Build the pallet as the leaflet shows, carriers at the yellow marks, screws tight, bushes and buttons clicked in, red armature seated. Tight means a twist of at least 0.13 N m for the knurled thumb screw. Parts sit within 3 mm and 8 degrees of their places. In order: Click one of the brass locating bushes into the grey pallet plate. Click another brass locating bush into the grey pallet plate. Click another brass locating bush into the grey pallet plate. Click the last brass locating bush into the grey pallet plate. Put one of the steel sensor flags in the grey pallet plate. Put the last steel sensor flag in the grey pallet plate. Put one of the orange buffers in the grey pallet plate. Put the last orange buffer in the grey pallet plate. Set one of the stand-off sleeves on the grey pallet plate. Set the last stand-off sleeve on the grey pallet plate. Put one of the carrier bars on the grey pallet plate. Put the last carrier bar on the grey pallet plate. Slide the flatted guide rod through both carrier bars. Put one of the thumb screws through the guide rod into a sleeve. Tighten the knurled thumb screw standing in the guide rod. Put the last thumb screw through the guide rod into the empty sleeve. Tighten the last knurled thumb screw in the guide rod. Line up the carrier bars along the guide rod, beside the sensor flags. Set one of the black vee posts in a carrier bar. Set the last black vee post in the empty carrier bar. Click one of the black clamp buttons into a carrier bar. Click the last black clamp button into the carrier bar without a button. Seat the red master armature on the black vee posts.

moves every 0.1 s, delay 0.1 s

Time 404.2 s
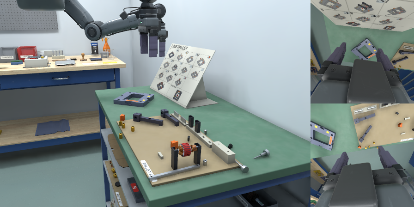C518 R493532494500600500533500406094e460413449 L504545591500600500533500406094e419514610

hold
L499498503501500499500
L497496508501500496500
L493491519503500491500
L488484533506500484500
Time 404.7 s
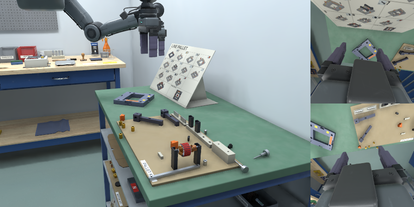C518 R493532494500600500533500406094e460413449 L502543595507600502533500406094e416518614

L485479543507500480500
L482476547508500478500
L482474548509500477500
L482473548508500477500
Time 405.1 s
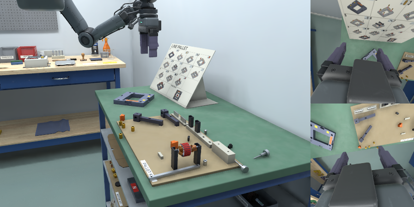C518 R493532494500600500533500406094e459413449 L495532615540591514533500406094e399526635

L482473548508500476500
L481472548509500476500
L481472549509500477500
L481471549508500476500
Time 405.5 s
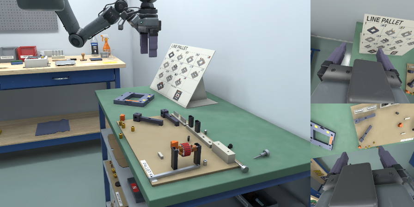C518 R493532494500600500533500406094e459413449 L486520636569568524533500406094e377526656

L480471547508500476500
L480471547508499476500
L481471548508499477500
L480472546508499478500
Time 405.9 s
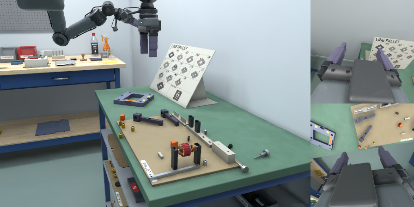C518 R493532494500600500533500406094e459413449 L478507657588537531533499406094e349523660

L484478535507500483500
L491487521504500489500
L496494511502499494500
L499499505
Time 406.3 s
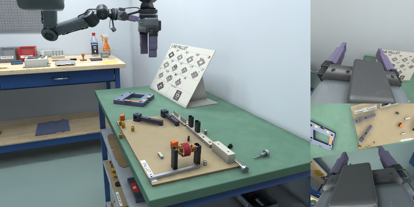C518 R493532494500600500533500406094e460413449 L473500667593518533533500406094e337517663

hold
L500500501500500500500
hold
hold
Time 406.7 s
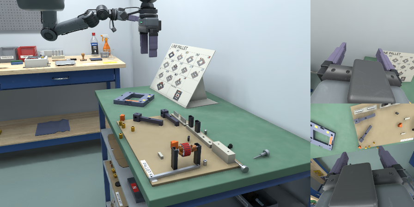C518 R493532494500600500533500406094e460413449 L472500667593517533533500406094e337517663

hold
R501500500
R502501501501500499500
R503502503503499498500
R504502503504499497500
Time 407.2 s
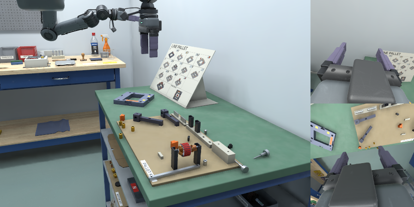C518 R494532495501600502534501406094e459413448 L473500667593517533533500406094e337517663

R505503503504499496500e495510488
R506503505505499496500e494513486
R507503506506499495500e493514486
R509503506506499494500e491514484
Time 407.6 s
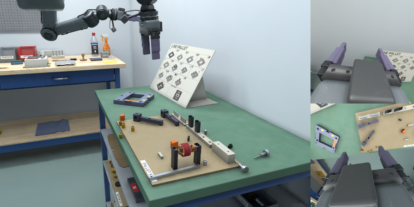C518 R496534497508599510536506407094e456418442 L473500667593517533533500406094e337517663

R510504507507499493500e491518484
R511504508507500492500e489522481
R512503508507500491500e488524481
R513503509508500491500e487525482
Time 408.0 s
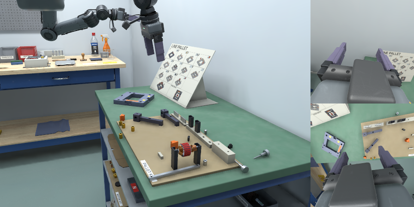C518 R501535500519596520538512408094e452427435 L473500667593517533533500406094e337517663

R514503509508501490500e486529482
R514502509508501489500e483533482
R515501510508502488500e483535484
R515500509507503488500e481537485
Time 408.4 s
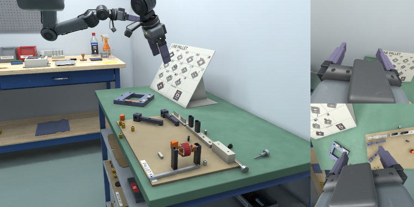C518 R508536504535588531538517409094e445441427 L473500667593517533533500406094e337517663

R515500509507504488500e481540488
R516500509507505488500e481544491
R515499508506506488500e480545494
R515499507505507489500e479547496
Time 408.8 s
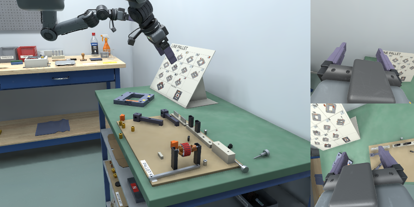C518 R514536508552577536535519408094e437459423 L473500667593517533533500406094e337517663

R513500507505508490500e479549501
R513499507505509490500e479549505
R511500506504509491500e479549509
R509501506503510493500e480550514
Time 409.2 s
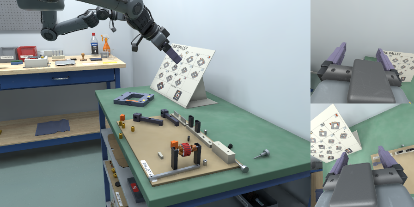C518 R520536510567566533526521406094e428481425 L473500667593517533533500406094e337517663

R507501507503511494500e481549519
R504502508502511496500e481548523
R502504508502511498500e482547528
R500505510502510500500e482544531
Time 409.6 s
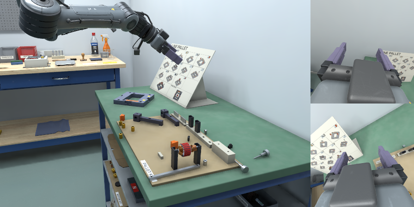C518 R522537514576561523511524403094e420503435 L473500667593517533533500406094e337517663

R498506512502510502500e484542535
R496505513502509503500e485539538
R497505509499508503500e485535540
R499503497494506504500e484530540
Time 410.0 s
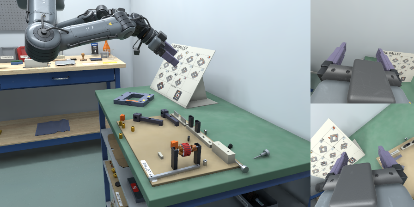C518 R521539519576563514497525403094e413520452 L473500667593517533533500406094e337517663

R500503484489504505500e485524537
R500504474486502505500e486519532
R497506469486500507500e487514527
R494509468486498508500e488510524
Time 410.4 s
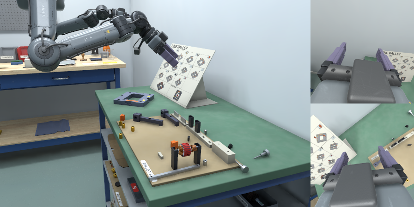C518 R520542509570571499493506400094e406529468 L472500668593517533533500406094e337517663

R491511469487497509500e489508521
R487514472489497511500e490507520
R485514474490496512500e491505519
R482515477492496512500
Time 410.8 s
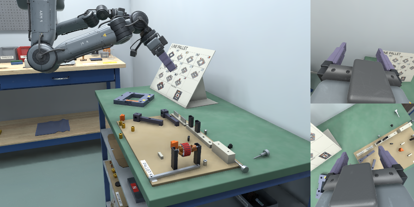C518 R515547496558581490499488401094e401533479 L473500667593517533533500406094e337517663

R480517481494495512500
R479517483495494512500e492503518
R479516487496494512500e493502515
R478516489498494511500e493502514
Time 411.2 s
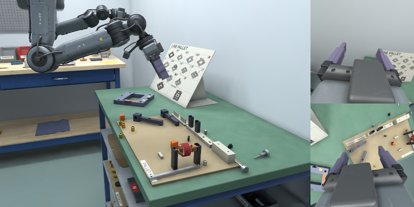C518 R506555489543589488511482402094e396535489 L473500667593517533533500406094e337517663

R479515491499494511500e493501514
R480513494500494510500e494500513
R482511496500494508500e494500512
R482511497500495508500e494501511
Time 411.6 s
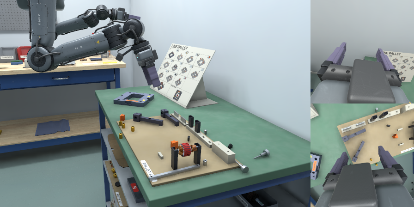C518 R497561486531595492523484404094e393535496 L473500667593517533533500406094e337517663

R484509498501495507500e496500509
R487508498501496506500
R489506499501497504500
R491505500501498503500
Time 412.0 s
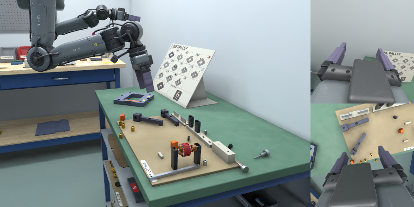C518 R490564485523597495530488405094e391535500 L473500667593517533533500406094e337517663

R494504500501498503500
R497502500
R499500500
hold
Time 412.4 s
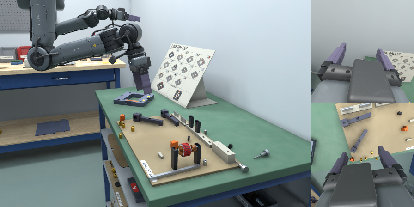C518 R489565486520598496532489406094e391535501 L473500667593517533533500406094e337517663

hold
hold
R498503496500501501460
R494507490501502502460
R488514478501507505460
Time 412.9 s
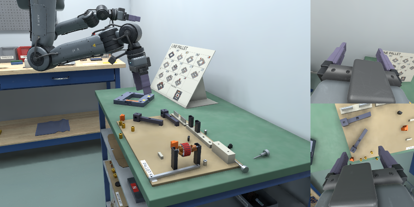C518 R488566484519598496532490406094e391535502 L473500667593517533533500406094e337517663

R483520468502513507500
R482521465503515509460
R483519472504514511461
R490517483503510509500
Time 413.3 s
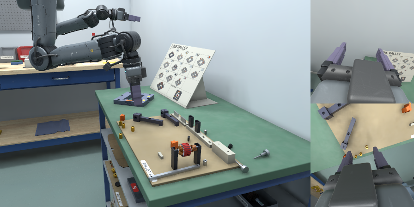C518 R481575471507600498514497401050e394535502 L472500667593517533533500406094e337517663

R495515492501504505500
R498511498500501502500
R500506500
R501503500500500500500
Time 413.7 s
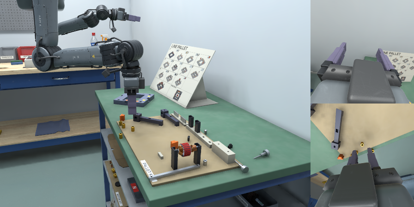C518 R478580468500600500508500400032e395535502 L472500667593517533533500406094e337517663

R500501500
hold
hold
hold
R500503500
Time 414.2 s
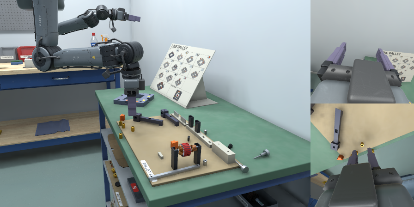C518 R478581468500600500508500400032e395535502 L473500667593517533533500406094e337517663

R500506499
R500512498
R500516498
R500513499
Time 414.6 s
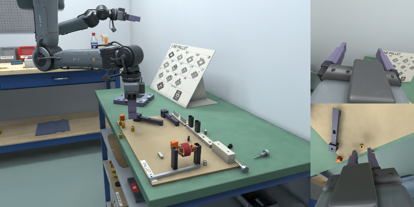C518 R478586467500600500508500400032e395535503 L473500667593517533533500406094e337517663

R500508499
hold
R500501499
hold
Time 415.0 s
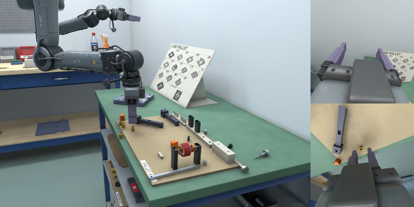C518 R479588467500600500508500400032e396535503 L473500667593517533533500406094e337517663

hold
hold
R498502502
R496504503
R496507503
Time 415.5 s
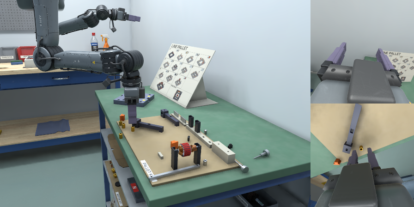C518 R478589467500600500508500400032e395535503 L473500667593517533533500406094e337517663

R497509502
R498508501
R499506500
R500503500
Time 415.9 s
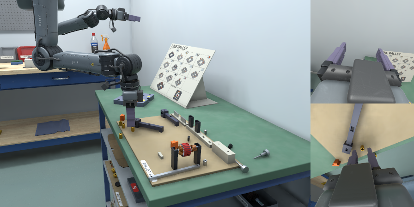C518 R477592468500600500508500400032e394535504 L473500667593517533533500406094e337517663

hold
hold
R500500500500500500468
hold
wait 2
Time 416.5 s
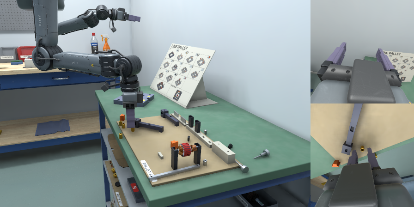C518 R477593468500600500508500400028e394535504 L473500667593517533533500406094e337517663

hold
hold
hold
hold
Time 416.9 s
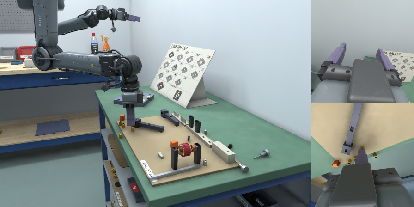C518 R477593468500600500508500400000e394535504 L473500667593517533533500406094e337517663

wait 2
R501500500500499500532
R501500499500497500500
R502499499500492500500
R502499499500488500500
R503499499500487500500
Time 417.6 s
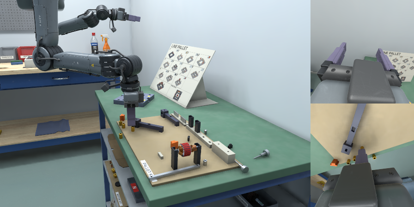C518 R478592468500600500519500402008e395535504 L473500667593517533533500406094e337517663

R503499499500487500500
R502499499500491500500
R501500500500495500500
hold
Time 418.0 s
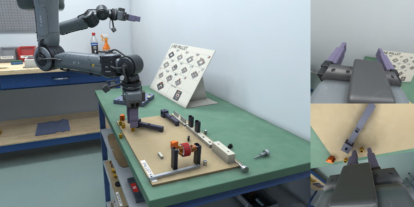C518 R478592467500600500533500405032e396535504 L473500667593517533533500406094e337517663

hold
hold
R500501500500499500500
R500503501
R500506501501499500500
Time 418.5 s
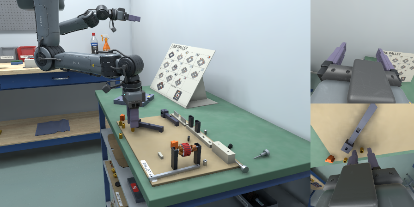C518 R479593468500600500534500406032e396535505 L473500667593517533533500406094e337517663

R500507501501498500500
R500506501
R500504500
R500502500
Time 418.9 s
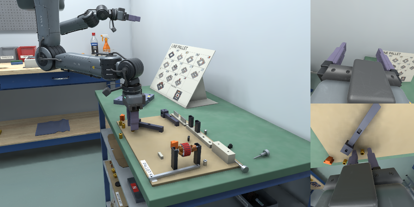C518 R478595468500600501536501407032e396535505 L473500667593517533533500406094e337517663

hold
R500500500500500500468
hold
hold
hold
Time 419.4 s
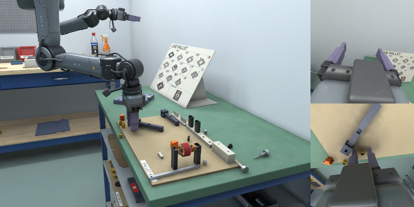C518 R478595468500600501536501407024e396535505 L473500667593517533533500406094e337517663

hold
hold
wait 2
R500497500
R500492500
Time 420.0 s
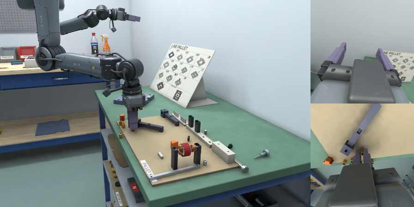C518 R478595468500600501536501407012e396535505 L473500667593517533533500406094e337517663

R500484500
R501478503
R504477511500496500500
R508479522500491501500
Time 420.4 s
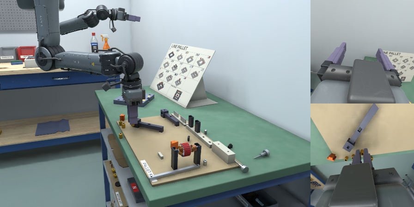C518 R479588469500600501536501407012e396535505 L473500667593517533533500406094e337517663

R513485537500486501500
R516490549500482500500
R515493555500479500500
R514494556500478500500
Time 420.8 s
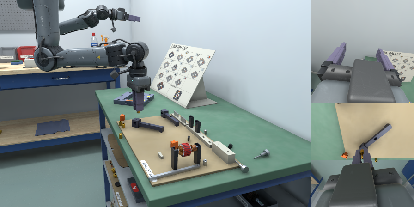C518 R485581487499600500557500418012e397536503 L473500667593517533533500406094e337517663

R512495557501477500500
R508495558501477500500
R502496558501476500500
R498497558501475500500
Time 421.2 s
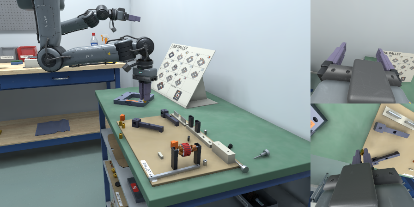C518 R489579512499600499582500443012e400536503 L473500667593517533533500406094e337517663

R492499558501476500500
R488500556500479500500
R486503549500484500500
R488506539501489500500
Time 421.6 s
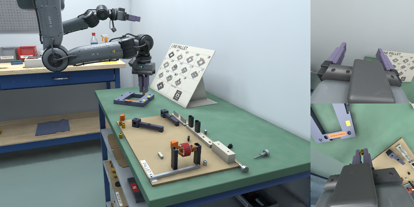C518 R485579537500600499597500474012e402536504 L472500668593517533534500406094e337517663

R492509524501495500500
R496512510501498500500
R499514502
R500515501
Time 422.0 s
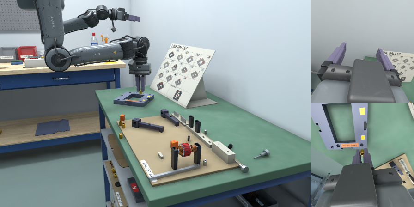C518 R482583546500600500598500482012e402536504 L473500667593517533533500406094e337517663

R500515500
R500513499
R500509499
R500505500
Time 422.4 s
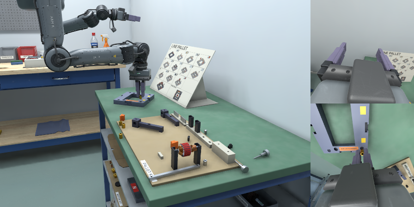C518 R482589546500600500598500482012e403536503 L473500667593517533533500406094e337517663

hold
hold
R501500500
hold
hold
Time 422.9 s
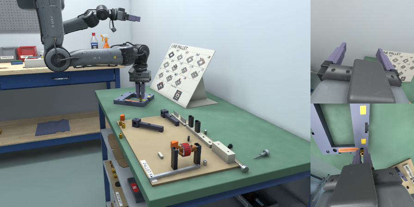C518 R482590546500600500598500482012e403536503 L473500667593517533533500406094e337517663

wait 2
R499501500
R499502501
R499503501
R500503500
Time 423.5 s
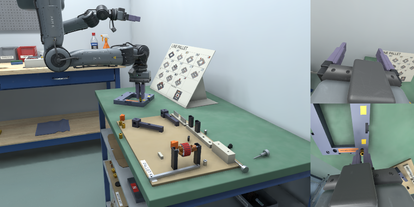C518 R482591546500600500598500482012e403536503 L473500667593517533533500406094e337517663

R500504500
R500505500
R500504500
R500504500
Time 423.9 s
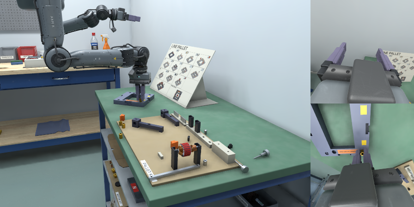C518 R482593546500600500598500482012e403536502 L473500667593517533533500406094e337517663

R500504500
R500505500
R500505500
R500506500
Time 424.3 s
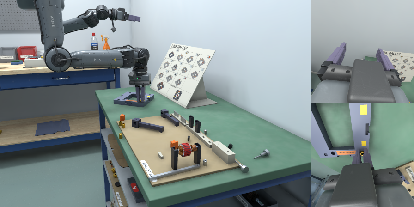C518 R482594546500600500598500482012e403536502 L472500667593517533533500406094e337517663

R500508500
R500500500
hold
hold
hold
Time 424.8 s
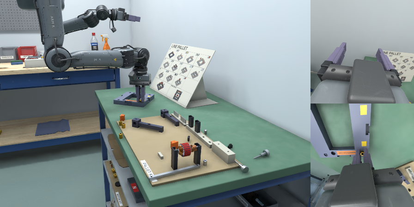C518 R482594546500600500598500482012e403536502 L473500667593517533533500406094e337517663

hold
hold
R500500500500500500510
R500500500500500500508
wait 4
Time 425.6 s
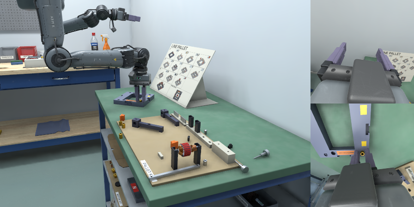C518 R482594546500600500598500482020e403536502 L473500667593517533533500406094e337517663

R500499500
R500495500
R500493500
R500495500
R500497500
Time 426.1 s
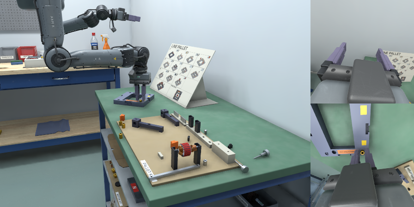C518 R482592546500600500598500482020e403536502 L473500667593517533533500406094e337517663

hold
hold
R500500500500500500480
hold
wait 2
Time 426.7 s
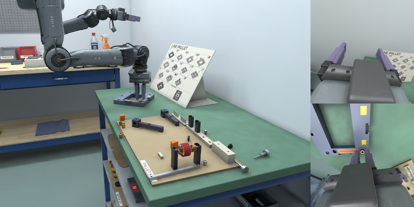C518 R482592546500600500598500482020e403536503 L473500667593517533533500406094e337517663

hold
hold
hold
R500501500
R500503500
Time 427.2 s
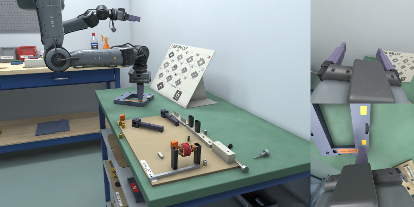C518 R482592546500600500598500482000e403536503 L473500667593517533533500406094e337517663

R500504500
R500503500
R500504500
R500507500
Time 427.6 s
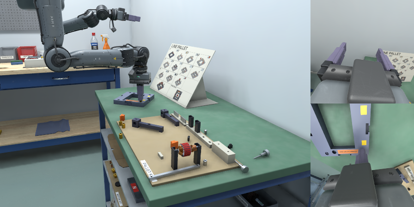C518 R482593546500600500598500482000e403536502 L473500667593517533533500406094e337517663

R500509500
R500512500
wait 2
R500509500
R501506500501500499500
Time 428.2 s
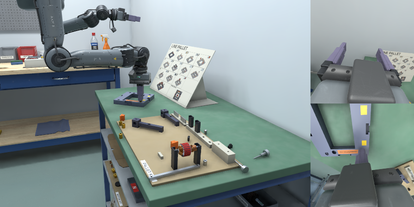C518 R482593546499600500598501482000e403536503 L473500667593517533533500406094e336517663

R501499500503500495500
R502491501504500492500
R501484500502500496500
R500482500499500501500
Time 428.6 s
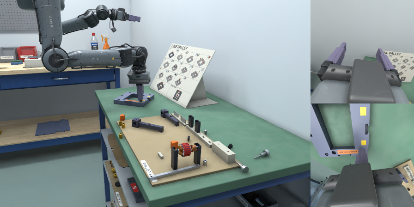C518 R482590546506600503598495482000e400536501 L472500667593517533533500406094e337517663

R500486501498500504500
R499493500498500505500
R499498499498500503500
hold
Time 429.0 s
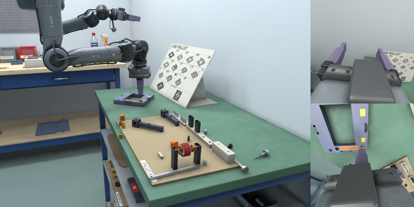C518 R482585546500600501598500482000e402536504 L473500667593517533533500406094e337517663

hold
hold
B500500499
B502503491
B507508476
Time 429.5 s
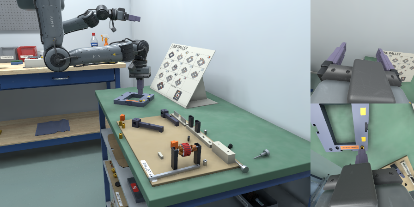C518 R482585546500600500598500481000e402536504 L473500667593517533533500406094e338517664

B512513459
B515517446
B517519438
B518519435
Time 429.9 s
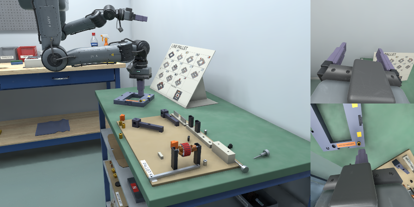C518 R483585539500600500595500468000e397536509 L490500660596517520520500402094e359517677

B518519437
B515517445
B512513457
B508508472
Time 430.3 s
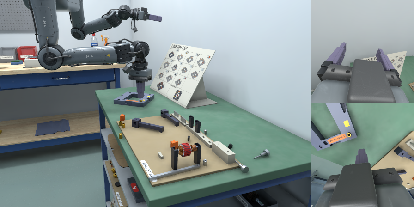C518 R483585530501600500587500452000e393536515 L512500647598517502502500400094e384517687

hold
hold
R498500500
hold
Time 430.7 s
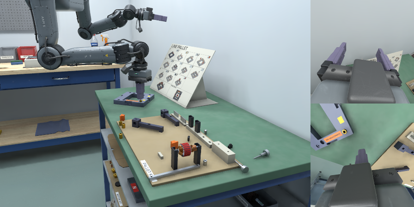C518 R482585528500600500586500449000e393536515 L516500644598518499499500400094e387517688

hold
hold
hold
R501500495500499500532
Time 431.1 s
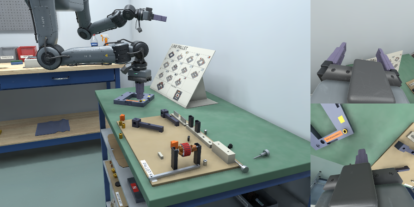C518 R482585528500600500586500449000e393536515 L516500644598517499499500400094e387517688

R502499487500497500500
R504498472500493500500
R505498458500490500500
R499499450500488500500
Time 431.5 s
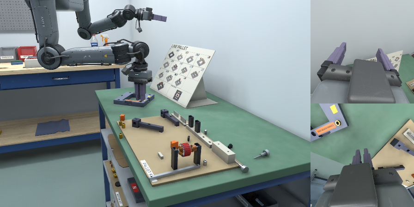C518 R484585516500600500590500457026e394536517 L516500644598517499499500400094e387517688

R491500448500487500500
R481502450500489500500
R474503453499490500500
R469505458499491500500
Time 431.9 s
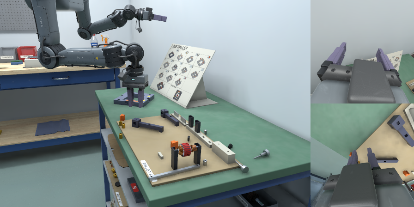C518 R476585494500600501597500474032e391536520 L516500644598517499499500400094e387517688

R468506463499493500500
R476509474499496500500
R486511484500498500500
R494509493
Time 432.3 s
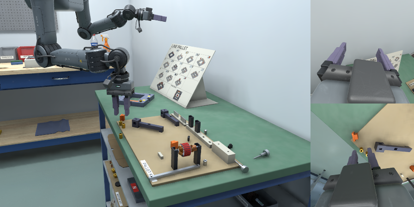C518 R466589482500600500598500482032e387535523 L516500644598517499499500400094e387517688

R499505498
R500503500
hold
hold
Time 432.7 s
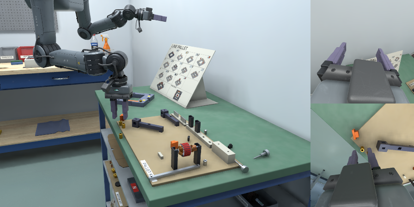C518 R465591481500600500598500482032e386535522 L516500644598517499499500400094e387517688

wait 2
R500502501
R501505501500500501500
R501508501
R500509500
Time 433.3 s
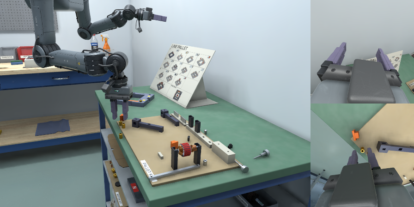C518 R465592482499600500598501482032e386535520 L516500644598517499499500400094e387517688

R499508500
R500505500
hold
hold
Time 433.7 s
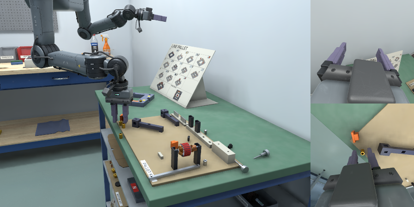C518 R465595482499600500598501482032e386535519 L516500644598517499499500400094e387517688

R500500501500500500468
hold
hold
hold
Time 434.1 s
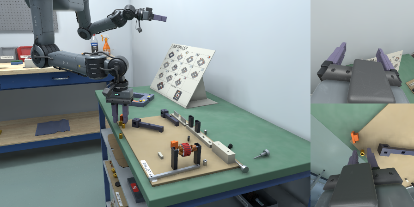C518 R465595482499600500598501482015e386535519 L516500644598517499499500400094e387517688

hold
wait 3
R500497500
R500493500
R500486503499498498500
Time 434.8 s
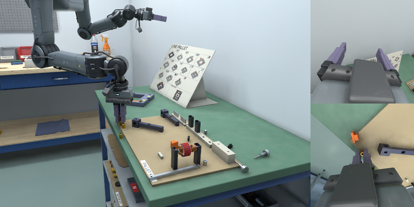C518 R465594482500600500598501482011e386535520 L516500644598517499499500400094e387517688

R501481508498496495500
R501483519496491489500
R502486532495485484500
R500489544496479485500
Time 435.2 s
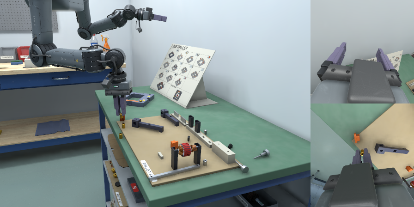C518 R466587488512599496599488492011e374533520 L516500644598517499499500400094e387517688

R499491552498475489500
R498494557500474495500
R496496560500473499500
R496496562500472501500
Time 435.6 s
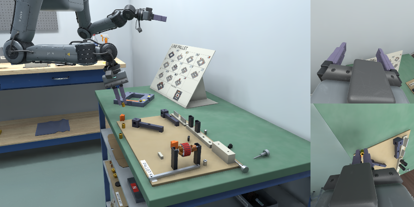C518 R465583511526597500593475529011e363530507 L516500644598517499499500400094e387517688

R494497560499472503500
R493499560497474508500
R492501558495477513500
R494502553494482514500
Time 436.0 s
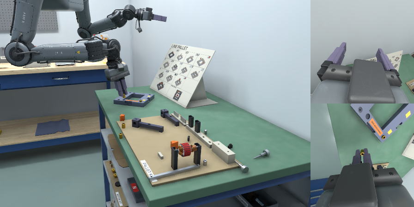C518 R462582537516599505575484564011e372533512 L516500644598517499499500400094e387517687

R495504544494488512500
R496509526496493507500
R497512512499497503500
R498514503
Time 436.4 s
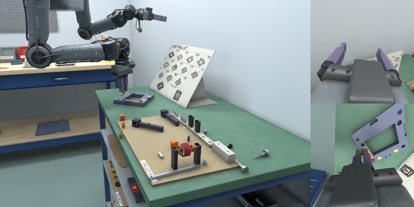C518 R460585554501600500565500576011e381535517 L516500644598517499499500400094e387517688

R500513501
R501509500
R501505500
hold
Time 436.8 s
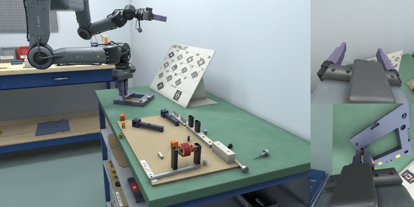C518 R460590554501600500565500576011e383535514 L516500644598517499499500400094e387517688

hold
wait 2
R500501500
hold
hold
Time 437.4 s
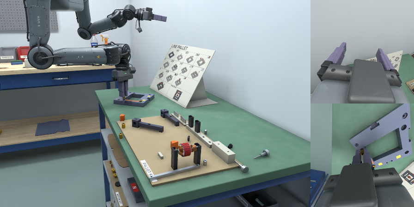C518 R460590554501600500565500576011e383535514 L516500644598517499499500400094e387517688

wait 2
R500501499500500501500
R500502499
R499503500
R500503500
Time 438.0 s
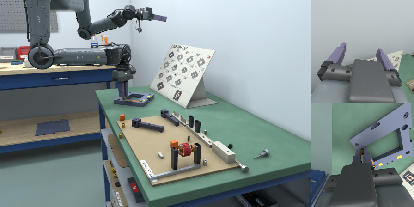C518 R460591554500600500565500576011e383535514 L516500644598517499499500400094e387517688

R500504500
R500504500
R500505500
R500505500
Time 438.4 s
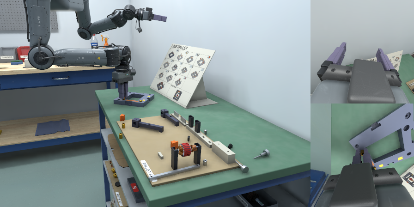C518 R460593554500600500565500576011e384535513 L516500644598517499499500400094e387517688

R500504500
R500504500
R500505500500501500500
R500507500
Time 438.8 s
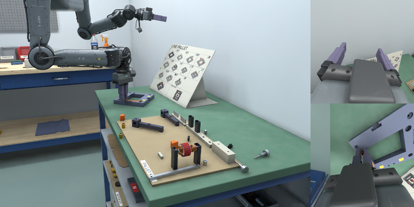C518 R460594554500600500565500576011e384535512 L516500644598517499499500400094e387517688

R500500500500500500500
hold
hold
hold
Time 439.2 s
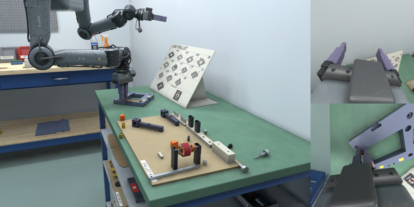C518 R460594554500600500565500576011e384535512 L516500644598517499499500400094e387517688

hold
hold
R500500500500500500510
R500500500500500500509
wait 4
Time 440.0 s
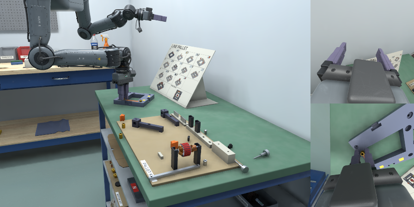C518 R460594554500600500565500576020e384535512 L516500644598517499499500400094e387517688

hold
R500498500
R500495500
R500495500
R500496500
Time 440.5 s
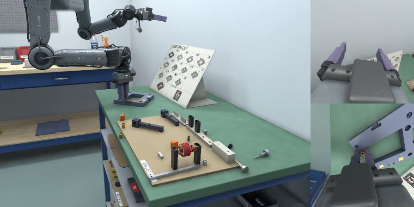C518 R460593554500600500565500576020e384535513 L516500644598517499499500400094e387517688

hold
hold
R500500500500500500479
hold
hold
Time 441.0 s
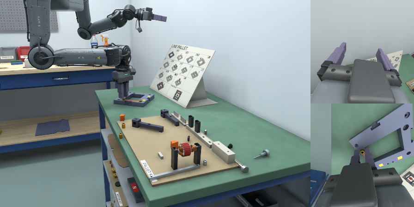C518 R460592554500600500565500576020e383535514 L516500644598517499499500400094e387517688

hold
hold
hold
hold
R500502500
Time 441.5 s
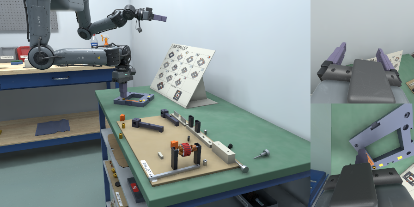C518 R460592554500600500565500576000e383535514 L516500644598517499499500400094e387517688

R500503500
R500503500
R500503500
R500505500
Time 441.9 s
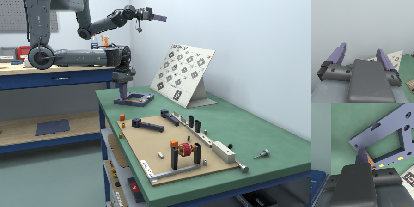C518 R460593554500600500565500576000e384535513 L516500644598517499499500400094e387517688

R500508500
R499510500
R499512499
R500513499
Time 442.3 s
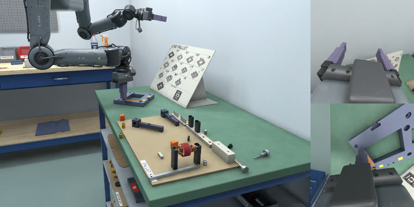C518 R460593554500600500565500576000e384535513 L516500644598517499499500400094e387517688

hold
hold
hold
R499510499
R500505499
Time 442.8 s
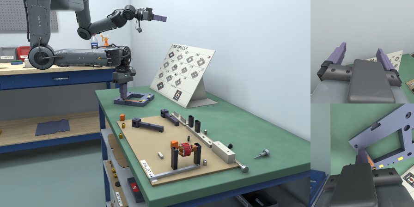C518 R460593554500600500565500576000e384535513 L516500644598517499499500400094e387517688

R500495499
R502485497500501500532
R510479489500505500500
R518481479499509500500
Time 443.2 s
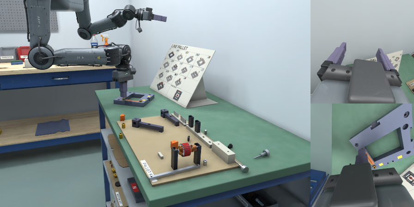C518 R461589553499600500566500575000e382535518 L516500644598517499499500400094e387517688

R527487467499514499500
R533492458500518499500
R533495453500520500500
R531496451500521500500
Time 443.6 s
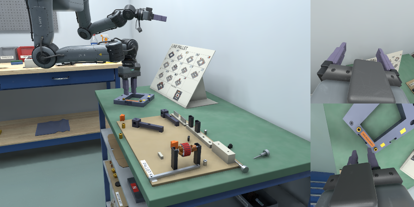C518 R473583537500600500582500558032e389535522 L516500644598517499499500400094e387517688

R525496448499522500500
R518497445499523500500
R509498444500524499500
R500499443500524499500
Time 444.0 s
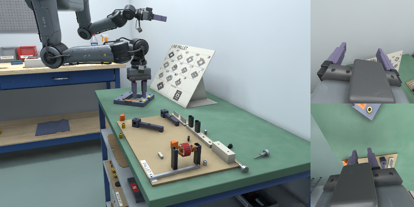C518 R483582514499600500596500527032e396535521 L516500644598517499499500400094e387517688

R490500444499523500500
R482501445499521500500
R476503448499517500500
R474505453499513500500
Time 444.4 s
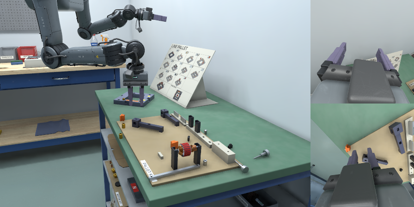C518 R477582489500600500600500493032e394535521 L516500644598517499498500400094e387517688

R478508464499508500500
R485511476499505500500
R492515488
R497516496
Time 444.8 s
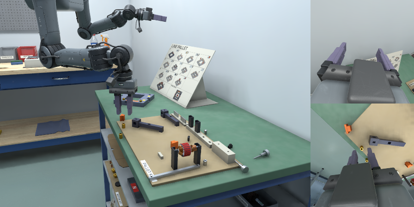C518 R469586475500600500598500482032e392536520 L516500644598517499499500400094e387517688

R500511500500500500500
R500506500
R501503500
R500502500
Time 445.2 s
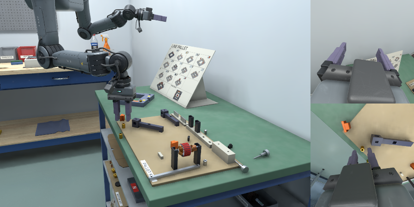C518 R469590475500600500598500482032e391536518 L516500644598517499499500400094e387517688

hold
hold
hold
R500502501
R500505502
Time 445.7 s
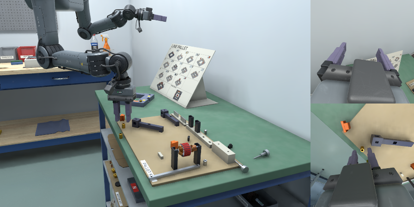C518 R469591475500600500598500482032e391536518 L516500644598517499499500400094e387517688

R500508501
R500510501
R501508500
R500505500
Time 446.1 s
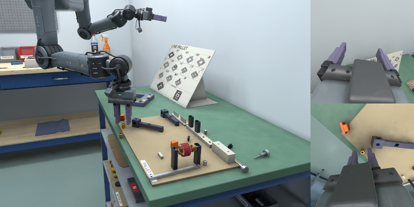C518 R469595475500600500598500482032e390536516 L516500644598517499499500400094e387517688

R500503500
hold
hold
R500499500500500500468
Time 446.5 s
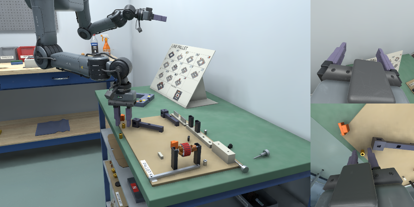C518 R469596475500600500598500482032e390536516 L516500644598517499499500400094e387517688

hold
hold
hold
hold
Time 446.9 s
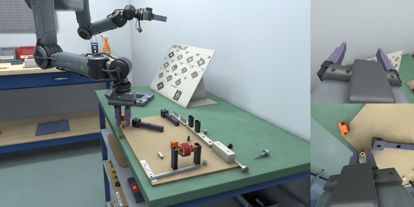C518 R469595475500600500598500482012e390536516 L516500644598517499499500400094e387517688

hold
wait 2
R500498501
R501494503500499498500
R502490513498495494500
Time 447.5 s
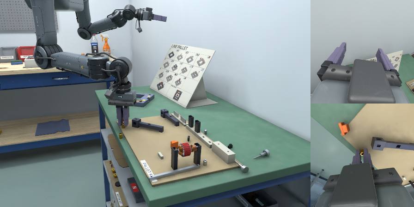C518 R469595476500600500598500482012e390536517 L516500644598517499499500400094e387517688

R503487526496492489500
R504487539495488486500
R505489550496484485500
R503491557498482489500
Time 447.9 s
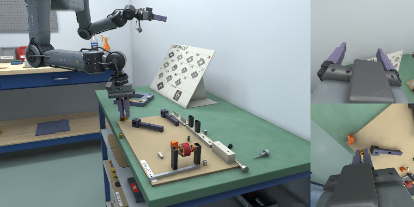C518 R471589489518598495598482497012e373533513 L516500644598517499499500400094e387517688

R502493559500482495500
R502494560502482498500
R502496560502482499500
R501497560501482500500
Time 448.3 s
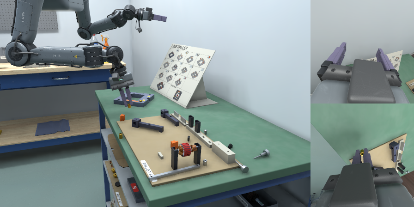C518 R471586515526596501594474524012e369532503 L516500644598517499499500400094e387517688

R501497558501482501500
R502497559501481501500
R501497560501482501500
R499499558499482504500
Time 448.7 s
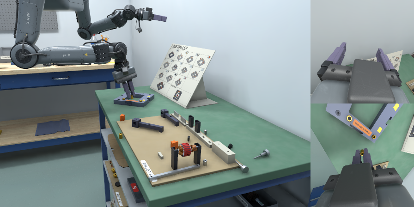C518 R472585542524597509583475549012e378534501 L516500644598517499499500400094e387517687

R498500557497482507500
R499501557494484510500
R498502555492486512500
R498503552493490510500
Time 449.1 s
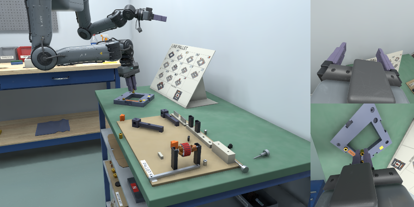C518 R471585567510599507571488570012e394536517 L516500644598517499499500400094e387517687

R499505545495494507500
R499508529497497504500
R500510514
R500508504
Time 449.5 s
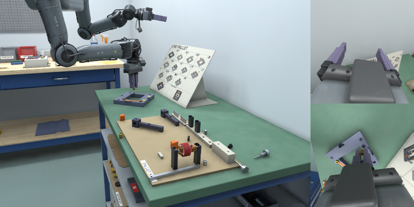C518 R471588584500600500565500576012e404534525 L516500644598517499499500400094e387517687

R500504501
R500502501
R500501500
hold
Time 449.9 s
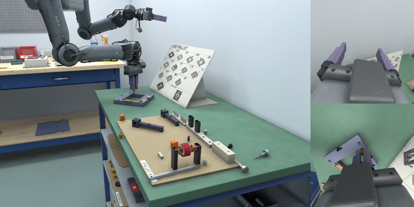C518 R470590585500600500565500576012e405534524 L516500644598517499499500400094e387517688

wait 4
R500501500
R501502499
R501503499
R500503500
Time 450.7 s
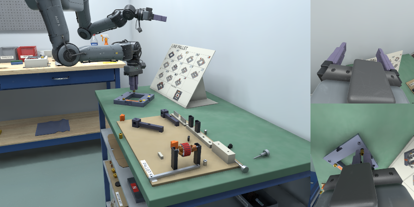C518 R471590584500600500565500576012e405534524 L516500644598517499499500400094e387517688

R500504500
R500505500
R500505500
R500505500
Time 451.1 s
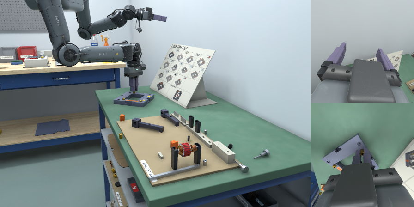C518 R471592584500600500565499576012e406534524 L516500644598517499499500400094e387517688

R500507500
R500500500
hold
hold
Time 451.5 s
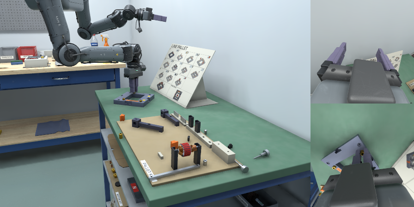C518 R471592584500600501565499576012e405534524 L516500644598517499499500400094e387517688

hold
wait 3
R500499500499500501500
R500497500
hold
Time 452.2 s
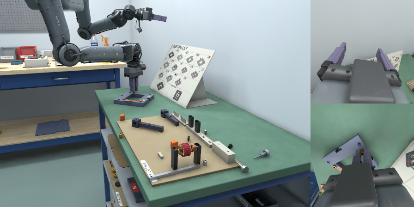C518 R471592584499600500565501576012e406534524 L516500644598517499499500400094e387517688

R499500500
R499503500
R500504500
R501504500
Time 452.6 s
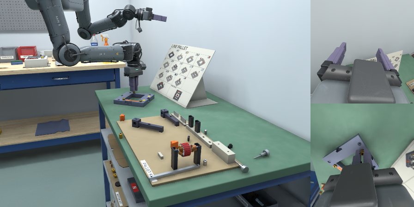C518 R471592584499600499565501576012e406534524 L516500644598517499499500400094e387517688

R500505500
R500505500
R500505500
R500505500
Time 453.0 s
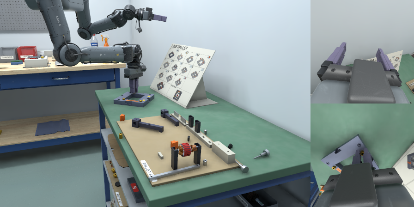C518 R471594584499600500565501576012e406534524 L516500644598517499499500400094e387517688

R500506499
R499509499
R500500500
hold
R500499500
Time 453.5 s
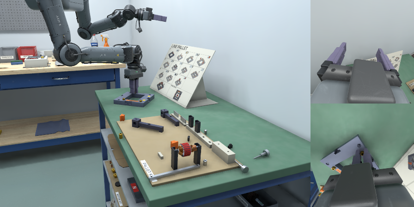C518 R471594584499600500565501576012e406534524 L516500644598518499499500400094e387517688

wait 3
R500499500500500500510
R500499500500500500508
hold
hold
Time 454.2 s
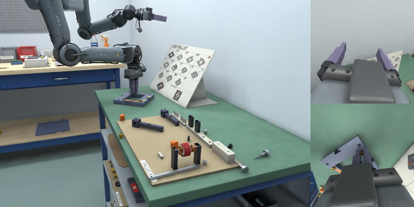C518 R471594584500600500565500576012e406534523 L516500644598517499499500400094e387517688

hold
hold
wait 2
R500497499
R501494496500501500512
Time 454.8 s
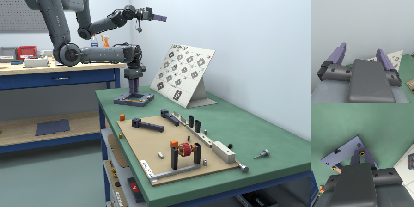C518 R471594584499600500565500576020e406534524 L516500644598517499499500400094e387517688

R503489485500504500500
R506484472500509500500
R509484458499514500500
R511487449499517500500
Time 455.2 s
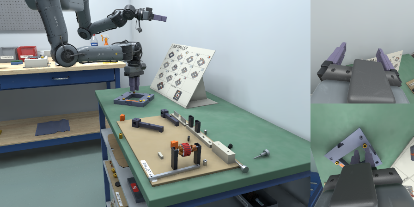C518 R473588575500600500572500569021e401535522 L516500644598517499499500400094e387517688

R511488444500518500500
R510489442500519500500
R509492442499519500500
R508495441499520500500
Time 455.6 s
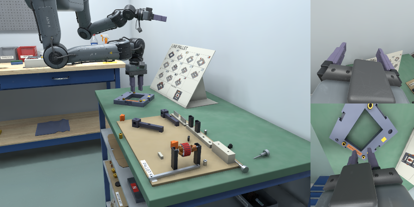C518 R477583550500600500589500546032e394536519 L516500644598517498498500400094e387517688

R506497441500520500500
R504498441500519500500
R502499441499519500500
R500500440499520500500
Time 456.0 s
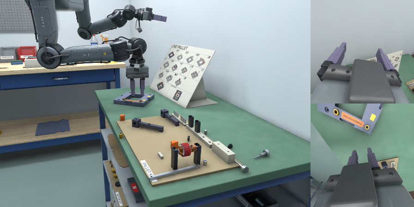C518 R479582524499600501598501518032e391536519 L516500644598517498498500400094e387517688

R497500440499520499500
R495500441499520499500
R493502442499519500500
R492504442500519500500
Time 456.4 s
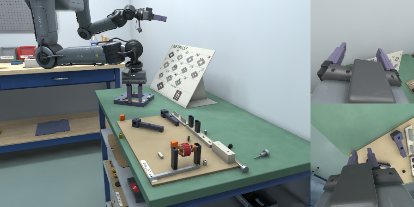C518 R477582497500600500599500487032e391536518 L516500644598517498498500400094e387517688

R490507442500518500500
R489509443499516500500
R488511445499512500500
R488513448499507500500
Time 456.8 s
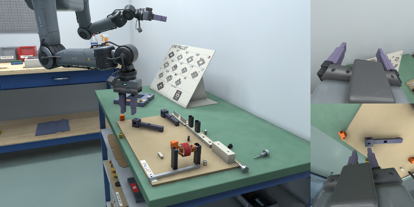C518 R473585471500600500592500462032e395536515 L516500644598517499499500400094e387517688

R491514462499503500500
R495514477
R498511490
R500506497
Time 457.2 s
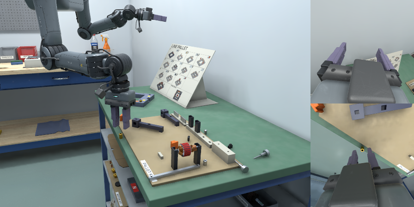C518 R469591457500600500591500458032e397536511 L516500644598517499499500400094e387517688

R500503500
hold
hold
hold
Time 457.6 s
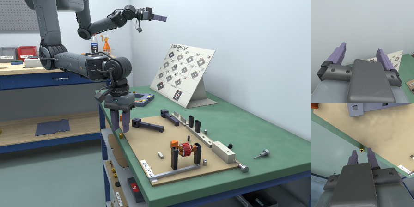C518 R469593457500600499591500458032e397536511 L516500644598517499499500400094e387517688

hold
R500502500500501500500
R499505501
R499508502501501499500
R499510502
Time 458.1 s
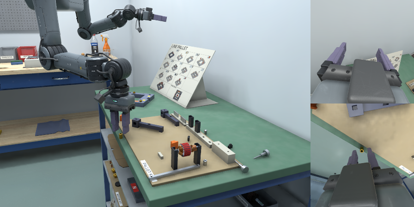C518 R469595457500600500590500457032e397536511 L516500644598517499499500400094e387517688

R500508501
R500506499
hold
hold
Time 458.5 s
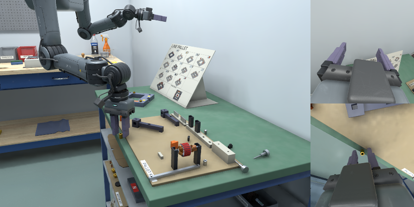C518 R469598457500600500590500456032e397536511 L516500644598517499499500400094e387517688

R500500500500500500468
R500500500
hold
hold
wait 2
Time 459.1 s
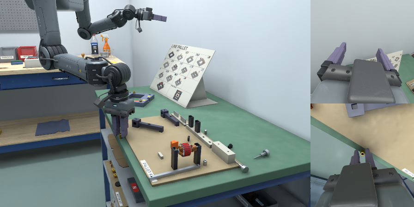C518 R469597457500600500590500456012e397536511 L516500644598517499499500400094e387517688

hold
hold
R500497500
R500492501
R501485505500498500500
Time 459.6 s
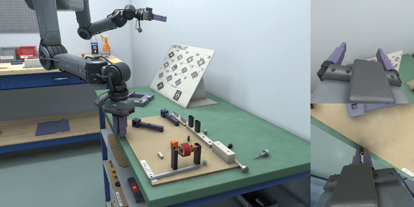C518 R469596457501600500590500456011e397536511 L516500644598517499499500400094e387517688

R503480512500496500500
R506482528500490501500
R508486544500484501500
R510489554500481500500
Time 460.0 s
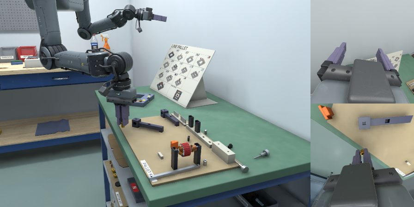C518 R471588469500600500596500470011e394536516 L516500644598517499499500400094e387517688

R511490558500480500500
R512492559501479500500
R512494559501479500500e494499504
R512495560501479500500
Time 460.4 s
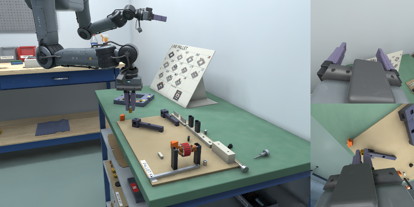C518 R476584495500600500600500502011e390535519 L516500644598517499499500400094e387517688

R512496560500479500500
R513496560500479500500
R512496559501479500500
R512497559501479500500
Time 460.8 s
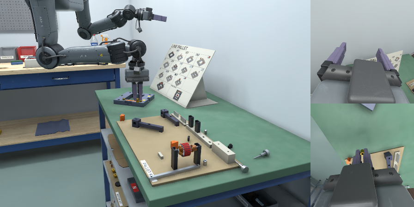C518 R481582522500600499594500534011e393536519 L516500644598517499499500400094e387517687

R512497560501479500500
R512498560500479501500
R512499560500479500500
R513500560501481500500
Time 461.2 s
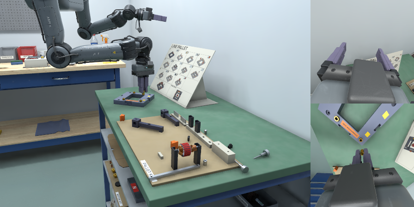C518 R487582548500600499578501562011e403535522 L516500644598517499499500400094e387517687

R512502559501484500500
R511504555501488500500
R509506548501493500500
R506509532
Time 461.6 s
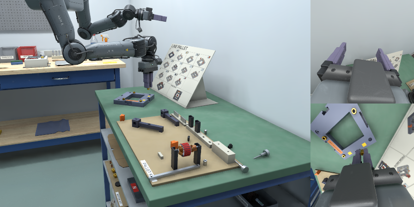C518 R491583573499600499565501576011e415531528 L516500644598517499499500400094e387517687

R503512515
R501514504
R500513501500500500500
R500509500
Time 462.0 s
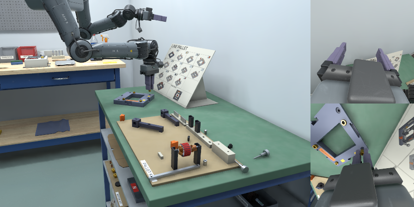C518 R492589577499600500565501576011e419531528 L516500644598517499499500400094e387517687

R500505500
R500503499
hold
hold
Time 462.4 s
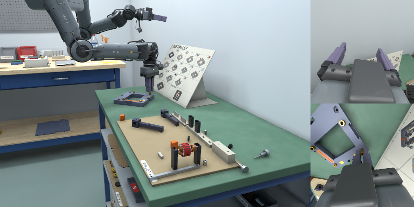C518 R492591577500600500565501576011e419531527 L516500644598517499499500400094e387517688

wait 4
R500501500
R500502500
R501502500501500499500
R501503500
R500504500
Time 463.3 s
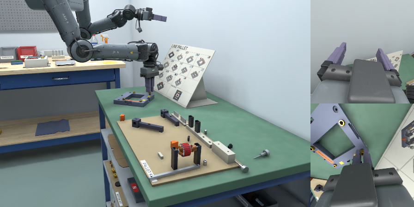C518 R492591577500600500565499576011e419531526 L516500644598517499499500400094e387517688

R500504500
R500504500
R500504500
R500504500
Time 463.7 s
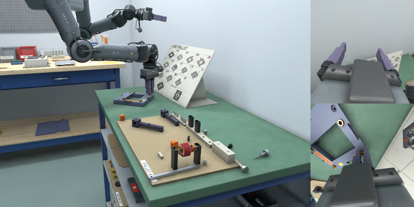C518 R492593577500600500565500576011e420531526 L516500644598517499499500400094e387517688

R500505500
R500505500
R500506500
R500508500
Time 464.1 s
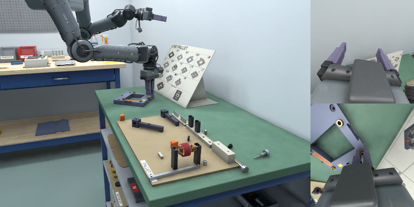C518 R492594577500600500565500576011e420530526 L516500644598517499499500400094e387517687

R500500500
hold
hold
hold
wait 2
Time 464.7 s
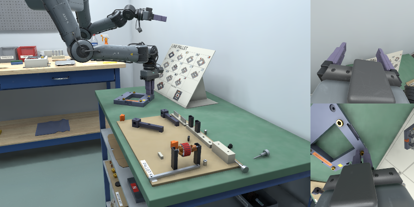C518 R492594577500600500565499576011e420531526 L516500644598517499499500400094e387517688

R500500500500500500510
R500500500500500500509
hold
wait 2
R500497500
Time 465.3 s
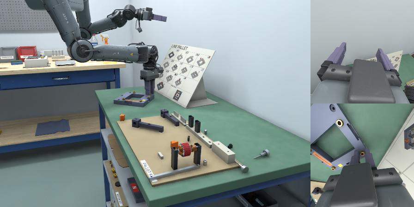C518 R492594577500600500565499576020e420531526 L516500644598517499499500400094e387517688

R500494500
R500494500
R500496500
hold
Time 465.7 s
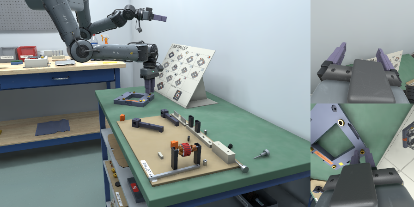C518 R492592577500600500565499576020e419531526 L516500644598517499499500400094e387517688

hold
R500500500500500500479
hold
hold
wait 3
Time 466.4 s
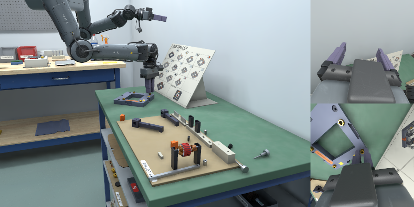C518 R492592577500600501565499576000e419531526 L516500644598517499499500400094e387517688

hold
R500501500
R500502500
R500503500
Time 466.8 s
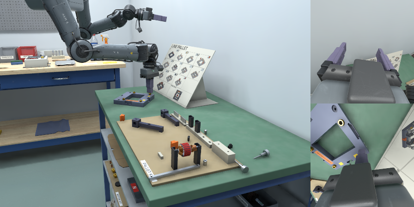C518 R492592577500600500565499576000e419531526 L516500644598517499499500400094e387517688

R500504500
R500505500
R500507500
R500510500
R500512500
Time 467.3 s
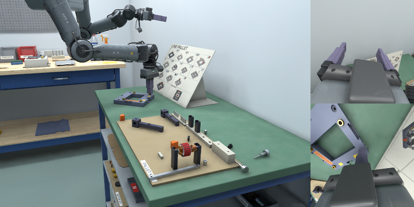C518 R492593577500600500565500576000e420530526 L516500644598517499499500400094e387517687

R499513500500500500500
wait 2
R500509500
R500505500
R500495499
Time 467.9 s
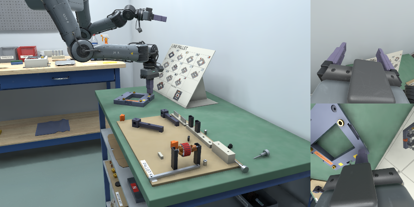C518 R492593577500600500565500576000e420531527 L516500644598517499499500400094e387517687

R502484496501501499524
R507478486502503496500
R513480474504506493500
R518486459504509492500
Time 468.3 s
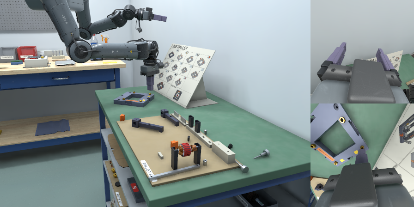C518 R494586572504600502567496574000e416532525 L516500645598517499499500400094e387517688

R522490450503511493500
R523493446501513496500
R523495444500513498500
R523496444499513500500
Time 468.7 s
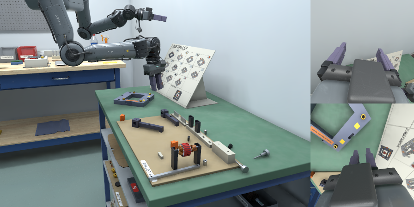C518 R504582550513599504579487560024e414533518 L516500644598517499498500400094e387517688

R522497444499513501500
R521498444499512502500
R520499444499512505500
R520501445499511507500
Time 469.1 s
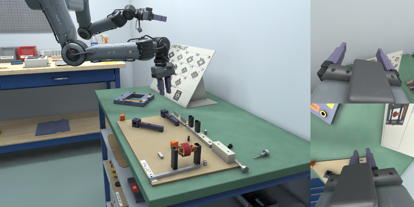C518 R513581525511599501589490544024e422531515 L516500644598517499499500400094e387517688

R520503449499508507500
R515507460499505506500
R509511472499503504500
R504515486
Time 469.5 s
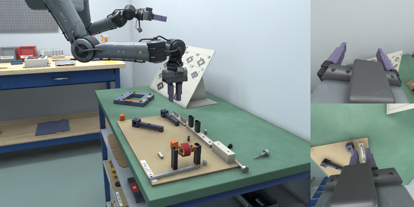C518 R521583505501600500594499534024e433526508 L516500644598517499499500400094e387517688

R501516496
R500512500500500500500
R500506500
R501502500
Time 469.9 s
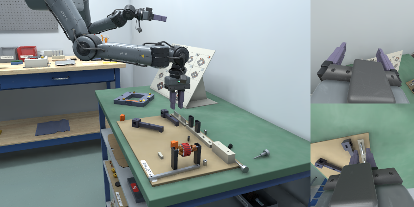C518 R521589503499600500594501534024e434526506 L516500644598517499499500400094e387517688

hold
R500501500
hold
hold
hold
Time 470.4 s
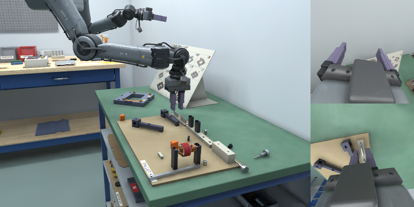C518 R522589503500600500594500534024e434526506 L516500644598517499499500400094e387517688

R499502501
R498504501
R498508500
R499510500
R500508500
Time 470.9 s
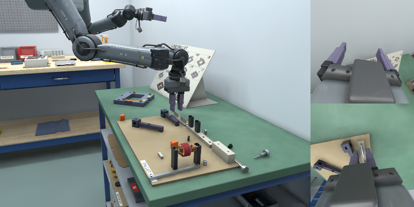C518 R521592503500600500594500534024e433526505 L516500644598517499499500400094e387517688

R501505500
hold
hold
R500500500500500500476
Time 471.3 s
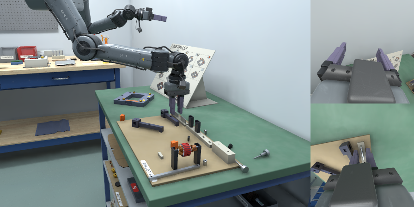C518 R521594503500600500594500534024e434526505 L516500644598517499499500400094e387517688

hold
hold
hold
hold
hold
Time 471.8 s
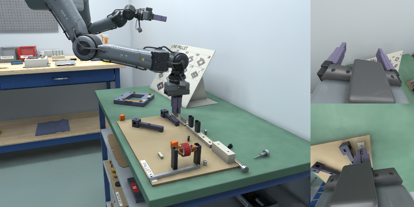C518 R521594503500600500594500534003e434526505 L516500644598517499499500400094e387517688

hold
hold
R499497500
R497493502500499499500
R491487509500495495500
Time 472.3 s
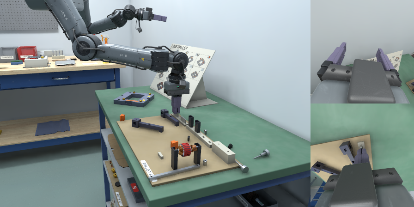C518 R521592503501600500594499534003e433526505 L516500644598517499499500400094e387517688

R481482518500490493500
R469481527500484492500
R462483533500479492500
R457487537499477496500
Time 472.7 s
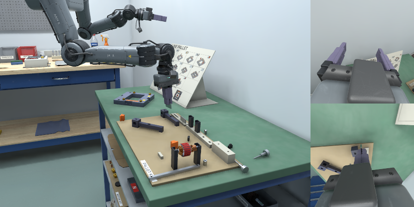C518 R509584514513599501583489555003e415533512 L516500644598517499499500400094e387517688

R456491538499476499500
R455494539499476500500e460504521
R454497539499477502500e461501518
R453501538498477504500e467499516
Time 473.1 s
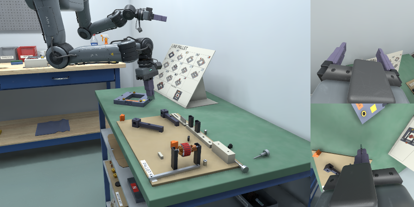C518 R489581531513599503558490581003e397535520 L516500644598517499499500400094e387517688

R454504537497478506500e473498515
R457508534497483508500e478498509
R462512531497489507500e483499503
R474514520498494505500e491500496
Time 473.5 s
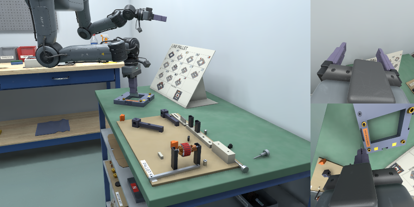C518 R470584546503600501536498593003e387535523 L516500644598517499499500400094e387517688

R487513510499497503500
R496509504
R499505501
R500502500
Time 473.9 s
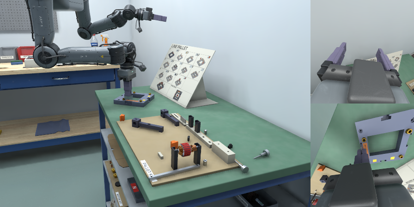C518 R466588549500600500533500594003e386535521 L516500644598517499499500400094e387517688

R500501500
hold
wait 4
R500501500
R499502499500499500500
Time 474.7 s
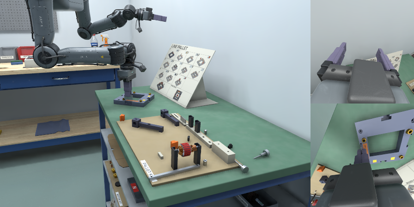C518 R466589549500600500533500594003e387535520 L516500644598517499499500400094e387517688

R499502499
R500503500
R500504500
R500504500
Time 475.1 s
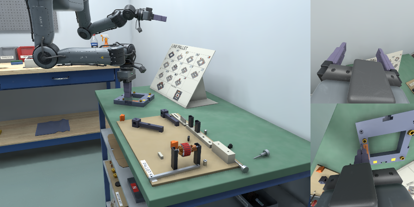C518 R466590549500600500533500595003e387535519 L516500644598517499499500400094e387517688

R500505500
R501505500
R500505500
R500504500
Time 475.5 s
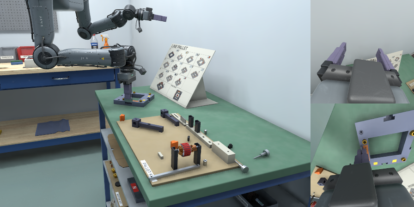C518 R466592549500600500533500595003e388535517 L516500644598517499499500400094e387517688

R500505500
R500505500
R500505500
R500505500
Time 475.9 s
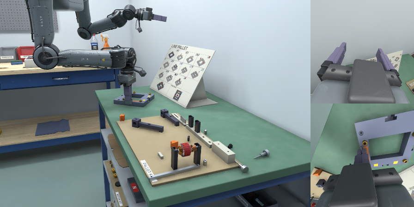C518 R466595549500600500533500595003e389536515 L516500644598517499499500400094e387517688

R500504500
R500500500
hold
hold
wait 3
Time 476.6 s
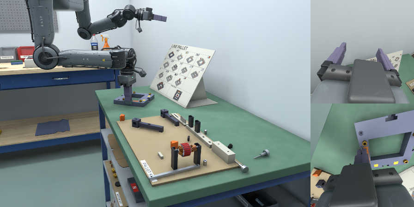C518 R466595549500600500533500595003e389536515 L516500644598517499499500400094e387517688

R499500500500500500510
R499500500500500500509
hold
R500500500
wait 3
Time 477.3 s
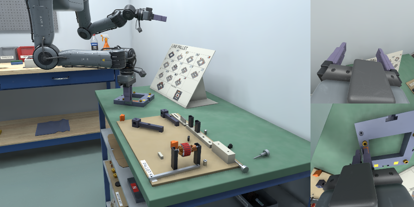C518 R466595549500600500533500595012e388536515 L516500644598517499499500400094e387517688

hold
R500497499
R502493498501501499512
R511488491502505497500
R521483482503509494500
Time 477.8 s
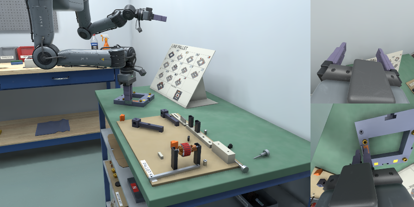C518 R468592547502600502536498593016e387535516 L516500644598517499499500400094e387517688

R531481471503513492500
R538483464503516493500
R541486460502518495500
R541489459501519498500
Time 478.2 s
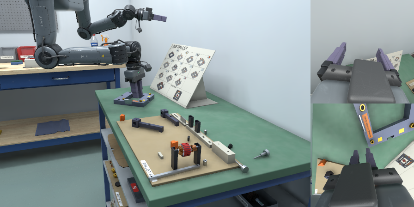C518 R484584532513599504556489582024e392535518 L516500644598517499499500400094e387517688

R541492458500520500500
R541494458500520500500
R541496457500519500500
R541498456500519501500
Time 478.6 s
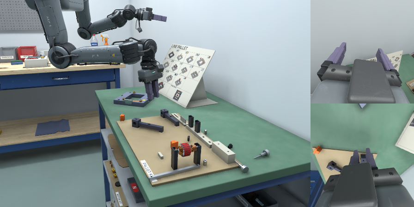C518 R502582513513599501578489562024e409534516 L516500644598517499499500400094e387517687

R540501457500519504500
R539504458500518506500
R538507460501514507500
R534510463501510507500
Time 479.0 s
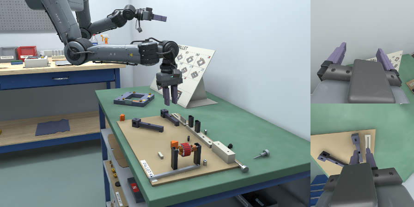C518 R519583495505600500592496539024e430528506 L516500644598517499499500400094e387517687

R525512472500506504500
R515514483499503502500
R506512493
R501506498500500500500
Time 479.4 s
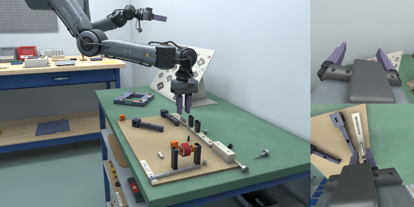C518 R527589486500600500594500533024e441520498 L516500644598517499499500400094e387517687

R500503500
hold
R500501500
hold
hold
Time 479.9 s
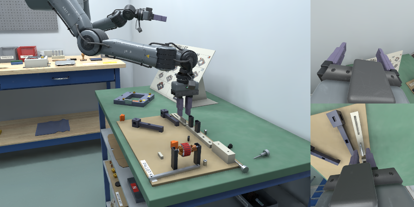C518 R527589486500600500594500533024e441520498 L516500644598517499499500400094e387517688

hold
R499502500
R499504500
R499507500
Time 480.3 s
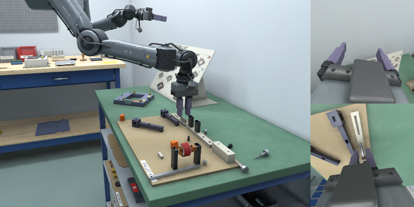C518 R527591486500600500594500534024e441520498 L516500644598517499499500400094e387517688

R500508500
R499507500
R500505501
R500503501
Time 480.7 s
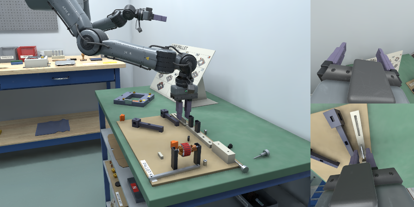C518 R527594486500600500594500533024e441520497 L516500644598517499499500400094e387517688

hold
R500500500500500500476
hold
hold
hold
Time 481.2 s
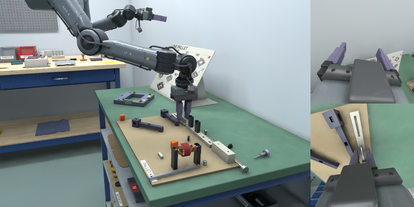C518 R527594486500600500594500534008e441520497 L516500644598517499499500400094e387517688

hold
hold
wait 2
R500497500
R499494503499499498500
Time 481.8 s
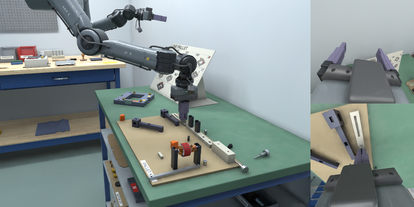C518 R527593486500600500594500534003e441520497 L516500644598517499499500400094e387517688

R496488512499496494500
R491484524499493489500
R485483537499490485500
R480484546499487485500
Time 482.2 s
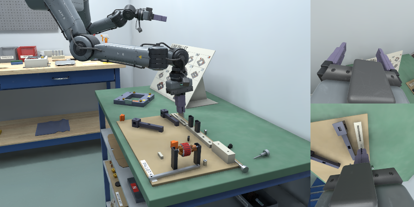C518 R523587496516599499589486543003e427528502 L516500644598517499499500400094e387517688

R478485551499485489500
R477487553500485495500
R476491553501485498500
R475495554501484500500e478506520
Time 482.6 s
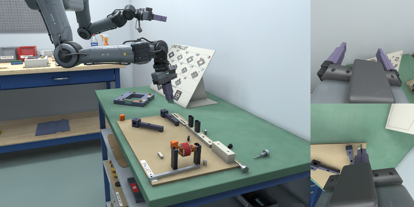C518 R513581519526597503575478562003e412534508 L516500644598517499499500400094e387517688

R474497554500484501500
R474497554500485500500
R474497553500485500500
R474498553500485501500
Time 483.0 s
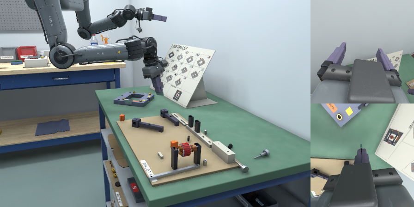C518 R501580543524597509559478578003e405535513 L516500644598517499499500400094e387517688

R474500553499484504500
R473503552496485508500
R472506551494486511500
R472509550492488512500
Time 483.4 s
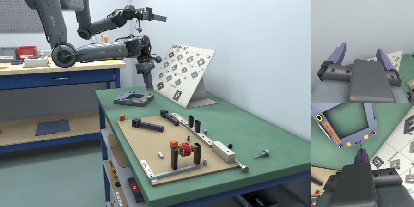C518 R489581566512599508541488590003e406534522 L516500644598517499499500400094e387517687

R474510546493492510500
R478511539495495507500
R485512526
R493512513499499501500
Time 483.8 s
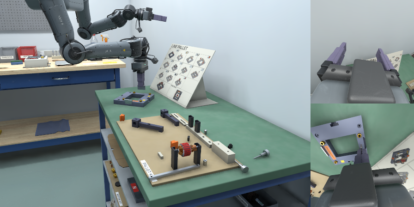C518 R479586583501600500533500594003e411532529 L516500645598517499499500400094e387517687

R498509504
R500505501
R500502500
R500501500
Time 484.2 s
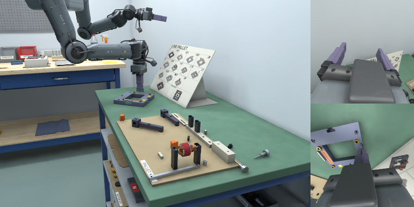C518 R479589584500600500533500594003e412532528 L516500644598517499499500400094e387517687

hold
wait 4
R500501499
R500502499501500501500
R500502500
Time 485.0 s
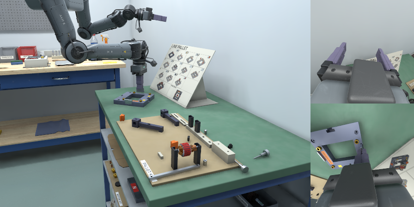C518 R479589584500600500533500594003e412532528 L516500644598517499499500400094e387517688

R500503500
R500504500
R500504500
R500505500
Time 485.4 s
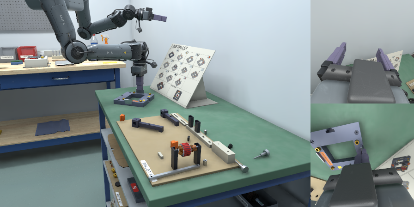C518 R479591584499600500533500594003e413532528 L516500644598517499499500400094e387517687

R500506500
R500505500
R500505500
R500505500
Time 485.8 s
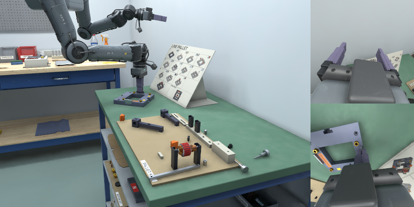C518 R479593584499600500533500594003e414532527 L516500644598517499499500400094e387517687

R500505500
R500506500
R500500500
hold
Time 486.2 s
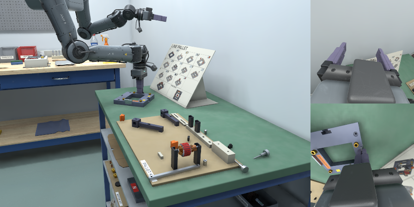C518 R479594584499600500533500594003e414532526 L516500644598517499499500400094e387517687

hold
hold
hold
hold
R500500500500500500510
R500500500500500500509
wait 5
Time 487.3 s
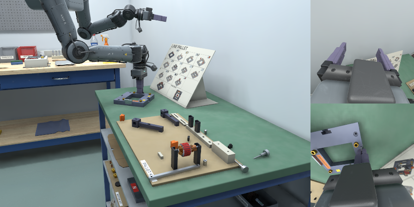C518 R479594584499600500533500594008e414532526 L516500644598517499499500400094e387517687

hold
hold
hold
R499497499
R499493496500502500523
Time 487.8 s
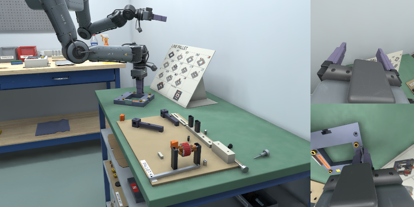C518 R479594584499600500533500594012e414532527 L516500644598517499499500400094e387517687

R498487486500508500500
R496482473500514500500
R493482457499522500500
R492484447499527500500
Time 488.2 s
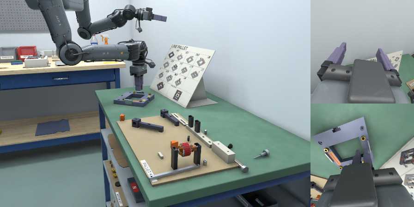C518 R477587573500600501552500585023e404534525 L516500644598517498498500400094e387517688

R492487442499530500500
R491490440499531500500
R491493439499531500500
R491496439500532500500
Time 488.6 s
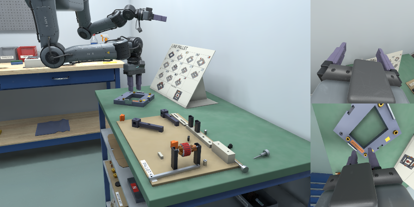C518 R473582547500600500585500553035e389535521 L516500644598517498498500400094e387517688

R492497440500532500500
R492498440499531500500
R492501440499530500500
R491504440499528500500
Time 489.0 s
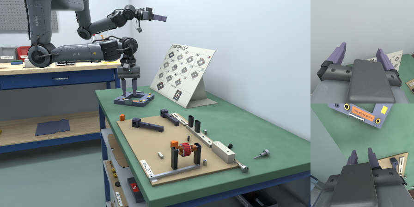C518 R469581520500600500600500508035e381534521 L516500644598517498498500400094e387517688

R491508442499523500500
R493511446499517500500
R495514460500511500500
R497514475500506500500
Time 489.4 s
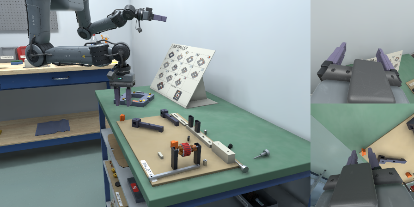C518 R466586497500600500598500480035e380534522 L516500644598517499499500400094e387517688

R500511489
R500507496
hold
hold
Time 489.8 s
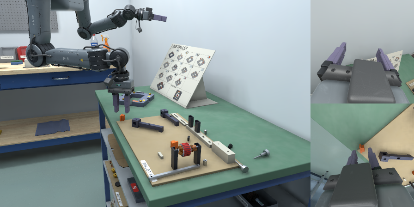C518 R465589494500600500598500478035e380534521 L516500644598517499499500400094e387517688

R500501501
hold
hold
R501500500
hold
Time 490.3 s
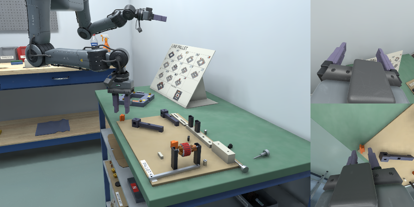C518 R465589494500600500598500478035e380534521 L516500644598517499499500400094e387517687

hold
R500502501500501500500
R500504501500503500500
R500507501500503500500
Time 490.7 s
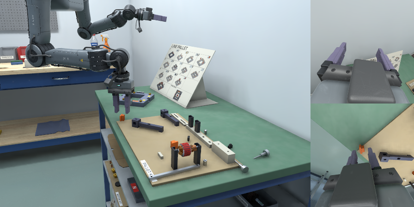C518 R466590495500600500597500477035e380534520 L516500644598517499499500400094e387517687

R501509501
R501508500500501500500
R500506500
hold
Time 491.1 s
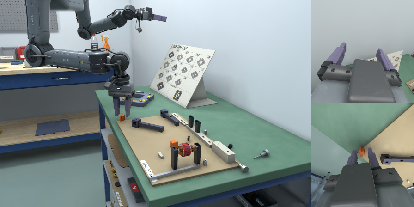C518 R466594495500600500597500475035e380534518 L516500644598517499499500400094e387517687

hold
R500500500500500499465
hold
R500500500
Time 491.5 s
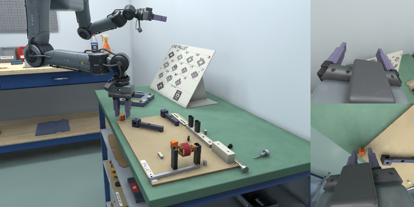C518 R466594495501600500597500474035e379534518 L516500644598517499499500400094e387517687

hold
hold
hold
hold
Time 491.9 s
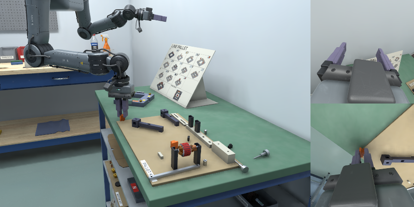C518 R466594495501600500597499475014e379534518 L516500644598517499499500400094e387517687

hold
R501497500
R502494503
R506489513499500496500
R511486525499501492500
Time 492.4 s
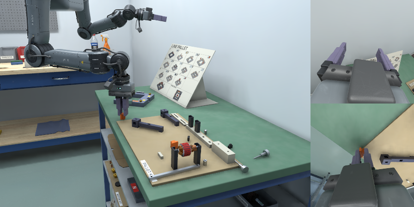C518 R467591497503600499597497474014e378534518 L516500644598517499499500400094e387517687

R516488537500502491500
R521490547501502493500
R522492553502501496500
R521494555503501498500
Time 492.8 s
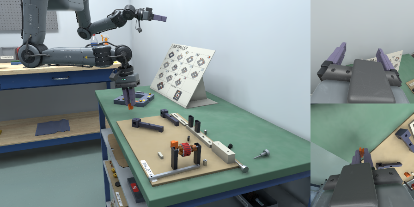C518 R476586517513599500595487472014e378534511 L516500644598517499499500400094e387517687

R520495555503502500500
R520496554503502502500
R520497553502502505500
R519498553500502507500
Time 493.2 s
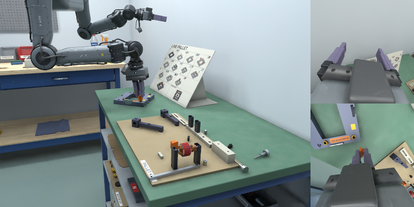C518 R484585541510599503595491469014e393536512 L516500644598517499499500400094e387517687

R517501550499501508500
R514503542498501507500
R509506528499501504500
R505509513500500502500
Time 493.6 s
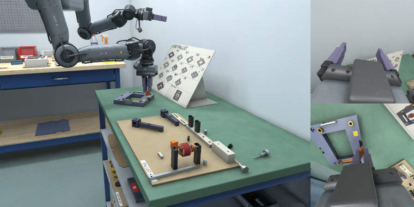C518 R491586559500600500594500467014e409534520 L516500645598517499499500400094e387517687

R501508504
R500505501500500500500
hold
hold
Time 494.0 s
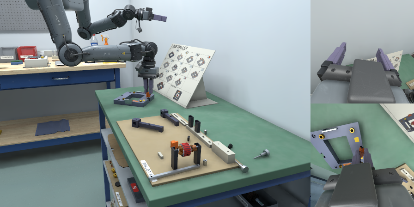C518 R491589560499600500594500467014e410534521 L516500644598517499499500400094e387517687

R500501500
R500501500
hold
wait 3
R501501500
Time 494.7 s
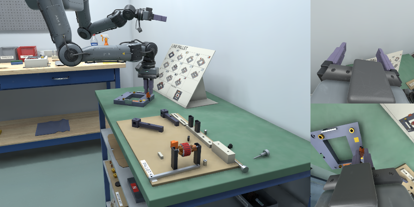C518 R491589560500600500594500467014e410534521 L516500644598517499499500400094e387517688

R501503500
R500503500
R500503500
R500505500
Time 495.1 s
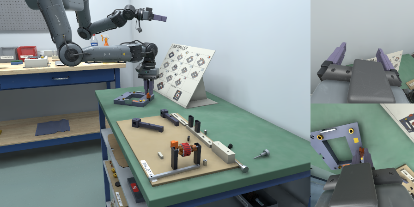C518 R491590560499600500594500467014e410534521 L516500644598517499499500400094e387517687

R500505500
R500506500
R500506500
R500505500
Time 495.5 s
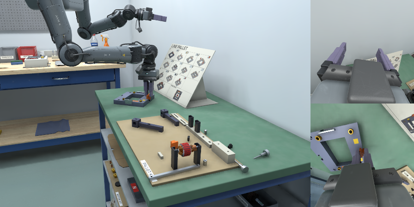C518 R491593560499600500594501467014e410534520 L516500644598517499499500400094e387517687

R500505500
R500506500
R500506500
R500506500
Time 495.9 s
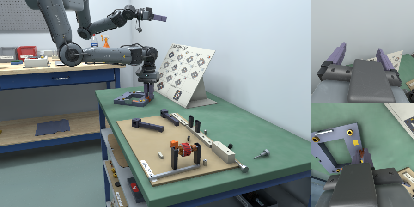C518 R491595560499600500594501467014e411534520 L516500644598517499499500400094e387517687

R500500500
hold
hold
hold
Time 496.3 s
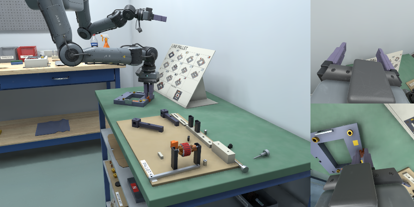C518 R491595560499600500594500467014e411534520 L516500644598517499499500400094e387517687

hold
hold
R500500500500500500510
R500500500500500500509
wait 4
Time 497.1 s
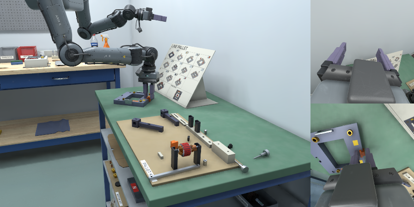C518 R491595560499600500594500467023e411534520 L516500644598517499499500400094e387517687

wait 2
R500497499
R500494496500501499512
R502488486500502499500
R505484473500504500500
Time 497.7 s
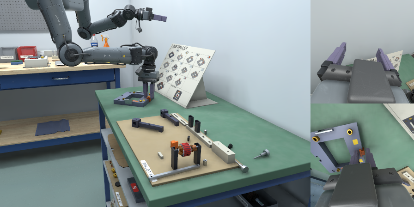C518 R491593559500600500594500466023e409534519 L516500644598517499499500400094e387517688

R508483459500507501500
R509484449500508500500
R510486444499509500500
R510488443499510500500
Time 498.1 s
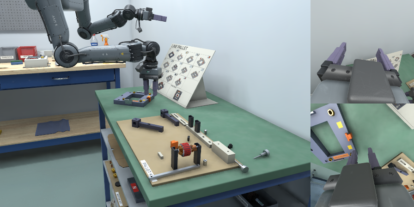C518 R495585540500600500590500456035e407534517 L516500644598517498498500400094e387517688

R511490443500509500500
R511493443500509500500
R511496443499510500500
R511497442499510500500
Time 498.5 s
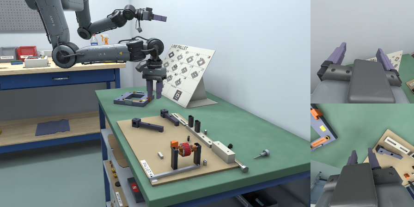C518 R500581514500600500583500444035e410534514 L516500644598517499498500400094e387517688

R510497441500509500500
R511497442500509500500
R511498442499510500500
R511498442499510499500
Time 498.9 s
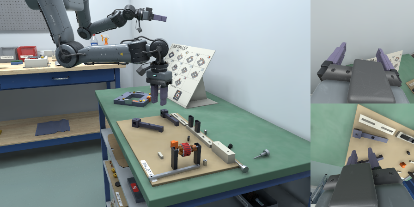C518 R504580488500600501573501432035e418532507 L516500644598517499499500400094e387517688

R510499442499509499500
R510502442499509500500
R511505443500509500500
R511507443500508500500
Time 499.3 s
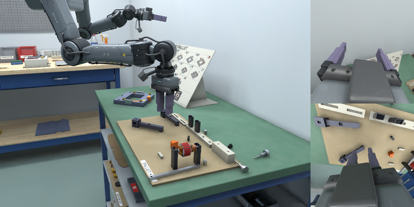C518 R509581462500600500563500422035e427527497 L516500644598517499499500400094e387517688

R510509445499506500500
R509511449499504499500
R507512462
R504513477
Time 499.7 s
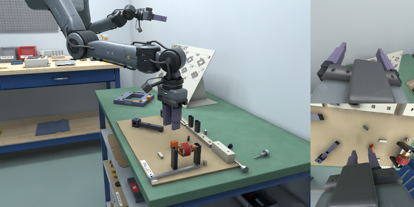C518 R513585439500600500556500417035e437519484 L516500644598517499499500400094e387517688

R502511490
R501506497
R500503500
hold
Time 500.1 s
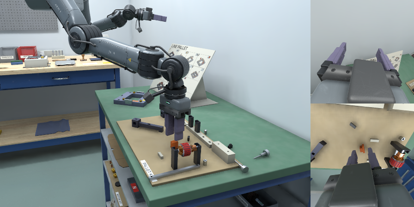C518 R514589435501600500556499417035e438516481 L516500644598517499499500400094e387517688

R500501501
hold
hold
hold
R500502500500502501500
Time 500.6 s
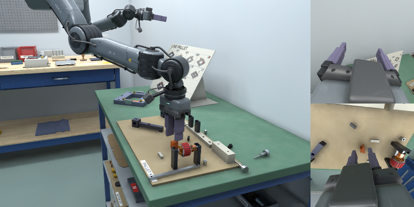C518 R514589435501600500556499417035e438517482 L516500644598517499499500400094e387517687

R500505500500503501500
R500508500500502500500
R500510500500502500500
R500509500
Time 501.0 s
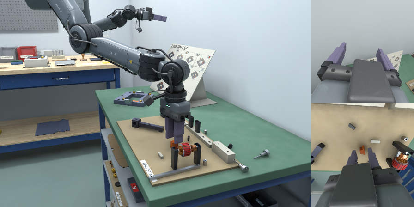C518 R514593435500600500553500415035e439516481 L516500644598517499499500400094e387517687

R501505500
R500502500
hold
R500501500500500500465
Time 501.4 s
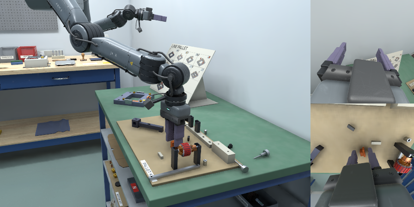C518 R514594435500600500553500415035e440515481 L516500644598517499499500400094e387517687

hold
hold
hold
hold
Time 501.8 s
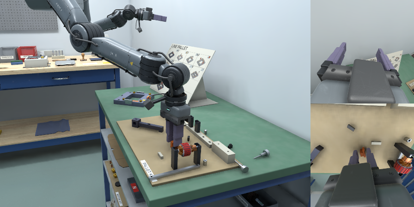C518 R514594435500600500553500415015e440515481 L516500644598517499499500400094e387517687

hold
hold
hold
R500497500
R499493503500499499500
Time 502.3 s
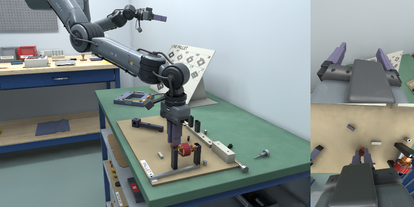C518 R514594435500600500553500415014e440515481 L516500644598517499499500400094e387517687

R498490514499497497500
R495487527498496496500
R492488542498494494500
R490490552498492493500
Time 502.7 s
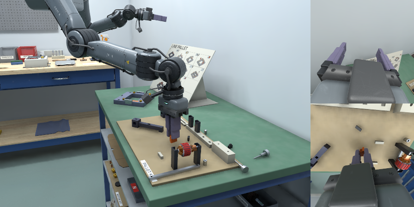C518 R513589443505600497557495418014e430525491 L516500644598517499499500400094e387517688

R487492557499491494500
R486492558500491496500
R486493558501491498500
R485495558502490500500
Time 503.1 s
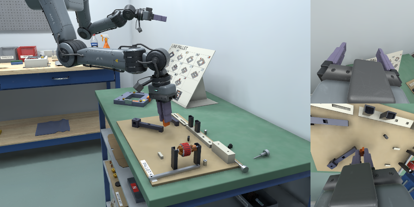C518 R507585468514599497567489426014e415533505 L516500644598517499499500400094e387517688

R483496558502491500500
R481497558502491500500
R479498557502491500500
R478498555501491501500
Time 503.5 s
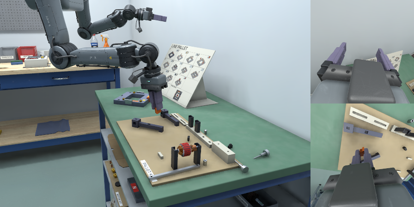C518 R499583494514599501576490436014e402535515 L516500644598517499499500400094e387517688

R476498554501491501500
R475498554502491500500
R474498554502492500500
R473499553501492501500
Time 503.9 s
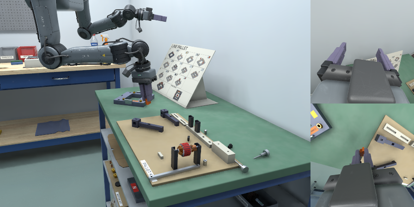C518 R488582518513599505584491447014e390535518 L516500644598517499499500400094e387517688

R472500551501491502500e481499492
R470500551500491504500e486499490
R468502551498492505500
R468503549497493506500
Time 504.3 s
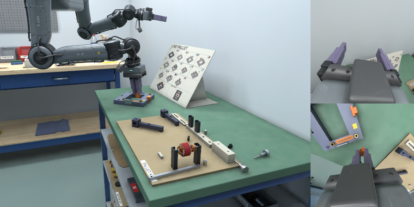C518 R475582541509599506591494458014e384535512 L516500644598517499499500400094e387517687

R468503548497494506500
R469504548497495505500
R470506545498497503500
R474506540499498502500
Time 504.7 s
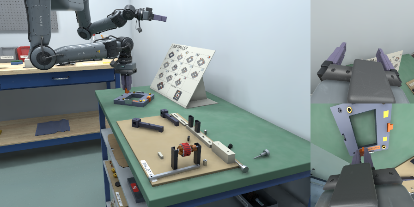C518 R461583563501600501594499466014e387535509 L516500644598517499499500400094e387517687

R482509526
R492510514
R498508505
R500504501
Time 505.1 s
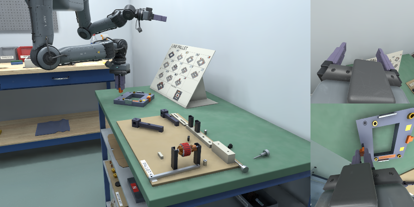C518 R454587573500600500595500468014e389535510 L516500644598517499499500400094e387517687

R500503500
R500502499
hold
hold
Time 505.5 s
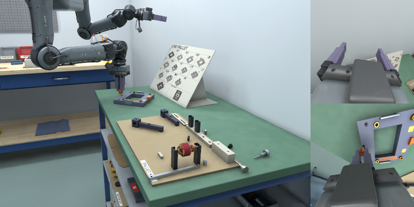C518 R454588573500600501595500467014e389535510 L516500644598517499499500400094e387517687

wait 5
R500500501
R500502501
R500504500
R500505500
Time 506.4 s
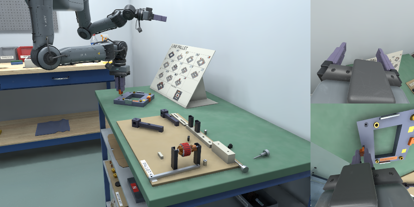C518 R454589573500600500595500467014e389535510 L516500644598517499499500400094e387517687

R500505500
R500505500
R500505500
R500505500
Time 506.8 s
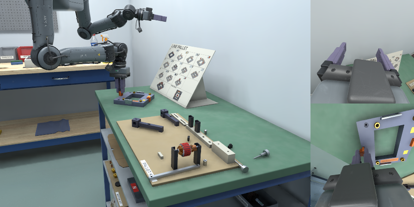C518 R454591573500600500595500467014e389535510 L516500644598517499499500400094e387517687

R500500500
hold
hold
hold
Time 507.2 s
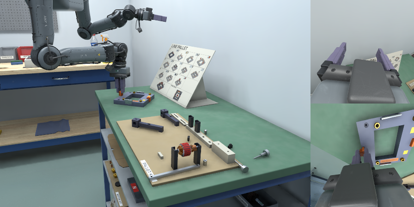C518 R454591573500600501595500467014e389536510 L516500644598517499499500400094e387517687

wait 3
R500499500
R501498501500501500500
hold
hold
R500502500
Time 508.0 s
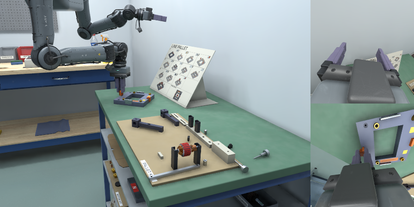C518 R454590573500600501594500467014e389536510 L516500644598517499499500400094e387517687

R500504500
R500505500
R500505500
R500505500
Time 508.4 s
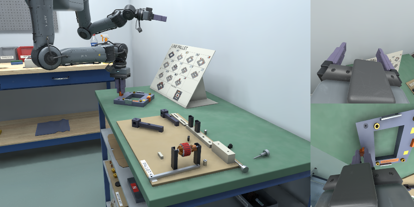C518 R454592573500600501594500467014e390536510 L516500644598517499499500400094e387517687

R500505500
R500505500
R500505500
R500505500
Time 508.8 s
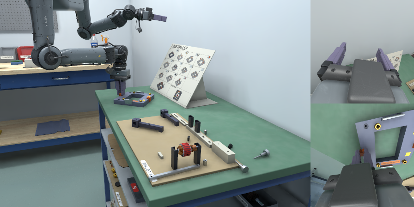C518 R454594573500600501594500467014e390536510 L516500644598517499499500400094e387517687

R500504500
R500506500
R500508500
R500500500
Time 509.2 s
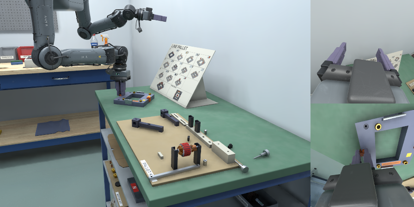C518 R454595573500600500594500467014e390535510 L516500644598517499499500400094e387517687

hold
hold
hold
hold
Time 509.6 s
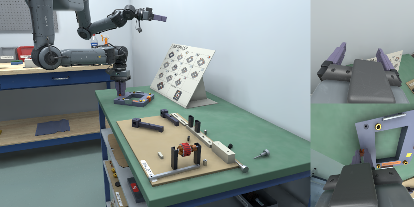C518 R454595573500600501594500467014e390536510 L516500644598517499499500400094e387517687

hold
R500500500500500500510
R500500500500500500509
hold
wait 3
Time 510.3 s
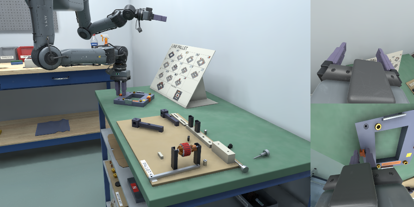C518 R454595573500600501594500467023e390536510 L516500644598517499499500400094e387517687

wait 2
R500498500
R500495500
R500488500499500500500
R500483500
R500485500
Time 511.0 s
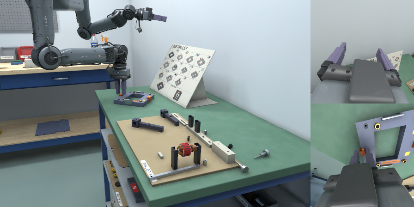C518 R454591573500600500594500467023e390536510 L516500644598517499499500400094e387517687

R499490500
hold
R500499500
hold
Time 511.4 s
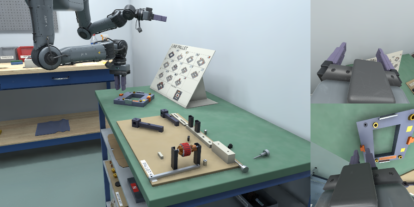C518 R454587573500600500594500467023e390536510 L516500644598517499499500400094e387517687

hold
B499498503
B497493513
B493486527
B490478541
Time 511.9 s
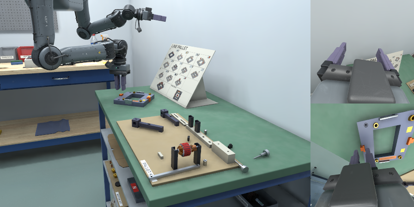C518 R454587573500600500595500469023e391536507 L513500646598517501501500400094e380517684

B488472552
B486467561
B484464567
B484462571
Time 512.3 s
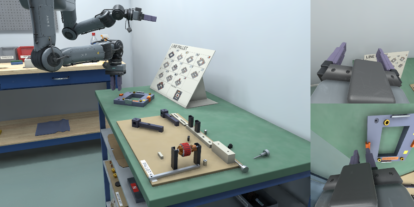C518 R447587572500600500599500486023e397536495 L493500653597517518518500402094e355517668

B484462571
B485463569
B486466563
B487471555
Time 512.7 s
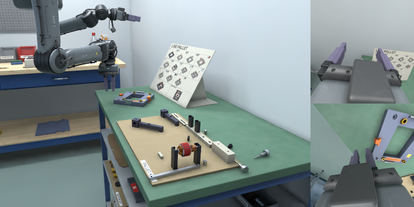C518 R439587568500600500600500507023e407536483 L467500658591518538539500408094e329517643

B489477545
B492483532
B496490518
hold
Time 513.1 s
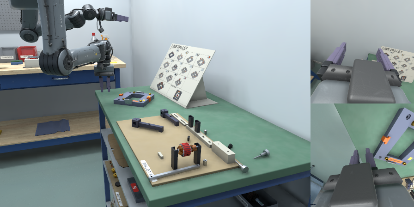C518 R435587565500600500598500520023e413536478 L452500658585518549550500413094e318517628

hold
hold
hold
hold
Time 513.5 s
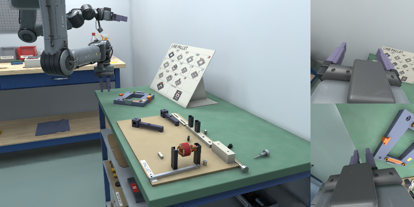C518 R436587565500600500598500520023e413536478 L452500658585517550550500414094e319517628

hold
R504499497501502500495
R510498491502504499500
R522496481505509498500
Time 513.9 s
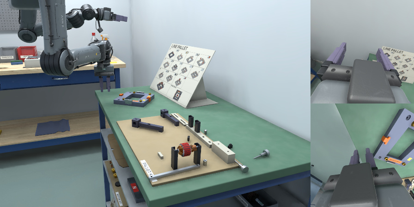C518 R437587564500600501598500518023e412535476 L451500658585517550550500414094e319517628

R534493472507514497500
R540492466506516497500
R542492463505517498500
R543493463504518498500
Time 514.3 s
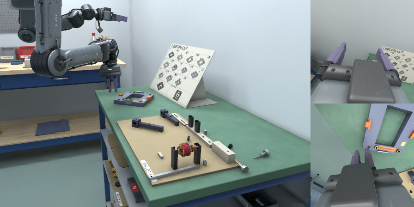C518 R452584551505599509600495497018e405534466 L452500658585517549550500414094e319517628

R544494462502518498500
R544494461500518499500
R544495461500518499500
R543497461500518499500
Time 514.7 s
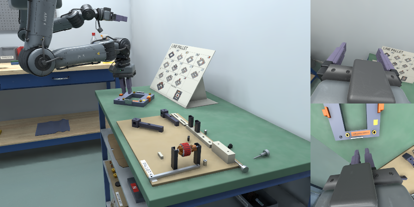C518 R471581534509599510595494469018e398533470 L451500658585517550550500414094e319517628

R543498461499518500500
R544498461499518500500
R545498462500518500500
R544498462500518500500
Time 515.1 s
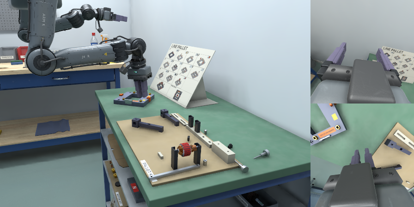C518 R490580516512599507583494445018e402534479 L451500658585517550550500414094e319517628

R544498462499518500500
R544498461499518500500
R543498461499518500500
R542499461499518502500
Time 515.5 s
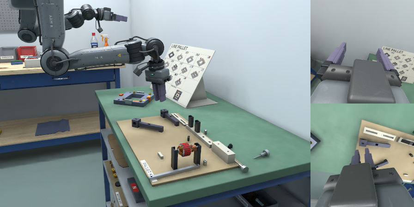C518 R510580499513599504565494424018e416536482 L452500658585517550550500414094e319517628

R542501461499518504500
R542502461500517506500
R542503461500515507500
R541503462500512506500
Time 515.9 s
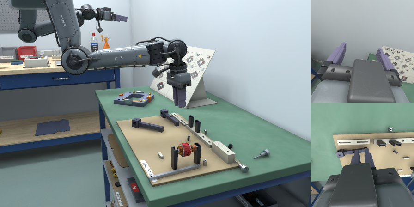C518 R528580481505600501543498410018e438533481 L451500658585517550550500414094e319517628

R539504463500508504500
R531508471
R522511480
R512515489499500500500
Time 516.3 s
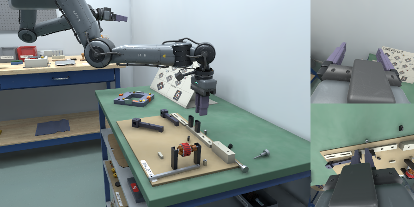C518 R544583467500600501533501406018e455526478 L452500658585517550550500414094e319517628

R504518497
R501518500
R499517501
R500511500
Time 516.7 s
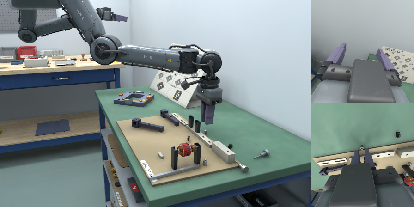C518 R546591465500600500533500406018e457525477 L451500658585517550550500414094e319517628

R500507500
hold
R500501500
hold
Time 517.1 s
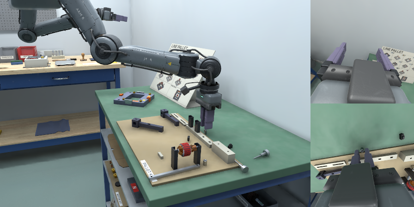C518 R546593465500600500533500406018e457525477 L451500658585517550550500414094e319517628

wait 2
R499503500
R499505500
R499508501
R500510501
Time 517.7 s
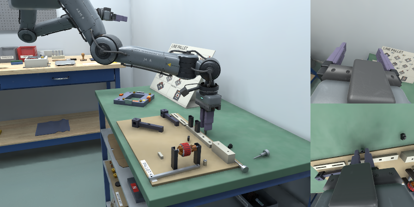C518 R545596465500600500533500406018e457524477 L451500658585517550550500414094e319517628

R500509500
R500506499
hold
hold
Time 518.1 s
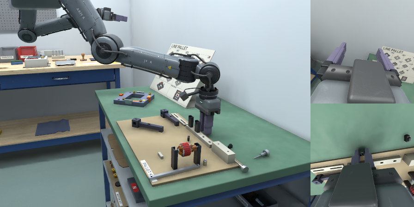C518 R545598465500600500533500406018e458524477 L451500658585517550550500414094e319517628

R501500500500500500482
hold
hold
hold
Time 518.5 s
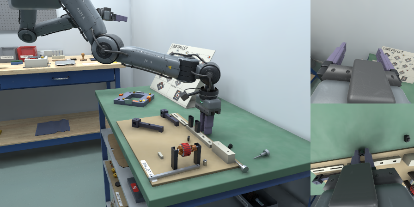C518 R546598465500600500533500406014e458524477 L452500658585517550550500414094e319517628

hold
hold
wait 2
R499498501
R499493501
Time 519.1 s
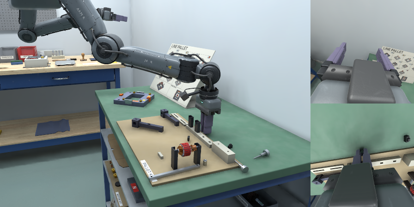C518 R546598465500600500533500406010e458524477 L452500658585517550550500414094e319517628

R500485500
R500477499
R499473500500499500500
R496472503500497500500
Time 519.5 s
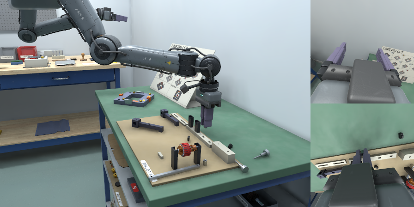C518 R545589465500600500534500406010e456525477 L452500658585517550550500414094e319517628

R488476513500491500500
R478482522500484501500
R467488532500476501500
R461490538500472500500
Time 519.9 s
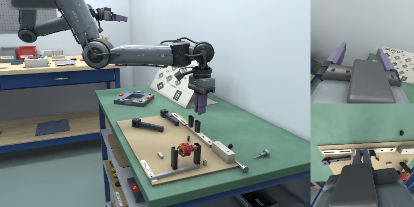C518 R536580474500600500555499417010e446530480 L452500658585517550550500414094e319517628

R458492541500470500500
R458493541501469501500
R458494541501469501500
R458496541500469501500
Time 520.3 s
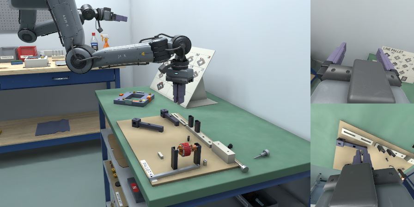C518 R518576492501600500587500450010e428535485 L452500658585517550550500414094e319517628

R458497541500469501500e465503505
R458497541500469500500
R458497541500469500500
R458497541501469501500
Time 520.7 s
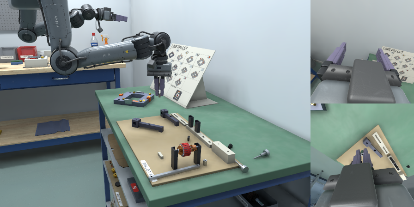C518 R499575510501600499600499495010e413535486 L451500658585517550550500414094e319517628

R459497541501470501500
R458498541500470500500
R458499541500469500500
R459500541500469501500
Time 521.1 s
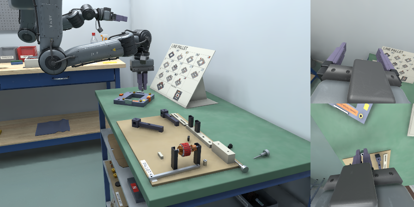C518 R481573528501600500591499541010e403535486 L451500658585517550550500414094e319517628

R459501541500471501500
R459502541501474500500
R459504540501481501500
R462505537500488501500
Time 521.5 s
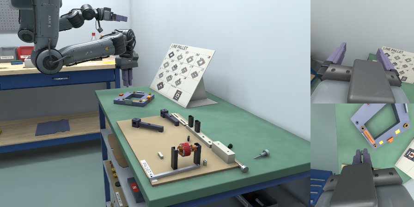C518 R462574546501600500569500572010e400534485 L451500658585517550550500414094e319517628

R472508528500494500500
R483511517
R492514508
R498515503501500501500
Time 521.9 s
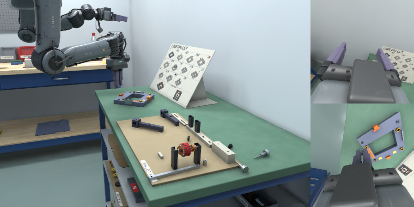C518 R453579555501600500565500576010e403535483 L451500658585517550550500414094e319517628

R500515500
R500515500
R500515500
R501515500
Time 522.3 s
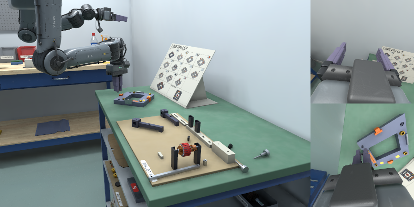C518 R453585555500600500565500576010e405535481 L451500658585517550550500414094e319517628

R501514500
R500512500
R499509500
R500505500
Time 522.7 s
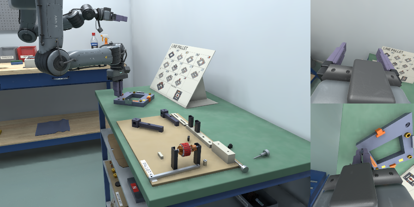C518 R453591555500600500565500576010e408535479 L451500658585517550550500414094e319517628

R500502500
R500501500
hold
hold
hold
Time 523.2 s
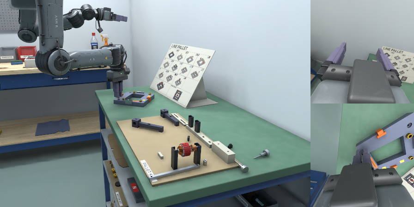C518 R453591555500600501565500576010e408535479 L451500658585517550550500414094e319517628

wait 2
R500501500
R501502500
R501503500
R501503500
R500503500
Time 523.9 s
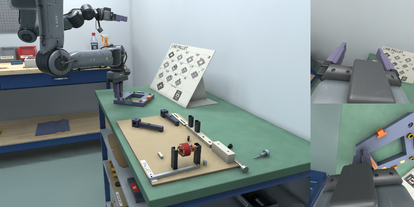C518 R454592555500600500565500576010e409535479 L451500658585517550550500414094e319517628

R500504500
R500505500
R500505500
R500504500
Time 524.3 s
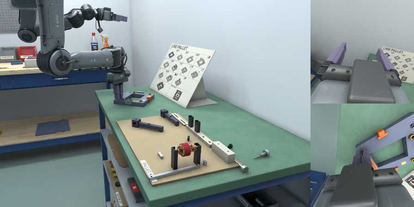C518 R454594555500600500565500576010e410535478 L451500658585517550550500414094e319517628

R500500500
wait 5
R500500500500500500510
R500500500499500500509
hold
hold
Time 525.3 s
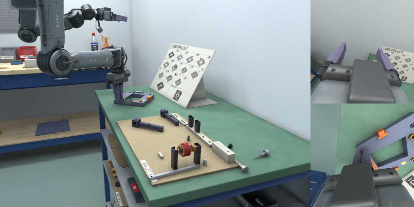C518 R454594555500600500565500576020e410535478 L451500658585517550550500414094e319517628

hold
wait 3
R500497500
R500493500
R500484500
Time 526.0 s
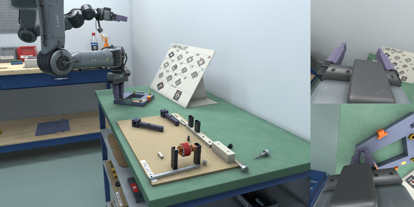C518 R454593555500600500565500576019e409535479 L451500658585517550550500414094e319517628

R501477499501501500512
R504478494501507499500
R507482487502515499500
R512487480504524499500
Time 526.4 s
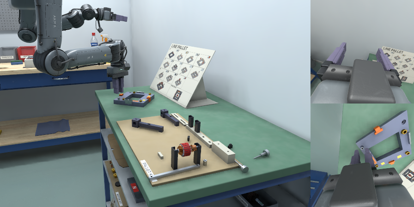C518 R455584553501600501571498571030e404535479 L451500658585517550550500414094e319517628

R515493475505532498500
R517496472504535498500
R518496472504535499500
R518495472505535499500
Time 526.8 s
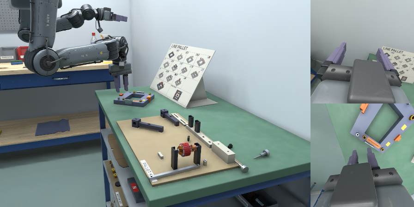C518 R462581542505600507595493529031e398533471 L452500658585517549550500414094e319517628

R517495472504535499500
R517496471504535500500
R518496471504535501500
R517497471503535501500
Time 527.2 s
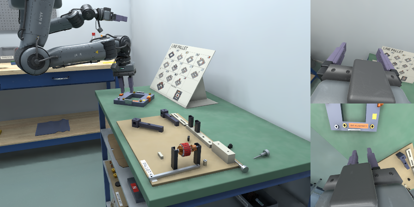C518 R470579529510599510597493475031e392531469 L452500658585517549550500414094e319517628

R517497471502535502500
R517497470502536502500
R517497470503536502500
R517498470503535502500
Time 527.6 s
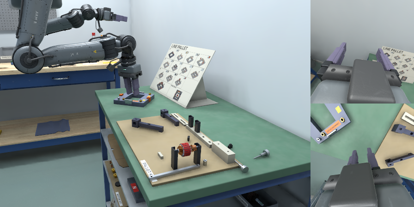C518 R477577516512599508569498427031e390531472 L452500658585517550550500414094e319517628

R517499471503535501500
R517499470502535501500
R517500470502535502500
R517500470503535501500
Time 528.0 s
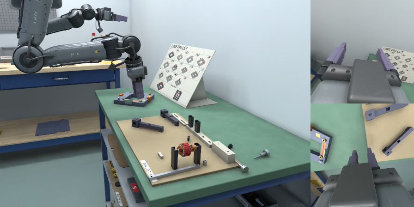C518 R484577503513599506521503402031e392532475 L451500658585517550550500414094e319517628

R517499471503535501500
R516499470503535501500
R517499470503535501500
R517500470503535501500
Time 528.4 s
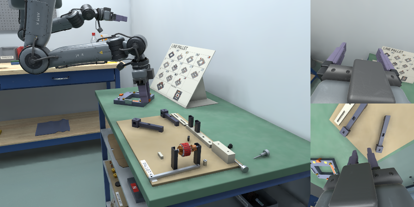C518 R492577489514599504467509406031e397533478 L452500658585517550550500414094e319517628

R517500470503535501500
R517500470503535501500
R516499472503533500500
R509499483501520500500
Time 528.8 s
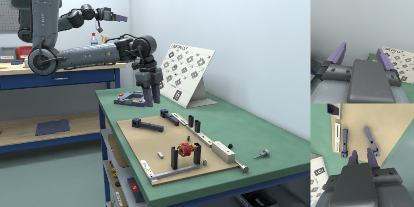C518 R499576476514599502423512437031e405535477 L451500658585517550550500414094e319517628

R502500495500507500500
hold
hold
R508500487501514500500
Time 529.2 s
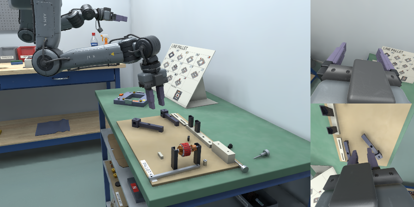C518 R501576473514599501416513448031e406535476 L451500658585517550550500414094e319517628

R515500474503530500500
R518499470504535500500
R517499470504535500500
R516500470503536500500
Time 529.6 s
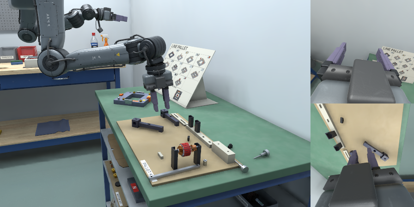C518 R507576463514599500402514488031e416535474 L452500658585517550550500414094e319517628

R516500470503536500500
R517499470503535500500
R516500471503535501500
R516501471503535502500
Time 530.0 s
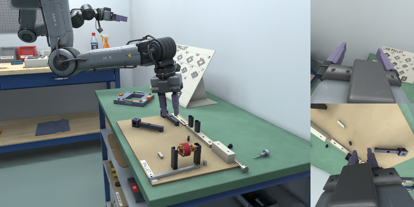C518 R514576449513599497410513542031e427534469 L451500658585517550550500414094e319517628

R516502471503535502500
R516503470504535503500
R516503469504535504500
R517502467503534504500
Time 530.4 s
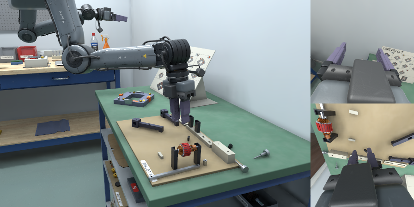C518 R521578436507600498445506584031e442529465 L451500658585517550550500414094e319517628

R519503465502533504500
R522504461502526503500
R523505459501518502500
R520508463500509501500
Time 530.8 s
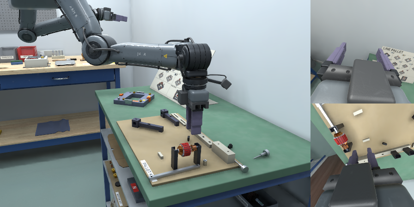C518 R530579420501600500487500599031e463518462 L451500658585517550550500414094e319517628

R516511471
R510515483
R504518494
R501519500
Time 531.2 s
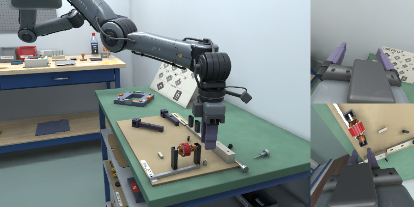C518 R536585409500600501492499600031e472510460 L452500658585517550550500414094e319517628

R500518500
R500512499
R500506499500500500500
R501503500
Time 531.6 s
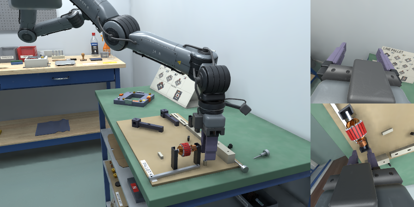C518 R536591409500600500492500600031e473509460 L451500658585517550550500414094e319517628

hold
R500500500
hold
hold
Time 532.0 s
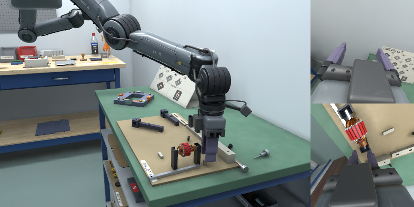C518 R536592409500600500492500600031e473509460 L451500658585517550550500414094e319517628

hold
R499502500
R499504501
R498507501
R499509501
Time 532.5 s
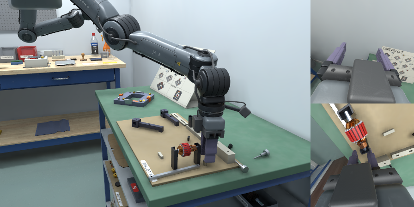C518 R536593409500600500492500600031e473509460 L451500658585517550550500414094e319517628

R499508500
R500505500
R500503500
R500501500
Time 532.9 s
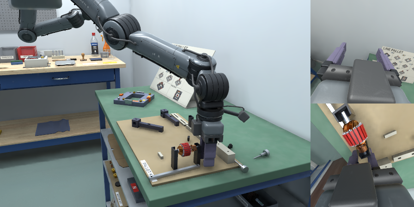C518 R536596410500600500492500600031e473509459 L451500658585517550550500414094e319517628

hold
R500500500500500499469
hold
hold
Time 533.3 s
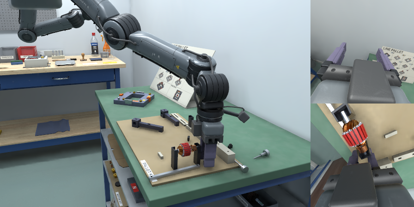C518 R536596410501600500492500600031e473509460 L452500658585517550550500414094e319517628

hold
hold
hold
hold
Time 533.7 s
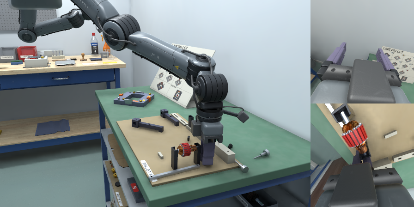C518 R535596410501600500492500600009e473509460 L451500658585517550550500414094e319517628

hold
hold
hold
R500497500
R500493500
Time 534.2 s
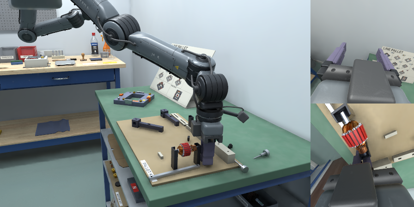C518 R535596410501600500492500600009e473510460 L451500658585517550550500414094e319517628

R500484499
R500477500
R500472500
R499471501500500501500
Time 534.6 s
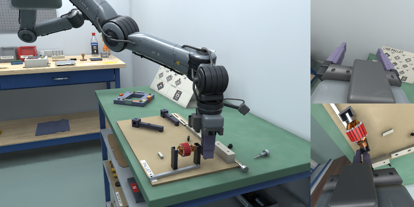C518 R536588410501600500492500600009e471511461 L452500658585517550550500414094e319517628

R499472503500499501500
R497474509500496501500e486510494
R491479523500490501500
R484486538500484500500
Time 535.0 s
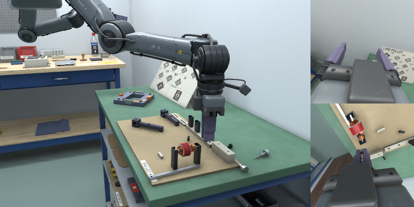C518 R535576412500600499487501599009e464516459 L452500658585517550550500414094e319517628

R480491549501480500500
R478493554501478501500
R478493554501477501500
R478494555501477501500e464513498
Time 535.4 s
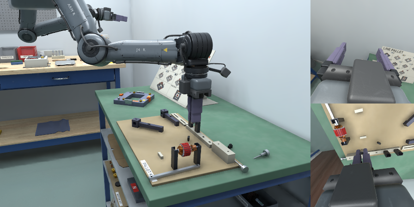C518 R526571434501600499457501591009e446525456 L451500658585517550550500414094e319517628

R478494555501477501500e468512502
R478495555501477501500e473509502
R478495554500477500500
R478496554500477500500
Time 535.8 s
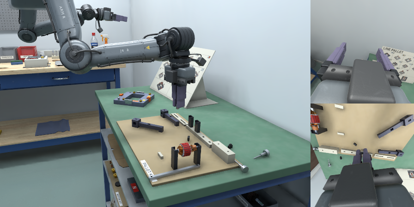C518 R516568459500600500429500570009e433529456 L451500658585517550550500414094e319517628

R478498554501477501500
R479498555501476501500
R479499555500476500500
R479499554500477500500
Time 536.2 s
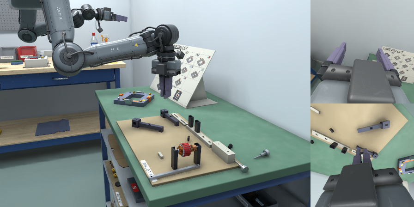C518 R507567483500600500408500540009e428531457 L452500658585517550550500414094e319517628

R479498554501477500500
R479498555501477500500
R479498555500477500500
R479498555500477500500
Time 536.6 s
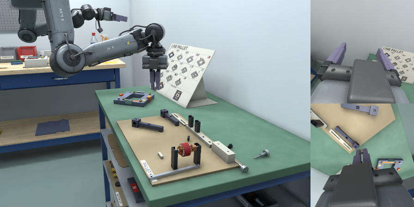C518 R497567507500600500400500506009e429532460 L451500658585517550550500414094e319517628

R480499555501477500500
R480499555501477500500
R479499555500477500500
R480500551500478500500
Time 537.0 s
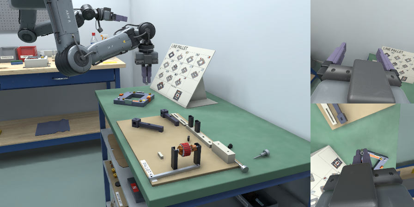C518 R487566531500600499404500471009e432533470 L451500658585517550550500414094e319517628

R488500531501487501500
R496500510501496501500
hold
R501500499
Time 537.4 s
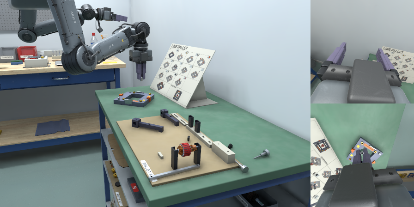C518 R483566542499600500410499455009e433533474 L452500658585517550550500414094e319517628

R499500504500499500500
R491502523500490500500
R483503544500482500500
R479504555500480500500
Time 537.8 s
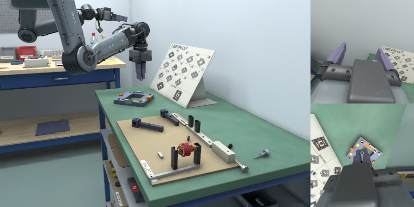C518 R480567549499600500416499446009e434534481 L452500658585517550550500414094e319517628

R479504555501481500500
R478504554501485500500
R478505553501489500500
R481506549501494500500
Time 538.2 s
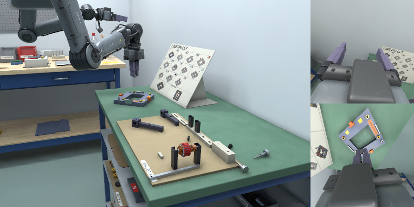C518 R471569574500600500432499427009e434532498 L451500658585517550550500414094e319517628

R485507540
R490510524500500500500
R495513510
R499515502
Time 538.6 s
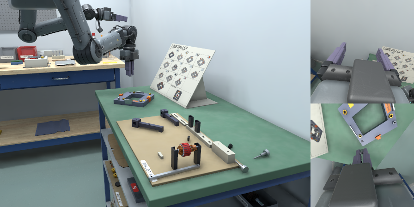C518 R465572589499600499435499424009e432530507 L451500658585517550550500414094e319517628

R500516500
R500515500
R500515500
R500515500
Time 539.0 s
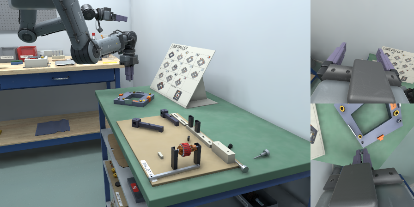C518 R465579589499600500435499424009e430530508 L451500658585517550550500414094e319517628

R500515500
R500515500
R500515500
R500514499
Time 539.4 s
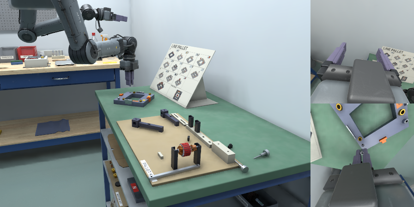C518 R465586589499600500435499424009e427530509 L451500658585517550550500414094e319517628

R500512499
R500509500
R500505501
hold
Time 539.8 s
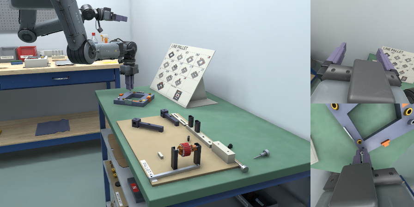C518 R465591589499600500435499424009e426530509 L451500658585517550550500414094e319517628

R500501500
hold
hold
hold
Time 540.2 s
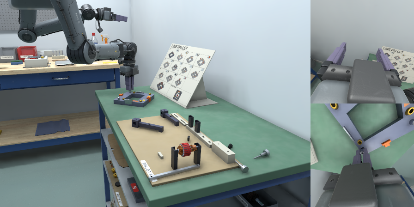C518 R465591589499600500435499424009e426530509 L451500658585517550550500414094e319517628

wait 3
R499501499
R498503498500499499500
R499504499
R500504499
R500504500
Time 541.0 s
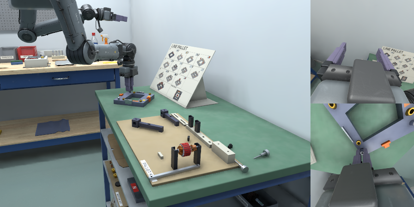C518 R464593588500600500435500424009e426531508 L451500658585517550550500414094e319517628

R500504500
R499505500
R500505500
R500506500
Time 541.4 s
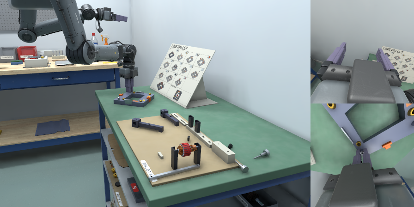C518 R464594588500600500435500424009e425530509 L452500658585517550550500414094e319517628

R500500500
hold
hold
hold
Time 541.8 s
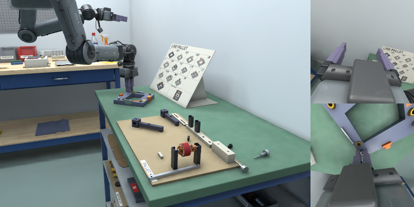C518 R464594588500600500435500424009e425531509 L451500658585517550550500414094e319517628

hold
hold
R499500500500500500510
R499500500500500500509
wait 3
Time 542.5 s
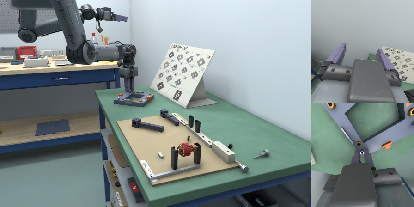C518 R464594588500600500435500424019e425531509 L451500658585517550550500414094e319517628

hold
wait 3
R500497500
R501493500500500500516
R502486497501501500500
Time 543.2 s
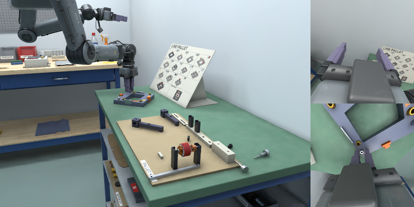C518 R464593588500600500435500424018e426531508 L451500658585517550550500414094e319517628

R505481492
R512483478500503500500
R518486465499506500500
R523489456499507501500
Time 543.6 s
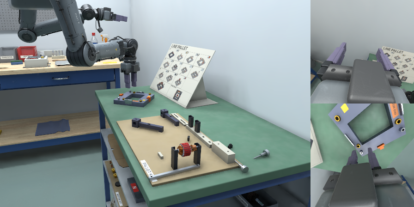C518 R469585579501600500431501427034e428533500 L451500658585517550550500414094e319517628

R526492452500507501500
R526494451500507500500
R526494450500507500500
R527495450499508500500
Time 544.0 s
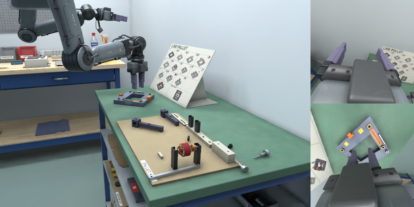C518 R480582557500600501424500435034e427535487 L451500658585517549550500414094e319517628

R527497451499508500500
R527497451500508500500
R526498450500508500500
R526498450499507500500
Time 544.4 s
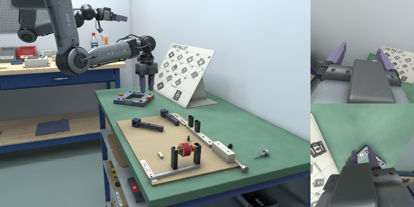C518 R492580535500600501416500445034e425535479 L451500658585517549550500414094e319517628

R526498451499507500500
R527500451500507500500
R526501451500507500500
R526502451499505500500
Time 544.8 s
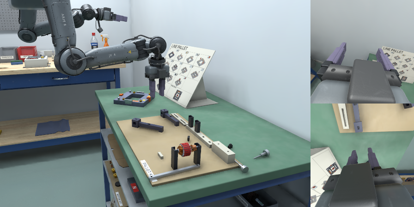C518 R504580513499600501411500454034e424535477 L451500658585517550550500414094e319517628

R525504454499504499500
R519508466
R511512479500501500500
R505515491
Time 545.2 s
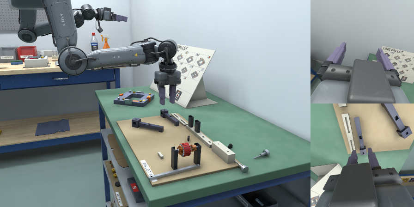C518 R512583497500600501409500458034e426535478 L451500658585517550550500414094e319517628

R502515497
R500511500
R500506501
R500503500
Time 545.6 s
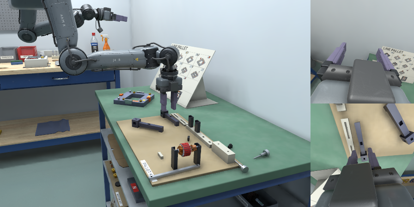C518 R513588497500600501409500458034e426535480 L451500658585517550550500414094e319517628

hold
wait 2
R500501500
hold
hold
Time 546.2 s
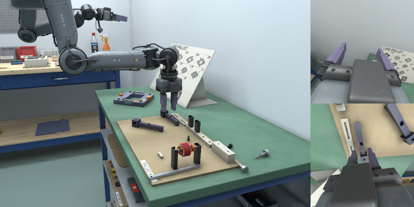C518 R513589497500600501409500458034e426535481 L451500658585517550550500414094e319517628

hold
R499501501499500500500
R499504501
R499508501
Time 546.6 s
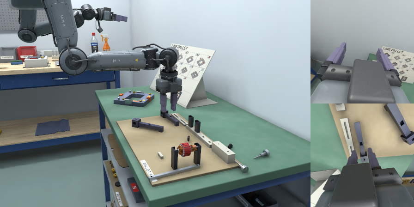C518 R513590497500600500409500458034e426535480 L451500658585517550550500414094e319517628

R499510501
R499511501
R500511500
R500508500
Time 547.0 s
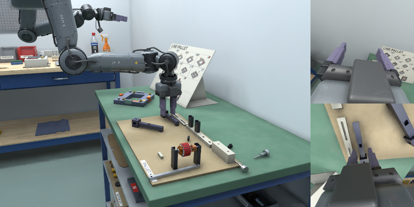C518 R512594497500600500409500458034e425535483 L451500658585517550550500414094e319517628

R500506500
hold
hold
R500500500500500499466
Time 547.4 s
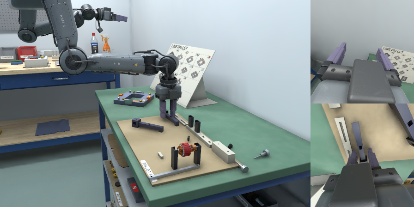C518 R512596497500600500409500458034e425535483 L451500658585517550550500414094e319517628

R500500500
hold
hold
hold
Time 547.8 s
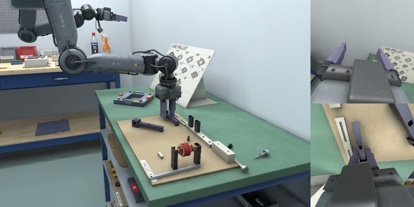C518 R512596497500600500409500458014e425535483 L452500658585517550550500414094e319517628

hold
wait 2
R500497500
R498494502500499500500
R492490511500496500500
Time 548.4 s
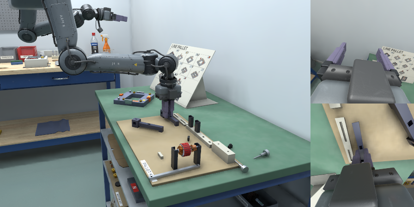C518 R512595497500600500409500458013e425535483 L451500658585517550550500414094e319517628

R485487521500492501500
R477487532500487501500
R471489540500484500500
R467493544500483500500
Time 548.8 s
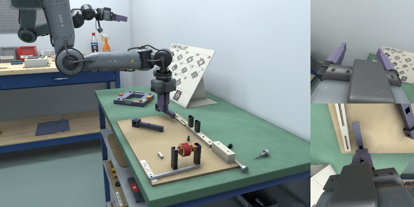C518 R504590508500600500417500444013e420535478 L452500658585517550550500414094e319517628

R467495545500482501500
R468495546500482501500
R468495546500482500500
R467496546501482500500
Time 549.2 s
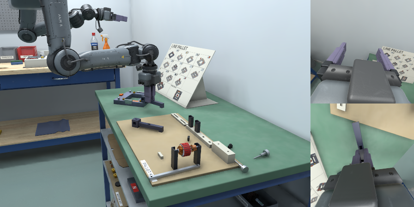C518 R490587528500600499435499424013e419535476 L452500658585517550550500414094e319517628

R467497546501482501500
R467498546501484501500
R468500545500486500500
R470502541500489500500
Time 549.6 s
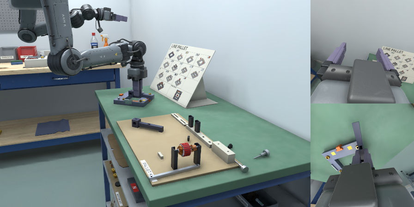C518 R475586549500600499457499410013e421535479 L451500658585517550550500414094e319517628

R474504536501492501500
R483507524501495501500
R492509512
R498507503
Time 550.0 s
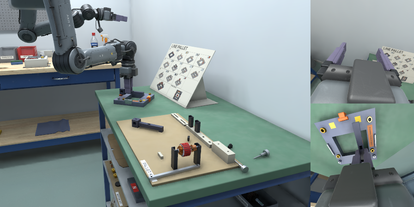C518 R465589562500600499467499406013e421535485 L451500658585517550550500414094e319517628

R499504500
R500502500
R501501500
hold
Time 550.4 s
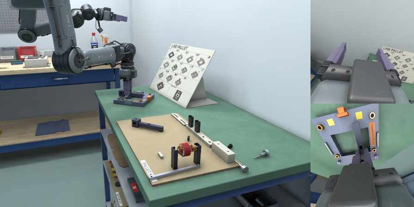C518 R465590563500600500467499406013e420535485 L451500658585517550550500414094e319517628

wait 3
R500500500
hold
hold
R500501500
R500501500500499499500
R500502500
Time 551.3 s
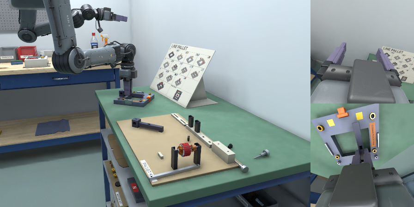C518 R465591562500600500467500405013e420535485 L451500658585517550550500414094e319517628

R500503500
R500504500
R500504500
R500504500
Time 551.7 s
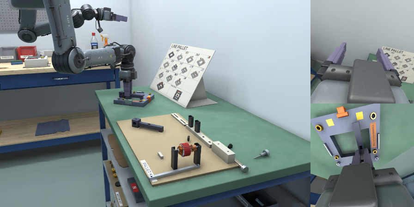C518 R465592562500600500468500405013e420535485 L451500658585517550550500414094e319517628

R500505500
R500500500
hold
hold
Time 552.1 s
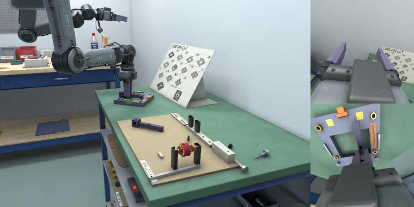C518 R465592562500600500468500405013e420535485 L451500658585517550550500414094e319517628

hold
hold
hold
R500500500500500500510
R500500500500500500509
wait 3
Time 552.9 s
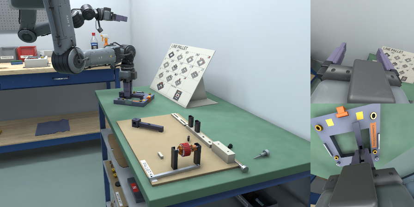C518 R465592562500600500468500405022e420535485 L451500658585517550550500414094e319517628

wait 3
R500497500
R501493499500500500512
R501486497
R502481491500501500500
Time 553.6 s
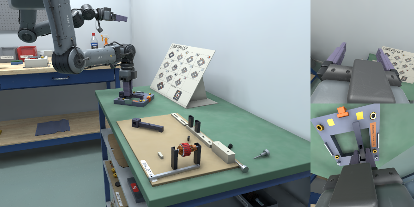C518 R465590562500600500468500405022e421535484 L451500658585517550550500414094e319517628

R506482477500502500500
R510487462500502500500
R512490452500502500500
R514492448500503500500
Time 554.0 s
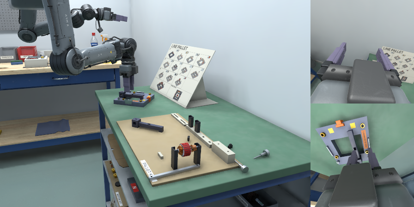C518 R468583550501600500465500406034e418535474 L452500658585517549550500414094e319517628

R515494447499503500500
R514496447499503500500
R514497446500503500500
R514498446500504500500
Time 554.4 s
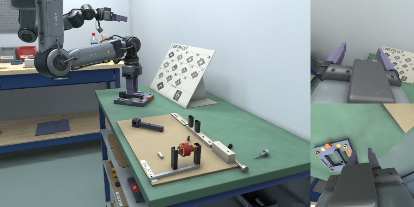C518 R475580526500600500461500408034e408534465 L452500658585517549550500414094e319517628

R515498446499504500500
R515498446499503500500
R515499446500503500500
R515501447500503500500
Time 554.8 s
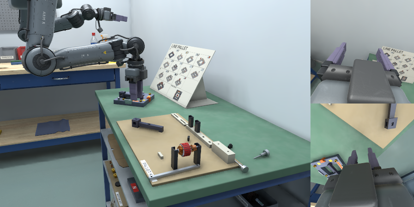C518 R481579502500600500456500410034e399533467 L452500658585517549550500414094e319517628

R514503448499502500500
R514505451499502500500
R510509463
R507512478
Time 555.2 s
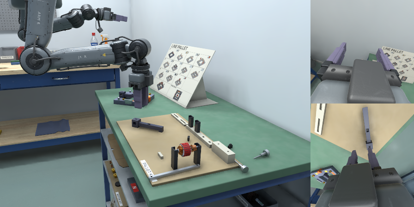C518 R487581479500600500453500412034e399533473 L451500658585517550550500414094e319517628

R504515490
R502515497
R500511501
R500507501
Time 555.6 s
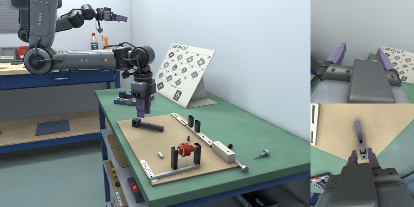C518 R488587475500600500453500412034e399534476 L451500658585517550550500414094e319517628

hold
R500501500
hold
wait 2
R500503500
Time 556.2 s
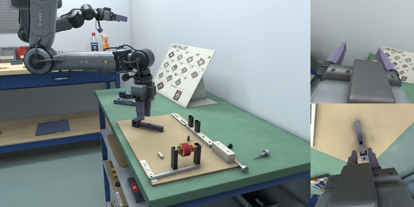C518 R488588475500600500453500412034e399534477 L451500658585517550550500414094e319517628

R500505499
R501508499
R500511500500499500500
R500513500
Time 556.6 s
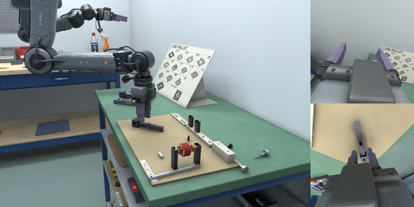C518 R488591475500600500453500412034e399534479 L451500658585517550550500414094e319517628

R500512500
R500509500
R500506500
R500503500
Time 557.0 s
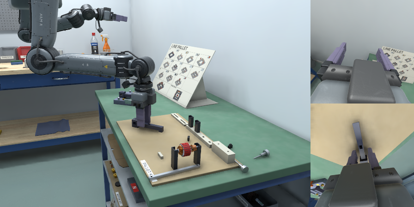C518 R488595475500600500454500411034e400534481 L451500658585517550550500414094e319517628

R500501500
hold
R500500500500500500466
hold
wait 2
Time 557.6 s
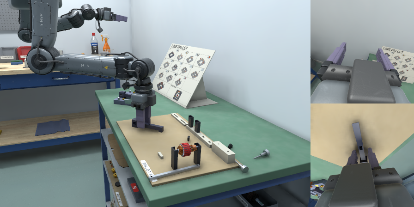C518 R488596475500600500454500411034e400534481 L451500658585517550550500414094e319517628

hold
hold
hold
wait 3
R500497500
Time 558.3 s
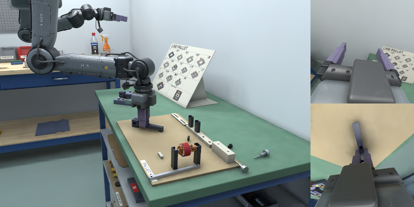C518 R488596475500600500454500411013e400534481 L451500658585517550550500414094e319517628

R500493500
R499486504
R498480511
R496481526500499500500
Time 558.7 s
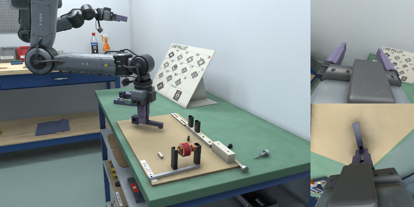C518 R488590477500600500454500411013e399534477 L451500658585517550550500414094e319517628

R493485541500498500500
R491489551500497500500
R490492556501497500500
R490493558501498500500
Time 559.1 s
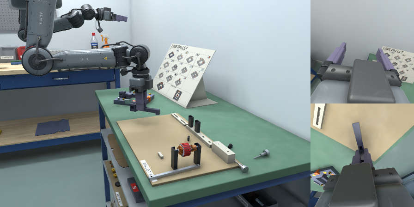C518 R484585498500600499457500410013e400533468 L451500658585517550550500414094e319517628

R491494559501498500500
R491495559501497500500
R491496559501497501500
R491496559501497501500
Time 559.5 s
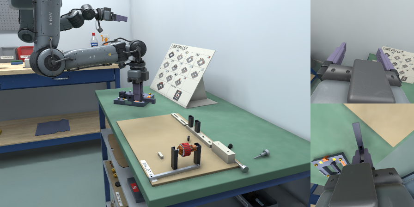C518 R480583524500600499461500408013e412534468 L451500658585517550550500414094e319517628

R491497559501497500500
R490498560500497500500
R490498560500497500500
R491499559501498500500
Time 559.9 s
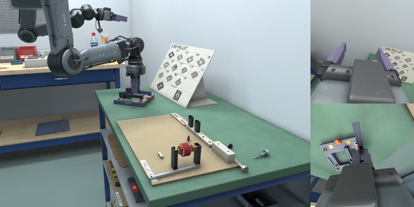C518 R475582550500600499465499406013e423535479 L451500658585517550550500414094e319517628

R491501558501498500500
R491503553
R493505546
R495509529
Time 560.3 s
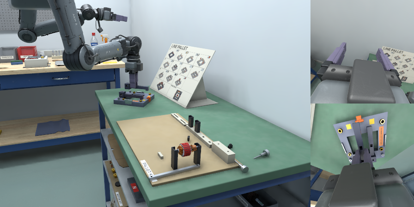C518 R471584573500600499466499406013e428533496 L451500658585517550550500414094e319517628

R497512513
R499513503
R500513500
R500509500
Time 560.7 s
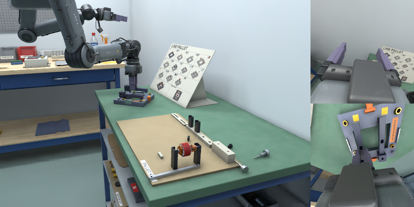C518 R471589577500600500466500406013e427533500 L451500658585517550550500414094e319517628

R500505500
hold
hold
R500500500
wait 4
R500501500500499500500
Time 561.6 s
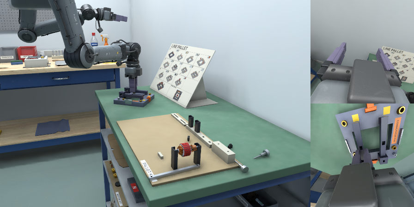C518 R471591577500600500466500406013e426533500 L451500658585517550550500414094e319517628

R500502500
R500502500
R500503500
R500504500
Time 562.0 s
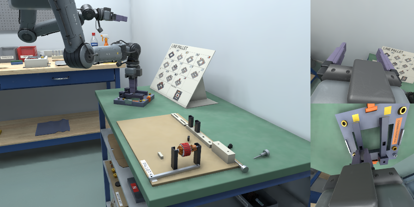C518 R471592577500600500467500406013e426533500 L451500658585517550550500414094e319517628

R499504500
R500504500
R500505500
R500500500
hold
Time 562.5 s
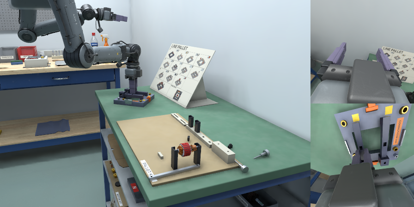C518 R471592577500600500467500406013e426533500 L452500658585517550550500414094e319517628

hold
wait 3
R500500500500500500510
R500500500500500500509
hold
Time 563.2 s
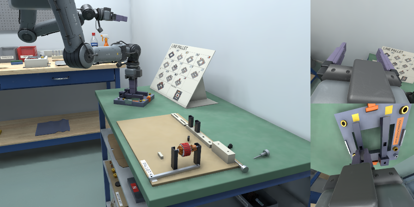C518 R470593577500600500467500406017e426533500 L451500658585517550550500414094e319517628

hold
hold
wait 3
R500497500
R500492500
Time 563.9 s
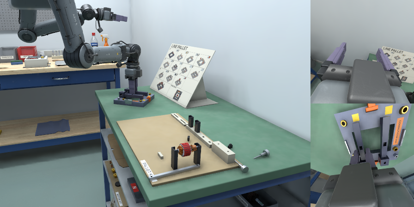C518 R470592577500600500467500406022e426533500 L451500658585517550550500414094e319517628

R500482500
R500475499
R500478500
R500486500
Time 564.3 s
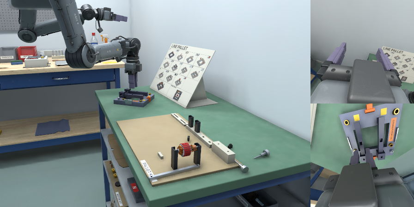C518 R471583577500600500467500406022e429533498 L452500658585517550550500414094e319517628

R499493500
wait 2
R500500500
B501501500
B506508499
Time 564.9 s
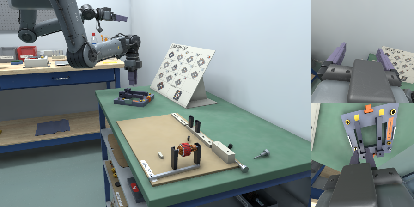C518 R470581577500600500467500406022e429533498 L451500658585517550550500414094e319517628

B515519497
B522529496
B524531496
B519525496
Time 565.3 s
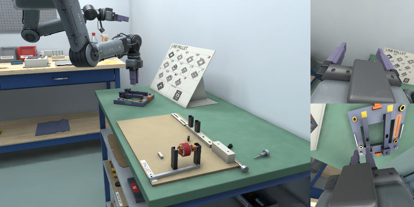C518 R472581588500600500466500406022e431533511 L454500669585517549550500413094e321517642

B510513498
hold
hold
hold
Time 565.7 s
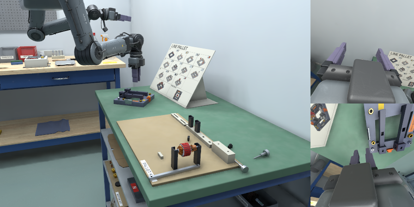C518 R473581593500600500466500406022e431533515 L456500675586517548549500413094e322517647

hold
hold
hold
R501499494500502500510
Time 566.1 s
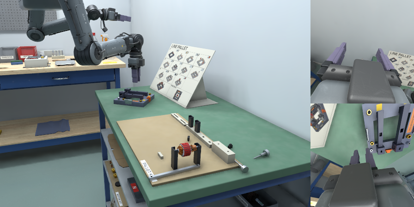C518 R473581593500600500466500406022e431533515 L456500674586517548549500413094e322517647

R502498486500506500500
R505497469500512500500
R508495454500518500500
R510494444500521500500
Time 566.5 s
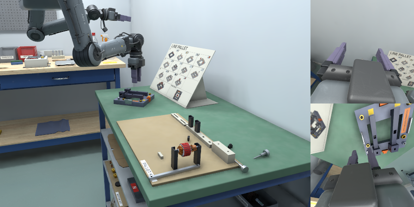C518 R475580583500600500454500411032e430534505 L456500675586517548549500413094e322517647

R510494441500523500500
R510494440499524500500
R510494440499523500500
R511495441500523500500
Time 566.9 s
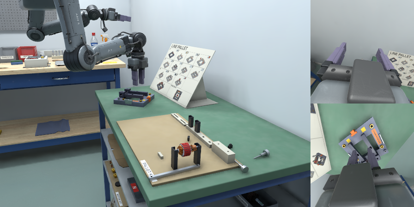C518 R479577557500600500426500433032e426534486 L456500675586517548549500413094e322517647

R510497440500524500500
R510498440499524500500
R510499440499523501500
R510500440499523500500
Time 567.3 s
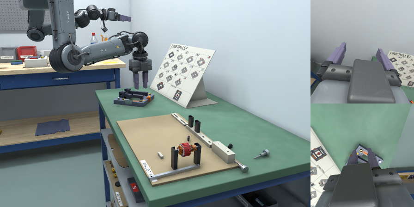C518 R484575530500600500407500464032e418532475 L456500675586517548549500413094e322517647

R510500441499524500500
R511501440499524500500
R511501440500524500500
R510501440500523500500
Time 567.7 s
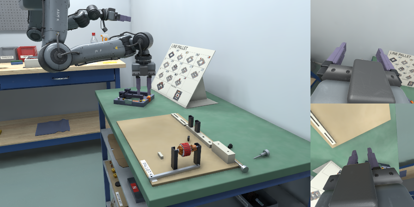C518 R489575504500600500400500500032e411531472 L456500675586517548549500413094e322517647

R510501440499523500500
R511501439499524500500e506499497
R511501439499524501500
R510501440499524501500
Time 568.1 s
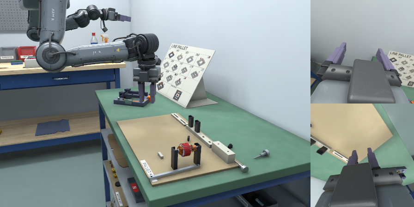C518 R493575477500600500407500536032e412531472 L456500675586517548549500413094e322517647

R510502440499524500500
R510502440500524500500e519502504
R511503440500523500500e524502505
R510505440499523500500
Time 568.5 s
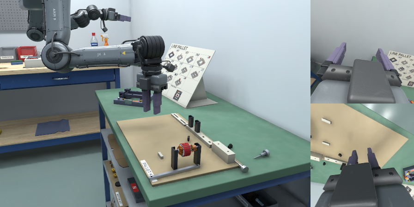C518 R497576450500600501426500567032e421531473 L456500675586517548549500413094e322517647

R510506440499523500500
R510507441499521500500
R511507440499518500500
R511508440499513500500
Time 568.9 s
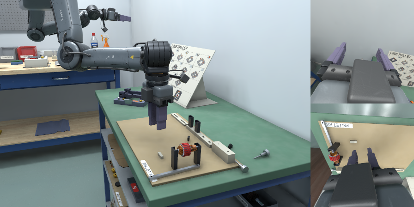C518 R502578423500600500452500588032e438528470 L456500675586517548549500413094e322517647

R510508442500508500500
R508510452
R507513464499501500500
R504518481
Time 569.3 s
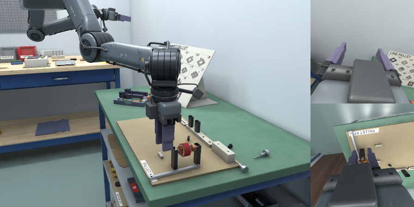C518 R506582400500600501462499592032e456518465 L456500674586517548549500413094e322517647

R502520494
R501521500
R501518501
R501512501
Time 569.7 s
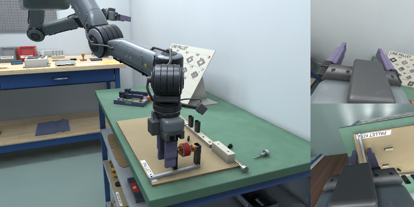C518 R506590396500600500462500592032e460516465 L456500675586517548549500413094e322517647

R500507501
hold
R500502500
hold
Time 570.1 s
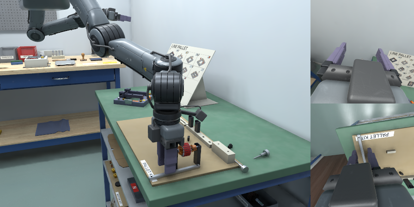C518 R506593397500600500462500592032e460516465 L456500675586517548549500413094e322517647

hold
hold
R500502500500499500500
R500505500
R500508499500499501500
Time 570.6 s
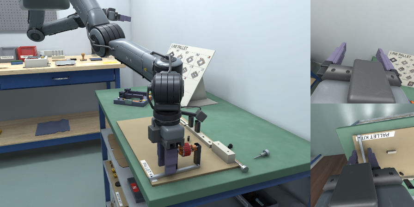C518 R506594396500600500461500592032e460516465 L456500675586517548549500413094e322517647

R500510499
R501508500
R500506501
hold
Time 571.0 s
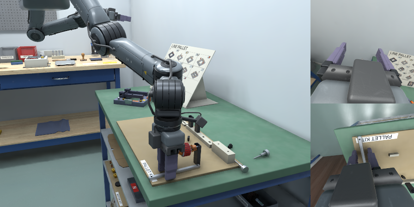C518 R507598396499600500460500592032e461514464 L456500675586517548549500413094e322517647

hold
R501500500500500500468
hold
R500500500
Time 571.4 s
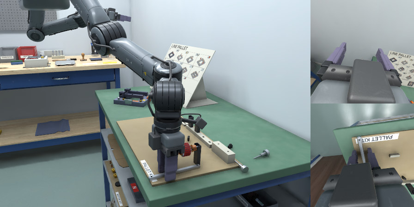C518 R507598396499600500461500592032e462514464 L456500675586517548549500413094e322517647

hold
hold
hold
hold
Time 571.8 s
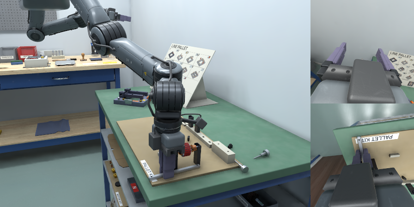C518 R507598396499600500460500592011e462514464 L456500675586517548549500413094e322517647

hold
R500499499
R501499497
R502497494
R503495491
R504492491
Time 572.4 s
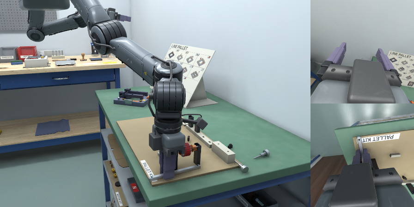C518 R507597395499600500460500592011e462512462 L456500675586517548549500413094e322517647

R503488493
R501478495500500499500
R500467498
R500458500
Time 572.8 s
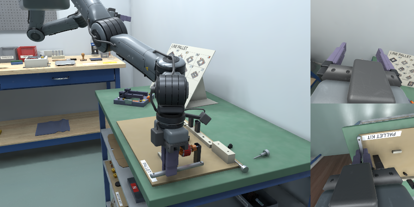C518 R508590392500600500460500592011e462513461 L456500675586517548549500413094e322517647

R500455500
R500466500501500500500
R500481500
R500492500
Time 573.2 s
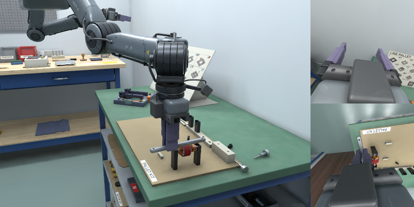C518 R508573392500600500460500592011e458514459 L456500674586517548549500413094e322517647

hold
hold
B500499501
B504492511
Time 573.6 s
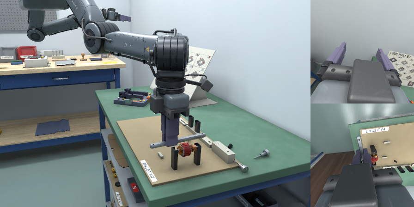C518 R508572392500600500460500592011e458514458 L455500675586517549549500413094e322517647

B512480529
B520470544
R505497499 B523465551
B521467548
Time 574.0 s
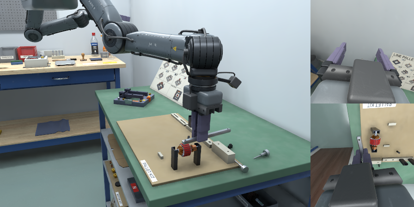C518 R538572402500600500450500586011e480514462 L452500677579517558559500419094e323517633

B515476535
B507489516
hold
hold
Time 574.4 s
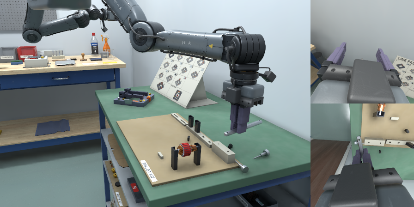C518 R554572409500600500444500583011e492513465 L451500678575517563564500423094e325517626

hold
hold
hold
hold
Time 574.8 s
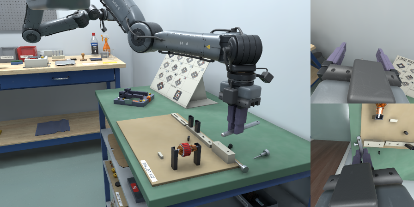C518 R554572409500600500444500583011e492514465 L450500678575517563564500423094e324517626

hold
R500499505499497499500
R500499514498493498500
R499500530497484496500
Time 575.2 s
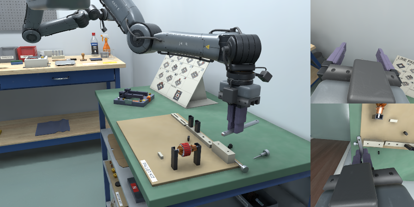C518 R554572412502600498440502580011e489516467 L450500677575517563564500423094e324517626

R498500545496476494500
R497500554495471493500
R497500558495469493500
R497499559495469494500
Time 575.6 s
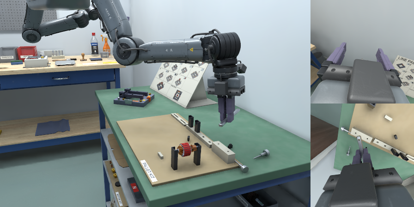C518 R553572434514599494413515548011e473529479 L450500678575517563564500423094e325517626

R496499559496468495500
R494499559497468497500
R493499560497468499500
R491500559497467500500
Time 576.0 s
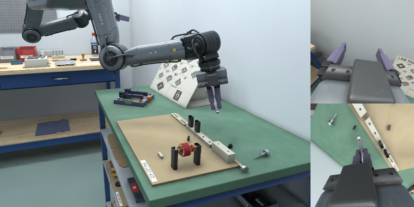C518 R550571461521598496402521500011e459534489 L450500678575517563564500423094e325517626

R489501559498466500500
R487502558498466500500
R485502558497466500500
R483503556497465500500
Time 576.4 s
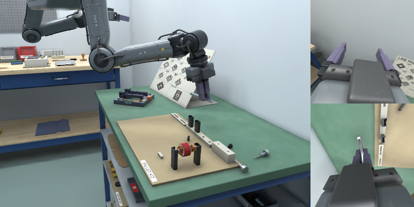C518 R544572487521598503416520450011e448536494 L450500678575517563564500423094e325517626

R480503555497465499500
R478503554497465499500
R476503552497465499500
R474503549498465499500
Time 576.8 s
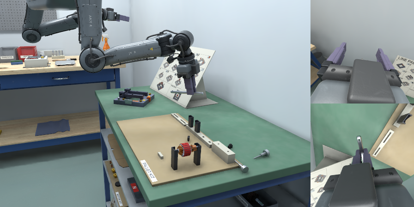C518 R534573511519598509455517412011e437535496 L450500678575517563564500423094e325517626

R471503548498465498500
R468503546497465498500
R466502543497465498500
R465502541498465498500
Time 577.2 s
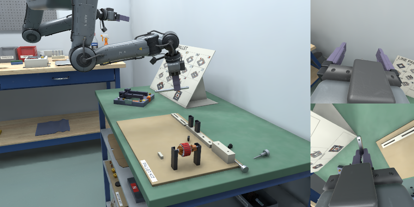C518 R520575532516598514507513401011e428534495 L450500678575517563564500423094e325517626

R462503541498465498500
R460504539497465499500
R459505535496466500500
R458505533494466501500
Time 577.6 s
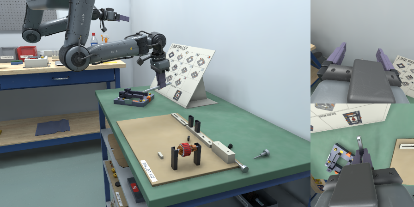C518 R503576549510598516557507418011e424533488 L450500678575517563564500423094e324517626

R455507531492467502500
R454508530491469502500
R453508529491472503500
R451509529492478502500
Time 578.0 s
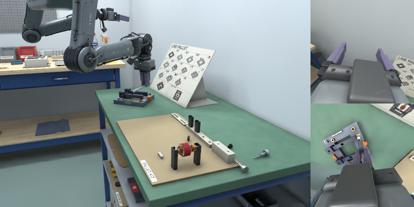C518 R482580563502600506589501454011e435534482 L450500677575517563564500423094e325517626

R452509528494485502500
R458510524497493501500
R465510521499498501500
R479508512
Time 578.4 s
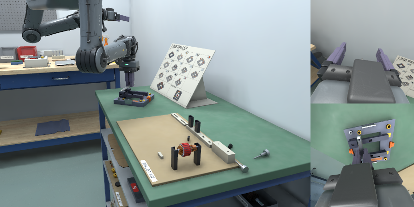C518 R463584574501600501595500468011e442535486 L450500678575517563564500423094e325517626

R492505505
hold
hold
hold
hold
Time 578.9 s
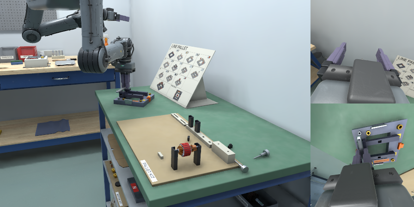C518 R461585576500600501595500467011e442535487 L450500678575517563564500423094e324517626

hold
R500501500
hold
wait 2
R503499507
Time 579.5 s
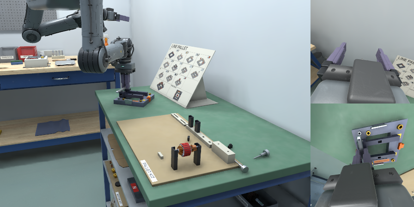C518 R461585576500600501594500467011e442535487 L450500678575517563564500423094e324517626

R506499516
R510500528
R513500537
R515499541
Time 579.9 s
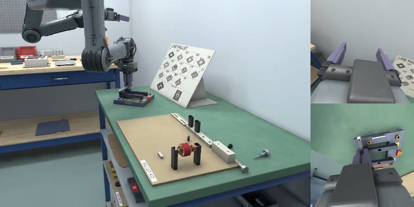C518 R465586587500600500595500467011e445536499 L450500677575517563564500423094e325517626

R515500541
R514501540501501500500
R513501538
R510505529
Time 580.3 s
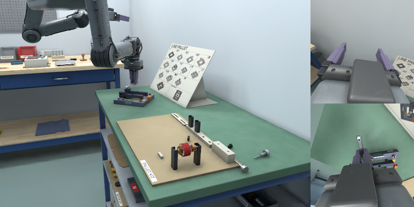C518 R471586605500600501594500466011e449534516 L450500678575517563564500423094e325517626

R507509519
R503511508
R500509501
R498506496
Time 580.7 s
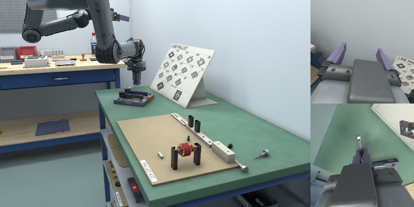C518 R473590610500600501594500466011e450532521 L450500678575517563564500423094e325517626

R498504494
R498502493
R498500493
R497500492
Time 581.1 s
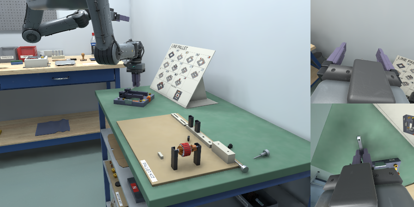C518 R472591607500600501594500466011e450533519 L450500678575517563564500423094e324517626

R496500490
R495500487
R495500485
R495500484
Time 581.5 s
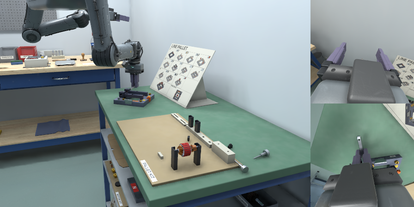C518 R470591601500600501594500466011e448534513 L450500678575517563564500423094e324517626

R495499485
R495500486
R496500487
R497500490
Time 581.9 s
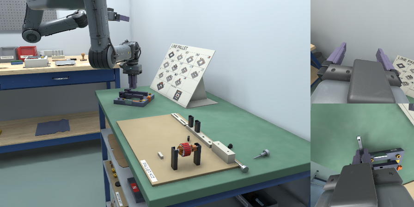C518 R468591595500600501594500466011e446535506 L450500678575517563564500423094e324517626

R498500494
R499499498
hold
R500500500
hold
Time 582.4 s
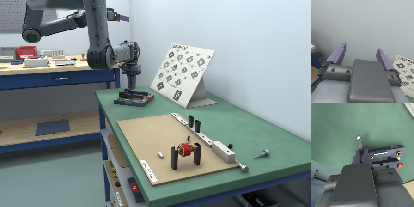C518 R467591593500600501594500466011e446535505 L450500678575517563564500423094e324517626

hold
R500500500500500500511
hold
hold
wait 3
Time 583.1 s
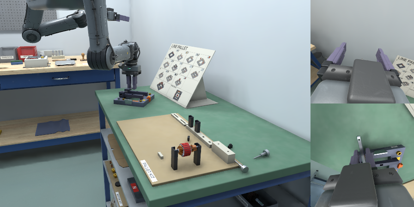C518 R467591593500600501594500466022e446535505 L450500678575517563564500423094e324517626

hold
R502499505
R504499512
R507500520
R508500523
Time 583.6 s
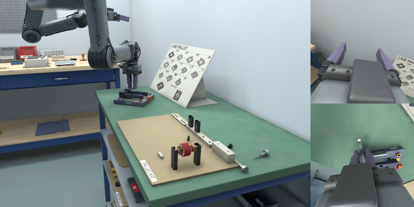C518 R468591597500600501594500466022e447535510 L450500678575517563564500423094e325517626

R507499519
R504500511
hold
R499500498
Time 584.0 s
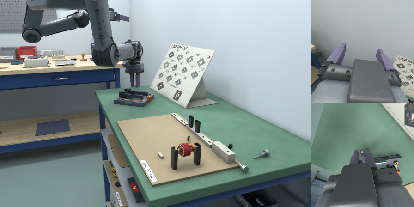C518 R471591604500600501594500466022e449534516 L450500678575517563564500423094e325517626

R499500497
R499500498
R500500499
hold
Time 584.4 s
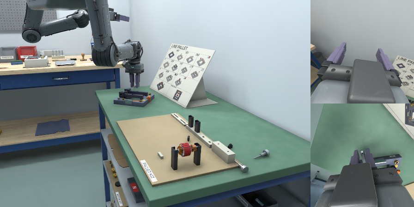C518 R471591603500600501594500466022e449534514 L450500678575517563564500423094e324517626

hold
hold
R500500500500500500478
hold
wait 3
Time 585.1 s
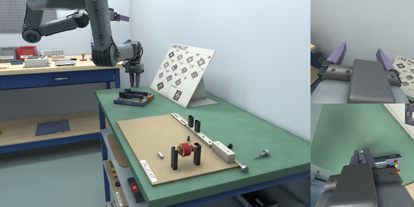C518 R471591603500600501594500466018e449534514 L450500678575517563564500423094e324517626

hold
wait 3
R499500499
R498500496
R498500494
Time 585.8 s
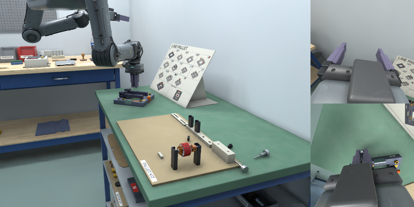C518 R470591603500600501594500466011e448534514 L450500678575517563564500423094e324517626

R497500491
R496500488
R495500485
R494500484
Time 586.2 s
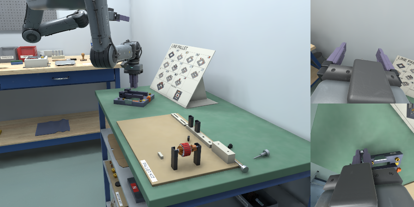C518 R469591598500600501594500466011e447535508 L450500678575517563564500423094e324517626

R494500485
R496500487499500500500
R497500489
R497499491
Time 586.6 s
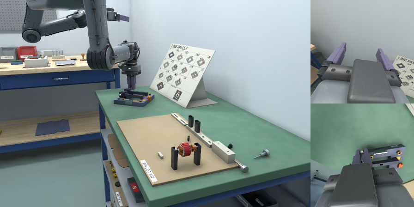C518 R467591592500600501594500466011e446536503 L450500678575517563564500423094e324517626

R497500492
R497500493
R498500494
R499500495500500500500
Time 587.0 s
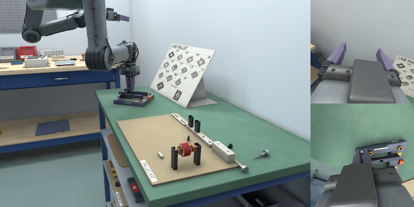C518 R465591588500600501594500466011e445536499 L450500678575517563564500423094e324517626

R499500496
hold
hold
R500500500
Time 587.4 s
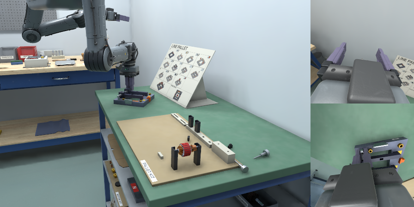C518 R465591587500600501594500467011e445536498 L450500678575517563564500423094e324517626

R500500500500500500510
hold
hold
hold
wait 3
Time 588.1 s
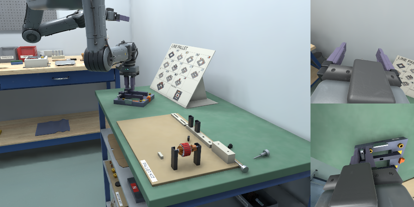C518 R465591587500600501594500467021e445536498 L450500678575517563564500423094e324517626

hold
R500500500500500500479
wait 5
R500500499
hold
R500500499
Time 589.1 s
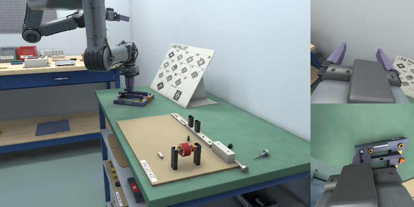C518 R465591587500600501594500466011e445536498 L450500678575517563564500423094e324517626

R499500499
hold
hold
R500500500500500500510
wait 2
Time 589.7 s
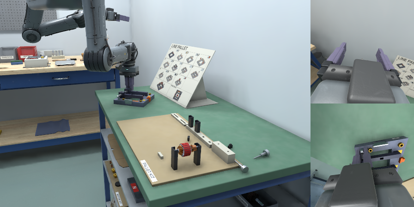C518 R465591586500600501594500467011e445536497 L450500678575517563564500423094e324517626

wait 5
R500500500500500500479
hold
hold
hold
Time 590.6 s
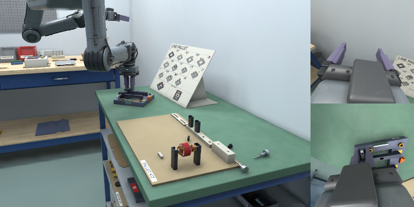C518 R465591586500600501594500467014e445536497 L450500678575517563564500423094e324517626

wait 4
R500500501
R501500501
hold
hold
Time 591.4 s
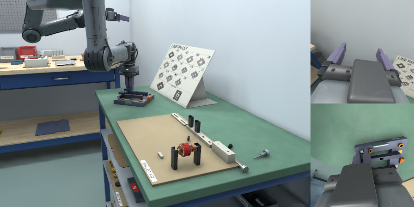C518 R465591587500600501594500467011e445536498 L450500678575517563564500423094e324517626

R500500500500500500510
hold
hold
hold
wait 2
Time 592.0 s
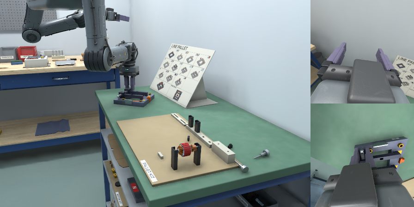C518 R465591587500600501594500467021e445536498 L450500678575517563564500423094e324517626

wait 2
R500497500
R500494501501500500500
R500491502506500498500
R500488502511500497500
R500486502512500497500
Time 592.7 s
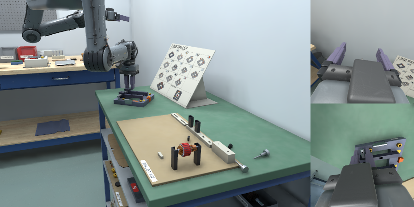C518 R465588588502600507594500467021e444536493 L450500678575517563564500423094e324517626

R501485502510500498500
R500485500498500501500
R499487497487500503500
R500491499487500503500
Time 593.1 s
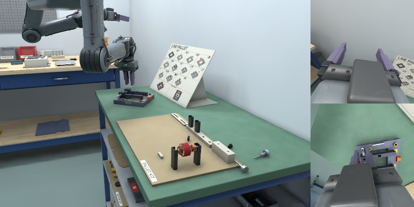C518 R465582587503599512594501467021e444536494 L450500677575517563564500423094e324517626

R500496498490500502500
R499499497
hold
hold
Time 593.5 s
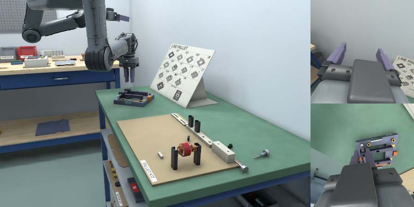C518 R465580587501600500594499466021e445536499 L450500678575517563564500423094e325517626

hold
B498498500
B491490499
B482478499
B474467499
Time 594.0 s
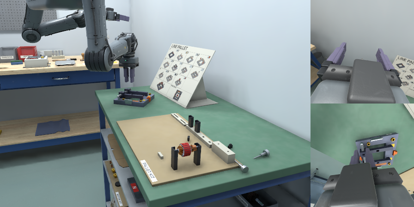C518 R465580584501600500594500466021e445536493 L450499674576517563564500423094e325517620

B468460499
R500500499500500501500 B465456499
B464455498
R500500500500500500500 B466457498
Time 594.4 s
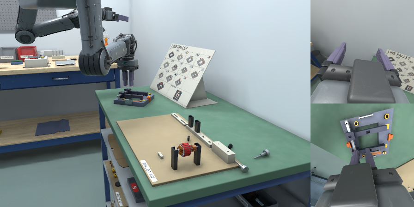C518 R465580560500600500594500466021e445536469 L451500650576517563564500423094e326517596

B470463499
B477471499
B486482499
B494493500
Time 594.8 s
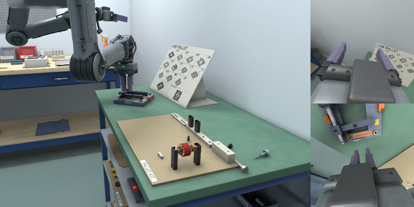C518 R466580539500600500594500466021e445536451 L452500630576518563564500423094e326517579

hold
hold
hold
hold
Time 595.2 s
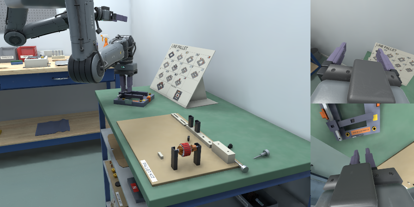C518 R466580539500600500594500466021e445536451 L452500630576517563564500423094e326517579

hold
hold
R504500496501503500509
R511499491503507499500
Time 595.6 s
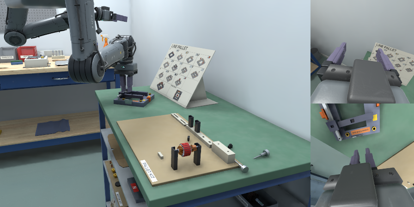C518 R467580538500600501593500464021e445536450 L452500630576517563564500423094e326517579

R523498480505514497500
R534497470507521497500
R541497463508526497500
R543497461507528496500
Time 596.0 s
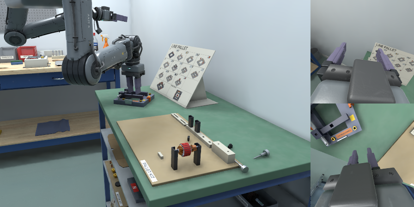C518 R480579526506599510579502438030e443535438 L452500629576517562563500423094e326517579

R544497460506529497500
R545497460505529498500
R544499460503529499500
R544500459503528499500
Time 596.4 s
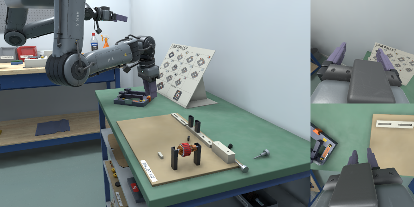C518 R500578508514598513544506410030e435533432 L452500630576517563563500423094e326517579

R544501458503528499500
R543503459503529499500
R545503459503529499500
R545503459504528500500
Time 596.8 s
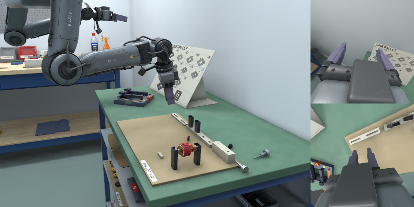C518 R520578489520597511502511401030e431534440 L452500630576517563564500423094e326517579

R544503459504528500500
R544503460504528499500
R545502459505529499500
R544503459505529500500
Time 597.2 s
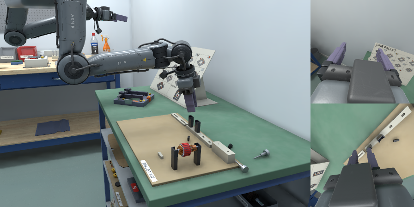C518 R539580470524597508460518410030e438535453 L452500630576517563564500423094e326517579

R544504460505528501500
R544504459505527502500
R543506460505527503500
R543507460505527505500
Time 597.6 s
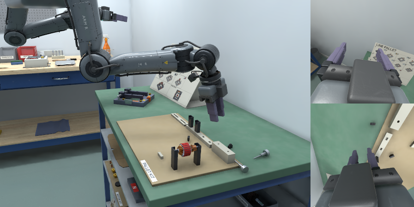C518 R558582452524597506426522436030e457534459 L452500630576517563564500423094e326517579

R542508460505525506500
R542508461504522506500
R541509462503514505500
R538510465502507503500
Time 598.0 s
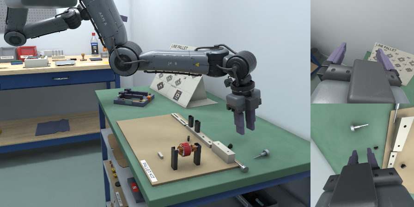C518 R576586434517598506408518464030e482527455 L452500630576517563564500423094e326517579

R529511474
R518512485
R508510494
R502506499
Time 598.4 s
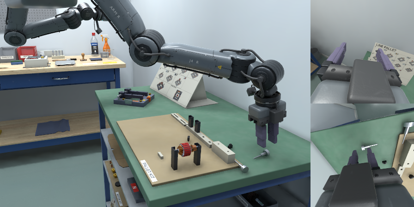C518 R585591425516599506407517467030e494520452 L452500630576517563564500423094e326517579

R500503501
R500502502
R500501501
hold
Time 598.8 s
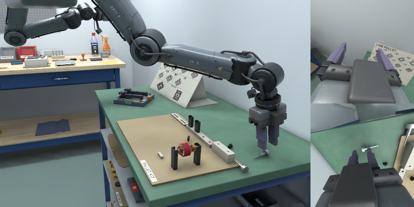C518 R585592426516598506407517466030e494520452 L452500630576517563564500423094e326517579

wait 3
R500500501
hold
R500500501
hold
hold
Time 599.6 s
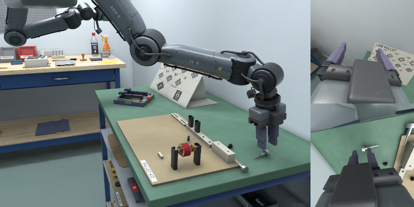C518 R585592426516598506407517466030e494520452 L452500630576517563564500423094e326517579

R500502500500498500500
R499505501500496500500
R499508501500496500500
R499511501500497500500
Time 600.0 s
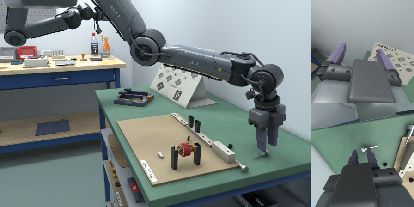C518 R585594426516599507409517462030e494520452 L452500630576517563564500423094e326517579

R500509500
R501505500
R501502500
R500501500
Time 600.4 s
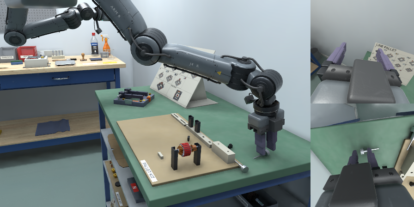C518 R585597426516599507409517461030e495520451 L452500630576517563564500423094e326517579

hold
R500500500500500500470
hold
hold
hold
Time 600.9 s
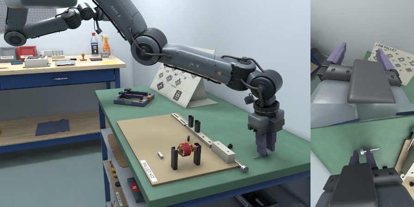C518 R585597426516598507409517461010e495520451 L452500630576517563564500423094e326517579

hold
hold
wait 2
R500497499
R499493499500499500500
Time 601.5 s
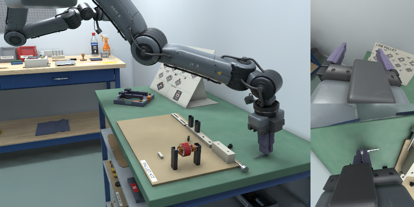C518 R585596426516598507409517461008e495520451 L452500630576517563564500423094e326517579

R496487500499496500500
R492482500498491500500
R485484500497481501500
R479487499496472502500
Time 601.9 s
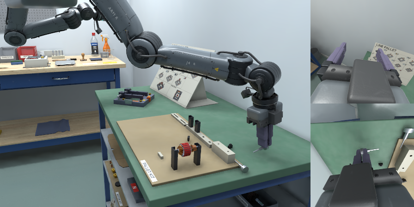C518 R581589426515599506417516447008e489523451 L452500630576517563564500423094e326517579

R475489498495468502500
R474490498495466502500
R473490498495466502500
R473491498496466502500
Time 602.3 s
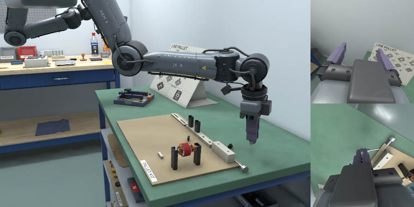C518 R570585425509599504454508412008e477529447 L452500630576517563564500423094e326517579

R473494498497465503500
R474496498497466503500
R474497498497466503500
R473498498498465503500
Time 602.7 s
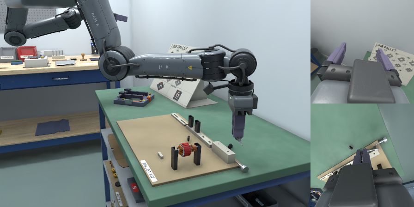C518 R558582425503600502506502400008e468532447 L452500630576517563564500423094e326517579

R474498498498466503500
R474499498498466503500
R474499498499466504500
R473499498500465504500
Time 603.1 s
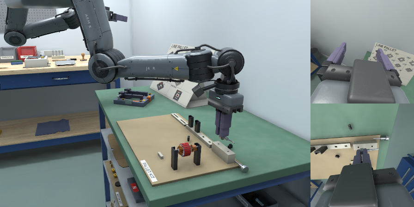C518 R546582424498600500556501417008e461534449 L452500630576517563564500423094e326517579

R473499498500465504500
R473500498500466505500
R474500498501466505500
R473500498501466504500
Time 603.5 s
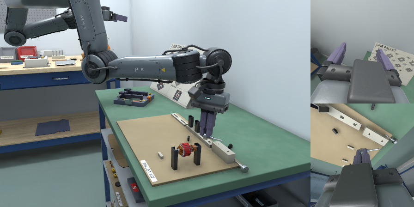C518 R534581423492600498590506458008e455535453 L452500630576517563564500423094e326517579

R469503498502466505500
R464507498502466505500
R461510497502467505500
R460513497503469505500
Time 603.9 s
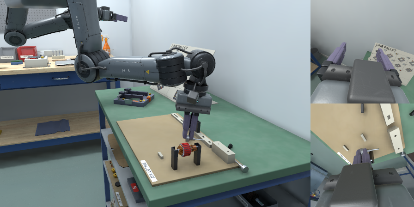C518 R518584422487599495599514509008e446535458 L452500630576517563564500423094e326517579

R469514498502477504500
R481514499501486502500
R492514499501493501500
R498513499
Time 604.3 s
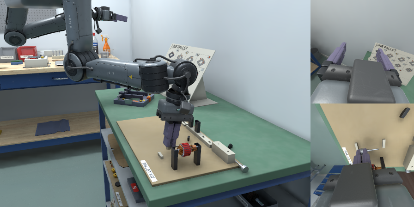C518 R509591421484599494593517533008e439535458 L452500630576517563564500423094e326517579

R501509500
R501505500
hold
hold
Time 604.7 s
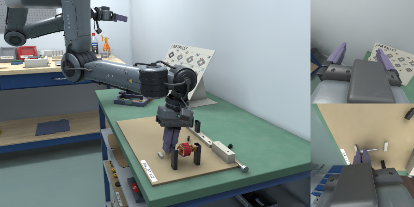C518 R509593421484599494593517533008e438535456 L452500630576517563564500423094e326517579

R500500500
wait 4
R500501501
R500502502500500501500
R501502501
R501503501
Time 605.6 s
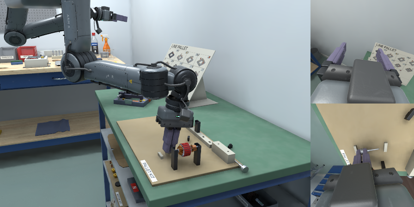C518 R509594421483598494593518533008e439535456 L452500630576517563564500423094e326517579

R500503500
R500503500
R500504500
R500500500
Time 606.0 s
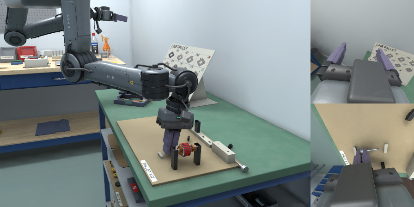C518 R509595421483598494593518533008e439535455 L452500630576517563564500423094e326517579

hold
R500500500
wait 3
R500500500500500500510
R500500501
hold
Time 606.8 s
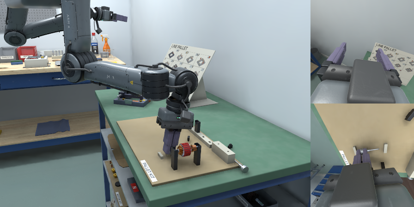C518 R509595422483598494593518533008e438535455 L452500630576517563564500423094e326517579

hold
hold
hold
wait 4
R500500499
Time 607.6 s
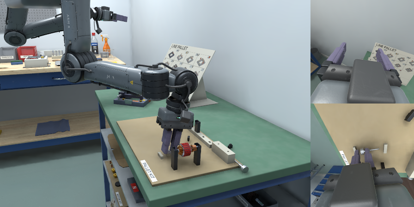C518 R509595422483598494593518533018e438535455 L452500630576517563564500423094e326517579

hold
hold
hold
hold
R500497500
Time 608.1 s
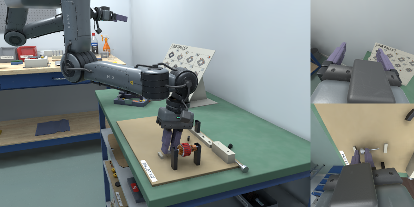C518 R509595422483598494593518533018e438535455 L452500630576517563564500423094e326517579

R501492500
R507484500500501499500
R517478501501501498500
R532475500501500497500
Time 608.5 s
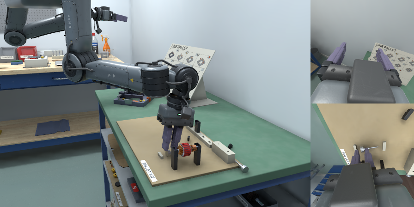C518 R511590421484599494593517532018e442535459 L452500630576517563564500423094e326517579

R546474499501500496500
R553475492502500494500
R552478484503500493500
R543481474502500493500
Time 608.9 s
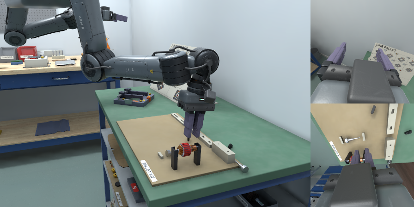C518 R532579419492600497594508533018e461534457 L452500630576517563564500423094e326517579

R534484469502500494500
R521489474501500496500
R510494484500500497500
R502498494
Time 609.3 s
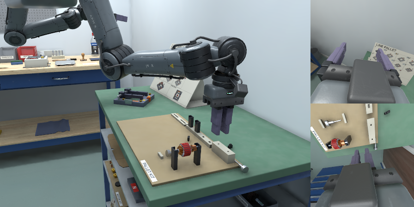C518 R544572408499600500594501533018e471532451 L453500629576517563564500423094e326517579

R500500499
hold
hold
hold
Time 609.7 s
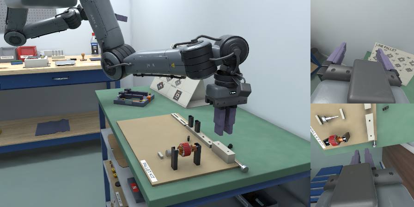C518 R545572407500600500594500533018e471531451 L452500630576517563564500423094e326517579

B502506496
B506515490
B511526482
B515536476
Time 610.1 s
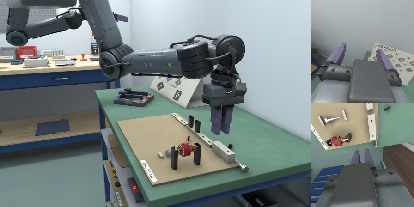C518 R540572409500600500595500530018e468531455 L455500634578517560561500421094e327517587

B518544470
B521550466
B524555462
B526558460
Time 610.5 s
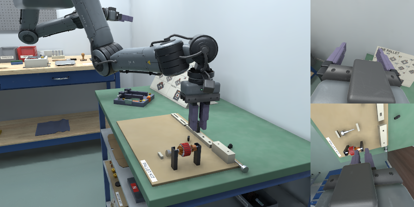C518 R525572417500600500598500520018e458531471 L463500650584517552553500415094e331517617

B526558459
B525557460
B523554462
B521550466
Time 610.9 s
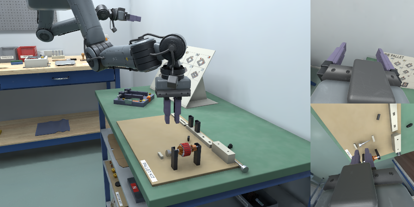C518 R508572429500600500600500508018e448532490 L475500668589517541542500409094e340517651

B518543471
B515535476
B511526482
B507515489
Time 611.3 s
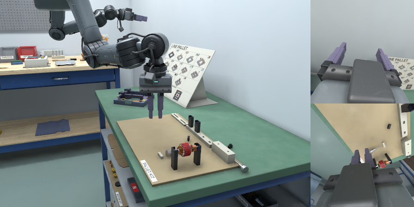C518 R498573439500600500600500500018e443532504 L484500679592517534535500406094e348517672

B502505496
hold
hold
hold
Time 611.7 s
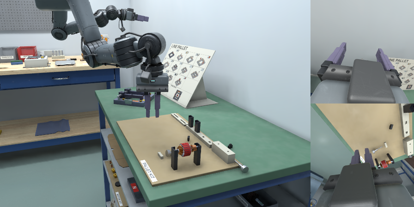C518 R497572438500600499600500500018e443532504 L484500679593517534534500406094e349517674

hold
hold
R500500500500501500521
R500501500500503500500
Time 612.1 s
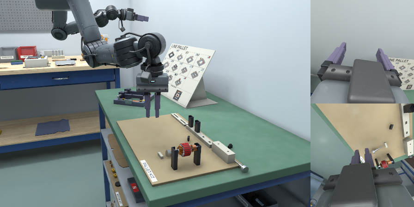C518 R497572439500600500600500499018e443532504 L485500679593517534534500406094e349517674

R501501499501508499500
R502503498502517497500
R503504497503526496500
R503506497504531496500
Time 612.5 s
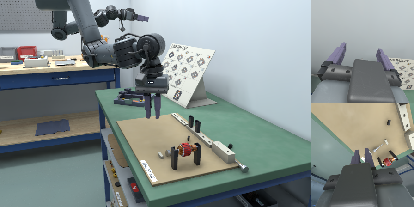C518 R498574438504600502597497474019e442532505 L485500679593517534534500406094e349517674

R504506496505534495500
R504505496505534495500
R504505496505534496500
R504505496506534497500
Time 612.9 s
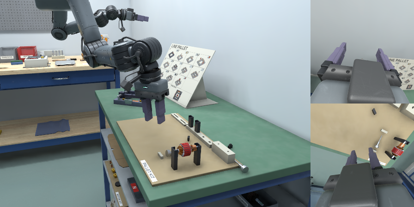C518 R499576436513599506570495429039e442532506 L485500679593517534534500406094e349517674

R504504496507534497500
R504504496508534496500
R503504496509533497500
R503504497509533497500
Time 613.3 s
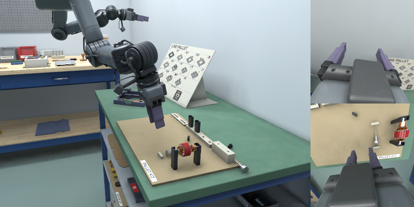C518 R501578435522597509525504403039e445531508 L485500679593517534534500406094e349517674

R504503496509533497500
R504503496511533498500
R504502496512532499500
R504502496513532499500
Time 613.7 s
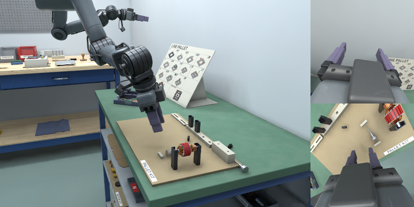C518 R503579433530595512475520405039e449530509 L485500679593517534534500406094e349517674

R504502496513532499500
R503502496514532499500
R503502496514531499500
R504502496515531499500
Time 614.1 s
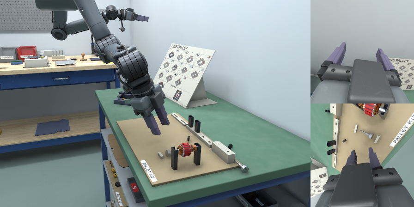C518 R504580431539591515435539435039e455527509 L485500679593517534534500406094e349517674

R504502497515528500500
R502501498509517500500
hold
hold
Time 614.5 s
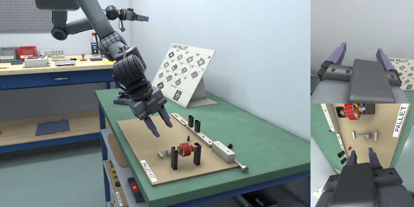C518 R505581430544588516420547462039e458525508 L485500679593517534534500406094e349517674

hold
R501500500500500500500
hold
R501500499504507500500
R502501497512519500500
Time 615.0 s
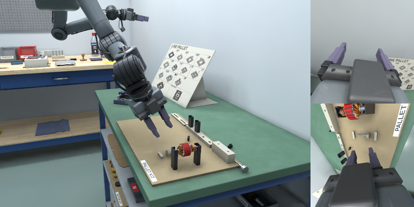C518 R506581430544588517419547466039e459525507 L485500679593517534534500406094e349517674

R503501496517527500500
R504501495518530501500
R504502496519529501500
R503501496520528501500
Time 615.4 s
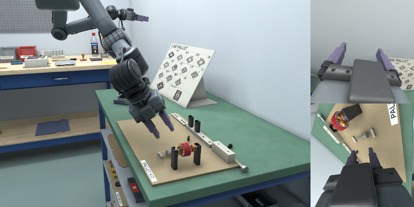C518 R507582428552583519415549517039e464521504 L485500679593517534534500406094e349517674

R503500496521528502500
R503501496521527502500
R504502496522527502500
R504502495522527502500
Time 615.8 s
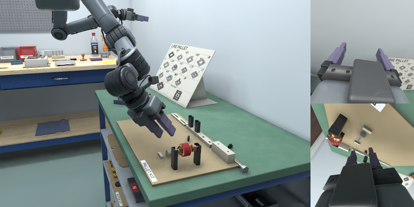C518 R509582427559577523432533565039e468518498 L485500679593517534534500406094e349517674

R504502493521526502500
R505504492522524502500
R505507492519520502500
R503509494512513501500
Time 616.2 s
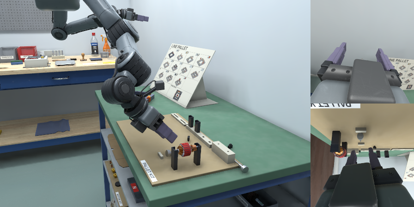C518 R511584423565572524460506592039e471513489 L485500679593517533534500406094e349517674

R502510497506507501500
R500508499502503501500
R500504500
R500502500500500500500
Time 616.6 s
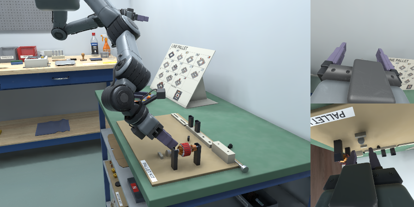C518 R511588422566571524467500594039e471511486 L485500679593517534534500406094e349517674

hold
hold
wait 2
R500502501
R499505501500499500500
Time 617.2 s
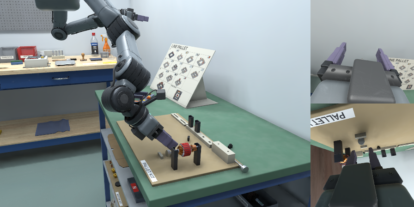C518 R511588422566571524467500594039e471511486 L485500679593517534534500406094e349517674

R499508501
R499510501500499500500
R500512501
R500512500
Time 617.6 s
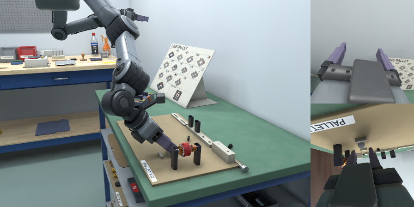C518 R511592423566571525465500594039e470511484 L485500679593517534534500406094e349517674

R500509500
R500505500
R500502500
hold
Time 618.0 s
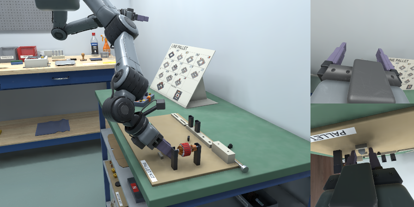C518 R511595423566571525465500594039e470511482 L485500679593517534534500406094e349517674

hold
R500500500500500500461
hold
hold
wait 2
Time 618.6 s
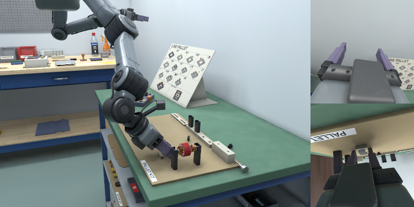C518 R511595423566571525465500594022e470511482 L485500679593517534534500406094e349517674

hold
hold
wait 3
R500497501
R499494503499499500500
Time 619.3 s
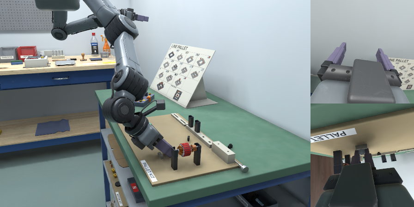C518 R511595423566571525465500594017e470511483 L485500679593517534534500406094e349517674

R495490513495496503500
R491487525491492505500
R488487541487487508500
R484489549484484510500
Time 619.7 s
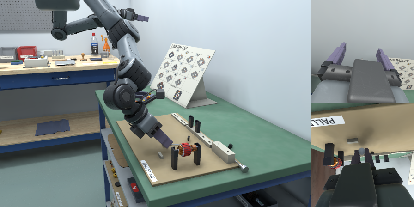C518 R507589433557579522454509588017e469517501 L485500679593517534534500406094e349517674

R483489554483482511500
R482489554484481511500
R482490554486480512500
R482492553487480512500
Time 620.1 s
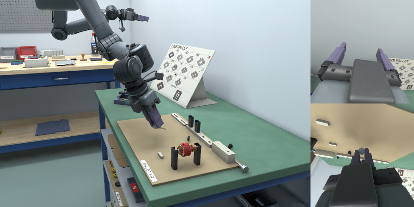C518 R500584457537592513429519568017e445530525 L485500680593517534534500406094e349517674

R482494553488479513500e413518502
R482495555490478513500e413510483
R481496557491478513500e425503462
R481497557492478512500
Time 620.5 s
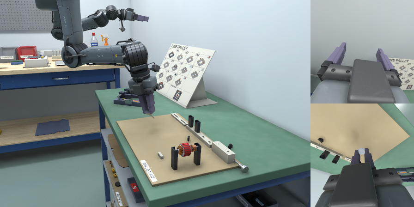C518 R492582481515599505409512539017e408535517 L484500679593517534534500406094e349517674

R481498557494477511500
R481498556496477509500
R482497556498477505500
R483496557499477501500
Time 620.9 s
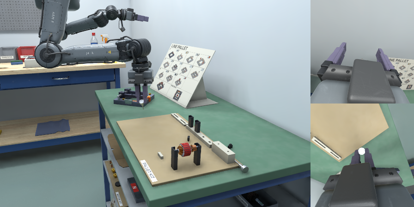C518 R484580506502600499400502504017e397532495 L485500679593517534534500406094e349517674

R486495557497477497500
R488494555495478493500
R488494554494478491500
R488494555494478491500
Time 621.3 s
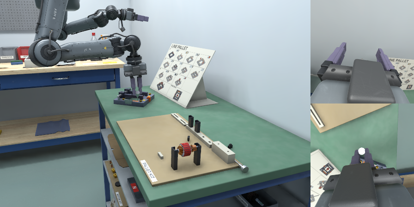C518 R478578531512599493405509470017e406527477 L484500679593517534534500406094e349517674

R488495553493478492500e565490475
R488497551492479492500e568494497
R487499551490480492500e568498517
R488499551489480492500e561502537
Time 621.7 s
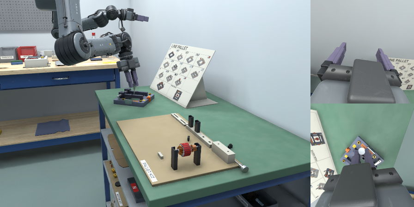C518 R472576553528595486421514440017e438524473 L485500679593517534534500406094e349517674

R489498552488480493500e548505551
R488498554486480493500e535507562
R489498553486481493500
R490498549486482494500
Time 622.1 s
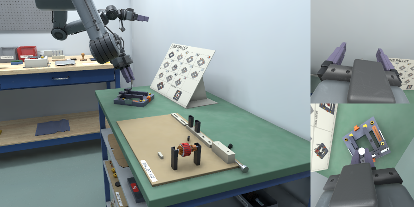C518 R467576577544587478444508417017e454526499 L485500679593517534534500406094e349517674

R492501537489486495500
R495506522494492497500
R498507509497497499500
R500505502
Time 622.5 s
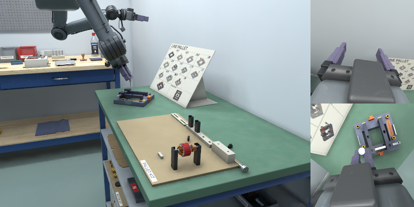C518 R465577588552582475457500410017e456526514 L485500679593517534534500406094e349517674

R500503500
R500502500
hold
hold
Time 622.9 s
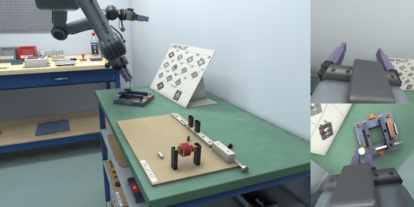C518 R465578588552582475457500410017e456526514 L485500679593517534534500406094e349517674

R500500500
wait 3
R500501500500499500500
R500502500500499501500
R500502498
R499501497
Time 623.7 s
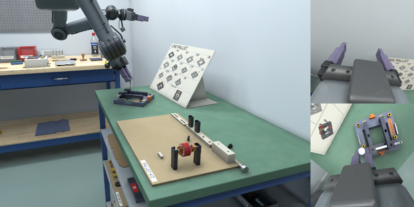C518 R465579588551582475457499410017e456527513 L485500679593517534534500406094e348517674

hold
R500501500
R500502500
R500503499
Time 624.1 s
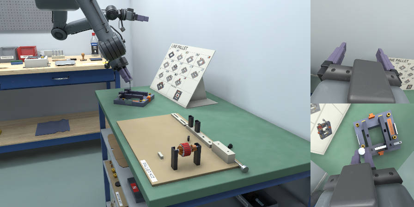C518 R465579588551582475457499410017e456526513 L485500679593517534534500406094e348517674

R499503498
hold
hold
R500500500
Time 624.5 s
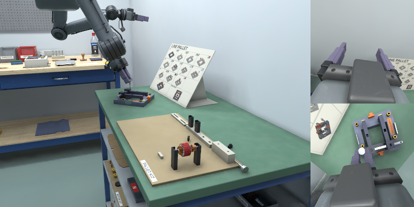C518 R464580587551582475457499410017e456526513 L485500679593517534534500406094e349517674

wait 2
R500501500
R501503501
R501504502
R500505501
R500506500
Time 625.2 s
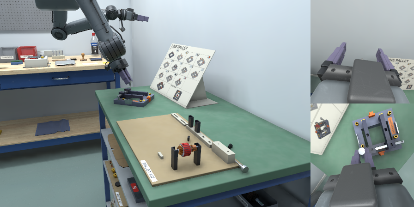C518 R465582588551582475457499410017e456527513 L485500679593517534534500406094e349517674

R500506500
R500505500
R500505500
R500505500
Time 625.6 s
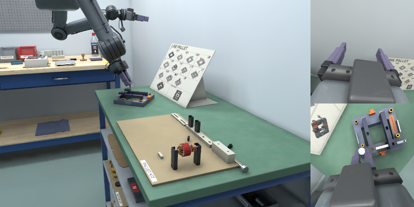C518 R465585588551582475457499410017e455527514 L485500679593517534534500406094e349517674

R500505500
R500505500
R500500500
hold
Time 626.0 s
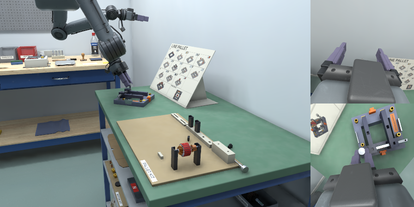C518 R464585588551582475457499410017e455527514 L485500679593517534534500406094e348517674

hold
hold
hold
hold
R500500499500500500512
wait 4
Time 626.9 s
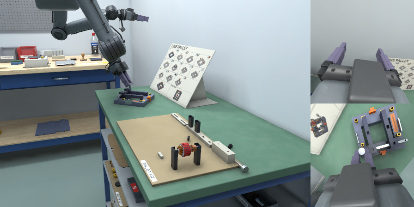C518 R464585588552582475457499410027e456527514 L485500679593517534534500406094e348517674

hold
hold
R500500500501500503500
R501499500503500507500
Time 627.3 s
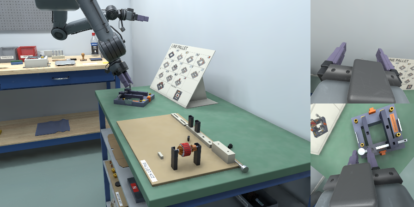C518 R464585588550583476457499410029e455527513 L485500679593517534534500406094e348517674

R501498500507500515500
R500497501511499523500
R501497500513499527500e435518484
R502499499513500527500
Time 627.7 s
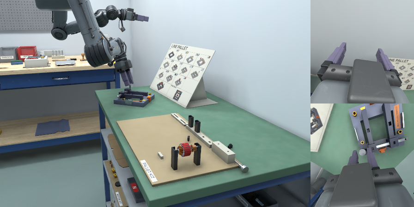C518 R465584588521597489458499409029e435533505 L485500679593517533534500406094e348517674

R502501499510500520500e442509515
R501501499506500511500
R502500499503500504500
hold
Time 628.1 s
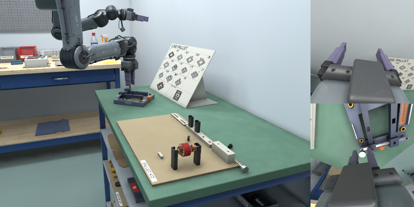C518 R466584587500600500458500409029e418536510 L485500679593517534534500406094e348517674

R499500501500500500500
hold
hold
hold
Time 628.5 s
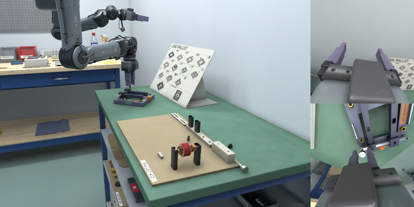C518 R465584587500600500458500409029e418536510 L485500679593517534534500406094e349517674

R500500500500483500497
R500500500500465500500
R500500500500454500500
R500500500500447500500
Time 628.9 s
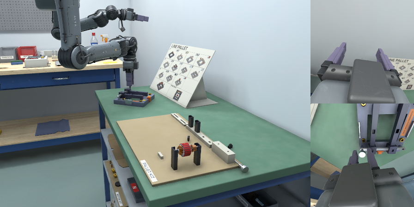C518 R466584587500600500502500400029e416536512 L485500679593517534534500406094e349517674

R500500500500444500500
R500500500500444500500
R500500501500444500500
R500500500500444500500
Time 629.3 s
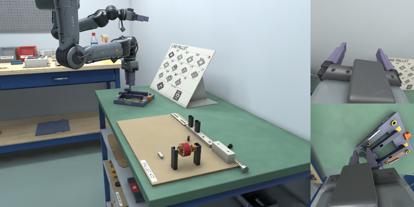C518 R466585587500600500578500437026e413535515 L485500679593517534534500406094e348517674

R499500500500444500500
R499500500500444500500
R500500501500444500500
R501500500500444500500
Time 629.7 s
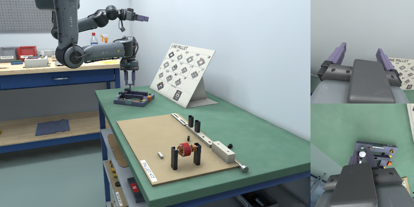C518 R465585587500600500598500518026e410535520 L485500679593517534534500406094e348517674

R501500500500444500500
R500500500500443500500
R499500500500444500500
R500500500500444500500e499498508
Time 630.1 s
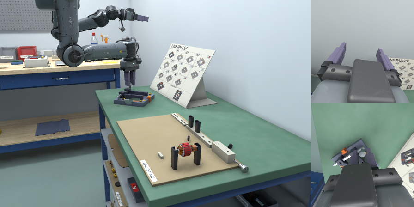C518 R465585587500600500549500587026e409534527 L485500679593517534534500406094e349517674

R500500501500444500500e501500501
R500500500500444500500e501500500
R500500500500443500500e500500500
R500500500500443500500e500500500
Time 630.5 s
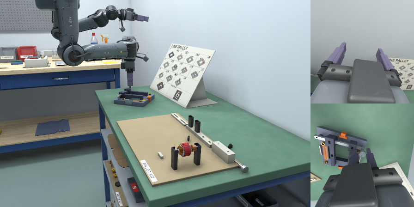C518 R465584587499600500465500594026e409534528 L485500679593517534534500406094e348517674

R500500500500444500500e500500500
R499500500500445500486e500500499
R499500500500453500500e500500498
R500500500501464500500
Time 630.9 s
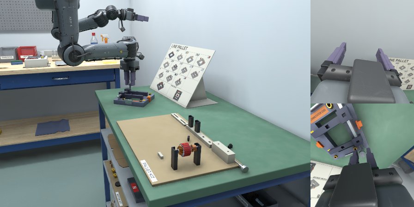C518 R465585587500600499408500540026e409534527 L485500679593517534534500406094e348517674

R500500500501480500500
hold
hold
R500500500500500500500
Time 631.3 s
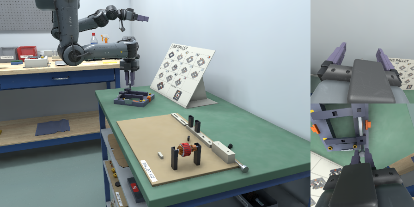C518 R465584587500600500403500523018e409534528 L485500679593517534534500406094e348517674

R500500500500500500493
R500500500500500500504
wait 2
R500500500500517500500
R500500500500534500500
R500500500500545500500
R500500500499552500500
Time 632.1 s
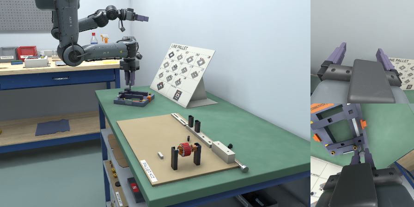C518 R465585587500600500416500554018e410534525 L485500679593517534534500406094e348517674

R500500500499555500500
R500500500500555500500
R500500500500555500500
R500500500500555500500
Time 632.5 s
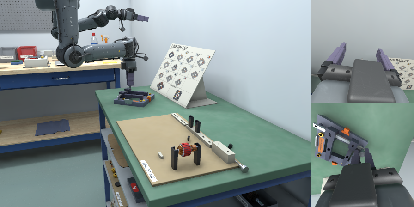C518 R465585587499600500485500599018e411535519 L485500679593517534534500406094e348517674

R500500500500555500500
R500500500499555500500
R500500500499555500500
R500500500500555500500
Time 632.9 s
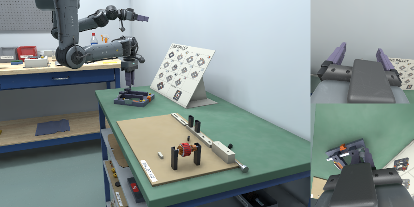C518 R465585587499600500564500577018e413535514 L485500679593517534534500406094e348517674

R500500500500555500500
R500500500499555500500
R500500500499555500500
R500500500500555500500
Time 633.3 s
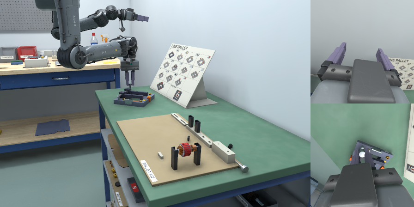C518 R465585587500600500600500502018e417535511 L485500679593517534534500406094e348517674

R500500500500555500500
R500500500500555500500
R500500500500555500500
R500500500500555500500e516499499
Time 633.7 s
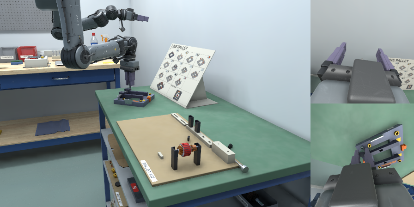C518 R465585587500600500567500426018e421535510 L485500679593517534534500406094e348517674

R500500500500555500500
R500500500500555500500
R500500500500555500500
R500500500500555500500
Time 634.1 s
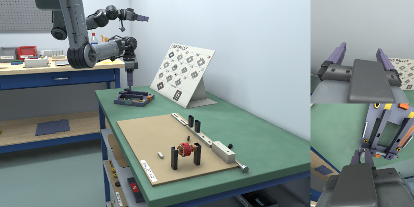C518 R465585587500600500489500401018e428535510 L485500679593517534534500406094e348517674

R500500500500555500500
R500500500500556500500
R500500500500555500500
R500500500500555500500
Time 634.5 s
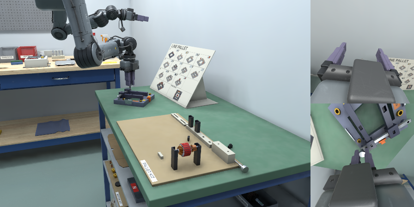C518 R465585587500600500417500444018e434534511 L485500679593517534534500406094e348517674

R500500500500555501500e507499503
R500500500500555501500e500500500
R500500500499555500500e499500500
R500500500499554500510
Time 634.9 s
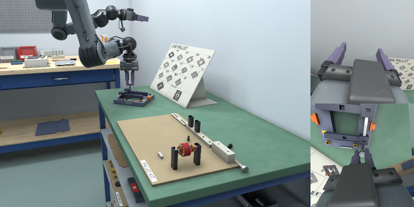C518 R465585587500600500403500525018e436533512 L485500679593517534534500406094e348517674

R500500500500546500509e503499501
R500500500500535500500
R500500500500519500500e501500500
R500500500500506500500
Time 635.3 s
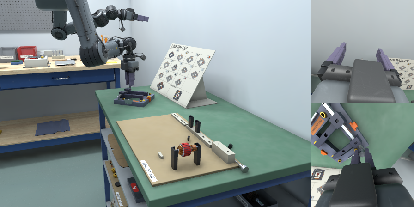C518 R465585587500600500436500577027e437533512 L485500679593517534534500406094e348517674

hold
hold
hold
hold
R500500500500484500500
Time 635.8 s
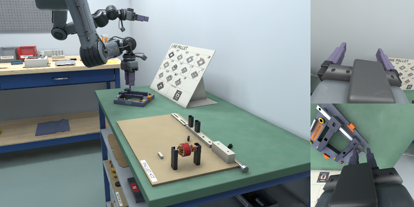C518 R465585587500600500437500578027e437533512 L485500679593517534534500406094e348517674

R500500500500466500500
R500500500500454500500
R500500500500448500500
R500500501501446500500
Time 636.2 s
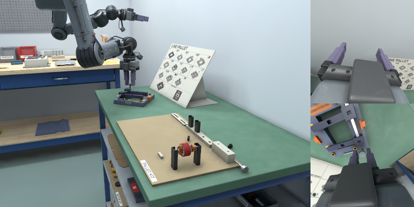C518 R465585587500600499403500524027e432534511 L485500679593517534534500406094e348517674

R500500500501445500500
R499500500500444500500
R500500500500445500500
R501500500501445500500
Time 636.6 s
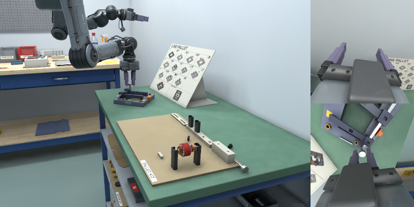C518 R465585588500600500418500442027e426535510 L485500679593517534534500406094e348517674

R500500500500445500500
R499500500500445500500
R500500500500445500500
R500500500500445500500
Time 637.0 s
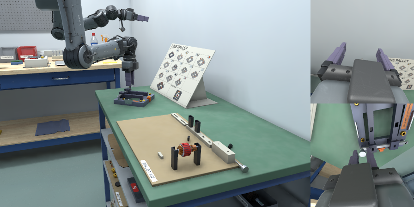C518 R465585587500600500490500401027e421535510 L485500679593517534534500406094e348517674

R500500500501445500500
R500500500501445500500
R500500500500445500500
R501500500499445500500
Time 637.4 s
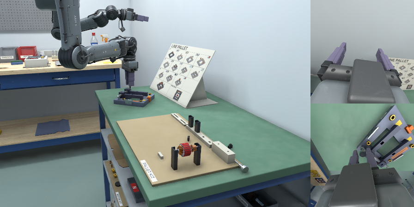C518 R465585587500600500568500427027e416535511 L484500679593517534534500406094e348517674

R500500500500445500500
R500500500500445500500
R500500500500445500500
R500500500500445500500
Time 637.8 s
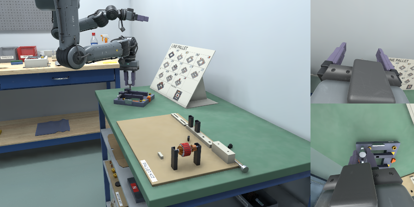C518 R465585587500600500600500503027e413535515 L485500679593517534534500406094e348517674

R500500500500445500500
R500500500500445500500
R500500500500445500500
R500500500500445500500
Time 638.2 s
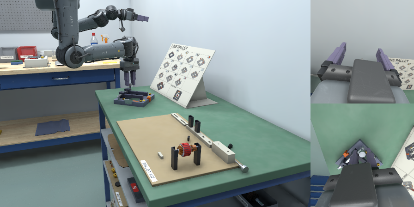C518 R465585587500600500563500578027e411535520 L485500679593517534534500406094e348517674

R500500500500445500500
R500500500500446500500
R500500500500446500500
R500500500500445500500e499498510
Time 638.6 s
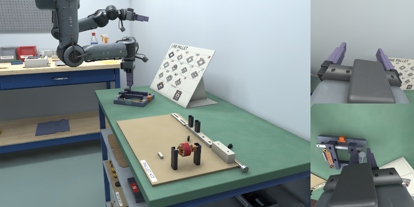C518 R465585587500600500484500599027e409534527 L485500679593517534534500406094e348517674

R500500500499445500500e500499504
R500500500500445500500e500500500
R500500500500446500486e499500501
R500500499500454500500e499500501
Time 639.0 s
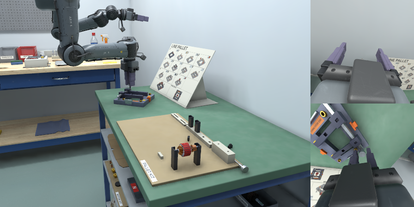C518 R465585587500600500415500553027e409534528 L485500679593517534534500406094e348517674

R500500500500465500500e500500500
R500500500500480500500
hold
hold
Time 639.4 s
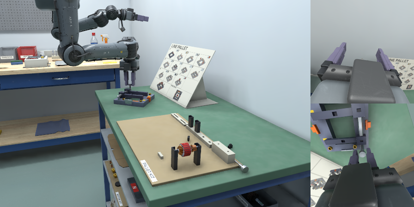C518 R465585587500600500403500522027e409534528 L485500679593517534534500406094e349517674

hold
hold
hold
R500500500500517500493
R500500500500534500500
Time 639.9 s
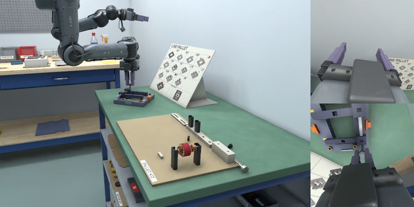C518 R465585587500600500403500526018e409534527 L485500679593517534534500406094e348517674

R500500500500545500504
R500500500500552500500
R500500500500555500500
R500500500500555500500
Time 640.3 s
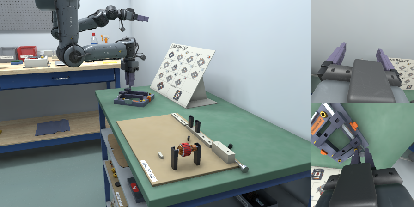C518 R465585587500600500445500584018e411535521 L485500679593517534534500406094e348517674

R500500500500555500500
R500500500500555500500
R500500500500555500500
R500500500500555500500
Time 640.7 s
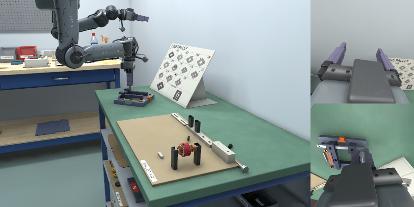C518 R465585587500600500527500596018e412535516 L485500679593517534534500406094e348517674

R500500500499555500500
R500500500499556500500
R500500500500555500500
R500500500500555500500
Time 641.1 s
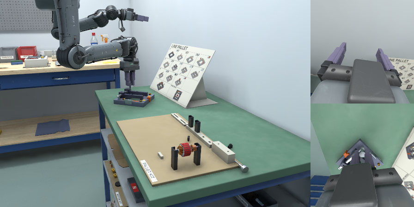C518 R465585587500600500590500543018e415535512 L485500679593517534534500406094e348517674

R500500500500555500500
R500500500500555500500
R500500500499555500500e514500496
R500500500499555500500
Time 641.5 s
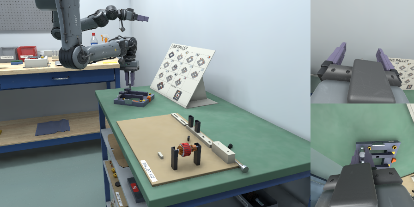C518 R465585587500600500592500460018e420535510 L485500679593517534534500406094e348517674

R500500500500555500500
R500500500500555500500
R500500500500555500500
R500500500500555500500
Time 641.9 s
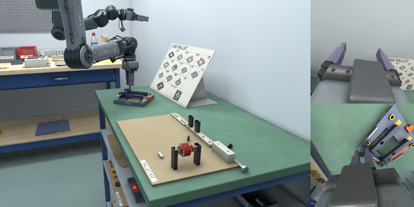C518 R465585587500600500531500405018e425535510 L485500679593517534534500406094e349517674

R500500500500555500500
R500500500500555500500
R500500500500555500500e519497504
R500500500499555500500
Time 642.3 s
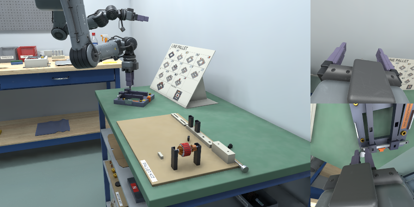C518 R465585587500600500448500414018e431534511 L485500679593517534534500406094e349517674

R500500500499555500500
R500500500500555500500e509498503
R500500500500555500500e503499501
R500500500500556500500e500500500
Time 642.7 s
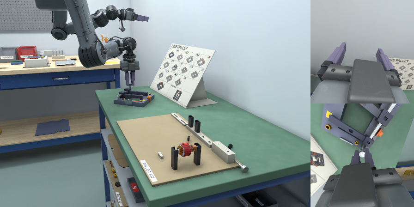C518 R465585587500600500402500482018e436533512 L485500679593517534534500406094e348517674

R500500500500555500500e500500500
R500500500500553500510e502500501
R500500500500546500509e504499501
R500500500500536500500e501500500
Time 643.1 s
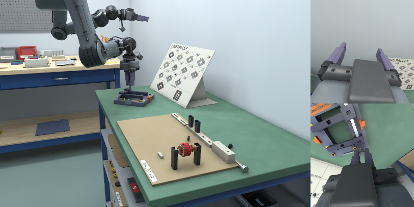C518 R465585587500600500420500560018e437533512 L485500679593517534534500406094e348517674

R500500500500520500500
hold
hold
hold
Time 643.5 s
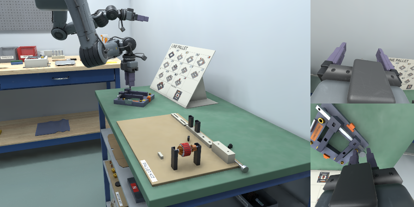C518 R465585587500600500438500578027e437533512 L485500679593517534534500406094e348517674

hold
R500500500500483500500
R500500500500466500500
R499500500500455500500
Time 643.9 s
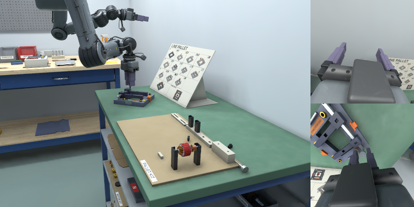C518 R465585587500600500420500560027e435534512 L485500679593517534534500406094e349517674

R500499501500448500500
R500500500500445500500
R500500500500445500500
R500500500500445500500
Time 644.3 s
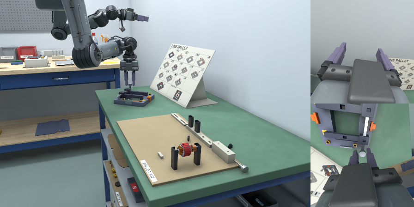C518 R465585587500600500402500481027e429535510 L485500679593517534534500406094e349517674

R500500500501445500500
R500500500501445500500
R499500500500445500500
R500500500500445500500
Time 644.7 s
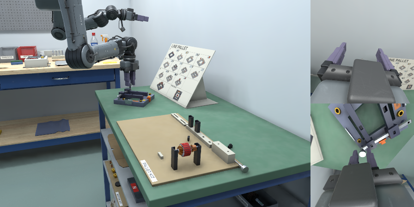C518 R465585587500600500449500414027e423535509 L485500679593517534534500406094e348517674

R501500500500445500500
R500500500500445500500
R500500500500445500500
R500500500500445500500
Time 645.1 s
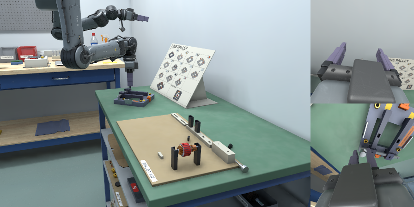C518 R465585587500600500532500405027e418536510 L485500679593517534534500406094e348517674

R500500500500445500500
R500500500500445500500
R500500500500445501500
R500500500500445501500
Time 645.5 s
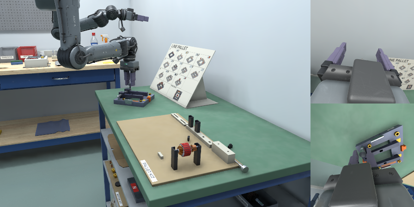C518 R465585587500600500592500462027e414535513 L485500679593517534534500406094e348517674

R500500500500445500500
R500500500500445500500
R500500500500445500500
R500500500500445500500
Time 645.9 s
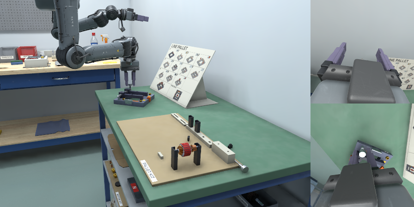C518 R465585587500600500590500544027e412535518 L485500679593517534534500406094e349517674

R500500500500445500500
R500500500500445500500
R500500500500445500500
R500500500500445500500
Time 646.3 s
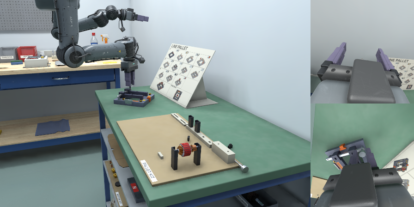C518 R465585587500600500526500597027e410535523 L485500679593517534534500406094e349517674

R500500500500445500500
R500500500500445500500e498498511
R500500500500445501500e499499504
R500500500500445501500e500500501
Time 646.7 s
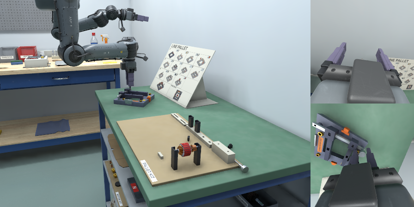C518 R465585587500600500444500583027e409534528 L485500679593517534534500406094e349517674

R500500500500447500486e500500501
R500500500500454500500e500500500
R500500500500465500500
R500500500500480500500
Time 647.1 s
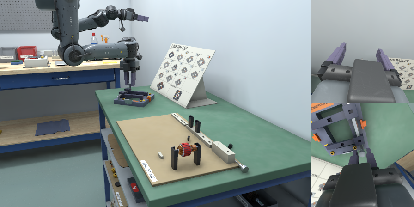C518 R465585587500600500404500528019e409534528 L485500679593517534534500406094e349517674

hold
hold
R500500500500501500493
R500500500500500500504
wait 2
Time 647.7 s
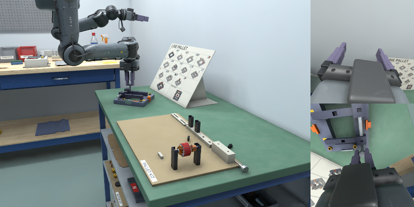C518 R465585587500600500402500522018e409534529 L485500679593517534534500406094e349517674

R500500500500517500500
R500500500500535500500
R500500500500546500500
R500500500500552500500
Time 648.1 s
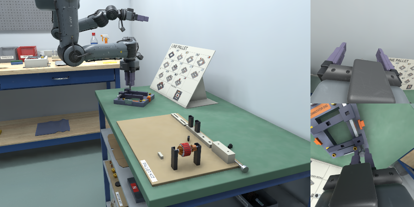C518 R465585587499600500422500563018e410534525 L485500679593517534534500406094e348517674

R500500500500554500500
R500500500500555499500
R500500500500555499500
R500500500500555500500
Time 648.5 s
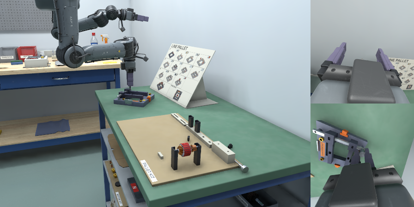C518 R465585587500600500495500600018e411535519 L485500679593517534534500406094e348517674

R500500500500555500500
R500500500500555500500
R500500500500555500500
R500500500500555500500
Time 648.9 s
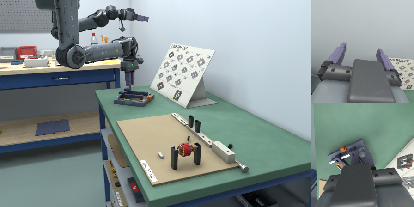C518 R465585587500600500572500569018e413535514 L485500679593517534534500406094e348517674

R500500500499555500500
R500500500499555500500
R500500500500555500500
R500500501500555500500
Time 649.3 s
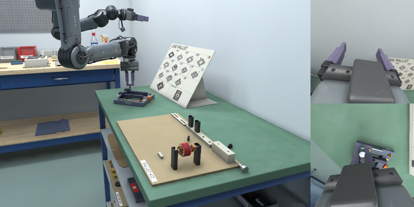C518 R465585587500600500600500491018e417536511 L485500679593517534534500406094e348517674

R500500501500555500500
R500500500500555500500e513500497
R500500500500555500500
R500500500500555500500
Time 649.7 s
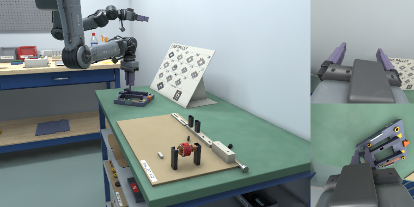C518 R465585587500600500559500419018e422535510 L485500679593517534534500406094e349517674

R500500500500555500500
R500500500500555500500
R500500500500555500500
R500500500500555500500
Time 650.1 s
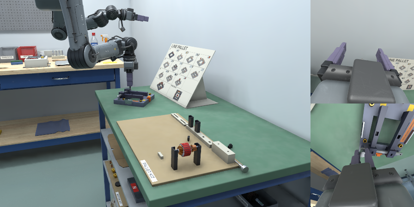C518 R465585587500600500478500402018e427535510 L485500679593517534534500406094e349517674

R500500500500555500500
R500500500500556500500
R500500500499556500500
R500500500499555500500
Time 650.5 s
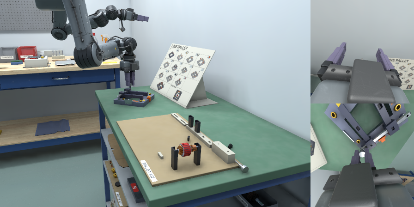C518 R465585587500600500412500453018e434534511 L485500679593517534534500406094e349517674

R500500500500555500500e507498503
R500500500500555500500e501499501
R500500500500555500500e499500500
R500500500500553500510e502500501
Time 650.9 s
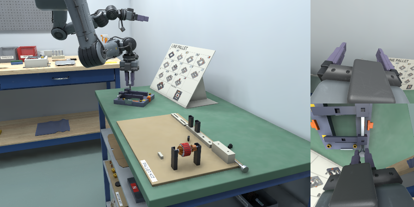C518 R465585587500600500406500535018e436533512 L485500679593517534534500406094e348517674

R500500500500546500509e502500501
R500500500500535500500
R500500500500520500500
hold
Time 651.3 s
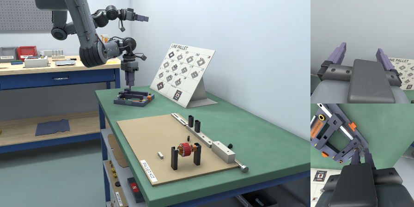C518 R465585587500600500437500578027e437533513 L485500679593517534534500406094e348517674

hold
hold
hold
R500500500500484500500
R500500500500466500500
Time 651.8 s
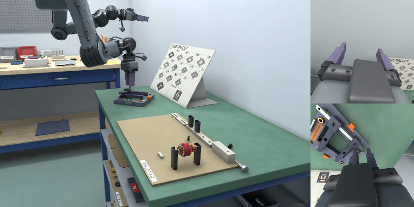C518 R465585587500600500430500572027e436533512 L485500679593517534534500406094e348517674

R500500500500455500500
R500500500500448500500
R500499500500446500500
R500500500500446500500
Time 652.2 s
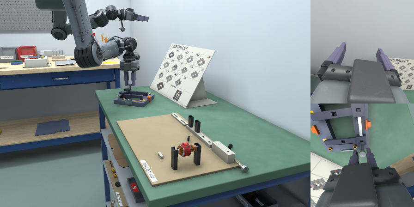C518 R465585587500600499400500504027e431534511 L485500679593517534534500406094e348517674

R500500500501445500500
R500500500501445500500
R500500500500446500500
R500500500500446500500
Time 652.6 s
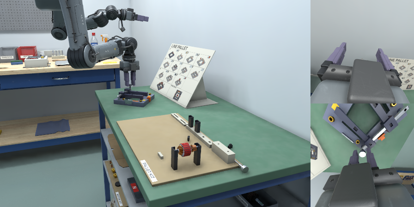C518 R465585587500600500431500428027e425535510 L485500679593517534534500406094e348517674

R500500500500446500500
R500500500500446500500
R500500500500445500500
R500500500500445500500
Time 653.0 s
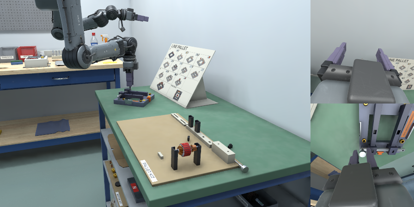C518 R465585587500600500509500400027e420535510 L485500679593517534534500406094e348517674

R500500500500446501500
R500500500500446501500
R500500500500446500500
R500500500501446500500
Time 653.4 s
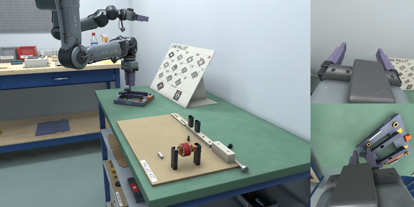C518 R465585587500600500580500440027e416535512 L485500679593517534534500406094e348517674

R500500500500446500500
R500500500500445500500
R500500500500445500500
R500500500500446500500
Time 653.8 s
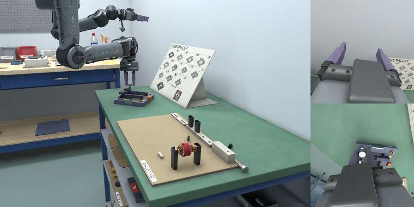C518 R465585587500600500598500520027e413535516 L485500679593517534534500406094e348517674

R500500500500446500500
R500500500500445500500
R500500500500445500500
R500500500500446500500
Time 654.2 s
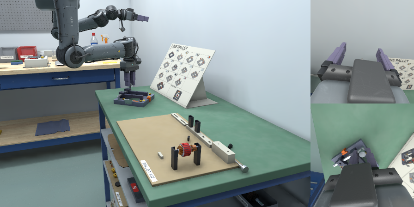C518 R465585587500600500550500587027e411535521 L485500679593517534534500406094e348517674

R500500500500446500500
R500500500500446500500
R500500500500445500500
R500500500500445500500e499499508
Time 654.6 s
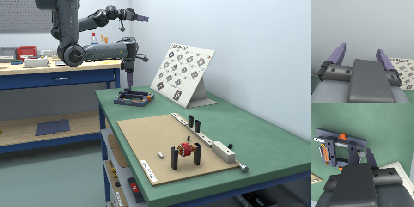C518 R465585587500600500469500595027e410534527 L485500679593517534534500406094e348517674

R500500500500446500500e500500502
R500500499500447500486e500500499
R500500500500455500500
R500500501500465500500e500500500
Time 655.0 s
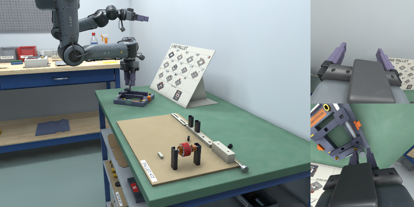C518 R465585587500600500411500546023e409534528 L485500679593517534534500406094e348517674

R500500501500481500500
R500500500500494500500
hold
R500500500500500500493
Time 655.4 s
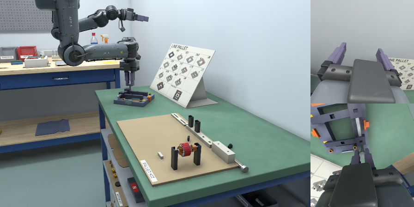C518 R465585587500600500404500529017e410534528 L485500679593517534534500406094e348517674

R500500500500500500504
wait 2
R500500500500517500500
R500500500500535500500
R500500500500546500500
R500500500500553500500
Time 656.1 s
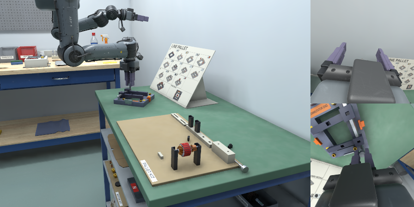C518 R465585587500600500421500561018e410534524 L485500679593517534534500406094e348517674

R500500500500555500500
R500500500500555500500
R500500500500556500500
R500499500500556500500
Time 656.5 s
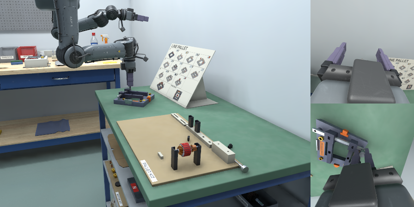C518 R465585587500600500493500600018e411535518 L485500679593517534534500406094e348517674

R500500500500556500500
R501500500499556500500
R501500500499556500500
R500499500500555500500
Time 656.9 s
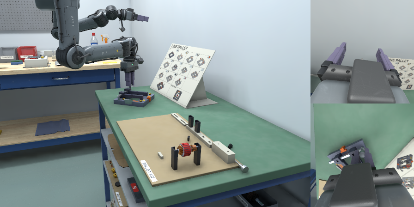C518 R465585587500600500572500570018e414535514 L484500679593517534534500406094e348517674

R500499500500555500500
R500499500500556500500
R501499500500556500500
R500499500500556500500
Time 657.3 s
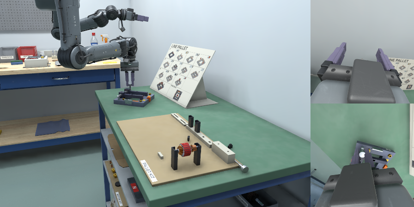C518 R465585587500600500600500491018e417536511 L485500679593517534534500406094e348517674

R500499500500556500500
R500499500500556500500
R500499500499555500500
R500499500499555500500e516499500
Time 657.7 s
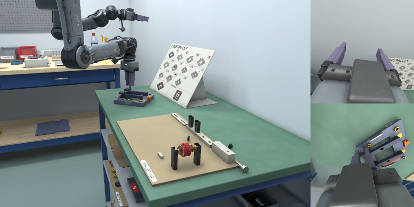C518 R465585587500600500558500418018e422535510 L485500679593517534534500406094e349517674

R500499500500556500500
R500499500500556500500
R500499500500556500500
R500500500500556500500
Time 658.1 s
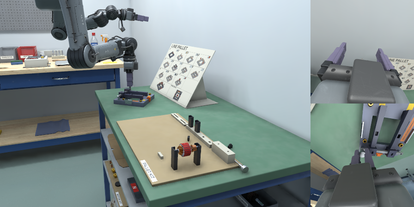C518 R465585587500600500476500403018e428535510 L485500679593517534534500406094e348517674

R500499500500555500500e518497505
R500499500500556500500
R500500501500556500500
R500500500500556500500e509499503
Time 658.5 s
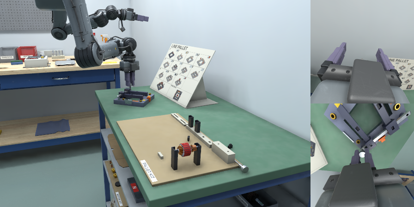C518 R465585587500600500411500455018e435534512 L485500679593517534534500406094e348517674

R501500500499557500500e504500500
R500500500499555500500e501500500
R500500500500547500500e499500500
R500500500501537500490
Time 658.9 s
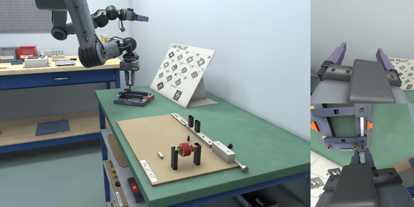C518 R465585587500600500406500535018e435533512 L485500679593517534534500406094e348517674

R500500500500521500500
R500500500500507500500
R500500500500506500500
R500501500500510500500e497501500
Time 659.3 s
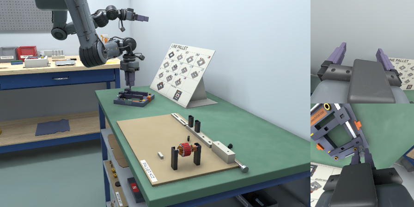C518 R465585587500600500419500559017e437533513 L485500679593517534534500406094e348517674

R500501500500513500500
R500502500500515500500e498501500
R500502500500515500500
R500502500500513500500
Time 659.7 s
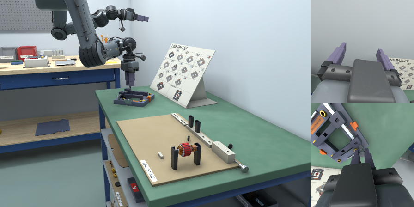C518 R465585587500600500432500574017e436534513 L485500679593517534534500406094e348517674

R499501500
R499500500500503500510
hold
hold
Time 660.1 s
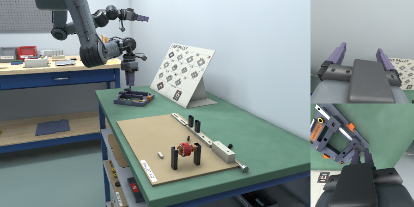C518 R465585587500600500439500579017e437533513 L485500679593517534534500406094e349517674

hold
hold
hold
R501500500
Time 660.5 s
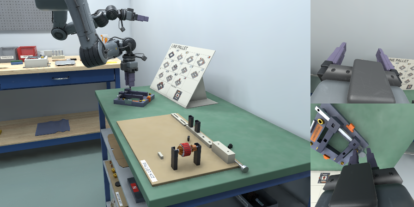C518 R465585587500600500439500579027e437533513 L485500679593517534534500406094e349517674

hold
hold
R500497500
R500494501500499500500
R503491504500493500500
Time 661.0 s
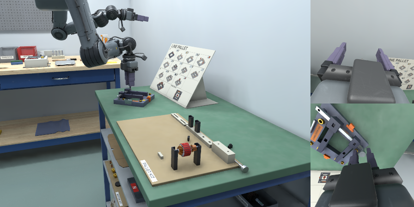C518 R465584588500600500439500579027e438533512 L485500679593517534534500406094e349517674

R506489508500486500500
R509490513500478500500
R511493517500471500500
R511496518500469501500
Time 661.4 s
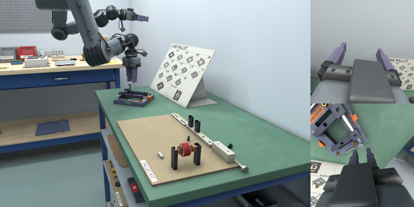C518 R469580593500600500417500556027e440533517 L485500679593517534534500406094e349517674

R511497518500468500500
R512496519500468500500
R513497520500469500500
R514497521500471500500
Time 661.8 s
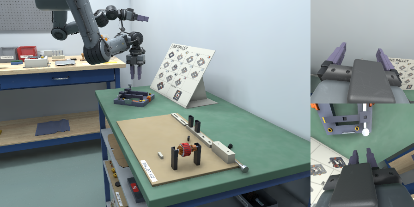C518 R474579601499600499400499510027e438532526 L485500679593517534534500406094e349517674

R513498520501473500500
R510498515501481500500
R505499509500490500500
R503500504500496499500
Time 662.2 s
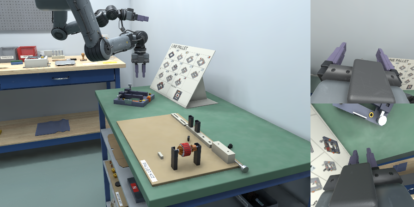C518 R479578608499600499402499480027e438531533 L485500679593517534534500406094e349517674

hold
hold
hold
B500495499
B501486497
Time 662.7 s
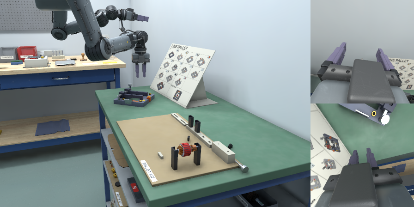C518 R479578608500600500402500479027e438531532 L485500679593517534534500406094e349517673

B502477494
B503468491
B504459489
B504451488
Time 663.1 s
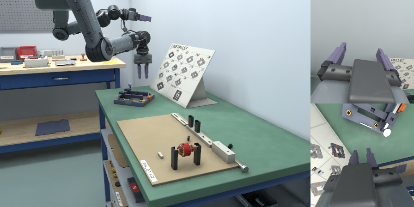C518 R485578596500600500402500481027e443531519 L492500667593517532532500405094e357517662

B505445486
B505441485
B505437484
B505434483
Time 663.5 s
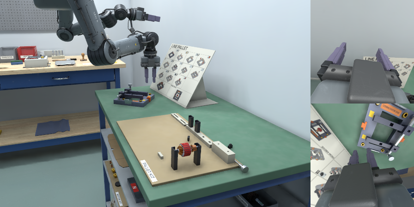C518 R496578569500600500401500486027e451531492 L506500639595517527528500404094e372517639

B505433483
B505433483
B505435483
B505439484
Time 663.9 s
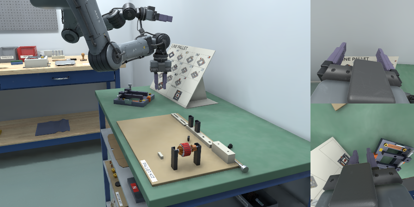C518 R508578535500600500400500491027e459531461 L522500605596517522523500403094e388517612

B505443485
B504448487
B504455489
B503463490
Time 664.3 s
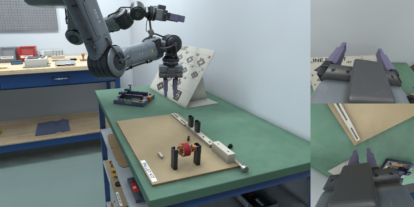C518 R517578507500600499400500496027e464531437 L534500576597517518518500402094e400517591

B503471492
B502480495
B501490498
R499500502
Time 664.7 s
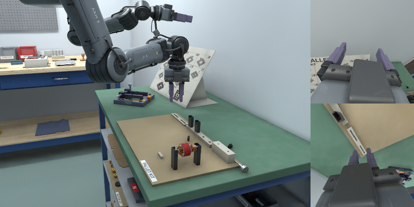C518 R521578493500600499400500498027e466531427 L539500562597517516516500401094e404517582

hold
hold
hold
hold
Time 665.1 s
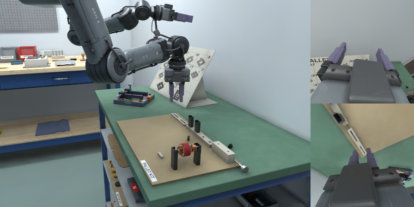C518 R520578494500600500400500498027e466531427 L539500563597517516516500401094e404517582

hold
R502500495
R506500487500499500500
R512501473500497500500
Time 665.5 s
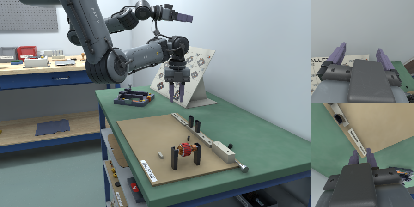C518 R521578492500600500400500497027e466531426 L539500563597517516516500401094e404517582

R518502460500496500500
R522503451500495500500
R523503449500495500500
R523504449500495500500
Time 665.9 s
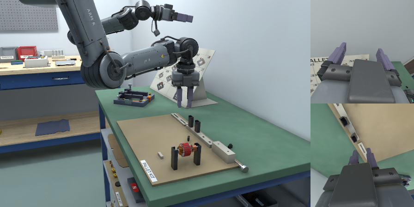C518 R529579474500600500400500491027e463533417 L539500563597517516516500401094e404517582

R523505448500495500500
R523505447500495500500
R523505448500494500500
R524505449502494500500
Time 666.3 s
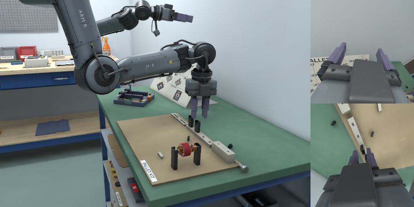C518 R540581451499600500401500483027e461534412 L539500563597517516516500401094e404517582

R524505449503495501500
R523506449506496502500
R523506451510496502500
R522507454515497503500
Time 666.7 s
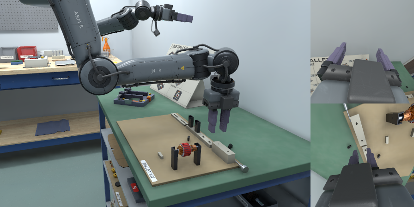C518 R550583428497600509403499475027e464533417 L539500563597517516516500401094e404517582

R520507457519498505500
R517507464524499507500
R514507471526500507500
R510507481521500505500
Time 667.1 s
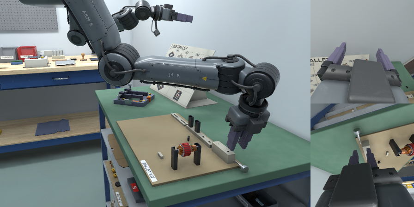C518 R558587410488591540404499472027e485524419 L539500563597517516516500401094e404517582

R505509489513500503500
R502508496505500502500
R500505499
R500503499
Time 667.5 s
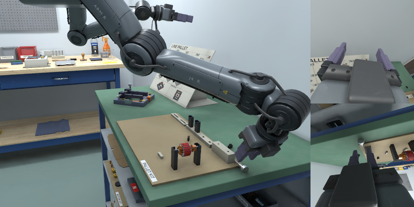C518 R560590406484582555404500472027e492519415 L539500563597517516516500401094e404517582

R500502499500501500500
hold
hold
hold
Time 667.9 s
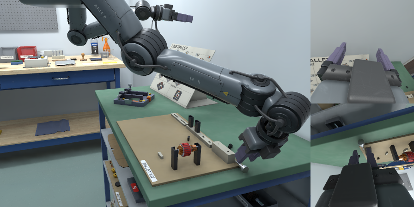C518 R560591406484582555404500473027e492519414 L539500563597517516516500401094e404517582

hold
R499503500500499500500
R499505500
R499508500500499500500
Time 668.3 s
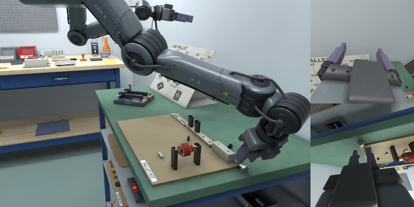C518 R560592406484582555404500472027e493519414 L539500563597517516516500401094e404517582

R499510500
R499511500500499500500
R500511500
R500509500
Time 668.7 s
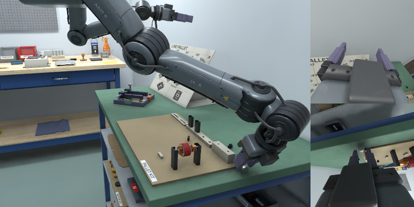C518 R560597406483582555404500470027e494518412 L539500563597517516516500401094e404517582

R500506500
hold
hold
R501500500499500499473
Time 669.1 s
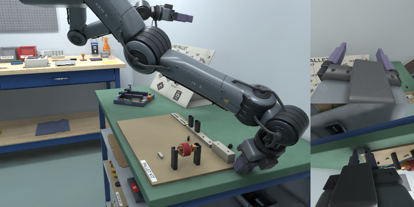C518 R560598406483582555404500471027e494518412 L539500563597517516516500401094e404517582

hold
R500500500500500500500
hold
hold
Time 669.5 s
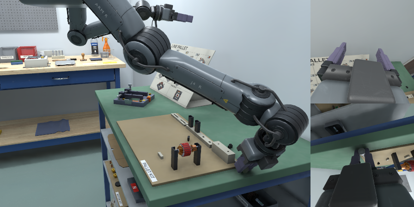C518 R560598406483582555404500470018e494518412 L539500563597517516516500401094e404517582

hold
hold
R500500500
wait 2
R500497500
R500494499498500500500
R500490497492500498500
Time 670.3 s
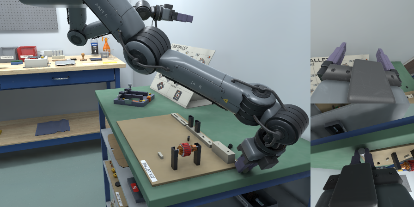C518 R560597406483582554404500471018e493519413 L539500563597517516516500401094e404517582

R500487496485500496500
R501483495477500493500
R503479493472500492500
R503471495474500492500
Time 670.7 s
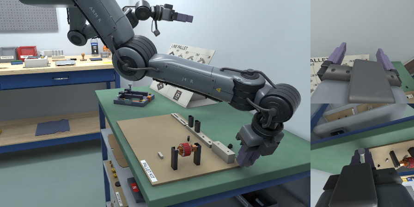C518 R561591404491595529404500471018e480527416 L539500563597517516516500401094e404517582

R502466495479500493500
R501472497486500496500
R500484498493500498500
R500493499
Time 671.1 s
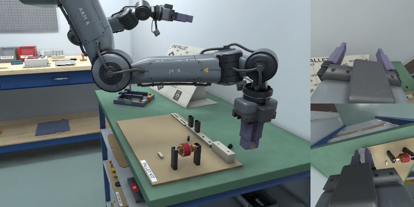C518 R561578402499600501404500471018e473530406 L539500563597517516516500401094e404517582

R500498499499500500500
hold
hold
hold
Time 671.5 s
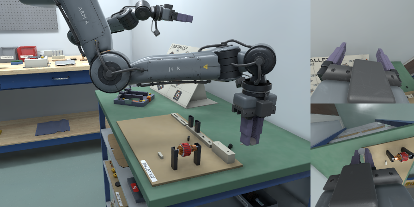C518 R561577402500600500404500471018e473530406 L539500563597517516516500401094e404517582

B498502506
B494504517
B489506530
B485507541
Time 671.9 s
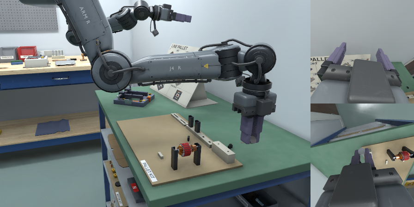C518 R562577408500600500405500467018e473530409 L534500568597517519520500402094e396517582

B481509551
B478511560
B476512567
B474512571
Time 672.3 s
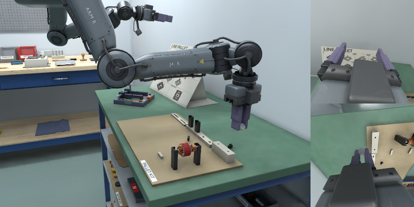C518 R561577434500600500412500452018e473530422 L507500587592517535536500407094e366517579

B472513574
B472513575
B473512573
B474512570
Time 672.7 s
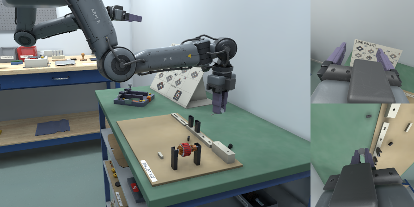C518 R552577470500600500426500433018e470530438 L464500606582518555556500417094e329517566

B476511565
B479510558
B483509549
B486507539
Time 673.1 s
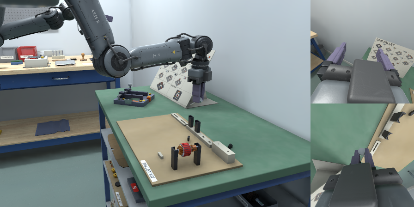C518 R539577497500600500440500420018e465530449 L426500614569518570571500429094e303517550

B490505528
B494503516
hold
hold
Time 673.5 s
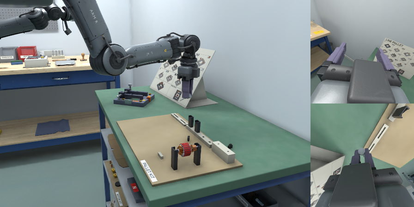C518 R532577507500600500446500416018e462530453 L411500616564517575576500435094e296517544

hold
hold
hold
R497499502501497498500
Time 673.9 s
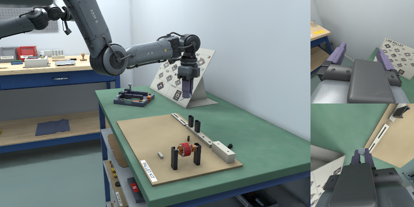C518 R533577507500600500446500416018e462530453 L412500616564517575576500435094e296517544

R493498505503493496500
R484498511505485492500
R476497516507477489500
R468496520507471488500
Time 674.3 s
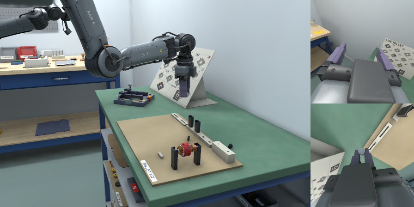C518 R528576511509599506461509408018e453533449 L412500616564517575576500435094e296517544

R465496522505468489500
R462497523502466492500
R460497523499465494500
R459498522498465494500
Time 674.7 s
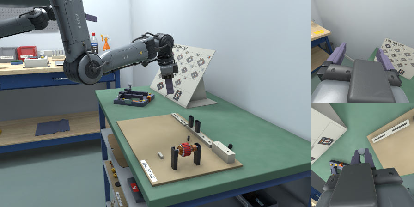C518 R511575520517597519512517402018e442535444 L412500616564517575576500435094e296517544

R459500522497465495500
R459500522498465495500
R459500523499465494500
R459501523500466493500
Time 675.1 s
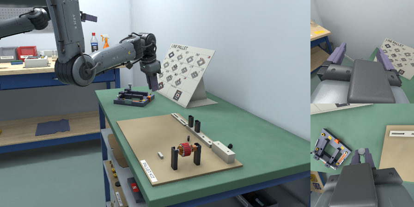C518 R493574530514596524563510423018e437536441 L412500616564517575576500435094e296517544

R459500523503466492500
R459500525507468491500
R457501526512472491500
R458501528520479490500
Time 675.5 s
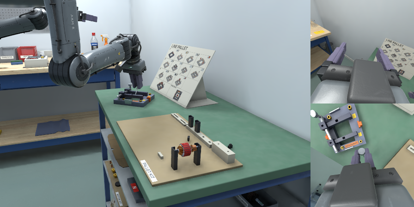C518 R474575541512592537593502463018e435536436 L412500616564517575576500435094e296517544

R458501529527486491500
R463502525529492494500
R471502520529497496500
R482504513521500497500
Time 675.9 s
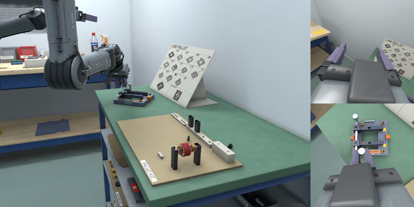C518 R457575553512570571598500483018e436534423 L412500616564517575576500435094e296517544

R492507506511501498500
R499507502505501500500
R500505500502500500500
hold
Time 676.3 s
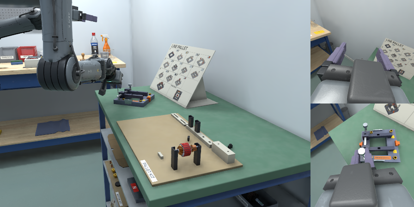C518 R453578555514557581598501482018e434534422 L412500616564517575576500435094e296517544

hold
R501500501
hold
R500500500
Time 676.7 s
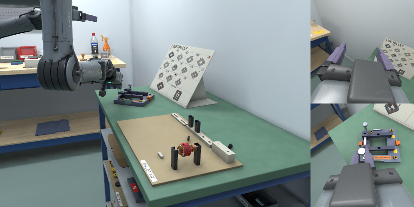C518 R454578555514557581598501482018e434534422 L412500616564517575576500435094e296517544

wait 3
R500502500
R500503500
R500502500
R500502500
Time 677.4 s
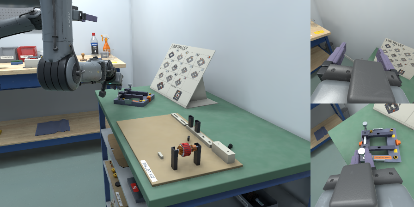C518 R453579555514557581598501482018e434534422 L412500616564517575576500435094e296517544

R500503500
R500502500
R500502499
R500502499
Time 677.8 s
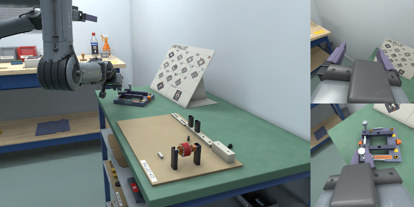C518 R453580555514557581598501482018e434534422 L412500616564517575576500435094e296517544

R500503499
R500502499
hold
hold
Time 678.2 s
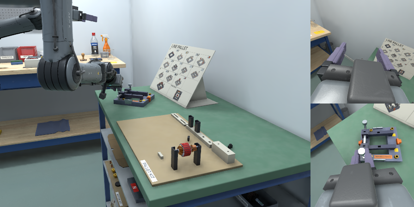C518 R454581555514557581598501482018e434534422 L412500616564517575576500435094e296517544

R500502499
R500503500
R500505500
R500505500
R500505500
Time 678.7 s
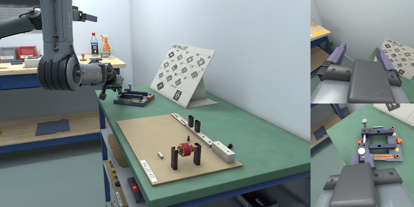C518 R454583555514557581598501482018e434534423 L412500616564517575576500435094e296517544

R499506499
R499506499
R499506499
R500506499
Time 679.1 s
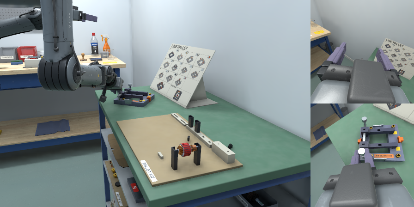C518 R454585555514557581598501482018e434534423 L412500616564517575576500435094e296517544

R500505499
R499504499
hold
R500500500
hold
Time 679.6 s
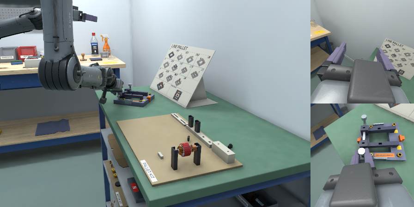C518 R454586555514557581598501482018e434534423 L412500616564517575576500435094e296517544

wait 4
R500500499500500500511
hold
hold
hold
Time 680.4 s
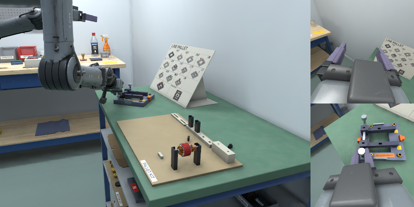C518 R454586555514557581598501482027e434534423 L412500616564517575576500435094e296517544

R500500500499500501500
R500500500496500501500
R500499501492500501500
R500498500484500503500
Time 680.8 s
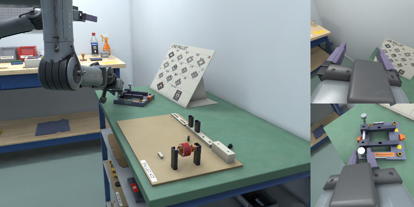C518 R454587555514561578598501482029e435535425 L412500616564517575576500435094e296517544

R500497500477500504500
R501496500473500505500
R500496500471500505500
R500498500470500505500
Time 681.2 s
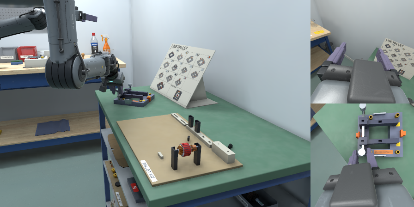C518 R454585555509585553598501482029e436536439 L412500616564517575576500435094e296517544

R500498500470500505500
R500498500471500505500
R500499500475500505500
R500499501483500503500
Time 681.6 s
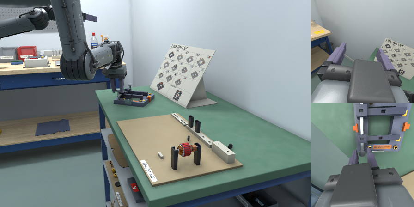C518 R454585555502599512598500482029e439532461 L412500616564517575576500435094e296517544

R500499500491500501500
R500500499496500501500
hold
hold
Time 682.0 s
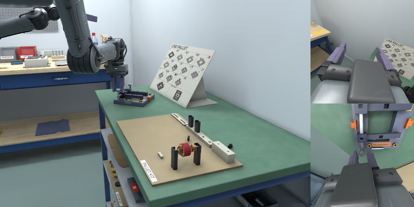C518 R454584555499600500598501482029e440531465 L412500616564517575576500435094e296517544

hold
R501500500500483500500
R501500500500466500500
R500500500501455500500
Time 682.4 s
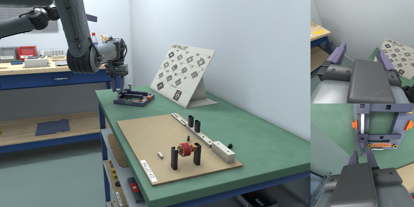C518 R454584555499600499600501500029e440531466 L412500616564517575576500435094e296517544

R500500500501448500500
R500500500500446500500
R500500501500446500500
R500500501500445500500
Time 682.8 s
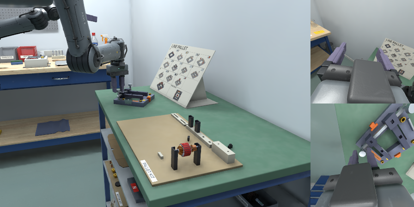C518 R454584555500600500571500571029e440530467 L412500616564517575576500435094e296517544

R500500500500445500500e500499503
R500500500500446501500
R499501499500446501500e499500500
R500500501501445500500e500501497
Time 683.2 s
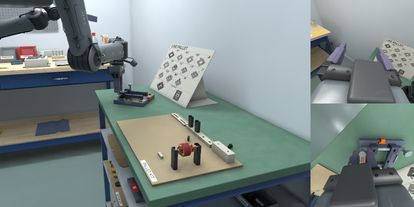C518 R454584555499600499494500600029e440530469 L412500616564517575576500435094e296517544

R500500500501445500500e500501498
R500500500500445500500e500500500
R500500500500445500500
R500500500500445500500e500500500
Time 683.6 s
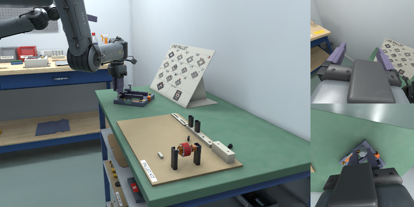C518 R454585555500600500421500561029e440530469 L412500616564517575576500435094e296517544

R500500500501447500484
R499500500500454500500e500500499
R500499501500469500500
R500500500500486500500
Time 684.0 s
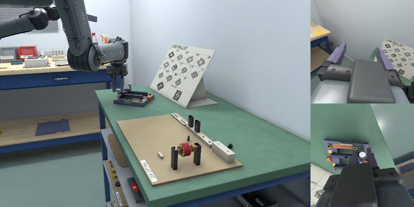C518 R454584555500600499400500493020e440530468 L412500616564517575576500435094e296517544

R501500500500496500500
hold
R501500500500500500493
R501500500500500500504
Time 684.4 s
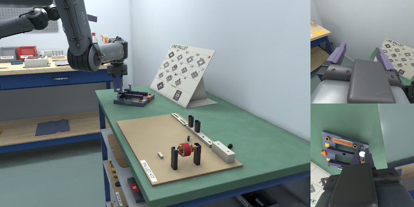C518 R454584555500600500401500485017e440530469 L412500616564517575576500435094e296517544

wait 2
R501500500500516500500
R501500500500534500500
R500500500500546500500
R500501500500552500500
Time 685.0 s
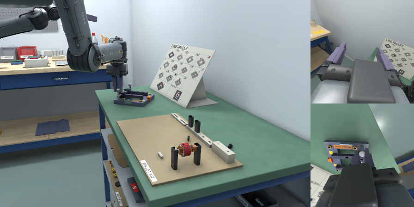C518 R454584555500600500405500530018e440530467 L412500616564517575576500435094e296517544

R500500500500554500500
R500500500500555500500
R500500500500555500500
R500501500499555500500
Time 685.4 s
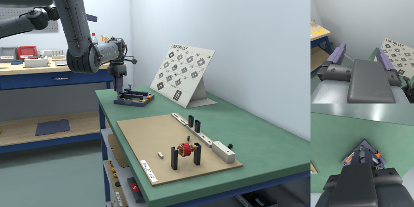C518 R454584555500600500459500591018e440531466 L412500616564517575576500435094e296517544

R500501500499555500500
R500500500500555500500
R500500500500555500500
R500500501499555500500
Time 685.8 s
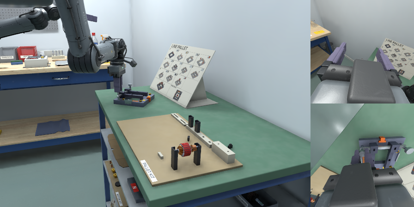C518 R454584555499600500542500591018e440531466 L412500616564517575576500435094e296517544

R500500501499554500500
R500500501500554500500
R500500501500555500500
R500500501500555500500
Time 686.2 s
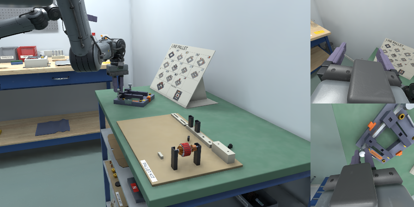C518 R454584555499600500596501529018e441530468 L412500616564517575576500435094e296517544

R500500501500555500500
R500500501500555500500e500497507
R500500501500555500500e499499503
R500500501499555500500e499500500
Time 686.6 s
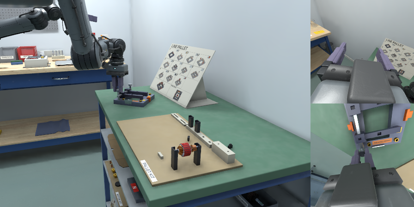C518 R454584555500600500585500447018e441529471 L412500616564517575576500435094e296517544

R501500501499555500500e500500500
R501500501500555500500e500500500
R501500501500555500500e500500500
R501501501500555500500e500500500
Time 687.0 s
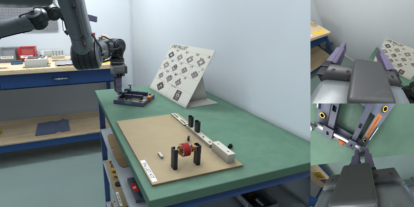C518 R453584555499600500516500401018e441529471 L412500616564517575576500435094e296517544

R501500500500555499500e500500500
R501500500499555499500e500500499
R501500500499555500500
R501500500500555500500e500500500
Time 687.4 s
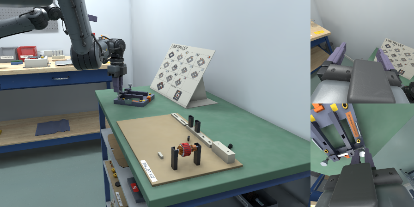C518 R454584555499600500437499423018e441528471 L412500616564517575576500435094e296517544

R500500500500555500500e500502498
R500500500500555500500e500501500
R500500500499555500500e500500500
R500500500499554500510e500500500
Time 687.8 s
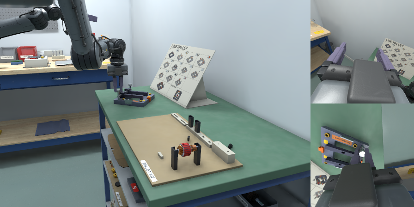C518 R454585555499600500400499496018e441529471 L412500616564517575576500435094e296517544

R500500500500546500500
R500500500500535500500e500500500
R500500500499519500500
R500501499499506500500
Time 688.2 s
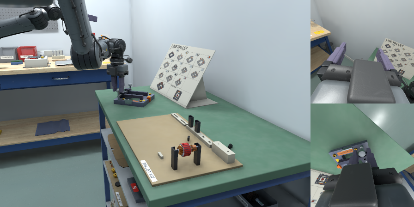C518 R454585555499600500412500547028e441528471 L412500616564517575576500435094e296517544

hold
hold
hold
hold
R500500500501484500500
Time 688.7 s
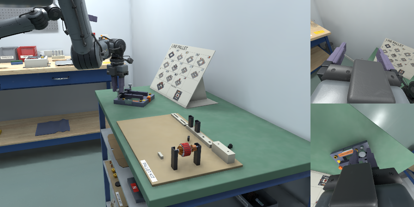C518 R454585555499600499412500548028e441528471 L412500616564517575576500435094e296517544

R500500500501466500500
R500500499500454500500
R501500500500448500500
R501500500500446500500
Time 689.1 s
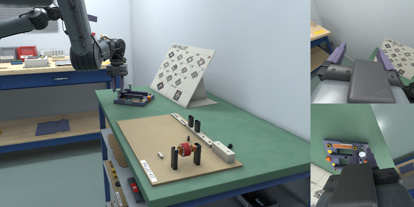C518 R454585555500600500401500484028e441530468 L412500616564517575576500435094e296517544

R500500500501445500500
R499500500501445501500
R500500500500445501500
R500500500500445500500
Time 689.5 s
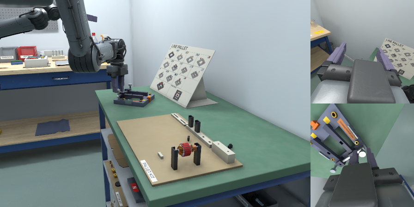C518 R454585555499600500447499415028e440531466 L412500616564517575576500435094e296517544

R500500500501445500500
R500500500500445501500
R500499501500445501500
R500499501501446500500
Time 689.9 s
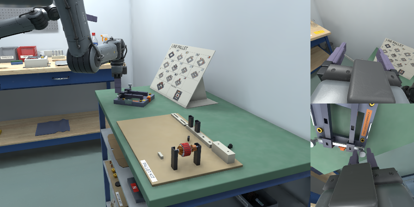C518 R454585555499600500529500404028e440531466 L412500616564517575576500435094e296517544

R500500500501446500500
R500501499500445500500
R500500500500445500500
R500500500500445500500
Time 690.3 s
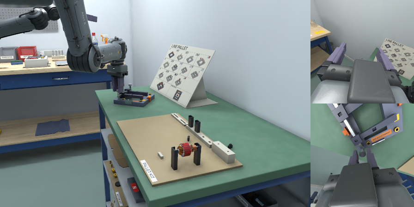C518 R454585555500600500591500458028e440530468 L412500616564517575576500435094e296517544

R500500500500445500500e500499503
R500500500500445500500e499500500
R500500500500445500500e499500500
R500500500500445500500e500500500
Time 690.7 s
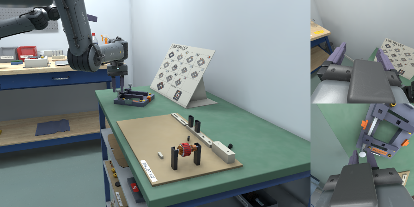C518 R454585555500600500591500541028e440530468 L412500616564517575576500435094e296517544

R500500500500445500500e500500500
R500500500500445500500e500500499
R500500500500444500500
R500500500500444500500e500500500
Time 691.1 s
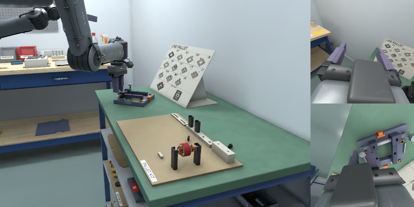C518 R454585555499600500529501596028e440529469 L412500616564517575576500435094e296517544

R501500500500445500500
R500500499501445500500e500501498
R500500501501445500500e499501497
R500500500500444500500e500500499
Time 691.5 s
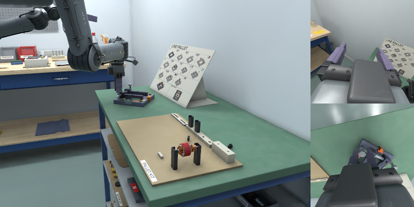C518 R454585555500600500448500585028e440530468 L412500616564517575576500435094e296517544

R500500500500444500500e500500500
R500500500500444500500e500500500
R500500500500446500485
R500500500501454500500e500500499
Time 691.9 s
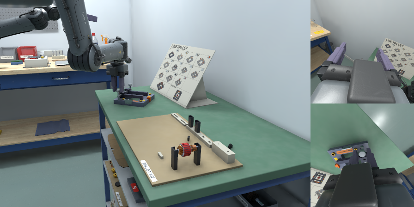C518 R454585555500600499401500517028e440529469 L412500616564517575576500435094e296517544

R500500500501465501500
R500500499500481500500
R500500500500494500500
hold
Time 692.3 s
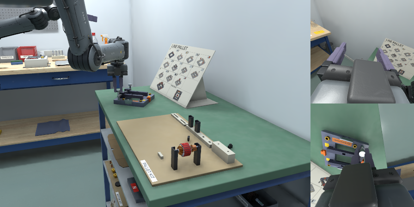C518 R454585555499600500401500483018e440529469 L412500616564517575576500435094e296517544

R500500500500500500493
R500500500500500500504
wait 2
R500500500500517500500
R500500500499535500500
R500500500499546500500
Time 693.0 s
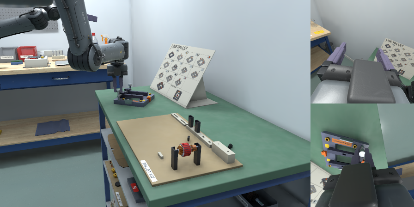C518 R454585555499600500400499502018e440530468 L412500616564517575576500435094e296517544

R500500500500552500500
R500500500500554500500
R499500500500555500500
R499500500500555500500
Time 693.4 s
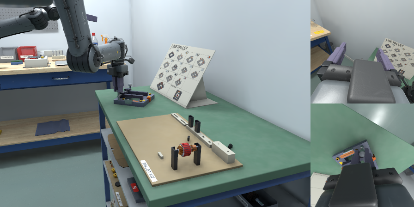C518 R454585555499600500431500573018e440531466 L412500616564517575576500435094e296517544

R499500500499555500500
R499500501499555500500
R499500501499555500500
R499500501500555500500
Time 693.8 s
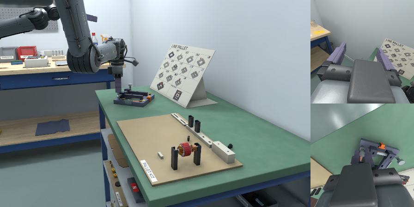C518 R454585555499600500510500600018e440531466 L412500616564517575576500435094e296517544

R499500501500555500500
R500500501499555500500
R500500501499555500500
R500500501500555500500
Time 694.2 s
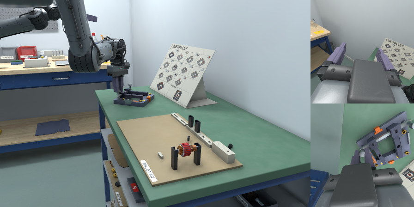C518 R454585555499600500581501558018e441530467 L412500616564517575576500435094e296517544

R500500501500555500500
R500500501500555500500
R500500501500555500500
R500500501499555500500e500498504
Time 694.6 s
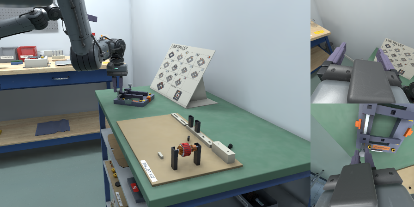C518 R454585555499600500597501477018e441529471 L412500616564517575576500435094e296517544

R501500501499555500500e500500500
R501500501500555500500e500501499
R501500501500555500500e500500500
R501500501500555500500e500500500
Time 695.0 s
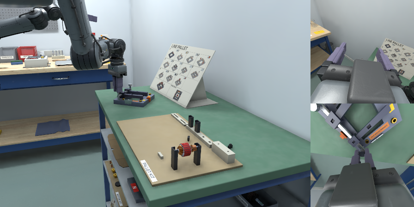C518 R453585555499600500547500412018e441529471 L412500616564517575576500435094e296517544

R501500501499555499500e500499501
R501500500499556500500e501500500
R501500500500556500500e500500500
R501500500500555500500e500500500
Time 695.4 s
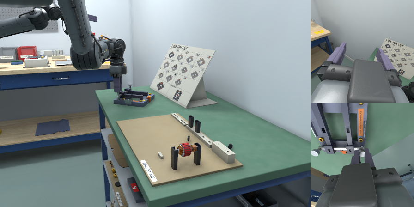C518 R453585555499600500465500406018e441529471 L412500616564517575576500435094e296517544

R501500500499555500500e500500500
R501500500499555500500e501500500
R501500500499556499500e501500501
R501500499499556499500e501500500
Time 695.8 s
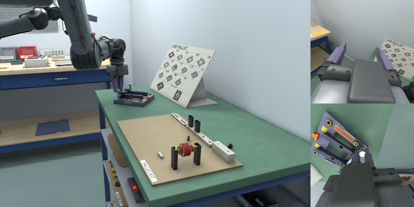C518 R454585555499600500406499465018e441529471 L412500616564517575576500435094e296517544

R500500499500554500510e500500500
R500500499500546500509e500500500
R500500500499535500500
R500500500499519500500
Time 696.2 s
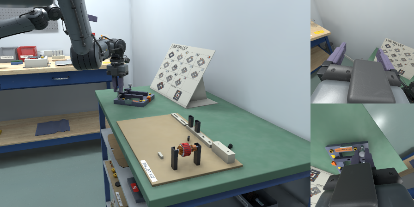C518 R454585555499600500408499538026e441528471 L412500616564517575576500435094e296517544

R500500501500506499500
hold
hold
hold
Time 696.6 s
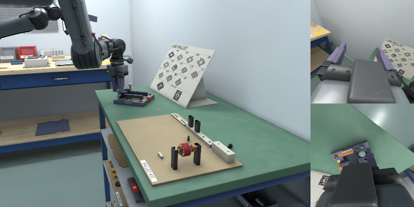C518 R454585555500600500412500548027e441528472 L412500616564517575576500435094e296517544

hold
R499500500500483500500
R500500500500466501500
R500500499500455501500
R500500500501448500500
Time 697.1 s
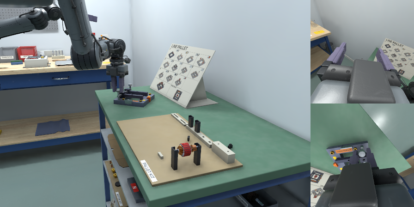C518 R454585555499600499401499516027e441529470 L412500616564517575576500435094e296517544

R500500500501445500500
R500500500500445500500
R500500500500445500500
R501500500501445501500
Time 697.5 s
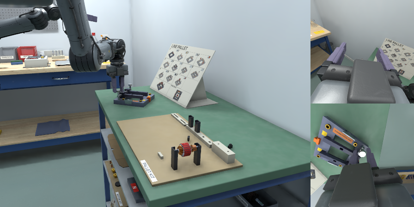C518 R454585555500600499423500436027e441530467 L412500616564517575576500435094e296517544

R500500500501445501500
R499500500500445500500
R500500500500445500500
R501500500500446501500
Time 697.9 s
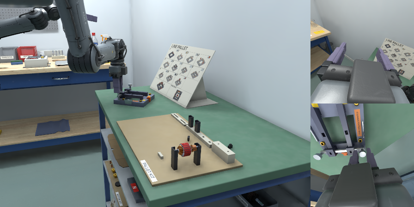C518 R454585555500600500497500400027e440531466 L412500616564517575576500435094e296517544

R500500500500445501500
R500500500501445500500
R500500500501445500500
R500500500500445500500
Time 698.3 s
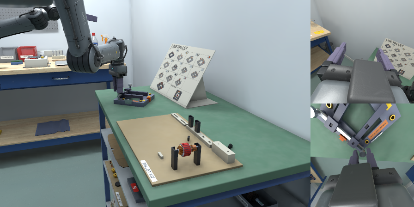C518 R454585555500600500573500432027e440530467 L412500616564517575576500435094e296517544

R500499501500445500500
R500499500500445500500e500498504
R500500500500445500500e499500501
R500501500500445500500e500500500
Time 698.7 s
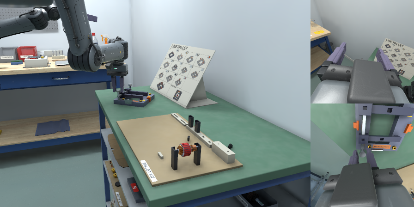C518 R454585555500600500599500511027e440530468 L412500616564517575576500435094e296517544

R500500500500445500500e500500500
R500500500500445500500e500500500
R500500500500445500500e500500500
R500500500500445500500
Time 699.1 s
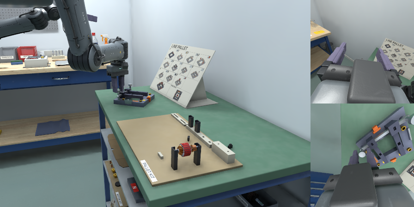C518 R454585555499600500558500582027e440530468 L412500616564517575576500435094e296517544

R500500500500444500500e500500500
R500500500500444500500
R499500499501445500500e500501498
R501499501501445500500e500501497
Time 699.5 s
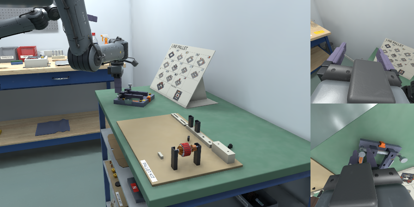C518 R454585555500600499476500597027e440530469 L412500616564517575576500435094e296517544

R500500500500444500500e500500499
R500500500500444500500e500500500
R500500500500445500500e500500500
R500500500500446500486e500500499
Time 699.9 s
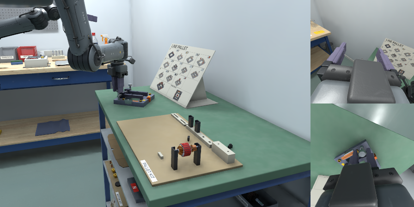C518 R454585555500600500411500546027e440530469 L412500616564517575576500435094e296517544

R500500500500454500500
R500500500501465500500
R500500500501480501500e499501499
hold
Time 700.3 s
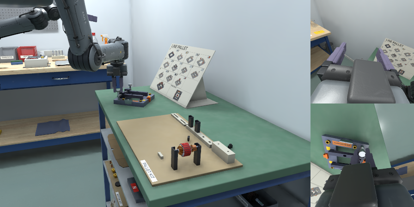C518 R454585555500600500401500486018e440530469 L412500616564517575576500435094e296517544

hold
R500500500500500500493
hold
R500500500500501500504
hold
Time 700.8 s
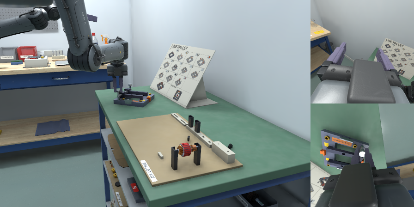C518 R454585555499600500401499484018e440530468 L412500616564517575576500435094e296517544

hold
R500500500499516500500
R500500500499534500500
R500500500500545500500
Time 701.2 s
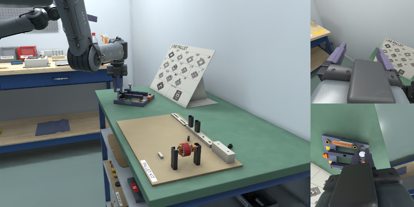C518 R454585555499600500400499509018e440530468 L412500616564517575576500435094e296517544

R500500500500552500500
R500500500500555500500
R500500500500555500500
R500500500499555500500
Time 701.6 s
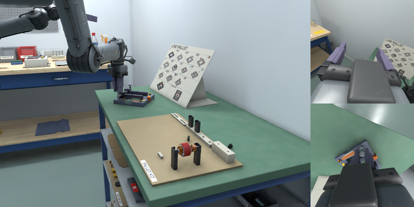C518 R454585555499600500439499579018e440531466 L412500616564517575576500435094e296517544

R500500500499555500500
R499500500499555500500
R499500501499555500500
R499500501499555500500
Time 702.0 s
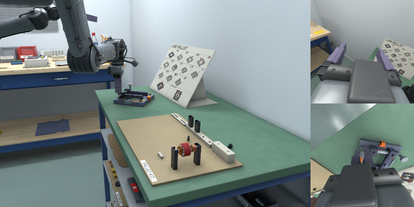C518 R454585555499600500520500598018e440531466 L412500616564517575576500435094e296517544

R500500501500555500500
R500500501500555500500
R500500501499555500500
R500500501499555500500
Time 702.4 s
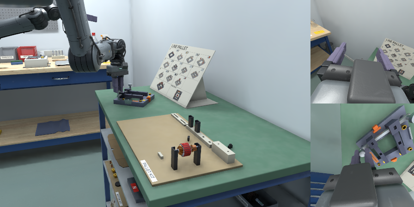C518 R454585555499600500587501549018e441530468 L412500616564517575576500435094e296517544

R500500501500555500500
R500500501500555500500
R500500501499555500500e500498505
R501500501499555500500
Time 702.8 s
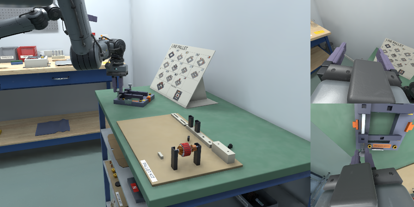C518 R453585555499600500594500467018e441529470 L412500616564517575576500435094e296517544

R501500501500555500500e500500500
R501500501500555500500e500501498
R501500500500555500500e500500499
R501500500500555499500e500500499
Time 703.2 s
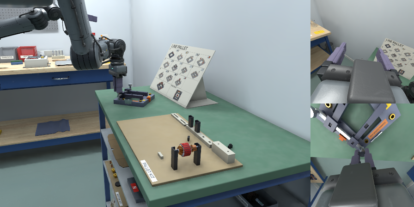C518 R453585555499600500537500407018e441529471 L412500616564517575576500435094e296517544

R501500500499555500500e501500499
R501500500499555500500
R501500500499555500500e501500500
R501500500499555499500e501501497
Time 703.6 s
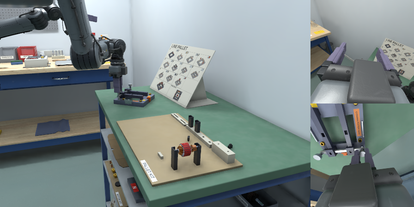C518 R454585555499600500455499411018e441529471 L412500616564517575576500435094e296517544

R501500499500556499500e501500499
R500500500500556500500e500500500
R500500500500555500500e500500500
R500500500499555500500e500500500
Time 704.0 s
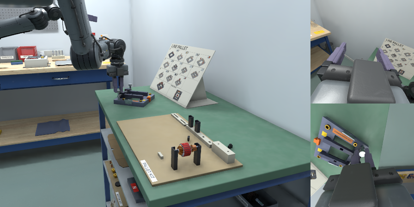C518 R454585555500600500403500475018e441529470 L412500616564517575576500435094e296517544

R500500500499554500510
R500500499500546500509e500500500
R499500500500535500500e500502497
R499500500500520500500
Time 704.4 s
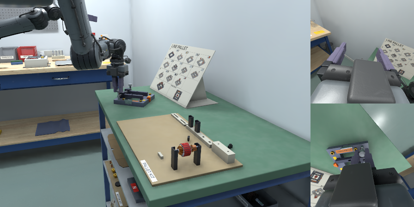C518 R454585555500600500410500543018e441529470 L412500616564517575576500435094e296517544

hold
R500500500
hold
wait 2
R500500500500484500500
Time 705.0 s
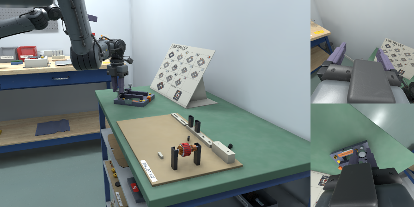C518 R454585555499600500412499548027e441529470 L412500616564517575576500435094e296517544

R500500500500466500500
R500500500500454500500
R500500500500448500500
R500500499500446500500
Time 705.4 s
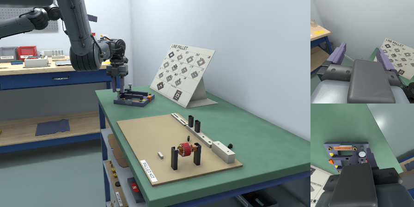C518 R454585555500600500400500495027e441530468 L412500616564517575576500435094e296517544

R500500499500445500500
R500500500501445501500
R500500501501445501500
R500500500500445500500
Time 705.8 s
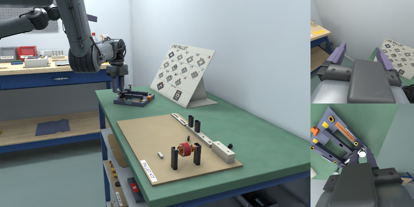C518 R454585555500600500438500422027e440531466 L412500616564517575576500435094e296517544

R500500500500446500500
R500500500500446501500
R500500500500445501500
R500500500501445500500
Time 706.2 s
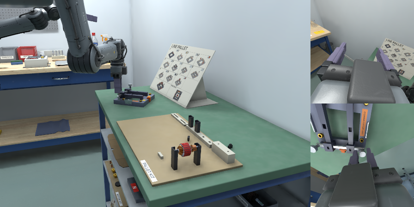C518 R454585555499600500517500401027e440531466 L412500616564517575576500435094e296517544

R500500500501446500500
R500500500500446500500
R501500501500445500500
R500500500500445500500
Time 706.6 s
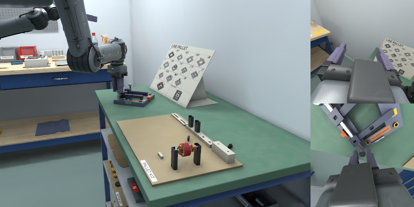C518 R454585555500600500585500448027e440530468 L412500616564517575576500435094e296517544

R499500500500446500500e500499503
R500500500500446500500e499500500
R500500500500445500500e499500500
R500500500500445500500e500499500
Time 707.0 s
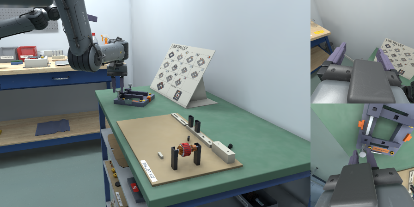C518 R454585555500600500596500529027e440530469 L412500616564517575576500435094e296517544

R500500500500445500500e500499500
R500500500500445500500e500500499
R500500500500445500500
R500500500500445500500e500500500
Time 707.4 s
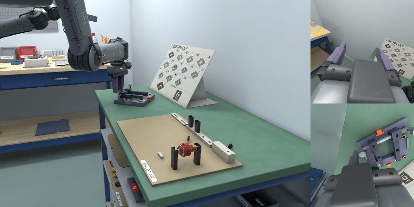C518 R454585555499600500541501591027e440529469 L412500616564517575576500435094e296517544

R501499501501445500500e500501497
R500500499501445500500e500501498
R500500499500445500500e500501500
R500500500500444500500e500500500
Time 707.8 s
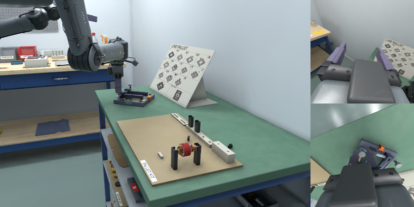C518 R454585555499600500459500591027e440530469 L412500616564517575576500435094e296517544

R500500501501444500500e500500500
R500500500501445500500e501500500
R500500500500447500486e500500500
R500500500500454500500
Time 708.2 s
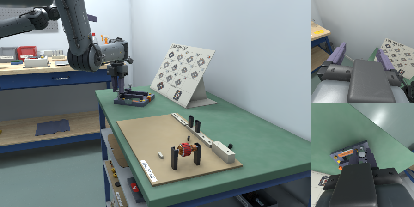C518 R454585555499600500405499530027e440530469 L412500616564517575576500435094e296517544

R500500500500465500500e500500500
R500500500500481500500
R500500500500494500500
R500500500
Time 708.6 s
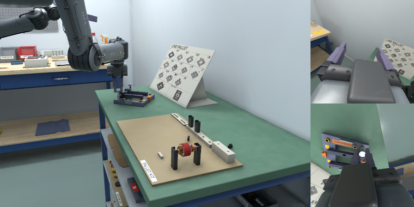C518 R454585555499600500401499487018e440529469 L412500616564517575576500435094e296517544

hold
R500500500500500500493
hold
R500500500500500500504
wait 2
R500500500500517500500
R500500500500535500500
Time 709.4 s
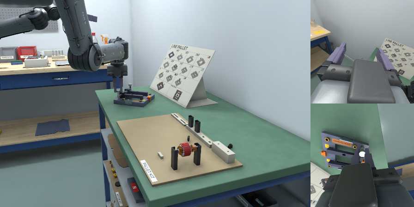C518 R454585555499600500400499497018e440530468 L412500616564517575576500435094e296517544

R500500500500546500500
R500500500500553500500
R500500500500555500500
R499500500499556500500
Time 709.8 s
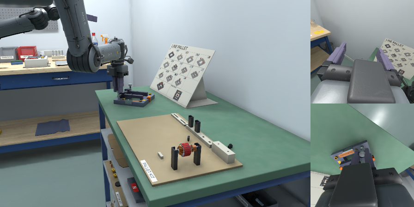C518 R454585555499600500427499568018e440530466 L412500616564517575576500435094e296517544

R499500500499556500500
R499500500500556500500
R500500500500556500500
R499500500499555500500
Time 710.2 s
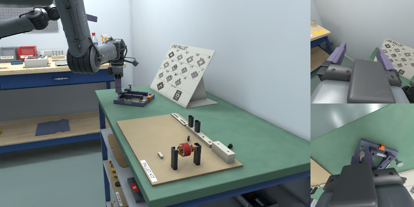C518 R454585555499600500505500600018e440531465 L412500616564517575576500435094e296517544

R499500500499555500500
R499500501499556500500
R500500501499556500500
R500500501500556500500
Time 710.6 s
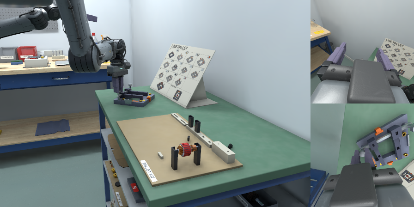C518 R454585555500600500579500561018e441530467 L412500616564517575576500435094e296517544

R500500501500556500500
R500500501500556500500
R500500501500556500500
R500500501500556500500e499499504
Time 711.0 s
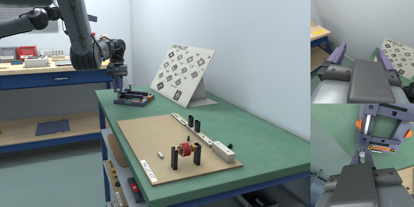C518 R454585555500600500598500480018e441529470 L412500616564517575576500435094e296517544

R500500501500556500500e500500499
R500500501500556500500e500500499
R500500501500556500500e500500500
R501500500500556500500e500500501
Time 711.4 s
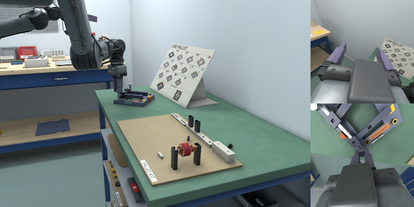C518 R454585555500600500548500412018e441529470 L412500616564517575576500435094e296517544

R501500500499556500500e500500501
R501500500499556500500e500500499
R501500500500556500500e500500499
R501500500500556500500e500500500
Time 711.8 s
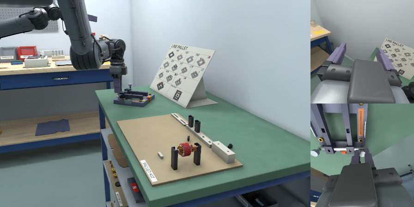C518 R454585555499600500465500406018e440529470 L412500616564517575576500435094e296517544

R500500500500557500500e500500501
R500500500499557500500e500500500
R500500500499556500500e501500499
R500500500500555500500e500500500
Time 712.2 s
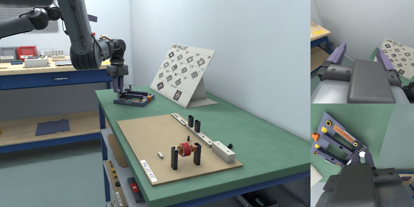C518 R454585555499600499406499465018e441529470 L412500616564517575576500435094e296517544

R500500500500548500500e500500500
R500500500500537500490
R500500500500520500500
R500500500500508499500
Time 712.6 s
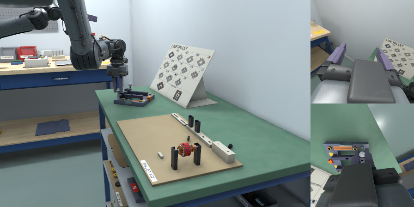C518 R454585555499600500402499519018e440529471 L412500616564517575576500435094e296517544

R500501500500507500500e500501498
R500502500500510500500
R500502500499513500500e500501498
R500502500499516500500
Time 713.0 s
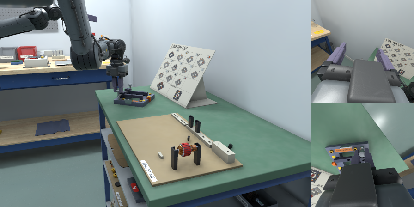C518 R454585555500600500405500532018e441529470 L412500616564517575576500435094e296517544

R500502499500515500500
R500502499500512500500
R500501499500507500500
R500501499500503500510
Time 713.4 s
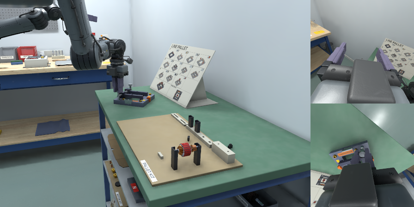C518 R454585555500600500412500547018e441529471 L412500616564517575576500435094e296517544

R500501499500501500509
hold
hold
hold
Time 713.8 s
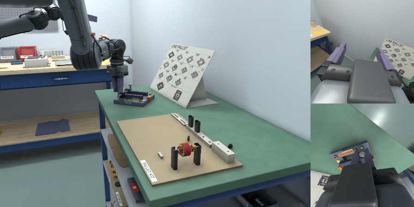C518 R454585555500600500412500548028e440529470 L412500616564517575576500435094e296517544

hold
R500499501
hold
hold
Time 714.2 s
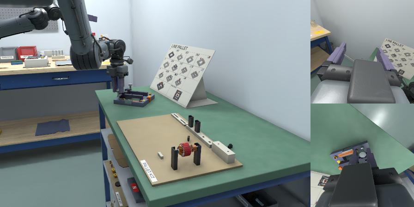C518 R454585555500600500412500548027e441529470 L412500616564517575576500435094e296517544

hold
R500497500
R500493500500500500510
R501487500500498500500
R501483500500494500500e512497503
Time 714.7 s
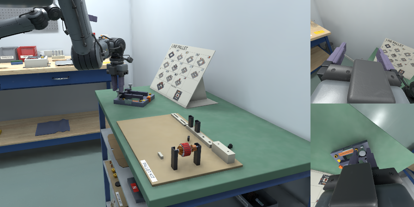C518 R454582555500600500412500547027e443529470 L412500616564517575576500435094e296517544

R503486502500484500500
R505493503500475500500
R506498502500469500500
R506500503500466500500
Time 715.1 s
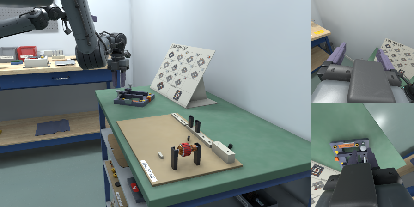C518 R456578556500600500401500514037e445528471 L412500616564517575576500435094e296517544

R507501504500466500500
R507501503500466500500
R506501503500465500500
R506500503500465500500
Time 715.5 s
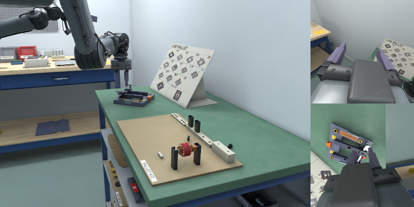C518 R459579557500600499408500461037e444528471 L412500616564517575576500435094e296517544

R507500504500466500500
R508501504501466500500
R509502504501466500500
R509503504500468500500
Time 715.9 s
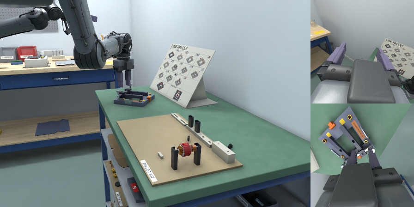C518 R462579559500600500440500420037e444528471 L412500616564517575576500435094e296517544

R507506504500475500500
R504510502500484500500
R502514500500492500500
R501515500
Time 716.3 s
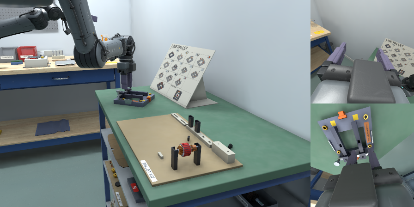C518 R464583560500600500465500406037e444528472 L412500616564517575576500435094e296517544

R500511500
R500506501
R500503500500500500500
R500501500
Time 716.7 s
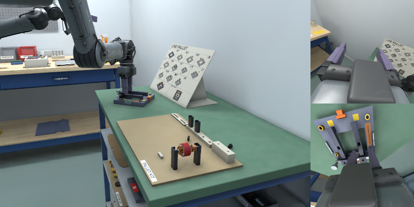C518 R464587560500600500465500406037e443528472 L412500616564517575576500435094e296517544

hold
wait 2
R500503500
R500506499
R500509499
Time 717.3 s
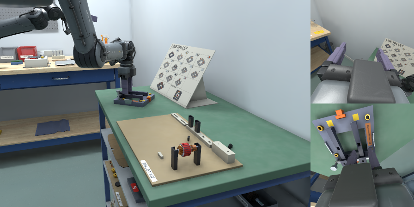C518 R464588560500600500465500406037e443528472 L412500616564517575576500435094e296517544

R501511499
R500510500
R500506501
R500503500
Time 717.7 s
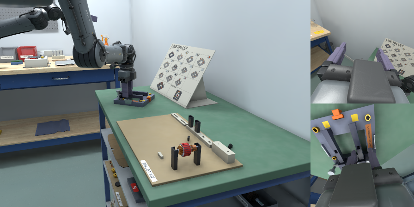C518 R464592560500600500465500406037e443528473 L412500616564517575576500435094e296517544

hold
R500500500500499500473
R500500500
hold
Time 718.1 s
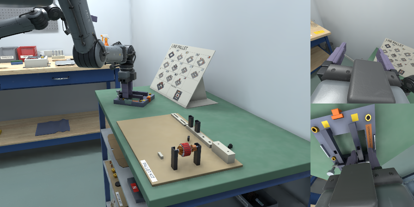C518 R464592560500600500466500406037e443528473 L412500616564517575576500435094e296517544

hold
hold
hold
R500500500500500500509
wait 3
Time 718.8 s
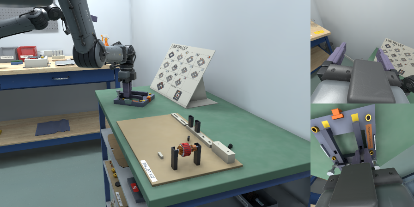C518 R464592560500600500466500406014e443528473 L412500616564517575576500435094e296517544

hold
hold
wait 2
R500497500
R500494501501500500500
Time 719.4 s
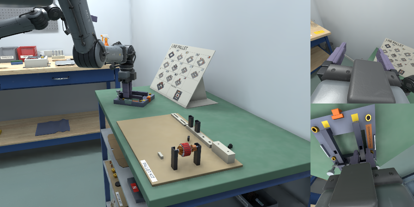C518 R464592560500600500466500406023e443528473 L412500616564517575576500435094e296517544

R500488501505500499500
R501481501508500499500
R500474500503500500500
R500470500497501501500
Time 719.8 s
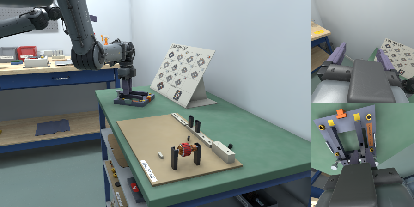C518 R464585560501600507466507406023e442529469 L412500615564517575576500435094e296517544

R500475500495500501500
R500485499495500501500
R500494498496500501500
R500498500
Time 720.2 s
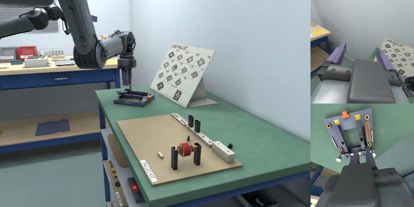C518 R464576560500600501465501406023e444528472 L412500616564517575576500435094e296517544

hold
R500500500
B501501500
B506506496
B515515489
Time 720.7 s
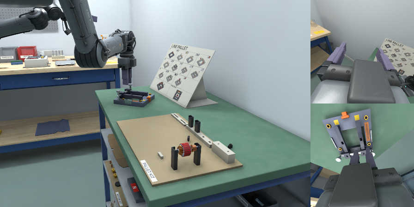C518 R464576560499600500465499406023e444528473 L412500616564518575576500435094e297517546

B525525482
B533533476
B539538472
B542540471
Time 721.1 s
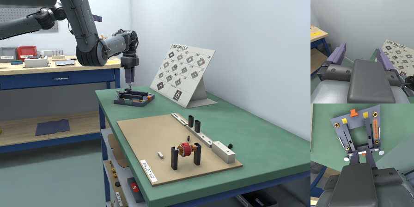C518 R469576572499600500460500409023e443528488 L420500631568517571572500430094e301517570

B541539472
B537535474
B530529478
B521520485
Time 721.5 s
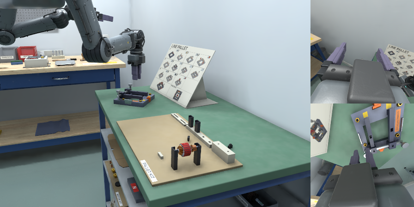C518 R476576589499600500452500412023e444528506 L433500652574517565566500425094e308517600

B510510492
hold
hold
hold
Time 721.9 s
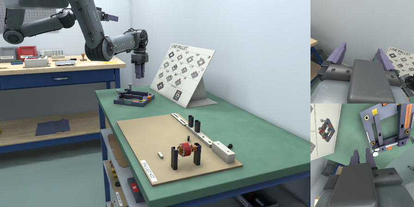C518 R478576592499600500450499413023e444528509 L436500656576517563564500423094e310517604

hold
hold
hold
R500500500503500499510
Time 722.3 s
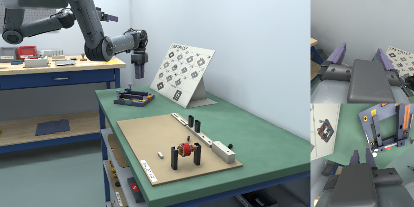C518 R478576592499600500450500413023e444528509 L436500655576517563564500423094e310517604

R499501499506499497500
R498503495511497495500
R496505491515496493500
R491508483511493494500
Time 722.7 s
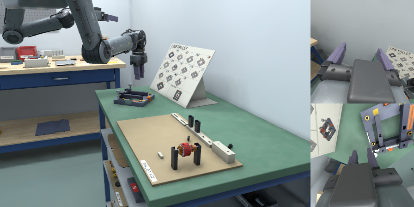C518 R478577591505599513453514413033e439532498 L436500656576517563564500423094e310517604

R487511475502491497500
R487512474491492502500
R488513477485494506500
R493513485487497505500
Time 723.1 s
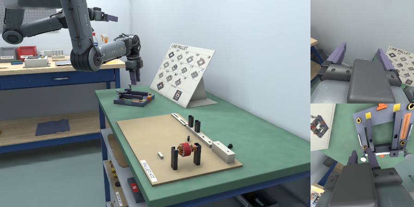C518 R472582580504599511464512408033e436534491 L436500655576517563564500423094e310517604

R496512491491499503500
R498509495
R499505499499500501500
R500503500
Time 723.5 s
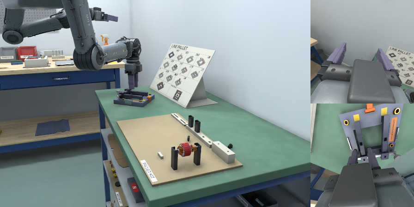C518 R471586577500600500465500406033e437534493 L436500656576517563564500423094e310517604

hold
hold
hold
hold
R500503500
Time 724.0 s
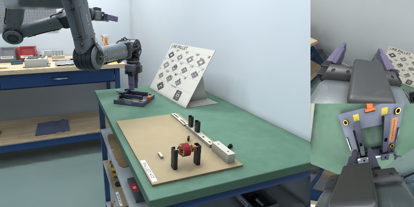C518 R471587577500600500465500406033e437534493 L436500656576517563564500423094e310517604

R500506500
R500509500
R500511500
R500510500
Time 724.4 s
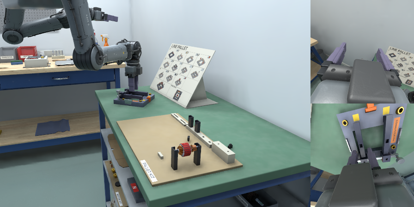C518 R471591577500600500465500406033e437534493 L436500656576517563564500423094e310517604

R500507501
hold
hold
R500500500500500500477
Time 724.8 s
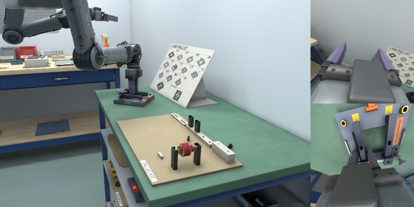C518 R471592577500600500465500406033e436533493 L436500656576517563564500423094e310517604

hold
hold
hold
hold
hold
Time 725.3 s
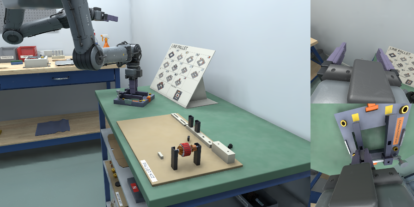C518 R471592577500600500465500406014e436533493 L436500656576517563564500423094e310517604

R500500500500500500509
hold
hold
hold
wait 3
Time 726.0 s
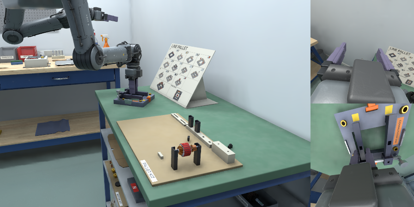C518 R471592577500600500465500406023e436533493 L436500656576517563564500423094e310517604

hold
R500497500
R500493499500500500508
R502486496500501500500
R506480490500503500500
R514481477500506500500
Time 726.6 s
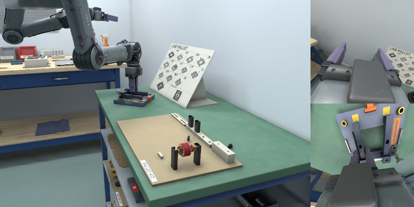C518 R471588576500600500464500407023e437534491 L436500656576517563564500423094e310517604

R521486463499509500500
R526489454499512500500
R529490451500513500500
R529492450500513500500
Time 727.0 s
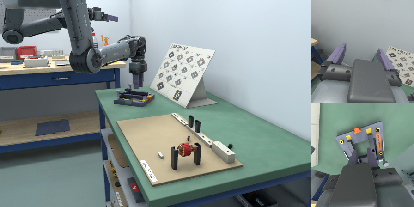C518 R481581559500600500450500413031e435535480 L436500656576517563564500423094e310517604

R529493450500514500500
R530495449499514500500
R530496449499513500500e492500486
R530496450500513499500e492500490
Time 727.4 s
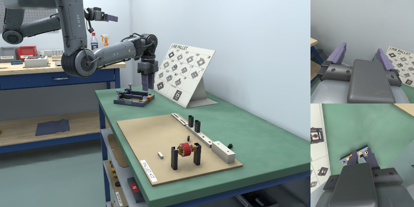C518 R494578536500600500433500426031e431535472 L436500656576517563564500423094e310517604

R529496450500514499500e495500493
R530495449499514500500e499499496
R530495449499513500500
R530496450499513500500
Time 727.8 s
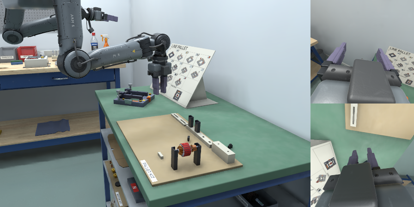C518 R508576514500600501419500441031e430535470 L436500656576517563564500423094e310517604

R530497450499513500500
R530497450500513499500
R530498450500512499500
R529499450499510500500
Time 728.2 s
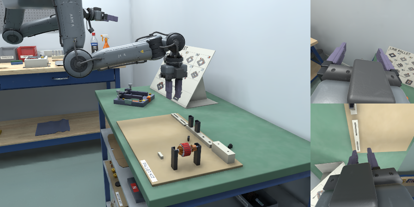C518 R521575491500600501409501458031e435535471 L436500656576517563564500423094e310517604

R528499453499507500500
R522504463
R515509476500501500500
R508514489
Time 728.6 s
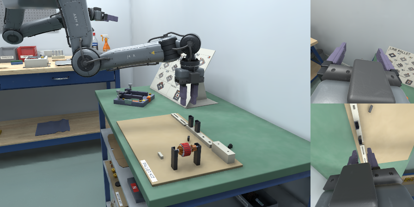C518 R531576473500600501406500467031e443534471 L436500656576517563564500423094e310517604

R503515497
R500512500
R500506500
R500503500
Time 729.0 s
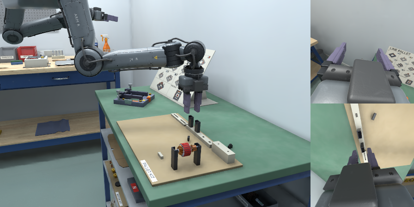C518 R533581471500600501406500467031e443534472 L436500656576517563564500423094e310517604

hold
hold
R500500500
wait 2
R500502500500501500500
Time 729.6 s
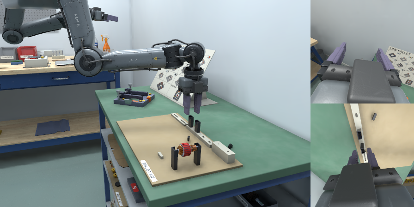C518 R533582471500600500406500467031e443534472 L436500656576517563564500423094e310517604

R499505501
R499509501499501500500
R499511500
R500512500
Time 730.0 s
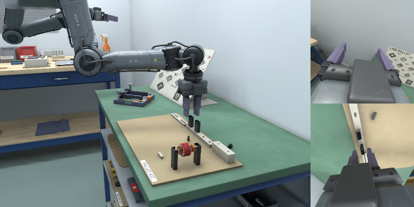C518 R532585471500600499405500468031e443534473 L436500656576517563564500423094e310517604

R500512500
R500509500
R500506500
R500503500
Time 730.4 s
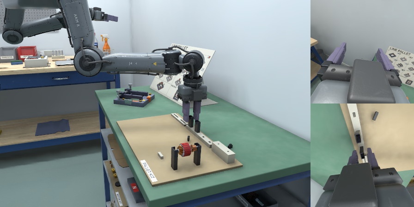C518 R532589471500600499405500468031e443534474 L436500656576517563564500423094e310517604

hold
hold
R500500500500500500469
hold
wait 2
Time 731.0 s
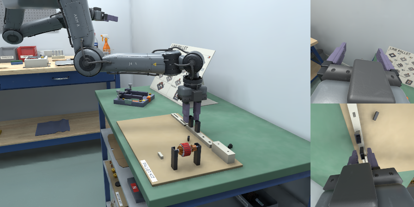C518 R532590471500600500405500468028e442534474 L436500656576517563564500423094e310517604

hold
hold
hold
hold
R500497500
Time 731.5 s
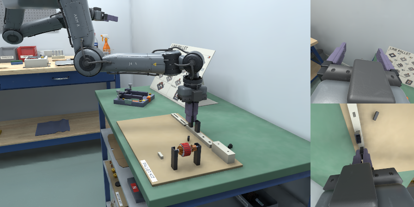C518 R532590471500600500405500468010e442534474 L436500656576517563564500423094e310517604

R499493501
R498486504
R495480510500498500500
R487481524501493500500
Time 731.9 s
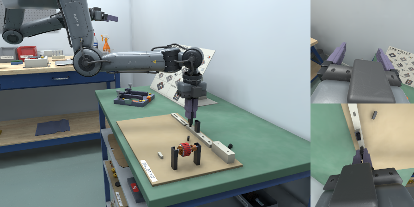C518 R531584473500600499406500467010e441535472 L436500656576517563564500423094e310517604

R479485538500489500500
R474489547500488500500
R473490550500487500500
R473491552501486501500
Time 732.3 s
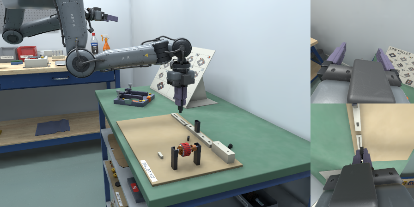C518 R521578492501600499413500450010e434535471 L436500656576517563564500423094e310517604

R473493552501485501500
R472495553500485500500
R472495553500486500500
R473496552501486501500
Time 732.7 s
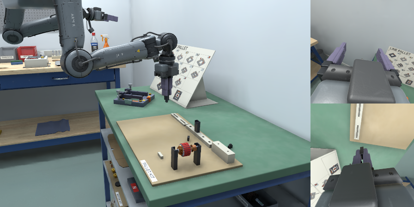C518 R508575516501600499427500432010e432535470 L436500656576517563564500423094e310517604

R473496553501486501500e501501512
R472495553500486500500
R472495553500485500500
R473496553501485500500
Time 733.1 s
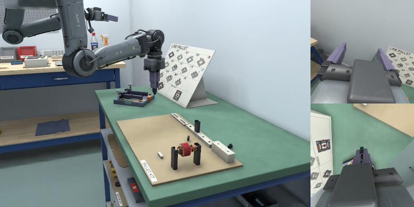C518 R496573539501600499443500418010e435535475 L436500656576517563564500423094e310517604

R473497553501486501500
R472498553501488501500
R472499552501490500500
R474500548500493500500
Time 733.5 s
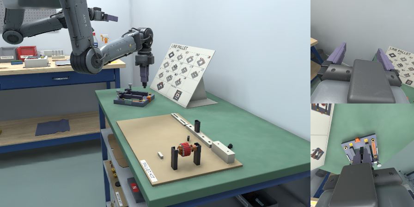C518 R483573563500600500460500408010e439534486 L436500656576517563564500423094e310517604

R479502541500495500500
R486507527
R493512512
R498513503
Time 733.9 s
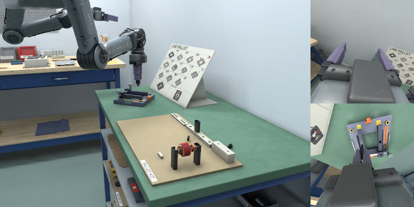C518 R477576575500600500464500407010e440533493 L436500656576517563564500423094e310517604

R500512501
R500509500
R500506500
hold
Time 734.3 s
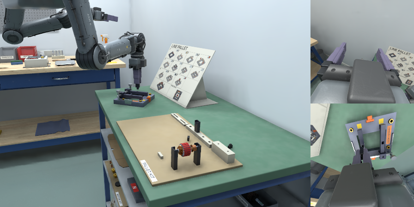C518 R476580575500600500464500407010e439533493 L436500656576517563564500423094e310517604

hold
R500500500
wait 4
R500501499500499500500
R499502498
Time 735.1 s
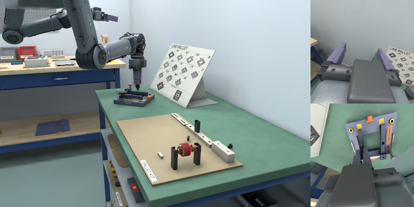C518 R476580575500600500465500406010e439533493 L436500656576517563564500423094e310517604

R499502498500499501500
R499503499
R500504500500500500500
R500505500
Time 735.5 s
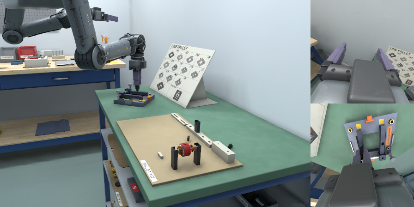C518 R476581575500600500465500406010e439533493 L436500656576517563564500423094e310517604

R500506500
R500506500
R500506500
R500505500
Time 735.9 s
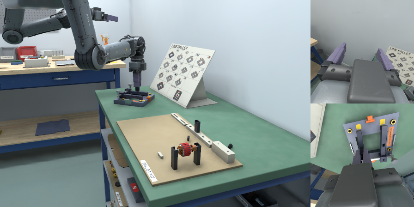C518 R476584575500600500465500406010e438533493 L436500656576517563564500423094e310517604

R500505500
R500506500
R500500500
hold
hold
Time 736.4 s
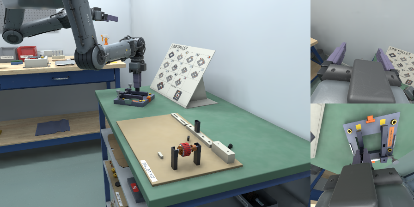C518 R476584575500600500465500406010e438533493 L436500656576517563564500423094e310517604

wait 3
R500500499500500500510
R500500499500500500509
hold
hold
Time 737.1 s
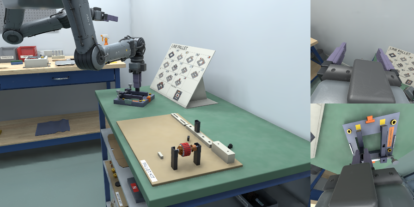C518 R476584575500600500465500406020e438533493 L436500656576517563564500423094e310517604

hold
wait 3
R500497500
R500493500
R501485500
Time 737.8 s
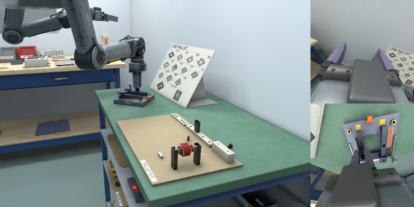C518 R476583575500600500465500406019e438533492 L436500656576517563564500423094e310517604

R502478499501499499512
R509477495503494497500
R517480490505489495500
R529485482507482492500
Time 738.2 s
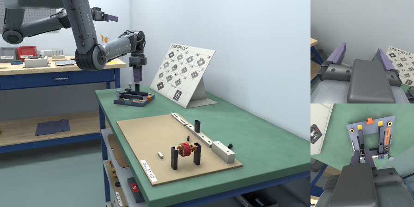C518 R479574573503600504471504404019e439534489 L436500656576517563564500423094e310517604

R539490476509475489500
R543493470506471488500
R544494467501470488500
R544494464496470489500
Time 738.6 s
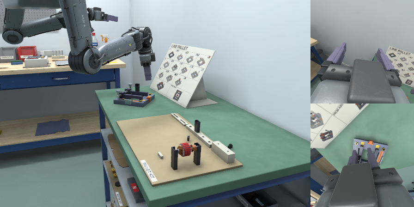C518 R496570562515597517511515402031e434535481 L436500655576517563564500423094e310517604

R543495460492469490500
R540497457490469491500
R537498455489469492500
R533498452489469493500
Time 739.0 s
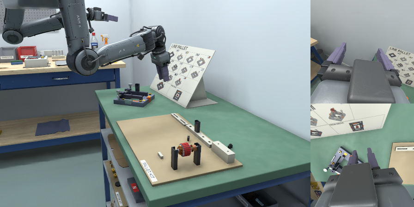C518 R514568543521597514557500418031e435535481 L436500656576517563564500423094e310517604

R530499450488469494500
R526499449488470495500
R523499446488470496500
R519499445488471497500
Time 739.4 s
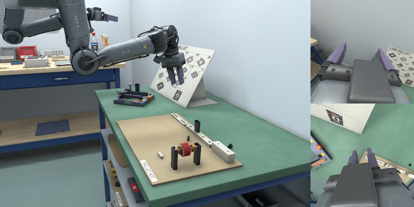C518 R527568521524597508587482454031e435535483 L436500656576517563564500423094e310517604

R517500444488472499500
R513501443489472503500
R510502443491472507500e523493527
R506504444493474511500e533490525
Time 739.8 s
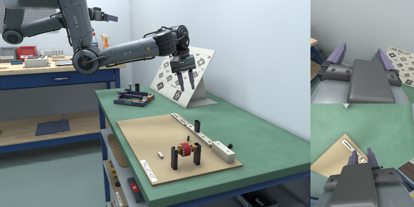C518 R534568495520598502598480499031e442533491 L436500656576517563564500423094e310517604

R504504444495477514500e537490512
R504504443497483512500
R504505445498490507500
R503507456499495504500
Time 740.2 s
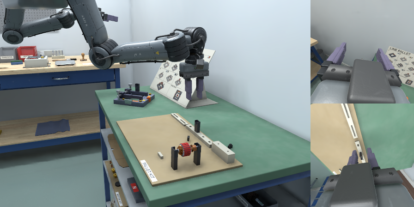C518 R536570471503600501595497530031e456530491 L436500656576517563564500423094e310517604

R502511470
R501515484
R500518494499500500500
R500518499
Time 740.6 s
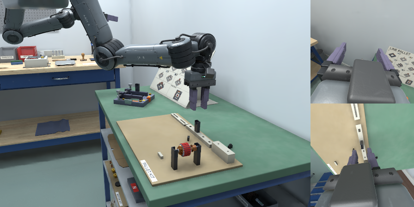C518 R536576459500600501594500533031e457531483 L436500656576517563564500423094e310517604

R500515500
R500511500
R500506501
R500503500
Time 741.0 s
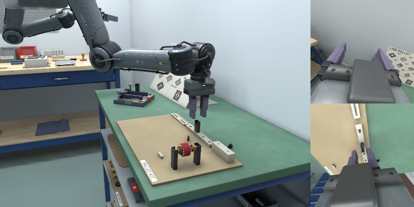C518 R536582459500600500594500533031e455531479 L436500656576517563564500423094e310517604

R500501500
hold
hold
hold
R500502500
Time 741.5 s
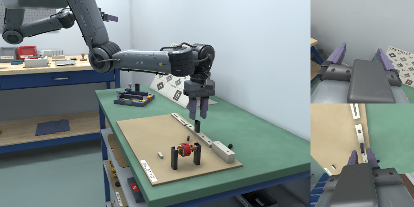C518 R536582459500600500594500533031e455532479 L436500656576517563564500423094e310517604

R500505501
R500508501500501500500
R500511501
R500512501
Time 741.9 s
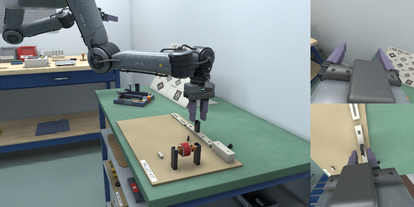C518 R536586459500600500595500532031e454532476 L436500656576517563564500423094e310517604

R500511500
R500509500
R500506500
hold
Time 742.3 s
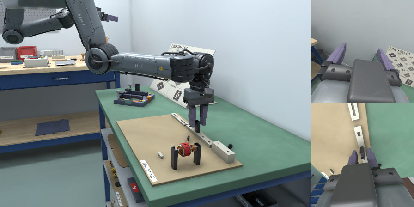C518 R536590460500600500595500532031e453532473 L436500656576517563564500423094e310517604

hold
R500500500500500500469
hold
hold
hold
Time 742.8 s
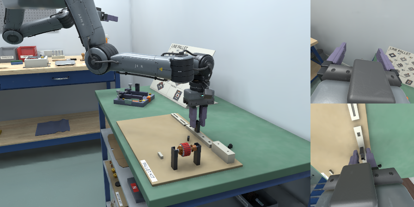C518 R536590460500600500595500532011e453532473 L436500656576517563564500423094e310517604

hold
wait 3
R500497500
R500493501
R500486504500502500500
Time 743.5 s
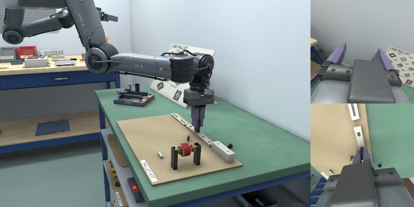C518 R536589460500600500595500532010e454532474 L436500656576517563564500423094e310517604

R499481510501506498500
R498482527502514495500
R496486542502522493500
R493489551502527493500
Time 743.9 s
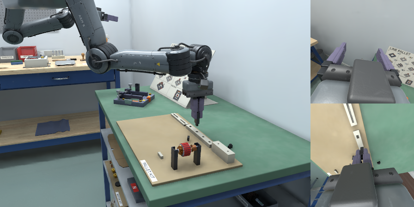C518 R536581468506600501598494517010e448533483 L436500656576517563564500423094e310517604

R491491555504530495500
R489492557505531497500
R487493557506531499500
R484494556507532501500
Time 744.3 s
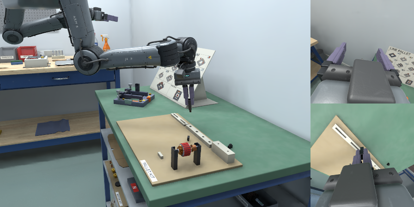C518 R531577493513599502595488471010e437535483 L436500656576517563564500423094e310517604

R481495555508533502500
R477496553507534503500
R473496550507534504500
R469496547507533504500
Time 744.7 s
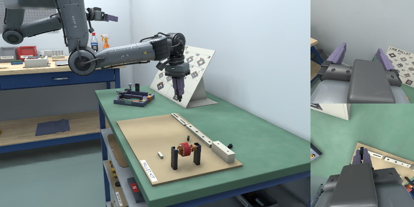C518 R522575517512599506568496427010e432535483 L436500656576517563564500423094e310517604

R466495545506534504500
R462496541505534505500
R459496539504534505500
R456497535502533506500e499500493
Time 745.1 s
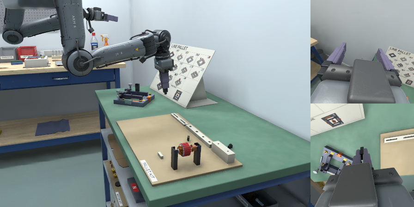C518 R506573536509599509522506403010e429536478 L436500656576517563564500423094e310517604

R454497532499532508500
R451498530497528508500
R451499528497522506500
R455501524497515504500
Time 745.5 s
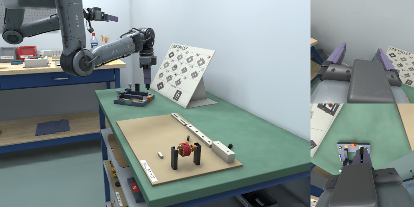C518 R485572550503600503477504403010e432535476 L436500656576517563564500423094e310517604

R461503520498509502500
R475507513499504501500
R489511506499501501500
R497513502
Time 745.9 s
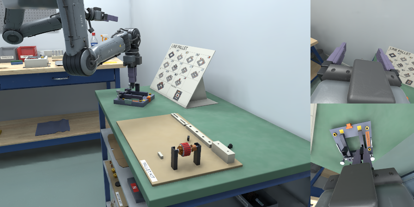C518 R470574558500600500465500406010e433535477 L436500656576517563564500423094e310517604

R499513501
R500509500
R501505499
R501502500
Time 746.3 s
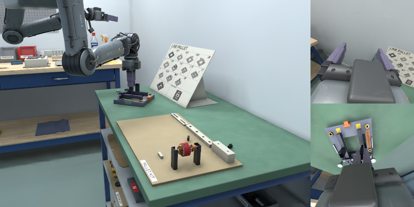C518 R470579558500600500465500406010e432535477 L436500656576517563564500423094e310517604

R500501500
hold
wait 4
R500501499500501500500
R499502499
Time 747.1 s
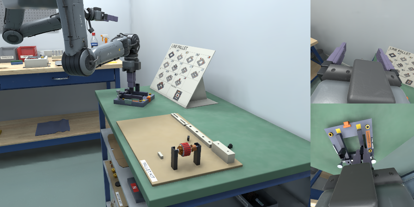C518 R470579558500600500465500406010e432535477 L436500656576517563564500423094e310517604

R499503499501501500500
R499503500
R500503500
R500504500
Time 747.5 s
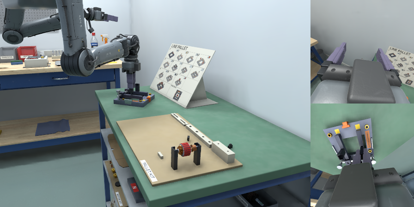C518 R470581558500600501464500407010e431535476 L436500656576517563564500423094e310517604

R500505500
R500505500
R500500500
hold
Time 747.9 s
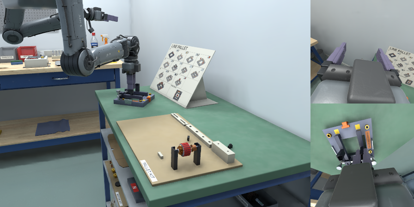C518 R470582558499600500464500407010e431535476 L436500656576517563564500423094e310517604

hold
hold
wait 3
R500498500499500500500
R501498501
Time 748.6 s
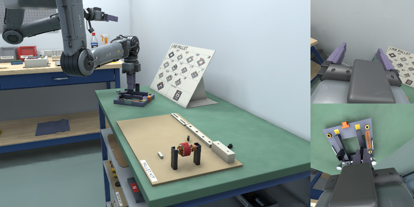C518 R470582557500600500464500407010e431535476 L436500656576517563564500423094e310517604

R501499501
R500501500
R499503500
R500504500
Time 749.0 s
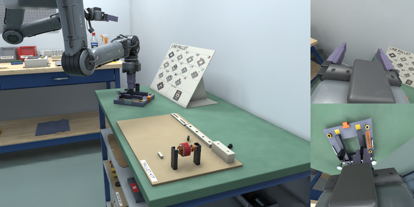C518 R470582558500600500464500407010e432535476 L436500656576517563564500423094e310517604

R500504500
R500505500
R500505500
R500504500
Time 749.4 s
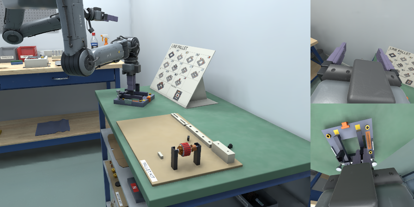C518 R470584558500600500464500407010e431535476 L436500656576517563564500423094e310517604

R500504500
R500505500
R500506500
R500500500
hold
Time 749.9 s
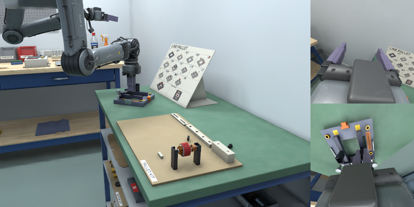C518 R470584558500600500464499407010e431535476 L436500656576517563564500423094e310517604

hold
hold
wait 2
R500500500500500500510
R500500500500500499509
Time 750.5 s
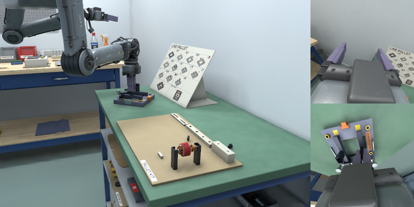C518 R470584558500600500464500407010e431535476 L436500656576517563564500423094e310517604

hold
hold
R500500500
hold
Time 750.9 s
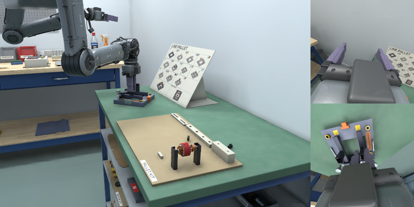C518 R470584558501600500464500407019e432535476 L436500656576517563564500423094e310517604

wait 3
R500497500
R500493500
R501484500
R502477498500498500505
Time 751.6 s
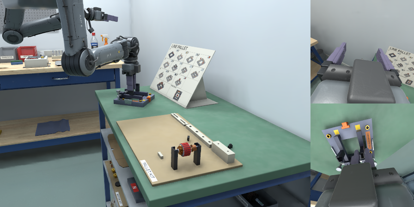C518 R470581558501600500464500407019e432535476 L436500656576517563564500423094e310517604

R511478492501492499500
R521483483503486497500
R533489473504477495500
R542495466504470494500
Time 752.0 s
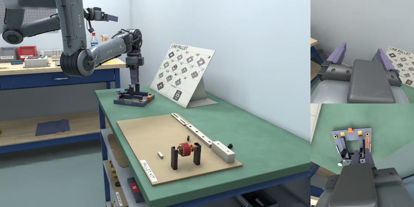C518 R479573550504600505485505401024e430535472 L436500656576517563564500423094e310517604

R545498462502468493500
R545499459499467493500
R545500458497467494500
R544501458496467495500
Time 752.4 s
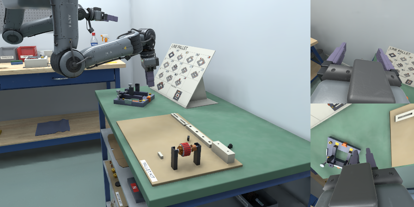C518 R499572533510599509535505407024e422535475 L436500656576517563564500423094e310517604

R543502456494467495500
R542502455493467496500
R541502454493466497500
R539503453493466497500
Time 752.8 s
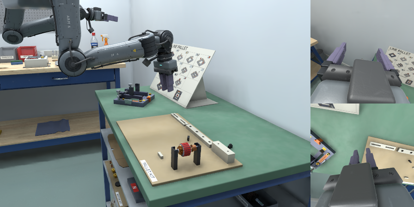C518 R517573513512599506577495436024e427535482 L436500656576517563564500423094e310517604

R537503451493467497500
R536503450493467498500
R535503450493467498500
R533504449493467499500
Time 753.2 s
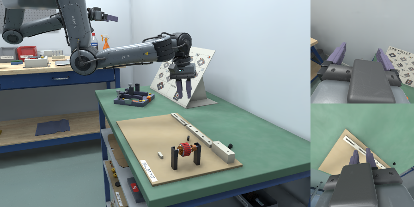C518 R533575491513599502598488483024e439535484 L436500656576517563564500423094e310517604

R531505447494467501500
R529505447495468503500
R527506448496468506500
R526507447497470507500
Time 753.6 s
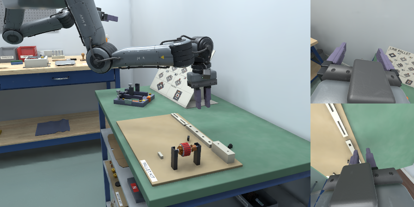C518 R546578467507600500594493533024e458531478 L436500656576517563564500423094e310517604

R526508447498477506500
R524509448499485505500
R520511457500492502500
R515513467500497500500
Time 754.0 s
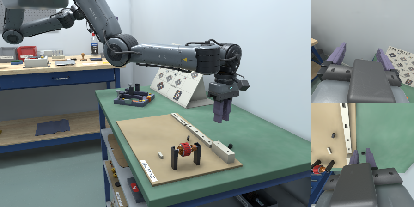C518 R557582445499600500582500557024e474522461 L436500655576517563564500423094e310517604

R507517482
R503519494
R500520500
R499517500
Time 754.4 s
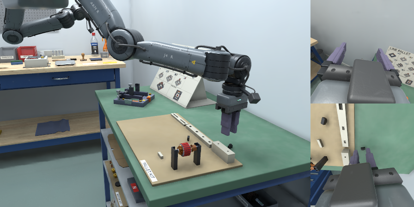C518 R559590440499600500582501557024e476518454 L436500656576517563564500423094e310517604

R500512500
R501506500
R501503500
hold
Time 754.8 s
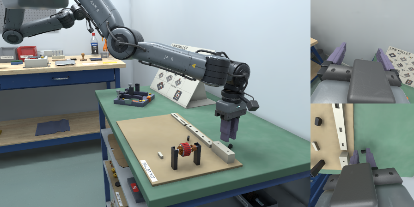C518 R559593440500600500582501557024e476518453 L436500656576517563564500423094e310517604

hold
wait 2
R499503501
R500507502500501500500
R500511502
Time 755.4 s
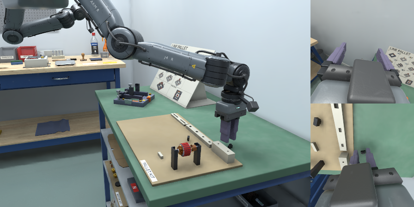C518 R559595440500600500583500556024e476518453 L436500656576517563564500423094e310517604

R500513501
R500511500
R500507500
R500503500
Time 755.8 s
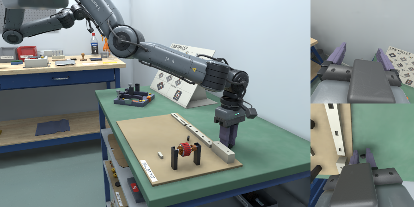C518 R559600441500600500583501556024e477517452 L436500656576517563564500423094e310517604

hold
hold
R500500500500500500476
hold
hold
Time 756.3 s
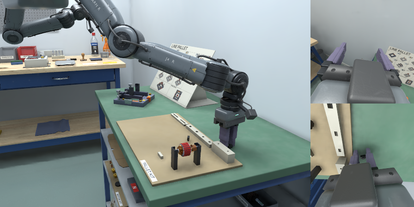C518 R559600441500600500583500556020e477517452 L436500656576517563564500423094e310517604

hold
hold
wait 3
R500497500
R500493500
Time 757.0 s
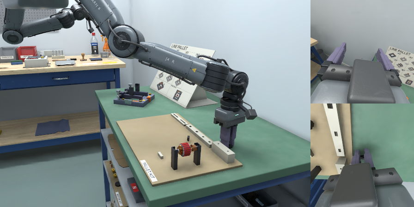C518 R559599441500600500583500556016e477517452 L436500656576517563564500423094e310517604

R499487500500503500500
R496482500500507500500
R490485500500515500500
R484491500500525501500
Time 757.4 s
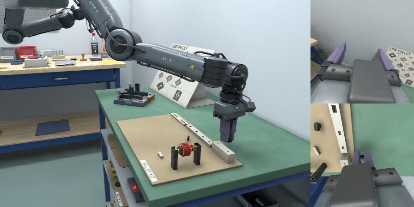C518 R557593441500600500589500545016e473520455 L436500656576517563564500423094e310517604

R481495500500531501500
R480496500499534500500
R479497500499535500500
R479498501499535500500
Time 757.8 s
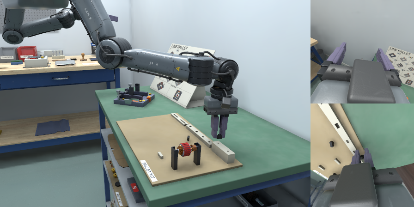C518 R548591441500600499600500496016e463527462 L436500656576517563564500423094e310517604

R481498501498534500500
R482498501498534500500
R482498501497534500500
R482499502497534499500
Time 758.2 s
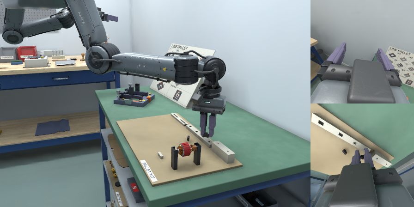C518 R540590441499600496584499446016e454531466 L436500656576517563564500423094e310517604

R483499502496535499500
R484499503496535499500
R485498503496534498500
R485499504495534497500
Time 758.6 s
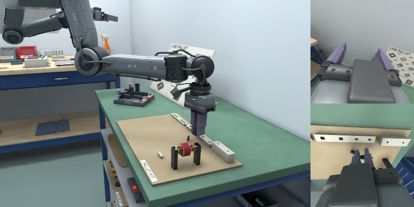C518 R532589442499600491544492410016e444534465 L436500656576517563564500423094e310517604

R486499504494533497500
R487499504493533496500
R488498505493534496500
R488498506493533495500
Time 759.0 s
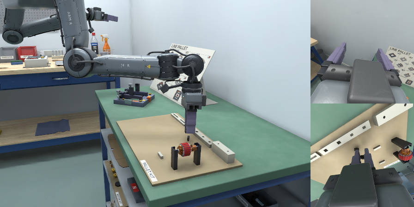C518 R526588444497598482493481402016e437533459 L436500656576517563564500423094e310517604

R489499506492533494500
R489499506491533493500
R490498506490532492500
R491498507490532492500
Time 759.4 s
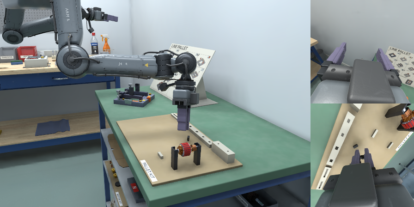C518 R521588447496595469445472421016e436530448 L436500656576517563564500423094e310517604

R492499508489531491500
R493499508488530489500
R493499508487530488500
R493499508487530487500
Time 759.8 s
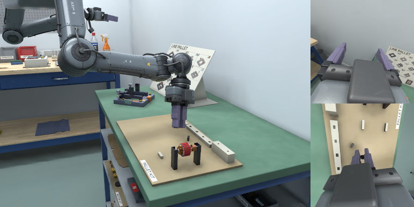C518 R518587451493589455412474461016e445525437 L436500656576517563564500423094e310517604

R494498508486528486500
R493498508485527485500
R494500508486524486500
R496502506488520488500
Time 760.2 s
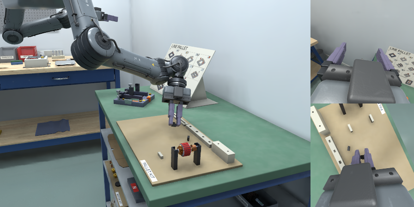C518 R515587454491579439400491504016e458519434 L436500656576517563564500423094e310517604

R497507504492513492500
R498511502497506496500
R498513502499502499500
R500512501
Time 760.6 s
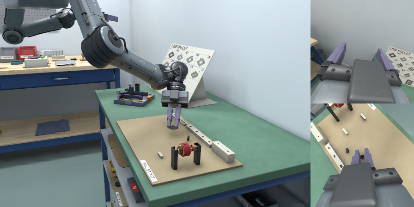C518 R514591455488574434402500517016e461519438 L436500656576517563564500423094e310517604

R501509501
R500505500
R500502499
R500501500
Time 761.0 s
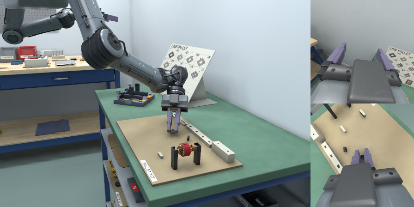C518 R514594455488574434401500517016e461521439 L436500656576517563564500423094e310517604

R500501500
hold
R500500500
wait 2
R500501500501501499500
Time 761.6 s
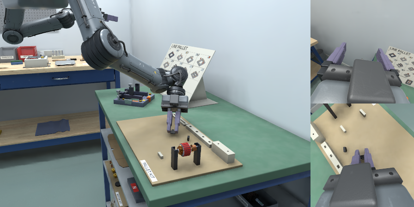C518 R514594455488574434401500517016e461521439 L436500656576517563564500423094e310517604

R500502499502501499500
R500503499
R500503500501500500500
R501503500
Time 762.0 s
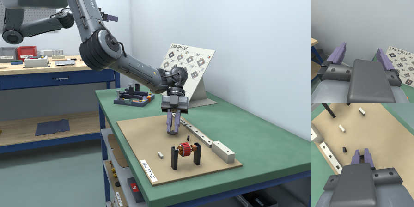C518 R514595455488576436402500518016e459522440 L436500656576517563564500423094e310517604

R501504500
R500504500
R500500500
hold
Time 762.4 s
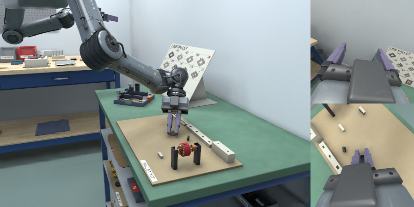C518 R514595455488576436402500518016e459522440 L436500656576517563564500423094e310517604

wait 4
R500500500500500500510
R500500500500500500509
hold
hold
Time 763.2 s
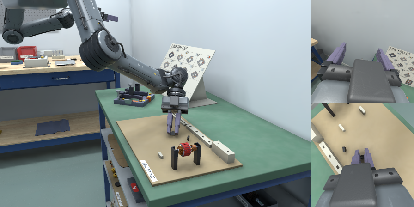C518 R514595455488576436402500518026e459522440 L436500656576517563564500423094e310517604

hold
hold
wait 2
R500497500
R500494500502500500500
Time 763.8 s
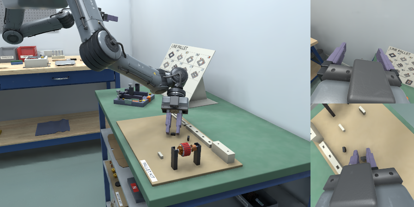C518 R514595455488576436402500518025e459522440 L436500656576517563564500423094e310517604

R500491502509500499500
R500489504516500497500
R501490507524500495500
R502491508530500494500
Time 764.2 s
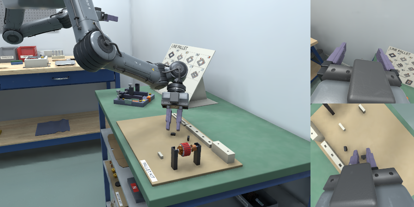C518 R515591457491587451402500518025e448525439 L436500656576517563564500423094e310517604

R501490507531500494500
R501490505528500495500
R501493504520500496500
R500497503511500498500
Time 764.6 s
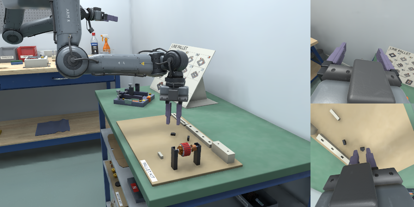C518 R515587459499600494402500519025e431534461 L436500656576517563564500423094e310517604

R500499502
R501499501501500500500
hold
hold
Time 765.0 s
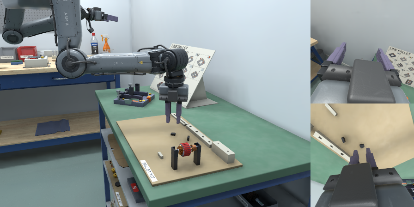C518 R515586460500600500402500519025e431535464 L436500656576517563564500423094e310517604

hold
hold
B500501497
B500503487
B500506472
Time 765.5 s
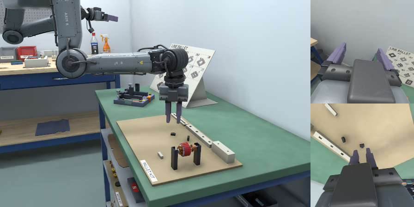C518 R515586459500600500402500519025e430535464 L437500655576517562563500423094e311517606

B500508458
B500511447
B501513438
R499501501 B501514432
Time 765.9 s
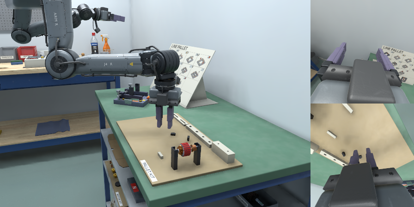C518 R503586444500600500406500533025e418535461 L453500650584517551552500415094e323517620

B501514429
B501514429
B501514432
B500513439
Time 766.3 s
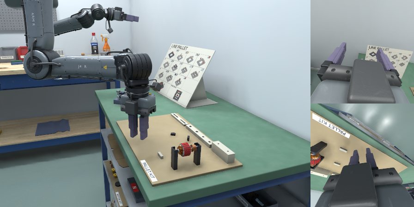C518 R481586425500600500415500553025e401535460 L477500637593517532532500405094e343517635

B500511449
B500508461
B500505474
B500502488
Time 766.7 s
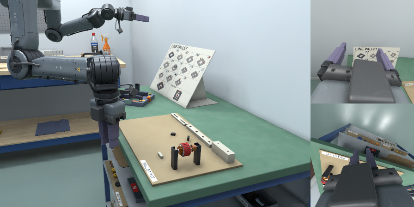C518 R464586416500600500423500564025e392535461 L491500625597517518518500402094e356517642

hold
hold
hold
R500500500
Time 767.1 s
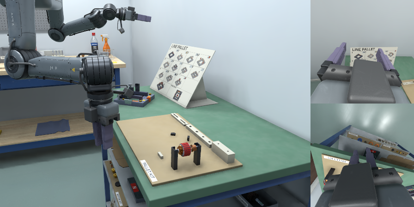C518 R462586415500600500424500565025e391535461 L491500624597517517517500401094e357517642

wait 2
R500502500 L500502500
R500507500e500507500 L500507500e500507500
R500515500e499516499 L500515500e500516500
R500520500e499521499 L500520500e500521500
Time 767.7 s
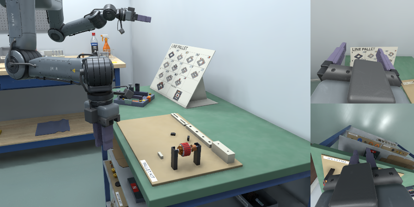C518 R462589415500600500424500565025e392538461 L492502624597517517517500401094e356520642

R500519500e499521499 L500519500e501521501
R500515500e499516499 L500515500e501516501
Re500508499 Le500508500
hold
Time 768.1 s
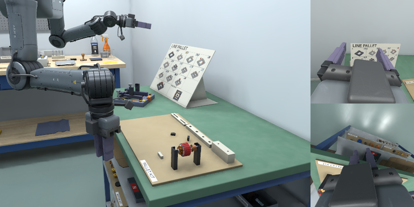C518 R462596415500600500424500565025e391545461 L491510624597517517517500401094e357527643

hold
R500501500
L500501500
hold
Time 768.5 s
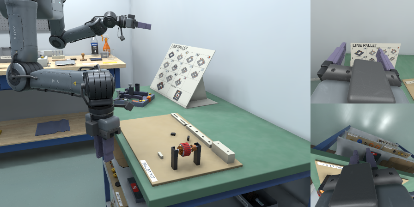C518 R462596415500600500424500565025e391545461 L492510624597517517517500401094e357527642

R504499503500499500500
R510498508500496500500
R522495516500492500500
R533492525500488500500
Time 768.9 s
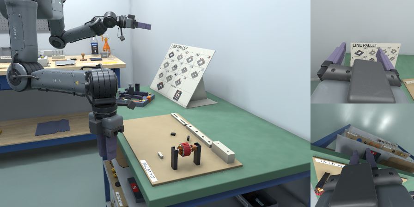C518 R467595419500600500420500560025e393545459 L491510624597517517517500401094e357527642

R541492530500485500500
R545493533501484499500
R546494535503484499500
R545494536505484498500
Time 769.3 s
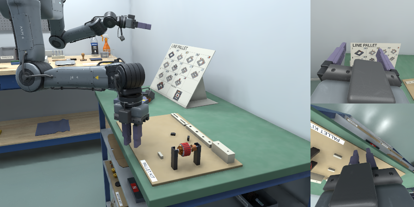C518 R486592433500600502408499540025e405544458 L491510624597517517517500401094e357527642

R544495535511485496500
R541496535518487495500
R535497532524491493500
R528497527529495493500
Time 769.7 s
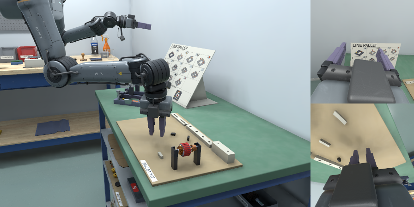C518 R505590448505596528402499521025e424541473 L492510624597517517517500401094e357527642

R521497523532498493500
R517496519533499493500
R513496516532499494500
R511497513530500495500
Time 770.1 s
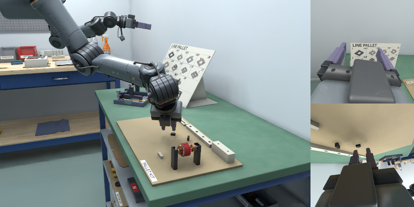C518 R513589457513570570402500518025e444531478 L492510624597517517517500401094e357527642

R508501510523501496500
R505505506514501497500
R502506502506500499500
R501505500
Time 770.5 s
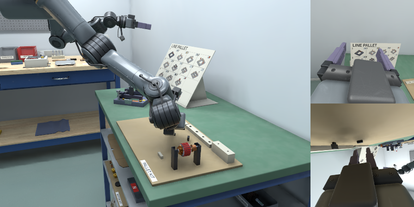C518 R515590461516549586402500518025e452525471 L491510624597517517517500401094e357527642

R500504499
hold
hold
hold
hold
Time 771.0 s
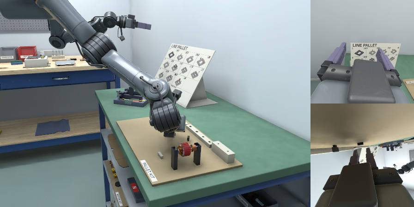C518 R515591460516550585402500518025e452525471 L492510624597517517517500401094e357527642

R500502500500501500500
R500505500
R500508501500501500500
R500509501
R500507500
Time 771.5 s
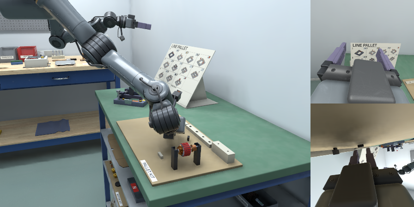C518 R515593461517550585402500520025e452525470 L492510624597517517517500401094e357527642

R500505499
R500503499
hold
hold
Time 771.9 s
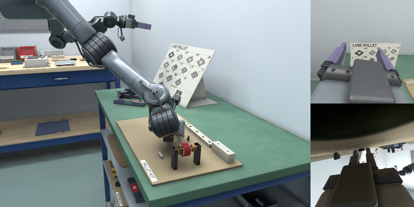C518 R515595460517550585402500520025e452524469 L492510624597517517517500401094e357527642

R500500500500500500475
hold
hold
hold
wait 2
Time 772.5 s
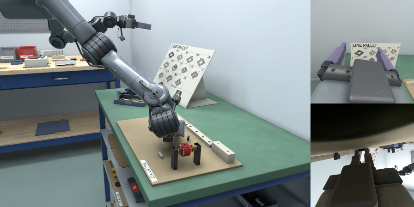C518 R515595460517550585402500520016e452524469 L492510624597517517517500401094e357527642

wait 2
R500497500
R500494500
R500488500498500500500
R500485499494500501500
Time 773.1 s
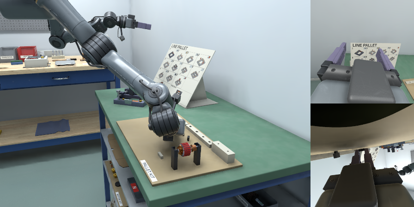C518 R515593460517550585402500520016e452525472 L492510624597517517517500401094e357527642

R499491499486500503500
R499500497478500505500
R499505495472500506500
R499507494468500506500
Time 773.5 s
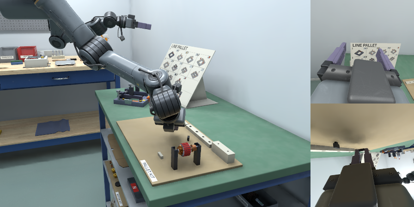C518 R515591459514572568402500520016e443531480 L492510624597517517517500401094e357527642

R499508493467500506500
R499508493468500506500
R499507493470500506500
R499505494472500505500
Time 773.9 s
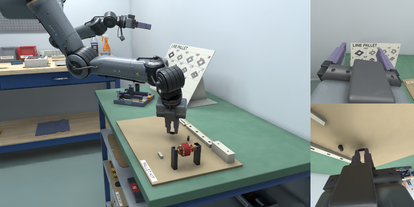C518 R514594456505597525402500520016e431538474 L492510624597517517517500401094e357527642

R499504496480500503500
R499503498490500502500
R500501499496500501500
hold
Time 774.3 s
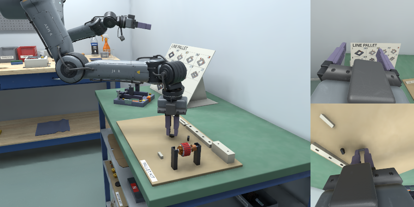C518 R514595454501600500402500520016e429539467 L492510624597517517517500401094e357527642

hold
R500499500
R500494500e501494500 L500495500e500494501
R500487500e501486500 L500487500e500486501
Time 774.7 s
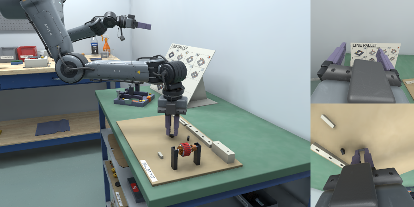C518 R514594454501600500402501520016e429538467 L491509624597517517517500401094e357526643

R501481500e500481500 L500480500e500481500
R500480500e500480500 L500480500e500480500
R499483500e500481501 L500483500e500482499
R500491500e500488501 L500490500e499489499
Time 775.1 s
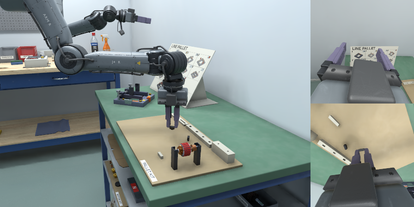C518 R514586454501600500402501520016e429530467 L491500624597517517517500401094e357518643

hold
hold
R500499500 L500500500
hold
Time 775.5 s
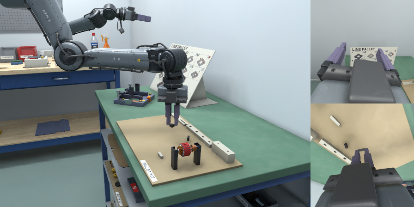C518 R514585454501600500402501520016e429529467 L491500624597517517517500401094e357517642

hold
B502501505
B506505518
B510511535
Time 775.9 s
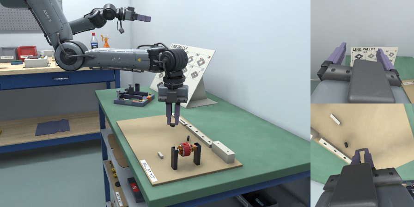C518 R516585457501600500402501518016e432529469 L490500627597518519519500402094e355517643

B514516550
B518519560
B519521565
B519520564
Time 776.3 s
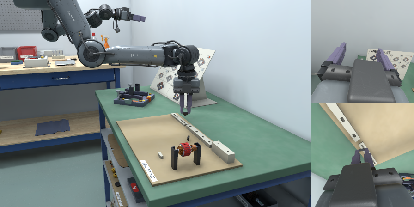C518 R533585493501600500400501500016e447529489 L477500655592517536536500407094e341517647

B517518557
B513514546
B509510532
B504504515
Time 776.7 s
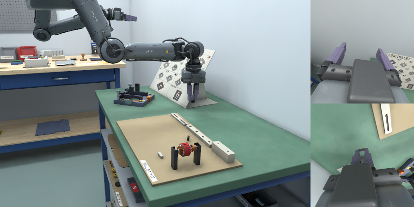C518 R541585525501600500401500486016e457529508 L462500677586517549549500413094e329517648

hold
hold
hold
hold
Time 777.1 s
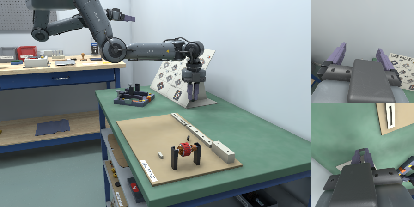C518 R541585525501600500401501485016e457529508 L462500677585517549550500413094e329517648

hold
hold
hold
hold
R497499502500497499500
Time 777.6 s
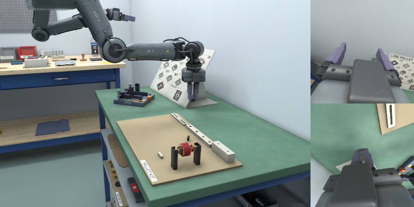C518 R541585525501600500401501485016e457529508 L462500677585517549550500413094e329517648

R494497504500492498500
R486494509500483496500
R480490514501475494500
R475489516501470494500
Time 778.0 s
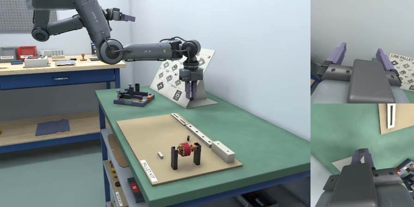C518 R537583528506600501406506467016e449532505 L462500677585517549550500413094e329517648

R473488517500468494500
R473488518499467495500
R472490518498466497500
R472492518497466498500
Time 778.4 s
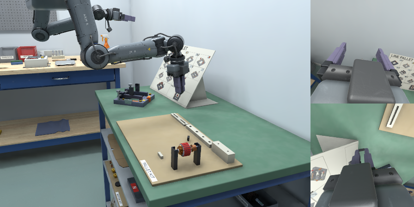C518 R525578536513599505434512426016e436535500 L462500677585517549550500413094e329517648

R471493518497466498500
R471495518498467498500
R471497518498467499500
R471498518497466499500
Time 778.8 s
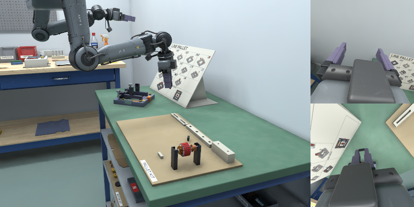C518 R512575544513599507481510402016e427535497 L462500677585517549550500413094e329517648

R471497518497466498500
R471497518498467498500
R471498518498467498500
R471498519498466497500
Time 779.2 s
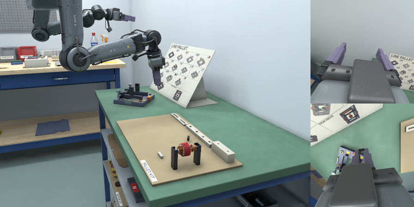C518 R499574552512599509533505406016e420535494 L462500677585517549550500413094e329517648

R471498519499466496500
R471500518500467496500
R470501520502468495500
R466503524505471494500
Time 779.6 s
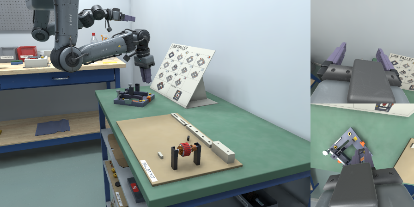C518 R486573560512598514576500435016e412534492 L462500677585517549550500413094e329517648

R461506526508475493500
R458508529514483493500
R460510529518490494500
R470512523515496496500
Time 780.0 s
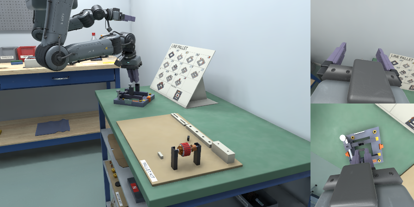C518 R469576572515593534593499463016e395529488 L462500677585517549550500413094e329517648

R482513514511499497500
R493514506
R497513501
R500509500
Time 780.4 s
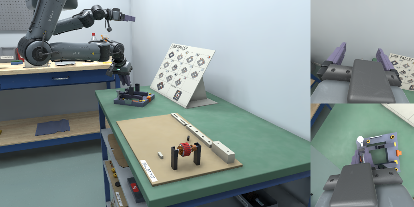C518 R462582578517587546594500465016e389527488 L462500677585517549550500413094e329517648

R501505500
hold
R500501500
hold
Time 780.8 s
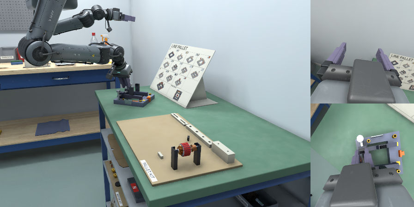C518 R462584578517587546594500465016e389527488 L462500677585517549550500413094e329517648

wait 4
R501501500
R501502500
R501502501
R501503501
R500504500
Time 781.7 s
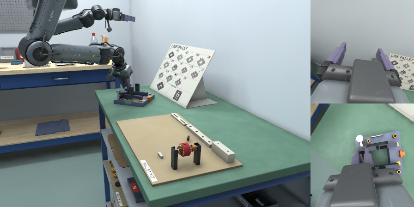C518 R462585578517587546594500465016e390527489 L462500677585517549550500413094e329517648

R500504499
R500504499
R500505500
R500507500500500500500
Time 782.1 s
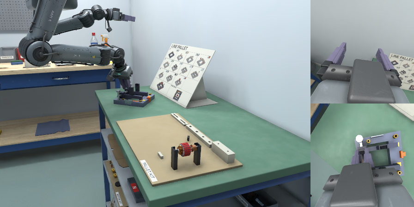C518 R462586578518587547594500465016e389527489 L462500677585517549550500413094e329517648

R499509499
R500500500
hold
R500500500
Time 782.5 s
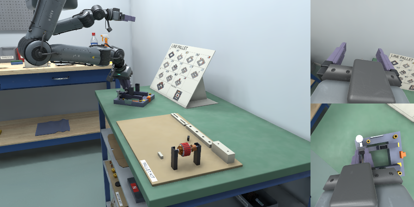C518 R462586578518586547594500465016e390527489 L462500677585517549550500413094e329517648

hold
hold
hold
hold
R499499499499501500500
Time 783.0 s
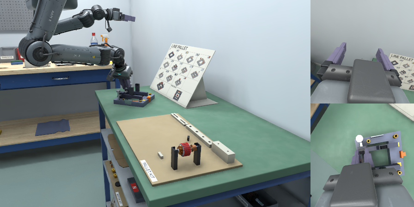C518 R462586578518587547594500465016e390527488 L462500677585517549550500413094e329517648

R499498499499502500500
R500499500
R500502500
R500503500
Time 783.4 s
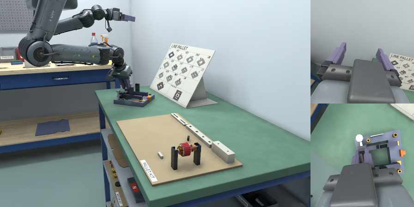C518 R462586578518587546593500463016e390527487 L462500677585517549550500413094e329517648

R500504500
R500505500
R500505500
R500506500
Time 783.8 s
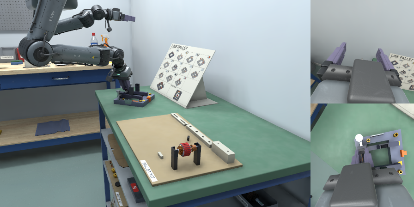C518 R462587578518587546593500463016e390527488 L462500677585517549550500413094e329517648

R500508499
R500500500500500500500
R500500500499500500500
hold
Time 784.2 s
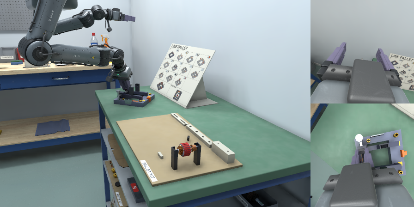C518 R462587578518587546593500463016e390527488 L462500677585517549550500413094e329517648

hold
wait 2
R500500500500500500510
R500500499500500500509
hold
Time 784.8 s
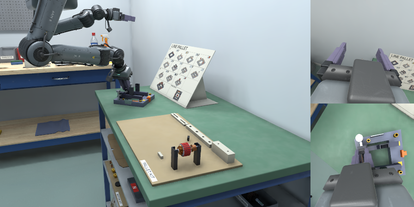C518 R462587578518587546593500464016e390527487 L462500677585517549550500413094e329517648

hold
hold
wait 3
R500498501
R500495501499500501500
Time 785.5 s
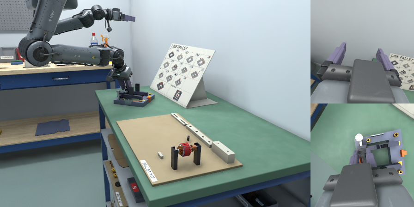C518 R462587578518587546593500463025e390527487 L462500677585517549550500413094e329517648

R502490504494500502500
R503488507489500504500
R503491508482500508500
R502496505475500510500
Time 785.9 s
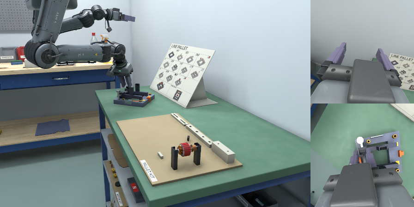C518 R463583580514593535593500463025e406532488 L462500677585517549550500413094e329517648

R502499501475500510500
R501501499479500508500
R498502499487500506500
R500502499494500503500
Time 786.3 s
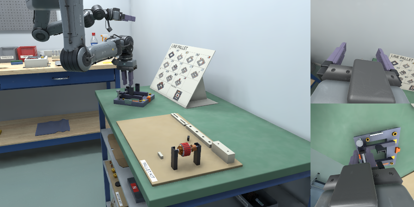C518 R463582581501600503593500463025e427535497 L462500677585517549550500413094e329517648

R500502499
R500501500
hold
hold
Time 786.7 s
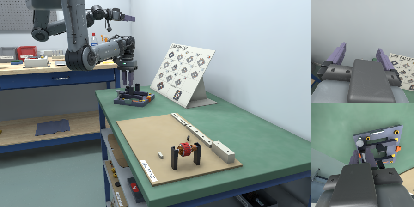C518 R463583580500600500593500463025e428535498 L462500677585517549550500413094e329517648

R500500500500500500475
hold
hold
hold
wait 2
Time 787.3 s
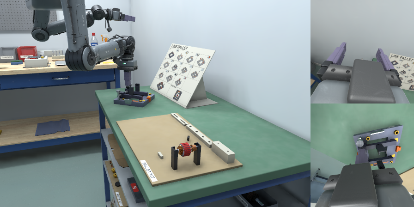C518 R463583580500600500593500463000e428535498 L462500677585517549550500413094e329517648

hold
R500503500
R500505499
R500505499
R500504500
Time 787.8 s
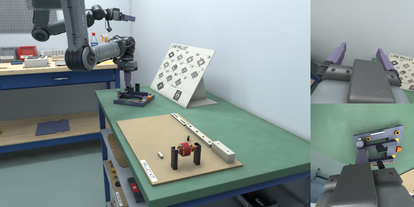C518 R463584580499600500593500463000e427535498 L462500677585517549550500413094e329517648

R500505500
R500507500
R500509500
R500512500
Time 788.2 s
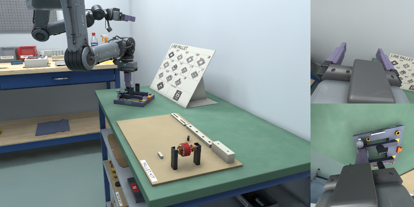C518 R463585580499600500593501463000e427535498 L462500677585517549550500413094e329517648

hold
hold
R500509499
R500506499
Re495500499
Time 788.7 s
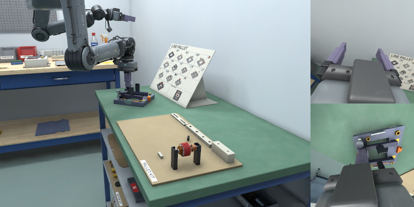C518 R463585580499600500593501463000e427535498 L462500677585517549550500413094e329517648

Re492500501
R500506500e491500501
Re491500502
Re491499503
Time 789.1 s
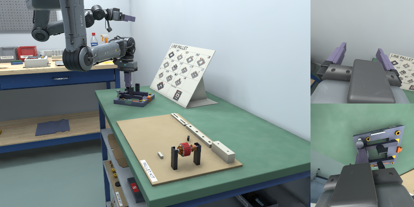C518 R463585580499600500593500463000e424535499 L462500677585517549550500413094e329517648

R500503499500500500527
R500493499e495500502
R502483496501503499500e494500500
R508480487503510498500
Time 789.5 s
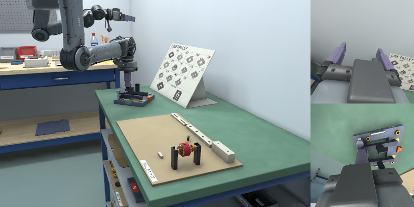C518 R463582580500600500593500463000e421535500 L462500677585517549550500413094e329517648

R513484475504518498500
R519490464506527497500
R523494457507532497500
R525496452505535497500
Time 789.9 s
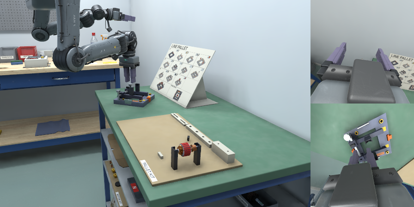C518 R470576567505600507576501435027e414534489 L462500677585517549550500413094e329517648

R525498452503536498500
R525499451503536499500
R524499451502535500500
R524500451502535501500
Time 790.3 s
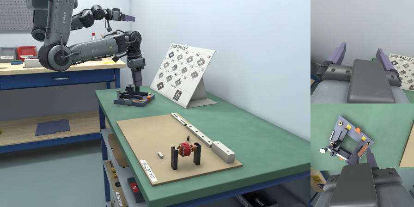C518 R481575545511599508530505405027e406531483 L462500677585517549550500413094e329517648

R526501451502536501500
R525503450501536501500
R525503450501536501500
R525502450502536500500
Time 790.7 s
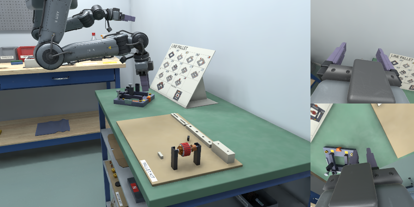C518 R492576523513599505476508403027e402531489 L462500677585517549550500413094e329517648

R525503451502536500500
R525503451502536500500
R525503451502536500500
R524504451502536501500
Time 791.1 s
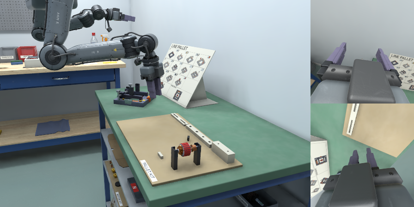C518 R503576501514599501429511431027e408533495 L462500677585517549550500413094e329517648

R524504451502536502500
R524504451502535503500
R524505451502534504500
R522507452502533506500
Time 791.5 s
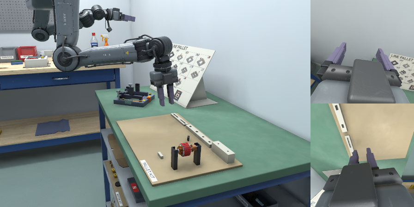C518 R513578479510599498403509479027e424535492 L462500677585517549550500413094e329517648

R522508453503530506500
R523508452502522505500
R522509454501513503500
R518512463500506501500
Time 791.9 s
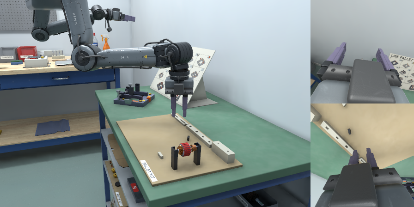C518 R523582457501600500402501519027e443532488 L462500677585517549550500413094e329517648

R512515475
R506517488
R502516497500499500500
R500512501
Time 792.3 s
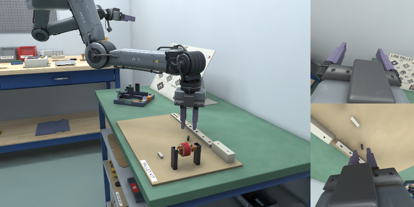C518 R528589448500600500403500522027e451530489 L462500677585517549550500413094e329517648

R500506500
R500503500
hold
hold
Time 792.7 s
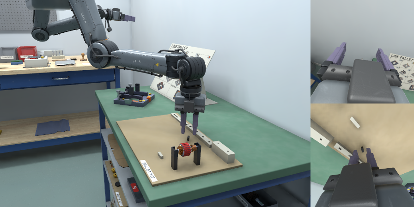C518 R528591448500600500402500522027e451530490 L462500677585517549550500413094e329517648

R500500500
hold
hold
R500502499
R499505499
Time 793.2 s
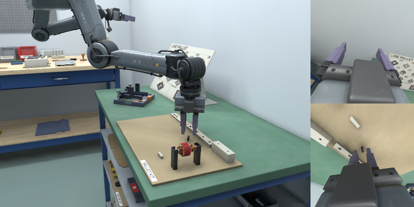C518 R528592448500600500402500522027e451530490 L462500677585517549550500413094e329517648

R499508499
R499511499499499500500
R500509499
R500506500
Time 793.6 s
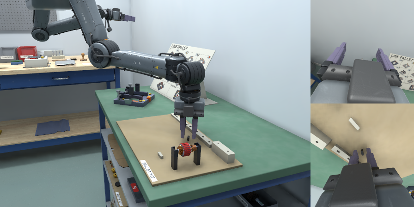C518 R527596447500600500402500521027e452530491 L462500677585517549550500413094e329517648

R500503500
hold
hold
R500500500500500500473
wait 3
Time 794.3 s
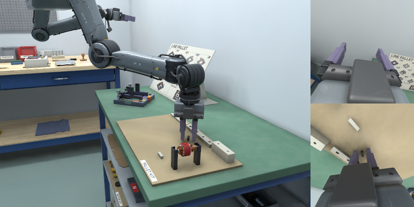C518 R527597447500600499402500521027e452530492 L462500677585517549550500413094e329517648

hold
hold
hold
hold
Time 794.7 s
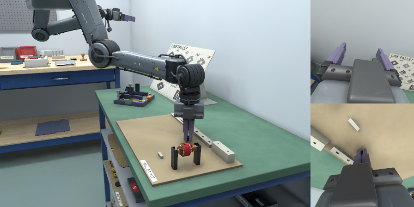C518 R527597447500600499402500521006e452530492 L462500677585517549550500413094e329517648

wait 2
R500497500
R500492501
R498485504500499500500
R494480510500496500500
R485482524500490501500
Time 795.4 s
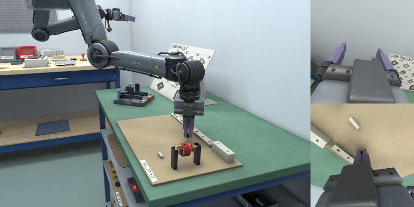C518 R527591449500600499402501520006e448531490 L462500677585517549550500413094e329517648

R476486538501485501500
R471489547501482500500
R469491551501480500500
R468492552500479501500
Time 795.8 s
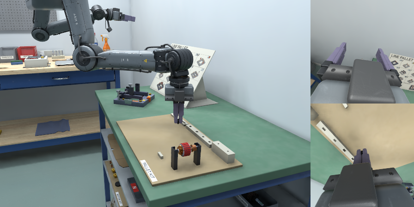C518 R516585466501600499400501496006e430535492 L462500677585517549550500413094e329517648

R468493552500480501500
R468494552501480501500
R468495553501479500500
R469496553501479500500
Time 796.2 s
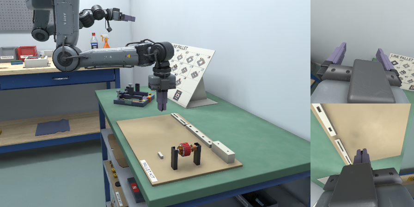C518 R502582489500600499406500465006e412534490 L462500677585517549550500413094e329517648

R469496552501479500500
R469495552501479500500
R468495553501479501500
R468495553500479501500
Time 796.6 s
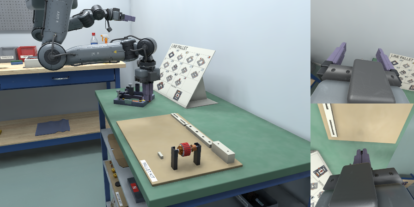C518 R488580512500600500422500438006e404531483 L462500677585517549550500413094e329517648

R469495553500479500500
R469495552501479500500
R469496553501480501500
R469496553501481501500
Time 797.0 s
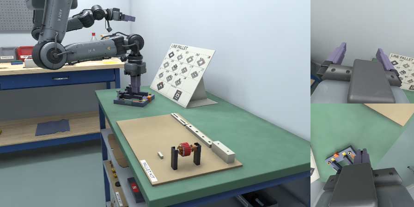C518 R474578535500600499445500416006e410530474 L462500677585517549550500413094e329517648

R469497552501484500500
R471498549501490500500
R475500543501495500500
R484505529
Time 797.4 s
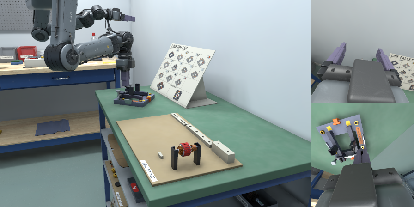C518 R461576557500600500463500407006e421532478 L462500677585517549550500413094e329517648

R492511514500499501500
R497514505
R499513502
R500509500
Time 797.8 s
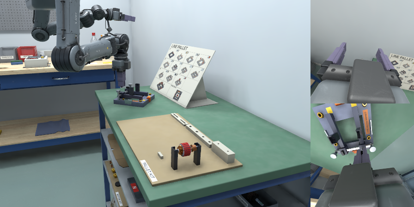C518 R457581563499600500464500407006e421533481 L462500677585517549550500413094e329517648

R501505500
R501502500
R500501500
R500501500
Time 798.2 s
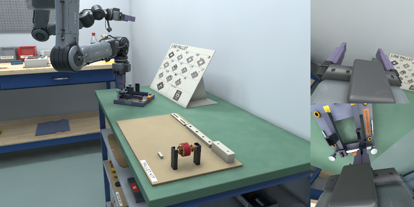C518 R457583563500600500464500407006e421533481 L462500677585517549550500413094e329517648

hold
hold
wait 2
R500501499500499499500
R499502498500498499500
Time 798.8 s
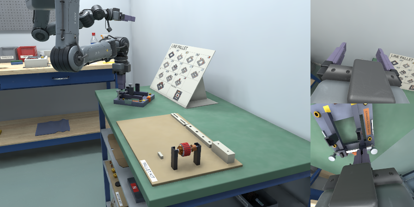C518 R457583563500600500464500407006e421533481 L462500677585517549550500413094e329517648

R499502498
R499503500
R500504501
R500505500
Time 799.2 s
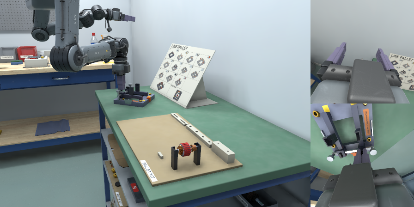C518 R457585563500600500466500406006e421533481 L462500677585517549550500413094e329517648

R500505500
R499504500
R500505500
R500500500
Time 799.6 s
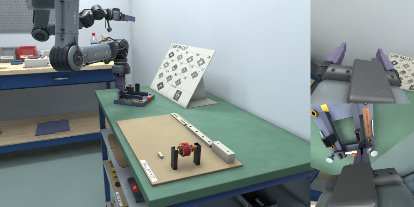C518 R457586563500600500466500406006e420533481 L462500677585517549550500413094e329517648

hold
hold
hold
hold
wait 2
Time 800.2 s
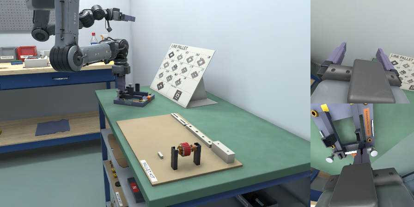C518 R457586563500600500466500406006e420533481 L462500677585517549550500413094e329517648

R499499500
R499498499500501500500
R499498499
R499500500
R500502500
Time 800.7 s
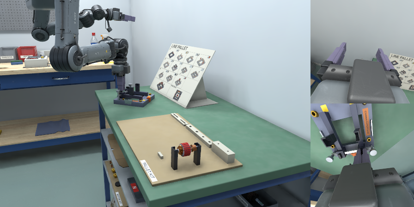C518 R457585563500600500465500406006e420533480 L462500677585517549550500413094e329517648

R500504500
R500505500
R500505500
R500504500
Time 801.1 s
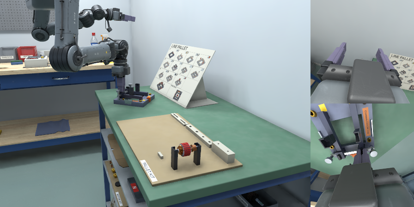C518 R457587563500600500465500406006e420533480 L462500677585517549550500413094e329517648

R500506500
R500507500
R500500500
hold
hold
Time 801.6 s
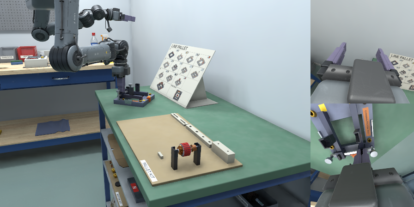C518 R457587563500600500465500406006e420533480 L462500677585517549550500413094e329517648

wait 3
R500500500500500500510
R500500500500500500509
hold
hold
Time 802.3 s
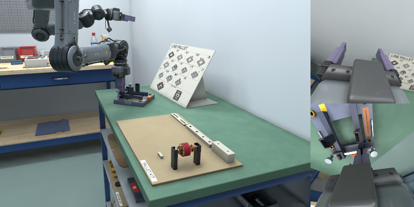C518 R457587563500600500465500406007e420533480 L462500677585517549550500413094e329517648

hold
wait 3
R500497500
R500493500
R500484500
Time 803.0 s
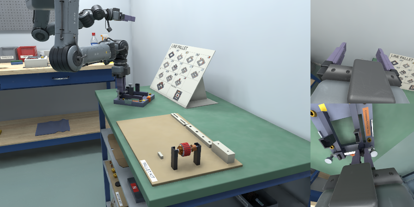C518 R457586563500600500465500406015e420533480 L462500677585517549550500413094e329517648

R502477498501501500540
R510476491502506499540
R518480482503512498540
R528485471505519497537
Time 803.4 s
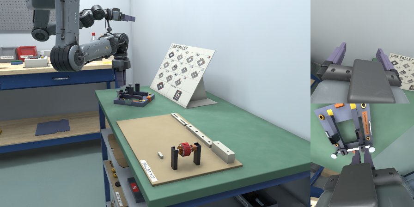C518 R460576560502600502459503409026e421532477 L462500677585517549550500413094e329517648

R536489463506524496500
R540491458505526497500
R541491456504527497500
R540492455502528498500
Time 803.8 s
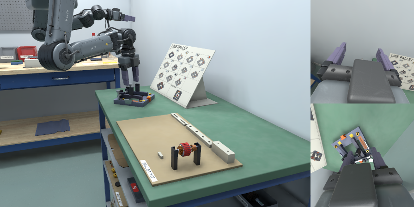C518 R475571543508599509429512430056e410530475 L462500677585517549550500413094e329517648

R538493453501528499500
R537494452500528499500
R534496450500529500500
R533497448500529500500
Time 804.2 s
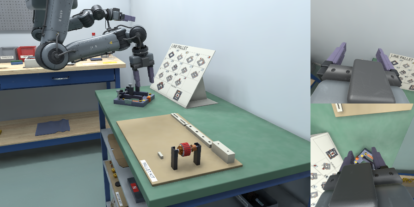C518 R492568522513599506407514466056e409531480 L462500677585517549550500413094e329517648

R531498447500528500500
R528498446500528501500
R526497445500528500500
R524497443500528500500
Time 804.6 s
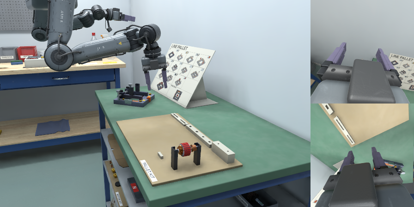C518 R505567499513599502401513509056e416533482 L462500677585517549550500413094e329517648

R520498443500528500500
R518498442500528500500
R515497441500528500500
R513497441501527500500
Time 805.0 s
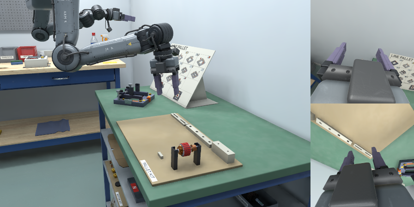C518 R513566473513599497414513549056e425533480 L462500677585517549550500413094e329517648

R511499441501526501500
R508501442502526504500
R506501441503526505500
R505501441503523505500
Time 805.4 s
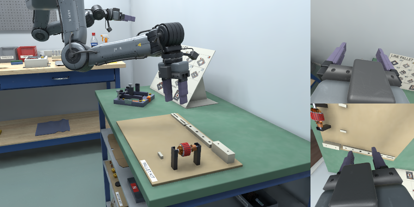C518 R517566447508600496441508580056e437530474 L462500677585517549550500413094e329517648

R504502442503520505500
R503502442502515504500
R503502443501509503500
R502506452501504501500
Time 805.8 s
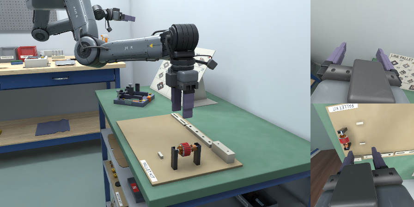C518 R519566421500600500464500593056e452523467 L462500677585517549550500413094e329517648

R502510465
R501515481
R500518494
R500519500
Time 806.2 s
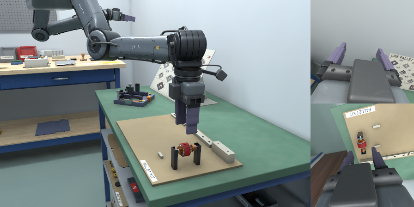C518 R520571408500600501467499594056e459520467 L462500677585517549550500413094e329517648

R500518501
R500512500
R501506500
R500503499
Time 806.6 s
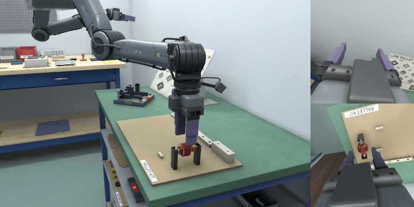C518 R520578408500600501466499594056e461520469 L462500677585517549550500413094e329517648

hold
hold
hold
hold
R500503501499499500500
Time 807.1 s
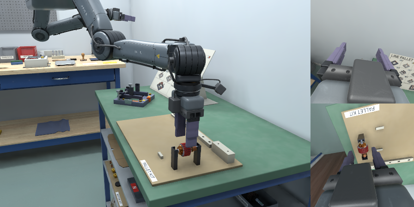C518 R520578408500600500466500594056e461520469 L462500677585517549550500413094e329517648

R499506502
R499510502500499500500
R500513501500499500500
R500514501
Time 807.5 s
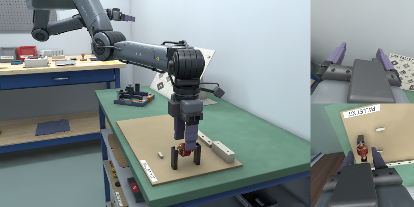C518 R519582408500600500465500594056e461521471 L462500677585517549550500413094e329517648

R500514501
R500511500
R500507499
R500503499
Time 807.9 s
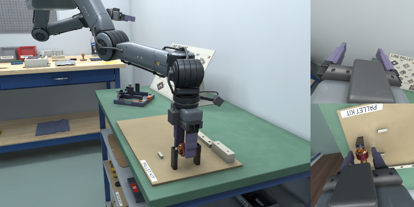C518 R519587408500600500464500593056e463521473 L462500677585517549550500413094e329517648

R500501500
hold
R500500500500500500460
R500500500500500500460
R500500500500500500460
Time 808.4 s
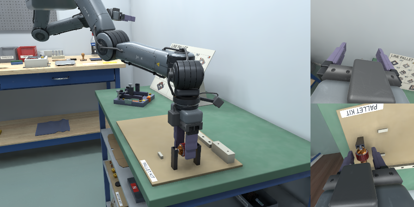C518 R519588408500600500464500593052e463521473 L462500677585517549550500413094e329517648

R500500500500500500460
R500500500500500500462
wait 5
R500498500
R500495500
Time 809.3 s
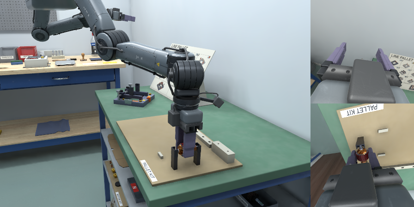C518 R519587408500600500464500593036e463521473 L462500677585517549550500413094e329517648

R500492500
R500490500
R500492500
R500496500501500500500
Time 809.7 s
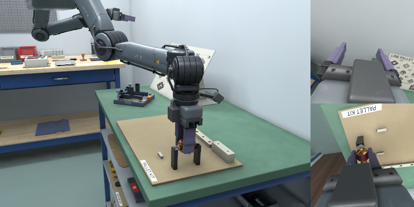C518 R519584408500600500464500593036e462521472 L462500677585517549550500413094e329517648

hold
R501499499
hold
hold
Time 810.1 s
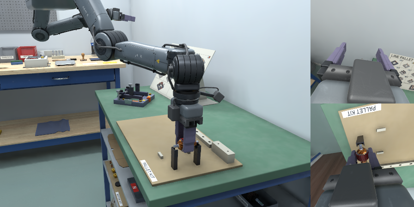C518 R519584408500600500464500593036e462521472 L462500677585517549550500413094e329517648

R500499500 L500499500
R500494500e500495500 L500495500e500495500
R500487500e500487500 L500487500e500487500
R500481499e499481500 L500481500e500481500
R500480500e500479500 L500480500e500479500
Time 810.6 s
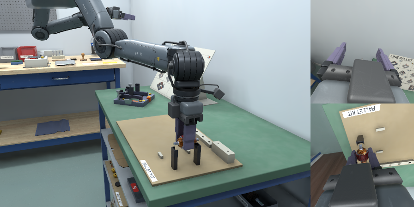C518 R519580408500600500464500593036e462516471 L462495677585517549550500413094e329512648

R500483500e500482500 L500484500e500482499
R501490500e500489500 L501492500e500490499
R500497500e500497500
hold
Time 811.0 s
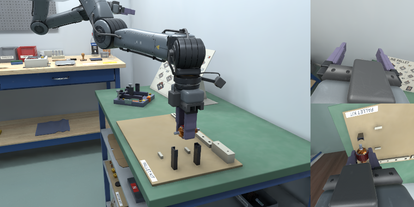C518 R519574408500600500464500593036e462511472 L462490677585518549550500413094e329507648

hold
hold
hold
B500504493
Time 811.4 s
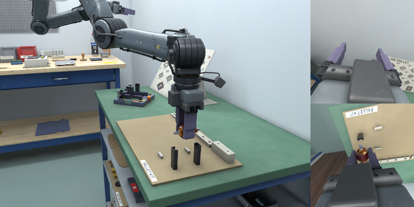C518 R519574408500600500464500593036e462511472 L462490677585517549550500413094e329507648

B500514477
B501524460
B502530450
B502530451
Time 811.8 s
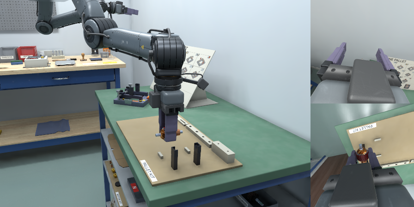C518 R499574403500600500475500597036e449511472 L471490676590517540540500409094e336507661

B501523462
L500500499 B501512480
hold
hold
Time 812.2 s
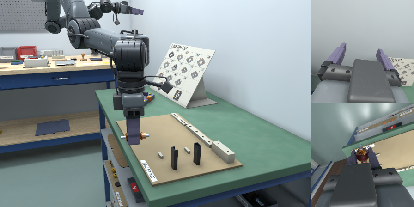C518 R485574401500600500482500598036e440511474 L477490676593517533533500406094e341507671

hold
hold
hold
hold
R501499504499497500500
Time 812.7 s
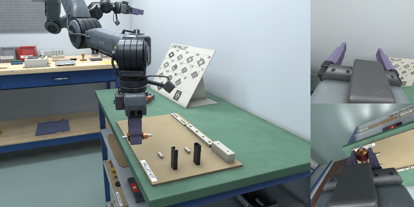C518 R486574401500600500482500598036e441511473 L477490676593517533534500406094e341507670

R503498511499492499500
R507497525497482498500
R510496537495473497500
R512497546495468497500
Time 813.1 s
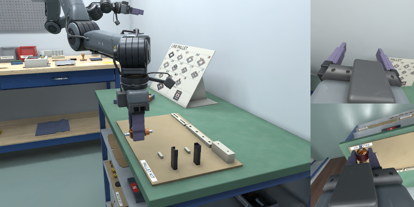C518 R488573408503600497462504593036e434517482 L477490675593517533534500406094e341507670

R512496547496465497500
R512495547496464497500
R512495548496465498500
R511496550497465500500
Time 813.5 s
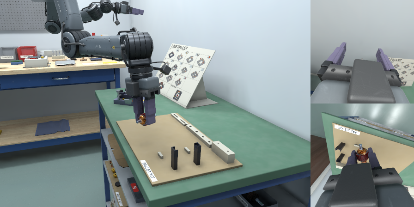C518 R493571430510599492421512560036e424523496 L477490676593517533534500406094e341507670

R510496549497464501500
R509496548498464501500
R507498548498465501500
R506499548498465501500
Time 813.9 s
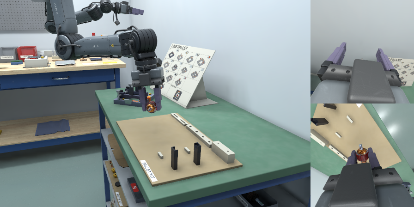C518 R498570452512599494401513508036e415525504 L477490676593517533534500406094e341507671

R505499548498464501500
R504500547498464500500
R503500547497465500500
R501500546497465500500
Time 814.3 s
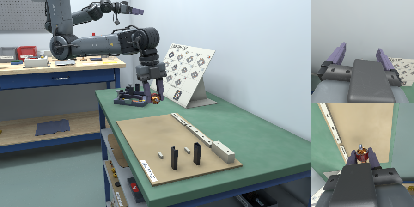C518 R499570473514599497412511454036e408525509 L477490676593517533534500406094e341507671

R499500545498464501500
R498500545498464501500
R497500545497464500500
R495500544497465499500
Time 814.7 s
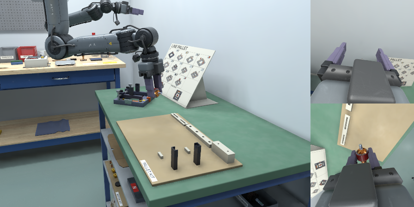C518 R499570494514599500449507414036e403525512 L477490676593517533534500406094e341507671

R493500544498465499500
R492500544498464500500
R491500543497464500500
R489500541497465500500
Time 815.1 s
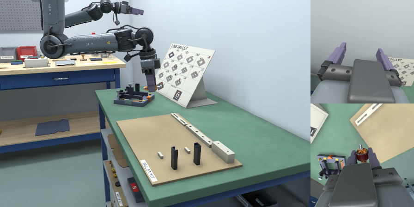C518 R496570513514599503503503400036e398525513 L477490676593517533534500406094e341507671

R488501541498465500500
R487502541497465501500
R485503541496465502500
R483504540496465504500
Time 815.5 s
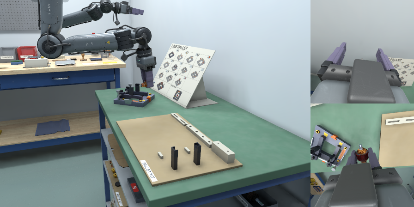C518 R490571532510599505554498416036e397524511 L477490676593517533534500406094e341507671

R481504542496465505500
R480505545496468505500
R478506545497473504500
R478507545498482503500
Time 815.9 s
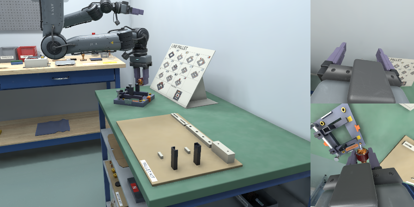C518 R481573551502600501589499454036e401525512 L477490676593517533534500406094e341507671

R479508542499492502500
R486510530500497501500
R493511516
R498508506
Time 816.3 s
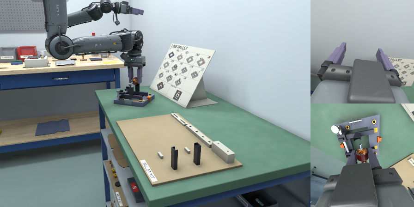C518 R473577567500600500594500466036e404525511 L477490676593517533534500406094e341507671

R500504501
hold
R500501499
hold
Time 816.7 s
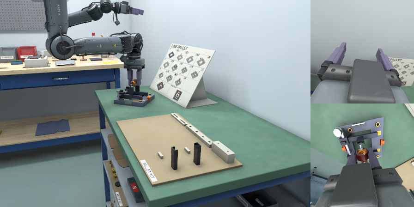C518 R473579567500600500594500465036e404525511 L477490676593517533534500406094e341507671

hold
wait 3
R501500501
R501501502500501499500
R500502502
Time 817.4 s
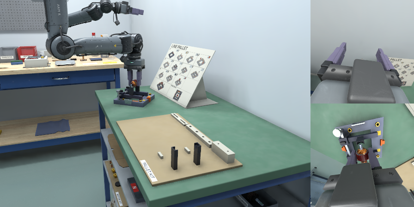C518 R473580568500600500594500465036e405525510 L477490676593517533534500406094e341507671

R500503500
R500503500
R500504500
R500505500
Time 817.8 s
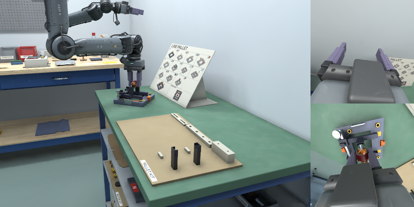C518 R473581568500600500593500464036e406525509 L477490676593517533534500406094e341507671

R500505500
R500505500
R500505500
R500505500
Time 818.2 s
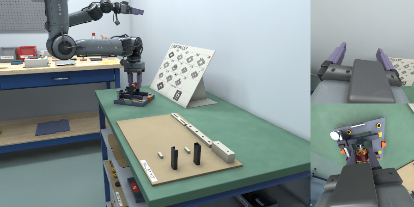C518 R473584568500600500593500464036e406525509 L477490676593517533534500406094e341507671

R500505500
R500505500
R500499500
hold
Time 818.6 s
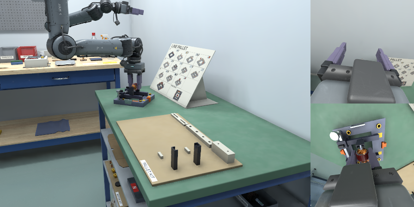C518 R473584568500600500593500464036e406525509 L477490676593517533534500406094e341507671

hold
hold
hold
hold
R500500499500500500510
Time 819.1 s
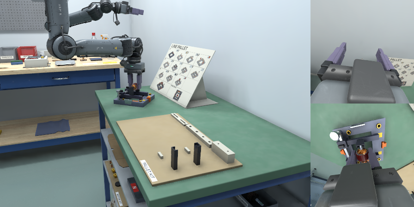C518 R474584568500600500593500464036e407525509 L477490676593517533534500406094e341507671

R500500499500500500508
hold
hold
hold
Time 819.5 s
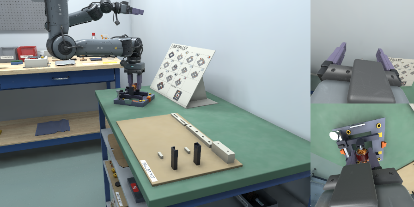C518 R474584568500600500593500465044e406525509 L477490676593517533534500406094e341507671

hold
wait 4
Re500500496
hold
hold
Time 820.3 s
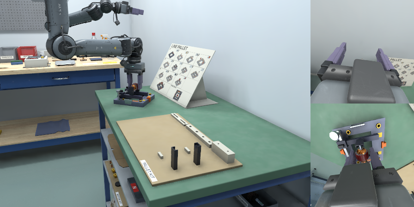C518 R474584568500600500594500465044e406525508 L477490676593517533534500406094e341507671

Re501500495
R500499500
R499496500
R500489500
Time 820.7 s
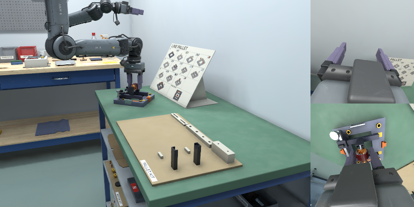C518 R473583568500600500593500464044e406525507 L477490676593517533534500406094e341507671

R500480500
R500475500
R500473500
R501478500
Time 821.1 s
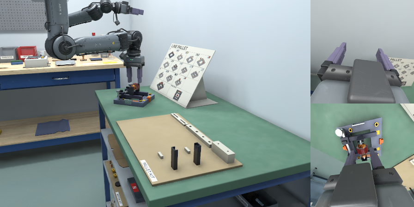C518 R473573568501600500593500464044e406525507 L477490676593517533534500406094e341507671

R501486500
R500494500
hold
hold
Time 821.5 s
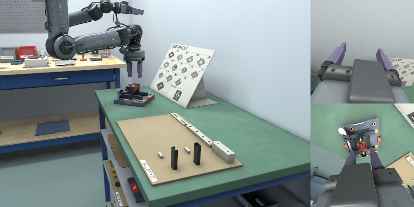C518 R474569568501600500593500464044e407525507 L477490676593517533534500406094e341507671

R499497497501500499540
R498494493502500498540
R495490484503500496540e485498484
R494485475505500494540e475496478
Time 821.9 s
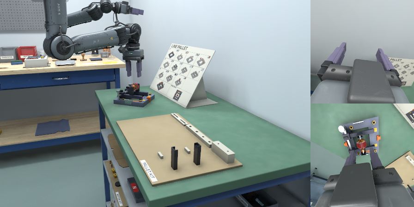C518 R472567564504600503593497464050e403525504 L477490676593517533534500406094e341507671

R492481470507500493540
R492479470507500493530
R492480471506500493500
R493482473506500493500
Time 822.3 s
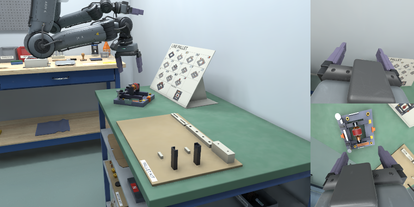C518 R469558551515598513593491464094e385521498 L477490676593517533533500406094e341507671

R495487481504500495500
R497493490502500497500
hold
R500500498
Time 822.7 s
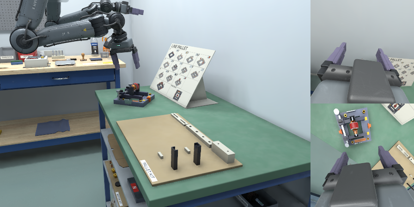C518 R467554545520596518592488464094e374518501 L477490676593517533534500406094e341507671

hold
hold
hold
hold
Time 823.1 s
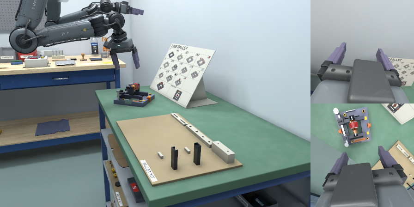C518 R468554545520596518592488464094e374518501 L477490676593517533534500406094e341507671

hold
hold
hold
hold
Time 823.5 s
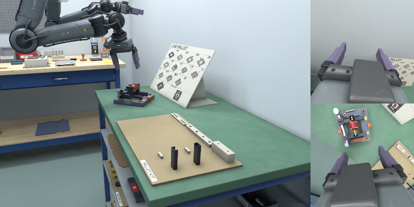C518 R468554545520596518592488464094e375518501 L477490676593517533534500406094e341507671

hold
hold
hold
hold
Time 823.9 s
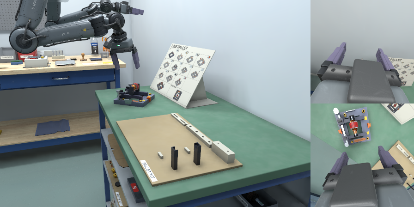C518 R468554545520596518592488464094e375518501 L477490676593517533534500406094e341507671

done
